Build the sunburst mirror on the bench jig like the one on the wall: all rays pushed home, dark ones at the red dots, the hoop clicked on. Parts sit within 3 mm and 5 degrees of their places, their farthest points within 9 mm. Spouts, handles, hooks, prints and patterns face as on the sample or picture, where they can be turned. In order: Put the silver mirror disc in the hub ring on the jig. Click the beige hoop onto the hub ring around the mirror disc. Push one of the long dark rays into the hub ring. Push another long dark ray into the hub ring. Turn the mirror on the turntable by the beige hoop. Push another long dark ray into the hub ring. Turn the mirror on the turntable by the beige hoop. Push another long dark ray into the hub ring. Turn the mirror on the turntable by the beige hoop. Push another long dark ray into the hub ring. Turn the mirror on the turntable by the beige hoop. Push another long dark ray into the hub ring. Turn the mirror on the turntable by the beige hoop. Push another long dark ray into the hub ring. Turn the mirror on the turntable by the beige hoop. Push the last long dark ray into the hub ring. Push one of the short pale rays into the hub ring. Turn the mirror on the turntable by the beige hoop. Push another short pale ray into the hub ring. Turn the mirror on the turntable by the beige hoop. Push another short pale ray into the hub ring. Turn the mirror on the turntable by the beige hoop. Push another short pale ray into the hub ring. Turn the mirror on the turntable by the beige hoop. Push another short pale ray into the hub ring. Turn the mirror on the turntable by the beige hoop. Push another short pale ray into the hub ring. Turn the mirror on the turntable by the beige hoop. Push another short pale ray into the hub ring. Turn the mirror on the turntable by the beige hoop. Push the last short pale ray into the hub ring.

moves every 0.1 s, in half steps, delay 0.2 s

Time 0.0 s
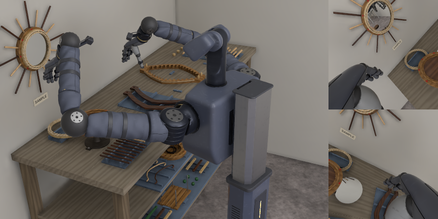C528 R455708756500600500427500568096t515488623i521606624m504606625r487607622l472604602e541694766 L393691672500600500573500432096t515512623i521394624m504394625r487393622l472396602e419690591

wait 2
Ri501500500r500489501l500498501
Ri502500500m501500500r500458494l502476507
Rm502500500r502436467l506446496
Rm502500500r503447447l507438468
Ri501500500r502475452l504460454
hold
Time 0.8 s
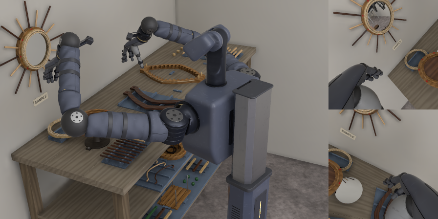C528 R455708756500600500427500568096t515488623i523605624m505606625r488565615l474579609e541694766 L393691672500600500573500432096t515512623i521394624m504394625r487393622l472396602e419690591

Rl501500485
Rt500501500i500499500m500499500r500500497l501500494
R499506503497506499500t500509501i500488501m500491500l501500496
R497518507493514500500t500511501i500485501m500488500
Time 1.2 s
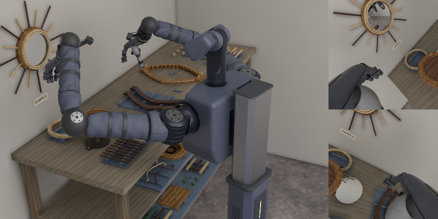C528 R455708756500600500427500568096t515488623i524605624m506606625r490540567l478539564e541694766 L393691672500600500573500432096t515512623i521394624m504394625r487393622l472396602e419690591

R493536511485526502500t500515501i500486500m500488500
R488552519479538503500t500512500i500489500m500488500
R487564524473548502500t500513500i500488500m500488500
R488570526471552501500t500514500i500487500m500488500
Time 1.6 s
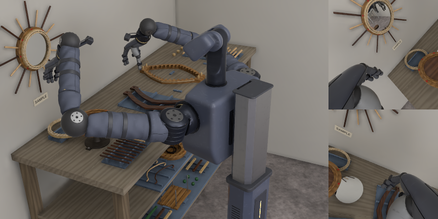C528 R454711757499600494435504576079t515499624i524591625m506595625r490540566l479539560e540696766 L393691672500600500573500432096t515512623i521394624m504394625r487393622l472396602e419690591

R487572524469554502500t500513500i500488500m500488500
R487572524470556504500t500511500i500488500m500488500
R487572524470556504500t500509500i500495500m500488500
R487572524469554502500t500508500i500495500m500495500
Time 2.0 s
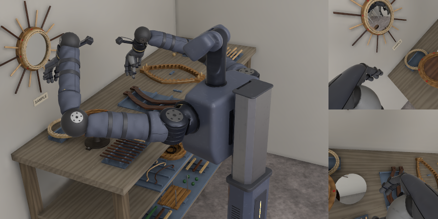C528 R451726761492596474467522592049t515515624i524576625m506581625r490540566l479539560e538704766 L393691672500600500573500432096t515512623i521394624m504394625r487393622l472396602e419690591

R488574523469554502500t500502500i500497500m500495500
R488574523471556501500t500503500m500497500
R488574523471556501500t500505499i500497499m500496499
R488574523470554504500t501519495i499491498m500490497r500501498l500500498e493552488
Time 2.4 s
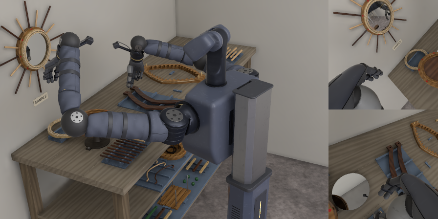C528 R448742766475588459504543590031t515524624i524569625m506571625r490540566l479539560e536713765 L393691672500600500573500432096t515512623i521394624m504394625r487393622l472396602e419690591

R490574522470554504500t500505499i500497499m500497499r500501500l500500499e493550488
R489574521469556502500t500496501i500502501m500501501r500500501l501500500
R488572519472554503500l500500501
R490572518473548502500
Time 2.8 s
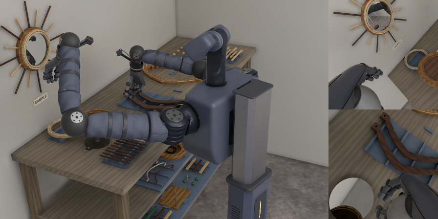C528 R445758771456577455537562569011t516536622i523562624m506562623r490541564l478539559e534723762 L393691672500600500573500432096t515512623i521394624m504394625r487393622l472396602e419690591

R494566513480536502500
R497554507489520502500
R499534503496508500500
hold
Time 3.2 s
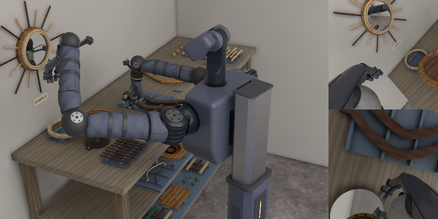C528 R442773775439568459555574539026t515526624i523567626m506567625r490540566l478539560e533731760 L393691672500600500573500432096t515512623i521394624m504394625r487393622l472396602e419690591

R500502500
hold
hold
R497506499
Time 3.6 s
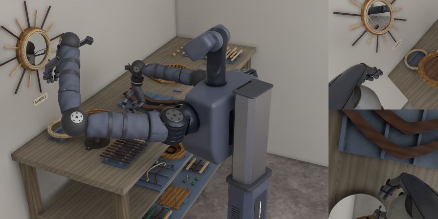C528 R441777775437567460556574536026t515526624i523567626m506567625r490540566l478539560e533733759 L393691672500600500573500432096t515512623i521394624m504394625r487393622l472396602e419690591

R496520498
R495532496502502499500
R493534497
R493530497
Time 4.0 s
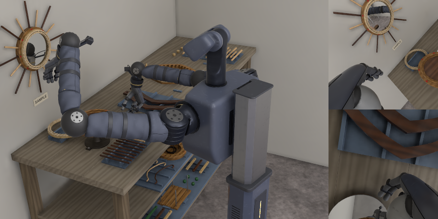C528 R441780775438567460557574536026t515526624i523567626m506567625r490540566l478539560e532733758 L393691672500600500573500432096t515512623i521394624m504394625r487393622l472396602e419690591

R496524498
R499512498
R500504500
Rm501502500
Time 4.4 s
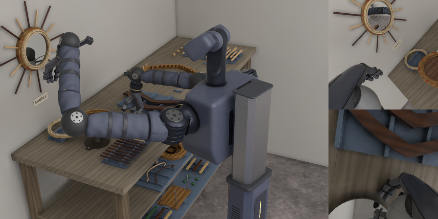C528 R440786774437567461557574536025t515526624i523567626m506565625r490540566l478539560e531735756 L393691672500600500573500432096t515512623i521394624m504394625r487393622l472396602e419690591

Rm501503501
Rm501504501
R496502498
R489500493m500505501
R481500488498500501500
R477500486m500504501
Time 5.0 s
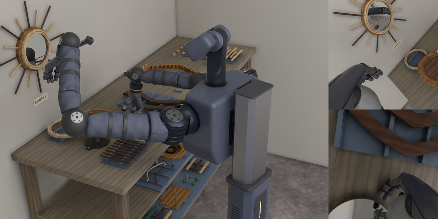C528 R440786774437568461557574536025t515526624i523567626m507565625r490540566l478539560e531735756 L393691672500600500573500432096t515512623i521394624m504394625r487393622l472396602e419690591

R477502486
R481502488m500503501
R485502490
hold
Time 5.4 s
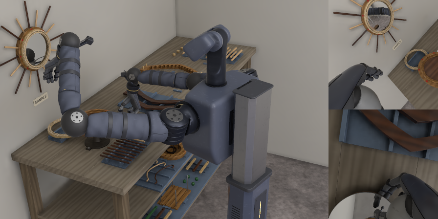C528 R436785772437567461557574536026t515526624i523567626m506567625r490540566l478539560e527734754 L393691672500600500573500432096t515512623i521394624m504394625r487393622l472396602e419690591

hold
Rt500501500m500502501
Rt500505500m500496500
Rm500495500
Rt500505500m500495500
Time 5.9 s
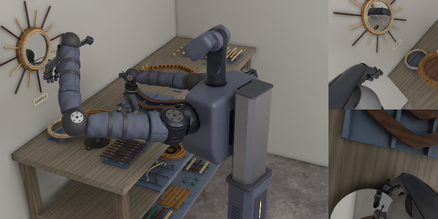C528 R434785771438567461557574536027t515526624i523568626m506568625r490540566l478539560e525734753 L393691672500600500573500432096t515512623i521394624m504394625r487393622l472396602e419690591

Rt500504500m500495500
Rt500504500m500499500
Rt500504500
Rt500504500
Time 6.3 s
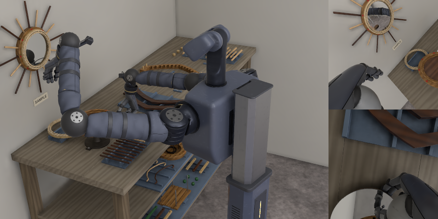C528 R434786770437567460557574535019t515532624i523567626m506563626r490540566l478539560e525734753 L393691672500600500573500432096t515512623i521394624m504394625r487393622l472396602e419690591

Rt500504500
Rt500504500
Rt500504500
Rt500501500i500499500
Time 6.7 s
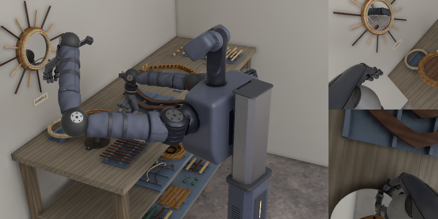C528 R433786770437567460557574535013t515537625i523567626m506563626r490540566l478539560e525734753 L393691672500600500573500432096t515512623i521394624m504394625r487393622l472396602e419690591

Rt500506498i500495499m500495498r500500499l501500499
Rt501512495i499492498m499492497r500500497l501500497
Rt501516493i499491497m499490496
R503500501498498504500i499493498r500500497
R503498501495498508500i499493498r500500497l501501497
R504496502492500514500t502513495m500491496
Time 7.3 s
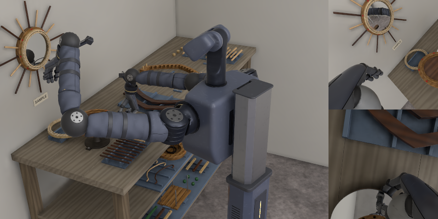C528 R433785770437566460556575535007t515541623i523564624m506561625r490540563l479539557e525734753 L393691672500600500573500432096t515512623i521394624m504394625r487393622l472396602e419690591

R507492503488500519500t502512496r500500497
R508492505488500519500i500495499r500501497l500500498
R507494503490500515500
R504496502493500509500t501511496r500501497l500500498
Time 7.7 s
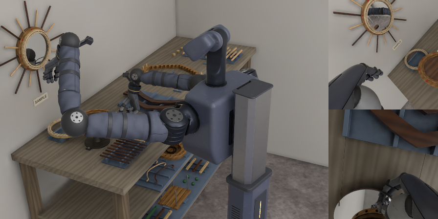C528 R434784771430556456547583530004t515543623i523562624m506561625r490540560l479540554e530737755 L393691672500600500573500432096t515512623i521394624m504394625r487393622l472396602e419690591

hold
hold
Ri499495499m499491497r500501499l500501499
hold
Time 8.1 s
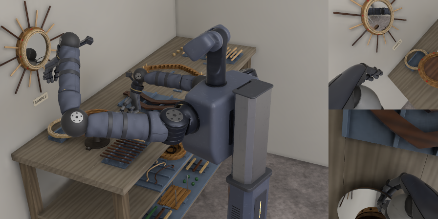C528 R435783771427550454542587527003t516543623i523562624m506560625r490541557l479540552e534739757 L393691672500600500573500432096t515512623i521394624m504394625r487393622l472396602e419690591

R502498499498500504500t502523489i498489496m499485493r500502500
R503494501494500510500t505536477i497481492m499479488
R504492502488500519500t505537477r499501499l500501500
R507488503481500527500t505536477i498481492m499478488
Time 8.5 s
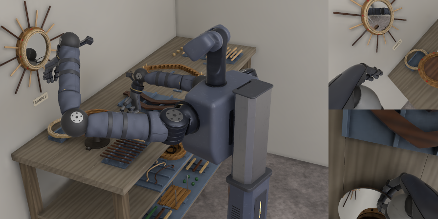C528 R435783771426548453541588526002t516544623i523561624m506559625r490542557l478541551e534739757 L393691672500600500573500432096t515512623i521394624m504394625r487393622l472396602e419690591

R505484501477500535500i499480492
R504480502475500540500m499480489e535544493
R509480511478500537500t503537476i498481492m499482489
R518484526483500526500
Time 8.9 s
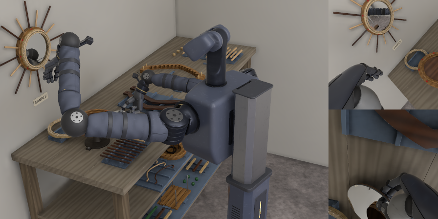C528 R435779771418524448520597513000t518543623i524560624m506556624r490543556l478542551e541745758 L393691672500600500573500432096t515512623i521394624m504394625r487393622l472396602e419690591

R524472539489498516500t502539475i496484493m500483490
R522454545495496508500
R511428538499494503500
R500410519500490500500
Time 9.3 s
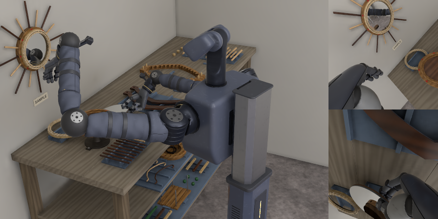C528 R439773777416504446503600502000t518543623i524559624m506556624r489543556l478542551e546749757 L393691672500600500573500432096t515512623i521394624m504394625r487393622l472396602e419690591

R486418480500488500500
R476444440500486500500
R473470411500484500500
R472482403498484501500
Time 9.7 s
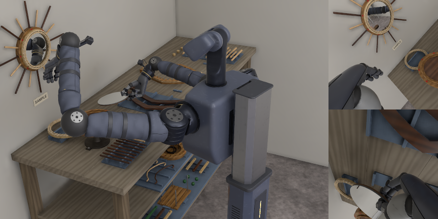C528 R438757778420504440503600502000t518543623i523560624m506556624r489543556l478542551e543740761 L393691672500600500573500432096t515512623i521394624m504394625r487393622l472396602e419690591

R474492402498484501500t501538475
R476494405498484501500
R480494423500488500500
R485494444501492502500
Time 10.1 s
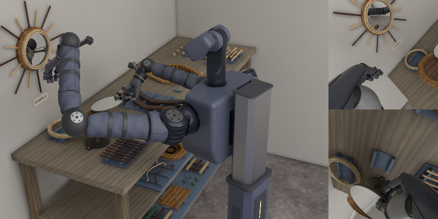C528 R432754757428504431503600502000t518543623i523559624m506556624r489543556l478542551e540742758 L393691672500600500573500432096t515512623i521394624m504394625r487393622l472396602e419690591

R492496467499494503500e488508488
Re493506492
Rt500538475m499483491
hold
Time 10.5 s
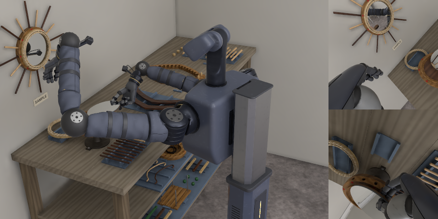C528 R429753746432503426502600503000t517543623i523559624m506556624r489543556l478542551e536744756 L393691672500600500573500432096t515512623i521394624m504394625r487393622l472396602e419690591

hold
R501502502500500504500
R501510502503500512500
R502518503505500520500
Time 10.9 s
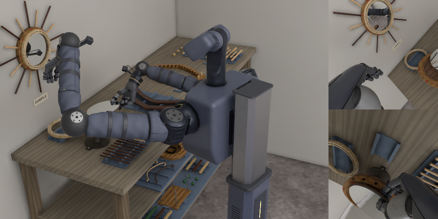C528 R429753746432503426502600503000t517543623i523559624m507557624r489543556l478542551e536744755 L393691672500600500573500432096t515512623i521394624m504394625r487393622l472396602e419690591

R505522504506500526500
R504522502504502523500
R502520499503500512500
R500514500501500506500t499539475
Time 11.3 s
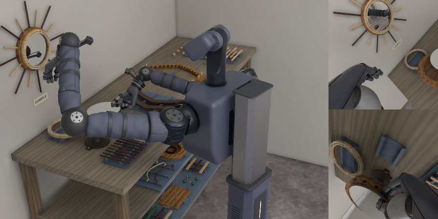C528 R430757747432496426487599507000t517543623i523559624m507557624r489543556l478542551e540749754 L393691672500600500573500432096t515512623i521394624m504394625r487393622l472396602e419690591

hold
hold
hold
Rt500537476i498485494m498484491
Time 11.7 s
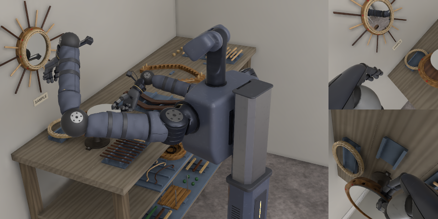C528 R430759747432494427483598508000t517543623i523559624m507557624r489543556l478542551e542752753 L393691672500600500573500432096t515512623i521394624m504394625r487393622l472396602e419690591

Rt498519491i499493497m499492496
Rt500499500i499500500m500499500
R500500500t500498500i500501500m500501500
Rt500497500i500503500m500503500
Rt500498500i500504500m500504500
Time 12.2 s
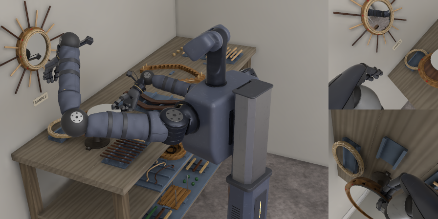C528 R430759747432494427483598508002t517542623i523560624m507557624r489543556l478542551e542752753 L393691672500600500573500432096t515512623i521394624m504394625r487393622l472396602e419690591

Rt499491500i500507500m500506500r500499502l500499502
Rt498491501i501507501m500506501r501497504
Rt498492501i501503501m499503501r500498507l501498505
Ri501499501r500500504l501499504
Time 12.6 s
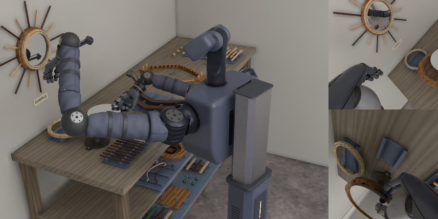C528 R430759747432494427483598508010t517538624i523564624m507561624r490543556l478542552e542752753 L393691672500600500573500432096t515512623i521394624m504394625r487393622l472396602e419690591

Rt499498500i500496500r500500503l500500503
Ri500497500r500500502l500500503
Rr500500502l500500502
R507500508r500500502
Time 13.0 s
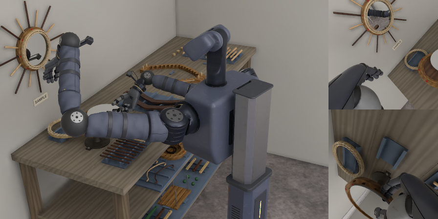C528 R430759747432494427483598508021t515530625i524567625m506565625r490541562l478540556e542752753 L393691672500600500573500432096t515512623i521394624m504394625r487393622l472396602e419690591

R520500521r500500502l501500501
R530498531501500497500
R533498536502500496500
R525494527509500488500l500499501
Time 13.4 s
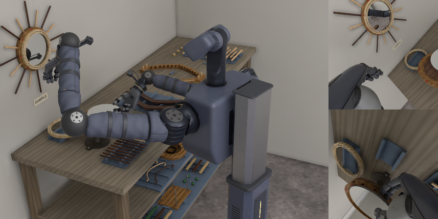C528 R431759749432494427483598508021t515529624i524565625m506564625r490541565l478540558e543752754 L393691672500600500573500432096t515512623i521394624m504394625r487393622l472396602e419690591

R511488510518502475500
R498482497527504463500
R495480491533504454500
R492478491536504451500
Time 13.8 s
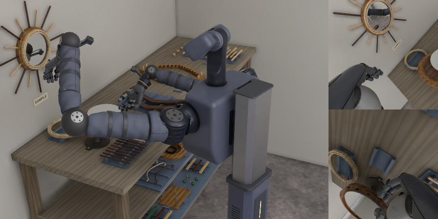C528 R437758754432506427493599514021t515529624i524565625m506564625r490541566l479539560e546748758 L393691672500600500573500432096t515512623i521394624m504394625r487393622l472396602e419690591

R491478489536504451500e428426492
R491480489532504455500
R492484491526504461500
R488490488519502473500
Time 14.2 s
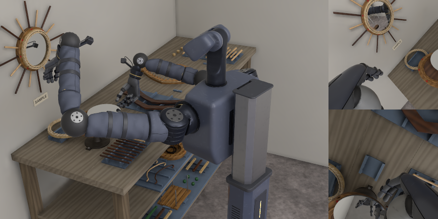C528 R435756753439546436527588538021t515529624i524565625m506564625r490541566l478539560e534732760 L393691672500600500573500432096t515512623i521394624m504394625r487393622l472396602e419690591

R483494480511500487500e469466483
R481500476e479478489
R479500477e481486488
R478500476500500500500
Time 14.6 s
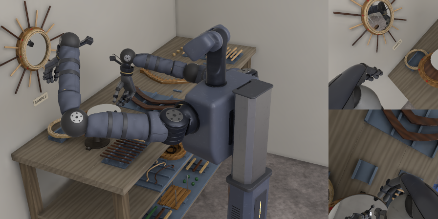C528 R433754750450567445545575549021t515529624i524565625m506564625r490541566l478539560e524722755 L393691672500600500573500432096t515512623i521394624m504394625r487393622l472396602e419690591

R478500476
R479500477
R482500481
R489500486
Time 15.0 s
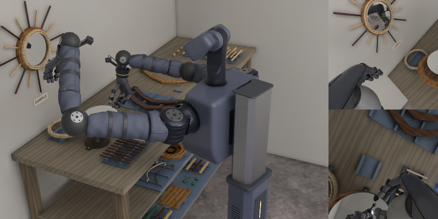C528 R429754745450567445545574549021t515529624i524565625m506565625r490541566l478539560e519720752 L393691672500600500573500432096t515512623i521394624m504394625r487393622l472396602e419690591

R496500493
hold
Rm501500500
hold
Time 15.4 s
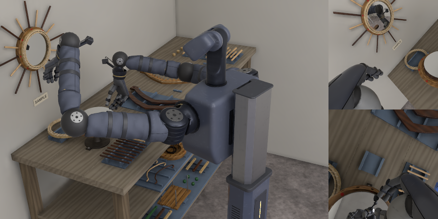C528 R426754742450567445545574549021t515529624i524565625m506565625r490541566l478539560e517719750 L393691672500600500573500432096t515512623i521394624m504394625r487393622l472396602e419690591

R495500503500496500500
R491500508500488500500
R485498514500480500500
R481498518498474501500m499500500
R481500511498476501500
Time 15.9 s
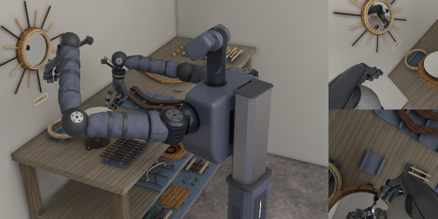C528 R425754743452567443543574551021t515529624i524565625m507565625r490541566l478539560e516718749 L393691672500600500573500432096t515512623i521394624m504394625r487393622l472396602e419690591

R485500502500484500500
R487500494
R490498487501498502500
R491500485e496488498
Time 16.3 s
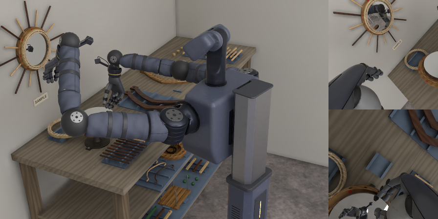C528 R422754745462566436535575557021t515529624i524565625m506565625r490541566l478539560e510713743 L393691672500600500573500432096t515512623i521394624m504394625r487393622l472396602e419690591

R492502486
R492500486
R491498482
R491500482m501498500
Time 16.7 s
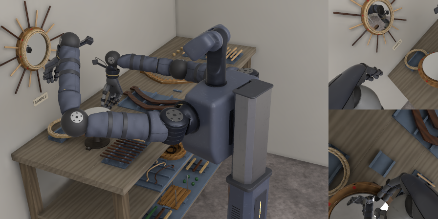C528 R420754743462567436534574558021t515529624i524565625m506566625r490541566l478539560e508711741 L393691672500600500573500432096t515512623i521394624m504394625r487393622l472396602e419690591

Ri500498500
Rm500496500
R491500485i499497500 L497500495
Rm500495500
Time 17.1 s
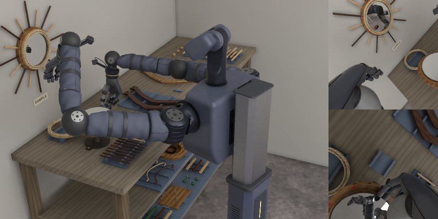C528 R420754742462567436534574558023t515529624i524567625m507567625r490541566l478539560e508711741 L393691673500600500573500432096t515512623i521394624m504394625r487393622l472396602e419690591

Ri499496500
R494502482498498501500m500494499
R495502487
R498500497i499496499m499494499e498492501 L498502497
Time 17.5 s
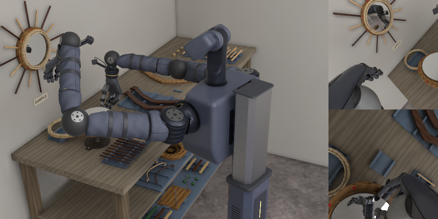C528 R419754742462567437534574558023t515529624i524566626m507567626r490541566l478539560e507711740 L393691673500600500573500432096t515512623i521394624m504394625r487393622l472396602e419690591

R497498502500496500500i499496499m500494499e494484494 Le500500500
R495494503500494500500e490482487
R497492502498494501500m500496499
R495486499i500499500
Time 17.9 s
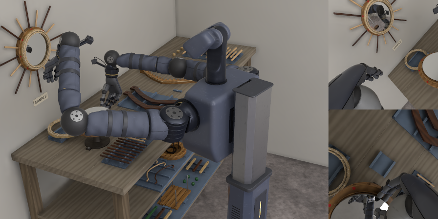C528 R419754743463568436534574559020t515529624i523564625m506564626r490541566l478539560e507709740 L393691672500600500573500432096t515512623i521394624m504394625r487393622l472396602e419689590

R498492497 L502498503
R499496494i501501500m500499499
R499504494
R499510494i501501500m500499499 L500500496
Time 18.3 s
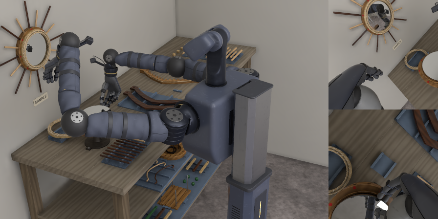C528 R419752744465567435532574559018t515529624i523562625m506563625r490541566l478539560e505707738 L393691672500600500573500432096t515512623i521394624m504394625r487393622l472396602e419690591

R497508495i500501500m500499499
R496504493i500501500
R497502490i500501500
R496504489 L500500500
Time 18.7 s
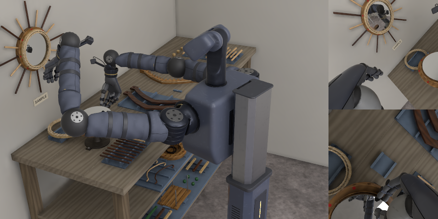C528 R419753743465567435532574559020t515529624i524564625m506564625r490541566l478539560e506707738 L393691672500600500573500432096t515512623i521394624m504394625r487393622l472396602e419690591

R495504487
R492502484m499497500
Rm499496500
hold
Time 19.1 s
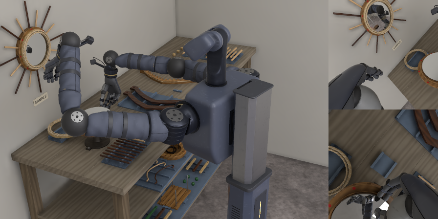C528 R418754743464567435532574559022t515529624i524566625m507566625r490541566l478539560e505708737 L393691673500600500573500432096t515512623i521394624m504394625r487393622l472396602e419690591

Rm500495499
R494502482i499498499m500494499 L497500495
hold
Ri499497499m500493499 L498500497
R494500485
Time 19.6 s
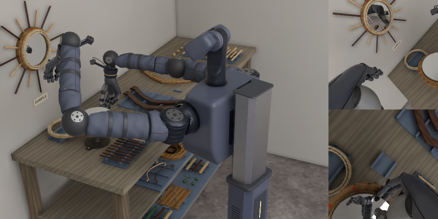C528 R418754743464568436532574559022t515529624i524566625m506567625r490541566l478539560e505708737 L393691673500600500573500432096t515512623i521394624m504394625r487393622l472396602e419690591

R497500490i500497500
R498500497500500500500
R498498501504500500500m500494499
R499496503510498501500i500498500e508492514
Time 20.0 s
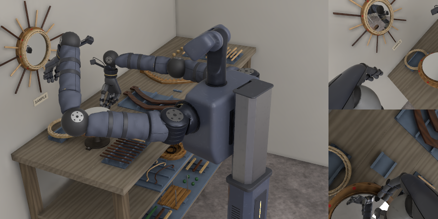C528 R418754743465568435532574559021t515529624i524565625m506565625r490541566l478539560e505708737 L393691673500600500573500432096t515512623i521394624m504394625r487393622l472396602e419690591

R498496501524496504500i500499500m500496500
R499496498539494507500i500501500
R500496496552490509500m500498500 L503502501
R499496491559488509500i500502500m500499499
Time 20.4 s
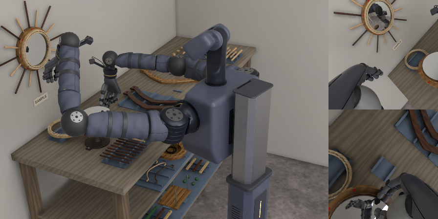C528 R418754744465575444530565570018t515529624i524563625m506562625r490541566l478539560e507706740 L393691672500600500573500432096t515512623i521394624m504394625r487393622l472396602e419689590

R501500486562490510500m500502500
R502504485562490510500m500504500
R502506485556490508500
R502506485549490508500m500503500 L500498500
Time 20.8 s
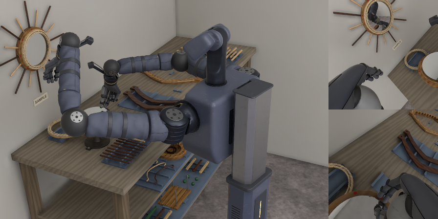C528 R418754743463590479520530593019t515529624i524565625m506561625r490541566l478539560e510703744 L393691672500600500573500432096t515512623i521394624m504394625r487393622l472396602e419690591

R503508489536492506500e492502491
R501508495523496503500e493512492
R501506497510498501500t500499500e496516498
hold
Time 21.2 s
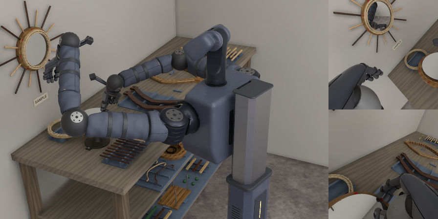C528 R418755742458591506513499599020t516530624i524565625m506565625r490541566l478539560e509701743 L393691672500600500573500432096t515512623i521394624m504394625r487393622l472396602e419690591

hold
Rt498498500
hold
R499504498
R499504494t497497501e495512496 L500500500
R499504491e495514496
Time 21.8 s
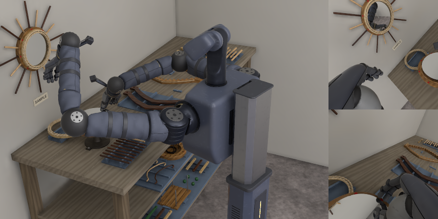C528 R418755741458590508512497599020t516530624i524565625m506565625r490541566l478539560e509702743 L393691672500600500573500432096t515512623i521394624m504394625r487393622l472396602e419690591

R498504489e495518496
R498504489t497495501e495518496
R499504491e495518496
R498506492t498495501m500499500e495514496
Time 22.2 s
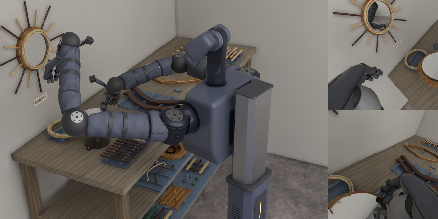C528 R418755740458590508512497599019t515531624i524565625m506565625r490541566l478539560e509705742 L393691672500600500573500432096t515512623i521394624m504394625r487393622l472396602e419690591

R497506490499500498500e496512493
Rm500498500e497512495
R500506496t498495501
Rm500497499
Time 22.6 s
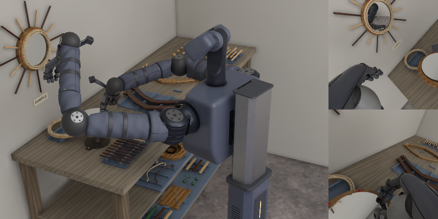C528 R418755739458590508513497599021t515530624i524565625m506566626r490541566l478539560e508707741 L393691672500600500573500432096t515512623i521394624m504394625r487393622l472396602e419690591

hold
Rt501501500m500499500
Rt502503499m500501500
hold
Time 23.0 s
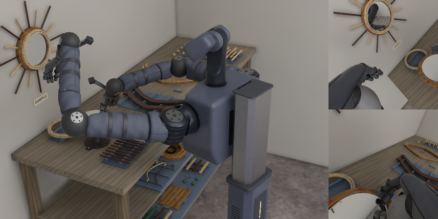C528 R418756738459591508512497599024t513526625i524565625m506564625r490541566l478539560e508708741 L393691672500600500573500432096t515512623i521394624m504394625r487393622l472396602e419690591

R501498502m500501500
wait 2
R502484499
R502468499
R500464500
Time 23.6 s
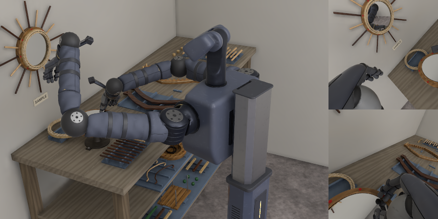C528 R418756738459591508512497599021t515529624i524565625m506565625r490541566l478539560e508708741 L393691672500600500573500432096t515512623i521394624m504394625r487393622l472396602e419690591

R500468500
R500480500
hold
hold
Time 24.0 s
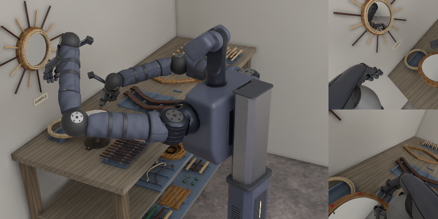C528 R418749738459591508513497599021t515529624i524565625m506565625r490541566l478539560e508704741 L393691672500600500573500432096t515512623i521394624m504394625r487393622l472396602e419690591

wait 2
B500500501
B500500505
B500500511
B500500517
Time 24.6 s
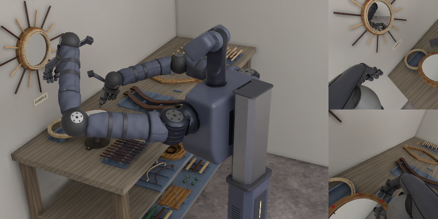C528 R417748738459591508512497599021t515529624i524565625m506565625r490541566l478539560e508704741 L393691672500600500573500432096t515512623i521394624m504394625r487393622l472396602e419690591

B500500523
L501500497 B500500528
R499500498 L501500497 B500500534
B500500538
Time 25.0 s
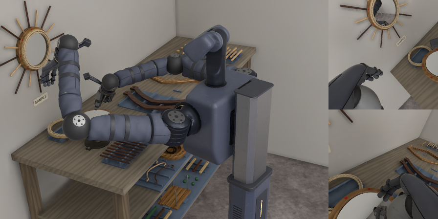C528 R412748730458591506507497600021t515529624i524565625m506565625r490541566l478539560e503704739 L391691663500600500577500436096t515512623i521394624m504394625r487393622l472396602e421690585

B500500543
B500500548
B500500553
R501498497 L501500497 B500500558
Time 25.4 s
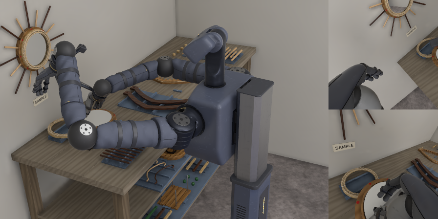C528 R402748713458591501495497600021t515529624i524565625m506565625r490541566l478539560e492704733 L390691644500600500584500446096t515512623i521394624m504394625r487393622l472396602e428690571

B500500562
B500500566
B500500569
B500500572
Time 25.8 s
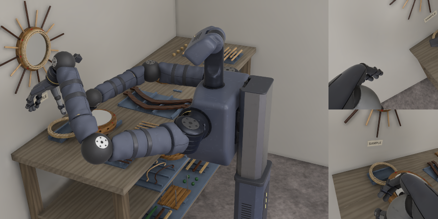C528 R391748686458591493477497597021t515529624i524565625m506565625r490541566l478539560e477704722 L391691615500600500592500462096t515512623i521394624m504394625r487393622l472396602e442690551

L502498499 B500500575
R502500499 B500500578
B500500580
B500500582
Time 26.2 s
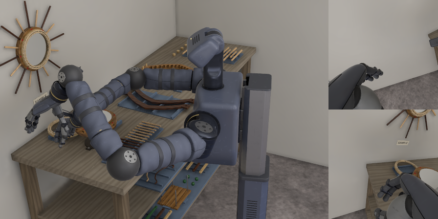C528 R385748650461591484456497590021t515529624i524565625m506565625r490541566l478539560e461704705 L400691581500600500598500483096t515512623i521394624m504394625r487393622l472396602e463690530

B500500584
B500500586
B500500586
B500500587
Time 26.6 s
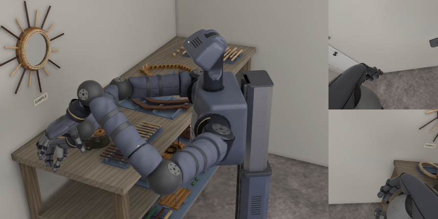C528 R387748609466591475436497576021t515529624i524565625m506565625r490541566l478539560e447704681 L419691547500600500600500508096t515512623i521394624m504394625r487393622l472396602e492690512

B500500587
R500498500 B500500587
B500500586
B500500585
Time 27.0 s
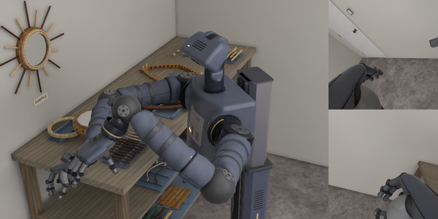C528 R400748568474591467418497557021t515529624i524565625m506565625r490541566l478539560e440704653 L447691516500600500594500533096t515512623i521394624m504394625r487393622l472396602e527690502

B500500583
B500500581
B500500579
B500500577
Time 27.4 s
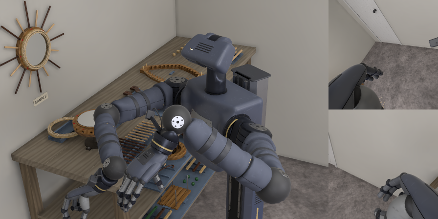C528 R423748533483591462406497535021t515529624i524565625m506565625r490541566l478539560e440704625 L482691495500600500583500556096t515512623i521394624m504394625r487393622l472396602e562690501

B500500574
B500500571
R499500503 B500500568
B500500564
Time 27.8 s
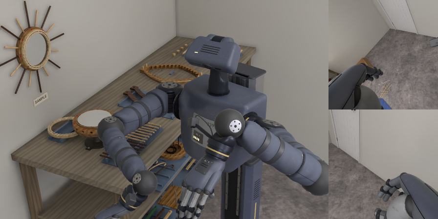C528 R450748507492591459401497512021t515529624i524565625m506565625r490541566l478539560e446704600 L516691483500600500568500573096t515512623i521394624m504394625r487393622l472396602e594690508

L498500501 B500500559
B500500555
B500500550
R498500501 B500500546
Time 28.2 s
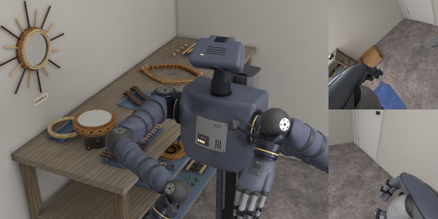C528 R476748491500591458400497494021t515529624i524565625m506565625r490541566l478539560e455704581 L546691480500600500553500585096t515512623i521394624m504394625r487393622l472396602e618690519

B500500541
B500500536
L497498502 B500500530
B500500525
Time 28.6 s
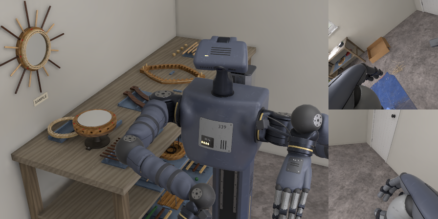C528 R497748483506591458402497480021t515529624i524565625m506565625r490541566l478539560e464704569 L567691481500600500541500591096t515512623i521394624m504394625r487393622l472396602e634690530

R496500500 B500500519
L497500499 B500500513
R497500502 B500500508
B499500503
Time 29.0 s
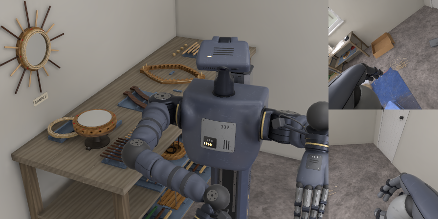C528 R507748480508591459404497473021t515529624i524565625m506565625r490541566l478539560e470704562 L578691483500600500535500594096t515512623i521394624m504394625r487393622l472396602e642690537

B494500500
B485500499
B475500500
B466500500
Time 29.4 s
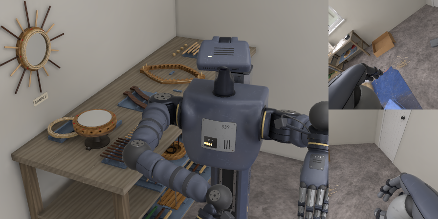C528 R509749480509591459404497472021t515529624i524565625m506565625r490541566l478539560e471704562 L579692484500600500534500594096t515512623i521394624m504394625r487393622l472396602e644690539

B458500500
B450500500
B444500500
B439500500
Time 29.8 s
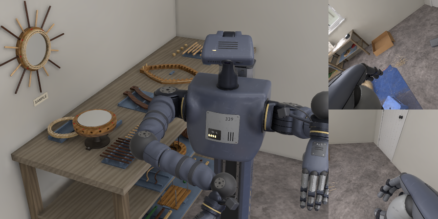C528 R515749496509591459404497472021t515529624i524565625m506565625r490541566l478539560e475704575 L585691499500600500534500594096t515512623i521394624m504394625r487393622l472396602e649690552

B435500500
B432500500
B430500500
R500498500 B430500500
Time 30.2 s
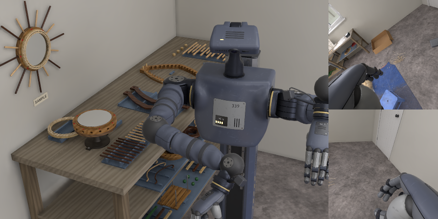C528 R524749521509591459404497472021t515529624i524565625m506565625r490541566l478539560e484704599 L594691524500600500534500594096t515512623i521394624m504394625r487393622l472396602e657690577

B432500500
B434500500
B438500500
B444500500
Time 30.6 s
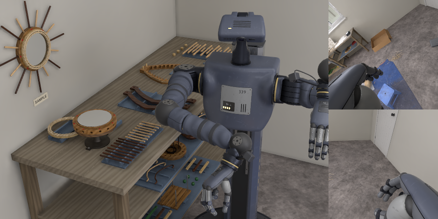C528 R534748549509591459404497472021t515529624i524565625m506565625r490541566l478539560e494704628 L605691553500600500534500594096t515512623i521394624m504394625r487393622l472396602e668690605

B450500500
B457500500
B465500500
B474500500
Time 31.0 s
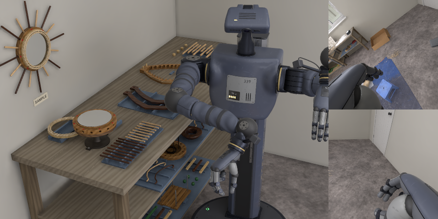C528 R542748572509591459404497472021t515529624i524565625m506565625r490541566l478539560e503704651 L613691575500600500534500594096t515512623i521394624m504394625r487393622l472396602e676690628

B483500500
L497502495
B499500496
B501500489
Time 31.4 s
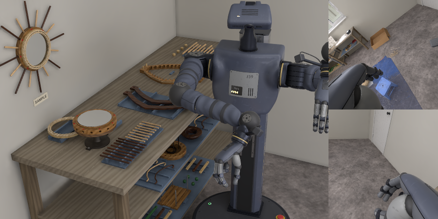C528 R546748581509591459404497472021t515529624i524565625m506565625r490541566l478539560e507704662 L616691585500600500534500594096t515512623i521394624m504394625r487393622l472396602e680690640

B500500479
R498498504 B500500470
R496498505 L496498505 B500500461
B500500453
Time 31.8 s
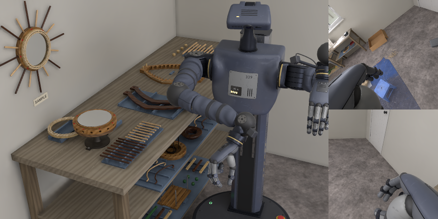C528 R539749582507591459403497477021t515529624i524565625m506565625r490541566l478539560e505704665 L610691583500600500538500593096t515512623i521394624m504394625r487393622l472396602e677690637

L495500499 B500500446
B500500440
B500500434
R498498504 B500500429
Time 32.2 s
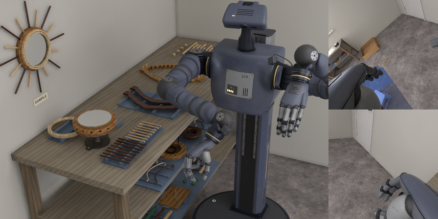C528 R516748591501591458400497491021t515529624i524565625m506565625r490541566l478539560e495704677 L586691581500600500551500586096t515512623i521394624m504394625r487393622l472396602e662690625

B500500425
L498500501 B500500422
L498500501 B500500419
B500500418
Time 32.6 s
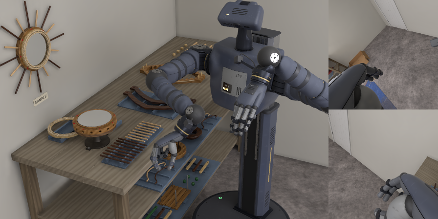C528 R485748610492591459401497513021t515529624i524565625m506565625r490541566l478539560e483704697 L551691585500600500568500573096t515512623i521394624m504394625r487393622l472396602e636690612

B500500417
B500500418
B500500420
B500500423
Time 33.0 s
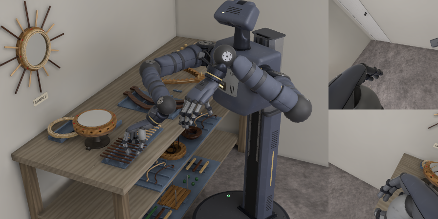C528 R456748638482591462407497537021t515529624i524565625m506565625r490541566l478539560e476704723 L514691598500600500584500554096t515512623i521394624m504394625r487393622l472396602e603690603

B500500426
B500500431
B500500436
B500500443
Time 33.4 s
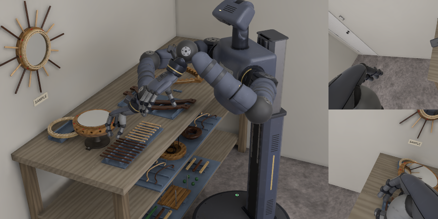C528 R436748671474591467418497557021t515529624i524565625m506565625r490541566l478539560e475704749 L483691618500600500594500533096t515512623i521394624m504394625r487393622l472396602e571690603

R502500499 B500500450
L503500498 B500500457
R501500497 B500500465
B500500474
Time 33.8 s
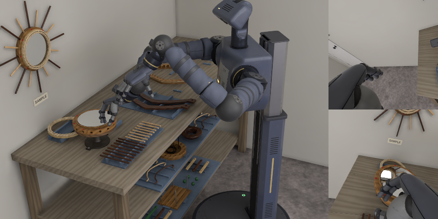C528 R427748696469591472428497570021t515529624i524565625m506565625r490541566l478539560e478704768 L465691637500600500599500517096t515512623i521394624m504394625r487393622l472396602e547690607

B500500483
R502500496 L502500496 B500500492
hold
hold
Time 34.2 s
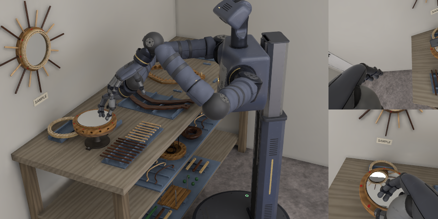C528 R424748707467591474433497575021t515529624i524565625m506565625r490541566l478539560e481704777 L458691646500600500599500510096t515512623i521394624m504394625r487393622l472396602e536690611

R500498500
hold
hold
hold
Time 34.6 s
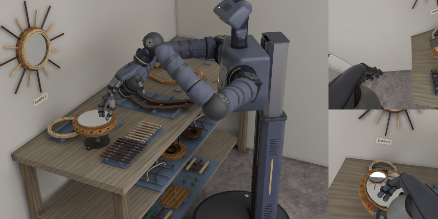C528 R424748707467591474434497575021t515529624i524565625m506565625r490541566l478539560e482704777 L458691645500600500599500510096t515512623i521394624m504394625r487393622l472396602e536690611

hold
R504500491492498495500t500496500i500505500m500505500
R509500480484496489500
R517500469472494480500t500496500
R523498456461494474500
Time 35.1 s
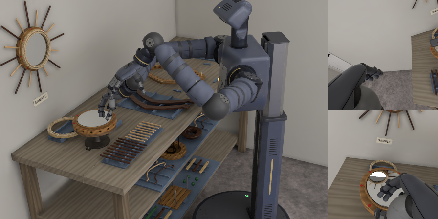C528 R425748706468591472433499574023t515528624i524565625m506565625r490541566l478539560e481704777 L458691645500600500599500510096t515512623i521394624m504394625r487393622l472396602e536690611

R528494446454494469500
R532492441447496466500
R533492443444500466500
R532494444446502467500
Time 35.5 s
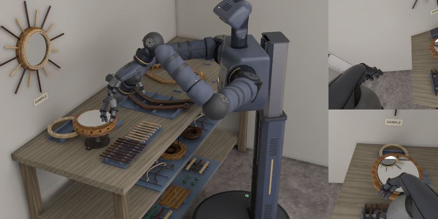C528 R430748696486584447433531567030t515524624i524570625m506570625r490541566l478539560e481708779 L458691645500600500599500510096t515512623i521394624m504394625r487393622l472396602e536690611

R526494447446502467500
R522490452446504467500
R517480457447508466500
R512470462447512466500
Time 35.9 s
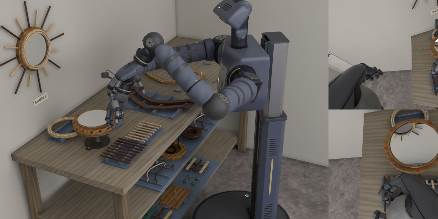C528 R437745682503557418446570547031t515524624i524570625m506570625r490541566l478539560e481717782 L458691645500600500599500510096t515512623i521394624m504394625r487393622l472396602e536690611

R505454469447514466500
R497440476447514466500
R488434484448516468500e511538498
R483432491450518467500e511538496
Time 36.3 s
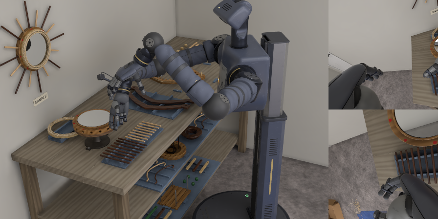C528 R440737673505519402469594517031t515524624i524570625m506570625r490541566l478539560e483727783 L458691645500600500599500510096t515512623i521394624m504394625r487393622l472396602e536690611

R477430500450520467500
R471428506451520464500
R462430514451522464500
R457434521453522465500
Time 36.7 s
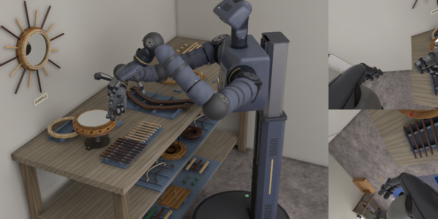C528 R436721671491482402493598482031t515524624i524570625m506570625r490541566l478539560e485734782 L458691645500600500599500510096t515512623i521394624m504394625r487393622l472396602e536690611

R456442528457522467500
R457452530462520471500
R466466525473514479500
R478480518483510487500
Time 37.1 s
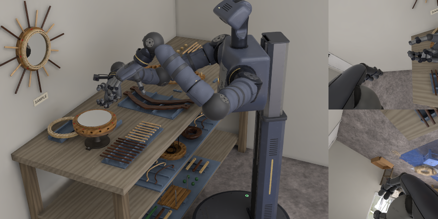C528 R426705675468455417512585449031t515524624i524570625m506570625r490541566l478539560e487738782 L458691645500600500599500510096t515512623i521394624m504394625r487393622l472396602e536690611

R491492508491506493500
R497498502
hold
hold
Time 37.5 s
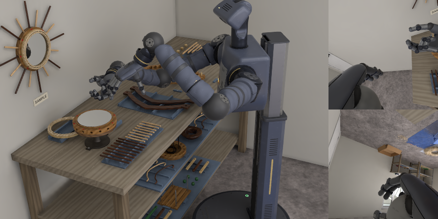C528 R420700680456448427517575436031t515524624i524570625m506570625r490541566l478539560e487740782 L458691645500600500599500510096t515512623i521394624m504394625r487393622l472396602e536690611

hold
R501498502497500499500
R500492504493500497500
R497486507490500494500
R494478510485500490500e499496505
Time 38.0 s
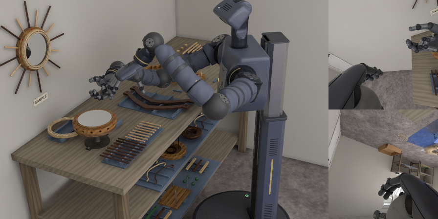C528 R420700680455447428517574435031t515524624i524570625m506570625r490541566l478539560e487740782 L458691645500600500599500510096t515512623i521394624m504394625r487393622l472396602e536690611

R493472516481500488500e496494512
R490464522475500485500e497496514
R485460530468500482500e497498514
R478456537463502478500e498498515
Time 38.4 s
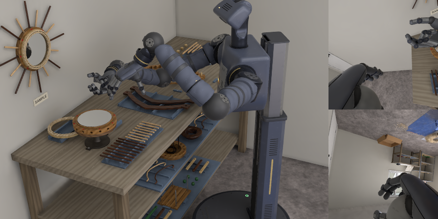C528 R418694683451442434522564427031t515524624i524570625m506570625r490541566l478539560e487740783 L458691645500600500599500510096t515512623i521394624m504394625r487393622l472396602e536690611

R473454544460504473500e496498516
R468452552458504469500e497498518
R461456560456504466500e497498518
R454460567451504462500e496496521
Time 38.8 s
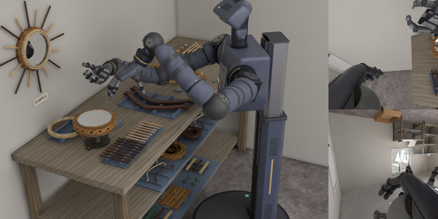C528 R413684692439437453530536412031t515524624i524570625m506570625r490541566l478539560e486739786 L458691645500600500599500510096t515512623i521394624m504394625r487393622l472396602e536690611

R449468575451506457500e497496523
R444478578452508454500e497496523
R440488583450508451500e498496524
R438502584449508446500
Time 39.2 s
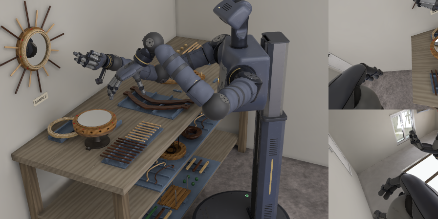C528 R402677708419446477531494405031t515524624i524570625m506570625r490541566l478539560e485738791 L458691645500600500599500510096t515512623i521394624m504394625r487393622l472396602e536690611

R440516583452506443500
R444530578453506442500e499496526
R448540573455506441500e501498521
R456552566459504439500e500496523
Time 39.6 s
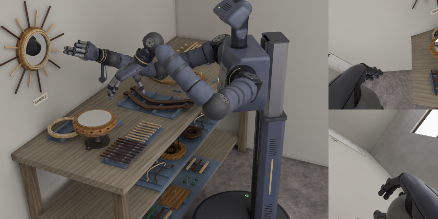C528 R388680727403478496514450415031t515524624i524570625m506570625r490541566l478539560e485736797 L458691645500600500599500510096t515512623i521394624m504394625r487393622l472396602e536690611

R466558556460502438500e499492526
R477564547463500438500e501494525
R488568538468498438500e500494523
R496574533472498438500e501494525
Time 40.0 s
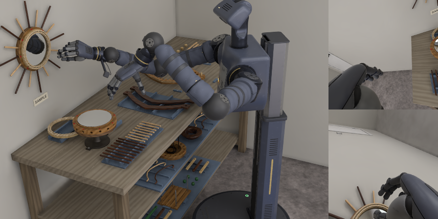C528 R379693741403523499483426434031t515524624i524570625m506570625r490541566l478539560e485735802 L458691645500600500599500510096t515512623i521394624m504394625r487393622l472396602e536690611

R503578528477498439500
R510586532483500440500
R516594535490500441500
R523600538497500441500
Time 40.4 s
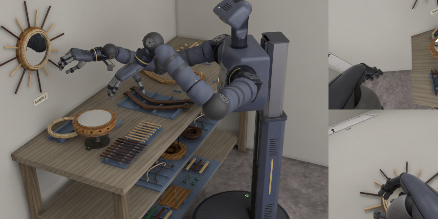C528 R379711747423563490450430449031t515524624i524570625m506570625r490541566l478539560e485734807 L458691645500600500599500510096t515512623i521394624m504394625r487393622l472396602e536690611

R528598539501498443500
R533588539502498450500e505496525
R533574536502498457500e504496523
R531558533505498465500e504498519
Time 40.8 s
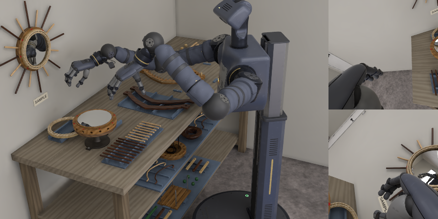C528 R386734755455589487426456450031t515524624i524570625m506570625r490541566l478539560e486734812 L458691645500600500599500510096t515512623i521394624m504394625r487393622l472396602e536690611

R529544525504498472500e502500511
R522530517502498480500e501498509
R512518509500498488500
R505508504500498493500
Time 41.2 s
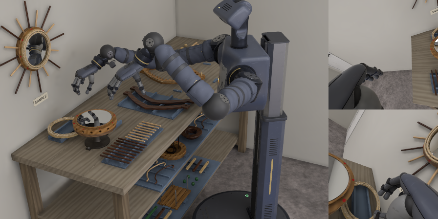C528 R393746762478597489418476448031t515524624i524570625m506570625r490541566l478539560e487734817 L458691645500600500599500510096t515512623i521394624m504394625r487393622l472396602e536690611

R501502502501500497500
hold
hold
R495514499
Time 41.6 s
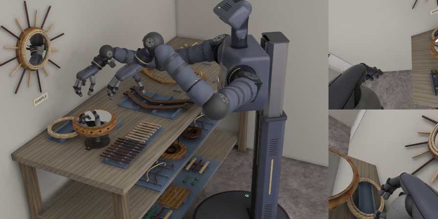C528 R394748762483598489417479448031t515524624i524570625m506570625r490541566l478539560e487733817 L458691645500600500599500510096t515512623i521394624m504394625r487393622l472396602e536690611

R489534497
R483562494
R474580492
R473588493
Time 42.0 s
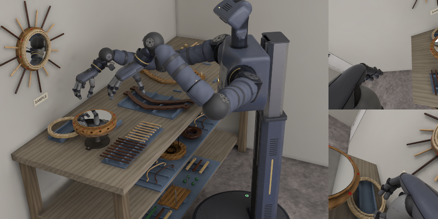C528 R393752762482598489417479448031t515524624i524570625m506570625r490541566l478539560e487735816 L458691645500600500599500510096t515512623i521394624m504394625r487393622l472396602e536690611

R477584493
R486566497
R495542499
R500522500
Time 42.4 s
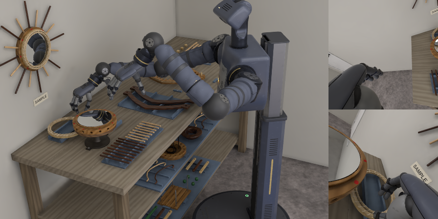C528 R388771760483598489417480447031t515524624i524570625m506570625r490541566l478539560e488739810 L458691645500600500599500510096t515512623i521394624m504394625r487393622l472396602e536690611

hold
hold
hold
hold
Lt517491502i501493497m500497500
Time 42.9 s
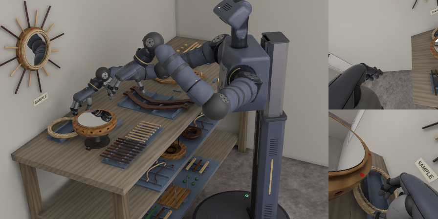C528 R387775760483598489417479448031t515524624i524570625m506570625r490541566l478539560e488741809 L458691645500600500599500510096t515512623i521394624m504394625r487393622l472396602e536690611

Lt548461497i502480490m500484497r499493498l499498499
Lt560431479i504471482m500471491r498479491l496494496
Lt540411459i505468475m500462481r496474486l492488490
Lt501418455i504479482m500469480r496472481l490486487
Lt482447468m500484488l492487487
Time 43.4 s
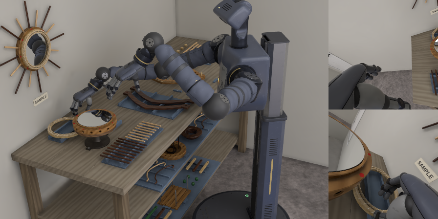C528 R387775760482598489417479448031t515524624i524570625m506570625r490541566l478539560e488741809 L458691645500600500599500510088t560481621i523378616m504379623r487385619l471394601e536690611

Lt480474485i500497496r499494495l496494493
Lt490495499i496511511m500508506r500503502l498497496
Lt495512509i491540526m500544520r501523514l499505504
Lt490528514i491572528m501590504r504571512l504539514
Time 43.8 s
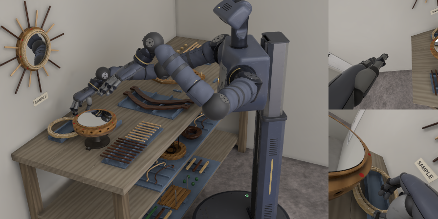C528 R387775760482598489417479448031t515524624i524570625m506570625r490541566l478539560e488741809 L458691645500600500599500510031t562399575i527358599m504349605r483358601l462382591e536690611

Lt479540510i495580515m502595467r506594478l513572495
Lt467545497i498554502m502563455r506574452l515570468
Lt475533494i500525497m501521467r503533454l506541455
Lt485519494i500505499l504510471
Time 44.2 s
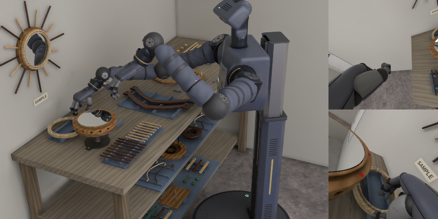C528 R387775760482598489417479448031t515524624i524570625m506570625r490541566l478539560e488741809 L458691645500600500599500510000t549422588i516423629m505435613r487428615l471420606e536690611

Lt494506498i501503499m500501494r500501493l504500489
Lt496502499i500503499m501500495r500500496l502500496
R502506496500506500500 Lt497502498i500504499m501500495r500499497
R504512491500514500500
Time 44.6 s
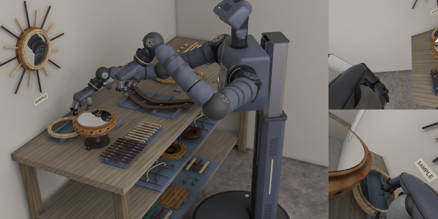C528 R387775760482598489417479448031t515524624i524570625m506570625r490541566l478539560e488741809 L458691645500600500599500510000t524454582i517448626m506457579r490461569l476461562e536690611

R506516487498520501500 Lt499501499m500500499
R508520486498522501500
R507526489500516500500
R504526495
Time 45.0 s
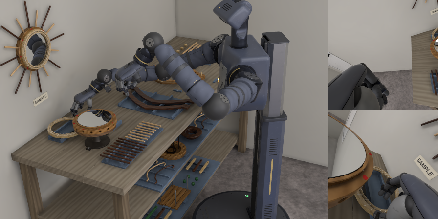C528 R388777759481598490413479455031t515524624i524570625m506570625r490541566l478539560e489744809 L458691645500600500599500510000t521456580i517451625m507457574r490460566l478462560e536690611

R500524500500502500500
R500518500
R502510499
hold
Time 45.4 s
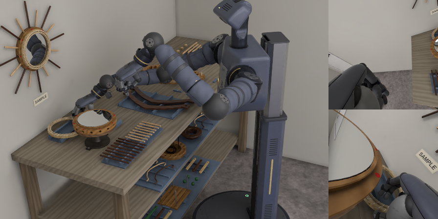C528 R389782758481598491410479462031t515524624i524570625m506570625r490541566l478539560e491747807 L458691645500600500599500510000t521456580i517452625m506457574r490460566l478462560e536690611

R500500500
hold
Rt500504500i500497500m500496500
Rt500505500i500496500
Ri500496500m500495500
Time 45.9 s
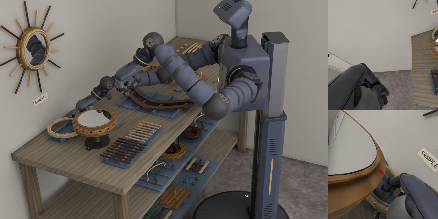C528 R389784757481598491410479462031t515524624i524570625m506570625r490541566l478539560e491747807 L458691645500600500599500510000t521456580i517452625m506457574r490460566l478462560e536690611

Rt500504500i500496500m500495500
Rt500504500i500496500m500495500
Ri500496500m500495500
Rt500503500i500496500m500495500
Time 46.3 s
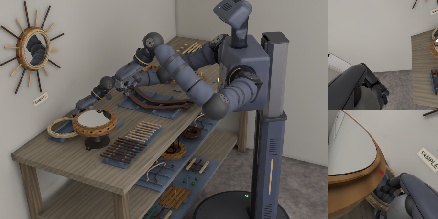C528 R389784757481598491410479462020t515530624i524565625m506563625r490541566l478539560e491747807 L458691645500600500599500510000t521456580i517452625m506457574r490460566l478462560e536690611

Rt500501500i500496500m500499500
Rt500499500i500496500m500501500
Ri500495500
Rt500505499i500499500m500496499
Rt501512497i499497499m500493498r500500498l501500498
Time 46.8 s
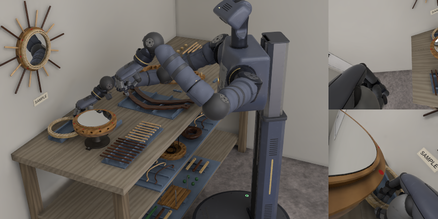C528 R389784757480598491410479462015t515531624i524560626m506561626r490541566l478539560e491747807 L458691645500600500599500510000t521456580i517452625m506457574r490460566l478462560e536690611

Rt502518494i498494497m499491496r500500497
Rt502518494i498493497l501500497
R500498500i499492497m499491496r500500497l501500497 L499502503
R501482502t501516495r500500497 L489508513501502502500
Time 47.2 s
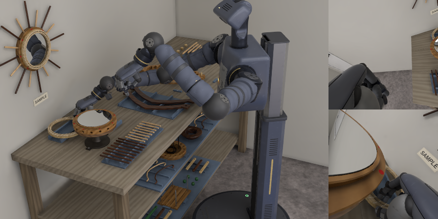C528 R389784757481598491410479462011t515533624i523559625m506560625r490541564l479539558e491747807 L458691645500600500599500510000t521456580i517452625m506457574r490460566l478462560e536690611

R503468505l501500498 L476518526500504504500
R510470529r500500497l500500498 L457532545500506507500
R522480557e516502562 L442546563499510510500
R530480573r500501497l500500498e523504573 L431554576500512512500
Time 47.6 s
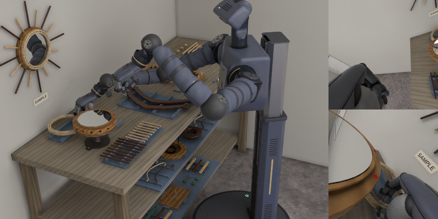C528 R389779758480598491410479462011t515534624i524559625m506560625r490540561l479539555e491746808 L454694649498600500600502508000t521456580i517452625m506457574r490460566l478462560e534691612

R529470571 L425558582501512513500
R519436547500498500500 L424560583501512513500
R510404517500494500500r500501498l500501499 L424562580502512515500
R508386493500490500500 L423562578502512515500
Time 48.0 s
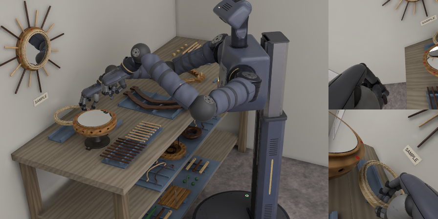C528 R395774773481598492410479462011t515534624i524559625m506559625r490541558l479539553e495747822 L439706666490599501599510499000t521456580i517452625m506457574r490460566l478462560e525695617

R515392479502484499500 L423560578502512515500e451526543
R536418455502470499500 L423560581501512513500e449522551
R554450430500458500500r499501499l500501499 L424558583501512513500
R565478414499452498500 L424560583500512516500
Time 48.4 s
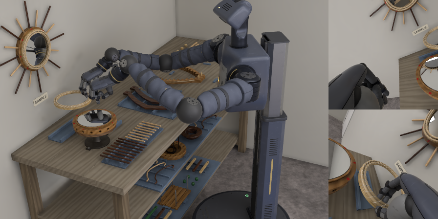C528 R398751770481598490414479453011t515534624i524559625m506559625r490542557l479540552e492739825 L422719683480598503598520491000t521456580i517452625m506457574r490460566l478462560e514701626

R568492411499450498500 L423560578500512516500
R568504415500450500500 L434564565501510513500
R560512425500454500500 L451562550501508509500
R538522451500466500500 L474554527501504506500
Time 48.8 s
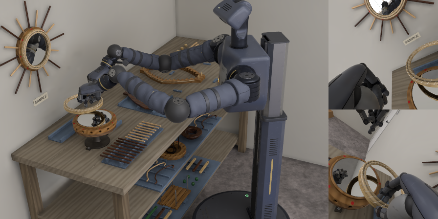C528 R412747752486598485436479426011t515534624i524559625m506559625r490543556l478541551e490738822 L406732701471596506594529482000t521456580i517452625m506457574r490460566l478462560e503708639

R518528475497478499500 L491542508
R506520494497490499500 L499522498
L502506499
hold
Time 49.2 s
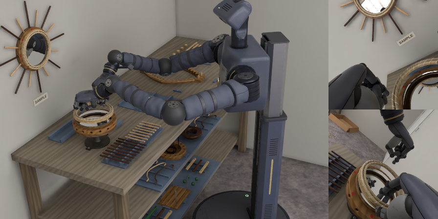C528 R419752743490598482454479414011t515534624i524559625m506559625r490543556l478541551e490741818 L401743706469595507592532479000t521456580i517452625m506457574r490460566l478462560e500715646

R500500500
hold
L499500498
hold
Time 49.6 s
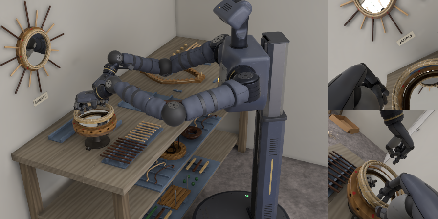C528 R419752743490598481454479414011t515534624i524559625m506559625r490543556l478541551e490741818 L401743706468594507592533480000t521456580i517452625m506457574r490460566l478462560e500715646

R499500498
hold
hold
hold
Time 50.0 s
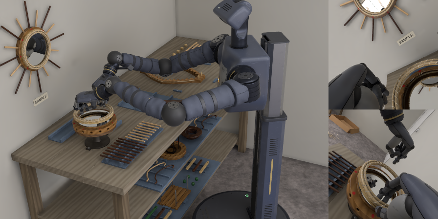C528 R419752743490598481454479414011t515534624i524559625m506559625r490543556l478541551e490741817 L401743706468595507592533480000t521456580i517452625m506457574r490460566l478462560e500715646

R505510504498500504500 L500508500
R509520507494500506500t500516495r500501500l500501500 L500518500e500504500
R506522506496500505500 L500524500e500504500
R501516502497500502500 L500522500
R502514499498500501500 L502520499
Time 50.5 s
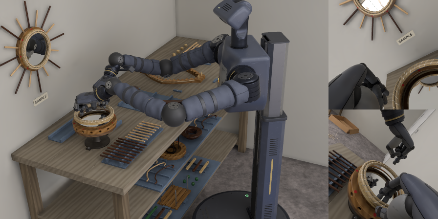C528 R420754743488597480455476414011t515534624i524559625m506559625r490543556l478541551e492744819 L400745706468595507592533480000t521456580i517452625m506457574r490460566l478462560e500716646

R501510497 L502518499
R498504497 L500516500
R497502495502500499500 L500516500
R499500494505500497500 L500518500
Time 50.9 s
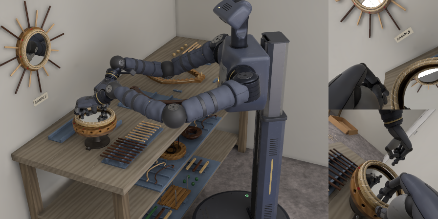C528 R420757743487597478455475414011t515533624i524559625m506559625r490543556l478542551e494746820 L401749706468595507592533480000t521456580i517452625m506457574r490460566l478462560e500717645

R499500494507500496500 L500518500
R498500497505500497500 L500518500
R500502500504500500500 L501516502
hold
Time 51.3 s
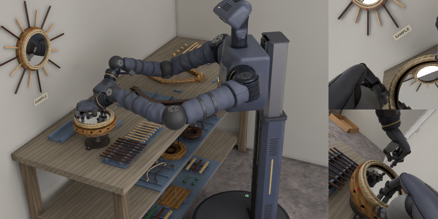C528 R419758742489598481455478414011t515533624i524559625m506559625r490543556l478542551e492744818 L400753706468595508592533480000t521456580i517452625m506457574r490460566l478462560e500720646

R500502500502500499500 L500504500
Li500501500
L500502500
Rt501520493i498490496m500489495 L500504500
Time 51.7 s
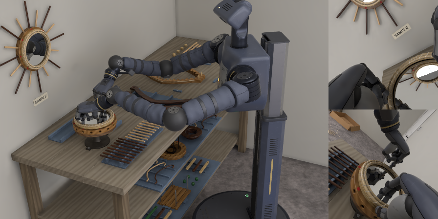C528 R419758742489598483454480413011t515533624i524559625m506559625r490543556l478542551e492744817 L400755706468594507592533480000t521456580i517451625m506457574r490460566l478462560e501721646

R500504500498500501500t503532486i497484493m499484492r500500501 L500510500
R502508499497500502500t504536482i497482492m499482490 L500520500
R500512500t504536482i497482492m499481490r500499500 L500530500
R498516501r500500499 L500538500
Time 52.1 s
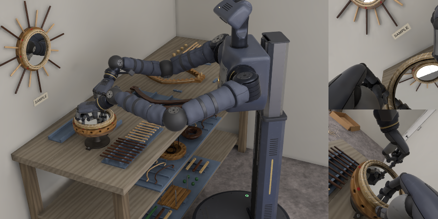C528 R420758742489598483454480413010t514534624i523558625m505559625r490543556l478542551e492744817 L401755706468594508592533480000t521456580i517452625m506457574r490460566l478462560e501721646

R497516499i496481492 L499544498498500497500
R496518500 L498546497
R494516501 L496532498i501505498
R492512502 L495518496i501506498
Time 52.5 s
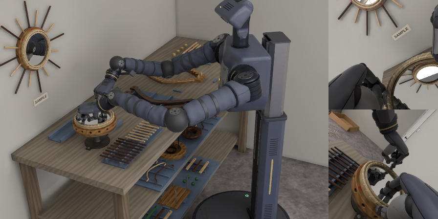C528 R420758742488598482455478414009t514535624i521559625m504559625r490543556l478542551e492745818 L401756706465593508591536479000t521456580i517448626m506457574r490460566l478462560e501722646

R491508501 L496502500i501507498
R496502500 L501490506i501505498e496480500
R499500498e498494504 L514492527e494488506
L519500540i500500499
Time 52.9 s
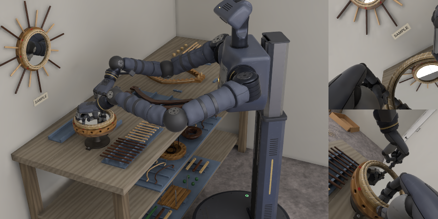C528 R420758742489598482455479413009t513535624i519558625m504559625r490543556l478542551e492745818 L401755706468594507592533479000t521456580i517453624m506457574r490460566l478462560e501722646

R498498501 L516514535i499497501
R498496501 L508526516
R497492499 L502528503
R500490500 L500520500i500499501
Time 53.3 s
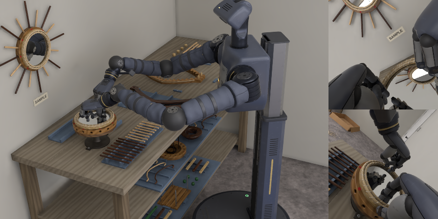C528 R420758742489598482455479413009t513535624i519558625m504559625r490543556l478542551e492744818 L404757713468595507592533479000t521456580i518454624m506457574r490460566l478462560e500722648

R500490500498500501500 L502522499i499497501
hold
Li500501500
Rt504535483i501481491m501480489 Li500499501
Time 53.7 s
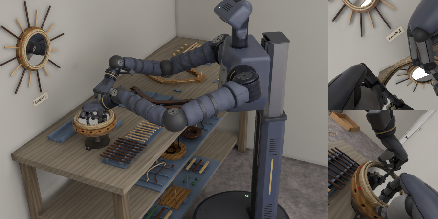C528 R420757742489598482455479413009t513535624i519558625m504559625r490543556l478542551e492744818 L404758713467594508592534479000t521456580i517451625m506457574r490460566l478462560e500723648

Rt503527488i501484493m501485492
R496498500t500510497i500495498m501495498 Li500501500
R498502501t499499500i497501500m500501500 L499518498
Rt499498500i498502500m499502500 L499508498
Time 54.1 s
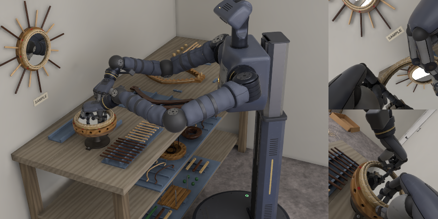C528 R420757742489598482455479413010t515534624i522558625m505559625r490543556l478542551e492744818 L404758713467594508592534479000t521456580i517452625m506457574r490460566l478462560e500723648

R498498501t499498500i499503500m499503500 L499492498
R498484501t500497500i499504500m499504500 L499472498
R500470500t501493500i501507500m500506500r500498503l501498502 L499454498
R503462498t501495500i502505500m501505500r500497504l500499503 L502454499
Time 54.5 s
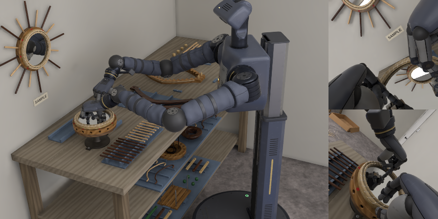C528 R419757743489598482455479413015t513531624i520561625m504562626r490543556l478542551e492744818 L404757713468595507592533479000t521456580i517452624m506457574r490460566l478462560e500723648

R503464498t501497500i503503500m502503499r500499505l500499504 L502466499e496478500
R500478500i503501500r500499503l500499503 L500484500e499486498
Ri502501500r500500502l501498504 L499496498e499490498
Rr500500502 Le498498501
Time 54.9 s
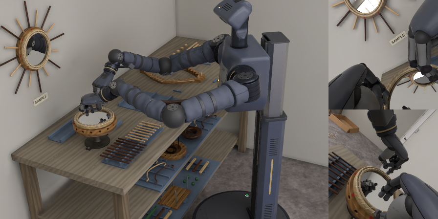C528 R420749742489598482455479413026t514526624i522566625m505567625r490541560l478541554e490740818 L404748713468594507592533479000t521456580i517452624m506457574r490460566l478462560e499718647

Rr500500502l501500504 L500498500
Rr500500502l501500502
Rr500500502 Li500499500
Rr500500502l500500501 Lt500500508i499491503
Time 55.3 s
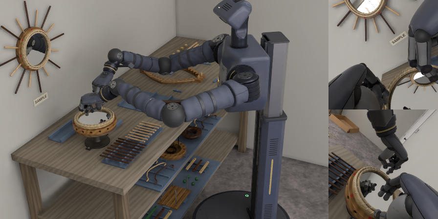C528 R420749742489598482455479413026t514526624i523567625m506567625r490541563l479539558e490739818 L404748713468595507592533479000t521456580i517452624m506457574r490460566l478462560e499717647

Rr500500502 Lt498507527i497472504
Lt496530542i498454502
Lt494553534i499455498
L500500500t496549517i501467495l501499500
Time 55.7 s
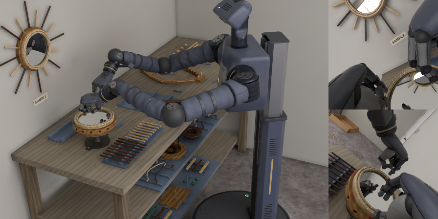C528 R419749742489598482455479413027t514526624i523567625m506567625r490541565l478539560e490740818 L404749713468595507592533479000t520458597i515436628m506457574r490460566l478462560e499717647

Lt498530503
Lt500511499i500493498
Lt500504499
hold
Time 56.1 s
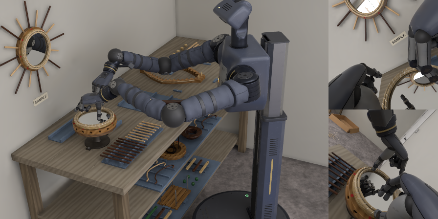C528 R420749742489598482455479413027t514526624i523567625m506567625r490541566l478539560e490740818 L404749713468595507592533479068t515510624i516397625m506457574r490460566l479461560e499717647

Rt506503500i501506501m501501501
Rt531517496i502526500m501512503r500497507l500500501
Rt549536484i503553490m500546502r498509536l499501517
Rt546553467i502560478m499573486r494552554l492526542
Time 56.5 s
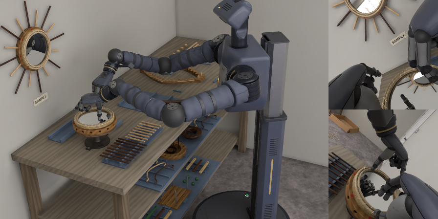C528 R420749742489598482455479413027t518527624i524570626m506568625r490541566l478539560e490740818 L404749713468595507592533479072t515512623i515394624m506457574r490460566l479461560e499717647

Rt519559456i501545478m498569476r493597530l481569534
Rt492548462i500523484m498538480r494596497l483579511
Rt489526478i500510492m499512490r499550485l488556489
Rt494508493i498501499m499503497r500511492l498520488
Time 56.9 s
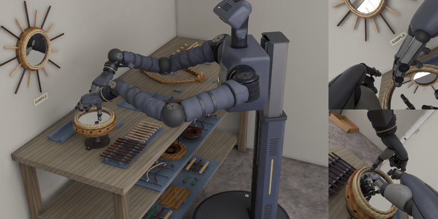C528 R420749742489598482455479413038t570585588i526634606m505643612r483607620l467581605e490740818 L404749713468595507592533479072t515512623i515394624m506457574r490460566l479461560e499717647

Rt499492506i493477517m499478513r501490507l499505495
Rt493477513i491444527m499426513r502452515l502480511
Rt482464513i493420520m501400480r505414492l511438507
Rt470455502i497435507m502423457r506418461l516423480
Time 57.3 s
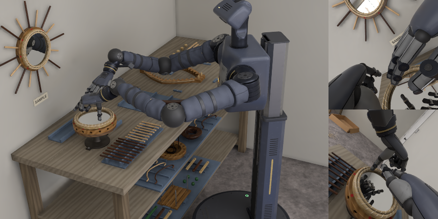C528 R419749742489598482455479413020t559598579i522628612m504637616r483631609l460618590e490740818 L404749713468595507592533479072t515512623i515394624m506457574r490460566l479461560e499717647

Rt471463494m502465458r506451448l513444459
Ri501481496m501493482l508479462
Rt490492495i500493499m501498493
Rt496496498i500495499m500500494r500500496l501500495
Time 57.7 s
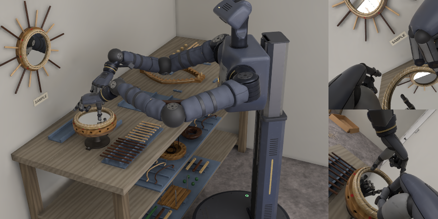C528 R420749742489598482455479413000t528551584i517554626m506545581r490541574l476539570e490740818 L404749713468595507592533479072t515512623i515394624m506457574r490460566l479461560e499717647

hold
hold
Rt499499500r500500499
hold
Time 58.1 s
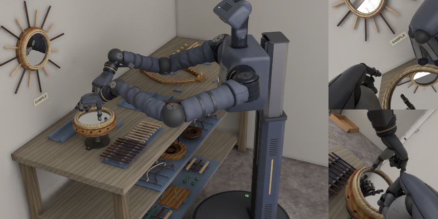C528 R420749742489598482455479413000t522545580i517548625m506544574r490540567l478539560e490740818 L404749713468595507592533479072t515512623i515394624m506457574r490460566l479461560e499717647

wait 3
R498500501498506501500 L509506483502492496500t500486502i500508502
R495502503497512502500 L518512464504482491500t500483500i500511502
R491506505493522504500 L530522438507470484500t500484497i500512501
R490506506491530505500 L540530423510460478500t500489491i500512495
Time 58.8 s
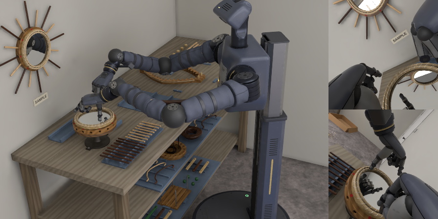C528 R419749743488597481452478415000t521544580i517547624m506544574r490540566l478539560e490740818 L405750710470595507594531484064t515506624i515399625m506457574r490460566l479461560e500718647

R488506507490532506500 L544536425511452475500t500488484i500510491
R488506507491530505500 L545540438511448472500t501490486i501513483e510506485
R490506506493524504500 L541544452512446469500t501488490i501511486e504504495
R493506504495516503500 L537544461512446469500t501489496i501510491e497506507
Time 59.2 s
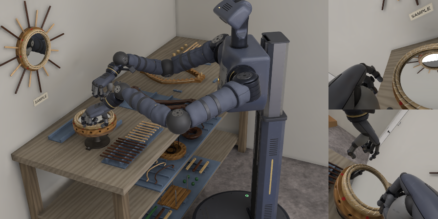C528 R416750744480596479437471428000t521544580i517547624m506544574r490540566l478539560e493744821 L414756695483598507598515515037t516487613i515415619m506457574r490460566l479461560e504720640

R497510502497508502500 L539544467510446471500t501489499i501510498e496510509
R500516500 L540544469510446471500t500491500i501512500
R500520500 L538544470511446472500t500494500i501511500
R500522500 L536544471511446472500i501505500
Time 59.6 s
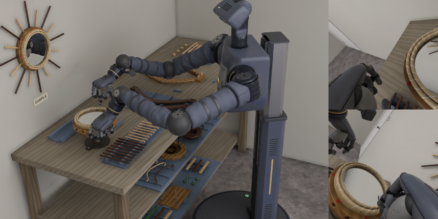C528 R415752744476594478430467436000t521544580i517547624m506544574r490540566l478539560e495747821 L423766687501599513584492553017t517474606i517429608m506457574r490460566l479461560e504722639

R500522500 L535546472511450472500
R500518500 L532548476509456476500t500501499i501506498m500500499r500500499l500500499
R500514500 L522546482507472484500t500502500i500501500m499500500r500501500l500501500
R500514500i500501500 L511542491504486491500t500498499i500504498m499500500r500500499l500500499
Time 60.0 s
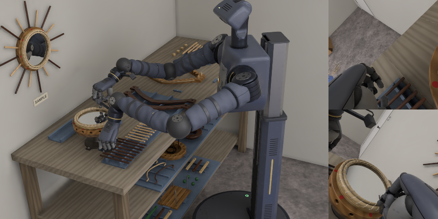C528 R415756744475594477431466436000t521544580i517547624m506544574r490540566l478539560e496749822 L432776681514596525554472579008t517470606i518436608m506457574r490460566l479461560e504726641

L501526497t501489496i501509496m500500498r500500498l500500498
Lt500499500i500501500m500500501r500499500l501500500
Ri500502501 Lt500501501i499497502r500500501
hold
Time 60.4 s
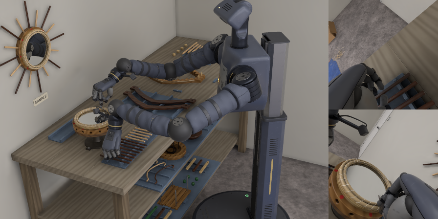C528 R415756744475594477431466437000t521544580i517547624m506544574r490540566l478539560e496749822 L434783680517594528544467583000t518465604i519444605m506457573r490460565l478461558e505730642

Ri499503501
Ri499502500
hold
L497502499
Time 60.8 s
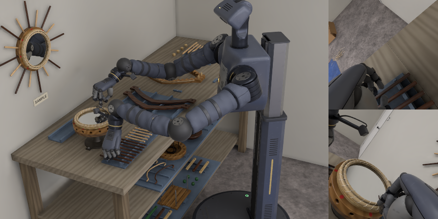C528 R415756745475594477431466437000t521544580i517548625m506544574r490540566l478539560e496749822 L434783680517594528544467583006t517468606i518439608m506457575r490460566l479461559e505730642

Ri499503501
hold
hold
Ri500502500
hold
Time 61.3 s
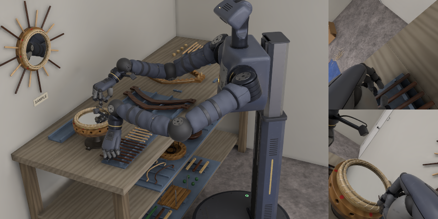C528 R415756745475594477431466437000t521544580i517548625m506544574r490540566l478539560e496749822 L434783680517594528544467583006t517469606i518438608m506457575r490460566l479461559e505730643

Ri500501500 L498510497500498500500
Ri499503501 L499524494
L500532496e501508502
L499530498e501506502
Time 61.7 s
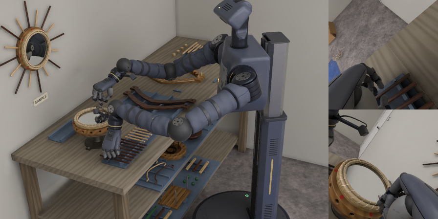C528 R415756745475594477431466437000t521544580i517547624m506544574r490540566l478539560e496749822 L434783679517594528544467584006t517469606i518438608m506457575r490460566l479461559e505731643

Ri500502500 L497520499e501504502
hold
hold
Ri500499500 L500502500
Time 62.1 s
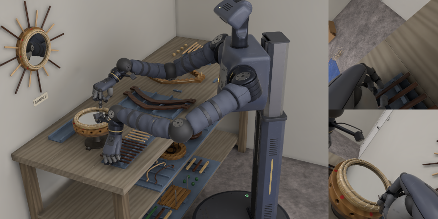C528 R415756745475594477431466437000t521544580i517549625m506544574r490540566l478539560e496749822 L434789679517594528544467584006t517468606i518438608m506457575r490460566l479461559e505732643

Lt501495501i501505500
Lt500496501
Ri500501500 L497504499i501505500
Ri499500500 Lt500498500i501506500
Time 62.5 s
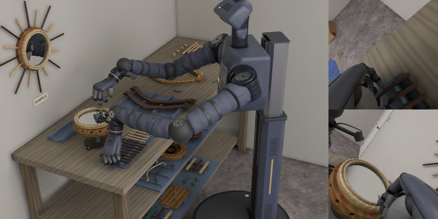C528 R415756745475594477431466437000t521544580i517549625m506544574r490540566l478539560e497749822 L434789679517594528544467584005t518468606i518439608m506457575r490460566l479461559e506732643

Ri500501500 Lt500500499
Ri500501501 Lt500502499i500501499
Ri500498499 Lt500499498i500502497m500500498r500500499l500500499
Ri500499500 Lt500496497i500504496m500500497r500500497l500500498
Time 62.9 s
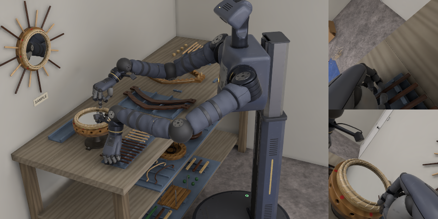C528 R415756745475594477431466437000t521544580i517549625m506544574r490540566l478539560e497749822 L434789679516595528544467584000t518464607i519445609m506457575r490460566l479461559e505732643

Ri500498499 L498496501t501495498i501505497l501500497
L498482501t501495498i501505498m500500497r500500497
Ri500497499 L497470499i501505498m500500497r500500497l501499497
Ri500498500 L499466498t501495498m500500497r500500497
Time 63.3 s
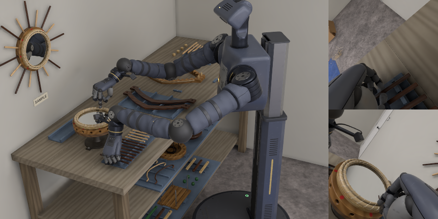C528 R415756745475594477431466437000t521544580i517549625m506544574r490540566l478539560e496749822 L434789679517594528544467584000t517464605i519446607m506457572r490460564l479461558e505732643

Ri501496499 L500472500t501494498m500500497r500500497l500500498
Ri500498499 L498484501i501505498m500500497r500500497l500500498
hold
Li501506497m500500497r500499497l500499498
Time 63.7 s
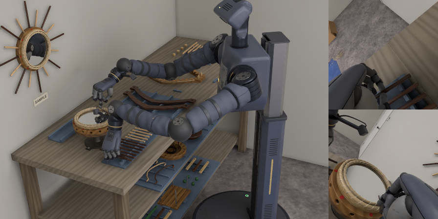C528 R415756744475594477431466437000t521544580i517548625m506544574r490540566l478539560e496749822 L434782679516595528544467584000t518464605i519446607m506456569r490460561l479460555e505730642

Ri500499500
L498500501498502501500t501491496i501509495m500499498l500499499
L495494503497508502500t502484491i503515490r499498500l500499500
Ri500501500 L490486503492518507500t503479487i504519485l500499500
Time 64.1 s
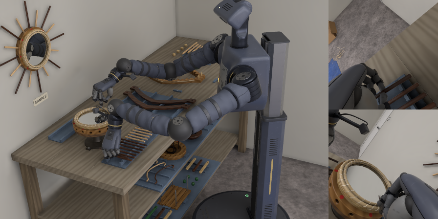C528 R415756744475594477431466436000t521544580i517547624m506544574r490540566l478539560e496749822 L434782679517594528544467584000t518464606i520446608m506456565r490459557l479460552e505729642

L485478506488530512500m500499499r500498499l500499499
L484472508486540515500i505520485
L479464508485546518500
Ri499502501 L479462508484550519500m500500499e505476481
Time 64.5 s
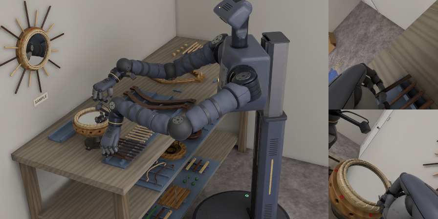C528 R415756744475594477431466436000t521544580i517547624m506544574r490540566l478539560e496749822 L432779679515597521556474579000t517462605i519447607m506455564r490458557l478459552e505728641

L482466509484546519500e507476480
L484470508487540517500
L487480505490528511500
L490488503494518506500
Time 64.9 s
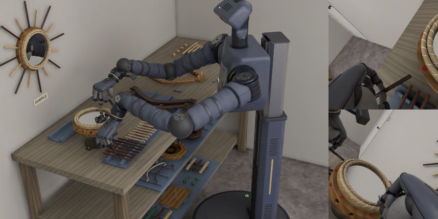C528 R415756744475594477431466436000t521544580i517547624m506544574r490540566l478539560e496749822 L428771680506600505582492556000t517462605i519447607m506455563r490457556l478458551e506723637

L496496500498508504500
L497500499
hold
hold
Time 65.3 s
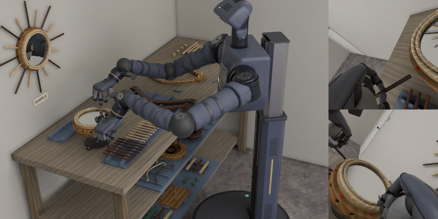C528 R415756744475594477431466437000t521544580i517548625m506544574r490540566l478539560e496749822 L426767681500600500590500543000t517462605i519447607m506455563r490457556l478458551e507722635

hold
L495502503496500498500
L493502504493500497500
L493502504493500497500
L495504503
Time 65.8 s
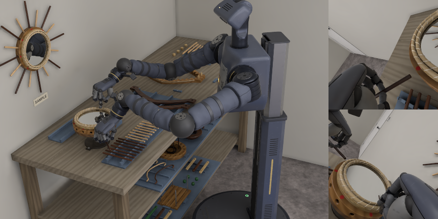C528 R415756744475594477431466437000t521544580i517548625m506544574r490540566l478539560e496749822 L426768681500600499590500543000t517462605i519447607m506455563r490457556l478458551e507722636

L495502508
Ri500500499 L493502511
L492500514
L492500514
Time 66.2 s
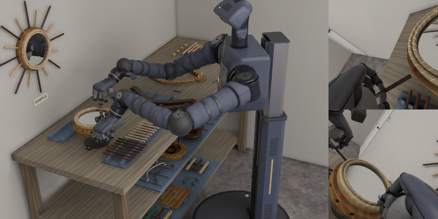C528 R415756744475594477431466437000t521544580i517548625m506544574r490540566l478539560e496749822 L425768682502600496590500543000t517462605i519447607m506455563r490457556l478458551e505722638

L494500517
L492502521
Ri500501500 L489502525
Ri500501500 L490500529500502500500
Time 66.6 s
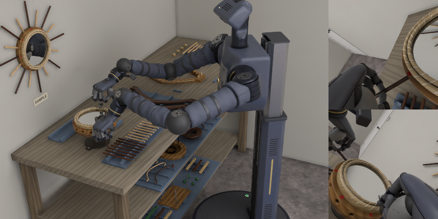C528 R415756744475594477431466436000t521544580i517547624m506544574r490540566l478539560e496749822 L424768685502600496590500544000t517462605i519447608m506455563r490457556l478458551e503722641

L492500526
R499512503 L493500520t506481489i505521483
hold
hold
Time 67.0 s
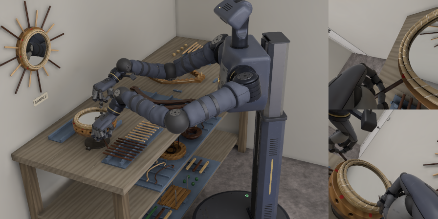C528 R415756744475594477431466436000t521544580i518546624m506544574r490540566l478539560e496749822 L423768687502600496590500544000t515461604i519446608m506455563r490457556l478458551e502722644

Ri500502500 L492498533t507478486i506523479
Ri499503500 L485498549t508476484i507525477
L485498549t508475483i507525476
Ri499504501 L489500539i507525477
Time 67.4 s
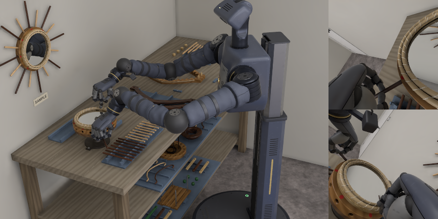C528 R415756744475594477431466436000t521544580i518546624m506544574r490540566l478539560e496749822 L422768689502600496590500544000t514462605i519446608m506455563r490457556l478458551e501722645

R501512502i499504501
Ri499505501
Ri499506501 Lt509475481i507525479
Ri499506501
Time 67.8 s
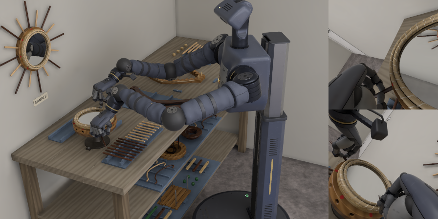C528 R415756744475594478431466436000t521544580i517547624m506544574r490540566l478539560e496749822 L420768693502600496590500545000t513461605i519447607m506455563r490457556l478458551e499722649

Ri499507501 L498500520
Ri499507501 L502500511e499492498
Ri499508502 L504500502
L502500496
Ri499507501 L503502493
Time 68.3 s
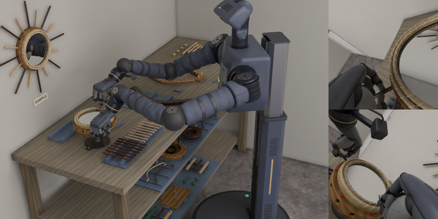C528 R415756744475594477431466436000t521544580i517548625m506544574r490540566l478539560e497749822 L421768693502600496590500544000t513461605i519447608m506455563r490457556l478458551e499722649

hold
R499512498 L500502493
R498512497
L500502493
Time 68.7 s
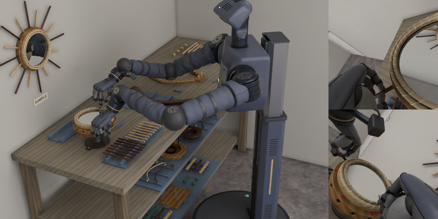C528 R415756745475594477430466437000t521544580i517551625m506544574r490540566l478539560e497749822 L421768693502600496590500543000t514461605i519447608m506455563r490457556l478458551e500721647

Ri499506501 Lt505480486i505520484
Ri499506501 L499502494t502493496i502508496
L498502497t500501500i500499500
L499500498t500502500i500498500
R500512500 L498498501t500503500i498497500
L498484501t500504500i499497499
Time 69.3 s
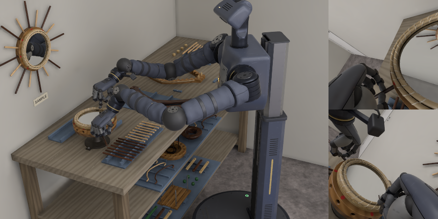C528 R415756745475594477431466437000t521544580i517550625m506544574r490540566l478539560e497749822 L421768693502600496590500543000t515462605i521446608m506455563r490457556l478458551e500721647

L500468500502498499500t501506501i498493499m500501505r500501502l501502502
Ri499506501 L511466491509484495500t502503501m500501506r500502506l501502505
L524476481514468489500i499496500m500500506r500501505l500501504
R504512495502504499500 L534488475517456485500t502500500m500500506r500501503l500501503
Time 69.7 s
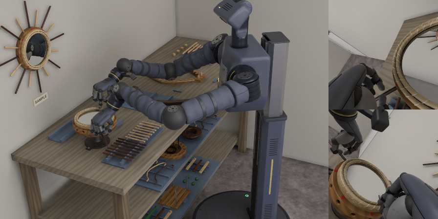C528 R415756745475594477431466436000t521544580i517551625m506544574r490540566l478539560e497749822 L422764693502600496590500544004t515467605i518442608m506455563r490457557l478459551e500720647

R510512494502508499500 L537498473519450482500t501500500m500500505r500500502l500500502e504496491
R520512490502510496500 L541502471521448480500m500501504e506500487
R525512487502514496500i499505501 L540508469521450480500m500500502r500500502l500500502
R525512483501516497500i499504500 L532534476516458484500m500500502r500500502
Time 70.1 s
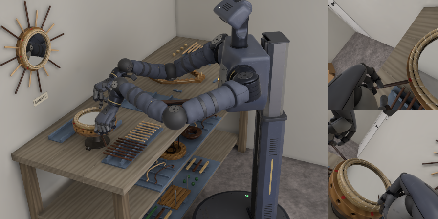C528 R416756744474594478429466439000t521544580i517551625m506544574r490540566l478539560e497750822 L429761689511599510572485567007t517468606i518437608m506456571r490459562l478461556e501719645

R524512481501516497500 L522564482512470488500l500500502
R519512484501512497500i499504500 L511582491506484494500r500500502
R514510489501508497500 L502584496
R508510493 L498568501r500501501l501500501
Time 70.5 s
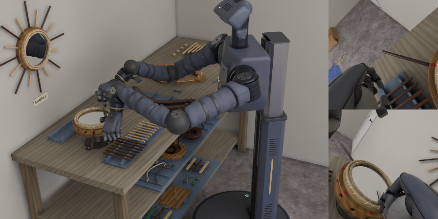C528 R421756742472594481422467447000t521544580i517551625m506544574r490540566l478539560e498753820 L436767684516595527546469583007t517468606i518437608m506457574r490459564l478461558e503724642

R501510497502502499500 L498546501
L500524500
hold
hold
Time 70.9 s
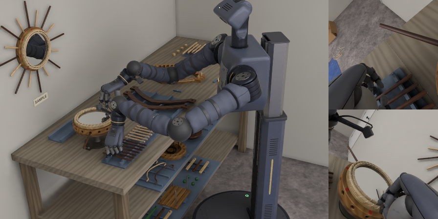C528 R423756740472594482420467450000t521544580i517550625m506544574r490540566l478539560e499754819 L437782684516595528544468584007t517468606i518437608m506457574r490460566l479461559e505731643

hold
L497514499501500497500
L497526499
L498532501
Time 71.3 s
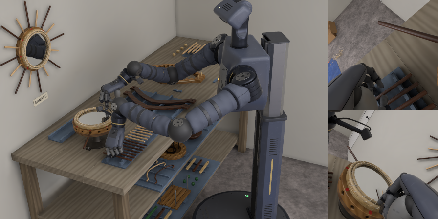C528 R423756740472594482420467450000t521544580i517550625m506544574r490540566l478539560e499754819 L437783684516595528544468584007t517468606i518437608m506457574r490460566l479461559e505732643

L497528499
L498518501
hold
hold
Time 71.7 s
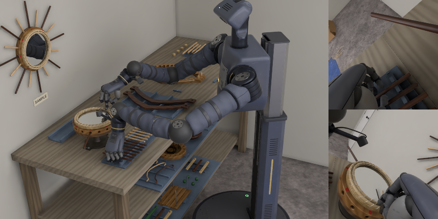C528 R423756740472594482420467450000t521544580i517550625m506544574r490540566l478539560e499754819 L437789684517594528544467584007t517468606i518437608m506457574r490460566l479461559e505734644

hold
hold
Lt501501501
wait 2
Lt500496500i500505500
hold
Lt500496500i501505500
Li501505500
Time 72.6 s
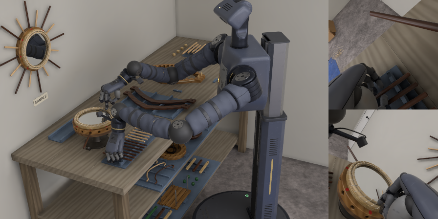C528 R423756740472594483420467450000t521544580i517550625m506544574r490540566l478539560e499754819 L437789684517594528544467584005t518467606i518438608m506457574r490460566l479461559e505734644

Li501505500
Lt500502500i500503500
L498502501t500501499i500501499m500500499
Lt500498498i500503497m500500497r500500498l500500498
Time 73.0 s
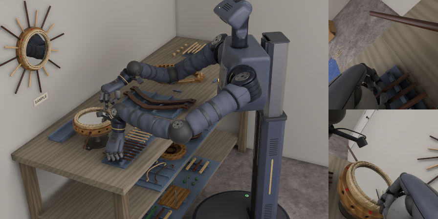C528 R423756740472594482420467450000t521544580i517550625m506544574r490540566l478539560e499754819 L437789684517594528544467584000t518464606i519444608m506456574r490460566l479461559e505734644

Lt501495497i501505496r500500497
Lt501496498m500500497l501500497
L500492500t501495498i501505498m500500497r500500497
L500478500m500500497r500500497l501500498e497484495
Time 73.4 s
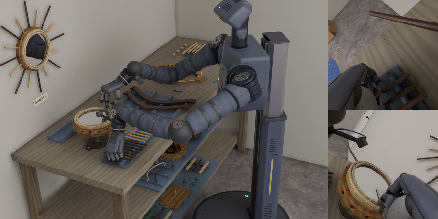C528 R423756740472594483420467450000t521544580i517550625m506544574r490540566l478539560e499754819 L437789684517594528544467584000t518464605i519445607m506456572r491460564l479461558e505734644

L499468498m500500497l500500498
L499468498t500495498i501505498m500500497r499500497l500500498
L497476499m500500497l500500498
L497488499m500500497r500499497l500500498
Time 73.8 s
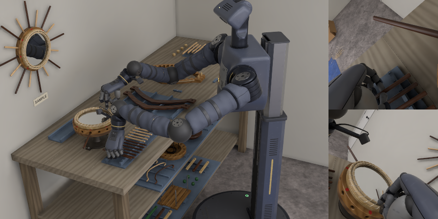C528 R423756740472594482420467450000t521544580i517550625m506544574r490540566l478539560e499754819 L437785684517594528544467584000t518464605i519446607m506456569r491460561l479461555e505732643

hold
Lt501494498i501505497m500499497r500499498l500499498
hold
R500502500501498497500 L501496502498502501500t502489495i502510494m500499500r499498500
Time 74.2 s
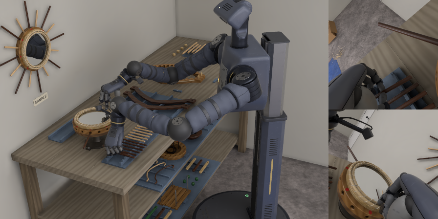C528 R423756740472594482420467450000t521544580i517550625m506544574r490540566l478539560e499754819 L437782684517594528544467584000t517463605i519446607m506456565r490459558l479460553e504731643

R500490500501492497500 L503488505493506504500t503482489i503517488l500499500
R493478504500484500500 L504476511485514509500t503479486i504519486r500498500
R483472510500478500500i500502500 L509464518479522515500i505520486m500500499r500499499l500499499
R467478520500472500500i500499500 L514456524475526517500t503480487i505520485
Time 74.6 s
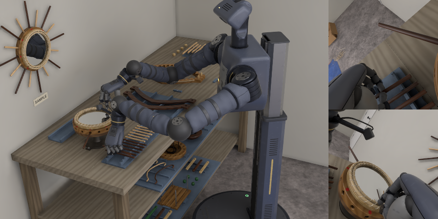C528 R423755740473595482421468448000t521544580i517551625m506544574r490540566l478539560e498753819 L437780684516595526546469584000t518462605i519446607m506455564r490458557l478459552e504730643

R447488525500464500500i500498499 L516454523473528516500
R442500520500466500500i500499500 L511460519476524514500r500500499
R453510512498474501500 L505474513485516509500
R473520505498484501500 L504486507491510505500
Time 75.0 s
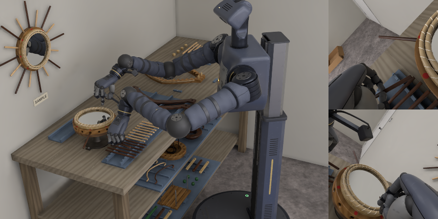C528 R416751744477595477434468432000t521544580i517549625m506544574r490540566l478539560e494746821 L439772688508600506563491577000t517462605i519447608m506455563r490457556l478458551e504726643

R489522502 L504494502
R498520501
R500518500
R500516500
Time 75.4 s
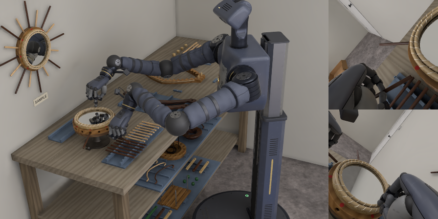C528 R409754745481594473443467424000t521544580i517548625m506544574r490540566l478539560e492744819 L440768689503600497570500572000t517462605i519447608m506455563r490457556l478458551e503724643

R502514499502500499500
hold
R500514500
hold
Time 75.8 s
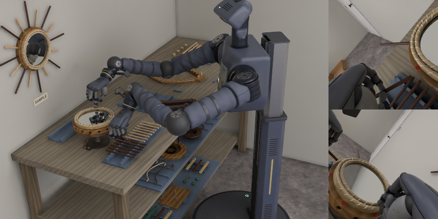C528 R409756745480594473444466425000t521544580i517548625m506544574r490540566l478539560e493745819 L440768689502600498570500572000t517462605i519447608m506455563r490457556l478458551e503724643

hold
L494500501502500503500
L490500503505502504500e501494495
L492500502504502502500
Ri500499500 L494500501504500502500
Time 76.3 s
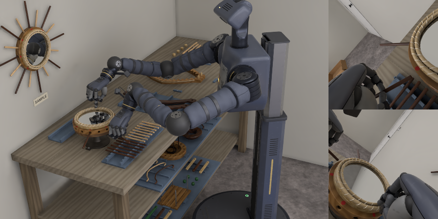C528 R409756745480594473444466425000t521544580i517548625m506544574r490540566l478539560e493745819 L440768690501600499570500572000t517462605i519447608m506455563r490457556l478458551e503724642

L491502505
L489502509500500500500
L488500512
L490500511
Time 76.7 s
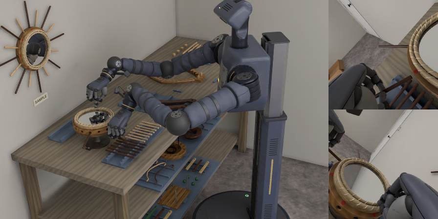C528 R409756745480594473444466425000t521544580i517548624m506544574r490540566l478539560e493745819 L438768691500600501570499571000t517462605i519447608m506455563r490457556l478458551e503723642

L488502512
L487502513
L489500513
hold
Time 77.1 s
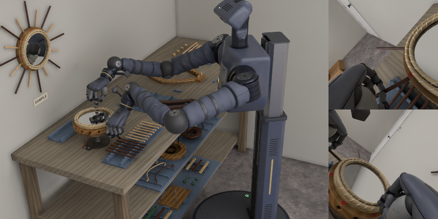C528 R409756745480594473444466425000t521544580i517547624m506544574r490540566l478539560e493745819 L436768692500600500570500572000t516461605i519446608m506455563r490457556l478458551e502723645

Ri500501501
L495500508
Ri500501500 L494500510t507477484i506522482
Ri500499500 L486500520t507475482i506524479
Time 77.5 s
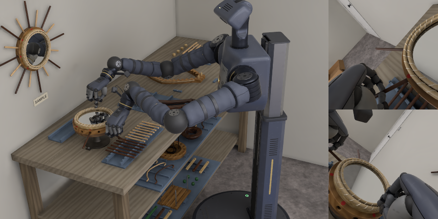C528 R409756745479594473444466425000t521544580i517548624m506544574r490540566l478539560e493745819 L436768693500600501570500572000t515461605i519446608m506455563r490457556l478458551e501723646

Ri500499500 L475500529t507474481i506525478
L470500536
Ri500501500 L471500538i507526478
Ri500501500 L476500533
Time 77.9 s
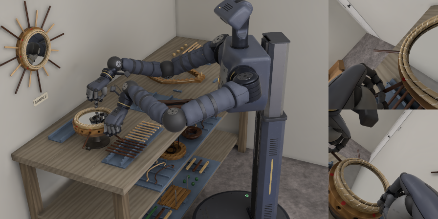C528 R409756745479594473444466425000t521544580i517548625m506544574r490540566l478539560e493745819 L433768695500600500569500572000t515460605i519446608m506455563r490457556l478458551e500723649

L481500527
L486500523
Ri500501501 L488500523
hold
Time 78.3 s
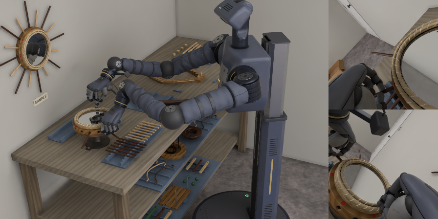C528 R410756745480594474444467424000t521544580i518546624m506544574r490540566l478539560e493745819 L430768698500600501569500572000t512460605i519446608m506455563r490457556l478458551e498723654

Ri499503501 L493500520500504500500
R498514504
hold
L493500516
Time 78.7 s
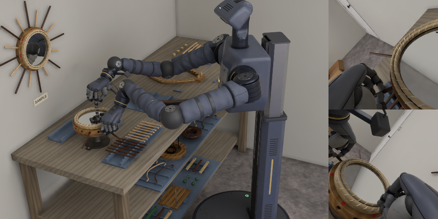C528 R410756745480594474444467424000t521544580i517547624m506544574r490540566l478539560e493745819 L430768699500600501569500572000t512460605i519446608m506455563r490457556l478458551e497723654

R497514502 L496500509
L502500503
L504502500
L505502497
hold
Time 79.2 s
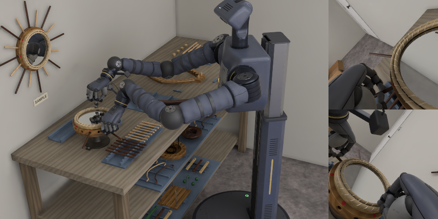C528 R410756745480594473444466425000t521544580i517548625m506544574r490540566l478539560e493745819 L430767699499600501570500572000t513460605i519446608m506455563r490457556l478458551e498723653

R498514501 L501502495
Ri500499500
Lt507475480
Ri500499500 Lt505480485i505521484
Ri500498499 L501502497t502493496i502508496
L502500499t500501500i500499500
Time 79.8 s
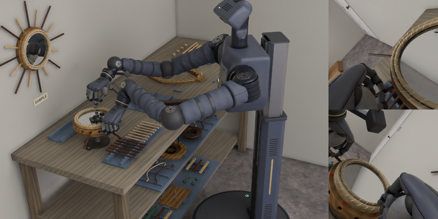C528 R409756745480594473444466425000t521544580i517549625m506544574r490540566l478539560e493745819 L431767699499600501570500571000t515460605i519446608m506455563r490457556l478458551e498724652

L500500500t500502500i499498500
R501512502i500501500 L499498503t500503500i499497500
R501508506 L499482503t500504500i499496499
R501502509 L502466499503498498500t501506501i499493499m500501505r500500503l500502504e499478494
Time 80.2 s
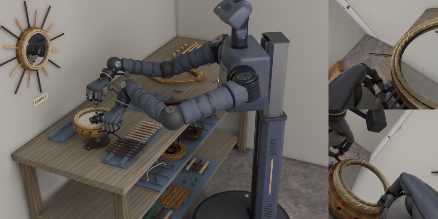C528 R409756745480594473444466425000t521544580i517547624m506544574r490540566l478539560e493745818 L431767699500600501570500571000t515463606i519444608m506455563r490457556l478458551e498723652

R500494507 L510466482513486490500t502504501m500502507r500501504l500501503
R500488504 L520478467520476483500i499497500m500502508r500502507l501502506
R502490499 L519490470519478484500t502500500m500500506r500501504
R501496497i500502501 L514496477514486489500t501500500m500499504r500500503l500500503
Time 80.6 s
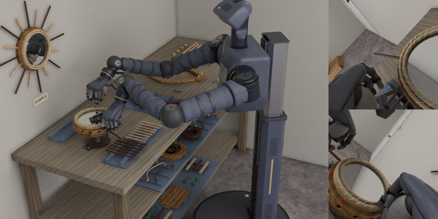C528 R409755746480594474443467424000t521544580i518546624m506544574r490540566l478539560e493745819 L433761697504600507565492576006t516468606i518437607m506457568r490458559l478460554e498720651

R500506500 L512500486511490491500m500500502r500500502l500500502e504496488
R500514500 L511502487509490492500m500500502r500500502l500500502e503490489
R500516500 L508500486509488492500e504490488
R502514499 L510500485509490492500r500500502e504492488
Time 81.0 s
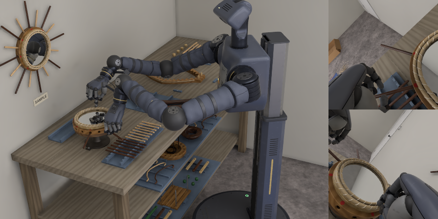C528 R409755746480595474443467424000t521544580i518548625m506544574r490540566l478539560e492744819 L436761693511598518555479581006t517468606i518437608m506457573r490459563l478460558e500721647

R509514499502504499500 L507500489506492494500r500501501l501500501e502490492
R515514498502508499500i499500500 L505502492504494495500r500501501e502488492
R524514497501512497500 L501502495504496495500r500501501e504486491
R531514493501516497500 L503502493504496495500
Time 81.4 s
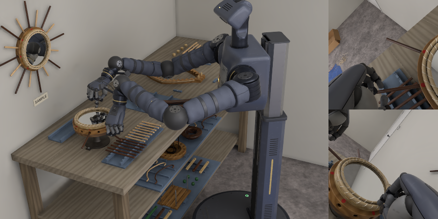C528 R410756746479594474442467426000t521544580i518548625m506544574r490540566l478539560e493745820 L438760691514596524548472583006t517468606i518437608m506457574r490459565l479461559e501719644

R535514488501518497500 L503500493502496496500
R537514485501520497500 L503504493503496498500
R536514483502520499500 L500516496
R531514482502518499500e510514501 L499532498
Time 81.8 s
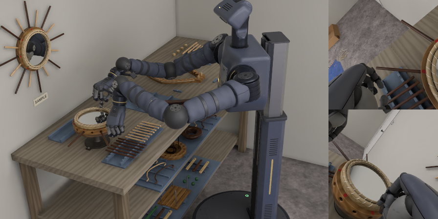C528 R417756745476594476433466433000t521544580i517548625m506544574r490540566l478539560e496749823 L439760690516595527545468584006t517468606i518437608m506457574r490460566l479461560e501717643

R523514484501514497500 L497550499
R516514488502510496500 L497566499
R508514493502506496500i500499500 L497572499e504528502
R502514496 L498568501e504524502
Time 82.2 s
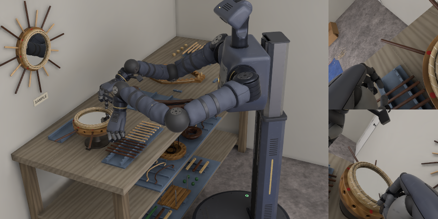C528 R423756742473594479426466442000t521544580i517549625m506544574r490540566l478539560e499752823 L440768689516595528544468584006t517468606i518437608m506457574r490460566l479461560e502720643

L500552500
L500536500
Ri500498499 L497518499
hold
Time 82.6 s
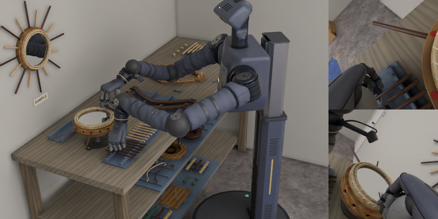C528 R423756741473594480425466443000t521544580i517549625m506544574r490540566l478539560e498752822 L440781689516595528544468584006t517468606i518437608m506457574r490460566l479461560e503726643

hold
Ri500499500
Ri499500500 L500502500
Ri500499500 L497514499
Ri500497499 L497526499
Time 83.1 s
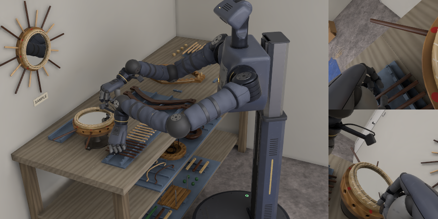C528 R423755741473594480425466443000t521544580i517549625m506544574r490540566l478539560e498752822 L440783689516595528544468584006t517468606i518437608m506457574r490460566l479461560e503727643

L497530499501500497500
L497528499
L497518499
R500514500
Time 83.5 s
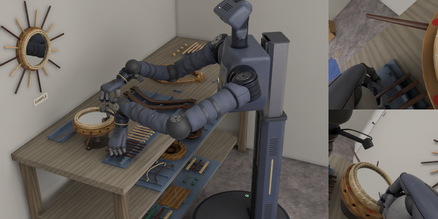C528 R423756741473594480425466443000t521544580i517548625m506544574r490540566l478539560e498752822 L439787689517594528544467584006t517468606i518437608m506457574r490460566l479461560e504729644

hold
hold
Lt500496500i500505500
hold
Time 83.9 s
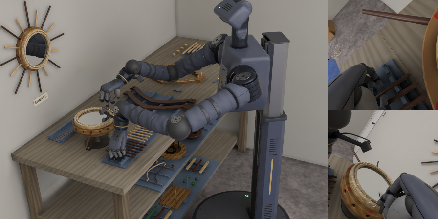C528 R423756741473594480425466443000t521544580i517548625m506544574r490540566l478539560e498752822 L439789689517594528544467584006t517468606i518437608m506457574r490460566l479461560e504730644

hold
L498502501t500498500i500505500
Li500505500
Lt500499500
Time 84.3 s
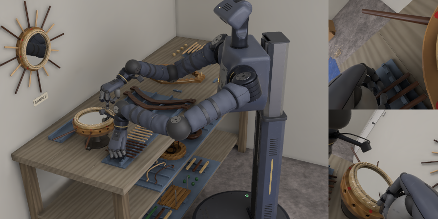C528 R423756741473594480425466443000t521544580i517548625m506544574r490540566l478539560e498752822 L439789689517594528544467584000t517464606i518442608m506457574r490460566l479461560e504730644

Lt500501499i500501498
Lt501498498i501503497m500499498r500500498l500500498
Lt501496497i501505496m500500497r500500497
Li501504498m500500497l501500497
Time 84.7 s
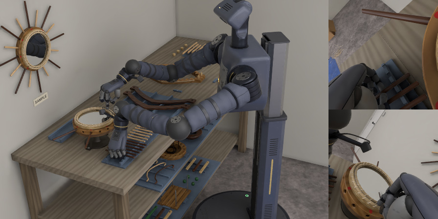C528 R423756741473594480425466443000t521544580i517548625m506544574r490540566l478539560e498752822 L439789689517594528544467584000t517464606i519444608m507457574r490460566l479461560e504730644

L500498500t501495498i501505498m500500497r500500497
L500484500m500500497r500500497l501500497
L498472501m500500497r500500497
L497466499i501505498m500500497r500500497l500500498
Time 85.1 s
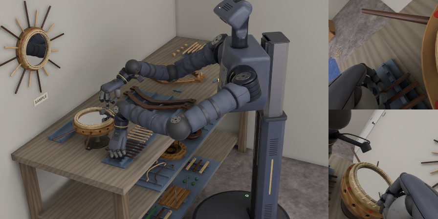C528 R423756741473594480425466443000t521544580i517548625m506544574r490540566l478539560e498752822 L439789689517594528544467584000t518464605i519445607m507457571r490460563l479461557e504730644

L497470499t501495498m500500497r500500497l500500498
L497482499
Lm500500497r500499498l500499498
L500500500
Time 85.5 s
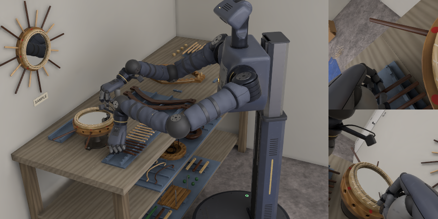C528 R423756741473594480425466443000t521544580i517548625m506544574r490540566l478539560e498752822 L439782689517594528544467584000t518464605i519446607m507456567r491460560l479461554e503727644

hold
Lt500494498i500506497m500499498r499499499l500499499
R500510500 L499500498498500501500t501492497i501508496m500499499
R500498500 L502494499495504503500t502485492i503514491m500499501r499498500l500499500
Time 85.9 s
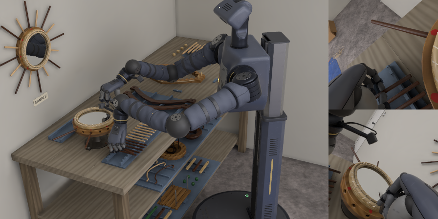C528 R423756741473594480425466443000t521544580i517548625m506544574r490540566l478539560e498752822 L439781689517594528544467584000t518463605i520446608m507456564r491459558l479460552e503727644

R497484502502496499500 L505484501488510507500t503479487i504519486m500500501r500498500
R487474510500490500500i500498499 L511468503482516513500t503479486i504519485r500498499e498474492
R474474518500482500500i500501500 L513456506477522516500i505520485m500500499l500500499
R453486523500470500500 L511452510474524518500t504480487
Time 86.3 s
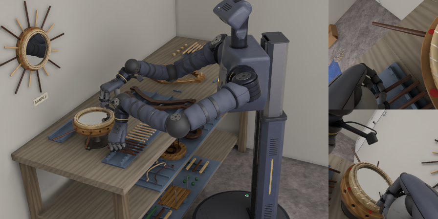C528 R423754741474595480425467442000t521544580i517546624m506544574r490540566l478539560e498751822 L440780689516596524547472583000t517462605i519446608m507455564r490458557l478459552e503726643

R439496523500464500500 L504458514474522515500
R445506517498472501500i500499500 L500468512481516511500
R462516506498480501500 L500478507488510507500
R482522501i500499500 L501488502495506503500
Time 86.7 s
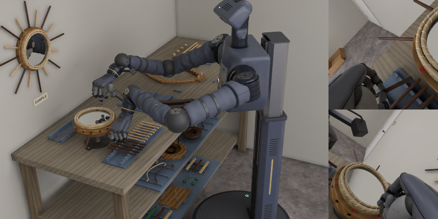C528 R414751745479595476438468428000t521544580i517547624m506544574r490540566l478539560e494744822 L441771690505600504563494577000t517461605i519446608m507455563r490457556l478459551e502720642

R496522500i500501500
R502522499
R502516499
hold
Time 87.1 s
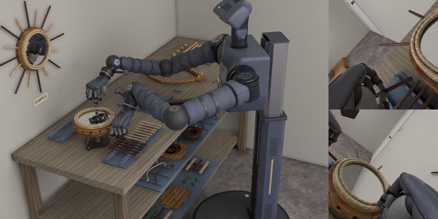C528 R409755746481594473445467424000t521544580i517546624m506544574r490540566l478539560e492744819 L441768690502600498567500574000t517461605i519446608m507455563r490457556l478459551e502718643

R500514500
hold
hold
Ri499503501 L496502500500496500500
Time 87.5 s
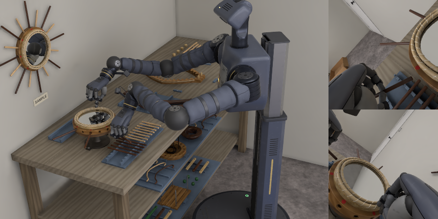C528 R409756746480594473445466424000t521544580i518545624m506544574r490540566l478539560e493744819 L441768691502600499567500574000t517461605i519446608m507455563r490457556l478459551e502718643

L491502501500494500500
L489502502500494500500
Ri499503501 L492500502500496500500
Ri499504501 L491500505
L491500508
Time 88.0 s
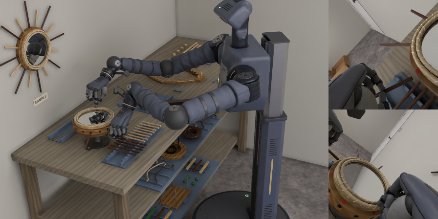C528 R409756746480594473445466424000t521544580i517546624m506544574r490540566l478539560e493744820 L440768691502600499564500576000t517461605i519446608m507455563r490457556l478459551e501718644

L489502509
Ri499504501 L488502512
Ri499505501 L487502513
L487500513
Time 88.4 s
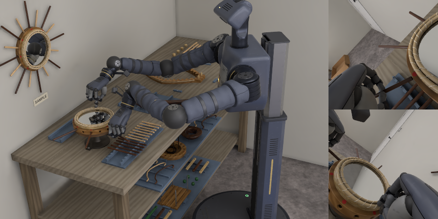C528 R409756746480594473445466424000t521544580i517547624m506544574r490540566l478539560e493744820 L439768692502600499564500577000t517461605i519446608m507455563r490457556l478459551e500718646

L488500512
Ri499506502
hold
hold
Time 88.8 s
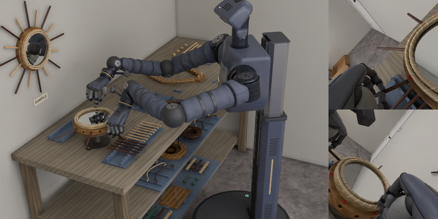C528 R409756746480594473445466424000t521544580i517547624m506544574r490540566l478539560e493744820 L437768694502600498564500577000t515461605i519446608m507455563r490457556l478459551e499718648

L495502508
hold
Ri500502500
L489502513t508476483i506524480
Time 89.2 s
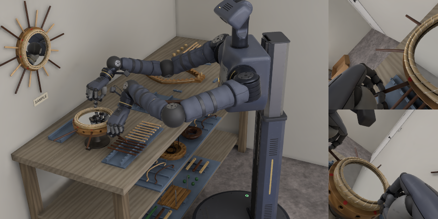C528 R409756746480594473445466424000t521544580i517550625m506544574r490540566l478539560e493744820 L437768694502600499564500577000t515461605i519446608m507455563r490457556l478459551e499718649

L480500526t509475481i507525478
Ri500499499 L472500535t510474481
Ri500499500 L468500540
Ri500499500 L470500539
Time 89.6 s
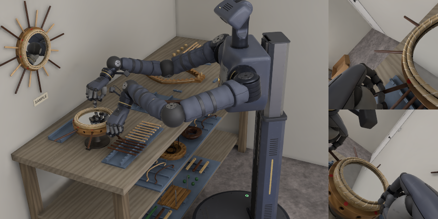C528 R409756746480594473445466424000t521544580i517552625m506544574r490540566l478539560e493744820 L436768695502600499563500577000t513460605i519447608m507455563r490457556l478459551e498719650

R498514504i500498500 L475500536e487492533
R498514504 L481500527e489488525
Le493492516
Lt510475480
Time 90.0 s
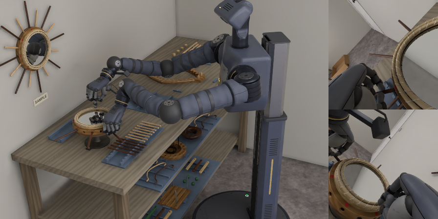C528 R409756746480594473445466424000t521544580i517551625m506544574r490540566l478539560e493744819 L432768700502600499563500578000t512460605i519447608m507455563r490457556l478459551e496718656

Ri500498499
Ri500497499
L493498511500500500500
R497514502i501496499 L499498505500496500500
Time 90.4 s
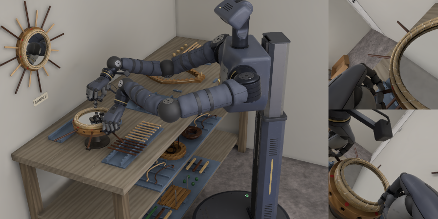C528 R409756746480594473445466424000t521544580i517551625m506544574r490540566l478539560e493744820 L431768700502600499563500578000t510459605i519447608m507455563r490457556l478459551e495717657

L503500505
Ri501496499 L506502506
Ri501494498 L505502504
L502500503500500500500
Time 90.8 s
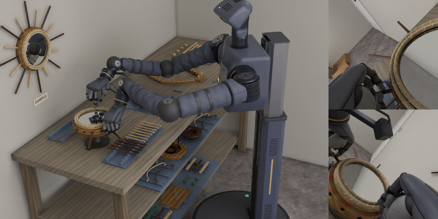C528 R409756746480594473445466424000t521544580i517551626m506544574r490540566l478539560e493744819 L432768701502600499561500579000t511459605i519447608m507455563r490457556l478459551e495717657

Ri501492497 L501500502
R501512502i501491497
Ri501492497 Lt510477482i506525480
R502514503 Lt505488493i503514492
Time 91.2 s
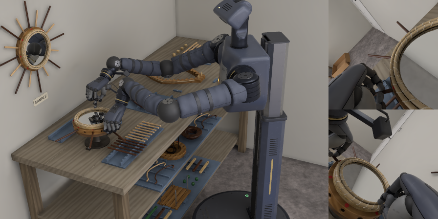C528 R409756746480594472445466424000t521544580i517551625m506544574r490540566l478539560e493744819 L432768701502600499561500579000t511459605i519447608m507455563r490457556l478459551e495718657

Ri501492497 L501500502t500501500i500501500
Lt500501500i500499500
Lt500502499i500497499
R501512506i501494498 Lt500503499i499496499
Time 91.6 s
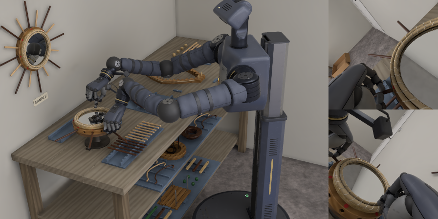C528 R409756745480594472445466424000t521544580i517547624m506544574r490540566l478539560e493744819 L432768701502600499561500579000t511461605i519446609m507455563r490457556l478459551e496718657

Lt502507500i499493499m500501503r500501502l500501501
R500512504503500498500 Lt504506501i499493499m500500506r500502504l501503503
Ri501495498 Lt505504502i499495500m500500506r500502507l501502505
Lt504501501i500499500m500500506l500501503
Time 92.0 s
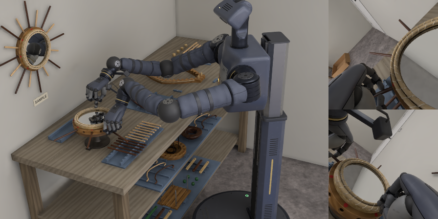C528 R409756745480594472445466424000t521544580i517547624m506544574r490540566l478539560e493744819 L433768701502600499561500579003t512466605i518440608m507456565r490457557l478459552e496718657

Ri500496499 Lt503500501m500500505l500500502
L505502492500504500500m500501504r500500502l500500502
L514502477500508500500m499500502r500500502
R499514505 L521502469500512500500m499500502
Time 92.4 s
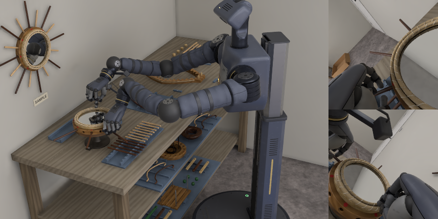C528 R409756745480594473445466423000t521544580i517547624m506544574r490540566l478539560e492744819 L433768701502600499562500579007t517468606i518437607m507456572r490459563l478461556e496718657

R499514505 L521502469500512500500r500500502l501500502
L514502477499508498500m500500501r500501501
L507502491499504498500
L500502500l500500501
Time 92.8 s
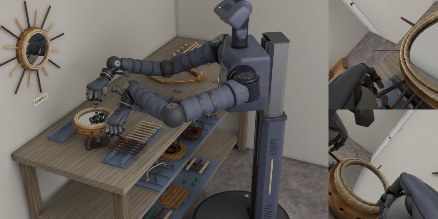C528 R409756745480594473445466423000t521544580i517548625m506544574r490540566l478539560e492744819 L437768694501600499568500574006t517468606i518437607m506457574r490459565l479461558e499718648

hold
hold
Ri501494498 Lt500496500i500504500
L498502501
Lt500496500i500505500
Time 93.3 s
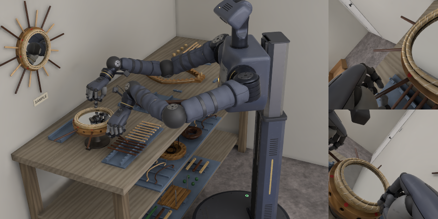C528 R409756745480594473445466423000t521544580i517548625m506544574r490540566l478539560e492744819 L438768694502600498569500573006t517468606i518437607m506457574r490460566l479461559e500718646

L498502501t500501500i500505500
L499502503500496500500t500503500i500505500
L501500506500492500500i500505500
L504498507500490500500t500501500i500501500
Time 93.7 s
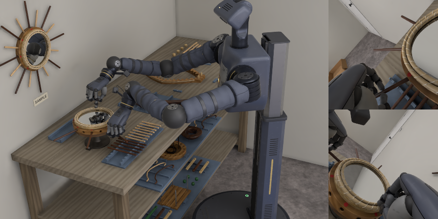C528 R409756745480594473445466423000t521544580i517548624m506544574r490540566l478539560e492744819 L438768694502600498568500573000t517465607i518443608m506457574r490460566l479461559e500718646

L504498507500490500500t500497499i500502499m500500499r500500499
L503500505t501494498i501503497m500500497r500500497l500500498
Lt501494497i501505496l501500497
Li501504497m500500497r500500497
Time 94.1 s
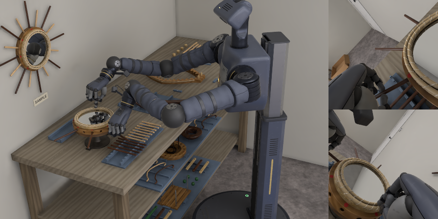C528 R409756745480594473445466423000t521544580i517548625m506544574r490540566l478539560e492744819 L439768695501600499563500578000t517466606i519445608m506457574r490460565l479461559e499718648

Lt500495498i501505497m500500497r500500497l501499497
Li501505498m500500497r500500497
Lt501489495i502511494m500500497r500500497l500500498
L499498503t503482489i504517488m500500497l500500498
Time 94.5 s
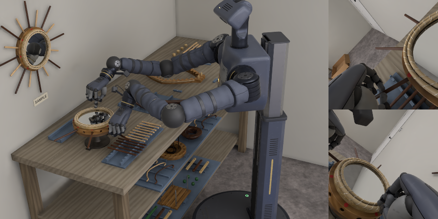C528 R409756745480594473445466423000t521544580i517548625m506544574r490540566l478539560e492744819 L439768695502600499563500578000t518464605i519446607m506457570r490460562l479461556e499719648

L496498505t503480487i504519486m500500497r500499498l500499498
L493500509t503479486i504520485m500500497r500499498l500499498
L490500511m500500497
L486500515500500500500t504480487m500499498r500499498l500499498
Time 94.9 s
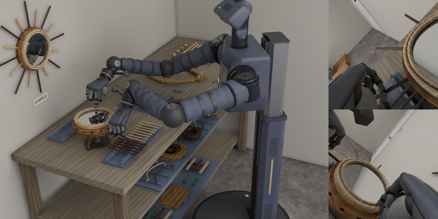C528 R409756745480594473445466423000t521544580i517548625m506544574r490540566l478539560e492744819 L439768695502600499563500578000t517463606i519446608m506456566r490460559l479460553e499718649

L487500517i505520484m500499498
hold
Li505520485m500499499r499499499
R499514505 L494500513
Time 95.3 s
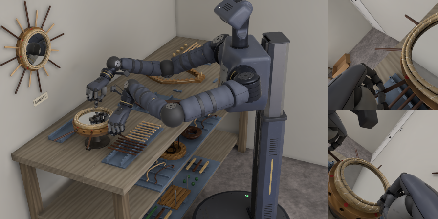C528 R409756745480594473445466423000t521544580i517548624m506544574r490540566l478539560e492744819 L438767696502600499562500578000t515461605i519446608m506456563r490459557l478459551e498719650

hold
L488500519t507476483i506524480r500499500
L480500526t507475481i506525478
R499514505 L475500529t508474481i507526478
L475500532
L476500530
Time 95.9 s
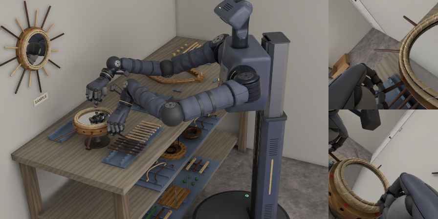C528 R409756745480594473445466423000t521544580i517548624m506544574r490540566l478539560e492744819 L436767697502600499562500578000t514461605i519446608m506455562r490458556l478459551e497719652

L479500527
L482500525
hold
hold
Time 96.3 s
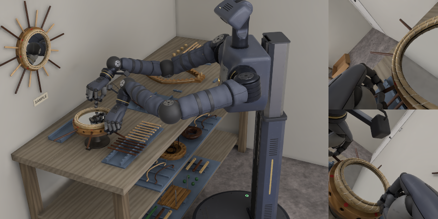C528 R409756745480594473445466423000t521544580i517547624m506544574r490540566l478539560e492744819 L433767700502600499562500579000t513460605i519446608m506455562r490457556l478459551e496719657

Lt509475480
Ri501496498 L497500511
L503500505e500494496
L505500501e502494492
Ri500497499 L506500499e502496492
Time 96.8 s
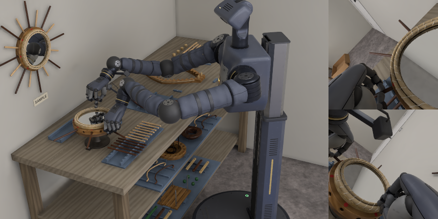C528 R409756745480594473445467423000t521544580i517548624m506544574r490540566l478539560e492744819 L433767701501600499562500578000t513460605i519446608m506455562r490457556l478459551e496719657

L505502497
hold
R499512503 L502500496
hold
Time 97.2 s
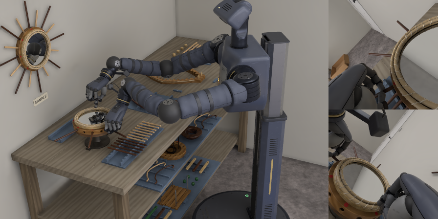C528 R409756746480594473445466424000t521544580i517548624m506544574r490540566l478539560e493744819 L434767701501600499563500578000t515460605i519446608m506455562r490457556l478459551e496718655

Lt505480486i505521484
L501502497t502493496i502508496
Ri500498499 L499500498t500501500i500499500
L500500500t500502500i500498500
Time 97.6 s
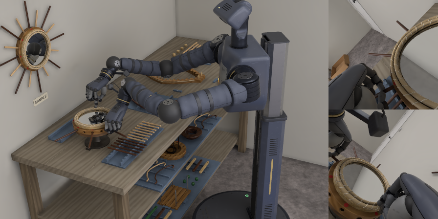C528 R409756746480594473445466424000t521544580i517547624m506544574r490540566l478539560e492744819 L434767701502600499563500578000t515461605i519446608m506455562r490457556l478459551e496718655

R502514503i500499499 L499498503t500503500i499497500
L499484503t500504499i499497499
Ri500501500 L500468500503498501500t501507501i499493499m500501505r500501502l500500503
L509468488512492493500t501504501i498494499m500502507r500502506l500501503
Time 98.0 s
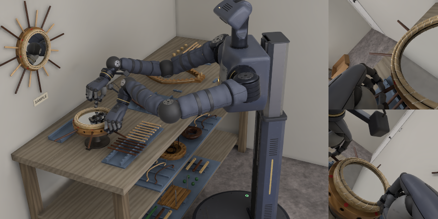C528 R409756746480594473445466424000t521544580i517547624m506544574r490540566l478539560e492744819 L434767701502600499563500578000t515464606i519443609m506455562r490457556l478459551e496718656

Ri499502500 L521476476523484484500t502502501i499496500m500501508r500501504l501502506
R505512501502504499500i499502500 L522488471525482483500m500500506r500501503l500501504e513490464
R514512501502508499500i499503500 L520498474524484486500i500501500m500500505r500500502l500500503e515486463
R525512499502512499500i499503501 L516500481521486488500m500500502l500500502e511490472
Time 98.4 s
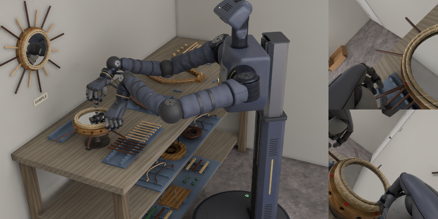C528 R409756746480594473445466424000t521544580i517547624m506544574r490540566l478539560e492744819 L437760698508599510556487582007t517468606i518437608m506457570r490459561l479460555e497716652

R533512497501516497500i499504501 L514500485516488488500m500500502r500500502
R537514492501520497500i499504501 L511502487511492491500r500500502
R537514487502522496500i499503500 L508506490509494495500r500500502l500500501
R536512486503520498500i499503500 L504516495505496497500r500500502
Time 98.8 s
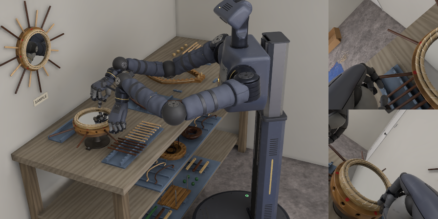C528 R415756745477594475437466430000t521544580i517549625m506544574r490540566l478539560e495747823 L441760695515596525546471584006t517468606i518438608m506457573r490459563l478460558e500714646

R532512483502518499500 L499530498
R524512486501516497500i499503500 L497552499
R516512488501512497500i499504500 L498566501r500501501l501501501
R509512492 L498572501
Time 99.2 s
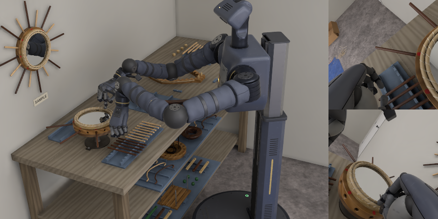C528 R421756742474594478428466439000t521544580i517549625m506544574r490540566l478539560e498751824 L442765694516595528544467584006t517468606i518438608m506457574r490459565l478460559e501717644

Ri499504501 L497568499
Ri499505501 L499554498
L500536500
L498518501
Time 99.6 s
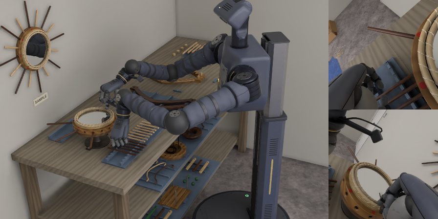C528 R423756741473594479426466442000t521544580i517549625m506544574r490540566l478539560e499752823 L442779694517595528544467584006t517468606i518438608m506457574r490460566l479461560e502724644

Ri499505501 Le499492498
hold
Ri499506501
L499502498
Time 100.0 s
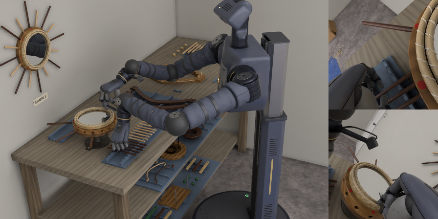C528 R423756741474594479426466442000t521544580i517549625m506544574r490540566l478539560e498752823 L442783694516595528544468584006t517468606i518438608m506457574r490460566l479461560e502726645

L498516497
L498528497502502499500
Ri499506501 L498532497
L498526497
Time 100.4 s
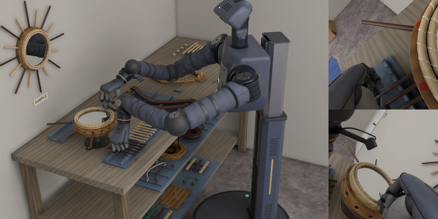C528 R423756741474594479426466442000t521544580i517549625m506544574r490540566l478539560e498752823 L442785694516595528544467584006t517468606i518438608m506457574r490460566l479461560e502726645

Ri498507501
L498506501
hold
hold
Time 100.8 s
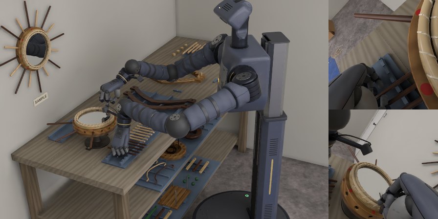C528 R423756741474594479426466442000t521544580i517550625m506544574r490540566l478539560e498752823 L442789693517594529544467583006t517468606i518438608m506457574r490460566l479461560e503728645

Lt500496500i500504500
Ri498507501 Lt500495500i500505500
hold
Li501505500
Ri498508501 Li501505500
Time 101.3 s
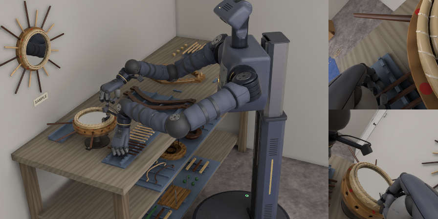C528 R423756741474594479426466442000t521544580i517550625m506544574r490540566l478539560e498752823 L442789693517594529544467583001t517464606i518441608m506457574r490460566l479461560e503728645

Lt500504500i500501500
Lt500501498i500501498r500500499l500500499
Lt501497497i501503497m500500497r500500497l500500498
L497500499t501493497i501506497l501500497
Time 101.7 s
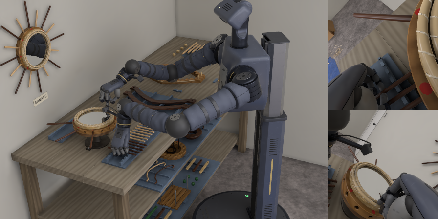C528 R423756741474594479426466442000t521544580i517550625m506544574r490540566l478539560e498752823 L442789693517594528544467583000t517465607i519444608m506456574r490460566l479461560e503728645

L499486498m500500497r500500497
L500472500m500500497r500500497l501499497
Ri498509502 L498466501i501505498m500500497r500500497
L497470499m500500497r500500497l500500498
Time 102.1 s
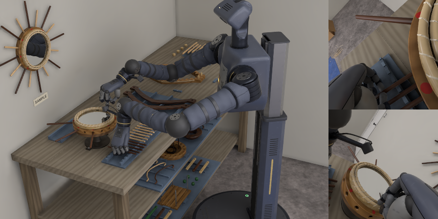C528 R423756741474594479426466442000t521544580i517550625m506544574r490540566l478539560e498752823 L442787693517594529544467583000t518463605i519446607m506456571r490460563l479461557e503728645

L497482499t500495498m500500497r500500497l500500498
Ri499506501 L497496499499500498500i501506497m500500497l500500498
hold
Lm500500497r500499498l500499498
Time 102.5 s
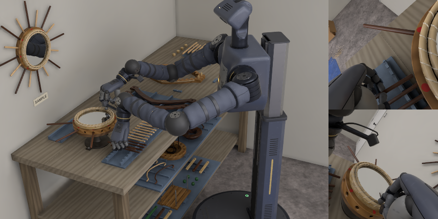C528 R423756741474594479426467442000t521544580i516553626m506544574r490540566l478539560e498752823 L442781693517594528544467583000t518463605i519446607m507456567r490460559l479461554e503725644

R499508498i499504500 L500500500t501492497i501508496m500499498
R497496495 L503492498495502503500t502486492i503514490m500499499r499498499l500499499
R492482495i499503500 L507484496490506506500t504479487i505519485l500499500
R483474499500492500500 L510472497481510511500i505519484l500499500
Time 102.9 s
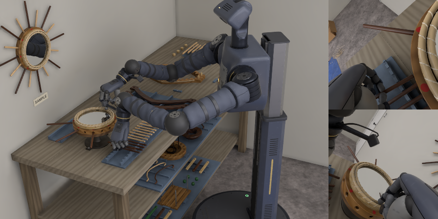C528 R423756741474594479426467442000t521544580i516552626m506544574r490540566l478539560e498752822 L442781693517595528544468584000t517463606i519446608m507456564r490460557l479460552e502725644

R472474508500482500500i500498499 L513458499476512514500t504479486i505520484m500500499r500499499l500499499
R453484519500472500500i500497499 L510452506474514515500r500499499
R440494524500464500500 L505454509474514515500
R446506518498468501500 L500466507479510512500
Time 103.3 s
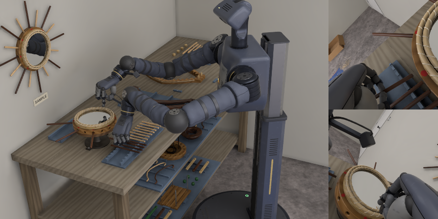C528 R418751741477595478431468435000t521544580i517549625m506544574r490540566l478539560e495748821 L444774692510599513553484583000t518462605i519447608m507455564r490458557l478458552e502722643

R462516511498478501500 L499478505486506508500
R482522506501488502500 L501488502e496486505
R497522507
R501520506 L502500499500500500500
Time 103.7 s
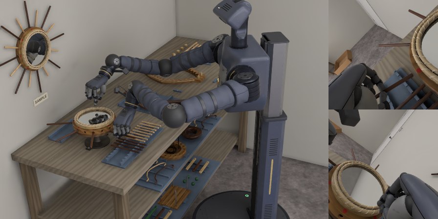C528 R408753745482594473446467423000t521544580i517547624m506544574r490540566l478539560e491742818 L444768693502600499559500581000t518462605i519447608m507455563r490458556l478458551e500717645

R501516506
R500514504
Ri500502501 L498502501
hold
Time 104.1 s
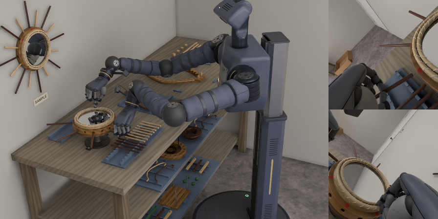C528 R408756746481594473447466422000t521544580i517548624m506544574r490540566l478539560e492743819 L444767693502600499559500581000t518462605i519447608m507455563r490458556l478458551e500716645

hold
R498514501i500499500
hold
hold
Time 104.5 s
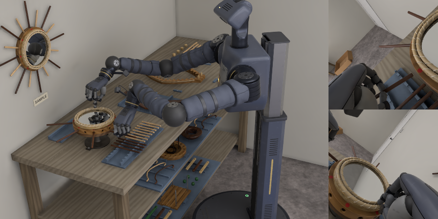C528 R408756746481594472447466422000t521544580i517550625m506544574r490540566l478539560e492744819 L444767693502600499559500581000t518462605i519447608m507455563r490458556l478458551e500716645

Ri500498499 L499500503503506505500
L503500505509510511500
L502500503511510510500
Ri499500500 L501500502507508508500
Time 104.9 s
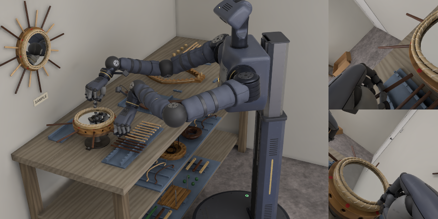C528 R408756746481594472447466422000t521544580i517549625m506544574r490540566l478539560e492744819 L444767694499600500561500579000t518462605i519447608m507455563r490458556l478458551e500716645

Ri500501500 L497502507503504505500
L490502511
L486502511
Ri500499500 L487500510t502480487r500499499
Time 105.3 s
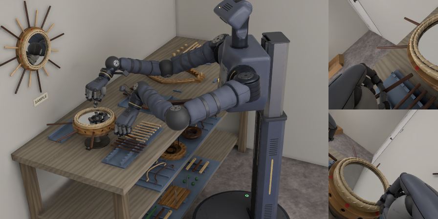C528 R408756746481594472447466422000t521544580i517548624m506544574r490540566l478539560e492744819 L444767695494600505565500576000t518462605i519447608m507455563r490458556l478458551e503717641

Ri499500500 L486500511
L485500514
L488500512
hold
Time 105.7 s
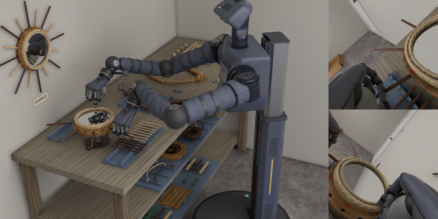C528 R408756746481594472447466422000t521544580i517548625m506544574r490540566l478539560e492744819 L442767697494600505565500576000t517462605i519447608m507455563r490457556l478458551e501717644

hold
L482502517t505477484i506523480
L471502526t505475482i506525478
L466500532t506474481i507525477
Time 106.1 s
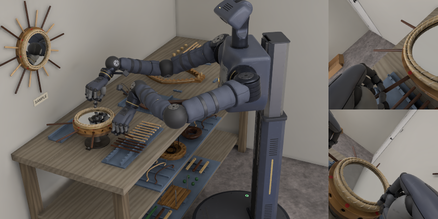C528 R408756746480594473447466422000t521544580i517548625m506544574r490540566l478539560e492744819 L441767697494600505564500577000t516462605i519447608m507455563r490457556l478458551e501717645

Ri500500499 L466500532
L471500526
L478500522
Ri500502500 Lt509475480i507525478
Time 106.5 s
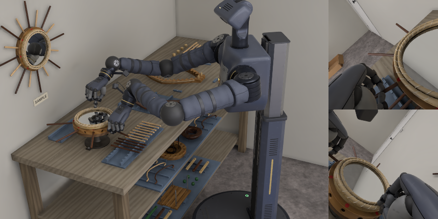C528 R409756746480594473447466422000t521544580i517547624m506544574r490540566l478539560e492744819 L436768701494600505564500577000t514461605i519446608m507455563r490457556l478458551e498718650

L486500520
R499514505
hold
hold
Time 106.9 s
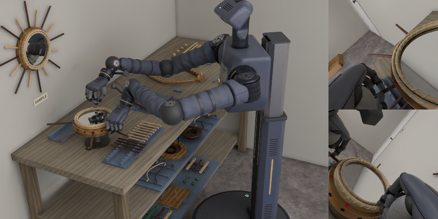C528 R409756745480594473447467422000t521544580i517547624m506544574r490540566l478539560e492744819 L434768702494600505564500577000t513460605i519446608m507455563r490457556l478458551e497718652

Ri499503501 L494500510
L500500504e504494491
R497512502i499504501 L504500500e504492488
Ri500502500 L504500495
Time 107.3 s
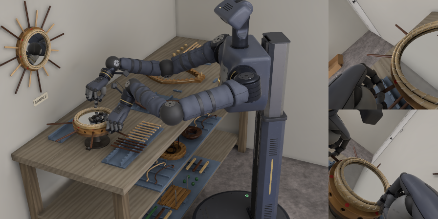C528 R409756746480594473447466422000t521544580i517548625m506544574r490540566l478539560e492744819 L435768702494600505564500577000t513460605i519446608m507455563r490457556l478458551e497718652

L504500495
R498512501
L501500495
R500512500i499502500
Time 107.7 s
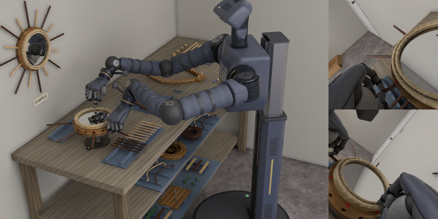C528 R408756746481594472447466422000t521544580i517549625m506544574r490540566l478539560e492744819 L435767702494600505565500576000t515461605i519446608m507455563r490457556l478458551e498717651

Ri499503500 Lt505480486i505520485
L501500497t501493496i501508496
Ri499504501 L500500500t500501500i500499500
R501512502 L501502502t500502500i500498500
R501512502i499505501 L499500503t500503499i500497499
Ri499505501 L499484503t500504500i500496500
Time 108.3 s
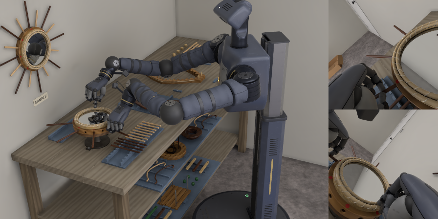C528 R408756746481594472447466422000t521544580i517548625m506544574r490540566l478539560e492743818 L435767702494600505565500576000t516462606i519446608m507455563r490457556l478458551e498717651

L500468500503500498500t501506501i499493500m500501505r500502504l500502504
R500512500i499505501 L512468493512492488500t501504501i499495500m500500506r500501504l500501503
Ri499505501 L522476487517482478500m500500506r500502507l501502506
R504512500502504499500i499505501 L523488484519480477500t501500500m500500506r500500504
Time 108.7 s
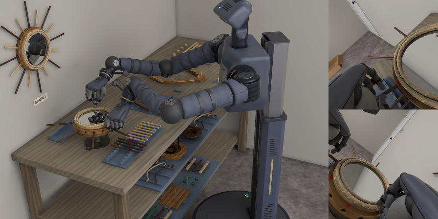C528 R408756746481594473447466422000t521544580i517549625m506544574r490540566l478539560e492744819 L436764703494600506565499576003t516466606i518441608m507456564r490457556l478459551e498715650

R512512500501506497500 L521498488517484478500m500501505r500500504l500500503e506500487
R521512499501510497500i499505501 L517502490516486481500r500500502l500500502e504490488
R526512496502514499500 L514500492514488485500r500500502l500500502e504484488
R531512493502516499500 L512500493509492488500m500500501e504488491
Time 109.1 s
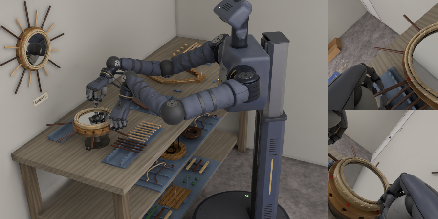C528 R409756746480594473445466424000t521544580i517550625m506544574r490540566l478539560e493744820 L441761700508598519553480582006t517468606i518438608m507457572r490459563l479461557e499715648

R533512489501518497500 L510504494507494491500r500501501
R534512487501518497500 L504516495504496495500r500501501
R533512485502518499500 L499532498
R530512484503516498500 L497552499
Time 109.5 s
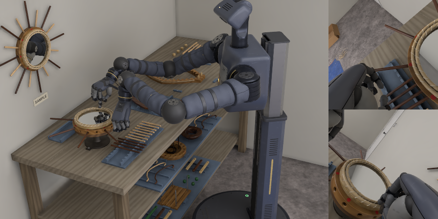C528 R415756745477594475436466431000t521544580i517550625m506544574r490540566l478539560e496748823 L444760699516595527545468584006t517468606i518438608m507457574r490459565l478461559e500713645

R526512485502514496500 L498566501
R518512487501512497500 L500572500
R512512488501508497500 L500568500
R508512493501504497500 L497552499e500518504
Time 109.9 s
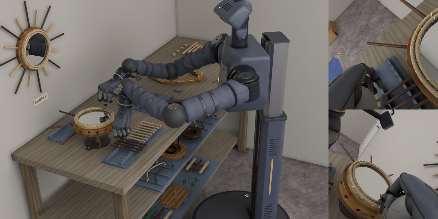C528 R421756743474594478429467438000t521544580i517551625m506544574r490540566l478539560e498751824 L445770699516595528544467584006t517468606i518438608m507457574r490460565l478461559e500718646

L497536499
L498518501
hold
hold
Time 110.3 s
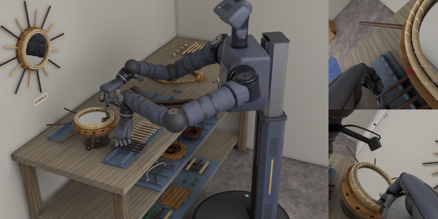C528 R423756741474594479426466441000t521544580i517551625m506544574r490540566l478539560e499752823 L444782699516595528544467584006t517468606i518438608m507457574r490460565l478461559e501723646

hold
L498516497499500498500
L497530495
L496532498
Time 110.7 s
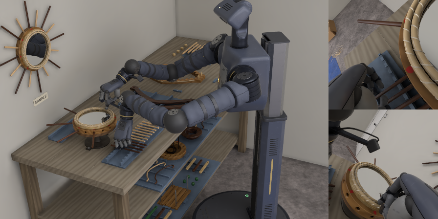C528 R423756741474594479426466441000t521544580i517551625m506544574r490540566l478539560e499752823 L445783699516595528544468584006t517468606i518438608m507457574r490460565l478461559e501723646

L497524499
L498514501
hold
Ri499504500
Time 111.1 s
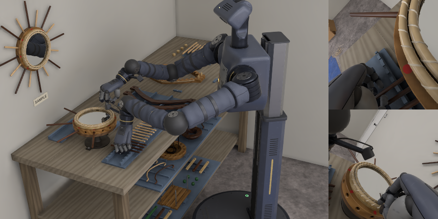C528 R423756741474594479426466441000t521544580i517551625m506544574r490540566l478539560e499752823 L444789699517595528544468584006t517468606i518438608m507457574r490460565l478461559e501726647

hold
L499502498t500496501i500504500
Li500505500
Lt500496500
L498502501i500505500
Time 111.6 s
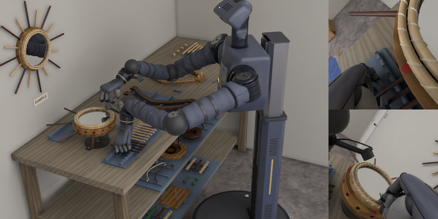C528 R423756741474594479426466441000t521544580i517551625m506544574r490540566l478539560e499752823 L444789699517595528544468584005t517467606i518438608m507457574r490460565l478461559e501727647

Li500505500
L498502501t500502500i500501500
Ri499503500 Lt501500499i501501498
Lt501497498i501503497m500500497r500500498l501500498
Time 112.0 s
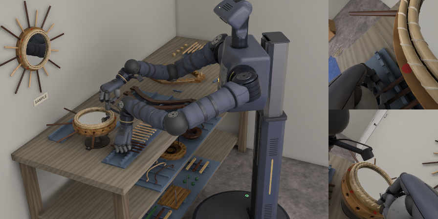C528 R423756741474594479426466441000t521544580i517551625m506544574r490540566l478539560e499752823 L444789699517595528544468584000t517464606i518444608m507457574r490460565l478461559e501727647

L500500500t501495497i501505497r500500497
L500486500m500500497l501499497
L497472499t500495498i500505498m500500497r500500497
L497466499m500500497r500500497l501500498
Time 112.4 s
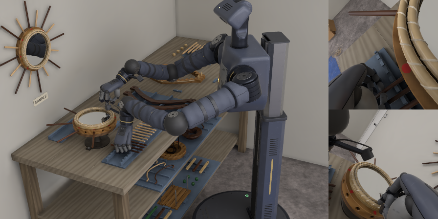C528 R423756741474594479426466441000t521544580i517551625m506544574r490540566l478539560e499752823 L444789699517595528544468584000t518464605i519445607m507457572r490460564l479461558e501727647

L499468498i501505498m500500497l500500498
L498480501t501495498m500500497r500500497l500500498
L498494501t501494498m500500497l500500498
hold
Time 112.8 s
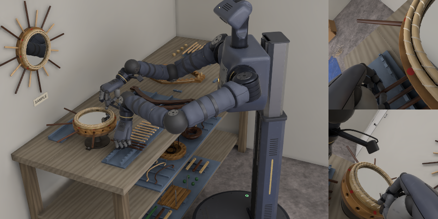C528 R423756741474594479426466441000t521544580i517550625m506544574r490540566l478539560e499752823 L444782699517595528544468584000t517464605i519445607m507457568r490460561l479460555e501724646

Li501505498m500500497r500499498l500499498
R499508498502500499500 L500500500t501492496i501507496m500499498
R495494496502492499500 L511494503497502502500t502486492i503514492m500499499
R490478494502484499500 L521484504491504505500t503479486i504519486r499498499
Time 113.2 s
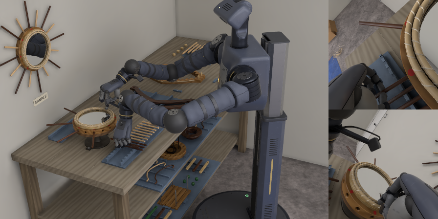C528 R423756741474594479426466441000t521544580i517550625m506544574r490540566l478539560e498752823 L444782699517595528544468584000t518463606i519445608m507457565r490460558l479460553e501724646

R473472505502474499500 L523468500484508512500m500499500e499474491
R454478516500468500500i500499500 L519454496478512518500i505520486m500499499l500499499
R436492522498466501500 L504450491474514518500r500499499
R434506518500468500500i500499500 L488456488475512517500
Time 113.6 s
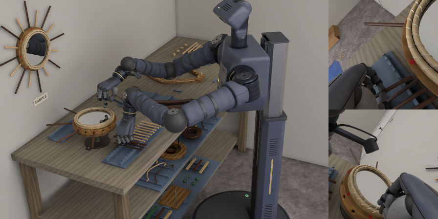C528 R420753741477595477433468433000t521544580i517550625m506544574r490540566l478539560e495748822 L448778699513597521548475584000t517461605i519446607m507456564r490458557l478459552e501721645

R457518514500480500500 L484468489480508514500t504480487
R486526508 L488480488486506508500
R501526509 L494488494
R502518508
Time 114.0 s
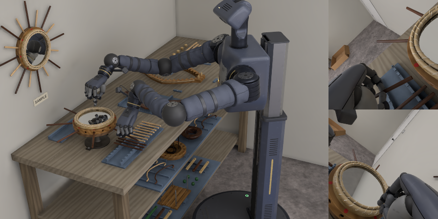C528 R408753745483595473449468420000t521544580i517548625m506544574r490540566l478539560e490741818 L446769696501600504557496582000t517461605i519447608m507455563r490457556l478458551e500715645

R500514504
hold
hold
Ri500498500
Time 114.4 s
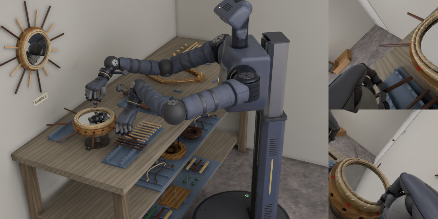C528 R408756746482594472449467420000t521544580i517549625m506544574r490540566l478539560e491743818 L445767695500600501558500581000t517461605i519447608m507455563r490457556l478458551e500714645

L500500500
L497500502499496498500e495490508
R499514503i500499500 L493502504496492498500e489486521
L489502509496492498500e488488523
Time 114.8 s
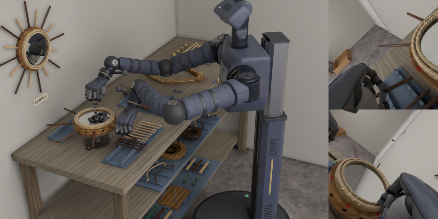C528 R408756746482594472449466420000t521544580i517550625m506544574r490540566l478539560e491743818 L446767695500600501558499582000t517461605i519447608m507455563r490457556l478458551e500714645

L488502512e491488517
Ri501496499e500502504 L487502510e492488514
Ri501494498 L489500509
L487500510
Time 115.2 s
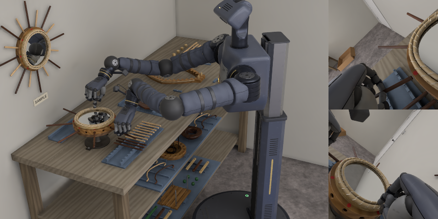C528 R408756746482594472449466421000t521544580i517551626m506544574r490540566l478539560e491743818 L444768697501600499554500584000t517461605i519447608m507455563r490457556l478458551e498711649

Ri501494498 L487502513i505520484
L487500513
Ri501495498
hold
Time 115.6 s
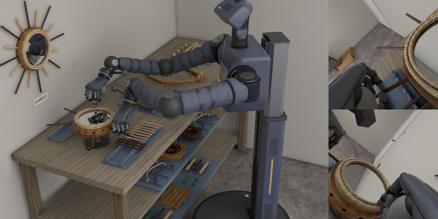C528 R408756745482594472449467420000t521544580i517548625m506544574r490540566l478539560e491742819 L442768698501600499554500584000t516461605i519447608m507455563r490457556l478458551e497710652

hold
R499514505i501494498 L482500517t507477484i506522481
Ri501496499 L470500527t507475482i506524479
Ri501495498 L464500533t508474481i507525478
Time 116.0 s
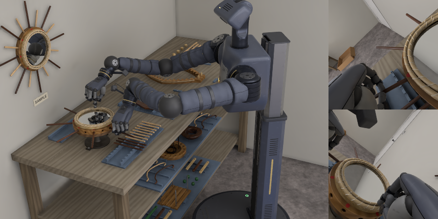C528 R408755745482594472449466420000t521544580i517548625m506544574r490540566l478539560e491742819 L441768698501600499554500584000t516461605i519447608m507455563r490457556l478458551e496710653

L466500532i507525477
L471500526
Ri500497499 L477500523
Ri500497499 Lt508474480i507526478
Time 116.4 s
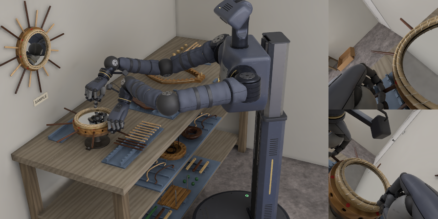C528 R408756745482594472449467420000t521544580i518547624m506544574r490540566l478539560e491742819 L436768703502600499553500585000t515461605i519446608m507455563r490457556l478458551e494711659

Ri500497499
Ri500497499
Ri500497499 L490500515
hold
L495500508
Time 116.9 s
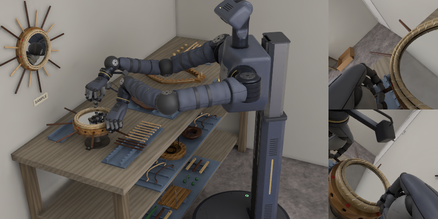C528 R409756745482594472449467420000t521544580i517547624m506544574r490540566l478539560e491742819 L434768703501600499553500585000t513460605i519446608m507455563r490457556l478458551e494711661

Ri500497499 L501500502
R498514504i500497499 L503500498
L507500496
R499514505
L504502495
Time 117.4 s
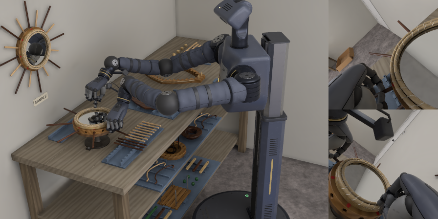C528 R408756746482594472449466421000t521544580i517548625m506544574r490540566l478539560e491742819 L435767704501600499554500584000t514460605i519446608m507455563r490457556l478458551e494711660

R499514503 L503502493
hold
Lt505479485i505521484
Ri501496498 L501500497t502492496i502508496
L500500500t500501500i500499500
R500514504 Lt500502500i500498500
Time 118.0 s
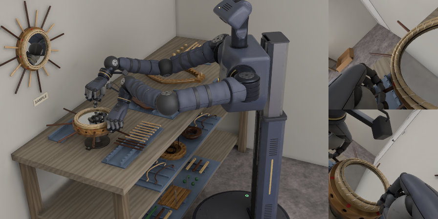C528 R408756746482594471449466421000t521544580i517548625m506544574r490540566l478539560e491742819 L435767703501600499554500584000t515461605i519447608m507455563r490457556l478458551e494711659

Ri500498499 L500498504501500502500t500503499i498497499
Ri500499500 L499486503t500504500i499497499
R500514504 L501472502502500499500t501506501i499493499m500501505r500502503l501502502
L513468499514496492500t502504501i499494500m500501506r500503504l500501503e505480481
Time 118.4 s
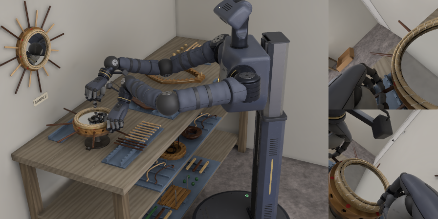C528 R408755745482594472450466421000t521544580i517549624m506544574r490540566l478539560e491742819 L436767703500600499554500584000t515463605i519443608m507455563r490457556l478458551e494711659

Ri501495498 L528474497524492486500i499496500m499500506r500502506l501502506
R505514501502504499500i501493498 L539484495531492482500m499500506r500501503l500501503
R512514500502506499500 L542498496531492482500i500501500m500501505r500500502
R517514501503508498500i501495498 L533502497525492483500i500501500m500501504r500500502l500500502
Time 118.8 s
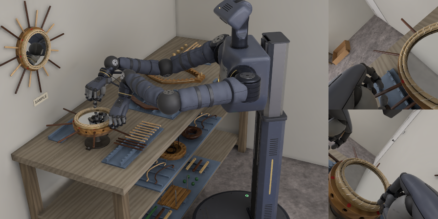C528 R409756746482594472449466421000t521544580i517550625m506544574r490540566l478539560e491743819 L440760704507599511550487585007t517468606i518437608m506456569r490460561l478460555e496708655

R524514502503510498500i501494498 L521504499516494488500m500500502
R529514499502512499500i501494498 L509516499r500500502
R533514497502514499500 L501532502503500498500r500500502l500500502
R533514492501514497500 L498552501m500500501r500500502
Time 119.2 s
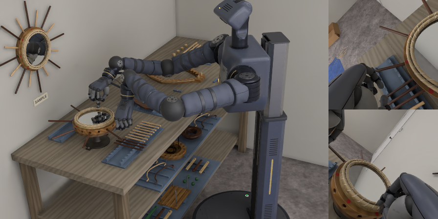C528 R413756745480594473444466424000t521544580i517548625m506544574r490540566l478539560e493744822 L447761704516595528544468584006t517468606i518438608m506457574r490460563l478460558e499711648

R532514490501514497500 L498566501r500500502
R531514489503512498500 L500572500l501501501
R526514489503512498500 L498566501e502526503
R520514490 L497552499
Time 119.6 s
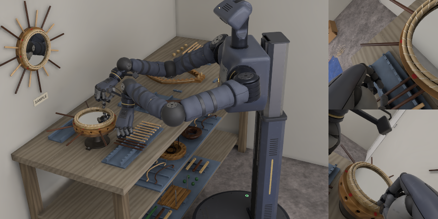C528 R419756743477594474437466430000t521544580i517547624m506544574r490540566l478539560e497748825 L447772704517594528544467584006t517468606i518438608m506457574r490460566l478460559e499717647

R514514492501506497500 L498534501
L500518500
R504514500
Ri501495498
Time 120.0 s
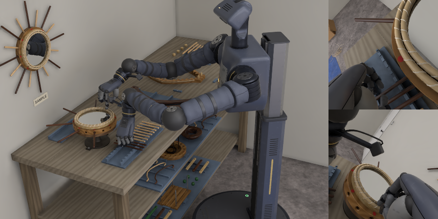C528 R423756741476594476433466434000t521544580i517547624m506544574r490540566l478539560e498750825 L447782704517594528544467584006t517468606i518438608m506457574r490460566l479461560e500721648

hold
hold
Ri500496499
hold
Ri500497499
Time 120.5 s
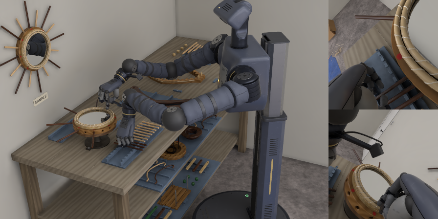C528 R423756741476594476433466434000t521544580i517547624m506544574r490540566l478539560e498750825 L447783704517594528544467584006t517468606i518438608m506457574r490460566l479461560e500722648

Ri501495498
L498500501
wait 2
Ri501494498 L498514501
L498526501
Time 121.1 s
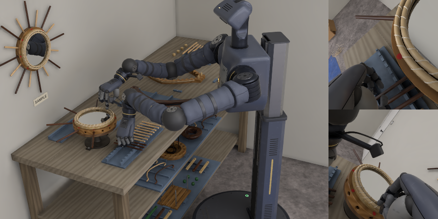C528 R423756741476594476433466434000t521544580i517548625m506544574r490540566l478539560e498750825 L447782704517594528544467584006t517468606i518438608m506457574r490460566l479461560e500722648

L500532500
L499528498499498498500
L497518499
hold
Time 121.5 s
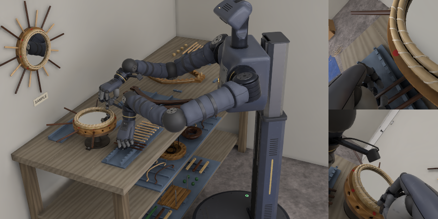C528 R423756741476594476433466434000t521544580i517548624m506544574r490540566l478539560e498750825 L447787704517594528544467584006t517468606i518438608m506457574r490460566l479461560e500724648

hold
hold
Lt500496500i500505500
L500502500
Lt500496500i501505500
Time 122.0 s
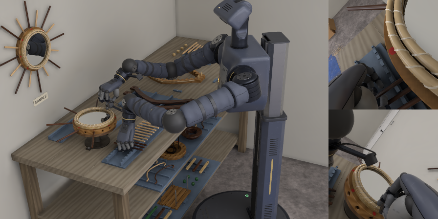C528 R423756741476594476433466434000t521544580i517548624m506544574r490540566l478539560e498750825 L447789704517594528543467584006t517468606i518438608m506457574r490460566l479461560e500725649

Li501505500
Ri501495498 Li501505500
Lt500503500i500501499
Ri500496498 Lt500500499i500502498m500500499r500500499l500500499
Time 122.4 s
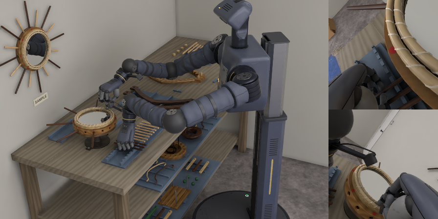C528 R423756741476594476433466434000t521544580i517548624m506544574r490540566l478539560e498750825 L447789703517594528543467584000t517464606i519443608m506457574r490460566l479461560e500725649

Ri500497499 Lt501497498i501503497m500500497r500500497l500500497
L499498503t501495497i501505497l501500497
L499484503m500500497r500500497
L498470501t500495498i500505498m500500497r500500497l501499497
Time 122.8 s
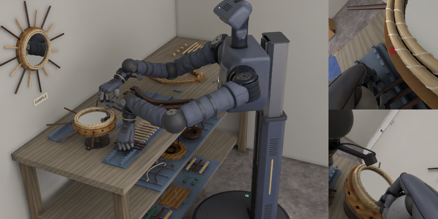C528 R423756741476594476433466434000t521544580i517547624m506544574r490540566l478539560e498750825 L447789703517594528543467584000t517465606i519445607m506457573r490460565l479461559e500725649

L499466498m500500497
L499470498i501505498m500500497r500500497
L498482501t501495498m500500497r500500497l500500498
Li501506498m500500497l500500498
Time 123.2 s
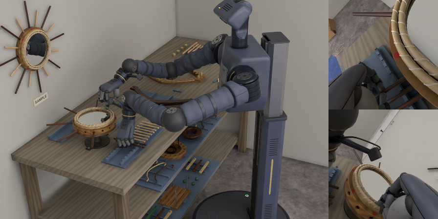C528 R423756741476594476433466434000t521544580i517548624m506544574r490540566l478539560e498750825 L447784704517594528543467584000t517464605i519446607m506457569r490460561l479460555e500723648

hold
Lm500500497r500499498l500499498
hold
Ri500497498
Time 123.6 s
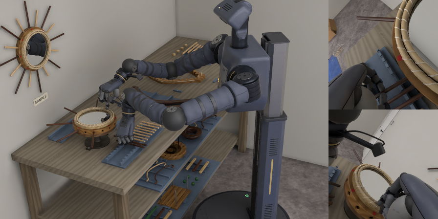C528 R423756741476594476433466434000t521544580i517548624m506544574r490540566l478539560e498750825 L447781704517594528543467584000t517464605i519446608m506457566r490460559l479460553e500722648

Lt501494498i501506496m500499499r499499499l500499499
Ri500498499
L500502500
Ri500499499 Lm500499499r500498499
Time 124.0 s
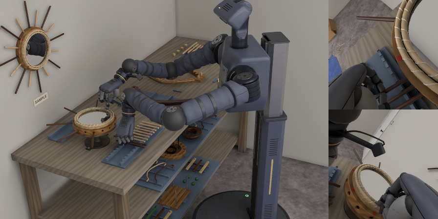C528 R423756741476594476433466434000t521544580i517547624m506544574r490540566l478539560e498750825 L447782704517594528543467584000t517464605i519447608m506456564r490459557l479459551e500722648

Ri500500499
hold
R498504501i500501500 L504500495497502502500t501488494i502511493m500500501r500500501l500500501
R496490498503498498500i499501500 L514498485495502503500t503480488i504517487e508490481
R487478498502494499500i499502500 L520486474489506509500t503478486i504519485
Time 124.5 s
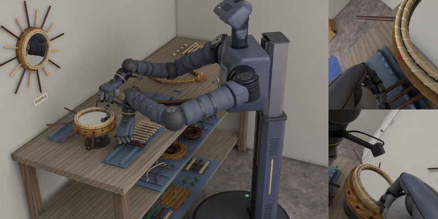C528 R423756741476594476433466434000t521544580i517547624m506544574r490540566l478539560e498750825 L447782704517594528543467584000t517464606i519447608m506455563r490457556l478458551e500722648

R475470505500488500500i499502501 L517468466480510514500i504520484
R457478514500482500500i500502501 L501452471474512518500t504480487m500500499r500499499l500500499
R438490521500476500500 L483442482472514519500
R439504518500478500500 L474450492476512514500
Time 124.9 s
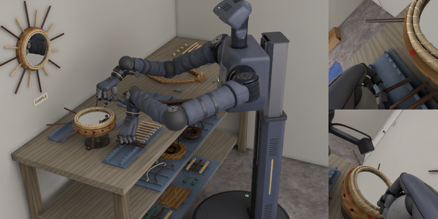C528 R420752741478595476436468430000t521544580i517546624m506544574r490540566l478539560e495746823 L450779698512597519549478584000t517462605i519447607m506455564r490457557l478458552e501719644

R454516513499484503500 L478464494483508510500
R475520508499490503500 L488480496490504506500
R491520508
R499520505
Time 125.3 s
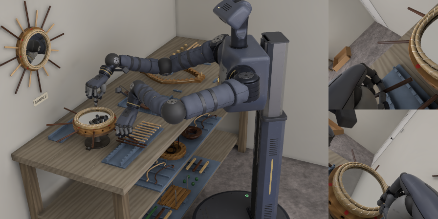C528 R408752745482595473447467421000t521544580i518548625m506544574r490540566l478539560e490741818 L445768695501600502557498582000t517462605i519447607m506455563r490457556l478458551e500712645

R500520507
R500514504
hold
Ri500498499
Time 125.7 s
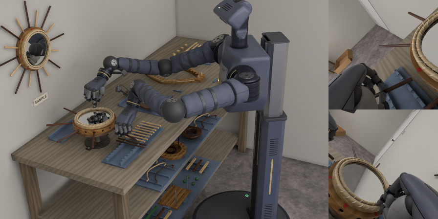C528 R407756746482594472449466421000t521544580i517549625m506544574r490540566l478539560e491742818 L445767694500600500558500582000t517462605i519447607m506455563r490457556l478458551e500711646

L498500501
R498514501503500498500i500497499
Ri500499500
R499514503
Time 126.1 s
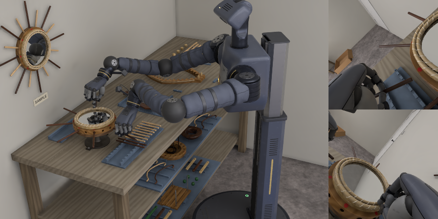C528 R407756746481594471449466421000t521544580i517550625m506544574r490540566l478539560e491742818 L445767694500600500558500582000t517462605i519447607m506455563r490457556l478458551e500712646

Ri500496499 L495502503499492498500
L492502507499486498500e488494523
Ri501495498 L494504510499488498500e491490520
L495502508499492498500e491488520
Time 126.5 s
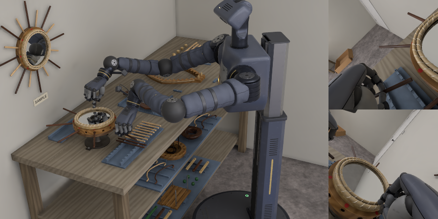C528 R407756746482594472449466421000t521544580i517550625m506544574r490540566l478539560e491742818 L445767695500600500556500583000t517462605i519447607m506455563r490457556l478458551e499712647

Ri501495498e501500502 L491502508e493486516
Ri500497499 L488500507e494486513
L487500510
L486500511t505480489
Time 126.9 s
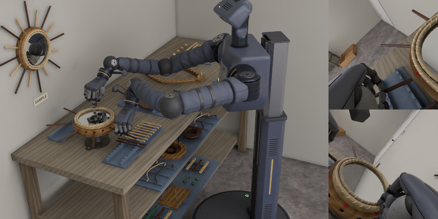C528 R407755746482594472449466421000t521544580i517549625m506544574r490540566l478539560e491742818 L444768696501600499550500587000t517462605i519447607m506455563r490457556l478458551e497709651

Ri500496499 L487502513
Ri501495498 L487502513
Ri501494498 L488500512
hold
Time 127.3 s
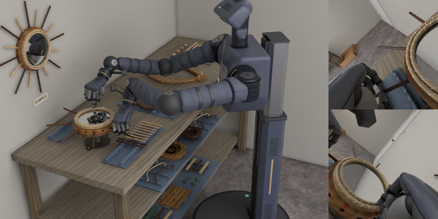C528 R407756746482594472449466421000t521544580i517550625m506544574r490540566l478539560e491742818 L442768698502600499550500587000t516461605i519446608m506455563r490457556l478458551e496708654

Ri501496498 L493500509
R499514505
Ri500497499 L490500511t507478485i506524479
Ri500496498 L479500520t507476482i507525476
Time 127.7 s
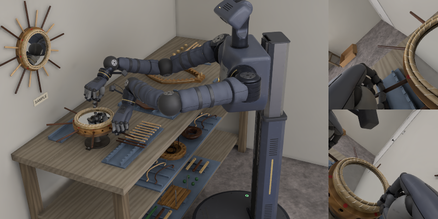C528 R407756745482594472449466421000t521544580i517547624m506544574r490540566l478539560e491742818 L441768699502600499550500587000t516461606i519446608m506455563r490457556l478458551e496709654

Ri500496499 L470500527t507474481i507526475
Ri500498499 L463500532i507526476
Ri501495498 L462502534t508475482
Ri501495498 L469502530
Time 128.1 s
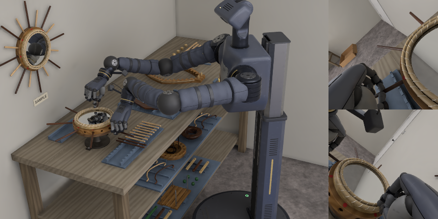C528 R408755745482594472449467420000t521544580i517547624m506544574r490540566l478539560e491742818 L439767700502600499549500587000t515461605i519446608m506455563r490457556l478458551e495709657

R498514504i501495498 L477502523
Lt509475480i507526478
Ri501494498
hold
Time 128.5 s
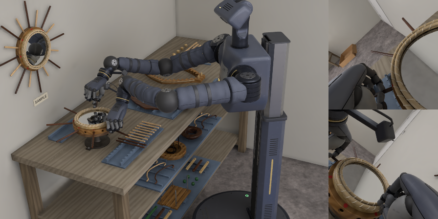C528 R407755745481594472449466421000t521544580i517548625m506544574r490540566l478539560e491742818 L434768703502600499549500587000t513460605i519446608m506455563r490457556l478458551e493709662

hold
Ri500496499 L496500509
L500500504
Ri500497499 L504500500
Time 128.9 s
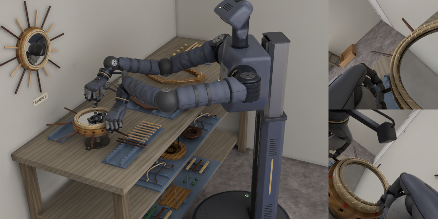C528 R407756745482594472449467421000t521544580i517547624m506544574r490540566l478539560e491742818 L434768704501600499549500587000t512460605i519446608m506455563r490457556l478458551e493709663

Ri500498499 L507502496
hold
hold
R499512503i500498499 L502502496
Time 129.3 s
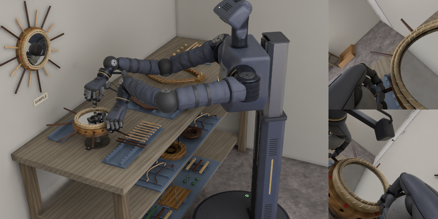C528 R407756746482594472449466421000t521544580i517548625m506544574r490540566l478539560e491742818 L434767704501600500550500587000t514460605i519446608m506455563r490457556l478458551e494709661

hold
Lt506480486i505521484
L503502498t502493496i502508496
L502500499500500500500t500501500i500499500
R500512504 L501500502t500502500i499498500
Ri500499500 L499498503t500503500i499497500
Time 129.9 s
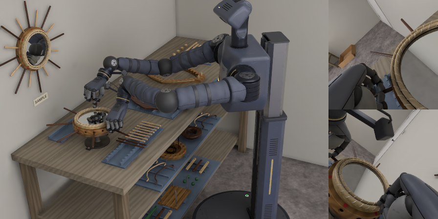C528 R407756746482594472449466421000t521544580i517547624m506544574r490540566l478539560e491742818 L435767703501600499550500587000t514460605i519446608m506455563r490457556l478458551e494709661

L499486503t500504499i499497499
Re501502502 L502472503502500499500t502507501i499493499m500501505r500502503l501501504e501478495
L519468505512498493500t503505500m500501506r500501503l500501503
R501514502 L538474510524498486500t503503501i499496500m500500507r500501505l501502506
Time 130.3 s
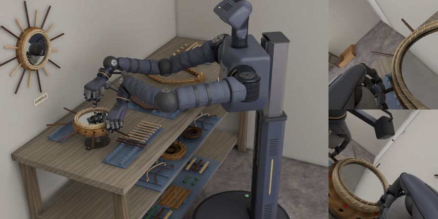C528 R407756746482594472449466421000t521544580i517547624m506544574r490540566l478539560e491742818 L435766704501600499550500587000t514464605i519443608m506455563r490457556l478458551e494709661

R507514503502502499500 L549486512532496483500m500500506r500501503l500501503
R515514502502506499500 L552496513532494483500i500501500m500500505r500503504l500500503
R524514502502508499500 L542502512526496485500t501500500m500500502r500501505l500500502
R531514500501510497500 L528504509516498488500m500500502r500501503
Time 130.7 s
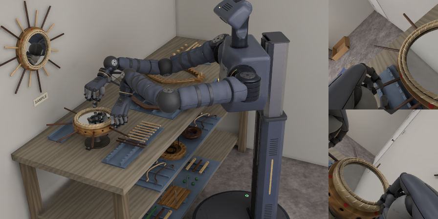C528 R408756746481594472449466421000t521544580i517548625m506544574r490540566l478539560e491742819 L442760706509599515548483586007t517468606i518437608m506456570r490458561l478461556e496707655

R535514496502512496500 L512516504508500493500r500500502
R539514491503514498500 L503532501503500498500r500500501l501500501
R537514487502512499500 L497552499m500500501l501500501e502522499
R532514488501512497500 L497566499e501526502
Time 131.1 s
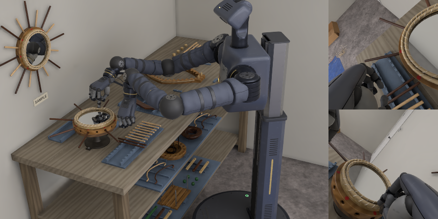C528 R414756746480594473443466425000t521544580i517548625m506544574r490540566l478539560e494745823 L450762709517595528544468584007t518468606i518438608m507456573r490460565l478461558e498710650

R525514487502510496500 L498570501l500500501e503530501
R518514491503506498500 L498568501e502532503
R510514494 L497552499
L500536500
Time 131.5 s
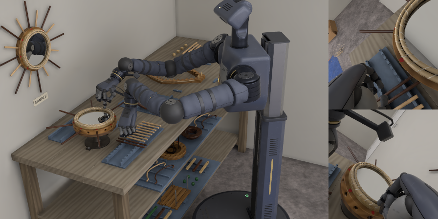C528 R420756743477594475437466430000t521544580i517548625m506544574r490540566l478539560e497748825 L450774709517594528544467584007t518468606i518438608m507456574r490460566l479461559e498716650

R503514501501500497500 L500518500
hold
hold
hold
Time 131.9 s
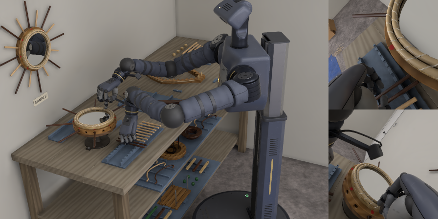C528 R421756742477594475436466431000t521544580i517548625m506544574r490540566l478539560e497748826 L450783709517594528544467584007t518468606i518438608m507456574r490460566l478461560e498720650

hold
L497514499
L496526500
L498532501
Ri500497499 L498528501
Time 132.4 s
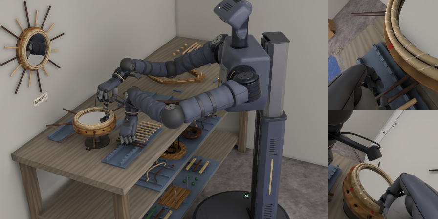C528 R422756742477594475436466431000t521544580i517548625m506544574r490540566l478539560e497748826 L450784708517594528544467584007t518468606i518438608m507456574r490460566l478461560e499721650

L498518501
hold
Ri500496498
Lt500500501
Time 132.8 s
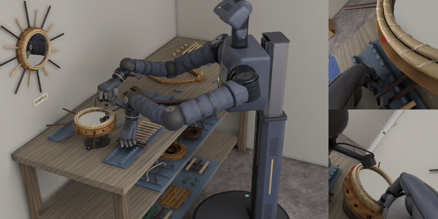C528 R422756742477594475436466431000t521544580i517548625m506544574r490540566l478539560e497748826 L449789708516594528544467584006t518468606i518438608m507456574r490460566l478461560e499723651

R500514500 L498502501499500498500t500496501i501504500
Li501505500
Ri501495498 Lt500496500
Li500505500
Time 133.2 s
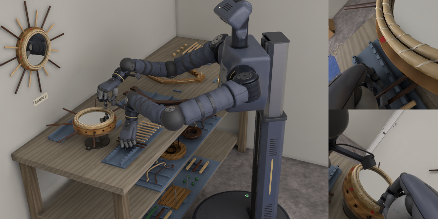C528 R421755742477594475436466431000t521544580i517549624m506544574r490540566l478539560e497748826 L449789708517594528544467584004t518466606i518440608m507456574r490460566l478461560e499723651

Li500505500
Ri501495498 Lt500503500i500501500
Ri501494498 Lt500500499i500501499
Lt501497497i501503497m500500497r500500497l501500498
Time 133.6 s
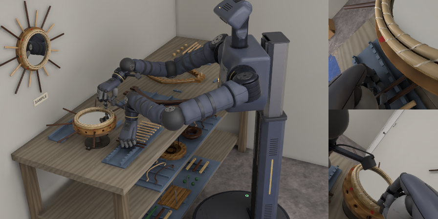C528 R421755742477594475436466431000t521544580i517549624m506544574r490540566l478539560e497748825 L449789708517594528544467584000t518464606i519444608m507456574r490460566l478461560e499723651

L500498500t501495497i501505496
Ri501494498 L500486500i501505497m500500497r500500497l501500497
Ri501493498 L498472501t500496499i501505498m500500497r500500497l501500497
L498466501m500500497r500500497
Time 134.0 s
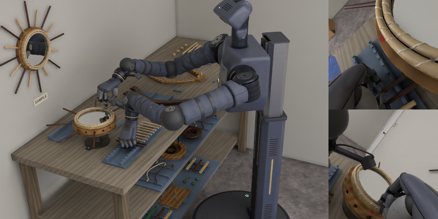C528 R421755742477594475436466431000t521544580i517548624m506544574r490540566l478539560e497748825 L449789708517594528544467584000t518464605i519445606m507456571r490460563l479461558e499723651

Ri501495498 L497468499t500495499m500500497r500500497l500500498
Ri500497499 L497482499i500505498m500500497r500500497l500500498
L498494501m500500497l500500498
hold
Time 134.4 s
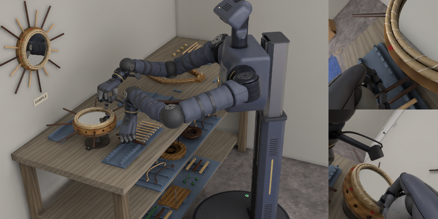C528 R421756742477594475436466431000t521544580i517547624m506544574r490540566l478539560e497748825 L449782708517595528544467584000t518463606i519446607m507456568r490460560l479460555e498721651

Lt501494497i501506497m500500497r500499498l500499498
R501510502 L501500497t501492496i501508496m500499498
R497500499 L506498487498500501500t502485492i503514492r499498499l500499499e505490485
R493486497502498499500 L510494473497500502500t503479486i504519486l500499500
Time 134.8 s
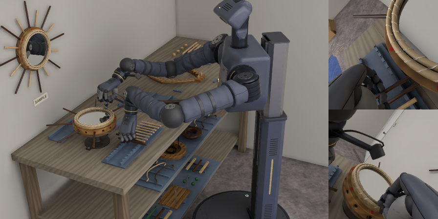C528 R421756742477594475436466431000t521544580i517548624m506544574r490540566l478539560e497748825 L449782708517594528544467584000t517463606i519446607m507456565r491460558l479460552e498720651

R483474499502492499500 L507476461486504508500t503479486l500499499
R472472503500488500500i500501500 L499458456476506514500t504479486i505520485m500500499r500499499
R451482511500484500500i500502501 L488446465471508517500r500499499
R435496516500480500500 L482448478471508517500
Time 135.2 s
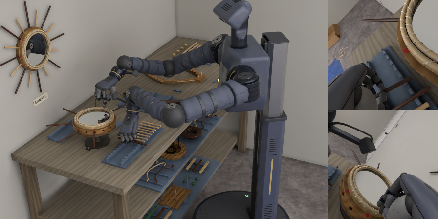C528 R419752742479595475439467428000t521544580i518545624m506544574r490540566l478539560e495746824 L450778702513597521547475585000t517462605i519447608m507455564r490458557l478459552e500718647

R444508512500484500500 L483460487476506514500r500499499
R465520507501490502500i499502501 L488474491485502509500
R484522505 L495486496491502505500
R495520508
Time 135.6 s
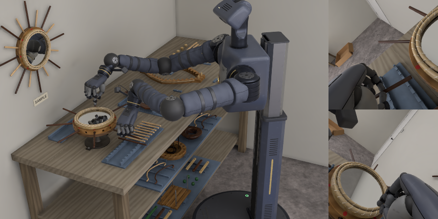C528 R408752744483595473448468421000t521544580i518546624m506544574r490540566l478539560e490740818 L446768696502600502552497585000t517462605i519447608m507455563r490457556l478458551e499710647

R500518507500500500500
R499516505
R499514503i500499500
R499514503
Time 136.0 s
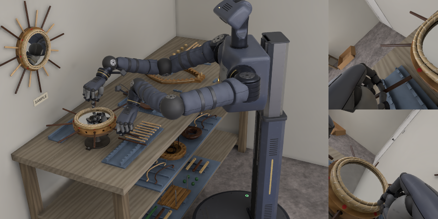C528 R406755746482594472449467421000t521544580i517549625m506544574r490540566l478539560e490741817 L446767696500600499553500585000t517462605i519447608m507455563r490457556l478458551e498709648

hold
Ri500497499
hold
L496502505501500502500
L491504508502502503500
Ri501497499 L487504510
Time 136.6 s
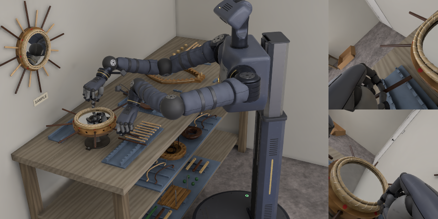C528 R406756746482594472449467421000t521544580i517549625m506544574r490540566l478539560e490741817 L446767696500600500553500585000t517462605i519447608m507455563r490457556l478458551e498709648

L487502510
L487500510
L487500510
Ri500498499 L486502511e493494516
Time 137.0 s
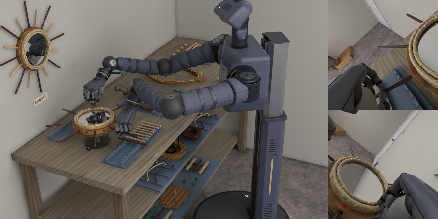C528 R406756746482594472449467421000t521544580i517548625m506544574r490540566l478539560e490741817 L444768698499600501554500584000t517462605i519447608m507455563r490457556l478458551e498710650

L484502512
L488500512
hold
hold
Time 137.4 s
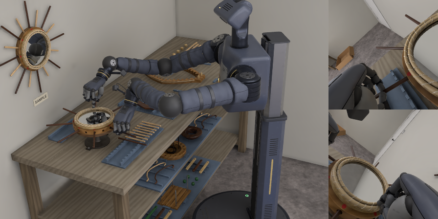C528 R406756745482594472449467421000t521544580i518547624m506544574r490540566l478539560e490741817 L442768699499600500553500585000t517462605i519447608m507455563r490457556l478458551e497709652

L492500507t505475482i506524479
R499512505 L491500505t506474481i507525478
Ri499500500 L480500514t506473480i507525477
L468500524i507526477
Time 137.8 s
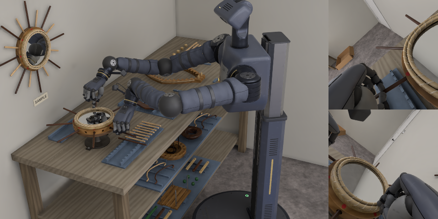C528 R406756745482594472449467421000t521544580i518546624m506544574r490540566l478539560e490741817 L442768699499600501553500585000t516461605i519447608m507455563r490457556l478458551e497709653

R498514504i499500500 L463500532
Ri499500500 L465500530
L470500527
Ri500499499 L476500522
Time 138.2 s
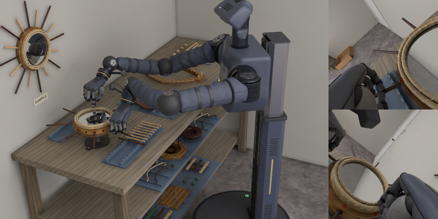C528 R406756745481594472449467421000t521544580i517548624m506544574r490540566l478539560e490741817 L438768702499600501553500585000t514460605i519446608m507455563r490457556l478458551e495709657

hold
L487500517
Ri500497499
Ri500497499
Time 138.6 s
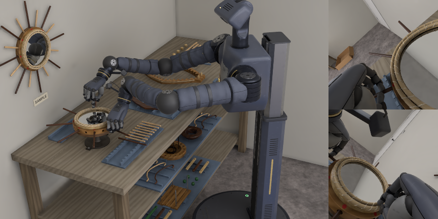C528 R406755745481594472449467421000t521544580i517549624m506544574r490540566l478539560e490741817 L435768704499600500553500585000t512460605i519446608m507455563r490457556l478458551e494710660

Ri500498499 L490500515
Ri500497499 L496500509
L502500503
Ri500497499 L504502500
Ri501495498 L505502497
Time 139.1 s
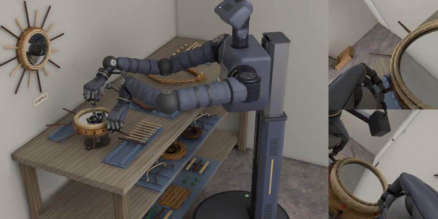C528 R406755745481594472449467421000t521544580i517549624m506544574r490540566l478539560e490741817 L435768704499600501553500585000t512460605i519446608m507455563r490457556l478458551e494710660

Ri501494498 L505502497
hold
R499514503502500499500 L502502496
hold
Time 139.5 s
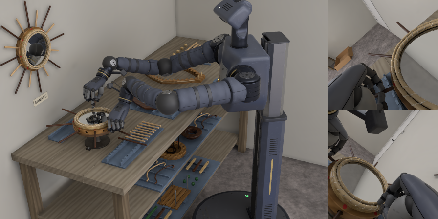C528 R406756746482594472449466421000t521544580i517550625m506544574r490540566l478539560e490741817 L436768704498600501554500584000t514460605i519446608m507455563r490457556l478458551e494710658

hold
Ri501494498 Lt505480486i505521484
L502500499t502492496i502508496
R500514504 L501500502t500501500i500499500
L501498502t500502500i499498500
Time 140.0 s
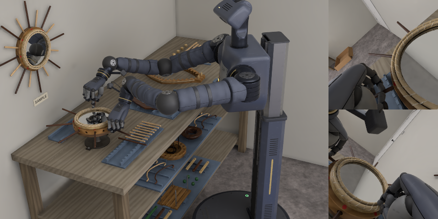C528 R406756745481594471450466421000t521544580i517548625m506544574r490540566l478539560e490741817 L436768704499600501554500584000t515461605i519447608m507455563r490457556l478458551e494710658

L499486503t500503499i498497499
L502472503502500499500t500504500i499497499
L519468512510498494500t501505500i499493499m500501505r500502504l500501504e503482486
L540474520521494485500t502504501i499494500m500502507r500501504l500501503e505488481
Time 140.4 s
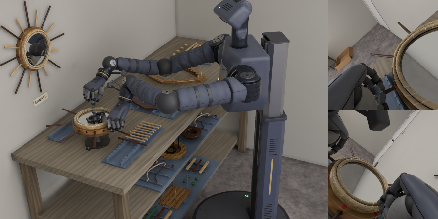C528 R406756745481594472450466421000t521544580i517547624m506544574r490540566l478539560e490741817 L436765704499600501553500585000t515463605i519444608m507455563r490457556l478458551e494709659

R505514504502502499500 L559490532532490479500i499496500m500502508r500502507l501502506
R512514504502504499500e504508507 L566512537536490474500t502501501m499500506l500501503e510502473
R516514504503506498500e510512517 L550542529525494480500m499499504r500500504l500500503e508510481
R524514504502508496500 L524568513514496489500m500500502r500500502l500500502e504528491
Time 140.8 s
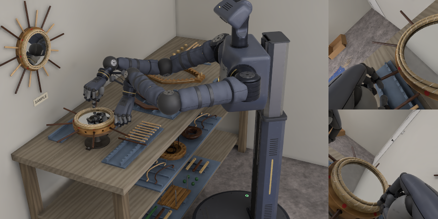C528 R407756745481594472449466421000t521544580i517547624m506544574r490540566l478539560e491741818 L447762710510598519548479585006t516468606i518437608m507457570r490459561l478460556e496708655

R529514501501508497500i500497499 L509582507i500501500m500500502r500500502e504544495
R532514499502508499500 L500576500e503540501
R533514497502508499500 L498558501r500500502l501500501
R534514494502508499500 L498540501
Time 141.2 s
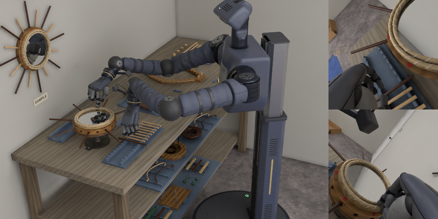C528 R412756745480594473445466424000t521544580i517547624m506544574r490540566l478539560e493744822 L452775713517594528544467584006t517468607i518437608m506457573r490459565l478460558e497713652

R530514491502508496500 L498520501
R526512489502508496500
R521514492502506499500 Lr500501500l500501501
R515514494502504499500
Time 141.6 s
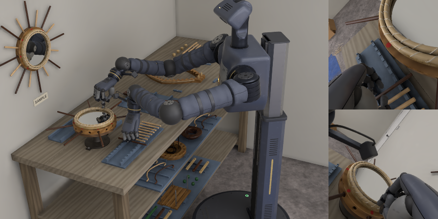C528 R418756744478594474440466427000t521544580i517548624m506544574r490540566l478539560e496746825 L452783713517594528544467584006t517468607i518438608m506457574r490459566l479460559e497718653

hold
hold
R501514502
hold
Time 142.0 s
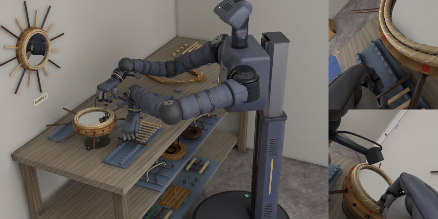C528 R421756742477594474439466429000t521544580i517548624m506544574r490540566l478539560e497748825 L452782713516595528544467584006t517468607i518438608m506457574r490460566l479461560e497718653

L497504499
L496516500
L496530500
L497532502
Ri500497499 L498526501
L500516500
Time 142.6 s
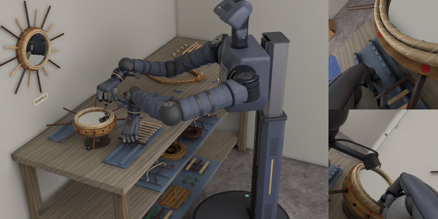C528 R421756742477594474439466429000t521544580i517548624m506544574r490540566l478539560e497748825 L451786713516595528544467584006t517468607i518438608m506457574r490460566l479461560e497720654

hold
hold
L498502501t500496500i501505500
hold
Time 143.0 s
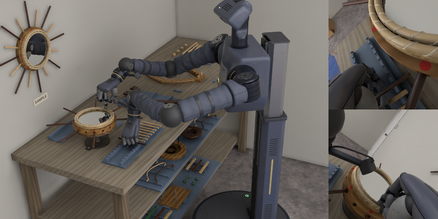C528 R421756742477594474439466429000t521544580i517548625m506544574r490540566l478539560e497748826 L451789713516595528544467584006t517468606i518438608m506457574r490460566l479461560e497721654

Lt500496500i500505500
Li500505500
Li500505500
Lt500503500i500501499
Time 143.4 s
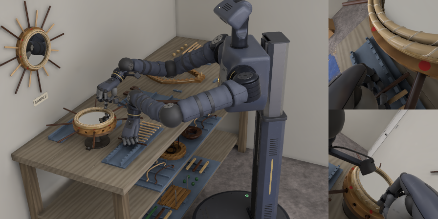C528 R421756742477594474439466429000t521544580i517548625m506544574r490540566l478539560e497748826 L451789713516595528544467584000t517464606i518442608m506457574r490460566l479461560e497721654

Lt501500499i501502498m500499499r500500499l500499499
Lt501497497i501503497m500500497r500500497l501500497
Lt501495497i501504497
Lm500500497r500500497l501500497
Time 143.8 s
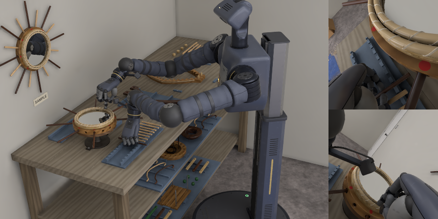C528 R421756742477594474439466429000t521544580i517548625m506544574r490540566l478539560e497748826 L451789713516595528544467584000t518465606i519444607m506457573r490460566l479461559e497721654

L499494498t500495498i500505498m500500497r500500497l501500497
L499478498m500500497r500500497
L498468501m500500497r500500497l500500498
L498466501499500498500i501505498m500500497r500500497l500500498
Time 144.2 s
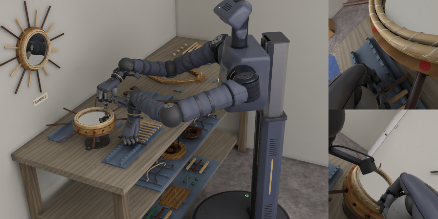C528 R421756742478594474439466429000t521544580i517548624m506544574r490540566l478539560e497748826 L452788713516595528544467584000t518464605i519445607m506457570r490460562l479461556e497721654

L498476501t501495498m500500497l500500498
L498488501
Lt501494498m500500497r500499498l500499499
hold
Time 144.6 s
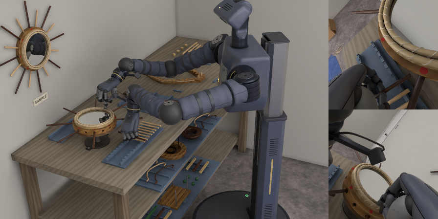C528 R421756742477594474439466429000t521544580i517548625m506544574r490540566l478539560e497748826 L451782713517595528544467584000t518464605i519446607m506457566r491461559l479461553e497718654

hold
R499498498502498496500 L509492492495502503500t501489494i502510494m500499500r499498500l500499500e502488492
R492484495502494496500 L515480482488504507500t502482489i503517489e504476484
R477474500500492500500i500498499 L508464463482506513500t503479486i504519486r499498500l500499499e506466478
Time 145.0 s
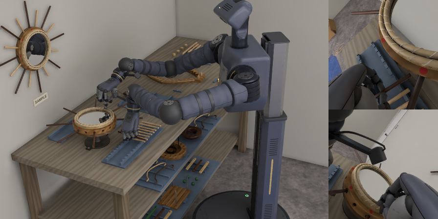C528 R421756742478594474439466429000t521544580i517548625m506544574r490540566l478539560e497748826 L452781713517595527544468584000t518463606i519446607m506457563r491460557l479460552e497718654

R463474508501492502500i500501500 L496452446475508517500i504519486m500499500r500499499l500499499
R454490513 L480450442473508516500t504480488i504519486m500499499
R455510515500500500500 L467458445476506514500r500499499
R470522513 L468470458483506510500r500499499
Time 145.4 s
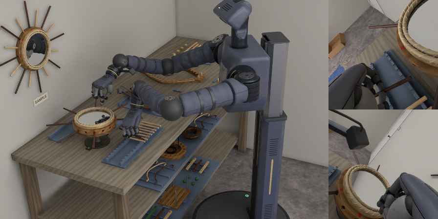C528 R415751743480595474442468425000t521544580i518545623m506544574r490540566l478539560e493744823 L452773704507599512551486585000t517461604i519446607m506455564r490458557l478459552e498711649

R490524511 L479480473488504507500
R500520507 L492490486493502504500
R501516506
R502514503
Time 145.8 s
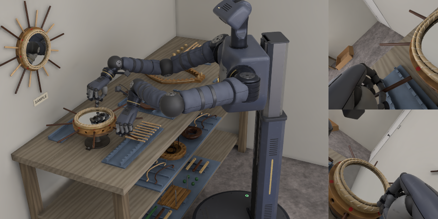C528 R410756746480595474442467425000t521544580i518545623m506544574r490540566l478539560e492743821 L446767695501600500554499584000t517461604i519446607m506455563r490457556l478458551e499706647

Ri499502501 L498502501
hold
Ri499502501
Ri500502501
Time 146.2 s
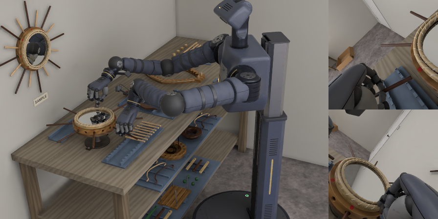C528 R410756746479594474442466425000t521544580i517546624m506544574r490540566l478539560e493744821 L446767695500600500554500584000t517461604i519446607m506455563r490457556l478458551e499706647

hold
hold
L497504502499496498500
L494506506497492495500
L492506507495492496500
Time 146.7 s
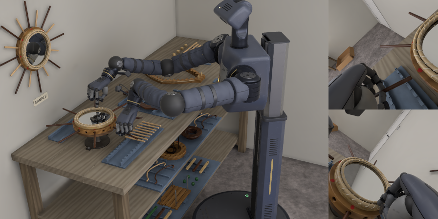C528 R410756746479594474442466426000t521544580i517548625m506544574r490540566l478539560e493744822 L446767695500600500554500584000t517461604i519446607m506455563r490457556l478458551e499706647

L494504506496496498500
Ri499500500 L493504504498498497500
L490502506
L486500508
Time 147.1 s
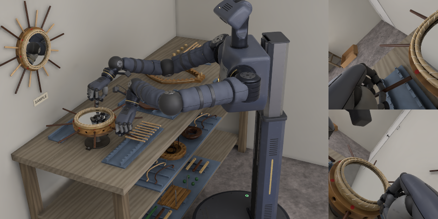C528 R410756746479594474442466426000t521544580i517548625m506544574r490540566l478539560e493744822 L445768697503600498550501586000t517461604i519446607m506455563r490457556l478458551e497707651

L486500508
L486502511
L484502512
L486500511501500502500
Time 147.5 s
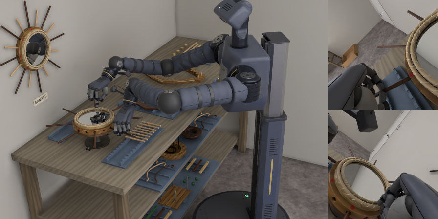C528 R410756746479594474442466426000t521544580i517549625m506544574r490540566l478539560e493744822 L443768698504600497550500587000t517461604i519446607m506455563r490457556l478458551e496707654

Li505520484
Lt507482489
hold
Lt508480488i506522483
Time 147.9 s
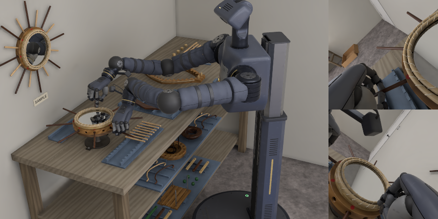C528 R410756746479594474442466426000t521544580i517548625m506544574r490540566l478539560e493744822 L442768699503600497549501587000t515461604i519446608m506455563r490457556l478458551e495707656

L485502514t508476484i506524478
Ri500499500 L473502525t508475484i507525478e491492531
L467502531i507526477e487496540
L466498532e489502539
L468500528e491500536
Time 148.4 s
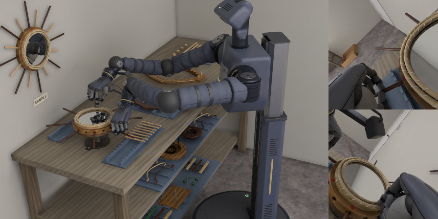C528 R410756746479594474442467426000t521544580i517548625m506544574r490540566l478539560e493744822 L440768700504600497549500587000t515460604i519446608m506455563r490457556l478458551e494707658

L475502524e493502527
L482500517e495500519
hold
L488500512
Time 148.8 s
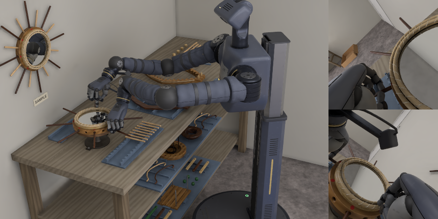C528 R410755746479594474442466426000t521544580i517548625m506544574r490540566l478539560e493744822 L435768704503600497549501587000t514460604i519445608m506455563r490457556l478458551e493707664

hold
hold
L494500506
L498500501
L503502498t510477484i507526475
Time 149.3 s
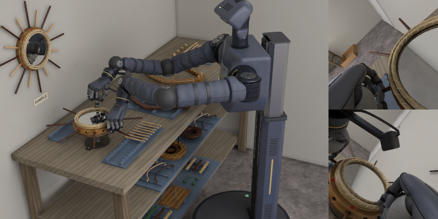C528 R410755746479594474442467426000t521544580i517548625m506544574r490540566l478539560e493744822 L435768705503600498549501587000t514460604i519445608m506455563r490457556l478458551e493707665

R498514501 L505502497
L504502495
Ri500498499
R499514498
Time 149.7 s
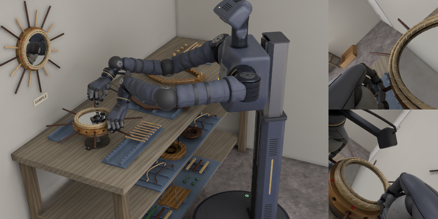C528 R410756746479594473442466426000t521544580i517549625m506544574r490540566l478539560e493744822 L436768705503600498550500587000t517460604i519445608m506455563r490457556l478458551e493707663

Ri500497499
Ri500499500 Lt505481489i505521483
L499502498t502493497i502508496
R501514502i500498499 L500502500t500500499i500499500
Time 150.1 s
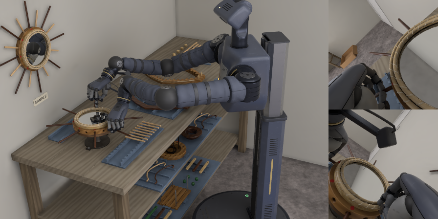C528 R410755746479594474442466426000t521544580i517548625m506544574r490540566l478539560e493744821 L436768704503600498550501586000t518461605i519446607m506455563r490457556l478458551e493707663

L499502503t499502499i499498500
L499500503t499503500i498497500
Ri500498500 L499486503t500504501i499496500
Ri500499500 L504468502502500499500t500506502i499494500m500501505r500502503l500501501
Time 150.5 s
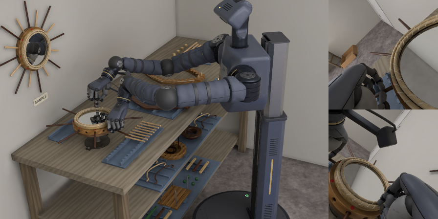C528 R410755746479594474442466426000t521544580i517549625m506544574r490540566l478539560e493744822 L436768704503600497550501587000t517463605i519443608m506455563r490457556l478458551e493707663

Ri500498499 L527464514511498496500t500504501m500502507r500501503l501502505
Ri500497499 L554474528524498490500m500502507r500502507l500501504e509486469
L575488539533496485500m500500506r500500504l500501503e512484462
Ri500497499 L583502546536494483500m500500505r500500504l500500502e512496465
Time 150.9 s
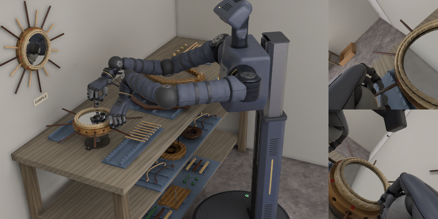C528 R410756746479594473442466426000t521544580i517549625m506544574r490540566l478539560e493744822 L440762707505600504549494587006t517468606i518438608m506456568r490458559l478460554e494705661

Ri500497499 L566534537528496485500i500501499r500500502e508522474
L542566524519498489500r500500502l500500502e506542483
L518584510510498494500i500501500r500500502e504546491
L505584504r500500502l500500502
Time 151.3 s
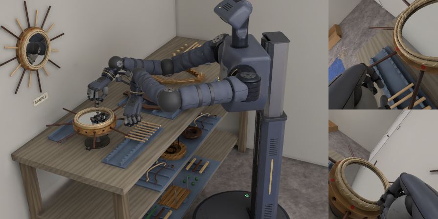C528 R410756746479594474442466426000t521544580i517548625m506544574r490540566l478539560e493744822 L456765716515596525545471584006t517468606i518437608m506457574r490459564l478460557e496705654

L498564501r500501501
L498544501r500501501l501500501
L499524498
Ll501501501
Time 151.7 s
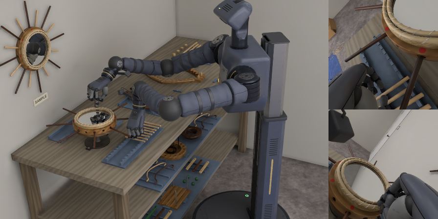C528 R410756746479594474442466426000t521544580i517547624m506544574r490540566l478539560e493744822 L458781717516595528544467584006t517468606i518438608m506457574r490459566l478460559e496714653

L498500501
hold
L498500501
hold
L498508501
L498520501
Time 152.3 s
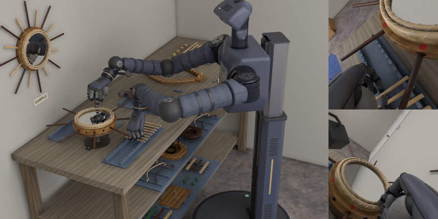C528 R410756746479594474442466426000t521544580i517548624m506544574r490540566l478539560e493744822 L458782717516595528544467584006t517468606i518438608m506457574r490460566l479461560e496716654

Ri500498499 L498530501
L497532499
L497524499
hold
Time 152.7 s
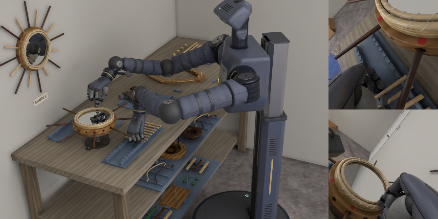C528 R410756746479594474442466426000t521544580i517547624m506544574r490540566l478539560e493744822 L458787717516595528544467584006t517468606i518438608m506457574r490460566l479461560e496718654

hold
Lt501500501i500501500
L498502501t501496501i501505500
hold
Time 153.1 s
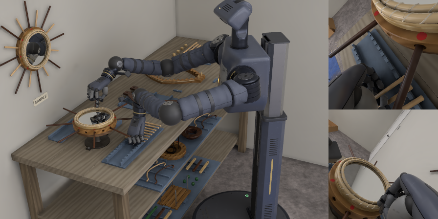C528 R410756746479594474442466426000t521544580i517546624m506544574r490540566l478539560e493744822 L457789717516595528544467584006t517468606i518438608m506457574r490460566l479461560e497719654

Li500505500
Lt500498500i500505500
Li501505500
Lt500503500i500501499
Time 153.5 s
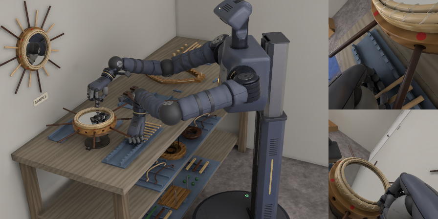C528 R410756746479594474442466426000t521544580i517546624m506544574r490540566l478539560e493744822 L457789717516595528544467584000t518464606i518443608m506457574r490460566l479461560e497719654

Ri500500499 Lt500500499i500502498m500500499r500500499l500500499
Lt500497497i500504496m500500497r500500497l500500497
Lt500495497i501505497l501500497
Lm500500497r500500497
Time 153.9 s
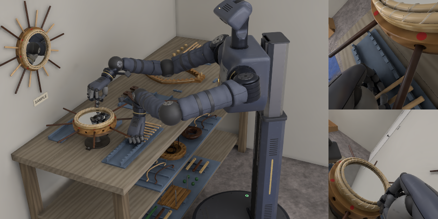C528 R410756746479594474442466426000t521544580i517546624m506544574r490540566l478539560e493744822 L457789717516595528544467584000t518465606i519445608m506457574r490460566l479461559e497719654

L498492501t500495499i501506498m500500497r500500497l501499497
Ri500501500 L498476501m500500497
L498466501m500500497r500500497
L500466500499500498500t501494497i501506497m500500497r500500497l500500498e500476496
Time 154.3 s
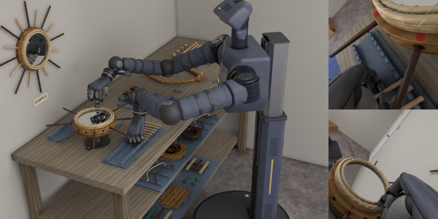C528 R410756746479594474442466426000t521544580i517546624m506544574r490540566l478539560e493744822 L457788717516595528544467584000t517464605i519446607m507457570r490460562l479461555e497719654

L499478498
L497490499m500500497r500499497l500500498
Ri499502500
Ri499502500
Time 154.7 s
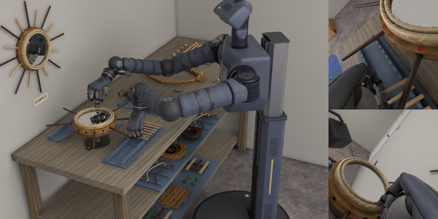C528 R410756746479594474442466426000t521544580i518547624m506544574r490540566l478539560e493744822 L457782717517595528544468584000t517464606i519447608m507457566r491460559l479460553e496715654

Ri499503500 Lm500499498r499499499l500499499
Ri499504501
L496490498498502501500t502488494i502511493m500499500r499498500l500499500
Ri499505501 L493474492498506504500t503481489i504517488r500499500
Ri499505501 L486446485494514506500t504479486i505519485l500499500
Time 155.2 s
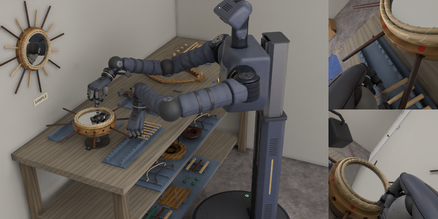C528 R410756746479594474442466426000t521544580i517547624m506544574r490540566l478539560e493744822 L457781717517595528544468584000t517464606i519447608m507456563r490458557l479459551e496715654

Ri499506501 L478418476489520509500t504479487i504520485m500500499r500499499
Ri499506501 L466406462486526511500e507436484
Ri499506501 L451412445483530515500e514438473
R499512498i499506501 L436440429483530515500l500500499e519458465
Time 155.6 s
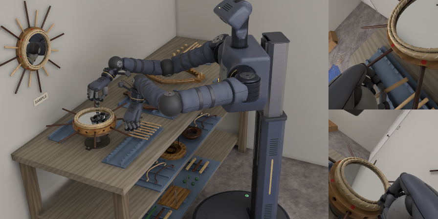C528 R410756746479594474442466426000t521544580i517549625m506544574r490540566l478539560e493744822 L454768712514597520555475580000t517462605i519447608m507455564r490457557l478458552e497708652

Ri499506501 L424474412483528515500e521478462
Ri499506501 L427512413485526514500e520502463
L437538426488524512500e515514470
L456552450491518508500
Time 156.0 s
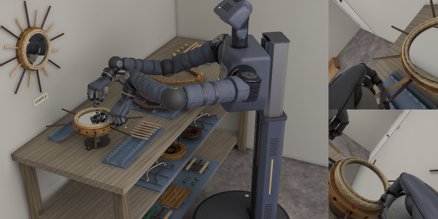C528 R410756746479594474442466426000t521544580i517550625m506544574r490540566l478539560e493744822 L440757696506600506573492568000t517462605i519447608m507455563r490457556l478458551e500699645

L476548472494510506500
Ri499507501 L491534489498504504500
L496516498
hold
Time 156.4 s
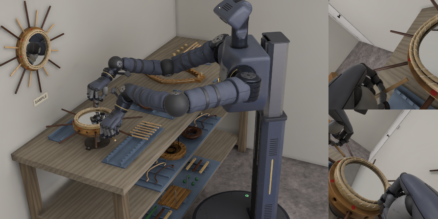C528 R410756746479594474442467426000t521544580i517550625m506544574r490540566l478539560e493744822 L432766686502600499581499559000t517462605i519447608m507455563r490457556l478458551e502702641

hold
hold
L500502504
L502502508501500502500
L501502506
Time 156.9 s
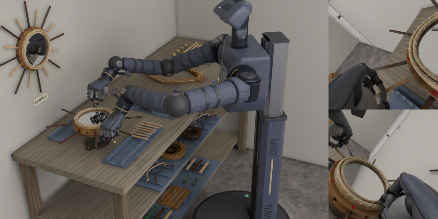C528 R410756747479594474442467426000t521544580i517550625m506544574r490540566l478539560e493744822 L431767686501600499581500559000t517462605i519447608m507455563r490457556l478458551e503703640

L500502504503498501500
L497502507
L492502510
L490502511
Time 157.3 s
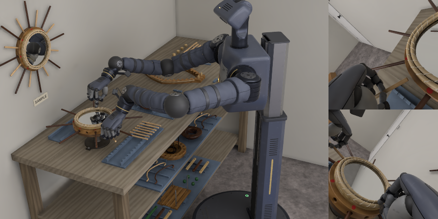C528 R410756747479594474442467426000t521544580i517550625m506544574r490540566l478539560e493744822 L432767688500600500580500560000t517462605i519447608m507455563r490457556l478458551e502704641

L491502512
L490500515
L490500515
L492500514
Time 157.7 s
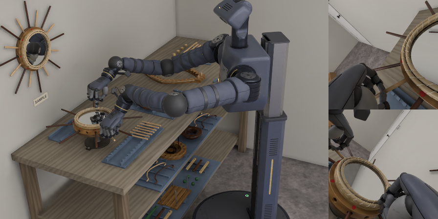C528 R410756747479594474442467426000t521544580i517550625m506544574r490540566l478539560e493744822 L430768690500600500580500560000t517462605i519447608m507455563r490457556l478458551e501704643

Li505520483
hold
R500512500
Ri499506501 L493500511t506477484i506523480
Ri499506501 L488500523t506475482i506525478
L483500534t507474481i507526477
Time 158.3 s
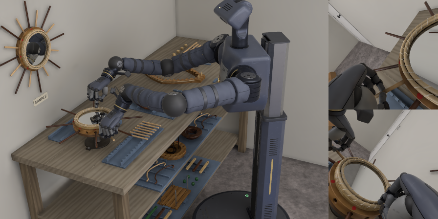C528 R410756746479594474442467425000t521544580i517551625m506544574r490540566l478539560e493744822 L430768691500600500580500560000t516462605i519447608m507455563r490457556l478458551e500705645

Ri499505501 L478500541
L477500544i507526476
R499512498 L480500537
L484500528
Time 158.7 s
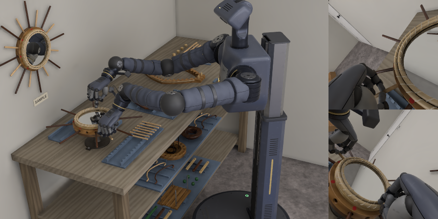C528 R410756746479594474442467425000t521544580i517552626m506544574r490540566l478539560e493744822 L427768695500600500580500560000t516461605i519447608m507455563r490457556l478458551e498705649

L488500526t507474480i506526478
R499512503i499504501 L491500524
L493500523
R498512504i499505501
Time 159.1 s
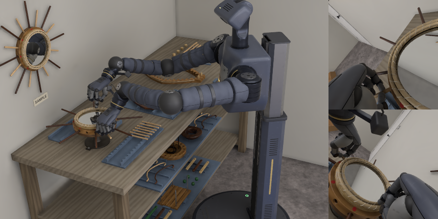C528 R410756746479594474442467425000t521544580i517551625m506544574r490540566l478539560e493744821 L425768698500600500579500561000t514461605i519447608m507455563r490457556l478458551e497706652

Ri499504500
Ri499503500 L494500517
R498512501 L498500508e500492500
Ri499502500 L501500502e503490493
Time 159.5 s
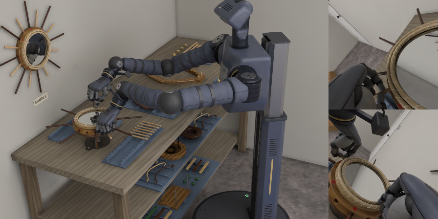C528 R410756746479594474442467425000t521544580i517552626m506544574r490540566l478539560e493744822 L425768698500600501579500561000t512460605i519447608m507455563r490457556l478458551e496706653

L504500495
L506500494
Ri500501500
L501502495
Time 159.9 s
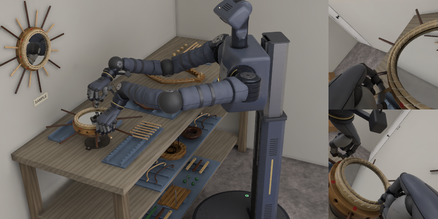C528 R410756746479594474442466426000t521544580i517552626m506544574r490540566l478539560e493744822 L426768698500600501580499560000t513461605i519447608m507455563r490457556l478458551e497705651

R500510500 L500502493
hold
L501502495t506481486i504520485
Ri500501500 L502500496t502494497i501507497
R501512502 L502500499500500500500t500501500i500499500
L501500502t499502500i500498500
R501512502 L499498503t500503499i500497499
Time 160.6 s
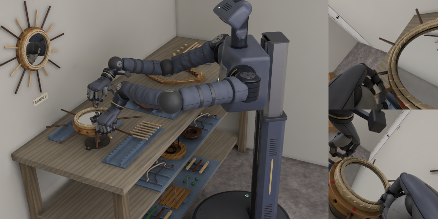C528 R410756746479594474442466426000t521544580i517551625m506544574r490540566l478539560e493744821 L426767698500600501580500560000t514462606i519447608m507455563r490457556l478458551e497705651

L499480503t500504499i500496499m500500501
Ri499501500 L507464508502498499500t502507501i499492499m500501505r500500503l500501501
L537466527509486492500t503504501i499494500m500500506r500502506l501502505
R501512502 L564480545513474487500m500500506r500504505l501501504e496488512
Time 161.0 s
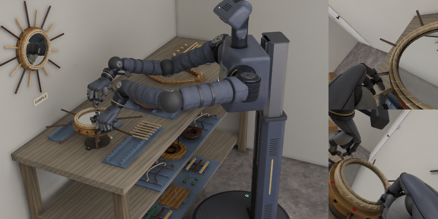C528 R410756746479594474442466425000t521544580i517550625m506544574r490540566l478539560e493744821 L426764698500600501580499560002t514465605i519442608m507455563r490457556l478458551e497704651

R508512502 L574492554516472484500m500500506r500502505l501501506e496494512
R514512501 L574498554516472484500m500501505r500500503
R522512498 L572500550516472484500r500499503l500501504
R529512494 L570502547514472485500i500501500r500500502l500500502
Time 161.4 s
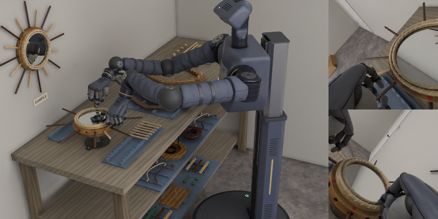C528 R411756746479594474442466425000t521544580i517550625m506544574r490540566l478539560e493744822 L440760708508599512568486572007t517469606i518437608m507456571r490460563l479460556e497701652

R534512491 L562502542512476486500m499500501
R535512488i499502500 L553502538511480487500r500501501
R533512485i499503500 L541502529508484490500e496504512
R528512485 L527506519506488494500e499502503
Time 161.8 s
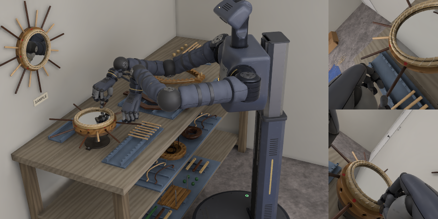C528 R417756744479594474442466426000t521544580i517550625m506544574r490540566l478539560e496746824 L455760718514596524551472582006t517469606i518438608m506457574r490459565l478461559e496704654

R522512487e505504504 L512516509
R514512489i499503500 L502532503
R508512493 L498552501501500497500
L497568499
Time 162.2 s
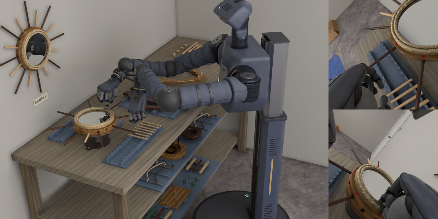C528 R422756741479594474442466425000t521544580i517550625m506544574r490540566l478539560e497748826 L460762721516595528544468584006t517469606i518438608m506457574r490460566l478461559e495705656

L499572498
Ri499504500 L500566500
L498550501
L497534499
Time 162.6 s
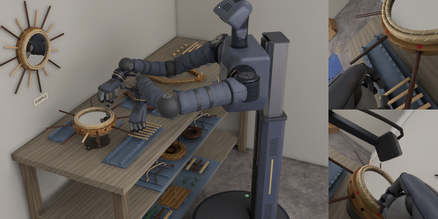C528 R423756741479594474442466426000t521544580i517550625m506544574r490540566l478539560e497747826 L460777721517594528544467584006t517469606i518438608m506457574r490460566l478461559e495712656

L499516498
hold
hold
Ri499504501 L498500501
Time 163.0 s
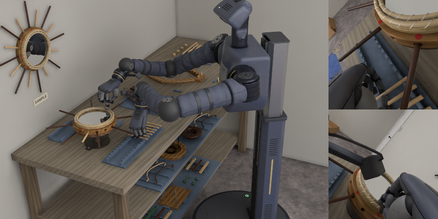C528 R423756741479594474442466426000t521544580i517550625m506544574r490540566l478539560e497747826 L460783721517594528544467584006t517469606i518438608m506457574r490460566l478461559e496717657

hold
L498508501
Ri499505501 L498522501
L498530501
L499530498
L499522498
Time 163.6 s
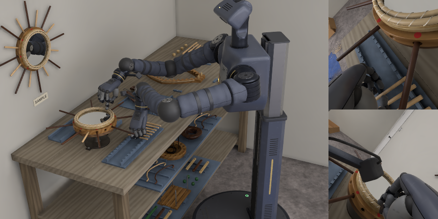C528 R423756741479594474442466425000t521544580i517551625m506544574r490540566l478539560e497747826 L460784722517594528544467584006t517469606i518438608m506457574r490460566l478461559e496718657

hold
L498504501
hold
Li500501500
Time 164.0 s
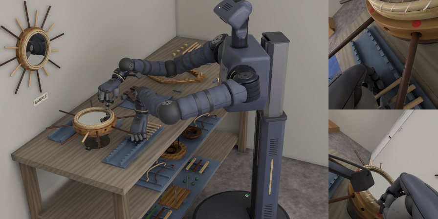C528 R423756741479594474442466425000t521544580i517550625m506544574r490540566l478539560e497747826 L460789722517594528544467584006t517469606i518438608m506457574r490460566l478461559e496720658

Lt500496500i500505500
hold
Li500505500
Lt501497500i501505500
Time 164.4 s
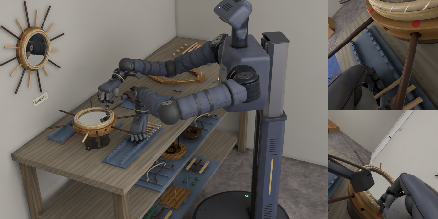C528 R423756741479594474442466425000t521544580i517550625m506544574r490540566l478539560e497747826 L460789722517594528544467584005t517468606i518439608m506457574r490460566l478461559e496720658

Li501505500
Ri499504501 Lt500503500i500503499
Lt500501499i500502498
Lt500498498i500504497m500500498r500499498l501500498
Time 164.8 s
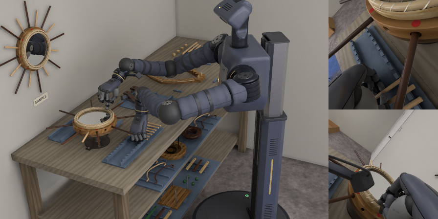C528 R423756741479594474442466425000t521544580i517550625m506544574r490540566l478539560e497747826 L460789722517594528544467584000t518464606i519444609m506457574r490460566l478461559e496721658

Ri499503500 Lt501494498i501505497m501500497r500500497
Lt501495498l501500497
L499492498t501494498i501505498m500500497r500500497e499490498
L499476498m500500497r500500497l500500498e498480497
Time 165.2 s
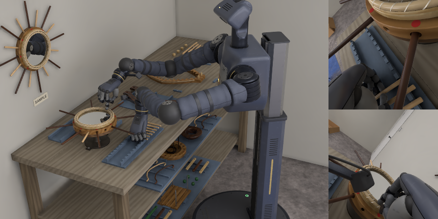C528 R423756741479594474442466425000t521544580i517551625m506544574r490540566l478539560e497747826 L460789722517594528544467584000t517465605i519446607m506457572r490460564l479460558e496721658

Ri499503500 L498466501i501506498m500500497l500500498
L498466501i501506497m500500497r500500497l500500498
L499476498t500494497m500500497l500499498
L499490498
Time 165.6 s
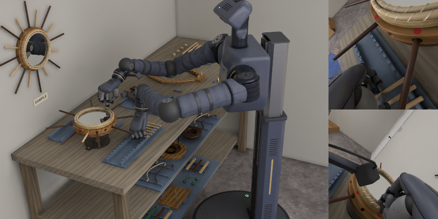C528 R423756741479594474442466425000t521544580i517550625m506544574r490540566l478539560e497748826 L460785722517594528544467584000t518464606i519446608m507457569r490460561l479460555e495717657

Lm500500497r500499498l500499498
hold
hold
R499504498501494497500 L495490496498502501500t502488494i502511493m500499500r499498499
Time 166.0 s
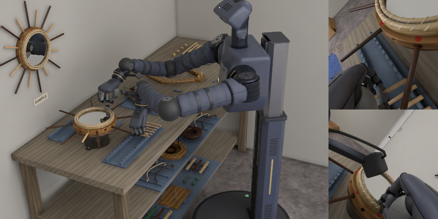C528 R423756741479594474442466425000t521544580i517550625m506544574r490540566l478539560e497748825 L460781721517594528544467584000t517464606i519447608m507457565r490460559l479459553e495716657

R495492496501488497500 L491474489496504505500t503481488i504517487
R487480498502484499500 L483448480492508507500t503479486i504519485m500499500l500499500
R478470502501482502500 L476424468491514508500t503479487i504520485m500499499r500499499l500499499
R462474511i500501500 L466410455486520511500e507436480
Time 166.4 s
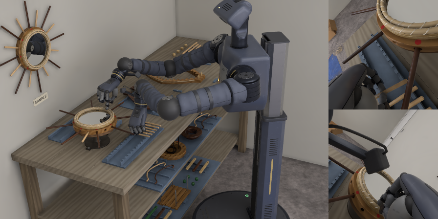C528 R423755741481594473445467423000t521544580i517549625m506544574r490540566l478539560e496746825 L459779721516595527545469584000t517463605i520447608m507456564r490458557l478459552e495714656

R442486520500502500500i500499500 L458410441482524513500e513434471
R440502520500508500500 L445436428480528514500m500500499e517452466
R452516513500508500500 L437478414480530517500e523474456
R469520507 L438514416483524515500
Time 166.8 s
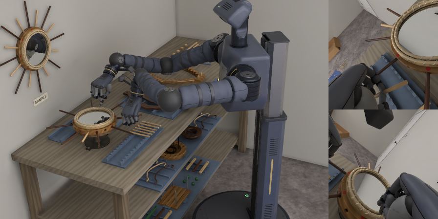C528 R414751743483595472451467419000t521544580i517547624m506544574r490540566l478539560e492741821 L452761711511598515559481579000t516462605i519447608m507455563r490457556l478458551e497702652

R487522505 L450538428487516510500
R497522507 L464546447492510507500
R500520507 L476540468496506505500
R501514506 L487524482
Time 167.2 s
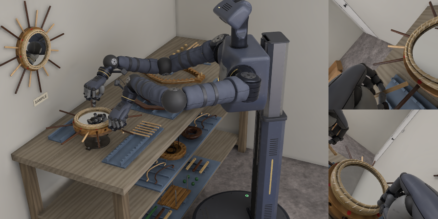C528 R407755745482595473448468421000t521544580i517548625m506544574r490540566l478539560e490741818 L439762693503600502573497568000t516462605i519447608m507455563r490457556l478458551e501700644

L494512494498500501500
Ri500497499
Ri501496499
hold
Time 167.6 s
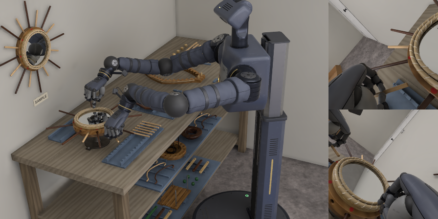C528 R407756746481594472448466421000t521544580i517550625m506544574r490540566l478539560e491742819 L435767688501600500575500567000t515462605i519447608m507455563r490457556l478458551e502704642

Ri501496499
Ri501495498 Lt507480487i505520484
hold
L498500501500496500500
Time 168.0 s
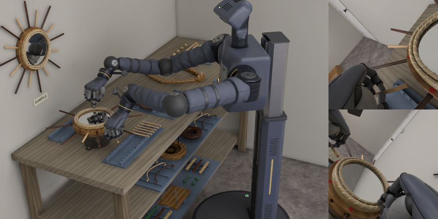C528 R407756746481594472448466421000t521544580i517550625m506544574r490540566l478539560e491742819 L435767688501600499575500567000t515462605i519447608m507455563r490457556l478458551e502704642

Ri500495498 L494500506497484499500
Ri501493498 L491502508496476498500
L492502510496478498500
Ri501494498 L492502507498484497500
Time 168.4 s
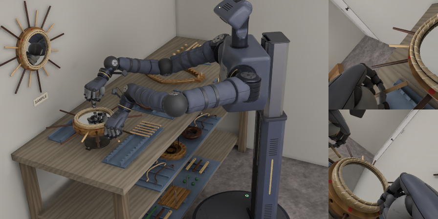C528 R407756745481594472448466421000t521544580i517549625m506544574r490540566l478539560e491742819 L435767689501600499571500570000t517462605i519447608m507455563r490457556l478458551e501704644

Ri500495498 L491502508
L490502511
L489500513
Ri501494498 L489500513
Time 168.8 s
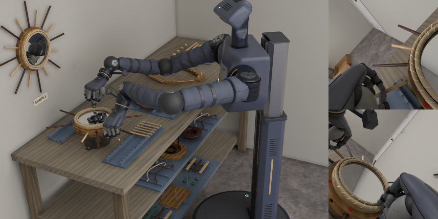C528 R407756745481594472448466421000t521544580i517548625m506544574r490540566l478539560e491742819 L433768690503600497562500578000t517462605i519447608m507455563r490457556l478458551e498705650

L489502516
Ri501494498 L488502519
Ri500497499 L490500518
R492514510i500498499 L490500515
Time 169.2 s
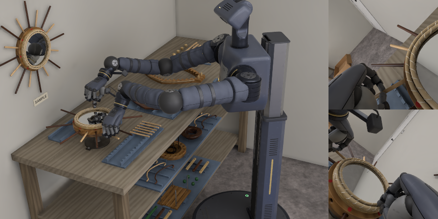C528 R408756745481594472448466421000t521544580i518546624m506544574r490540566l478539560e491742819 L432768692503600497562500579000t517462605i519447608m507455563r490457556l478458551e497705652

L491502512
R494514506i500499500
R496516505502502499500
Ri499502501 L494504506
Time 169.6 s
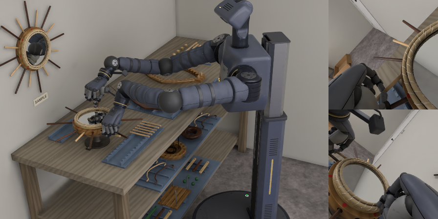C528 R408755745481594472448466421000t521544580i518543623m506544574r490540566l478539560e491742819 L432767694503600498562500579000t520463606i519447608m507455563r490457556l478458551e496705654

R495514503i499504501 L496504505
Ri499504501 L498502501500500500500e502492496
R494514501i499505502 L502500496500502500500
Ri498506502 L506500490500506500500
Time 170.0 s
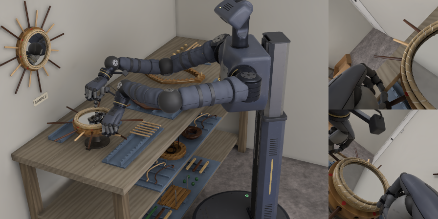C528 R408755746481594472448467422000t521544580i518543623m506544574r490540566l478539560e491742819 L432767694503600497562500578000t520463606i519448608m507455563r490457556l478458551e496705653

L504500484500512500500
L499502475500518500500
L495502473503524501500
R500514496 L494502474503524501500
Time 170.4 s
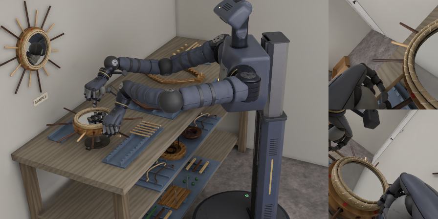C528 R407756746481594472447466422000t521544580i517547624m506544574r490540566l478539560e491742819 L433767692502600498565500576000t520463606i519448608m507455563r490457556l478458551e498704650

L492502479501520502500
R501514497 Lt501479487
hold
Ri499503501
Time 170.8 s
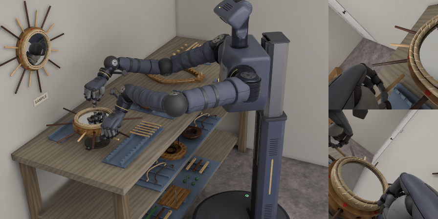C528 R407756746481594472447466422000t521544580i517547624m506544574r490540566l478539560e491742819 L432767687501600498577500564000t520463606i519448608m507455563r490457556l478458551e501704642

hold
R501512495 L497502499502502499500
R501504495 L497502499503510501500
R502498492 L495502499504518502500
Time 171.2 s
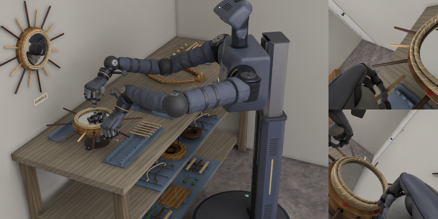C528 R407756746481594472447466422000t521544580i517548624m506544574r490540566l478539560e491742819 L432767687501600498577501563000t520463606i519448608m507455563r490457556l478458551e502704642

R503490489 L493502497507524503500
R502488492 L493502497507528503500e517500474
R502496499i500499500 L496500498507528503500
R500508504i500498499 L496500500507526503500t501480487i505520483
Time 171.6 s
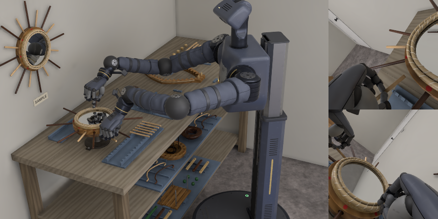C528 R407755745482595473447467421000t521544580i517550625m506544574r490540566l478539560e491741818 L430768686500600501584500554000t519463606i519448608m507455563r490457556l478458551e504705638

R500518507 L495500499507520503500
R499518505i500499500 L497500499504514502500
R500514504
R499514503i501497499
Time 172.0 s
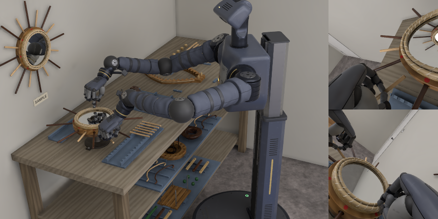C528 R407755745481594473448467422000t521544580i517548624m506544574r490540566l478539560e491741818 L429768686498600506593499537000t519463606i519448608m507455563r490457556l478458551e507705633

Ri500498499
hold
Ri500497499 L498502501501498502500
R499514503 L498502504503490501500
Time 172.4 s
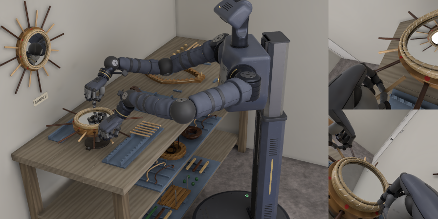C528 R407756746481594472448466422000t521544580i517550625m506544574r490540566l478539560e491742819 L429767686498600507594500534000t519463606i519447608m507455563r490457556l478458551e508705632

L496502509503486501500
L493502511503490501500
L491502512
Ri501496499 L491502512
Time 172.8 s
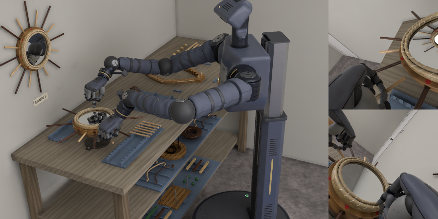C528 R407756746481594472448466422000t521544580i517550625m506544574r490540566l478539560e491742819 L429768687497600508592500540000t519463606i519447608m507455563r490457556l478458551e507706633

L491500512e493492511
Ri501496498
Ri501495498
hold
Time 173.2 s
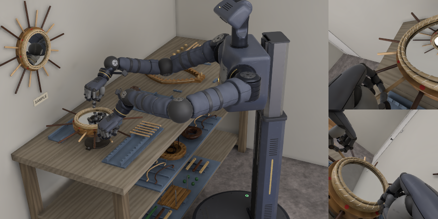C528 R407756746481594472448466422000t521544580i517549625m506544574r490540566l478539560e491742819 L428768690496600508591500541000t519463606i519447608m507455563r490457556l478458551e505706636

Ri501493498
L498502504
Ri500494498 L497502507500496500500
Ri500495498 L496500509500492500500
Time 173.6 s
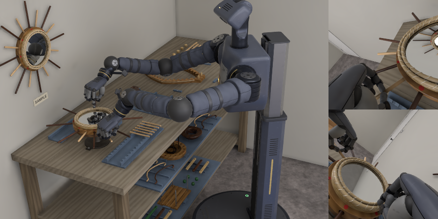C528 R407755746481594472448466422000t521544580i517549625m506544574r490540566l478539560e491742819 L428768690496600509591500541000t518463606i519447608m507455563r490457556l478458551e505705636

L493500516500490500500
L492500521500492500500
Ri500498499
L495500515
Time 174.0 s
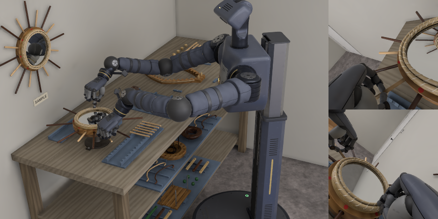C528 R407756745481594472448466422000t521544580i517546624m506544574r490540566l478539560e491742819 L427768690496600508589500546000t517462606i519447608m507455563r490457556l478458551e504705638

hold
R499512505
L494500517t504476483i506524477
L490500529t505474481i507525475
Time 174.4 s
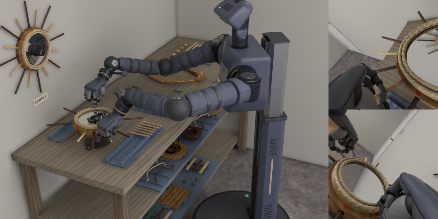C528 R407756745481594472448466422000t521544580i518546624m506544574r490540566l478539560e491742819 L427768691495600508588500548000t517462606i519447608m507455563r490457556l478458551e503705639

L484500540
L482500544
Ri500499500 L483500543
L486500539
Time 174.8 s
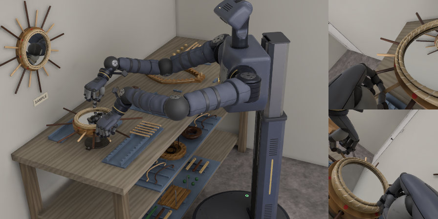C528 R407756745481594473448467422000t521544580i517546624m506544574r490540566l478539560e491742819 L425768693495600508588500548000t515462606i519447608m507455563r490457556l478458551e502706641

L487500533
Lt508474480i506525477
Ri500499500
L493500527
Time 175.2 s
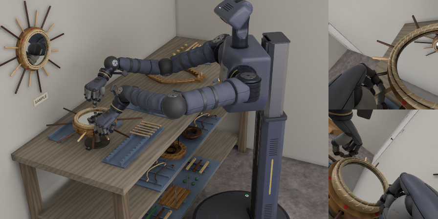C528 R407756745481594473448467422000t521544580i517547624m506544574r490540566l478539560e491742819 L423768697495600508587500549000t513461605i519447608m507455563r490457556l478458551e500706645

hold
Ri499500500 L496500524
L501500513
L505500504
R498514504i500499500 L505500497
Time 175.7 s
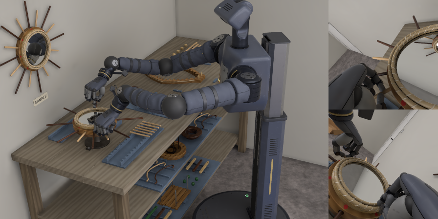C528 R407755745481594473448467422000t521544580i517547624m506544574r490540566l478539560e491742819 L423768697495600509587500549000t512461605i519447608m507455563r490457556l478458551e500707646

L503502493
hold
R498514501i500496499 L501502495
L500502493
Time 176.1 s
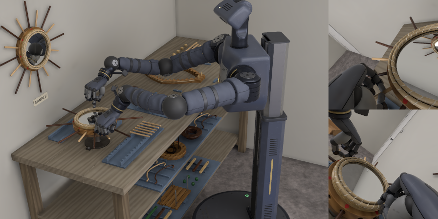C528 R407756746481594472448466422000t521544580i517550625m506544574r490540566l478539560e491742819 L424767697495599509588500547000t513462606i519447608m507455563r490457556l478458551e500707643

Le502492496
hold
Ri500497499
L500504496t505482488i504519486
L501502497t501495497i501505497
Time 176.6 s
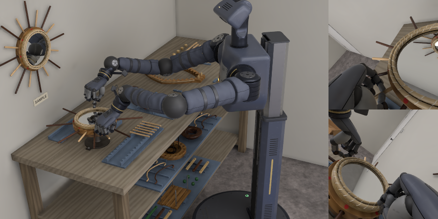C528 R407756746481594472448466422000t521544580i517548625m506544574r490540566l478539560e491742819 L424767697495600509588500547000t514462606i519447608m507455563r490457556l478458551e501705643

R500514504 L500502500t500501500i500499500
L500502500t500502500i500498500
L500496500t500503500i500497500
L499480503t500505500i499493500m500500501r500500501l500500501
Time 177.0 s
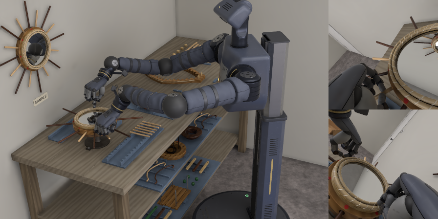C528 R407756746481594472448466422000t521544580i517548625m506544574r490540566l478539560e491742819 L424767697495600508588500547000t514463606i519446609m507455563r490457556l478458551e501705644

Ri500496499 L507468508502496499500t502506500i499492499m500501505r500501502l501502503
L529470525505486492500t503503500i499494499m500501506r500502506l501503504
R501514502 L553478545508476486500i499498499m500500506r500501504l501502505
R508514502501498497500 L572488562509468480500m500500506e485488533
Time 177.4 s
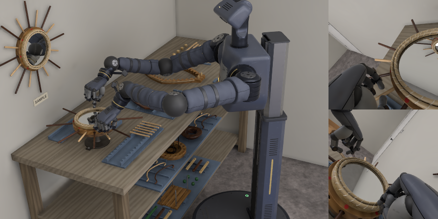C528 R407756746481594472448466422000t521544580i517549625m506544574r490540566l478539560e491742819 L426763698496599509587499550006t515468606i519438608m507456565r490458558l478459553e501704643

R515514502 L582498567510462478500m500500506r500502503l500500502e483488538
R524514502503496498500 L587502571510460478500r500502503l500500502
R531514498503494498500 L586502570510462478500r500501503
R535514496 L583502565510464478500r500500502l500500502
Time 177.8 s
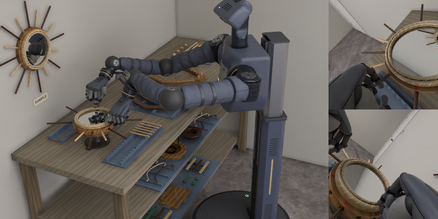C528 R410756746481594472448466421000t521544580i517548625m506544574r490540566l478539560e492742820 L443760711506598517571484569007t517468606i518437608m507456573r490460563l478461557e498701649

R531514493502496499500 L571504556509468480500
R524514493502496499500 L551504542507476484500r500500501e492500526
R518514494e505504509 L532506525504486488500l501500501e494488517
R508514498502498496500i500497499 L513516511501494495500e498490508
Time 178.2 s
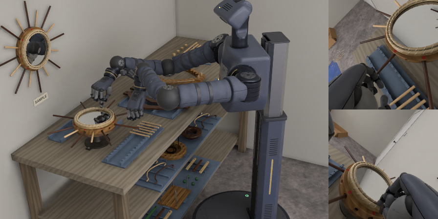C528 R416755745482594471451466420000t521544580i517547624m506544574r490540566l478539560e494745823 L460760724514595526549470582007t517468606i518437608m507456574r490460565l478461559e495704657

L502534503e499500503
R500514500 L497556499
L497568499
R500514500502500499500i500498499 L498572501
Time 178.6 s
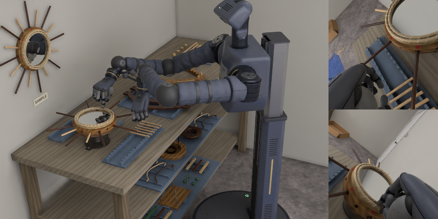C528 R418756744483594471452466419000t521544580i517547624m506544574r490540566l478539560e494745824 L463765727516595528544468584007t517468606i518437608m507456574r490460566l479461560e494702660

L498566501
L498550501
Ri500499500 L499532498
hold
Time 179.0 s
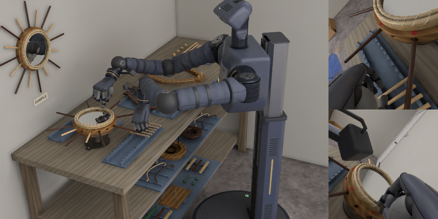C528 R418756744483594471452466419000t521544580i517546624m506544574r490540566l478539560e495745824 L463780727517595528544468584007t517468606i518437608m507456574r490460566l479461560e494710661

hold
L498500501
Ri500499500
L498506501
L498516501
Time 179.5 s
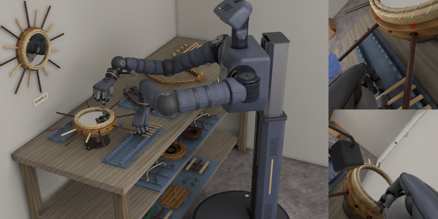C528 R418756744482594471452466419000t521544580i517547624m506544574r490540566l478539560e495745824 L463782727517595528544468584007t517468606i518437608m507456574r490460566l479461560e494713661

Ri500499500 L497528499500498500500
L497532499e501510502
L498528501
hold
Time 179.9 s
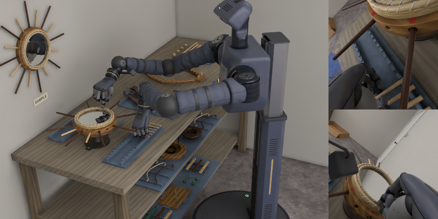C528 R418756744483594471452466419000t521544580i517547624m506544574r490540566l478539560e495745824 L463786727516595528543468584007t517468606i518437608m507456574r490460566l479461560e494715662

L498506501
Ri500501500
Lt500500501
Lt500499501i500501500
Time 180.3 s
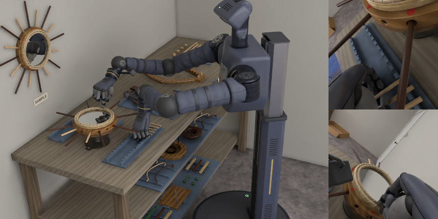C528 R418756744483594471452466419000t521544580i517547624m506544574r490540566l478539560e495745824 L462789727516595528543468584006t517468606i518437608m507456574r490460566l479461560e494716662

Lt500496501i500505501
Ri499502501 Li500505500
Li501505500
Lt501498500i501506500
Lt500499500
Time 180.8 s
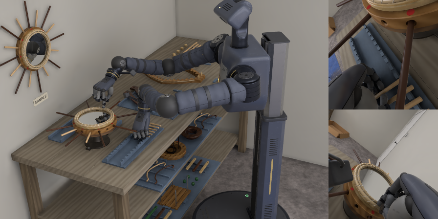C528 R418756744483594471452466419000t521544580i517547624m506544574r490540566l478539560e495745824 L463789727516595528543468584002t517465606i518441608m507456574r490460566l479461560e494716662

Lt500503500i500501500
Lt500500499i500502498m500500499l500500499
Lt501497497i501503496m500500497r500499498l500500497
Lt501495497i501505496r500500497
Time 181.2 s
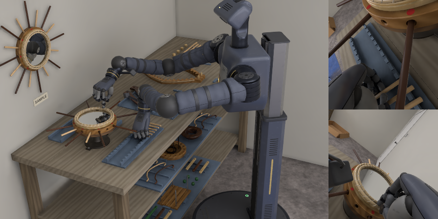C528 R418756744483594471452466419000t521544580i517548624m506544574r490540566l478539560e495745824 L463789727516595528543468584000t517465607i519445609m507456574r490460566l479461560e494716662

Lm500500497r500500497
L497490499t500495498i500505498m500500497r500500497l501499497
L497476499m500500497r500500497
L499466498m500500497
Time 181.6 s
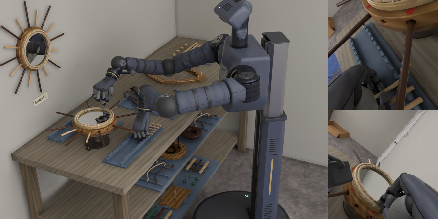C528 R418756744483594471452466419000t521544580i517548625m506544574r490540566l478539560e495745824 L463789727516595528543468584000t518464605i519446606m507456571r490460563l479461557e494716662

L499466498i501505498m500500497r500500497l500500498
L497478499502500499500t501495498m500500497l500500498
L498492501
Ri500501500 Li501505498m500500497r500499498l500499498
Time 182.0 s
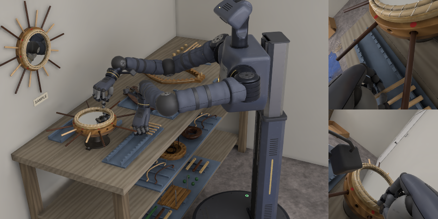C528 R418756744483594471452466419000t521544580i517548625m506544574r490540566l478539560e495745824 L463783727516595528543468584000t517464605i519446607m507456567r490460560l479460554e494713661

hold
Lt501494497i501506497m500499498
R498502497502494499500 L494490494498502501500t502487494i502512493m500499500r499498500
R496486493502484499500 L489472486495504503500t503480488i504518487
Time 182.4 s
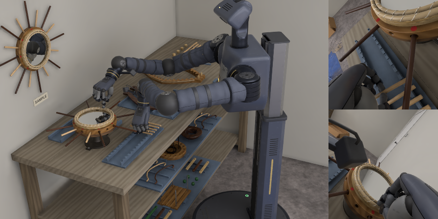C528 R418756744483594471452466419000t521544580i517547624m506544574r490540566l478539560e495745824 L463781727516594529543467584000t517464606i519446608m507456564r490459557l479459552e494712661

R480476493502484499500 L482444474491508505500t503479486i504519485r499498499
R461472500500492500500i500501500 L476418463488512507500t503479487i504520485m500500499r500499499l500499500e506442483
R448484503500502500500 L466408448485514509500e510432478
R441500503500510500500 L458412434484516512500e517438466
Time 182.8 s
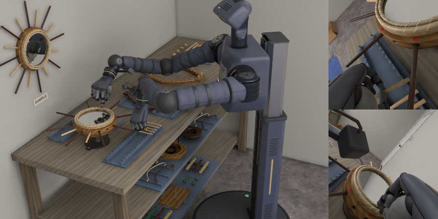C528 R416753743486595471458467415000t521544580i518546624m506544574r490540566l478539560e492742821 L460775724515596525547471584000t517462605i519447608m507455564r490458557l478459551e494708660

R454516504500510500500i500501500 L446440418482518513500e520456460
R478526506 L435474404481518511500e521478457
R494524506i500501500 L437510407481516511500e517498462
R499522505i500501500 L451538422486514511500e512512469
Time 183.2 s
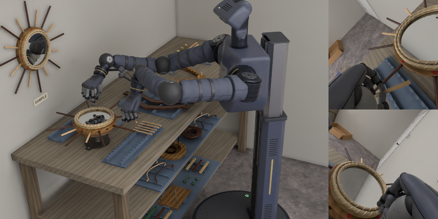C528 R405753744485595471455467417000t521544580i518545624m506544574r490540566l478539560e488737814 L451758709509599512558485580000t516462605i519447608m507455563r490457557l478458551e497696653

R499512505 L466550448489510509500e507522480
R500512504 L481546472494506506500e501526490
L492532491e499514498
Ri499501500 L497514499498500501500e500502500
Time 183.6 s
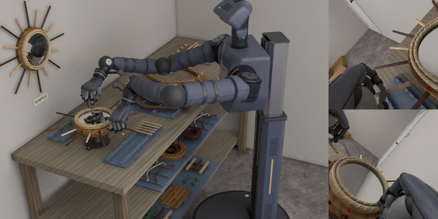C528 R404756745484594471455467417000t521544580i518546624m506544574r490540566l478539560e488739814 L440763692503600500567498574000t515462605i519447608m507455563r490457557l478458551e500697646

Le500502500
L498500501
Lt507480487i505520484r500500499
Ri499501500 L497502502500490500500
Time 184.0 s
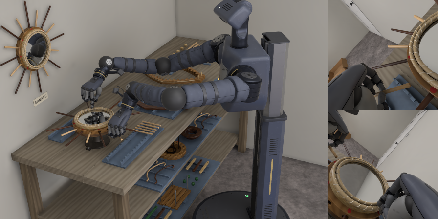C528 R404756745484594471455467417000t521544580i517546624m506544574r490540566l478539560e488739815 L439767691501600499568500573000t515462605i519447608m507455563r490457557l478458551e500699646

L496502505499478498500
L495502508499476498500
Ri499502500 L494502506499478498500
L497502502499486498500
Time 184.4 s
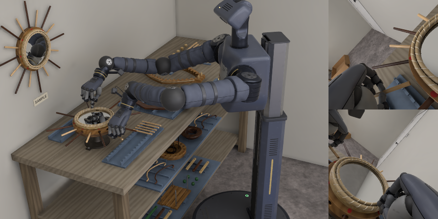C528 R404756745484594471455467417000t521544580i517546624m506544574r490540566l478539560e488739815 L438768691502600499562500579000t516462605i519447608m507455563r490457556l478458551e499700648

L498502501
Ri499502501
hold
Ri499503501
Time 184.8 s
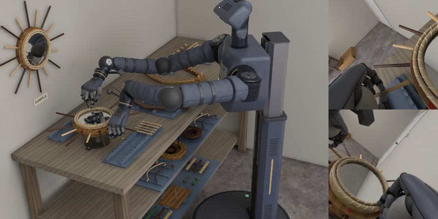C528 R404756745484594471455467417000t521544580i517547624m506544574r490540566l478539560e488739815 L438768692503600498553500585000t517462605i519447608m507455563r490457556l478458551e497701651

Ri499503500 L498502501500508500500
L499502498501518502500
L501500497501520502500
R500512500i499502500 L499500498500516500500
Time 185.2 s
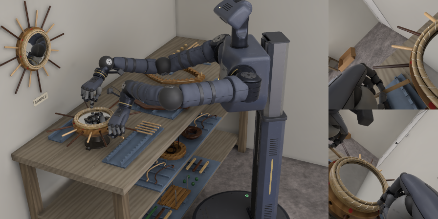C528 R404756745484594471455467417000t521544580i517549625m506544574r490540566l478539560e488739815 L438768692503600498555500583000t517462605i519447608m507455563r490457556l478458551e497701651

Ri499503501 L498500501500510500500
hold
Ri499503500
Ri500500499
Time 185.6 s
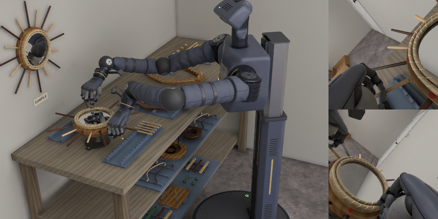C528 R404756745484594471455467417000t521544580i517548625m506544574r490540566l478539560e488739815 L438768692502600498565500576000t517462605i519447608m507455563r490457556l478458551e499700648

hold
Ri499501500
Ri499503501
Ri499504501
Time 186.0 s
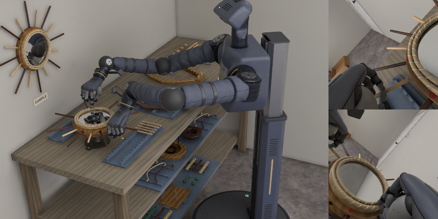C528 R404756745484594471455467417000t521544580i517548625m506544574r490540566l478539560e488739815 L438768692502600498565500576000t517462605i519447608m507455563r490457556l478458551e499700648

L500502500
Ri499502500 L503502501
Ri499503500 L503500501501500502500
Ri499502500 L503500501e502490499
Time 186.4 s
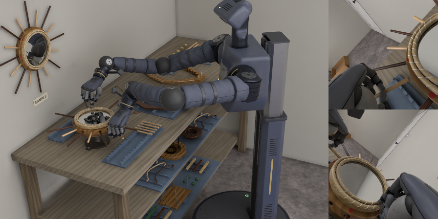C528 R404756745484594471455467417000t521544580i517549625m506544574r490540566l478539560e488739815 L438768692502600498565500576000t517462605i519447608m507455563r490457556l478458551e499700648

Ri499503500 L499500505e499494503
L493500509e497500507
L490502511e496500509
Ri499504500 L488502512
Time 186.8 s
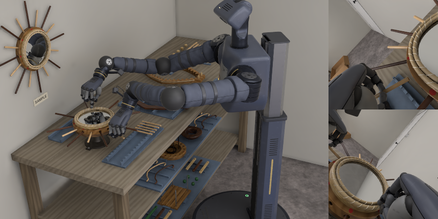C528 R404756745484594471455467417000t521544580i517549625m506544574r490540566l478539560e488739815 L439767692501600499565500576000t517462605i519447608m507455563r490457556l478458551e499700648

L487500513
Ri499505501 L485500514
L488500512
L490500511
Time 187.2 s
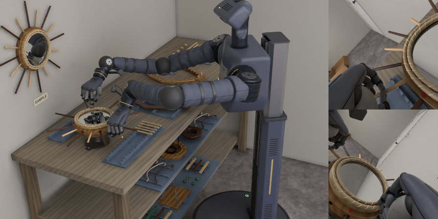C528 R404756745484594471455467417000t521544580i517549625m506544574r490540566l478539560e488739815 L437768695501600499565500576000t517462605i519447608m507455563r490457556l478458551e498700650

Ri499506501
hold
Ri499506501 Lt506480488i505520483
Ri499507501 L489502513t507475483i506524478
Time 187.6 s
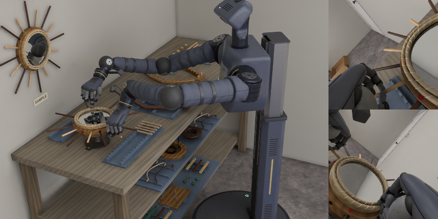C528 R404756745484594471455467417000t521544580i517549625m506544574r490540566l478539560e488739815 L436768695501600499564500576000t516462605i519447608m507455563r490457556l478458551e497700652

L480502526t507474482i507524477
L472500535i507525477
Ri499506501 L470500539t508474482i507525476
L471500538
L476502533
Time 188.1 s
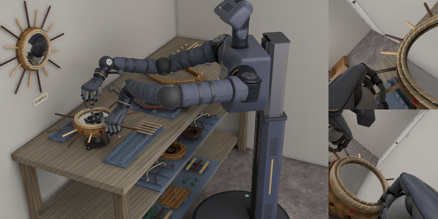C528 R404756745484594471455467417000t521544580i517550625m506544574r490540566l478539560e488739815 L434768698501600499564500577000t514461605i519447608m507455563r490457556l478458551e496701655

R498512504 L480502526
L486502520
Lt509474480i507525478
R497512502
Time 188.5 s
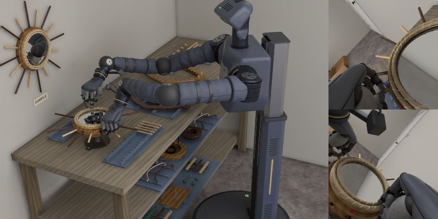C528 R405756745484594471455467417000t521544580i517551625m506544574r490540566l478539560e488739815 L431768701501600499564500577000t513461605i519447608m507455563r490457556l478458551e494702660

hold
R496512500 L494502510
L499502503
L502502496
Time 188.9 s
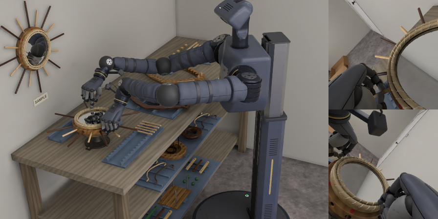C528 R405756745484594471455467417000t521544580i517551625m506544574r490540566l478539560e488739815 L430768702501600499564500577000t512460605i519447608m507455563r490457556l478458551e494702660

L505502492
Ri499504500 L505502492
R498512501i499503500 L504502491
hold
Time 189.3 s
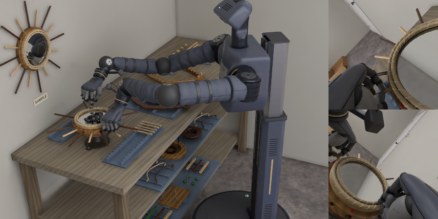C528 R404756745484594471455467417000t521544580i517552626m506544574r490540566l478539560e488739815 L431767702501600499565500576000t514461605i519447608m507455563r490457556l478458551e495702658

R500510500i499502500
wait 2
Ri499502500 L501502495t505481487i504520486
R500512500 L501500497500500500500t501494497i501507497
R499512503 L501500502t500501500i500499500
L503502501t500502500i500498500
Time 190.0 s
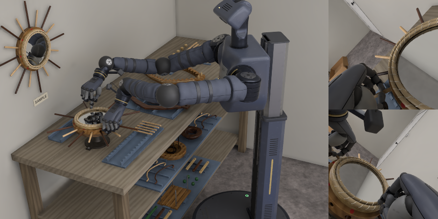C528 R404756745484594471455466417000t521544580i517551625m506544574r490540566l478539560e488739815 L431767701501600499565500576000t515461605i519447608m507455563r490457556l478458551e495702658

L513502490500502500500t501503499i500497499e505494485
L524504478499504498500t500504499i499495499m500500501r500500501e510488473
L535504465498506497500t502507501i499492499m500501505r500502504l500500503
L544504460497506495500t502503501i499494500m500501506r500501504l501502505
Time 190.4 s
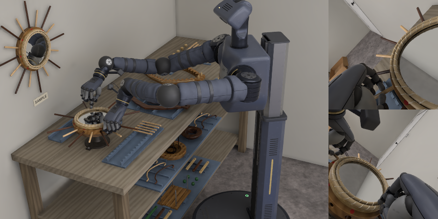C528 R404756745484594471455466417000t521544580i517551625m506544574r490540566l478539560e488739814 L433767700501600499566501576000t515464605i519444608m507455563r490457556l478458551e495701657

L546504456497506495500m499500506r500502507l501503504
Ri499502500 L544504457498506497500m499500506l501502504
L537502464498504497500t501500500m500500505r500501505l500501504
L527502475498504497500i500501500m500501504r500500502l500500503
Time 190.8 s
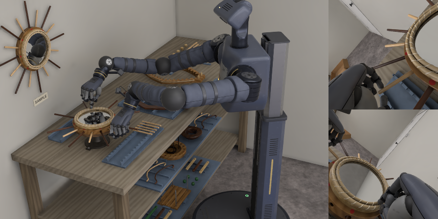C528 R404756745484594471455466417000t521544580i517551625m506544574r490540566l478539560e488739815 L443768691503600497569500572007t517468606i518437608m506456569r490459562l479460556e500699647

L513502487i500501500m500500502r500500502
hold
Ri500501500
hold
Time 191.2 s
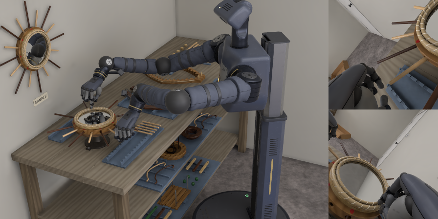C528 R404756745484594471455467417000t521544580i517551625m506544574r490540566l478539560e488739815 L448768686505600496571500571006t517468606i518438608m506457574r490460566l479461559e503699640

hold
L500502507
L502502515
L502504520
L501504518
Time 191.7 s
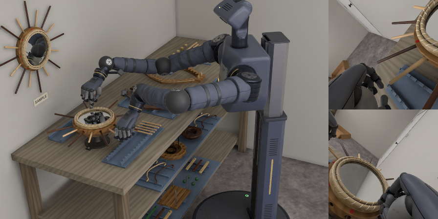C528 R404756745484594471455467417000t521544580i517550625m506544574r490540566l478539560e488739815 L448768687505600496571500571006t517468606i518438608m506457574r490460566l479461559e503699640

L497502514
Ri499502500 L490500511e494492513
L487500510
L488500512
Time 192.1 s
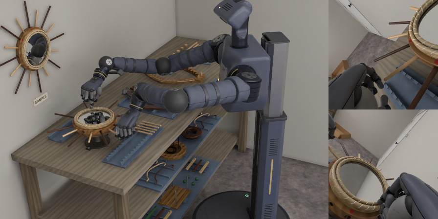C528 R404756745484594471455467417000t521544580i517550625m506544574r490540566l478539560e488739815 L448769691505600495571500571006t517468606i518438608m506457574r490460566l479461559e502699642

L493500511
L494498510
L494498510500502500500
hold
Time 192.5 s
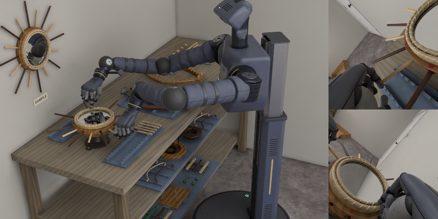C528 R404756745484594471455467417000t521544580i517550625m506544574r490540566l478539560e488739815 L447769692505600495570500571007t517468606i518437608m506457574r490460566l479461559e500699645

hold
L488500512
L484500516i501503498
Ri499503500 L482498520
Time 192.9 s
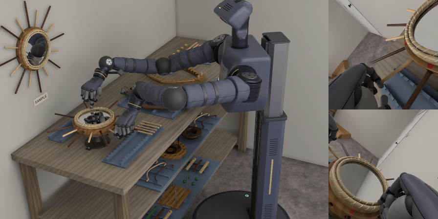C528 R404756745484594471455467417000t521544580i517550625m506544574r490540566l478539560e488739815 L447769693505600495570500571007t517468606i517436609m506456574r490460566l479461559e500699645

L481498523
Ri499504501
Li501504497
R498512501i499504501 L490500511
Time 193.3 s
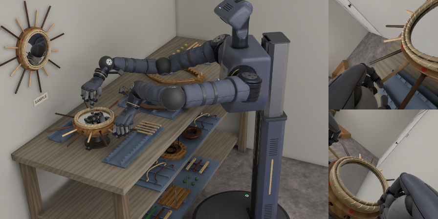C528 R404756745484594471455467417000t521544580i517550625m506544574r490540566l478539560e488739815 L445769695505600495570500571007t517468606i518436609m506456574r490460566l479461559e499699648

hold
Ri499505501 Li501504498
L488498512
L486498515
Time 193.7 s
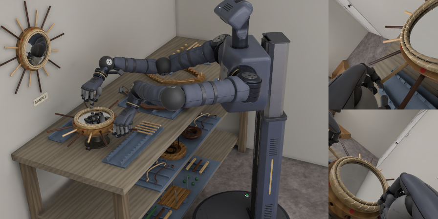C528 R404756745484594471455467417000t521544580i517550625m506544574r490540566l478539560e488739815 L445769695505600495570500571007t517468606i518438607m506456574r490460566l479461559e499699648

L484498516
L482498520
Li501503499
Ri499505501 L485498521
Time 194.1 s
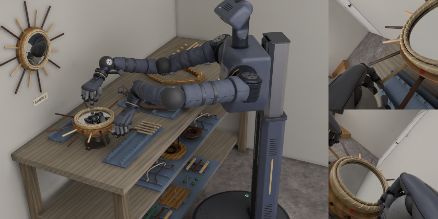C528 R405756745484594471455467417000t521544580i517550625m506544574r490540566l478539560e488739815 L444769695505600495570500572006t517468606i518438608m506456574r490460566l479461559e498700649

hold
R496512505 L485498521
Li501504497
L487500517
L493500511i501505497
Ri499505501 L499498505i501505497
L505498497
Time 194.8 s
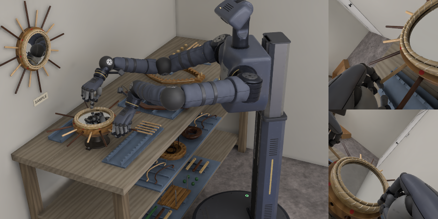C528 R405756745484594471455467417000t521544580i517550625m506544574r490540566l478539560e488739815 L444769695505600495569500572007t517468606i518437608m506456574r490460566l479461559e498700649

L504498488
L499498479
R498510501 L493498476i500498501
Ri500501500 L487498478i499497502
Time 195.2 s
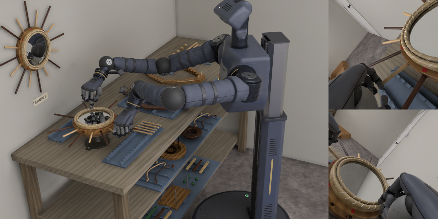C528 R404756745484594471455467417000t521544580i516553626m506544574r490540566l478539560e489739815 L445768694505600496571500571005t517468606i519441606m506456574r490460566l479461559e499699646

Ri500500499 L488500484
L494500494
hold
Ri499500500
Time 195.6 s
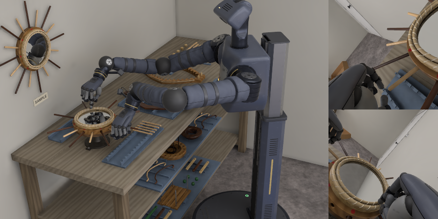C528 R404756745484594471455467417000t521544580i516553626m506544574r490540566l478539560e488739815 L443768690505600495571500570006t517468606i518439607m506456574r490460566l479461559e501699644

Ri500501500
R499512503i500500499 L496502505
Ri500499499 L490502511
L487500517e489498521
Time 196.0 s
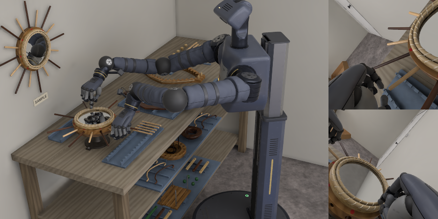C528 R404756745484594471455467417000t521544580i517552626m506544574r490540566l478539560e488739814 L443768689505600495571500570006t517468606i518439608m506456574r490460566l479461559e501699644

Ri500501500 L485500521500498500500e490492522
L482500520e488498526
L482500520
L484500516
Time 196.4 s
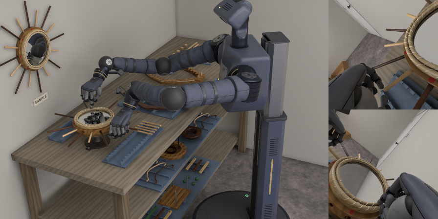C528 R404756745484594471455467417000t521544580i517550625m506544574r490540566l478539560e488739814 L441768692505600495571500571006t517468606i518439608m506456574r490460566l479461559e499699647

hold
Ri499502500
hold
hold
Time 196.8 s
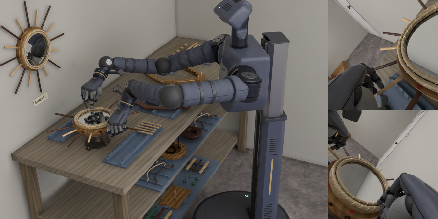C528 R404756745484594471455466417000t521544580i517550625m506544574r490540566l478539560e488739814 L438768696505600495570500571006t517468606i518439608m506456574r490460566l479461559e498699651

Lt500495500i500505500
Ri499502500
Li501505500
Ri499502500 Lt500498500i500499500
hold
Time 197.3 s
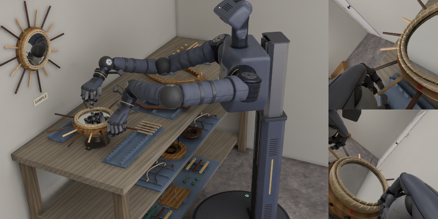C528 R404756745484594471455467417000t521544580i517551625m506544574r490540566l478539560e488739814 L438768696505600495570500571001t517465606i518441608m506456574r490460566l479461559e498699651

Lt500499500
Lt500498500
Lt500498500
Lt500497500
Lt500500499i500502499
Lt501495496i501507496m500500498r500500498l500500499
Lt502490493i503512493m500500497r500500497l501500497
Lt502487492i503513492m500500497
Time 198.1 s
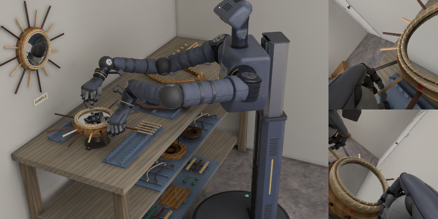C528 R404756745484594471455467417000t521544580i517551625m506544574r490540566l478539560e488739814 L438768696505600495570500571000t517461606i518440608m506456574r490460566l479461559e498699651

L503500498i502512493m500500497r500500497
L505500497m500500497r500500497l501500498
Lm500500497l500500498
Lm500500497r500500497l500500498
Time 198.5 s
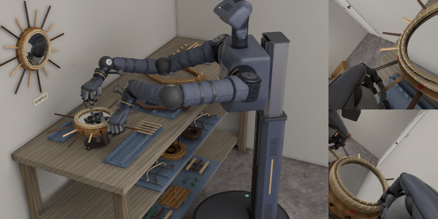C528 R404756745484594471455467417000t521544580i517551625m506544574r490540566l478539560e488739814 L439768696505600496571500571000t518460604i519443606m506456571r490460563l479461556e498699651

Lm500500497l500500498
Lm500500497r500499497l500499498
Lt501492496i502508496m500500499r500500499l500500499
L501500497t500498499i500502499m500500501r500500501l500500501
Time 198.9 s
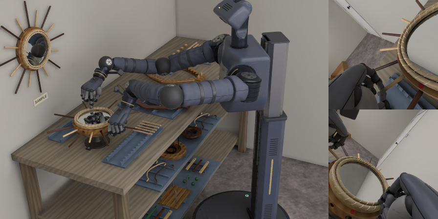C528 R404756745484594470455466417000t521544580i517551625m506544574r490540566l478539560e488739814 L439768696505600495571500571000t518460604i519443606m506456567r490460560l479461554e498699650

Ri500500499 L502500499t500501500i500499500m500500502
L500500500500500500500t499503500i499498500
L500496500t499504500i499497500
L498482501t500503500
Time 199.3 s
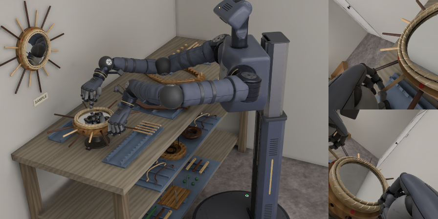C528 R404756745484594471455466417000t521544580i517551625m506544574r490540566l478539560e488739814 L439767696505600495571500571000t519460605i519442607m506456567r490460560l479460554e498699650

L503470510502498499500
L519468528507494496500t500503501i500499500m500500502r500500502l500500502
R502512503 L534476549513488495500t500503501m500501504r500499503l500500503
R510512506502498499500 L548488569517482490500i500499500r500500504e491496524
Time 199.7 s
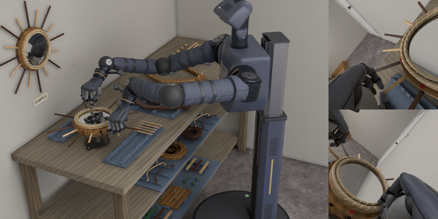C528 R404756745484594471455467417000t521544580i517550625m506544574r490540566l478539560e488739814 L440764696505600496570499571001t518464605i518440607m506456567r490460560l479460554e498698650

R520512507502496499500 L556496583519480489500t500502501i500499501m500501503r500499503
R527512507502494499500 L560500588521478488500m500500502r500500502l500500502
R531512505502494499500 L560502585521478488500m500500502r500500502
R533512501502494499500i499502500 L557502576519480489500
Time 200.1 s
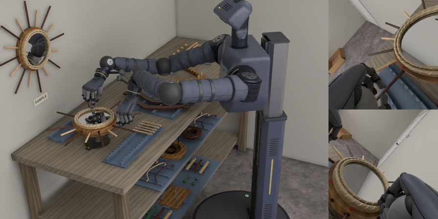C528 R406756745484594470456466417000t521544580i517550625m506544574r490540566l478539560e489740816 L450760710510599509561487578004t518467606i518438607m506457571r490460564l478460557e496697655

R537512499501492497500 L548500565515484491500m500499502l501500501
R535512496501492497500 L533502548512488493500e494502522
R531512493502492499500 L520506530509492495500e497500511
R524512493503494498500 L508516514e498514504
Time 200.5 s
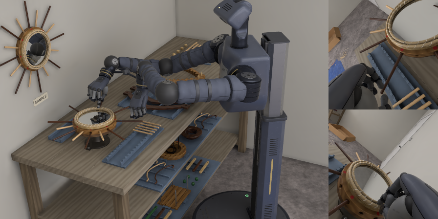C528 R413756746485594470460466415000t521544580i517550625m506544574r490540566l478539560e492743820 L462760727516596524547472583005t518467606i518438608m506457573r491460566l478460559e494701662

R515512494i499502500 L502534503e498520501
R508512498501498497500 L497556499
L497568499
Ri499503500 L497570499
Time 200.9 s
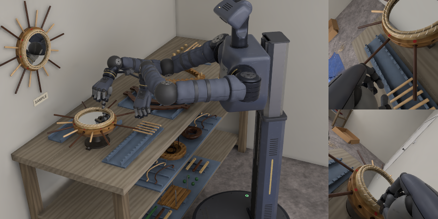C528 R418756744486594470463467413000t521544580i517550625m506544574r490540566l478539560e493744822 L466764732517595528544467584006t518468606i518438608m506457574r491460566l479460559e493703664

L499566498
L500550500
L498532501
hold
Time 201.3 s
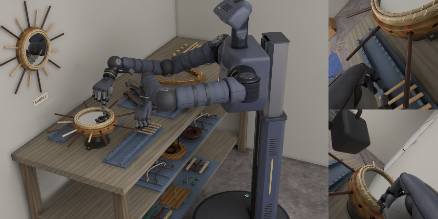C528 R419756744487594469464466413000t521544580i517550625m506544574r490540566l478539560e493744822 L465778731517595528544467584006t518468606i518438608m506457574r491460566l479460559e493711665

hold
L500500500
hold
L499506498
L497516499
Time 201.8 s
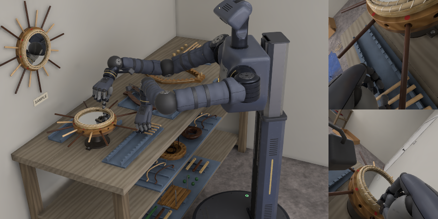C528 R419756744487594469464466413000t521544580i517551625m506544574r490540566l478539560e493744822 L465782732517595528544468584006t518468606i518438608m506457574r491460566l479460559e493713665

L498526501
L498530501
L498528501e500508504
hold
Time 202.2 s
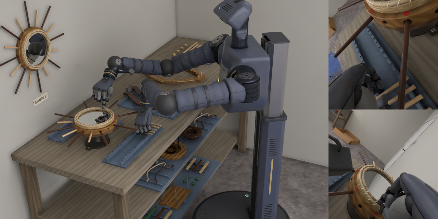C528 R419756744487594469464466413000t521544580i517551625m506544574r490540566l478539560e493744822 L465785732517595528544467584006t518468606i518438608m506457574r491460566l479460559e493715665

hold
L500502500
Lt499501500
Lt499495500i500505500
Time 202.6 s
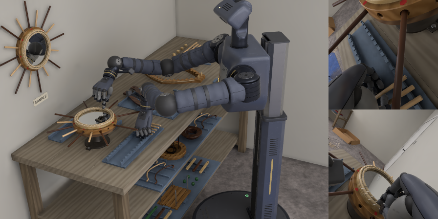C528 R419756744487594469464466413000t521544580i517551625m506544574r490540566l478539560e493744822 L465789732517595528544467584006t518468606i518438608m506457574r491460566l479460559e493716666

hold
Lt500496500i500505500
Li501505500
Lt500504500i500503500
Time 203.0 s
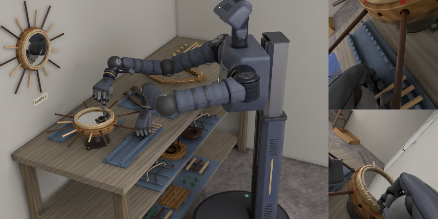C528 R419756744487594469464466413000t521544580i517551625m506544574r490540566l478539560e493744822 L465789732517595528544467584001t517465606i518441608m506457574r491460566l479460559e493716666

Lt500501499i500502498
Lt501498498i501503497m500500497r499500498l500500498
Lt501495497i501505496r500500497
L498496501i501504498m500500497l500500497
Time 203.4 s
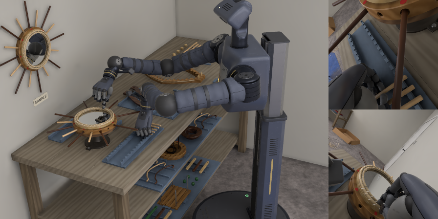C528 R419756744487594469464466413000t521544580i517551625m506544574r490540566l478539560e493744822 L465789732517595528544468584000t517466606i519444608m506457574r491460566l479460559e493716666

L497482499t500495498i500505498m500500497r500500497
L497470499i501505499m500500497r500500497l501500498
L500466500i501505498m500500497l501499498
L500470500i501505498m500500497r500500497l501499498
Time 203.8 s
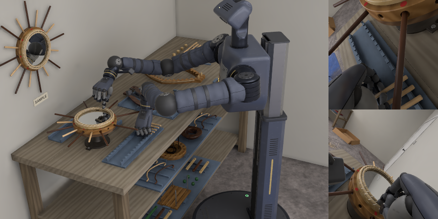C528 R419756744487594469464466413000t521544580i517551625m506544574r490540566l478539560e493744822 L465787732517595528544468584000t518464605i519446607m507456571r490460563l479460556e493715666

Lt501494498m500500497l500500498
hold
Li501506497m500500497r500499497l500500498
L498500501
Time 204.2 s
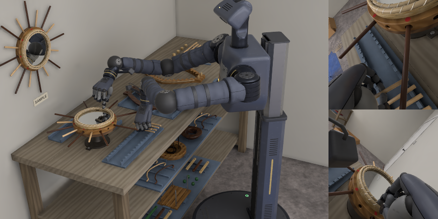C528 R419756744487594469464466413000t521544580i517551625m506544574r490540566l478539560e493744822 L465781732517595528544468584000t517464605i519446607m507456567r490460560l479460554e493712665

hold
Ri500502500 Lm500499498r499499499l500499499
hold
L498500501
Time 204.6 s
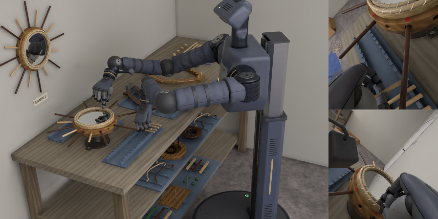C528 R419756744487594469464466413000t521544580i517551625m506544574r490540566l478539560e493744822 L465781732517595528544468584000t517464606i519446608m507456564r490459557l479459552e493712665

Lr500498499l500499499
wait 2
R499496494502492499500 L497486490498502501500t501492497i501508496m500500501l500500501
R494482490502486499500 L495468480497502502500t502485492i503514491m500500502r500501501
R480474491502488499500 L493444465494504506500t503479486i504519485
R466472497i500501500 L490424452491508508500i505519485m500500501e509442469
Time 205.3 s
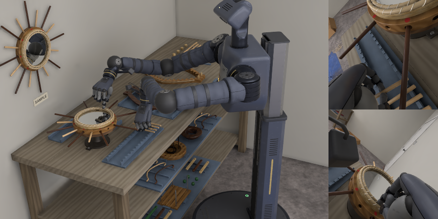C528 R419756744488594469465467412000t521544580i517550625m506544574r490540566l478539560e493743821 L465780731517595527544468584000t517464606i519446608m507455562r490457556l478458551e493712665

R445482502500508500500 L487408443486510508500t504479486i505520485m500500499r500499499
R433494505500518500500i500501500 L484408435485510509500t504480488l500500499
R439508504501518502500 L469432421479514512500
R458518500501514502500i499502501 L454464411478516513500
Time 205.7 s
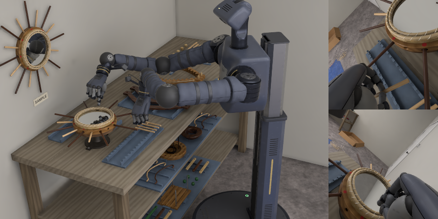C528 R411751743489595469468467411000t521544580i518547624m506544574r490540566l478539560e488737814 L463765721513597520550476583000t517462604i519447607m507455564r490458557l478458552e495701658

R479522501i499502501 L444498417479514512500
R497522507 L440526431485510509500e508502479
R502520508i500499500 L444544449490506506500
R502518508 L450548463493504504500
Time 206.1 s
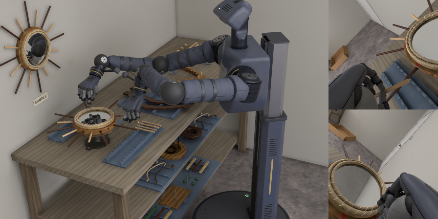C528 R402754743486595471459468414000t521544580i517548625m506544574r490540566l478539560e485735809 L453756703505600505560493580000t517462605i519447607m507455563r490457556l478458551e499694649

L460542473
L473530481499502503500
R499514503 L484518493
L495508499
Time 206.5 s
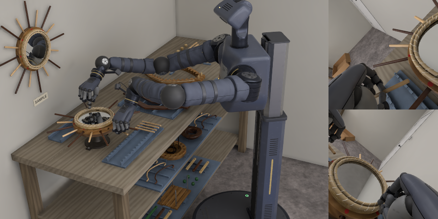C528 R402756744485594470459467415000t521544580i517550625m506544574r490540566l478539560e486736810 L442765694502600499563499578000t517462605i519447607m507455563r490457556l478458551e499698648

L498500501
Ri501496499
hold
L497502502499496498500
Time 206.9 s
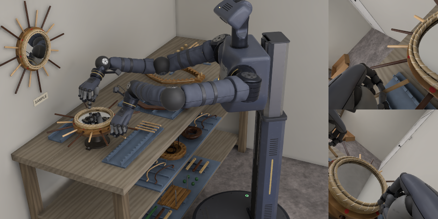C528 R402756744485594470460467415000t521544580i517550625m506544574r490540566l478539560e486736810 L441767693501600499563500577000t517462605i519447607m507455563r490457556l478458551e499700647

Ri500496499 L494502506499492498500
Ri500496499 L494504506499492498500
L496504505
L491502505
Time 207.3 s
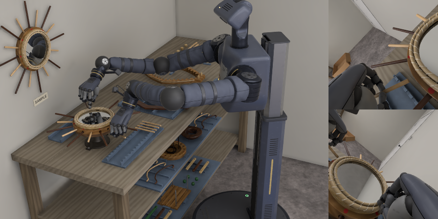C528 R402756744485594470459467415000t521544580i517548625m506544574r490540566l478539560e486736810 L440767693502600499561500579000t517462605i519447607m507455563r490457556l478458551e498700649

L489500509
Ri500498499 L488500512
L488502512
L487502513
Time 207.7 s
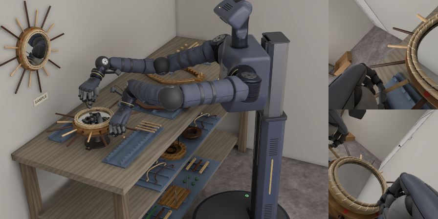C528 R402756744485594470460467415000t521544580i517547624m506544574r490540566l478539560e486736810 L439767694502600499560500580000t517462605i519447607m507455563r490457556l478458551e498700651

Ri500499500 L484502516500500500500
L487500517
hold
Ri500498499 Lt509480488
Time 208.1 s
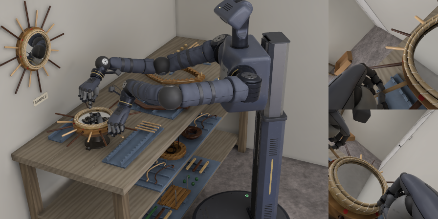C528 R402756744485594470459467415000t521544580i517547624m506544574r490540566l478539560e486736810 L437768695502600499559500581000t514461605i519447607m507455563r490457556l478458551e497701653

R502512503 L494500510
R502512503
R500512504i501496499 L498500508
L497500507
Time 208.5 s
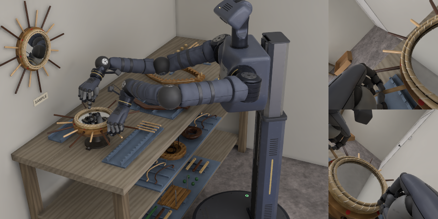C528 R402756744485594470459467415000t521544580i517549625m506544574r490540566l478539560e486736810 L437768696502600499559500581000t513461605i519447608m507455563r490457556l478458551e496701654

hold
L500502507500498500500
L505502509500496500500
Ri500496498 L506500510500494500500e496494512
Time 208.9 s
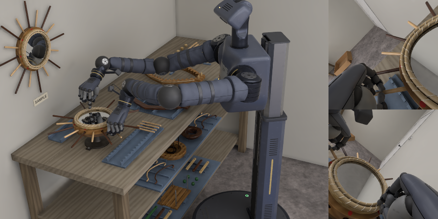C528 R402756744485594470459467415000t521544580i517549625m506544574r490540566l478539560e486736810 L437767697502600499559500581000t513461605i519447608m507455563r490457556l478458551e496701654

L506500510500492500500
L506500510499492498500
Ri500498499 L505500509
Ri500498499 L501502506500498500500
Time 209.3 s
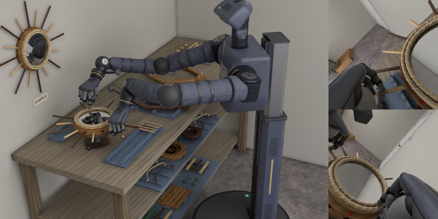C528 R402756744485594470459467415000t521544580i517548625m506544574r490540566l478539560e486737810 L438767698502600499555500583000t514461605i519447608m507455563r490457556l478458551e496700655

hold
hold
hold
Ri500499499 L500502500
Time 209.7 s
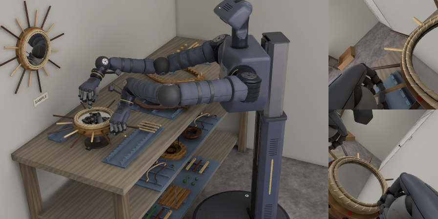C528 R402756744485594470460467415000t521544580i517547624m506544574r490540566l478539560e486737810 L439768698502600499553500585000t515461605i519447608m507455563r490457556l478458551e496701656

L503502498
L502502496
Ri500500499 L501500497
L499500498t508480487
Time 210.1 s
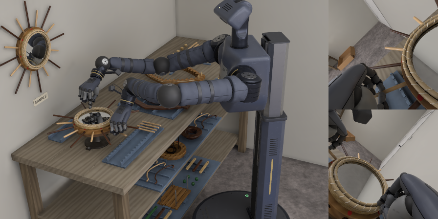C528 R402756744485594470460467415000t521544580i517547624m506544574r490540566l478539560e486737810 L440768698502600499553500585000t515461605i519447608m507455563r490457556l478458551e496701655

Ri500501500
hold
Ri499502500
Ri499503500
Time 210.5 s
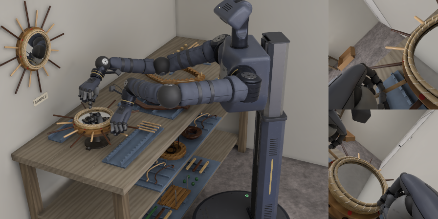C528 R402756744485594470460467415000t521544580i517547624m506544574r490540566l478539560e486737810 L440768698502600499553500585000t517462605i519447608m507455563r490457556l478458551e496700655

hold
Ri499504501
hold
Ri499504501 L499502498
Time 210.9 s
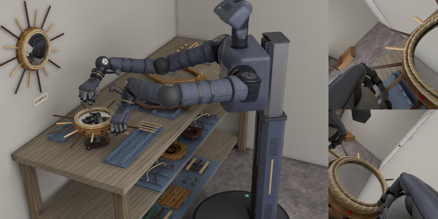C528 R402756744485594470460467415000t521544580i517548625m506544574r490540566l478539560e486737810 L440768698502600499553500585000t521462606i519447608m507455563r490457556l478458551e496700655

Ri499504501
L498502501
hold
L498502501
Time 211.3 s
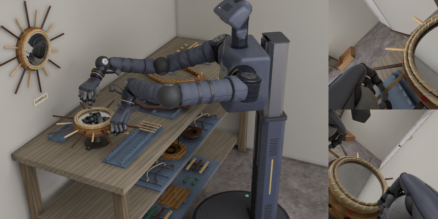C528 R402756744485594470459467415000t521544580i517550625m506544574r490540566l478539560e486737811 L440768697502600499553500585000t521462606i519447608m507455563r490457556l478458551e496700654

hold
L499502498500502500500
L502500496502508503500t501480487i505519484
L507500496504516507500
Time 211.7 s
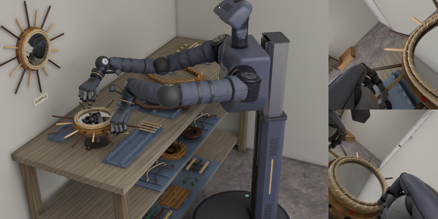C528 R402756745485594470459467415000t521544580i517551625m506544574r490540566l478539560e486737811 L440768697502600499553500585000t521462606i519447608m507455563r490457556l478458551e496701655

L505500497507522508500
L502500499508524509500
L500500500508520509500
Ri499502500 L500500500504514507500
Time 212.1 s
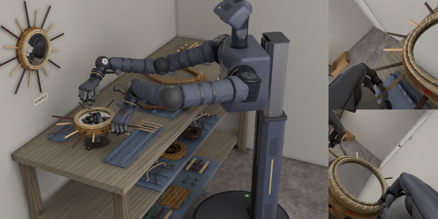C528 R402756745485594470459467415000t521544580i517551625m506544574r490540566l478539560e486737811 L441768697498600502562500579000t521462606i519447608m507455563r490457556l478458551e498700649

L498502501502508503500
hold
hold
hold
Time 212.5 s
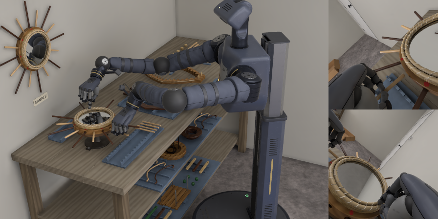C528 R402756745485594470459467415000t521544580i517551625m506544574r490540566l478539560e486737811 L441768697493600506570501571000t521462606i519447608m507455563r490457556l478458551e501700644

L499500503500506500500
L499498503500514500500
L498498501500512500500
L498500501500506500500e502494496
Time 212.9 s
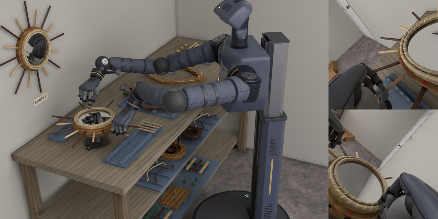C528 R402756745485594470459467415000t521544580i517551625m506544574r490540566l478539560e486736811 L441768697494600506573501569000t521462606i519447608m507455563r490457556l478458551e501700644

L497500502500504500500e499492503
L494500506
L491502508
L488502507
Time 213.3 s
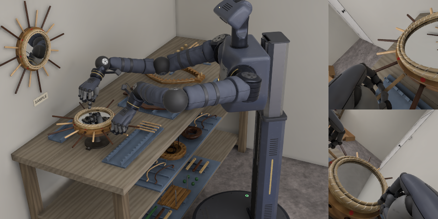C528 R402756744485594470459467415000t521544580i517550625m506544574r490540566l478539560e487736811 L441767698494600506576501565000t521462606i519447608m507455563r490457556l478458551e501699643

L491502505
Lt500480487i505520483
hold
hold
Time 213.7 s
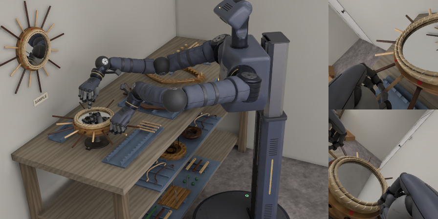C528 R402756744485594470459467415000t521544580i517550625m506544574r490540566l478539560e486736811 L439767699494600506576501565000t521462606i519447608m507455563r490457556l478458551e501699644

L496500505500496500500
L492500507500492500500
L487500510500488500500
L485500514500486500500
L488502514499490498500
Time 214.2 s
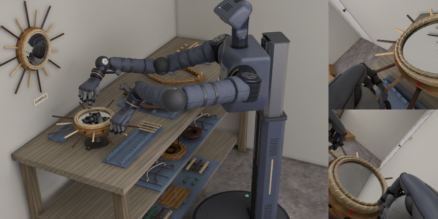C528 R402756744485594470459467415000t521544580i517550625m506544574r490540566l478539560e486736811 L439767699494600506574501567000t519462606i519447608m507455563r490457556l478458551e500700645

hold
Ri499504501 L492500507
hold
L491500508500500500500t503477484i506523479l501500500
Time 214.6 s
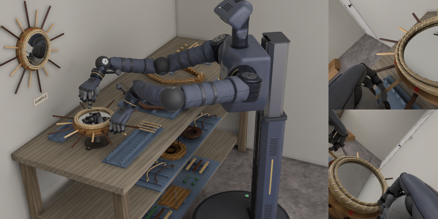C528 R402756744485594470459467415000t521544580i517550625m506544574r490540566l478539560e486736811 L438767700494600505569500572000t518462606i519447608m507455563r490457556l478458551e499700649

Ri499503500 L484500516500496500500t504475482i507524477
L475502524500492500500i507525476
L469502530t505475482
L469500530
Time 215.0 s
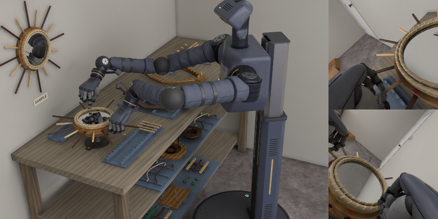C528 R402756744485594470459467415000t521544580i517551625m506544574r490540566l478539560e486736811 L437767701493600505568501573000t517462606i519447608m507455563r490457556l478458551e498701650

L473500525
L478500522
L482500520t507474480i506525478
hold
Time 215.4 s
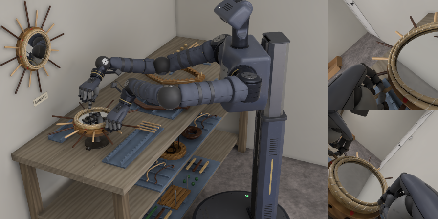C528 R402756744485594471459467415000t521544580i517550625m506544574r490540566l478539560e486736811 L433767704494600505566501575000t515461605i519447608m507455563r490457556l478458551e496702655

L488500519
Ri499504501
L489500516
L493500509
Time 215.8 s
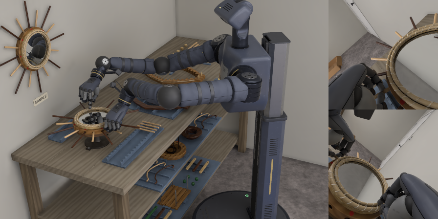C528 R402756744485594471459467415000t521544580i517550625m506544574r490540566l478539560e486736811 L432767705493600505566501576000t513461605i519446608m507455563r490457556l478458551e495702656

L499500503
Ri499503500 L503500498
L506500494e504492491
Le503492493
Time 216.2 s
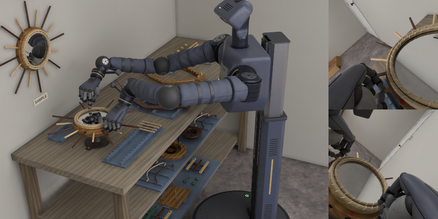C528 R402756744485594470459467415000t521544580i517551625m506544574r490540566l478539560e487736811 L432767705493600506566501575000t513461605i519446608m507455563r490457556l478458551e496702656

R498512501i500500499 L503500493
hold
hold
L501502497t505480486i505520484
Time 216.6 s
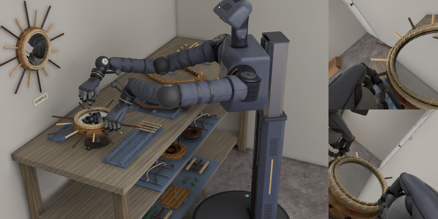C528 R402756745485594470459467415000t521544580i517551625m506544574r490540566l478539560e487736811 L433767705493600506566501575000t515461606i519447608m507455563r490457556l478458551e496701655

L502500499500500500500t501492496i501508496
L502500499t500501500i500499500
R500512504 L501498502t500502500i500498500
L501484502t500503499i500497499
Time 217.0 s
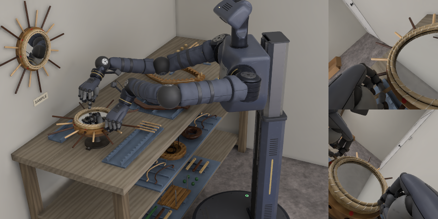C528 R402756744485594470459467415000t521544580i517550625m506544574r490540566l478539560e486736810 L433767704493600506566501575000t515461606i519446608m507455563r490457556l478458551e496701655

Ri499502500 L503470505502500499500t500504500i500497500
L522468522504496495500t501506500i499493499m500501505r500502504l500502504
L544476542507492489500t501504501i499494500m500502507r500501503l500501503e498482513
R505512504i499503500 L556486555510490485500t502502501m500501509r500502507l501502506
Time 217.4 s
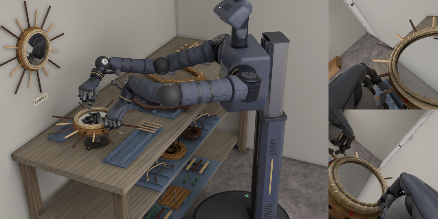C528 R402756744485594470460467415000t521544580i517550625m506544574r490540566l478539560e486736810 L433764705493600506566500575000t515465605i519443608m507455563r490457556l478458551e496699654

R511512507502498499500 L561496559511488484500i500499500r500501504l500501503
R517512509502494499500 L562502561513486483500t501500500m500499504r500500504l500500503
R523512507502492499500 L562502561513488483500r500500502l500500502
R527512507502492499500 L561502559511488484500r500500502
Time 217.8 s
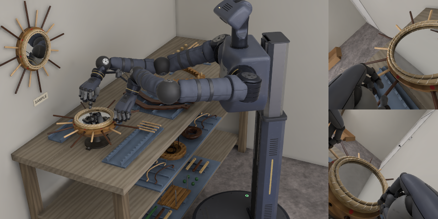C528 R403756745485594470460467415000t521544580i517551625m506544574r490540566l478539560e487737812 L445760716502599513560489579006t517468607i518437608m507457572r490459562l479460556e495698658

R531512505501492497500 L559502556511488487500m500500501e492508526
R533512501501490497500 L553502550511490487500r500500502l500500501e494502525
R534512498502490499500 L545502543509492488500r500501501e494508522
R528512497502490499500 L533502532507494491500r500501501e496510516
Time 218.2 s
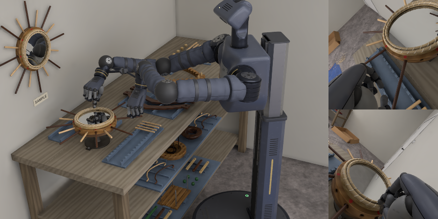C528 R408756746487594469465466413000t521544580i517551625m506544574r490540566l478539560e489739815 L459760729511597522550476583007t517468606i518437608m507456573r490459564l478460558e493700664

R525512495501492497500 L522504522505496492500l501500501e497508511
R520512495502494496500 L512516512l501501501e499508505
R516512495503494498500e502500508 L504530502
L500550500
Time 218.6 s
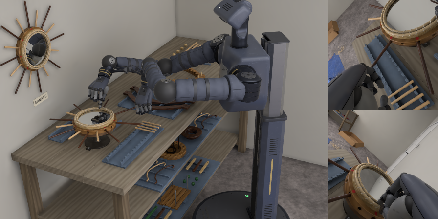C528 R415756745489594468470466411000t521544580i517550625m506544574r490540566l478539560e491742818 L467761736516595527544468584006t517468606i518437608m507457574r490460566l478460559e492702668

L497566499
L497572499
Ri499503500 L497566499
L498552501
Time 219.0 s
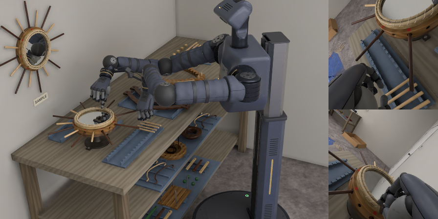C528 R417756745490594468472467410000t521544580i517550625m506544574r490540566l478539560e491741819 L468770737517595528544468584006t517468606i518437608m507457574r490460566l479461560e492707668

L498536501
L498518501
hold
L499500498
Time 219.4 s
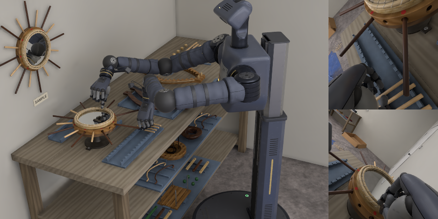C528 R417756745490594468472467410000t521544580i517550625m506544574r490540566l478539560e491741819 L468782737517595528544468584006t517468606i518437608m507457574r490460566l479461560e492713669

hold
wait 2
L498512501
L497526502500498500500
L497532502
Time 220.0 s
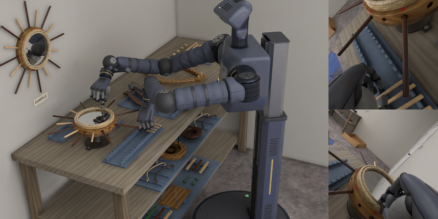C528 R417756745490594468472467410000t521544580i517551625m506544574r490540566l478539560e491741819 L468782737517595528544468584006t517468606i518437608m507457574r490460566l479461560e492714669

L498528501
Ri499503500 L498518501
hold
hold
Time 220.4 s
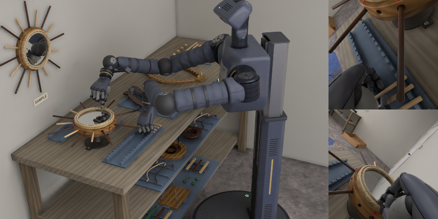C528 R417756745490594468472467410000t521544580i517551625m506544574r490540566l478539560e491741819 L468788737517595528543468584006t517468606i518437608m507457574r490460566l479461560e492717670

hold
Lt500496501i500505500
L499502498
Lt500496500i500505500
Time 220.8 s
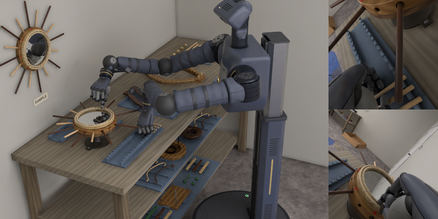C528 R417756745490594468472467410000t521544580i517551625m506544574r490540566l478539560e491741819 L468789737517595528543468584006t517468606i518438608m507457574r490460566l479461560e492718670

Li501505500
Ri499503500 L498502501i500505500
Lt500502500i500501500
Lt501500499i501502498l500500499
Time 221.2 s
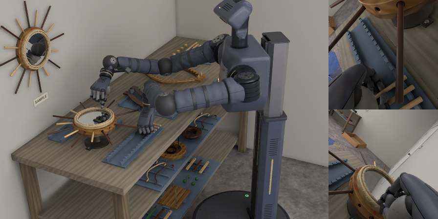C528 R417756745490594468472467410000t521544580i517551625m506544574r490540566l478539560e491741819 L468789737517595528543468584000t517464606i519443608m507457574r490460566l479461560e492718670

Lt501497498i501504497m500500497r500500498l500500498
Lt501496497i501505496r500500497l501500497
Ri499504500 Lm500500497
L500492500t500495498i501506498m500500497r500500497l501499497e499488498
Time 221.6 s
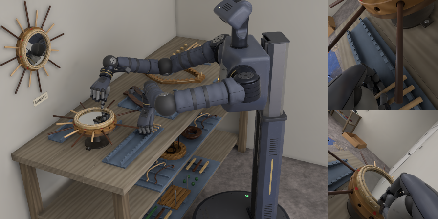C528 R417756745490594468472467410000t521544580i517551625m506544574r490540566l478539560e491741819 L468789737517595528543468584000t518464606i519445607m507456573r490460565l479461558e492718670

L500478500m500500497r500500497
L497468499m500500497l500500498
L497466499t501494498m500500497r500500497l500500498
L497474499i501506497m500500497l500500498
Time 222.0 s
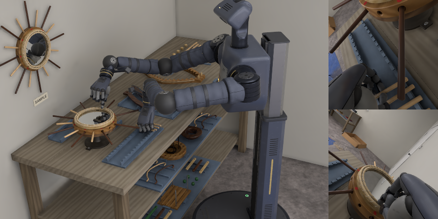C528 R417756745490594468472467410000t521544580i517551625m506544574r490540566l478539560e491741819 L468786737516595528543468584000t517464605i519446608m507456569r491460561l479460555e492716670

hold
Lm500500497r499499498l500499498
hold
hold
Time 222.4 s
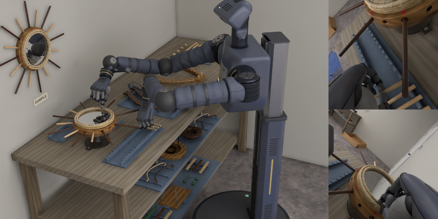C528 R417756745490594468472467410000t521544580i517551625m506544574r490540566l478539560e491741819 L468781737516595528543468584000t517464606i519446608m507456565r490460558l479460552e492713669

R500496496502498499500 L498488492498502501500t502489494i502511493m500499500r500498499l500499500
R494482490502496499500 L495470480497502502500t503482489i504517487r500498500
R480474491 L493448465493502504500t503479487i504519485r500498499l500499500
R466474494500500500500i500499500 L491430450490504506500t503479487i504519485m500499499e507450468
R446482495500508500500i500498500 L488416437486506508500l500500499e511436461
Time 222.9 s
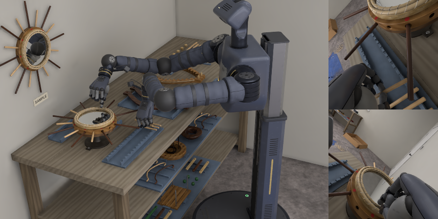C528 R415754744491595469474468409000t521544580i517550625m506544574r490540566l478539560e490740818 L467777734516595526545470584000t517463605i519447607m507456564r490458557l478459552e492711668

R432494496500514500500 L483416429485508509500l500500499e518420459
R440508496500514500500i500499500 L469438416483508510500i504520485e523426456
R459516497501510502500 L455462408482508509500e523452456
R480522502501506502500 L446490406482508509500e519480458
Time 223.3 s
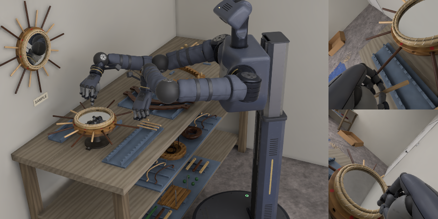C528 R404751743490595469468467411000t521544580i517547624m506544574r490540566l478539560e485733809 L463760719510598516550482584000t516462605i519447607m507455563r490457556l478458551e495698659

R497524507 L441510414485506509500e514498466
R502522508 L440530435488506507500e507512480
R502516508 L447544457490504506500e496522500
R500514504 L459544478493502504500
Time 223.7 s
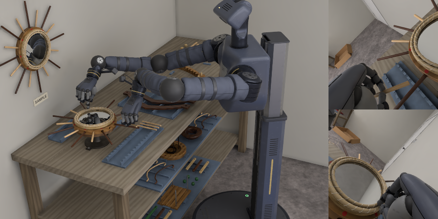C528 R400755743488595470465468412000t521544580i517548625m506544574r490540566l478539560e484731806 L451759700504600503555495583000t516462605i519447608m507455563r490457556l478458551e499692650

R499514503 L472534491497502502500
L485518498
Ri501497499
hold
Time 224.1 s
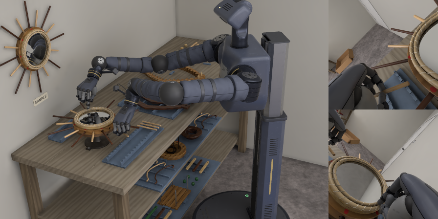C528 R400756744487594469465467412000t521544580i517550625m506544574r490540566l478539560e484732807 L443767695502600499557499582000t516462605i519447608m507455563r490457556l478458551e498696651

Lt506480487
Ri500496499
L497502499
Ri500496498 L494502501500496500500
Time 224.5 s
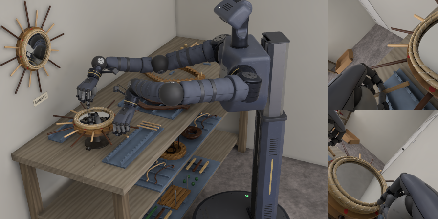C528 R400755744487594469465467412000t521544580i517550625m506544574r490540566l478539560e484732807 L443767695502600499557500582000t516462605i519447608m507455563r490457556l478458551e498696651

L489504504499492498500
L488504507497492499500
L490502506497494499500
L493502504499496498500
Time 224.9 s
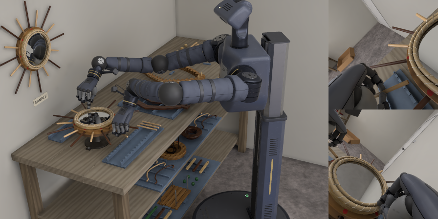C528 R400756743487594469465467412000t521544580i517547624m506544574r490540566l478539560e484732807 L442768696503600499554500584000t517462605i519447608m507455563r490457556l478458551e497697653

Ri500499500
hold
hold
L494500501500502500500
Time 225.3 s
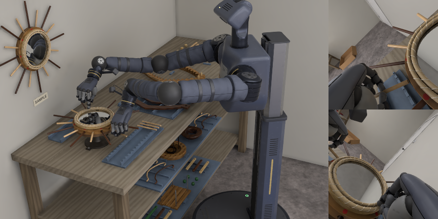C528 R400756743487594469465467412000t521544580i517547624m506544574r490540566l478539560e484732807 L441768696503600498552500585000t517462605i519447608m507455563r490457556l478458551e496698655

L489500502500504500500
L487500505
L488500507
L492502507
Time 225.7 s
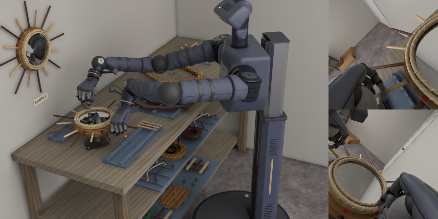C528 R400756744487594469465467412000t521544580i517548625m506544574r490540566l478539560e484732807 L440768696503600498554500584000t517462605i519447608m507455563r490457556l478458551e496698655

L496502505
hold
hold
L493502504
L491502508
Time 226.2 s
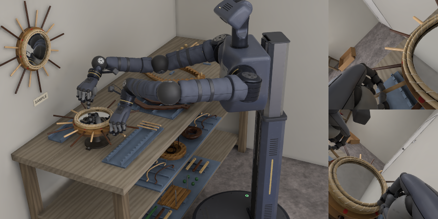C528 R400756744487594469465467412000t521544580i517548625m506544574r490540566l478539560e484732807 L439768697503600498554500584000t517462605i519447608m507455563r490457556l478458551e496698656

L489500513
L487500517
hold
hold
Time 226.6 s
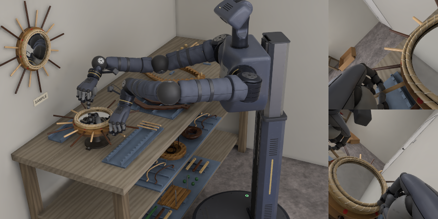C528 R400756744487594469465467412000t521544580i517548624m506544574r490540566l478539560e484732807 L438768698503600498553500585000t515462605i519447608m507455563r490457556l478458551e495698657

hold
L484500519t508475483i506524479
L474500530t508474481i506524477
L469500535t509473481i507525477
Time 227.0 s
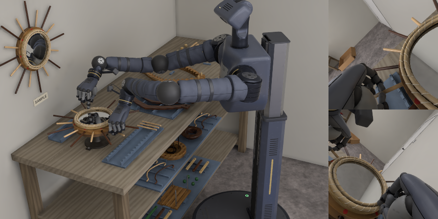C528 R400756744487594469465467412000t521544580i517548625m506544574r490540566l478539560e484732807 L438768698503600498553500585000t515462605i519447608m507455563r490457556l478458551e495698658

L470500532
L474500527
L478500525
L483500522501502502500t508474479i507526477
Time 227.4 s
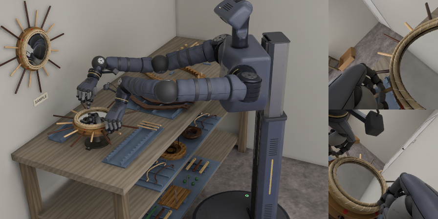C528 R400756744487594470465467412000t521544580i517548625m506544574r490540566l478539560e484732807 L433768703503600498553500585000t515461605i519447608m507455563r490457556l478458551e493700664

hold
L489500516
hold
L491502512
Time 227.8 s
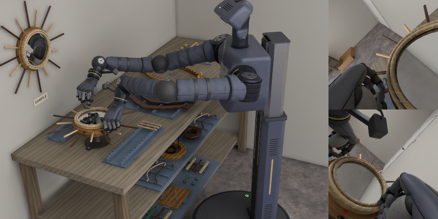C528 R400756744487594470465467412000t521544580i517548624m506544574r490540566l478539560e484732807 L432768704502600498553500585000t513460605i519446608m507455563r490457556l478458551e493700666

L495502508
L501502502
L503502498e501492495
Ri500498499 L506502494
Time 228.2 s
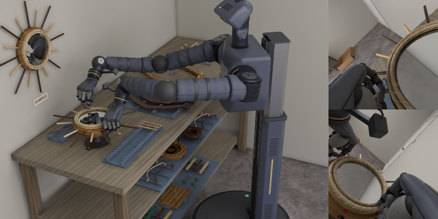C528 R400756744487594469465467412000t521544580i517548625m506544574r490540566l478539560e484732807 L432768704502600498553500585000t513460605i519446608m507455563r490457556l478458551e493700666

hold
hold
R500512500 L504502495
R500512500502500499500
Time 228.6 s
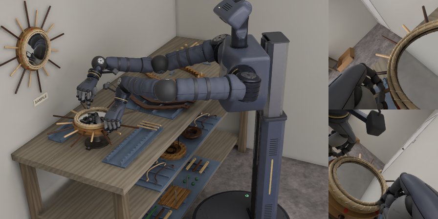C528 R400756744488594469465467412000t521544580i517548624m506544574r490540566l478539560e484732807 L432768704502600498554500584000t514460605i519447608m507455563r490457556l478458551e493699664

R501512502
Ri500499499 Lt506480486i505521484
L502500496t502492496i502508496
R500512504 L502500499t500501500i500499500
Ri500500499 L501500502t500502500i499498500
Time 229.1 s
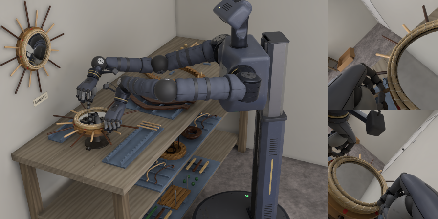C528 R400756744488594469465466412000t521544580i517547624m506544574r490540566l478539560e484732807 L432768704502600498554500584000t514460605i519447608m507455563r490457556l478458551e493699664

L499498503t500503499i498497499
R501512502i500501500 L499482503t500504499i499497499
L504466507503500501500t502507501i499493499m500501505r500501502l500501504
Ri500502500 L528466527508498498500t502504501m500501506r500502507l500501503
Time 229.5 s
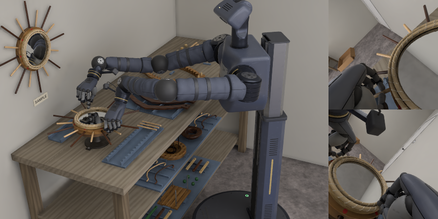C528 R400756744488594469465467412000t521544580i517547624m506544574r490540566l478539560e484732806 L433767703503600498554500584000t514463605i519444608m507455563r490457556l478458551e493699665

R501512502i499503500 L552478553512496493500t502502501i499496500r500502506l501502506e502484503
R505512504 L570488575515496491500t502500500m499500506r500501503l501501503e501488509
R511512507502498499500i499504501 L581498584519494489500i500501500m499501505r500500502l500500503
R520512509502494499500i499504501 L584502585519494489500r500500502l500500502
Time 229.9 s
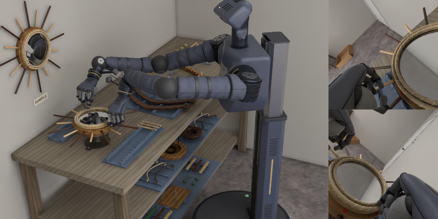C528 R400756744487594469465467412000t521544580i517547624m506544574r490540566l478539560e484733807 L439761710504600503552495585007t516468606i518437608m507456568r490459562l478460555e494696664

R527512510502494499500i499505501 L585502584519494489500m500500502
R533512508502492499500i499505501 L580500580519496489500r500500502e494510522
R535512507502492499500i499506501 L572502574517496490500r500500502l501500501e496506524
R533512501502492499500 L554502556514496492500m500500501
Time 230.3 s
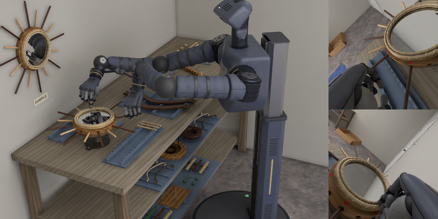C528 R404756745488594469468467411000t521544580i517548625m506544574r490540566l478539560e486735810 L457760728511598517548479585006t517468606i518438608m506457573r490459564l478460558e493697668

R531512498501494497500i499505501 L535504535510496494500
R526512496501494497500 L515514517
R519512496i499505501 L503530505
L497552499
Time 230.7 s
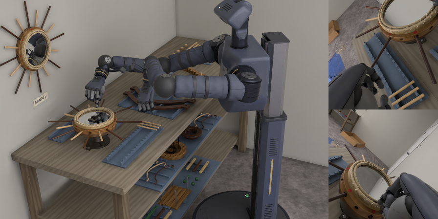C528 R411756746489594468472467410000t521544580i517550625m506544574r490540566l478539560e489739815 L470761741516595527544468584006t518468606i518438608m506457574r490459566l479460559e492699672

R503512498502498499500 L497566499
L499572498
Ri499506501 L499568498
L499552498
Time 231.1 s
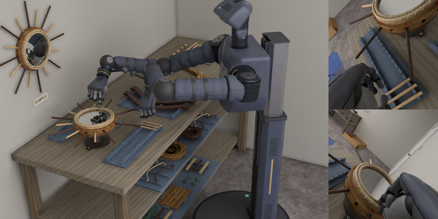C528 R413756746490594468474467410000t521544580i517550625m506544574r490540566l478539560e489740816 L471770742516595528544467584006t518468606i518438608m506457574r490459566l479460559e492705673

Ri499506501 L497534499
Ri499506501 L498518501
Ri499506501
Ri499506501
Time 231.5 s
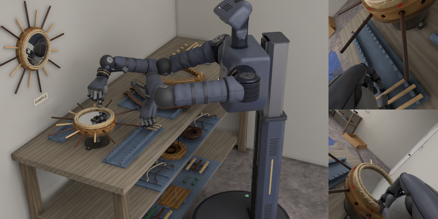C528 R413756746490594468474467409000t521544580i517550625m506544574r490540566l478539560e489740816 L471782742516595528544467584006t518468606i518438608m506457574r490459566l479460559e491711673

Ri499506501
Ri499506501
Ri499506501
Ri499506501 L499508498
Ri499506501 L496520498e501506502
Ri499506501 L496528498e500508507
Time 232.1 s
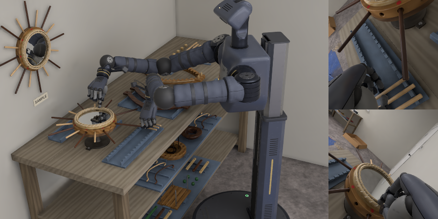C528 R413756746490594468474467409000t521544580i517550625m506544574r490540566l478539560e489740816 L471782742516595528544467584006t518468606i518438608m506457574r490459566l479460559e491712674

Ri499506501 L497530499
L497524499
R499512498i499506501 L497512499
Ri499506501 L499504498
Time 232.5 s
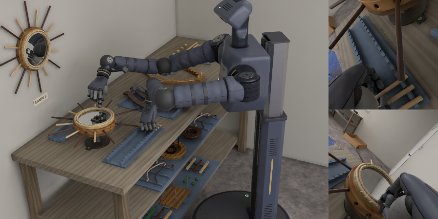C528 R414756746490594468474467409000t521544580i517550625m506544574r490540566l478539560e489740816 L470788742516595528544467584006t518468606i518438608m506457574r490459566l479460559e492714674

hold
Ri499506501 Lt500501501
Ri499506501 Lt500496501i500505500
Ri499506501
Ri499506501 Lt500496500
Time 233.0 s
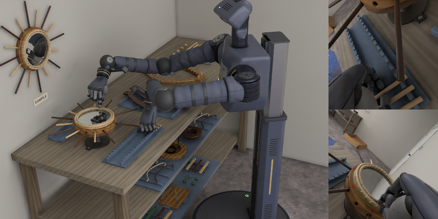C528 R413756746490594468474467409000t521544580i517550625m506544574r490540566l478539560e489740816 L470789742516595528544467584006t518468606i518438608m506457574r490459566l479460559e492714674

Ri499506501 Lt500498500i501505500
Ri499506501 Li501505500
Ri499506501 Lt500502500i500503500
Lt500500498i500501498
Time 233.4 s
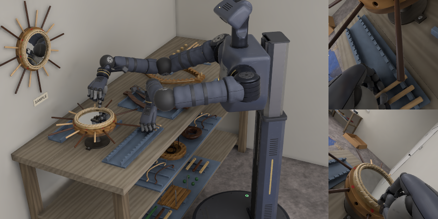C528 R413756746490594468474467409000t521544580i517550625m506544574r490540566l478539560e489740816 L470789742516595528544467584000t518464607i518443608m506457574r490459566l479460559e492714674

Lt500497497i500503497m500500497r500500498l500500498
Lt501495497i501505496r500500497
Li501504498m500500497l500500497
L497494499t501495498i501505498m500500497r500500497
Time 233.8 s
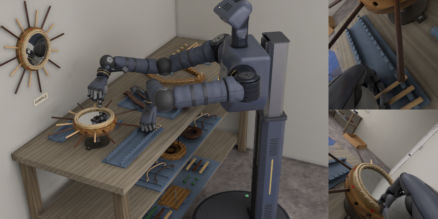C528 R413756746490594468474467409000t521544580i517550625m506544574r490540566l478539560e489740816 L470789742516595528544467584000t518465606i519445607m506457574r490459566l479460559e492714674

L497478499m500500497r500500497l501499498
L499468498m500500497l501499498
L500466500i501505498m500500497r500500497l501499498
Ri499506501 L498476501t500495498m500500497l500500498
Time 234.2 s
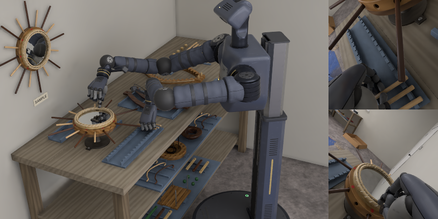C528 R413756746490594468474467409000t521544580i517550625m506544574r490540566l478539560e489740816 L470787742516595528544467584000t518464605i519446607m506456570r490459562l479460556e492713674

Ri499506501 L497488499
Ri499506501 Lm500500497r500499497l500500498
Ri499506501
Ri499506501
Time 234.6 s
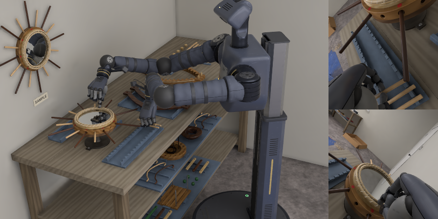C528 R413756746490594468474467409000t521544580i517551625m506544574r490540566l478539560e489740816 L470781742516595528544468584000t517463605i520446607m506456566r490460559l479460553e491711674

R499504494i499506501 L497494495t502489495i502510494m500499500r499499500l500499500
R497492490502498499500i499506501 L496480486496500500500t503482489i503517488
R490480487i499506501 L494460471492500502500t504479487i505519486m500499500r499499500l500499500
R478470487i500502500 L493438453490500503500m500499499r500499499l500500499e505450474
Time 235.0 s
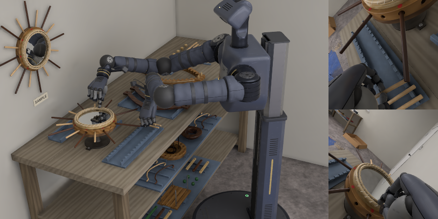C528 R413756746490594468474467409000t521544580i517550625m506544574r490540566l478539560e489740816 L470781741516595528544468584000t517463605i519446607m506456564r490459557l479459552e491710673

R462474488500502500500i500498499e477462465 L489420439487500505500
R443486487500506500500i500497499 L486412429484500508500t503480487i505520485l500500499
R441502491500508500500i500500501 L475426419484500508500
R459520494500508500500i500502501 L461454407482502509500e522444454
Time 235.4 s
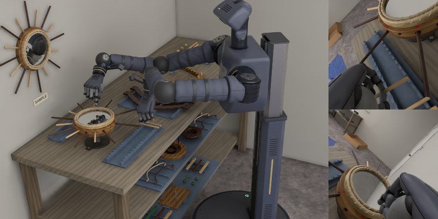C528 R408751743491594468474467409000t521544580i517549625m506544574r490540566l478539560e485734811 L468769732514597521544475586000t518462605i519447607m506455563r490458557l478458551e493701668

R479524501i500501500 L448480401482502509500e522452459
R494522506 L442500407484500508500
R501520509 L439522422485500506500
R502518508i500499500 L440540443487500505500
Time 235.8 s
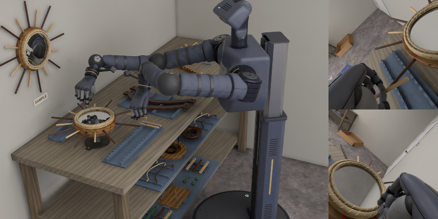C528 R399753742490594469470467410000t521544580i517549625m506544574r490540566l478539560e483728803 L460757712507599509546489588000t517462605i519447608m506455563r490457556l478458551e497689658

R501514506 L451546464490500503500
Ri500497499 L464540482495500503500
Ri500498499 L477526493
hold
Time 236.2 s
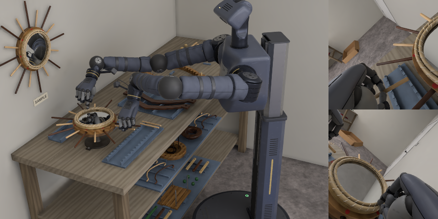C528 R400756743489594468470466411000t521544580i517549625m506544574r490540566l478539560e483730804 L448764698504600500546499589000t517462605i519447608m506455563r490457556l478458551e497693655

hold
hold
Ri501495499 L498502501
L497502502
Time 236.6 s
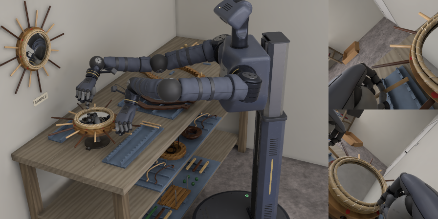C528 R400755743489594468470466411000t521544580i517550625m506544574r490540566l478539560e483730804 L445767697503600499546500589000t517462605i519447608m506455563r490457556l478458551e496695656

Ri501494498 L493502504502506503500
Ri500496499 L492502507505512509500
L491502505505512509500
L493502504506508506500
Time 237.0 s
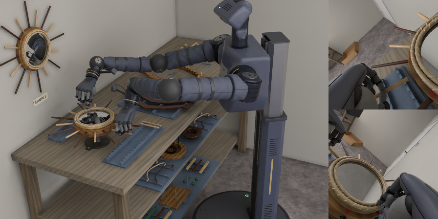C528 R400755743489594468470466411000t521544580i517549625m506544574r490540566l478539560e483730804 L444767698502600499548500588000t517462605i519447608m506455563r490457556l478458551e496695656

hold
hold
hold
L494500501499504498500
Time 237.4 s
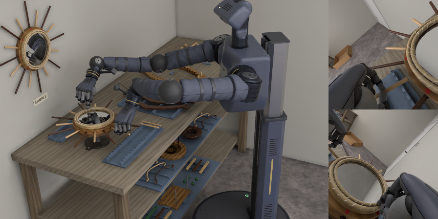C528 R400756743489594468470466411000t521544580i517548624m506544574r490540566l478539560e483730804 L443768699497600503553499585000t517462605i519447608m506455563r490457556l478458551e497695653

L489500502496506498500e498492508
L487500505497504499500
L487500510500502500500
Ri500498499 L491502508
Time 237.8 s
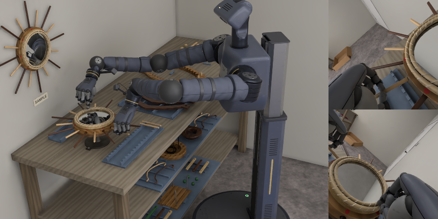C528 R400756743489594468470466411000t521544580i517548624m506544574r490540566l478539560e483730804 L442768699498600502555499583000t517462605i519447608m506455563r490457556l478458551e497694654

hold
Ri500499500
hold
hold
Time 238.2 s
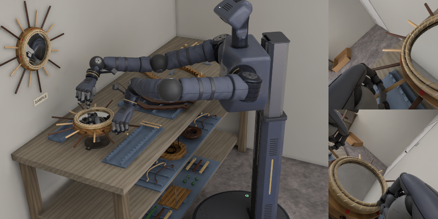C528 R400756743489594468470466411000t521544580i517547624m506544574r490540566l478539560e483730804 L441768700498600502556499583000t517462605i519447608m506455563r490457556l478458551e497694655

L493500504
L490500506
L486500511
L483500515
L488500514
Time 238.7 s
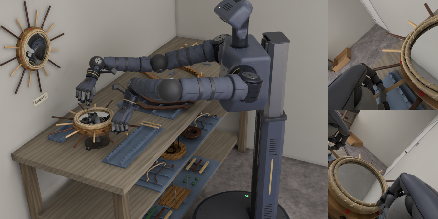C528 R400756743489594468470466411000t521544580i517547624m506544574r490540566l478539560e483730804 L440768700498600502556500583000t516462605i519447608m506455563r490457556l478458551e497694655

hold
L492500510
Lt507480488i505520484r500499499
L490500511t508477485i506522481
L482500517t508475482i507524478
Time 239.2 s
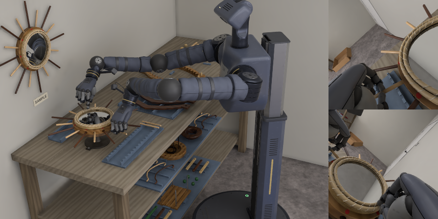C528 R400756743489594468470466411000t521544580i517548624m506544574r490540566l478539560e483730804 L440768701498600502556499583000t515461605i519447608m506455563r490457556l478458551e496695657

L473500528t508474481i507525477
L467500534
L466500532i507526477
Ri500499500 L471500526
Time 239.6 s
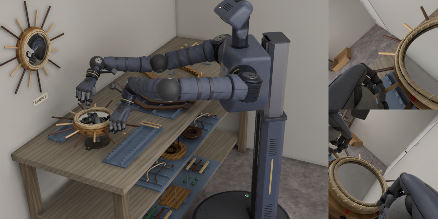C528 R400756743489594469470467411000t521544580i517548624m506544574r490540566l478539560e483730804 L437768703498600502555499583000t515461605i519446608m506455563r490457556l478458551e495696659

L477500523
Lt508474480i507526478
hold
hold
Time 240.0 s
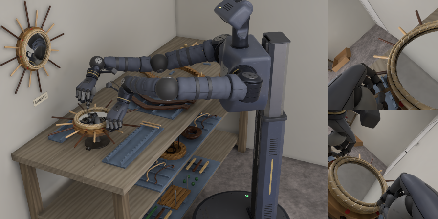C528 R400755743489594469470467411000t521544580i517548625m506544574r490540566l478539560e483730804 L433768706498600502555499583000t514460605i519446608m506455563r490457556l478458551e494697664

L492500507
L498500501
L503500498
L505500497
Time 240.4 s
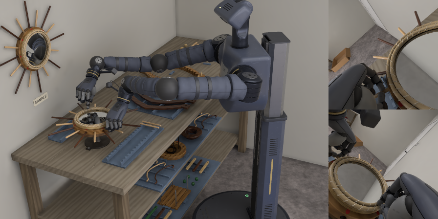C528 R400755743489594468470466411000t521544580i517549625m506544574r490540566l478539560e483730804 L433768706498600502555499583000t514460605i519446608m506455563r490457556l478458551e494697664

L504500495
Ri501496499
R498514501i501495498 L501500495
hold
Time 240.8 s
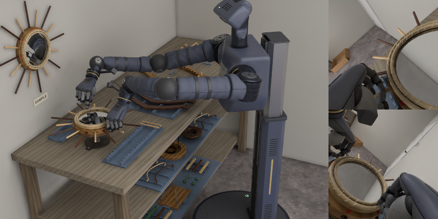C528 R400756744489594468470466411000t521544580i517550625m506544574r490540566l478539560e483730804 L434768706498600502556499583000t516461605i519446608m506455563r490457556l478458551e494697662

R500512500
R501512502i500498500
Ri500499500
R500512504 L503500498t504481486i505520485
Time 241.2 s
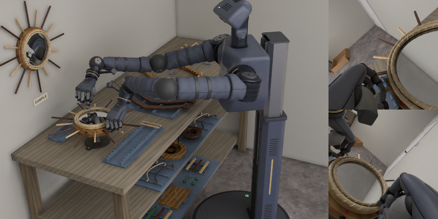C528 R399756743489594468470466411000t521544580i518546624m506544574r490540566l478539560e483730803 L434768705498600502556499583000t516461605i519446608m506455563r490457556l478458551e494697662

Lt501494497i501507497
L502500499t500501500i500499500
Ri500496499 L500502500t500502500i500498500
R501514502 L500498500t500503499i500497499
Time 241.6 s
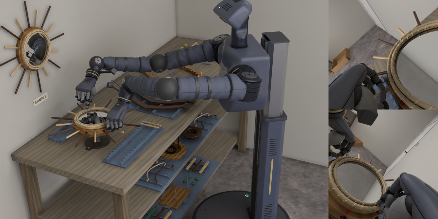C528 R399756743489594468470466411000t521544580i517549625m506544574r490540566l478539560e483730803 L434767706498600502556500583000t516462606i519446608m506455563r490457556l478458551e494697662

L501480502t500504500i499495499m500500501r500500501e505480497
L508464509502500499500t501506501i499493499m500501505r500501502l500501501
Ri500499499 L530466535507498496500t501504501m500502507r500502506l501502505
L556480562511496491500i500497500m500502508r500501504l500502504
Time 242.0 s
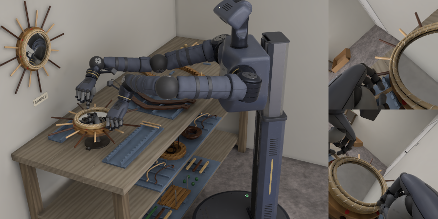C528 R400756743489594468470466411000t521544580i517547624m506544574r490540566l478539560e483730803 L435764706498600502556499583002t516465605i518442608m506455564r490457556l478458551e494695662

R506512506 L574492581513494487500t501500500m500500506r500502506l501501506
R512512509502498499500 L582500591517494485500i500501500r500501505e492502530
R521512511502496499500 L583502592517492485500m500499502l501500504e493502535
R526512512502496499500 L582502591517492485500l500500502e492508537
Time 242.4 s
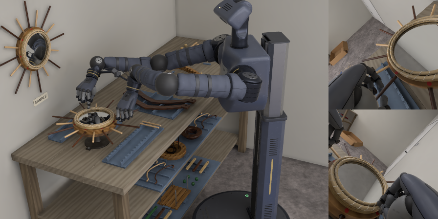C528 R401756744489594468470466411000t521544580i517546624m506544574r490540566l478539560e483731804 L448760720504599511553488584007t517468606i518437608m506457572r490459562l478461556e494693665

R532512511502496499500 L580502587517494485500m500500501r500500501e492512537
R534512510502494499500 L572500578515494486500e494510536
R534512506i500501500 L554500559511496491500
R530512503502496499500 L534506538508498493500
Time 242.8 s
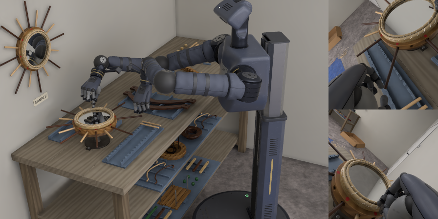C528 R406756745490594468473466410000t521544580i517546624m506544574r490540566l478539560e486735810 L466760740513596523547473584006t517468606i518438608m506456574r490459565l478461559e493694673

R524512502501496497500 L515518517
R516512500i500501500 L503532505
R509512499503498498500 L497552499
Ri500502500 L497568499
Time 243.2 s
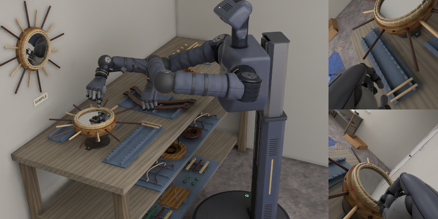C528 R412756746491594467476466409000t521544580i517547624m506544574r490540566l478539560e488739815 L473763747516595528544468584006t517468606i518438608m506456574r490459566l478461559e492696677

Ri499502500 L497570499
Ri499503501 L497566499
L500550500
Ri499504501 L500534500
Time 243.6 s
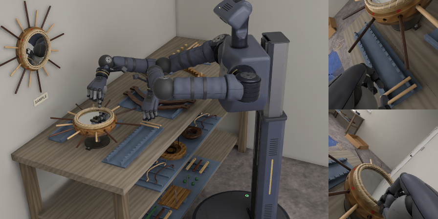C528 R413756745491594468476467409000t521544580i517547624m506544574r490540566l478539560e489739815 L473776747517595528544467584006t517468606i518438608m506456574r490459566l478461559e491704678

L497516499
Le499496503
Ri499504501
Ri499504500
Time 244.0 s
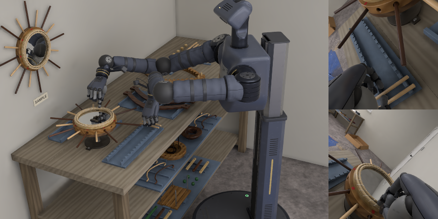C528 R413756746491594468476467409000t521544580i517548625m506544574r490540566l478539560e489739815 L473783747517595528544468584006t517468606i518438608m506456574r490459566l478461559e491709679

L498504501
Ri499504501 L498514501
Ri499505501 L498526501
L498530501
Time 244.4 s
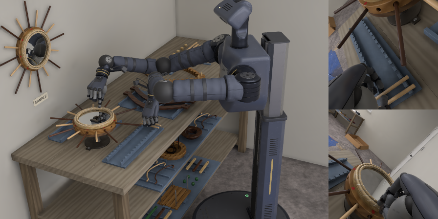C528 R413756746491594468476467409000t521544580i517548625m506544574r490540566l478539560e489739815 L473783747516595528544468584006t517468606i518438608m506456574r490459566l478461559e491708679

Ri499506501 L497528499
Ri499506501 L497516499
Ri499506501
Ri499507501
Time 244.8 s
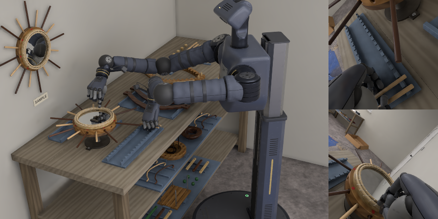C528 R413756746491594468476467409000t521544580i517548625m506544574r490540566l478539560e489739815 L473789747517595528544468584006t517468606i518438608m506456574r490459566l478461559e491711680

hold
Ri499507501 Lt500496501i500505501
Ri499508501 Li500505500
L499504498
Lt500498500i501506500
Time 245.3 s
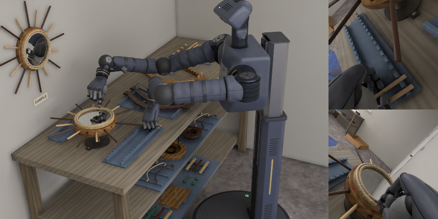C528 R413756746491594468476467409000t521544580i517549625m506544574r490540566l478539560e489739815 L473789747517595528544468584003t517466606i518440608m506456574r490459566l478461559e491712680

Ri498508501 Li501505500
Lt500503500i500501500
Ri498509502 L498502501t500501499i500501498
Lt501497497i501503496m500500497r500500497l501500498
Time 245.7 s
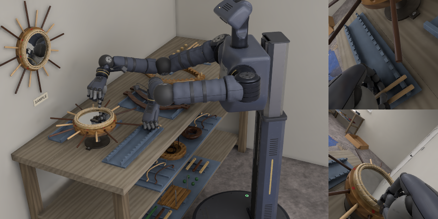C528 R413756746491594468476467409000t521544580i517549625m506544574r490540566l478539560e489739815 L473789747517595528544468584000t517464606i519444609m506456574r490459566l478461559e491712680

Ri498510502 L498498501i501505496
L497484499t501496498m500500497r500500497l501499497
L499470498t500496499i500505499m500500497r500500497
L499466498m500500497l500500498
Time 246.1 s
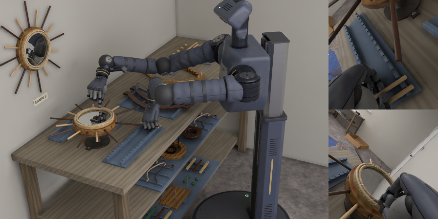C528 R413756746491594468476467409000t521544580i517550625m506544574r490540566l478539560e489739815 L473789747517595528544468584000t518464605i519445606m507456571r490459563l479461557e491712680

L499470498t500495499m500500497r500500497l500500498
L497482499t501494498i501505498m500500497r500500497l500500498
Lm500500497l500499498
Li501506497m500500497r500499497l500499498
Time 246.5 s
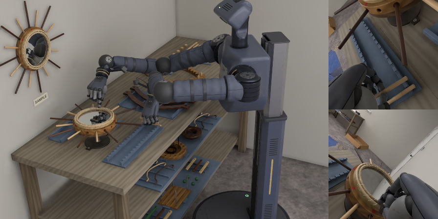C528 R413756746491594468476467409000t521544580i517551625m506544574r490540566l478539560e489739815 L473782747516595528544468584000t517464606i519446608m507456568r490460560l479460555e491708679

hold
R500510496 L498498497t501491496i502508495m500499498l500499498
R498498492 L497486488498500501500t502484491i503514491m500499499r499499500l500500499
R495484487i499508501 L494466474495498503500t503479486i504519485e502468480
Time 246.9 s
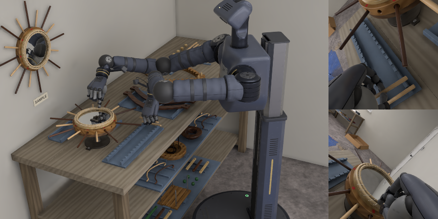C528 R413756746491594468476467409000t521544580i517551625m506544574r490540566l478539560e489739815 L473781747517595528544468584000t517463606i519446608m507456565r490459557l478459552e491708679

R485474486500502500500i499505501 L490442457491498505500i504520485m500500499r499499499e504454472
R471470487498504501500i500497499 L490424441487500505500t504480487r500499499l500500499e509442460
R451482488500508500500i501495499 L487414428485500506500e513438452
R437494489500508500500i501495499 L477416418484500508500e518440448
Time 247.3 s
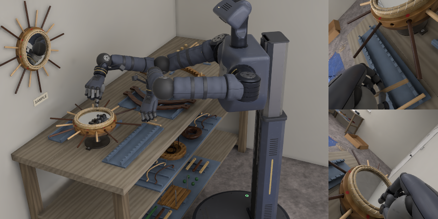C528 R410752744491595469475467409000t521544580i516554626m506544574r490540566l478539560e487736813 L471772740514596524544473586000t516461604i519446607m507455564r490458557l478459552e491702675

R451512492500506500500 L461444404484500508500e520456444
R473522498501506502500 L449472395482500509500e520472444
R489524504501504502500 L443496397482500509500e517488450
R499520510 L438512409484498508500e512500462
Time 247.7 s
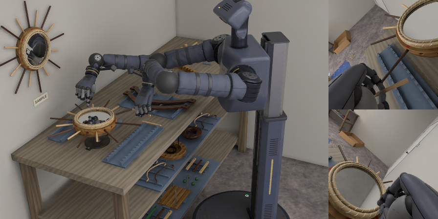C528 R400752742490595469471467410000t521544580i517547624m506544574r490540566l478539560e483728803 L464758720508599512545486588000t516461604i519446607m507455563r490457556l478459551e495690664

R502518508 L439532429488498507500
R501516506 L442544451491500505500
L456544473493500504500
L471534487
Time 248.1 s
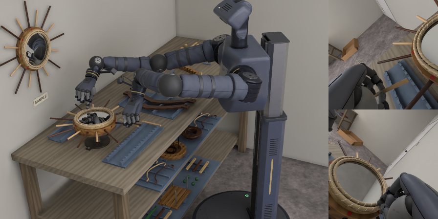C528 R399756743489594469470467411000t521544580i517548624m506544574r490540566l478539560e483730803 L451762702503600502545497589000t516461604i519446607m507455563r490457556l478459551e497690656

L484518496
L495506499
hold
hold
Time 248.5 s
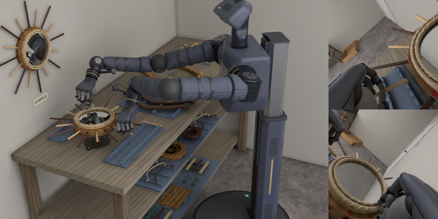C528 R399756743489594469470467411000t521544580i517548625m506544574r490540566l478539560e483730803 L446767699502600500545500589000t516461604i519446607m507455563r490457556l478459551e496695656

L494502506499498498500
L491502512498496497500
L491504512498496497500
L493502509498496497500
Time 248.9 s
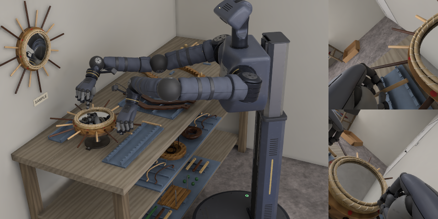C528 R399756743489594469470467411000t521544580i517548625m506544574r490540566l478539560e483730803 L445768700502600499544500590000t516461604i519446607m507455563r490457556l478459551e496695657

hold
Ri499499500
hold
Ri500498499
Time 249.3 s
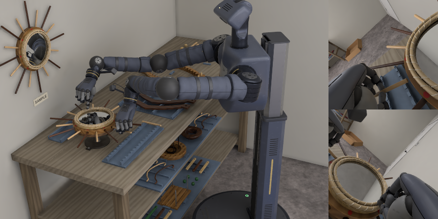C528 R399756743489594469470467411000t521544580i517549625m506544574r490540566l478539560e483730803 L445768701504600498542500591000t516461604i519446607m507455563r490457556l478459551e495696661

hold
L495504503500498500500
L491504505500496500500
Ri499500500 L489504509
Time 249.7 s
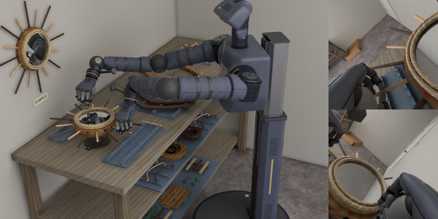C528 R399755743489594468470467411000t521544580i517549625m506544574r490540566l478539560e483730803 L445768701504600498542500591000t516461604i519446607m507455563r490457556l478459551e495696661

R499514503 L488502507t506481488
Ri500499500 L491502505
hold
Ri500495499 L496500500
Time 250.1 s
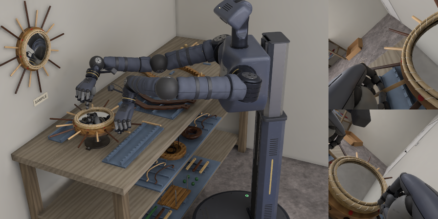C528 R400756744489594468470467411000t521544580i517551625m506544574r490540566l478539560e483730803 L443768703504600498541500591000t517461604i519446607m507455563r490457556l478459551e494696663

Ri501494498
L494500501
Ri501494498 L493500504
Ri500496498 L490500506
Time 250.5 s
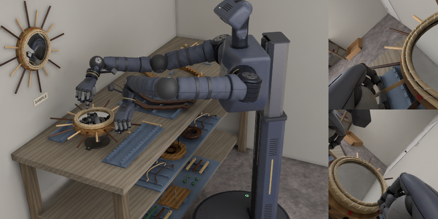C528 R400755743489594468470467411000t521544580i517548625m506544574r490540566l478539560e483730803 L443768702504600498541500591000t517461605i519446607m507455563r490457556l478459551e494697663

L486502508
L484502512
Ri500498499 L484500512
Lt502481488i504518487
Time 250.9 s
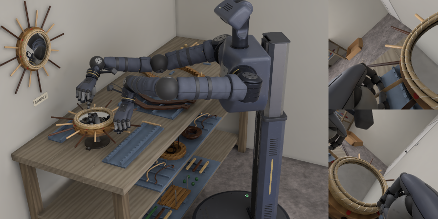C528 R400756743489594469470467411000t521544580i518545623m506544574r490540566l478539560e483730803 L442768703504600498540500591000t518461604i519446608m507455563r490457556l478459551e494697664

Ri500499500
Lt503480487
Lt503479486i505519484
Ri499500500
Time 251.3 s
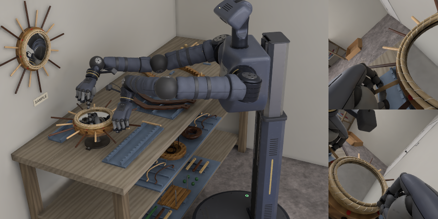C528 R400756743489594469470467411000t521544580i518545624m506544574r490540566l478539560e483730803 L441768704504600498541500591000t518459605i519450607m507455563r490457556l478459551e493697665

L496504500498500497500i505520484
Ri499501500 L496508500497500495500
L495512499495500491500i505520483
L495514496492500491500
Ri499501500 L495514496492500491500e496502521
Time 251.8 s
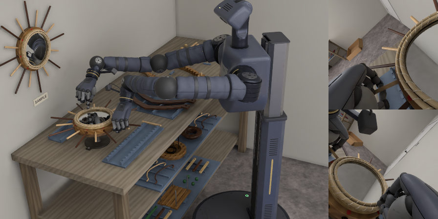C528 R400756743489594469470467411000t521544580i517547624m506544574r490540566l478539560e483730803 L440769704505600497541500591000t518458606i519450608m507455563r490457556l478459551e493698667

L495514499495500491500t503480486i504518485
Ri499502501 L496510500496500493500
hold
hold
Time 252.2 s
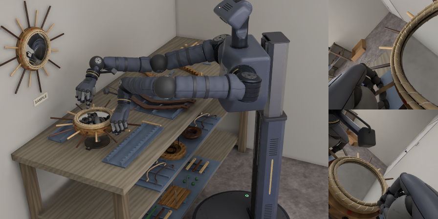C528 R400756743489594469470467411000t521544580i517547624m506544574r490540566l478539560e483730803 L440771703512599492541502591000t518458606i519450608m507455563r490457556l478459551e492699671

Lt503483487i504516486m500499499r500499499l500499500
Lt502487491i503513490m500499497r500499498l500499498
Ri500500499 Lt501491494i502509493
Lt501495496i502505496
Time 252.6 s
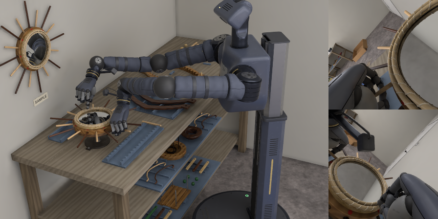C528 R400756744489594469470467411000t521544580i517549625m506544574r490540566l478539560e483730803 L440772703514599491541503591000t518458606i519449608m507455563r490457556l478459551e492699672

Lt500497496i501502496m500500501l500500501
Ri499501500 Lt500504499i500495499m500501505r500500503l501503502
Lt500511502i498489501m500502510r500503508l501503508
Lt500513503i499487502m499502511l501502508
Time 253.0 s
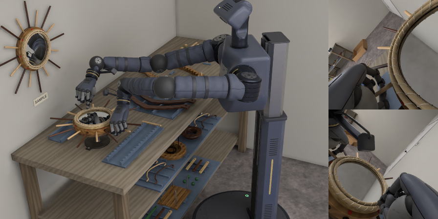C528 R399756743489594469470467411000t521544580i517548624m506544574r490540566l478539560e483730803 L440772703514599491541503591000t518459605i522449607m507454560r490456554l477458549e492699672

Ri499502500 Lt499509501i498490501m499501509r500504506l501501507
Li498496500m499500507r500501505
Ri499503500 L503496498503504505500t500500499r500499503
L512486493510508513500t500499500i499501500m500499504r500500502l500500501
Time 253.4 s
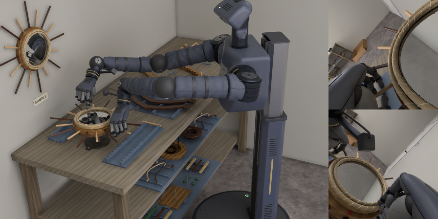C528 R400756743489594469470467411000t521544580i517548624m506544574r490540566l478539560e483730803 L440772703513599491541503591009t518470606i519436608m506457572r490460562l478461557e492699672

Ri499504501 L516480492512510516500i500501500m500500501r500500501
L518480494512512516500t500499501m500500499r500500501
Ri499504501 L512486497509508511500
Ri499505501 L504496500505504504500t500499500
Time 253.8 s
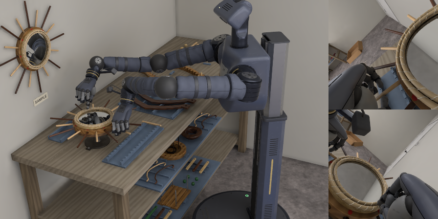C528 R400756744489594469470467411000t521544580i517548624m506544574r490540566l478539560e483730803 L442769702506600496545501589009t517470606i518435608m506456576r490460566l478461559e494696664

hold
L497502499
R500512500i499505501
hold
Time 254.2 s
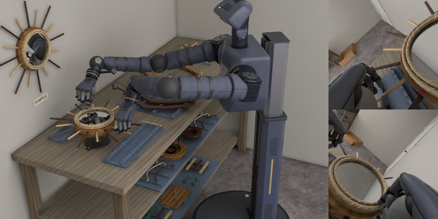C528 R399756744489594469470467411000t521544580i517549625m506544574r490540566l478539560e483730803 L444767702500600500549500587008t517469606i518436608m506457575r490460566l478461559e495694659

L500502500500498500500t500496500i500504500
L499508503502494503500
Ri499505501 L499514505504490507500
L499510505503492505500i500504500
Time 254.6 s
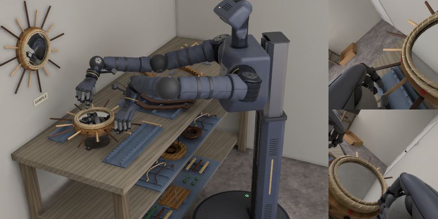C528 R399756744489594469470467411000t521544580i517550625m506544574r490540566l478539560e483730804 L444767702500600500548500588005t517467606i518438608m506457575r490460566l478461559e495694659

Lt500499500
L499502498t500499500i501504500
Ri499505501 Lt500498500i501504500
L495498496498504497500t500498500i501504500
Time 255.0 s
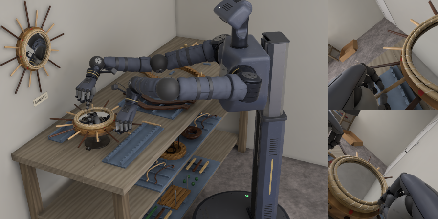C528 R399756744489594469470467411000t521544580i517550625m506544574r490540566l478539560e483730804 L444769703497600502544500590001t517465606i518441608m506457574r490460566l478461559e495696659

L494496494497506495500t500497500i500504499
L495494496497504495500t501501500i500500499
L495496496498504497500t500499498i500502498m500500498r500500498l501500499
Ri499505501 Lt501497497i501504497m501500497r500500497l501500497
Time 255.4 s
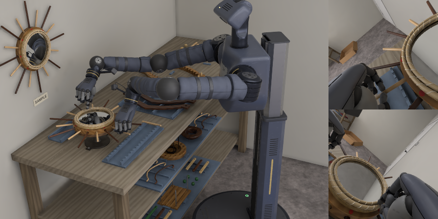C528 R399756744489594469470467411000t521544580i517550625m506544574r490540566l478539560e483730804 L443768702499600501546500589000t517463607i519445609m506457574r490460566l478461559e495695659

Lt501495498i501505498r500500497
Lt501495498i501506498m500500497r500500497
Ri499506501 Li501506497m500500497r500500497l501499497
Lt500498499i500500499m500500498r500500499l500500499
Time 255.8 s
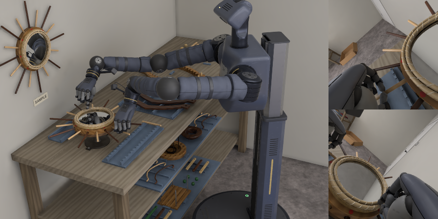C528 R399756744489594469470467411000t521544580i517550625m506544574r490540566l478539560e483730804 L443768702500600500548500588000t518463606i519446607m507457572r490460563l479461557e495695659

Lt499502501i499496501m500500502r500500502l500500502
Lt499508503i498490502m500501503r500499503l500500502
Lt499506502r500499503l500500502
Ri499504501 Lt500505501m500500502r500500502l500500502
hold
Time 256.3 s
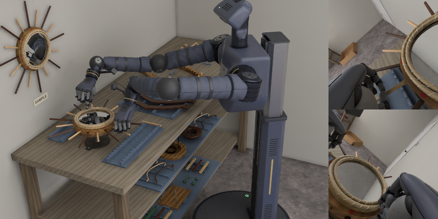C528 R399756744489594469470467411000t521544580i517551625m506544574r490540566l478539560e483730804 L443768702500600500548500588000t518462605i519445607m506457571r490460563l479461557e495695659

Ll500500502
Ri499502500 L498506501502500503500m500499501
L498510501504500507500r500500501
hold
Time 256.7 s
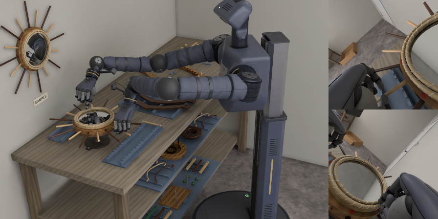C528 R399756744489594469470467411000t521544580i516552626m506544574r490540566l478539560e483730804 L443768702500600500548500588004t518467606i518439608m507457573r490460565l479461559e495695659

L500504500
hold
hold
L498504501t500495500i501505500
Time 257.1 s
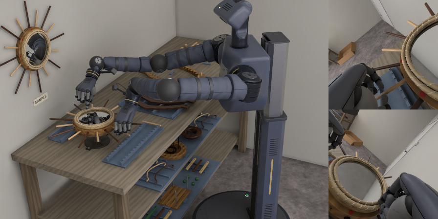C528 R399756744489594469470467411000t521544580i517550625m506544574r490540566l478539560e483730804 L443769702497600502547500588005t518467606i518439608m507456574r490460566l479461560e495696658

L498508501
Li501505500
Li501505500
Lt500502499i500502499
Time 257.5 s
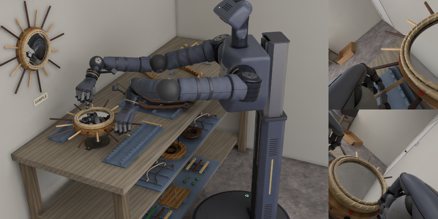C528 R399756744489594469470467411000t521544580i517550625m506544574r490540566l478539560e483730804 L443770703497600502548500588000t518463606i519443608m507456574r490460566l479461560e495696659

Lt500500498i500503497m500500498r500500498l500500498
Lt501496497i501505496m500500497r500500497l501500497
Li501504497m500500497
Lt501495498i501505498m500500497r500500497l501499497
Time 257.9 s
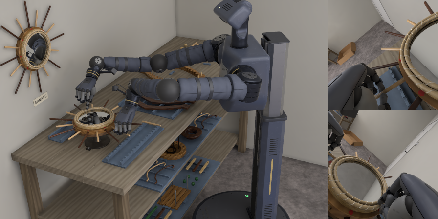C528 R399756744489594469470467411000t521544580i517550625m506544574r490540566l478539560e483730804 L443770703497600502548500588000t518464606i519445607m507456573r490460565l479461559e495696659

Lm500500497r500500497
Lt501493497i501507497m500500497l500500498
L498500501499498498500t502486492i503513492m500500497r500500497l500500498
L498496501498498497500t503479487i504519487m500500497l500500498
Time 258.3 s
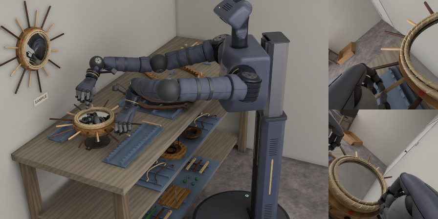C528 R399756744489594469470467411000t521544580i517550625m506544574r490540566l478539560e483730804 L443770703497600502548500588000t518463605i519445607m507456569r491460562l479460555e495696659

L499492503496498493500i504519486m500500497r499500497l500499498
Ri499504501 L498490501498498492500t503479487i505520485m500500497r499499498l500499498
L497494502499498494500
L497496502497500495500m500499498r500499499l500499498
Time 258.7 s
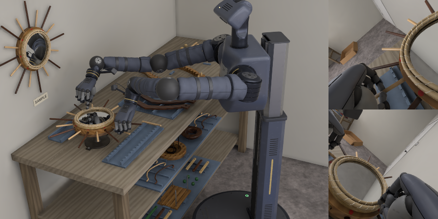C528 R399756744489594469470467411000t521544580i517550625m506544574r490540566l478539560e483730804 L443769703500600500546500589000t518461605i519446608m507456566r490460559l479460553e495696660

Ri499503500 Lr500499499
hold
L498500501500500500500
Ri499501500 Lr500499499
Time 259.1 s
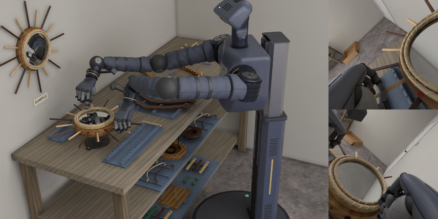C528 R399756744489594469470467411000t521544580i517551625m506544574r490540566l478539560e483730804 L443768703503600498546500589000t517461605i519446608m507455563r490459557l478459551e494696661

hold
L495502503
L490502506
Ri499502500 L486502511
Ri499503500 L483500515
hold
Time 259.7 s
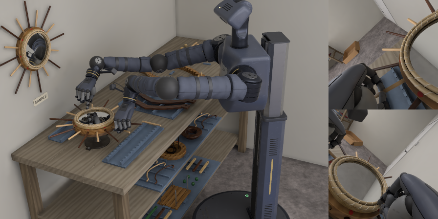C528 R399756744488594469470467411000t521544580i517550625m506544574r490540566l478539560e483730803 L443768703503600498546500589000t516461605i519446608m507455563r490458556l478459551e494696662

hold
R499512503 L492502510
Ri499504500 Le499492510
hold
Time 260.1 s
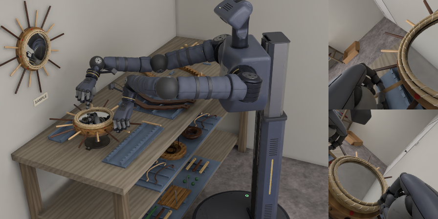C528 R400756743488594469470467411000t521544580i517550625m506544574r490540566l478539560e483730803 L442768704503600498545500589000t514461605i519446608m507455563r490458556l478459551e494696663

hold
R500512500 L491500508
hold
L489500509t508478483i506523481r500499499
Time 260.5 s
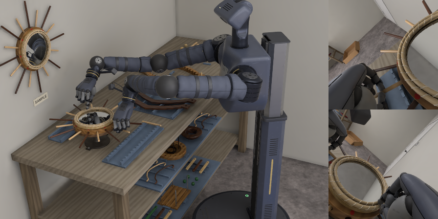C528 R400756744488594469470467411000t521544580i517551625m506544574r490540566l478539560e483730804 L442768704503600498545500589000t514461605i519446608m507455563r490458556l478459551e494695664

L480500517t509476481i507524479
L470500525t509474480i507526478
L465500530
Ri500501500 L464500529
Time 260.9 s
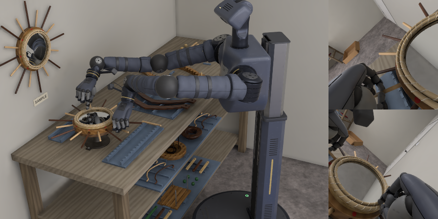C528 R400756743488594469470467411000t521544580i517551625m506544574r490540566l478539560e483730804 L440768705503600498545500589000t514460605i519446608m507455563r490457556l478459551e494695665

L468502524
L475502520
L481500516
hold
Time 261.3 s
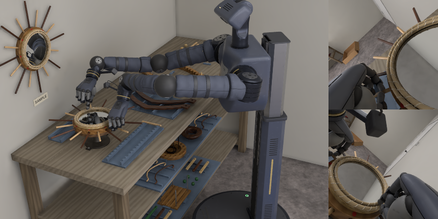C528 R400756743489594469470467411000t521544580i517551625m506544574r490540566l478539560e483730804 L436768708503600498545500589000t513460605i519446608m507455563r490457556l478459551e492697670

hold
Lt509476481i507525479
L492502507t504487492i503514491
L496500505t500501500i500501500
L499500503500500500500t500502500i500499500
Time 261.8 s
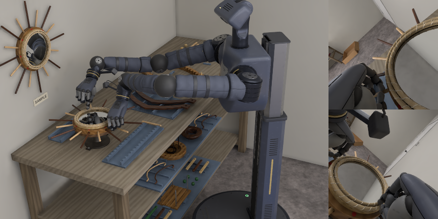C528 R400756743489594469470467411000t521544580i517551625m506544574r490540566l478539560e483730804 L435767709503600499545500589000t512460605i519446608m507455563r490457556l478459551e492698671

L504502500t501503500i500497500
L515504491499500498500t501503500i500497499
Ri500500499 L529504483498502497500t502507502i499493499m500501503r500502502l500501502
L546502475498504497500t503505501i499493499m500501507r500501504l500501503
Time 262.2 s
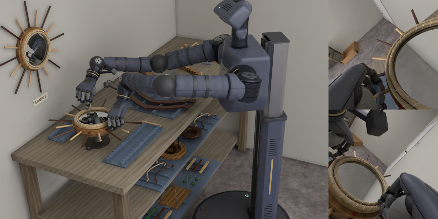C528 R400756744489594469470467411000t521544580i517552626m506544574r490540566l478539560e483730804 L436767709502600499545500589000t512463605i519444608m507455563r490457556l478459551e492697670

L557504471498504497500t504503501i499496500m500502507r500503505l501502506
L560504469498504497500m500500506r500501506l500500504e517482450
L557504471498504497500t502500500m500500505l500501502
L546502475500504496500i500501500r500500504l500500502
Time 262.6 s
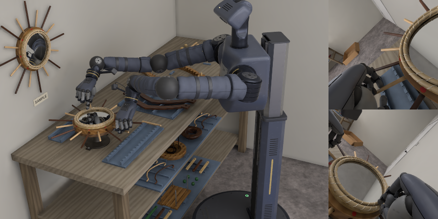C528 R400756743489594469470467411000t521544580i517551625m506544574r490540566l478539560e483730804 L447768703504600497548500588006t516468607i518437608m507457570r490459560l478460555e494695662

L535504481
L518502491499502498500r500500502
L503502498r500500502l500500502
Ri499501500
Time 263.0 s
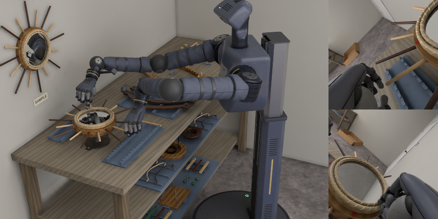C528 R400756743489594469470467411000t521544580i517550625m506544574r490540566l478539560e483730803 L456769698506600497550500587006t517468606i518437608m507457574r490460565l478460557e498693653

hold
Ll501500501
L487498498
L476494498
L470494504
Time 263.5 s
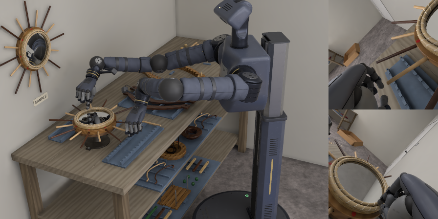C528 R400756743489594469470467411000t521544580i517550625m506544574r490540566l478539560e483730804 L456769697506600496550500587006t517468606i518438608m507457574r490460566l478461559e498693653

L472498512
Ri499502500 L474502515
Ri499502500 L478502513
Ri499502500 L486500508
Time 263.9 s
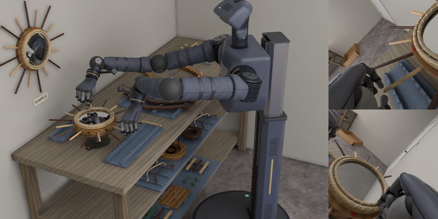C528 R400756743489594469470467411000t521544580i517550625m506544574r490540566l478539560e483730804 L451767698506600496550500586006t517468606i518438608m507457574r490460566l479461560e497693655

Ri499502500
Ri499502500
Ri499502500
Ri499502500 Lt500496500i500504500
Li501505500
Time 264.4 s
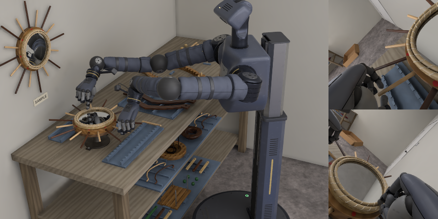C528 R400756743489594469470467411000t521544580i517550625m506544574r490540566l478539560e483730804 L448767700506600496550500587006t517468606i518438608m507457574r490460566l479461560e496694658

Lt500496500
Li501505500
Li500505500
Lt500499500i500505500
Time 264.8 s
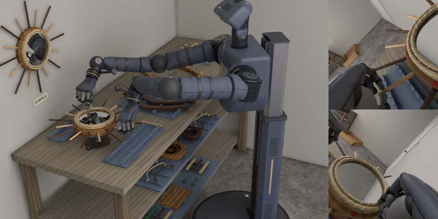C528 R400756743489594469470467411000t521544580i517550625m506544574r490540566l478539560e483730804 L448767700506600496550500587000t517464607i519442608m507457574r490460566l479461560e496694657

Ri499502500 Lt500500498i500502498r500500499
Lt501493495i501507495m500500498r500500497l500500498
Lt502488492i503511492m500500497
Lt502487492i502512492r500500497l500500497
L498502501t502485492i503514492m500500497r500500497
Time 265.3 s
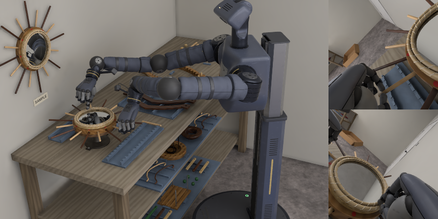C528 R400756743489594469470467411000t521544580i517551625m506544574r490540566l478539560e483730804 L448767700506600496550500587000t517464606i519446607m507457574r490460566l479460559e496694657

L498502504m500500497r500500497l501499498
Ri499502500 L500502507m500500497r500500497l501499498
L501502509m500500497r500500497l501499498
L500502512
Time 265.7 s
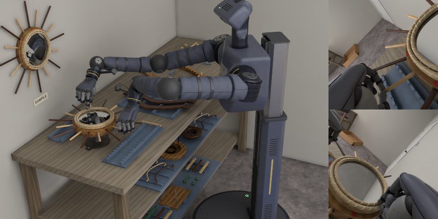C528 R400756743489594469470467411000t521544580i517551625m506544574r490540566l478539560e483730804 L448767700506600496550500587000t517462605i519446608m507457570r490460562l479460556e496694658

L497502511i503514491m500500497r500499497l500500498
L494502510
L491500508m500500497l500500498
L490500506
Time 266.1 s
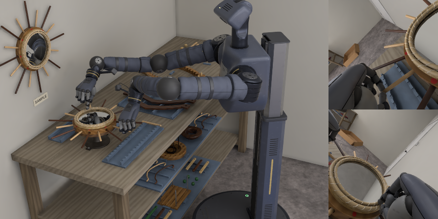C528 R400756743489594469470467411000t521544580i517551625m506544574r490540566l478539560e483730803 L449768701506600496550500587000t517462605i519446608m507456566r491460559l479459554e495695659

L490500506m500499498r499499499l500499498
hold
hold
Ri500501500 Lt504486492r500499499
Lt503490494i502511493
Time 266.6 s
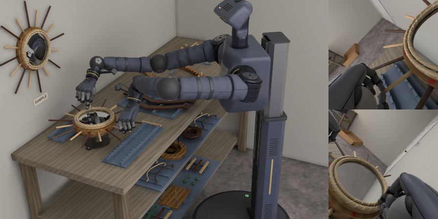C528 R400756743489594469470467411000t521544580i517551625m506544574r490540566l478539560e483730803 L449768702506600496550500587000t515462606i519446608m507456563r490458557l478458551e495695659

Ri500500499 L495500503t501496498i501504498
L498500501t500501500i500499500r500501501e501490502
L500500500t500502500i499498500
L502500499t500503500i499497500
L514502492t500505500i499496499
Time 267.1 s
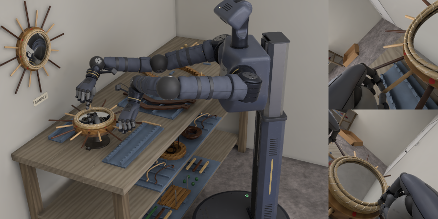C528 R400756743489594469470467411000t521544580i517551625m506544574r490540566l478539560e483730804 L449768702506600497550500587000t515463606i519445608m507456563r490458556l478458551e495694659

L524502486t501506501i499493500m500501505r500500503l501502502
L531500489t501502501i499495500m500502507r500501503l500502505
L531500498t502500500m500502508r499499505l500501504
L525502511t501499500m499500506r500501506l500501503
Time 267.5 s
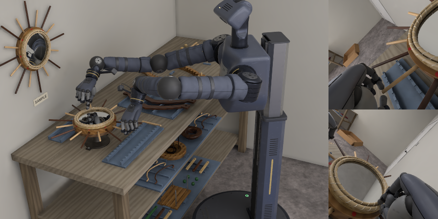C528 R400756743489594469470467411000t521544580i517551625m506544574r490540566l478539560e483730804 L452768700506600497550500586006t516469606i518439608m507456565r490459558l479460552e496693657

L517504518t501500500m499499504l500500502
Lm499499503
L500502504r500500502l500500502
hold
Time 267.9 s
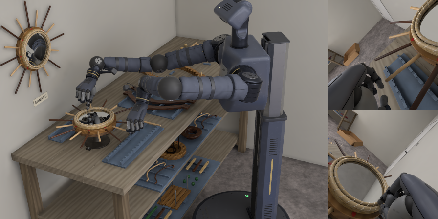C528 R400756743489594469470467411000t521544580i517550625m506544574r490540566l478539560e483730804 L458768702506600496550500586006t517468606i518438608m506457573r490460564l478461556e497693656

Ll500500502
hold
Ri499502500
L496504500l501500501
L490504503
L487502505
L486500508
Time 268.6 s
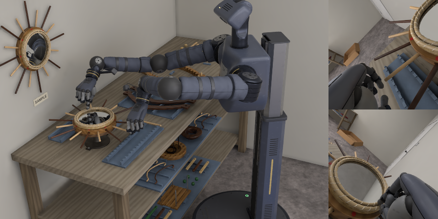C528 R400756743489594469470467411000t521544580i517550625m506544574r490540566l478539560e483730803 L457769702506600496550500587006t517468606i518437608m506457574r490460566l478461559e496693656

L486502508
L487502505
L489500504
Ri499502500 L490500506
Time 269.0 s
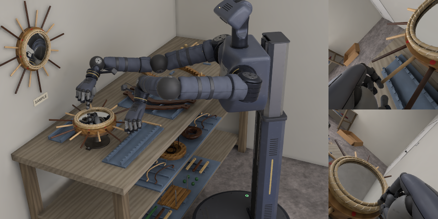C528 R400756743489594469470467411000t521544580i517550625m506544574r490540566l478539560e483730804 L455769703506600496550500587007t517468606i518437608m506457574r490460566l479461559e496694658

R497512502i499503500 Li500502499
Ri499503500 Li501503498
hold
L490500506
Ri499503500 L485498509i501503498
L479498512i501504498
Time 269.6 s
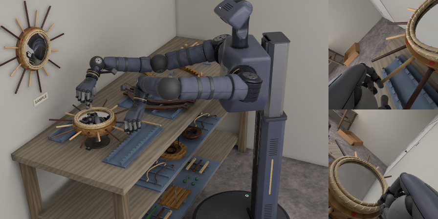C528 R400756743489594469470467411000t521544580i517550625m506544574r490540566l478539560e483730803 L455769703506600496550500587007t518468606i518437608m506457574r490460566l479461559e496694658

Ri499504500 L476498514
L476500514
Li501504498
hold
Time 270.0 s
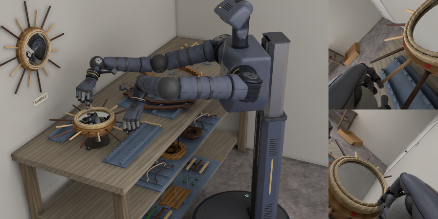C528 R400756743489594469470467411000t521544580i517550625m506544574r490540566l478539560e483730803 L453769704506600496549500587007t518468607i518437608m506457574r490460566l479461559e495695660

L488498507
Li501504498
hold
L483498510
L478498513
L476500514
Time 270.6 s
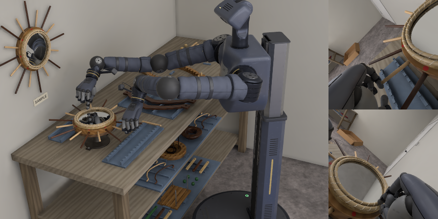C528 R400756743489594469470467411000t521544580i517551625m506544574r490540566l478539560e483730803 L452769705506600496549500587006t518468606i518438608m506457574r490460566l479461559e495695661

L478500513
Li501503497
Li501504497
hold
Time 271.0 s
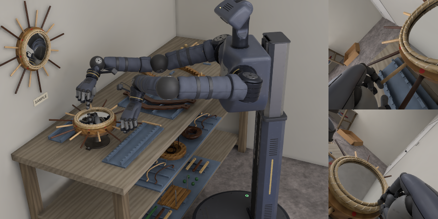C528 R400756743489594469470467411000t521544580i517551625m506544574r490540566l478539560e483730803 L451769706506600496549500587006t517468606i518438608m506457574r490460566l479461559e494696662

hold
L488500507
L495500503
Ri499504500 L503500498e506486490
L510498494e506486487
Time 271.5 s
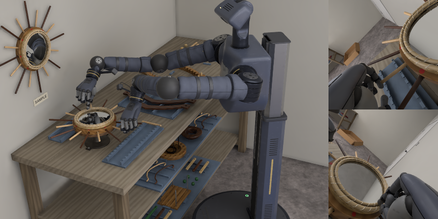C528 R400756743489594469470467411000t521544580i517550625m506544574r490540566l478539560e483730803 L451769705506600497549500587006t517468606i518438608m506457574r490460566l479461559e494696662

L505498485
L499498479i500499501
L493498476i499497502
R498510501i500501500 L490498480
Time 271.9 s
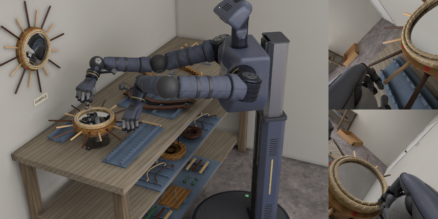C528 R400756744489594469470467411000t521544580i516553626m506544574r490540566l478539560e483730804 L452768704506600497550500587004t517468606i519441606m506457574r490460566l479461559e495694660

L493500488
R499510503i500501500
Ri500501500
hold
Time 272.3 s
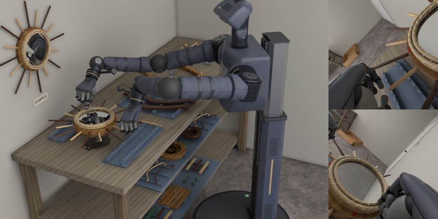C528 R400756743489594469470467411000t521544580i517552626m506544574r490540566l478539560e483730803 L451768700506600497550500586006t517468606i518438607m506457574r490460566l479461559e496693657

hold
Ri499501500
L495500503
L489500509
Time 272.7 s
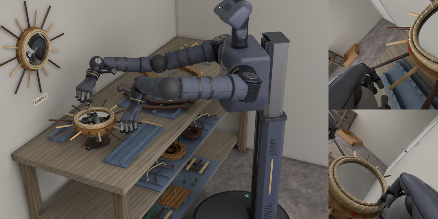C528 R400756743489594469470467411000t521544580i517551625m506544574r490540566l478539560e483730803 L451768700506600496550500587006t517468606i518438607m506457574r490460566l479461559e496693656

L482502513
L479502515500498500500
Ri500501500 L479502515
L479500512500498500500
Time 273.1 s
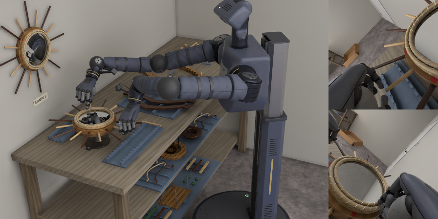C528 R400756743489594469470467411000t521544580i517551625m506544574r490540566l478539560e483730803 L449768702506600496550500587006t517468606i518438607m506457574r490460566l479461559e496694658

L483500510
hold
L497502502
hold
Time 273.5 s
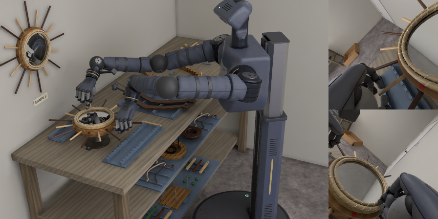C528 R400756743489594469470467411000t521544580i517551625m506544574r490540566l478539560e483730803 L445768704506600497549500587006t517468606i518438607m506457574r490460566l479461559e494695662

hold
Ri499501500 Lt500495500i500505500
hold
Li501505500
hold
Lt500499500i500499500
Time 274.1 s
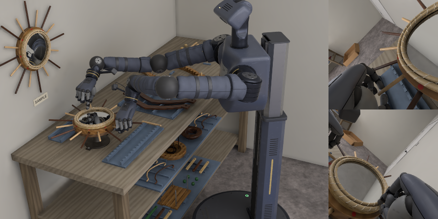C528 R400756743489594469470467411000t521544580i517550625m506544574r490540566l478539560e483730803 L445768704506600497549500587001t517465607i518441608m506457574r490460566l479461559e494695663

L498500501t500499500
Lt500499498i500504498
Lt501493495i502511495m500500497r500500497l500500498
Lt502488492i503516491
Lt502488493m501500497r500500497l501500497
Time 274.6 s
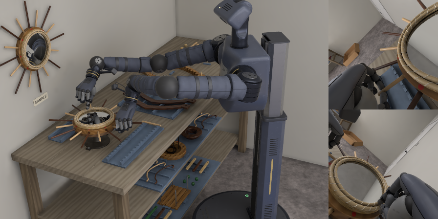C528 R400756743489594469470467411000t521544580i517551625m506544574r490540566l478539560e483730803 L445768704506600497549500587000t517462606i518443608m506457574r490460566l479461559e494695663

L500500500t502487493i502513492m501500497r500500497
L504500500m500500497r500500497l501499498
L506498499m500500497r500500497l500500498
Li502513492m500500497r500500497l500500498
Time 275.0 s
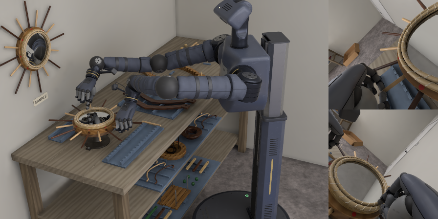C528 R400756743489594469470467411000t521544580i517551625m506544574r490540566l478539560e483730803 L445768704506600497549500587000t518461605i520445607m507457570r490460562l479461556e494695662

hold
L503502498m500500497r500499497l500499498
hold
Lt500492496i501508496r500500499l500500499
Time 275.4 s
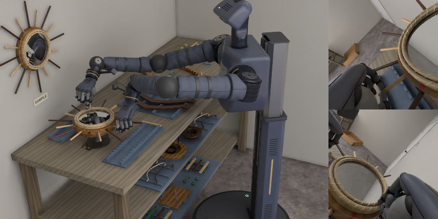C528 R400756743489594468470467411000t521544580i517551625m506544574r490540566l478539560e483730803 L446768704506600497549500587000t519461605i519445607m507457566r490460559l479460554e494695662

L502502499t500499499i500502499m500500501r500501501l500501501
L502500499t500501500i500499500m500500502
Lt500503500i500498500
L500494500t500504500i500496500
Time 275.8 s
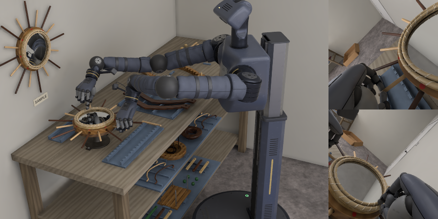C528 R400756743489594468470467411000t521544580i517551625m506544574r490540566l478539560e483730803 L446768704506600497549500587000t519462605i519445608m507457565r491460558l479460553e494695662

L499478503t500504501
L506466515503500501500t500502500i500496499r500500501
L523468542508500498500t499502501i499497500m500500504r500500503l500500502e502478511
R500512504 L541480569513498495500m500500506r500500503l501501503e497486523
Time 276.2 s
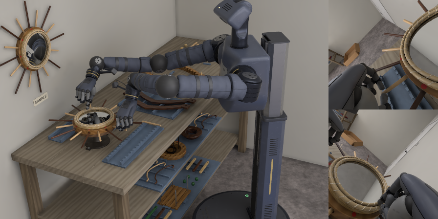C528 R400756743489594469470467411000t521544580i517550625m506544574r490540566l478539560e483730803 L446764705506600497549500587003t519466606i519441608m507457566r491460559l478460554e495694662

R507512508 L553490589518498494500m500500506e493496532
R512512509502498499500 L560498600521498492500m500500502r500500502l501501503
R518512510502496499500 L562502603521498492500t500501500m500500502r500500502l500500502
R523512512501496497500i499502500 L561502601520498490500
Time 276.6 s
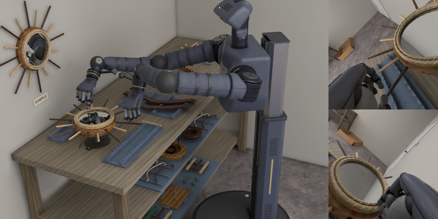C528 R401756744489594469470467411000t521544580i517550625m506544574r490540566l478539560e484731804 L456760720509599508548489587005t518467606i518438608m507457572r491461562l479461556e494691666

R529512510501496497500 L562502600520496490500r499500502l500500501
R533512508502494499500 L557512592519496493500l500500501
R535512505502494499500 L542540570516498495500m500499501
R534512503i499503500 L526568543510500497500r500499501l500499501e493558527
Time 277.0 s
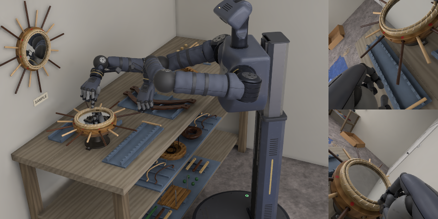C528 R406756746490594468473467410000t521544580i517550625m506544574r490540566l478539560e486735809 L470761743515596522545473585006t518468606i518438608m507457573r490461564l479461558e492695676

R531512498501496497500 L510584520r500499501e495572515
R526512496502494499500 L500580504502500499500e499576505
R520512498 L499562498e502564499
R515512498 L499540498
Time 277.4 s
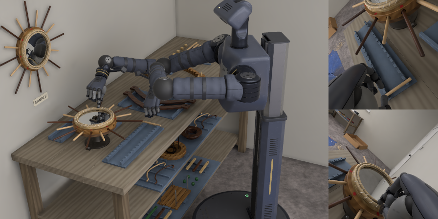C528 R413756746491594468476466409000t521544580i517550625m506544574r490540566l478539560e489739815 L475775751517595528544468584006t518468606i518438608m507456574r490460566l479461560e491706682

L499518498
hold
Ri499503500
hold
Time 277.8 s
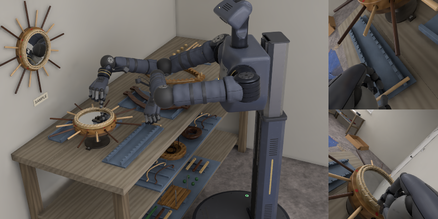C528 R415756745491594468477466409000t521544580i517550625m506544574r490540566l478539560e490741816 L475782751517595528544468584006t518468606i518438608m507456574r490460566l479461560e491715682

L498506501
L498520504e504532502
L499532505e507548503
L499532503e507542503
L498522501e504526500
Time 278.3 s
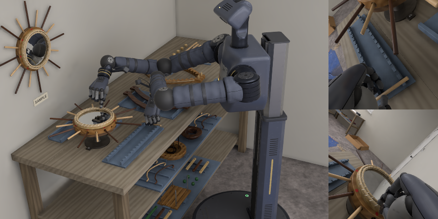C528 R415756745491594468477466409000t521544580i517551625m506544574r490540566l478539560e490741816 L475785751517595528544468584006t518468606i518438608m507456574r490460566l479461560e492718682

hold
hold
hold
hold
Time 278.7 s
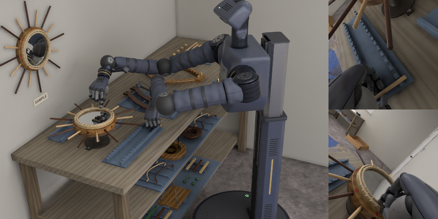C528 R415756745491594468477466409000t521544580i517551625m506544574r490540566l478539560e490741816 L475789752516595528544468584006t518468606i518438608m507456574r490460566l479461560e492724682

Lt500495500i501505500
Le502508499
hold
Li500505500
Li500505500
Lt500503500i500501500
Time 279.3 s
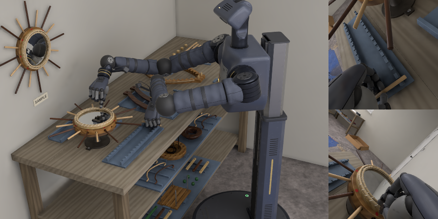C528 R415756745491594468477466409000t521544580i517551625m506544574r490540566l478539560e490741816 L475789752517595528544468584000t518464606i519443608m507456574r490460566l479461560e493725682

Ri499503500 Lt500500498i500501498m500500499r500500499l500500499
Lt501497497i501503497m500500497r500500497l500500497
L498496501t500495497i501505497l501500497
L498482501m500500497r500500497
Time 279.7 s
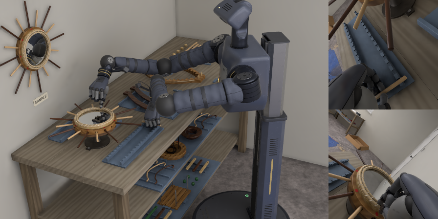C528 R415756745491594468477466409000t521544580i517550625m506544574r490540566l478539560e490741816 L475789752516595528544468584000t518465606i519444608m507456574r490460566l478461559e493725682

L500470500t500495499i501505498m500500497r500500497l501499498
L500466500m500500497l501499498
L500472500i501505498m500500497r500500497l500500498
Lt501495498i501506497m500500497r500499497l500500498
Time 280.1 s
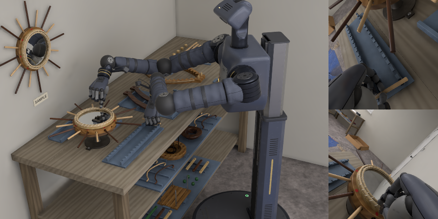C528 R415756745491594468477466409000t521544580i517551625m506544574r490540566l478539560e490741816 L475785752516595528544468584000t518464605i519446607m507456571r490460562l479460556e492723682

Lm500500497l500500498
L497500499
Lm500500497r500499498l500499498
hold
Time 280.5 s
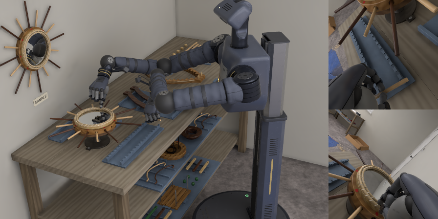C528 R415756745491594468477466409000t521544580i517551625m506544574r490540566l478539560e490741816 L475781752516595528544468584000t518463605i519446608m507456567r490459559l479460554e492721682

L500500500t501494497i501507496m500499498
L502486499498500501500t501487493i502513492m500499500r500499500
L505466497495500503500t503480488i504519486
L512438493491500505500t503479487i505519485r499499500e494456506
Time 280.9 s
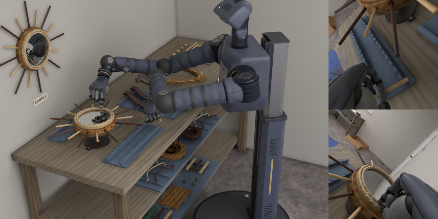C528 R415756745491594468477466409000t521544580i517551625m506544574r490540566l478539560e490741816 L475781752516595528544468584000t518463605i519446608m507456564r490458557l478459552e492721682

R500510500 L519414489487498505500i504520485m500500499r499499499e493426509
R500498496501506497500e500498500 L507408465484498508500t503479487l500499499e497402495
R497484490501512497500e497492507 L488418437482500509500e505380474
R479474489502514499500 L465448411485500506500e515384451
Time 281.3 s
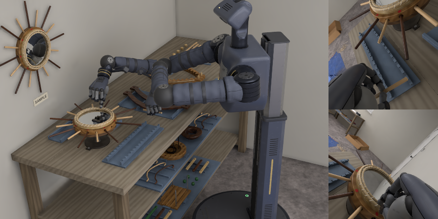C528 R415756745491594468477467409000t521544580i517550625m506544574r490540566l478539560e490740816 L478769750513597522544474586000t518462605i519447607m507455564r490457557l478459552e491712682

R461470493501514502500i500501500 L449476395489498504500e518424433
R450488495i500499500 L441496386490498503500e517470423
R448508499500504500500i500499500 L438502385490500503500e517492423
R467520503 L437504391491500505500e520494428
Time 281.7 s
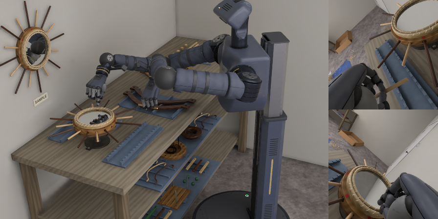C528 R411751744489595469468467411000t521544580i517549625m506544574r490540566l478539560e488737815 L471757732507599512545487588000t517462606i519447608m507455563r489457556l478458551e493690673

R491524508 L437506395490500506500
R503520510 L441522417490500506500
R503516510 L443542443491500505500
R501514506 L451548469493500504500
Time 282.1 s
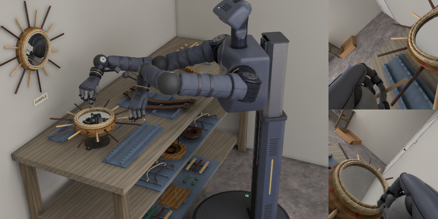C528 R404755744489595469466467412000t521544580i517548625m506544574r490540566l478539560e486734810 L457758708504600505545494589000t517462606i519447608m507455563r489457556l478458551e497689657

L465540488495500503500
Ri500498499 L481524500
hold
L498502501
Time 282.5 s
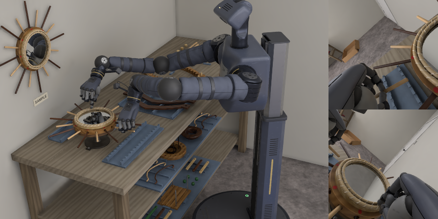C528 R404756745488594469467466412000t521544580i517550625m506544574r490540566l478539560e486736811 L447766699501600500545499589000t517462606i519447608m507455563r489457556l478458551e496694656

Ri500499500
hold
hold
Ri500498499 L495502503502502503500
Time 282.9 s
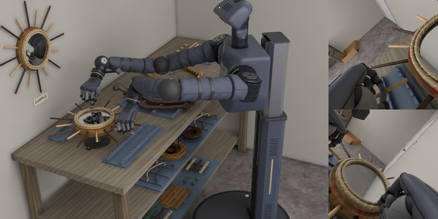C528 R404756745488594469467466412000t521544580i517548625m506544574r490540566l478539560e486736811 L446767699501600500545500589000t517462606i519447608m507455563r489457556l478458551e496695656

Ri501496499 L489502504504506507500
L489502504504506507500
L489502504503504505500
Ri501495498
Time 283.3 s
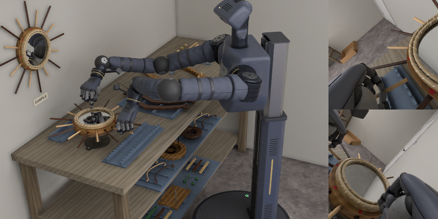C528 R404756745488594469467466412000t521544580i517550625m506544574r490540566l478539560e486736811 L445767700498600501547500588000t517462606i519447608m507455563r489457556l478458551e496695656

L497500502
hold
Ri500496499
Ri500497499
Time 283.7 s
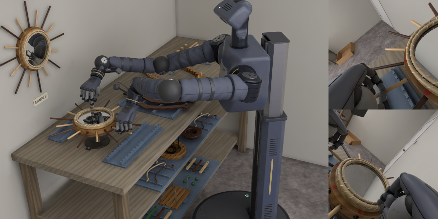C528 R404756745488594469467466412000t521544580i517550625m506544574r490540566l478539560e486736811 L444768701496600503548500588000t517462606i519447608m507455563r489457556l478458551e496695655

L497502502500502500500
Ri501494498 L492502502500506500500
L489500504t505480487i505520484
Ri501493498 L487500505
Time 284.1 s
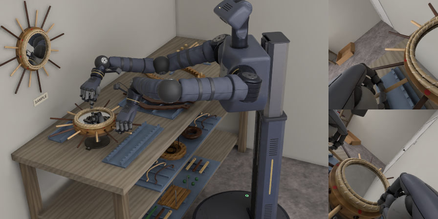C528 R404756745488594469467466412000t521544580i517550625m506544574r490540566l478539560e486736811 L444767701496600503549500587000t517462606i519447608m507455563r489457556l478458551e496695655

L490502506
Ri501494498 L494502506
hold
hold
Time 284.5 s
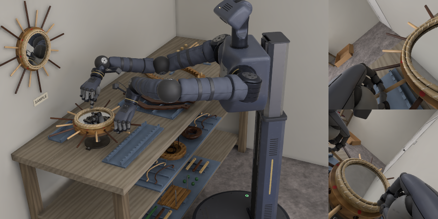C528 R404756745488594469467466412000t521544580i517548625m506544574r490540566l478539560e486736811 L442768702496600503551500586000t518462606i519447608m507455563r489457556l478458551e496696657

L493500504
L490500506
L485500509
L482502513e497496514
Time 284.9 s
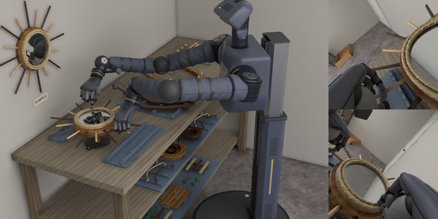C528 R405756745488594469467466412000t521544580i517547624m506544574r490540566l478539560e486736811 L442767702496600503550500586000t517462606i519447608m507455563r489457556l478458551e496696657

L487502513
hold
hold
Ri500497499 L479500515t505477484i506523480
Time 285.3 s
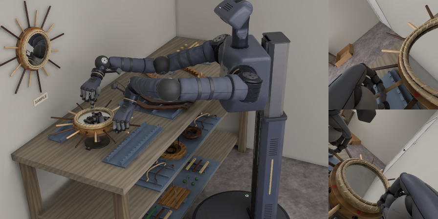C528 R405756745488594469467467412000t521544580i517547624m506544574r490540566l478539560e486736811 L441768703496600503550500587000t517462605i519447608m507455563r489457556l478458551e495695659

L468500524t506475481i507525477
L464502529t506474481
L464502529
Ri500497499 L469500526
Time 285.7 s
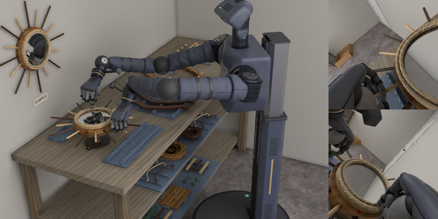C528 R405756745488594469467467412000t521544580i517547624m506544574r490540566l478539560e486736811 L438767704496600503550500587000t516461605i519447608m507455563r489457556l478458551e495696661

L476500522
hold
L486500515t508475480
hold
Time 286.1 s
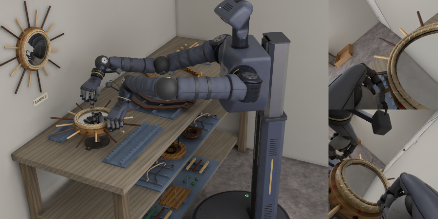C528 R405756745488594469467467412000t521544580i517547624m506544574r490540566l478539560e486736811 L434768707496600503550500587000t514460605i519446608m507455563r489457556l478458551e493697665

hold
L493500509
L499500503
Ri500497499 L503500498
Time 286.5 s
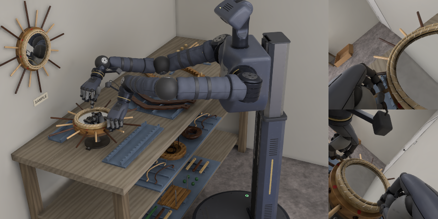C528 R405756745488594469467467412000t521544580i517548624m506544574r490540566l478539560e486736811 L434768707496600503550500587000t513460605i519446608m507455563r489457556l478458551e493698666

L507500496
hold
hold
L503500493
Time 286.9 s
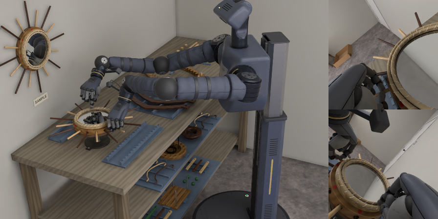C528 R404756745488594468467466412000t521544580i517549625m506544574r490540566l478539560e486736811 L434768707496600503551500586000t515461605i519446608m507455563r489457556l478458551e494697664

R498512504i501495498
hold
Ri501495498 L502502496500500500500t505480486i505520485
Ri501494498 L501500497t502493496i502508496
R500514507i501494497 L500500500t500501500i500499500
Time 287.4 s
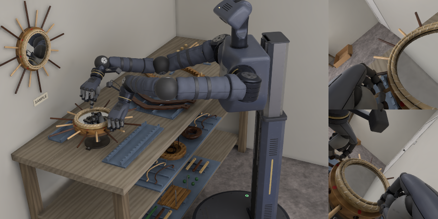C528 R404756745488594468467466412000t521544580i517549625m506544574r490540566l478539560e486736811 L435767707496600503551500586000t515461605i519446608m507455563r489457556l478458551e494697663

L501500502t500502500i499498500
R500510504i500494498 L499500503t500503500i499497500
R500498504i500498499 L499486503t500504500i499497499
R500480504 L501468502t500513500i498487499m500501505r500502503l501502502e505474497
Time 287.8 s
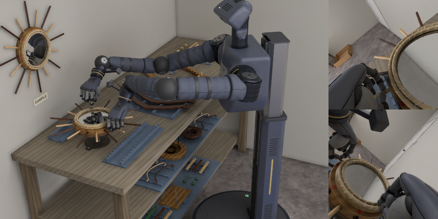C528 R404755745488594468467466412000t521544580i517549625m506544574r490540566l478539560e486736811 L435767707496600503551500586000t515462606i519445609m507455563r489457556l478458551e494697664

R506452506i500495498 L510448497t500518501i497480499m500502507r500501503l500501503
R519432508i500501500 L522432494t499519507i497475508m500502508r500502507l500501504
R532420514 L533420489t499517511i498481511m499500506l500501503
R539416519 L539418488t500511509m499499504r500500504l501502504
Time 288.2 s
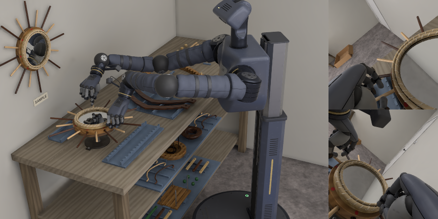C528 R404751746489595469466467412000t521544580i518545623m506544574r490540566l478539560e486734812 L435761707496600503551500586015t515474606i517433608m507456567r490458558l478459553e495693663

R538418521 L540420490t500506504i500497503r500500502e525450471
R535426519 L537426492t500503502r500500502l501501503e523454477
R527444514 L528444492m500500501e517468485
R519464508 L519466493r500500502e513478490
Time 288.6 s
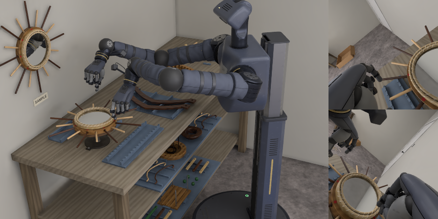C528 R412734750488595470466467412000t521544580i518545623m506544574r490540566l478539560e486729819 L443744704495600503551500586041t515491616i515414618m506456573r490459564l478461557e499683657

R508482505 L507484496l500500501e506492494
L502496499e502498499
hold
hold
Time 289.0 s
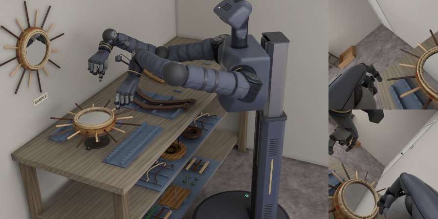C528 R416725752488595470466467412000t521544580i518545623m506544574r490540566l478539560e487727822 L448735703496600503551500586042t515492618i515415618m506456574r490459566l479461559e502678654

hold
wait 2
L503498501
L503498501
hold
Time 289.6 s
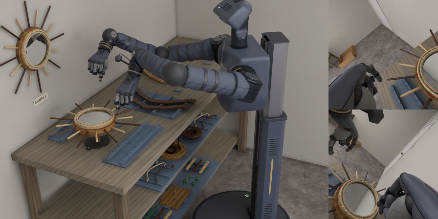C528 R416725752488595469466467412000t521544580i518545623m506544574r490540566l478539560e487727822 L448735703496600503551500586042t515492618i515415618m506456574r490459566l478461559e502678654

hold
hold
hold
hold
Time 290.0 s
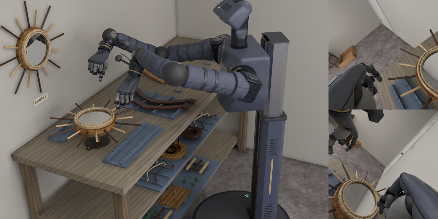C528 R416725752488595469466467412000t521544580i518545623m506544574r490540566l478539560e487727822 L448735703496600503551500586042t515492618i515415618m506456574r490459566l478461559e502678654

hold
hold
hold
hold
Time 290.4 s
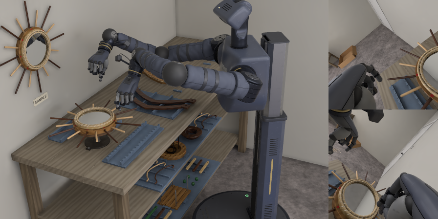C528 R416725752488595469466467412000t521544580i518545623m506544574r490540566l478539560e487727822 L448735703496600503551500586042t515492618i515415618m506456574r490459566l478461559e502678654

done
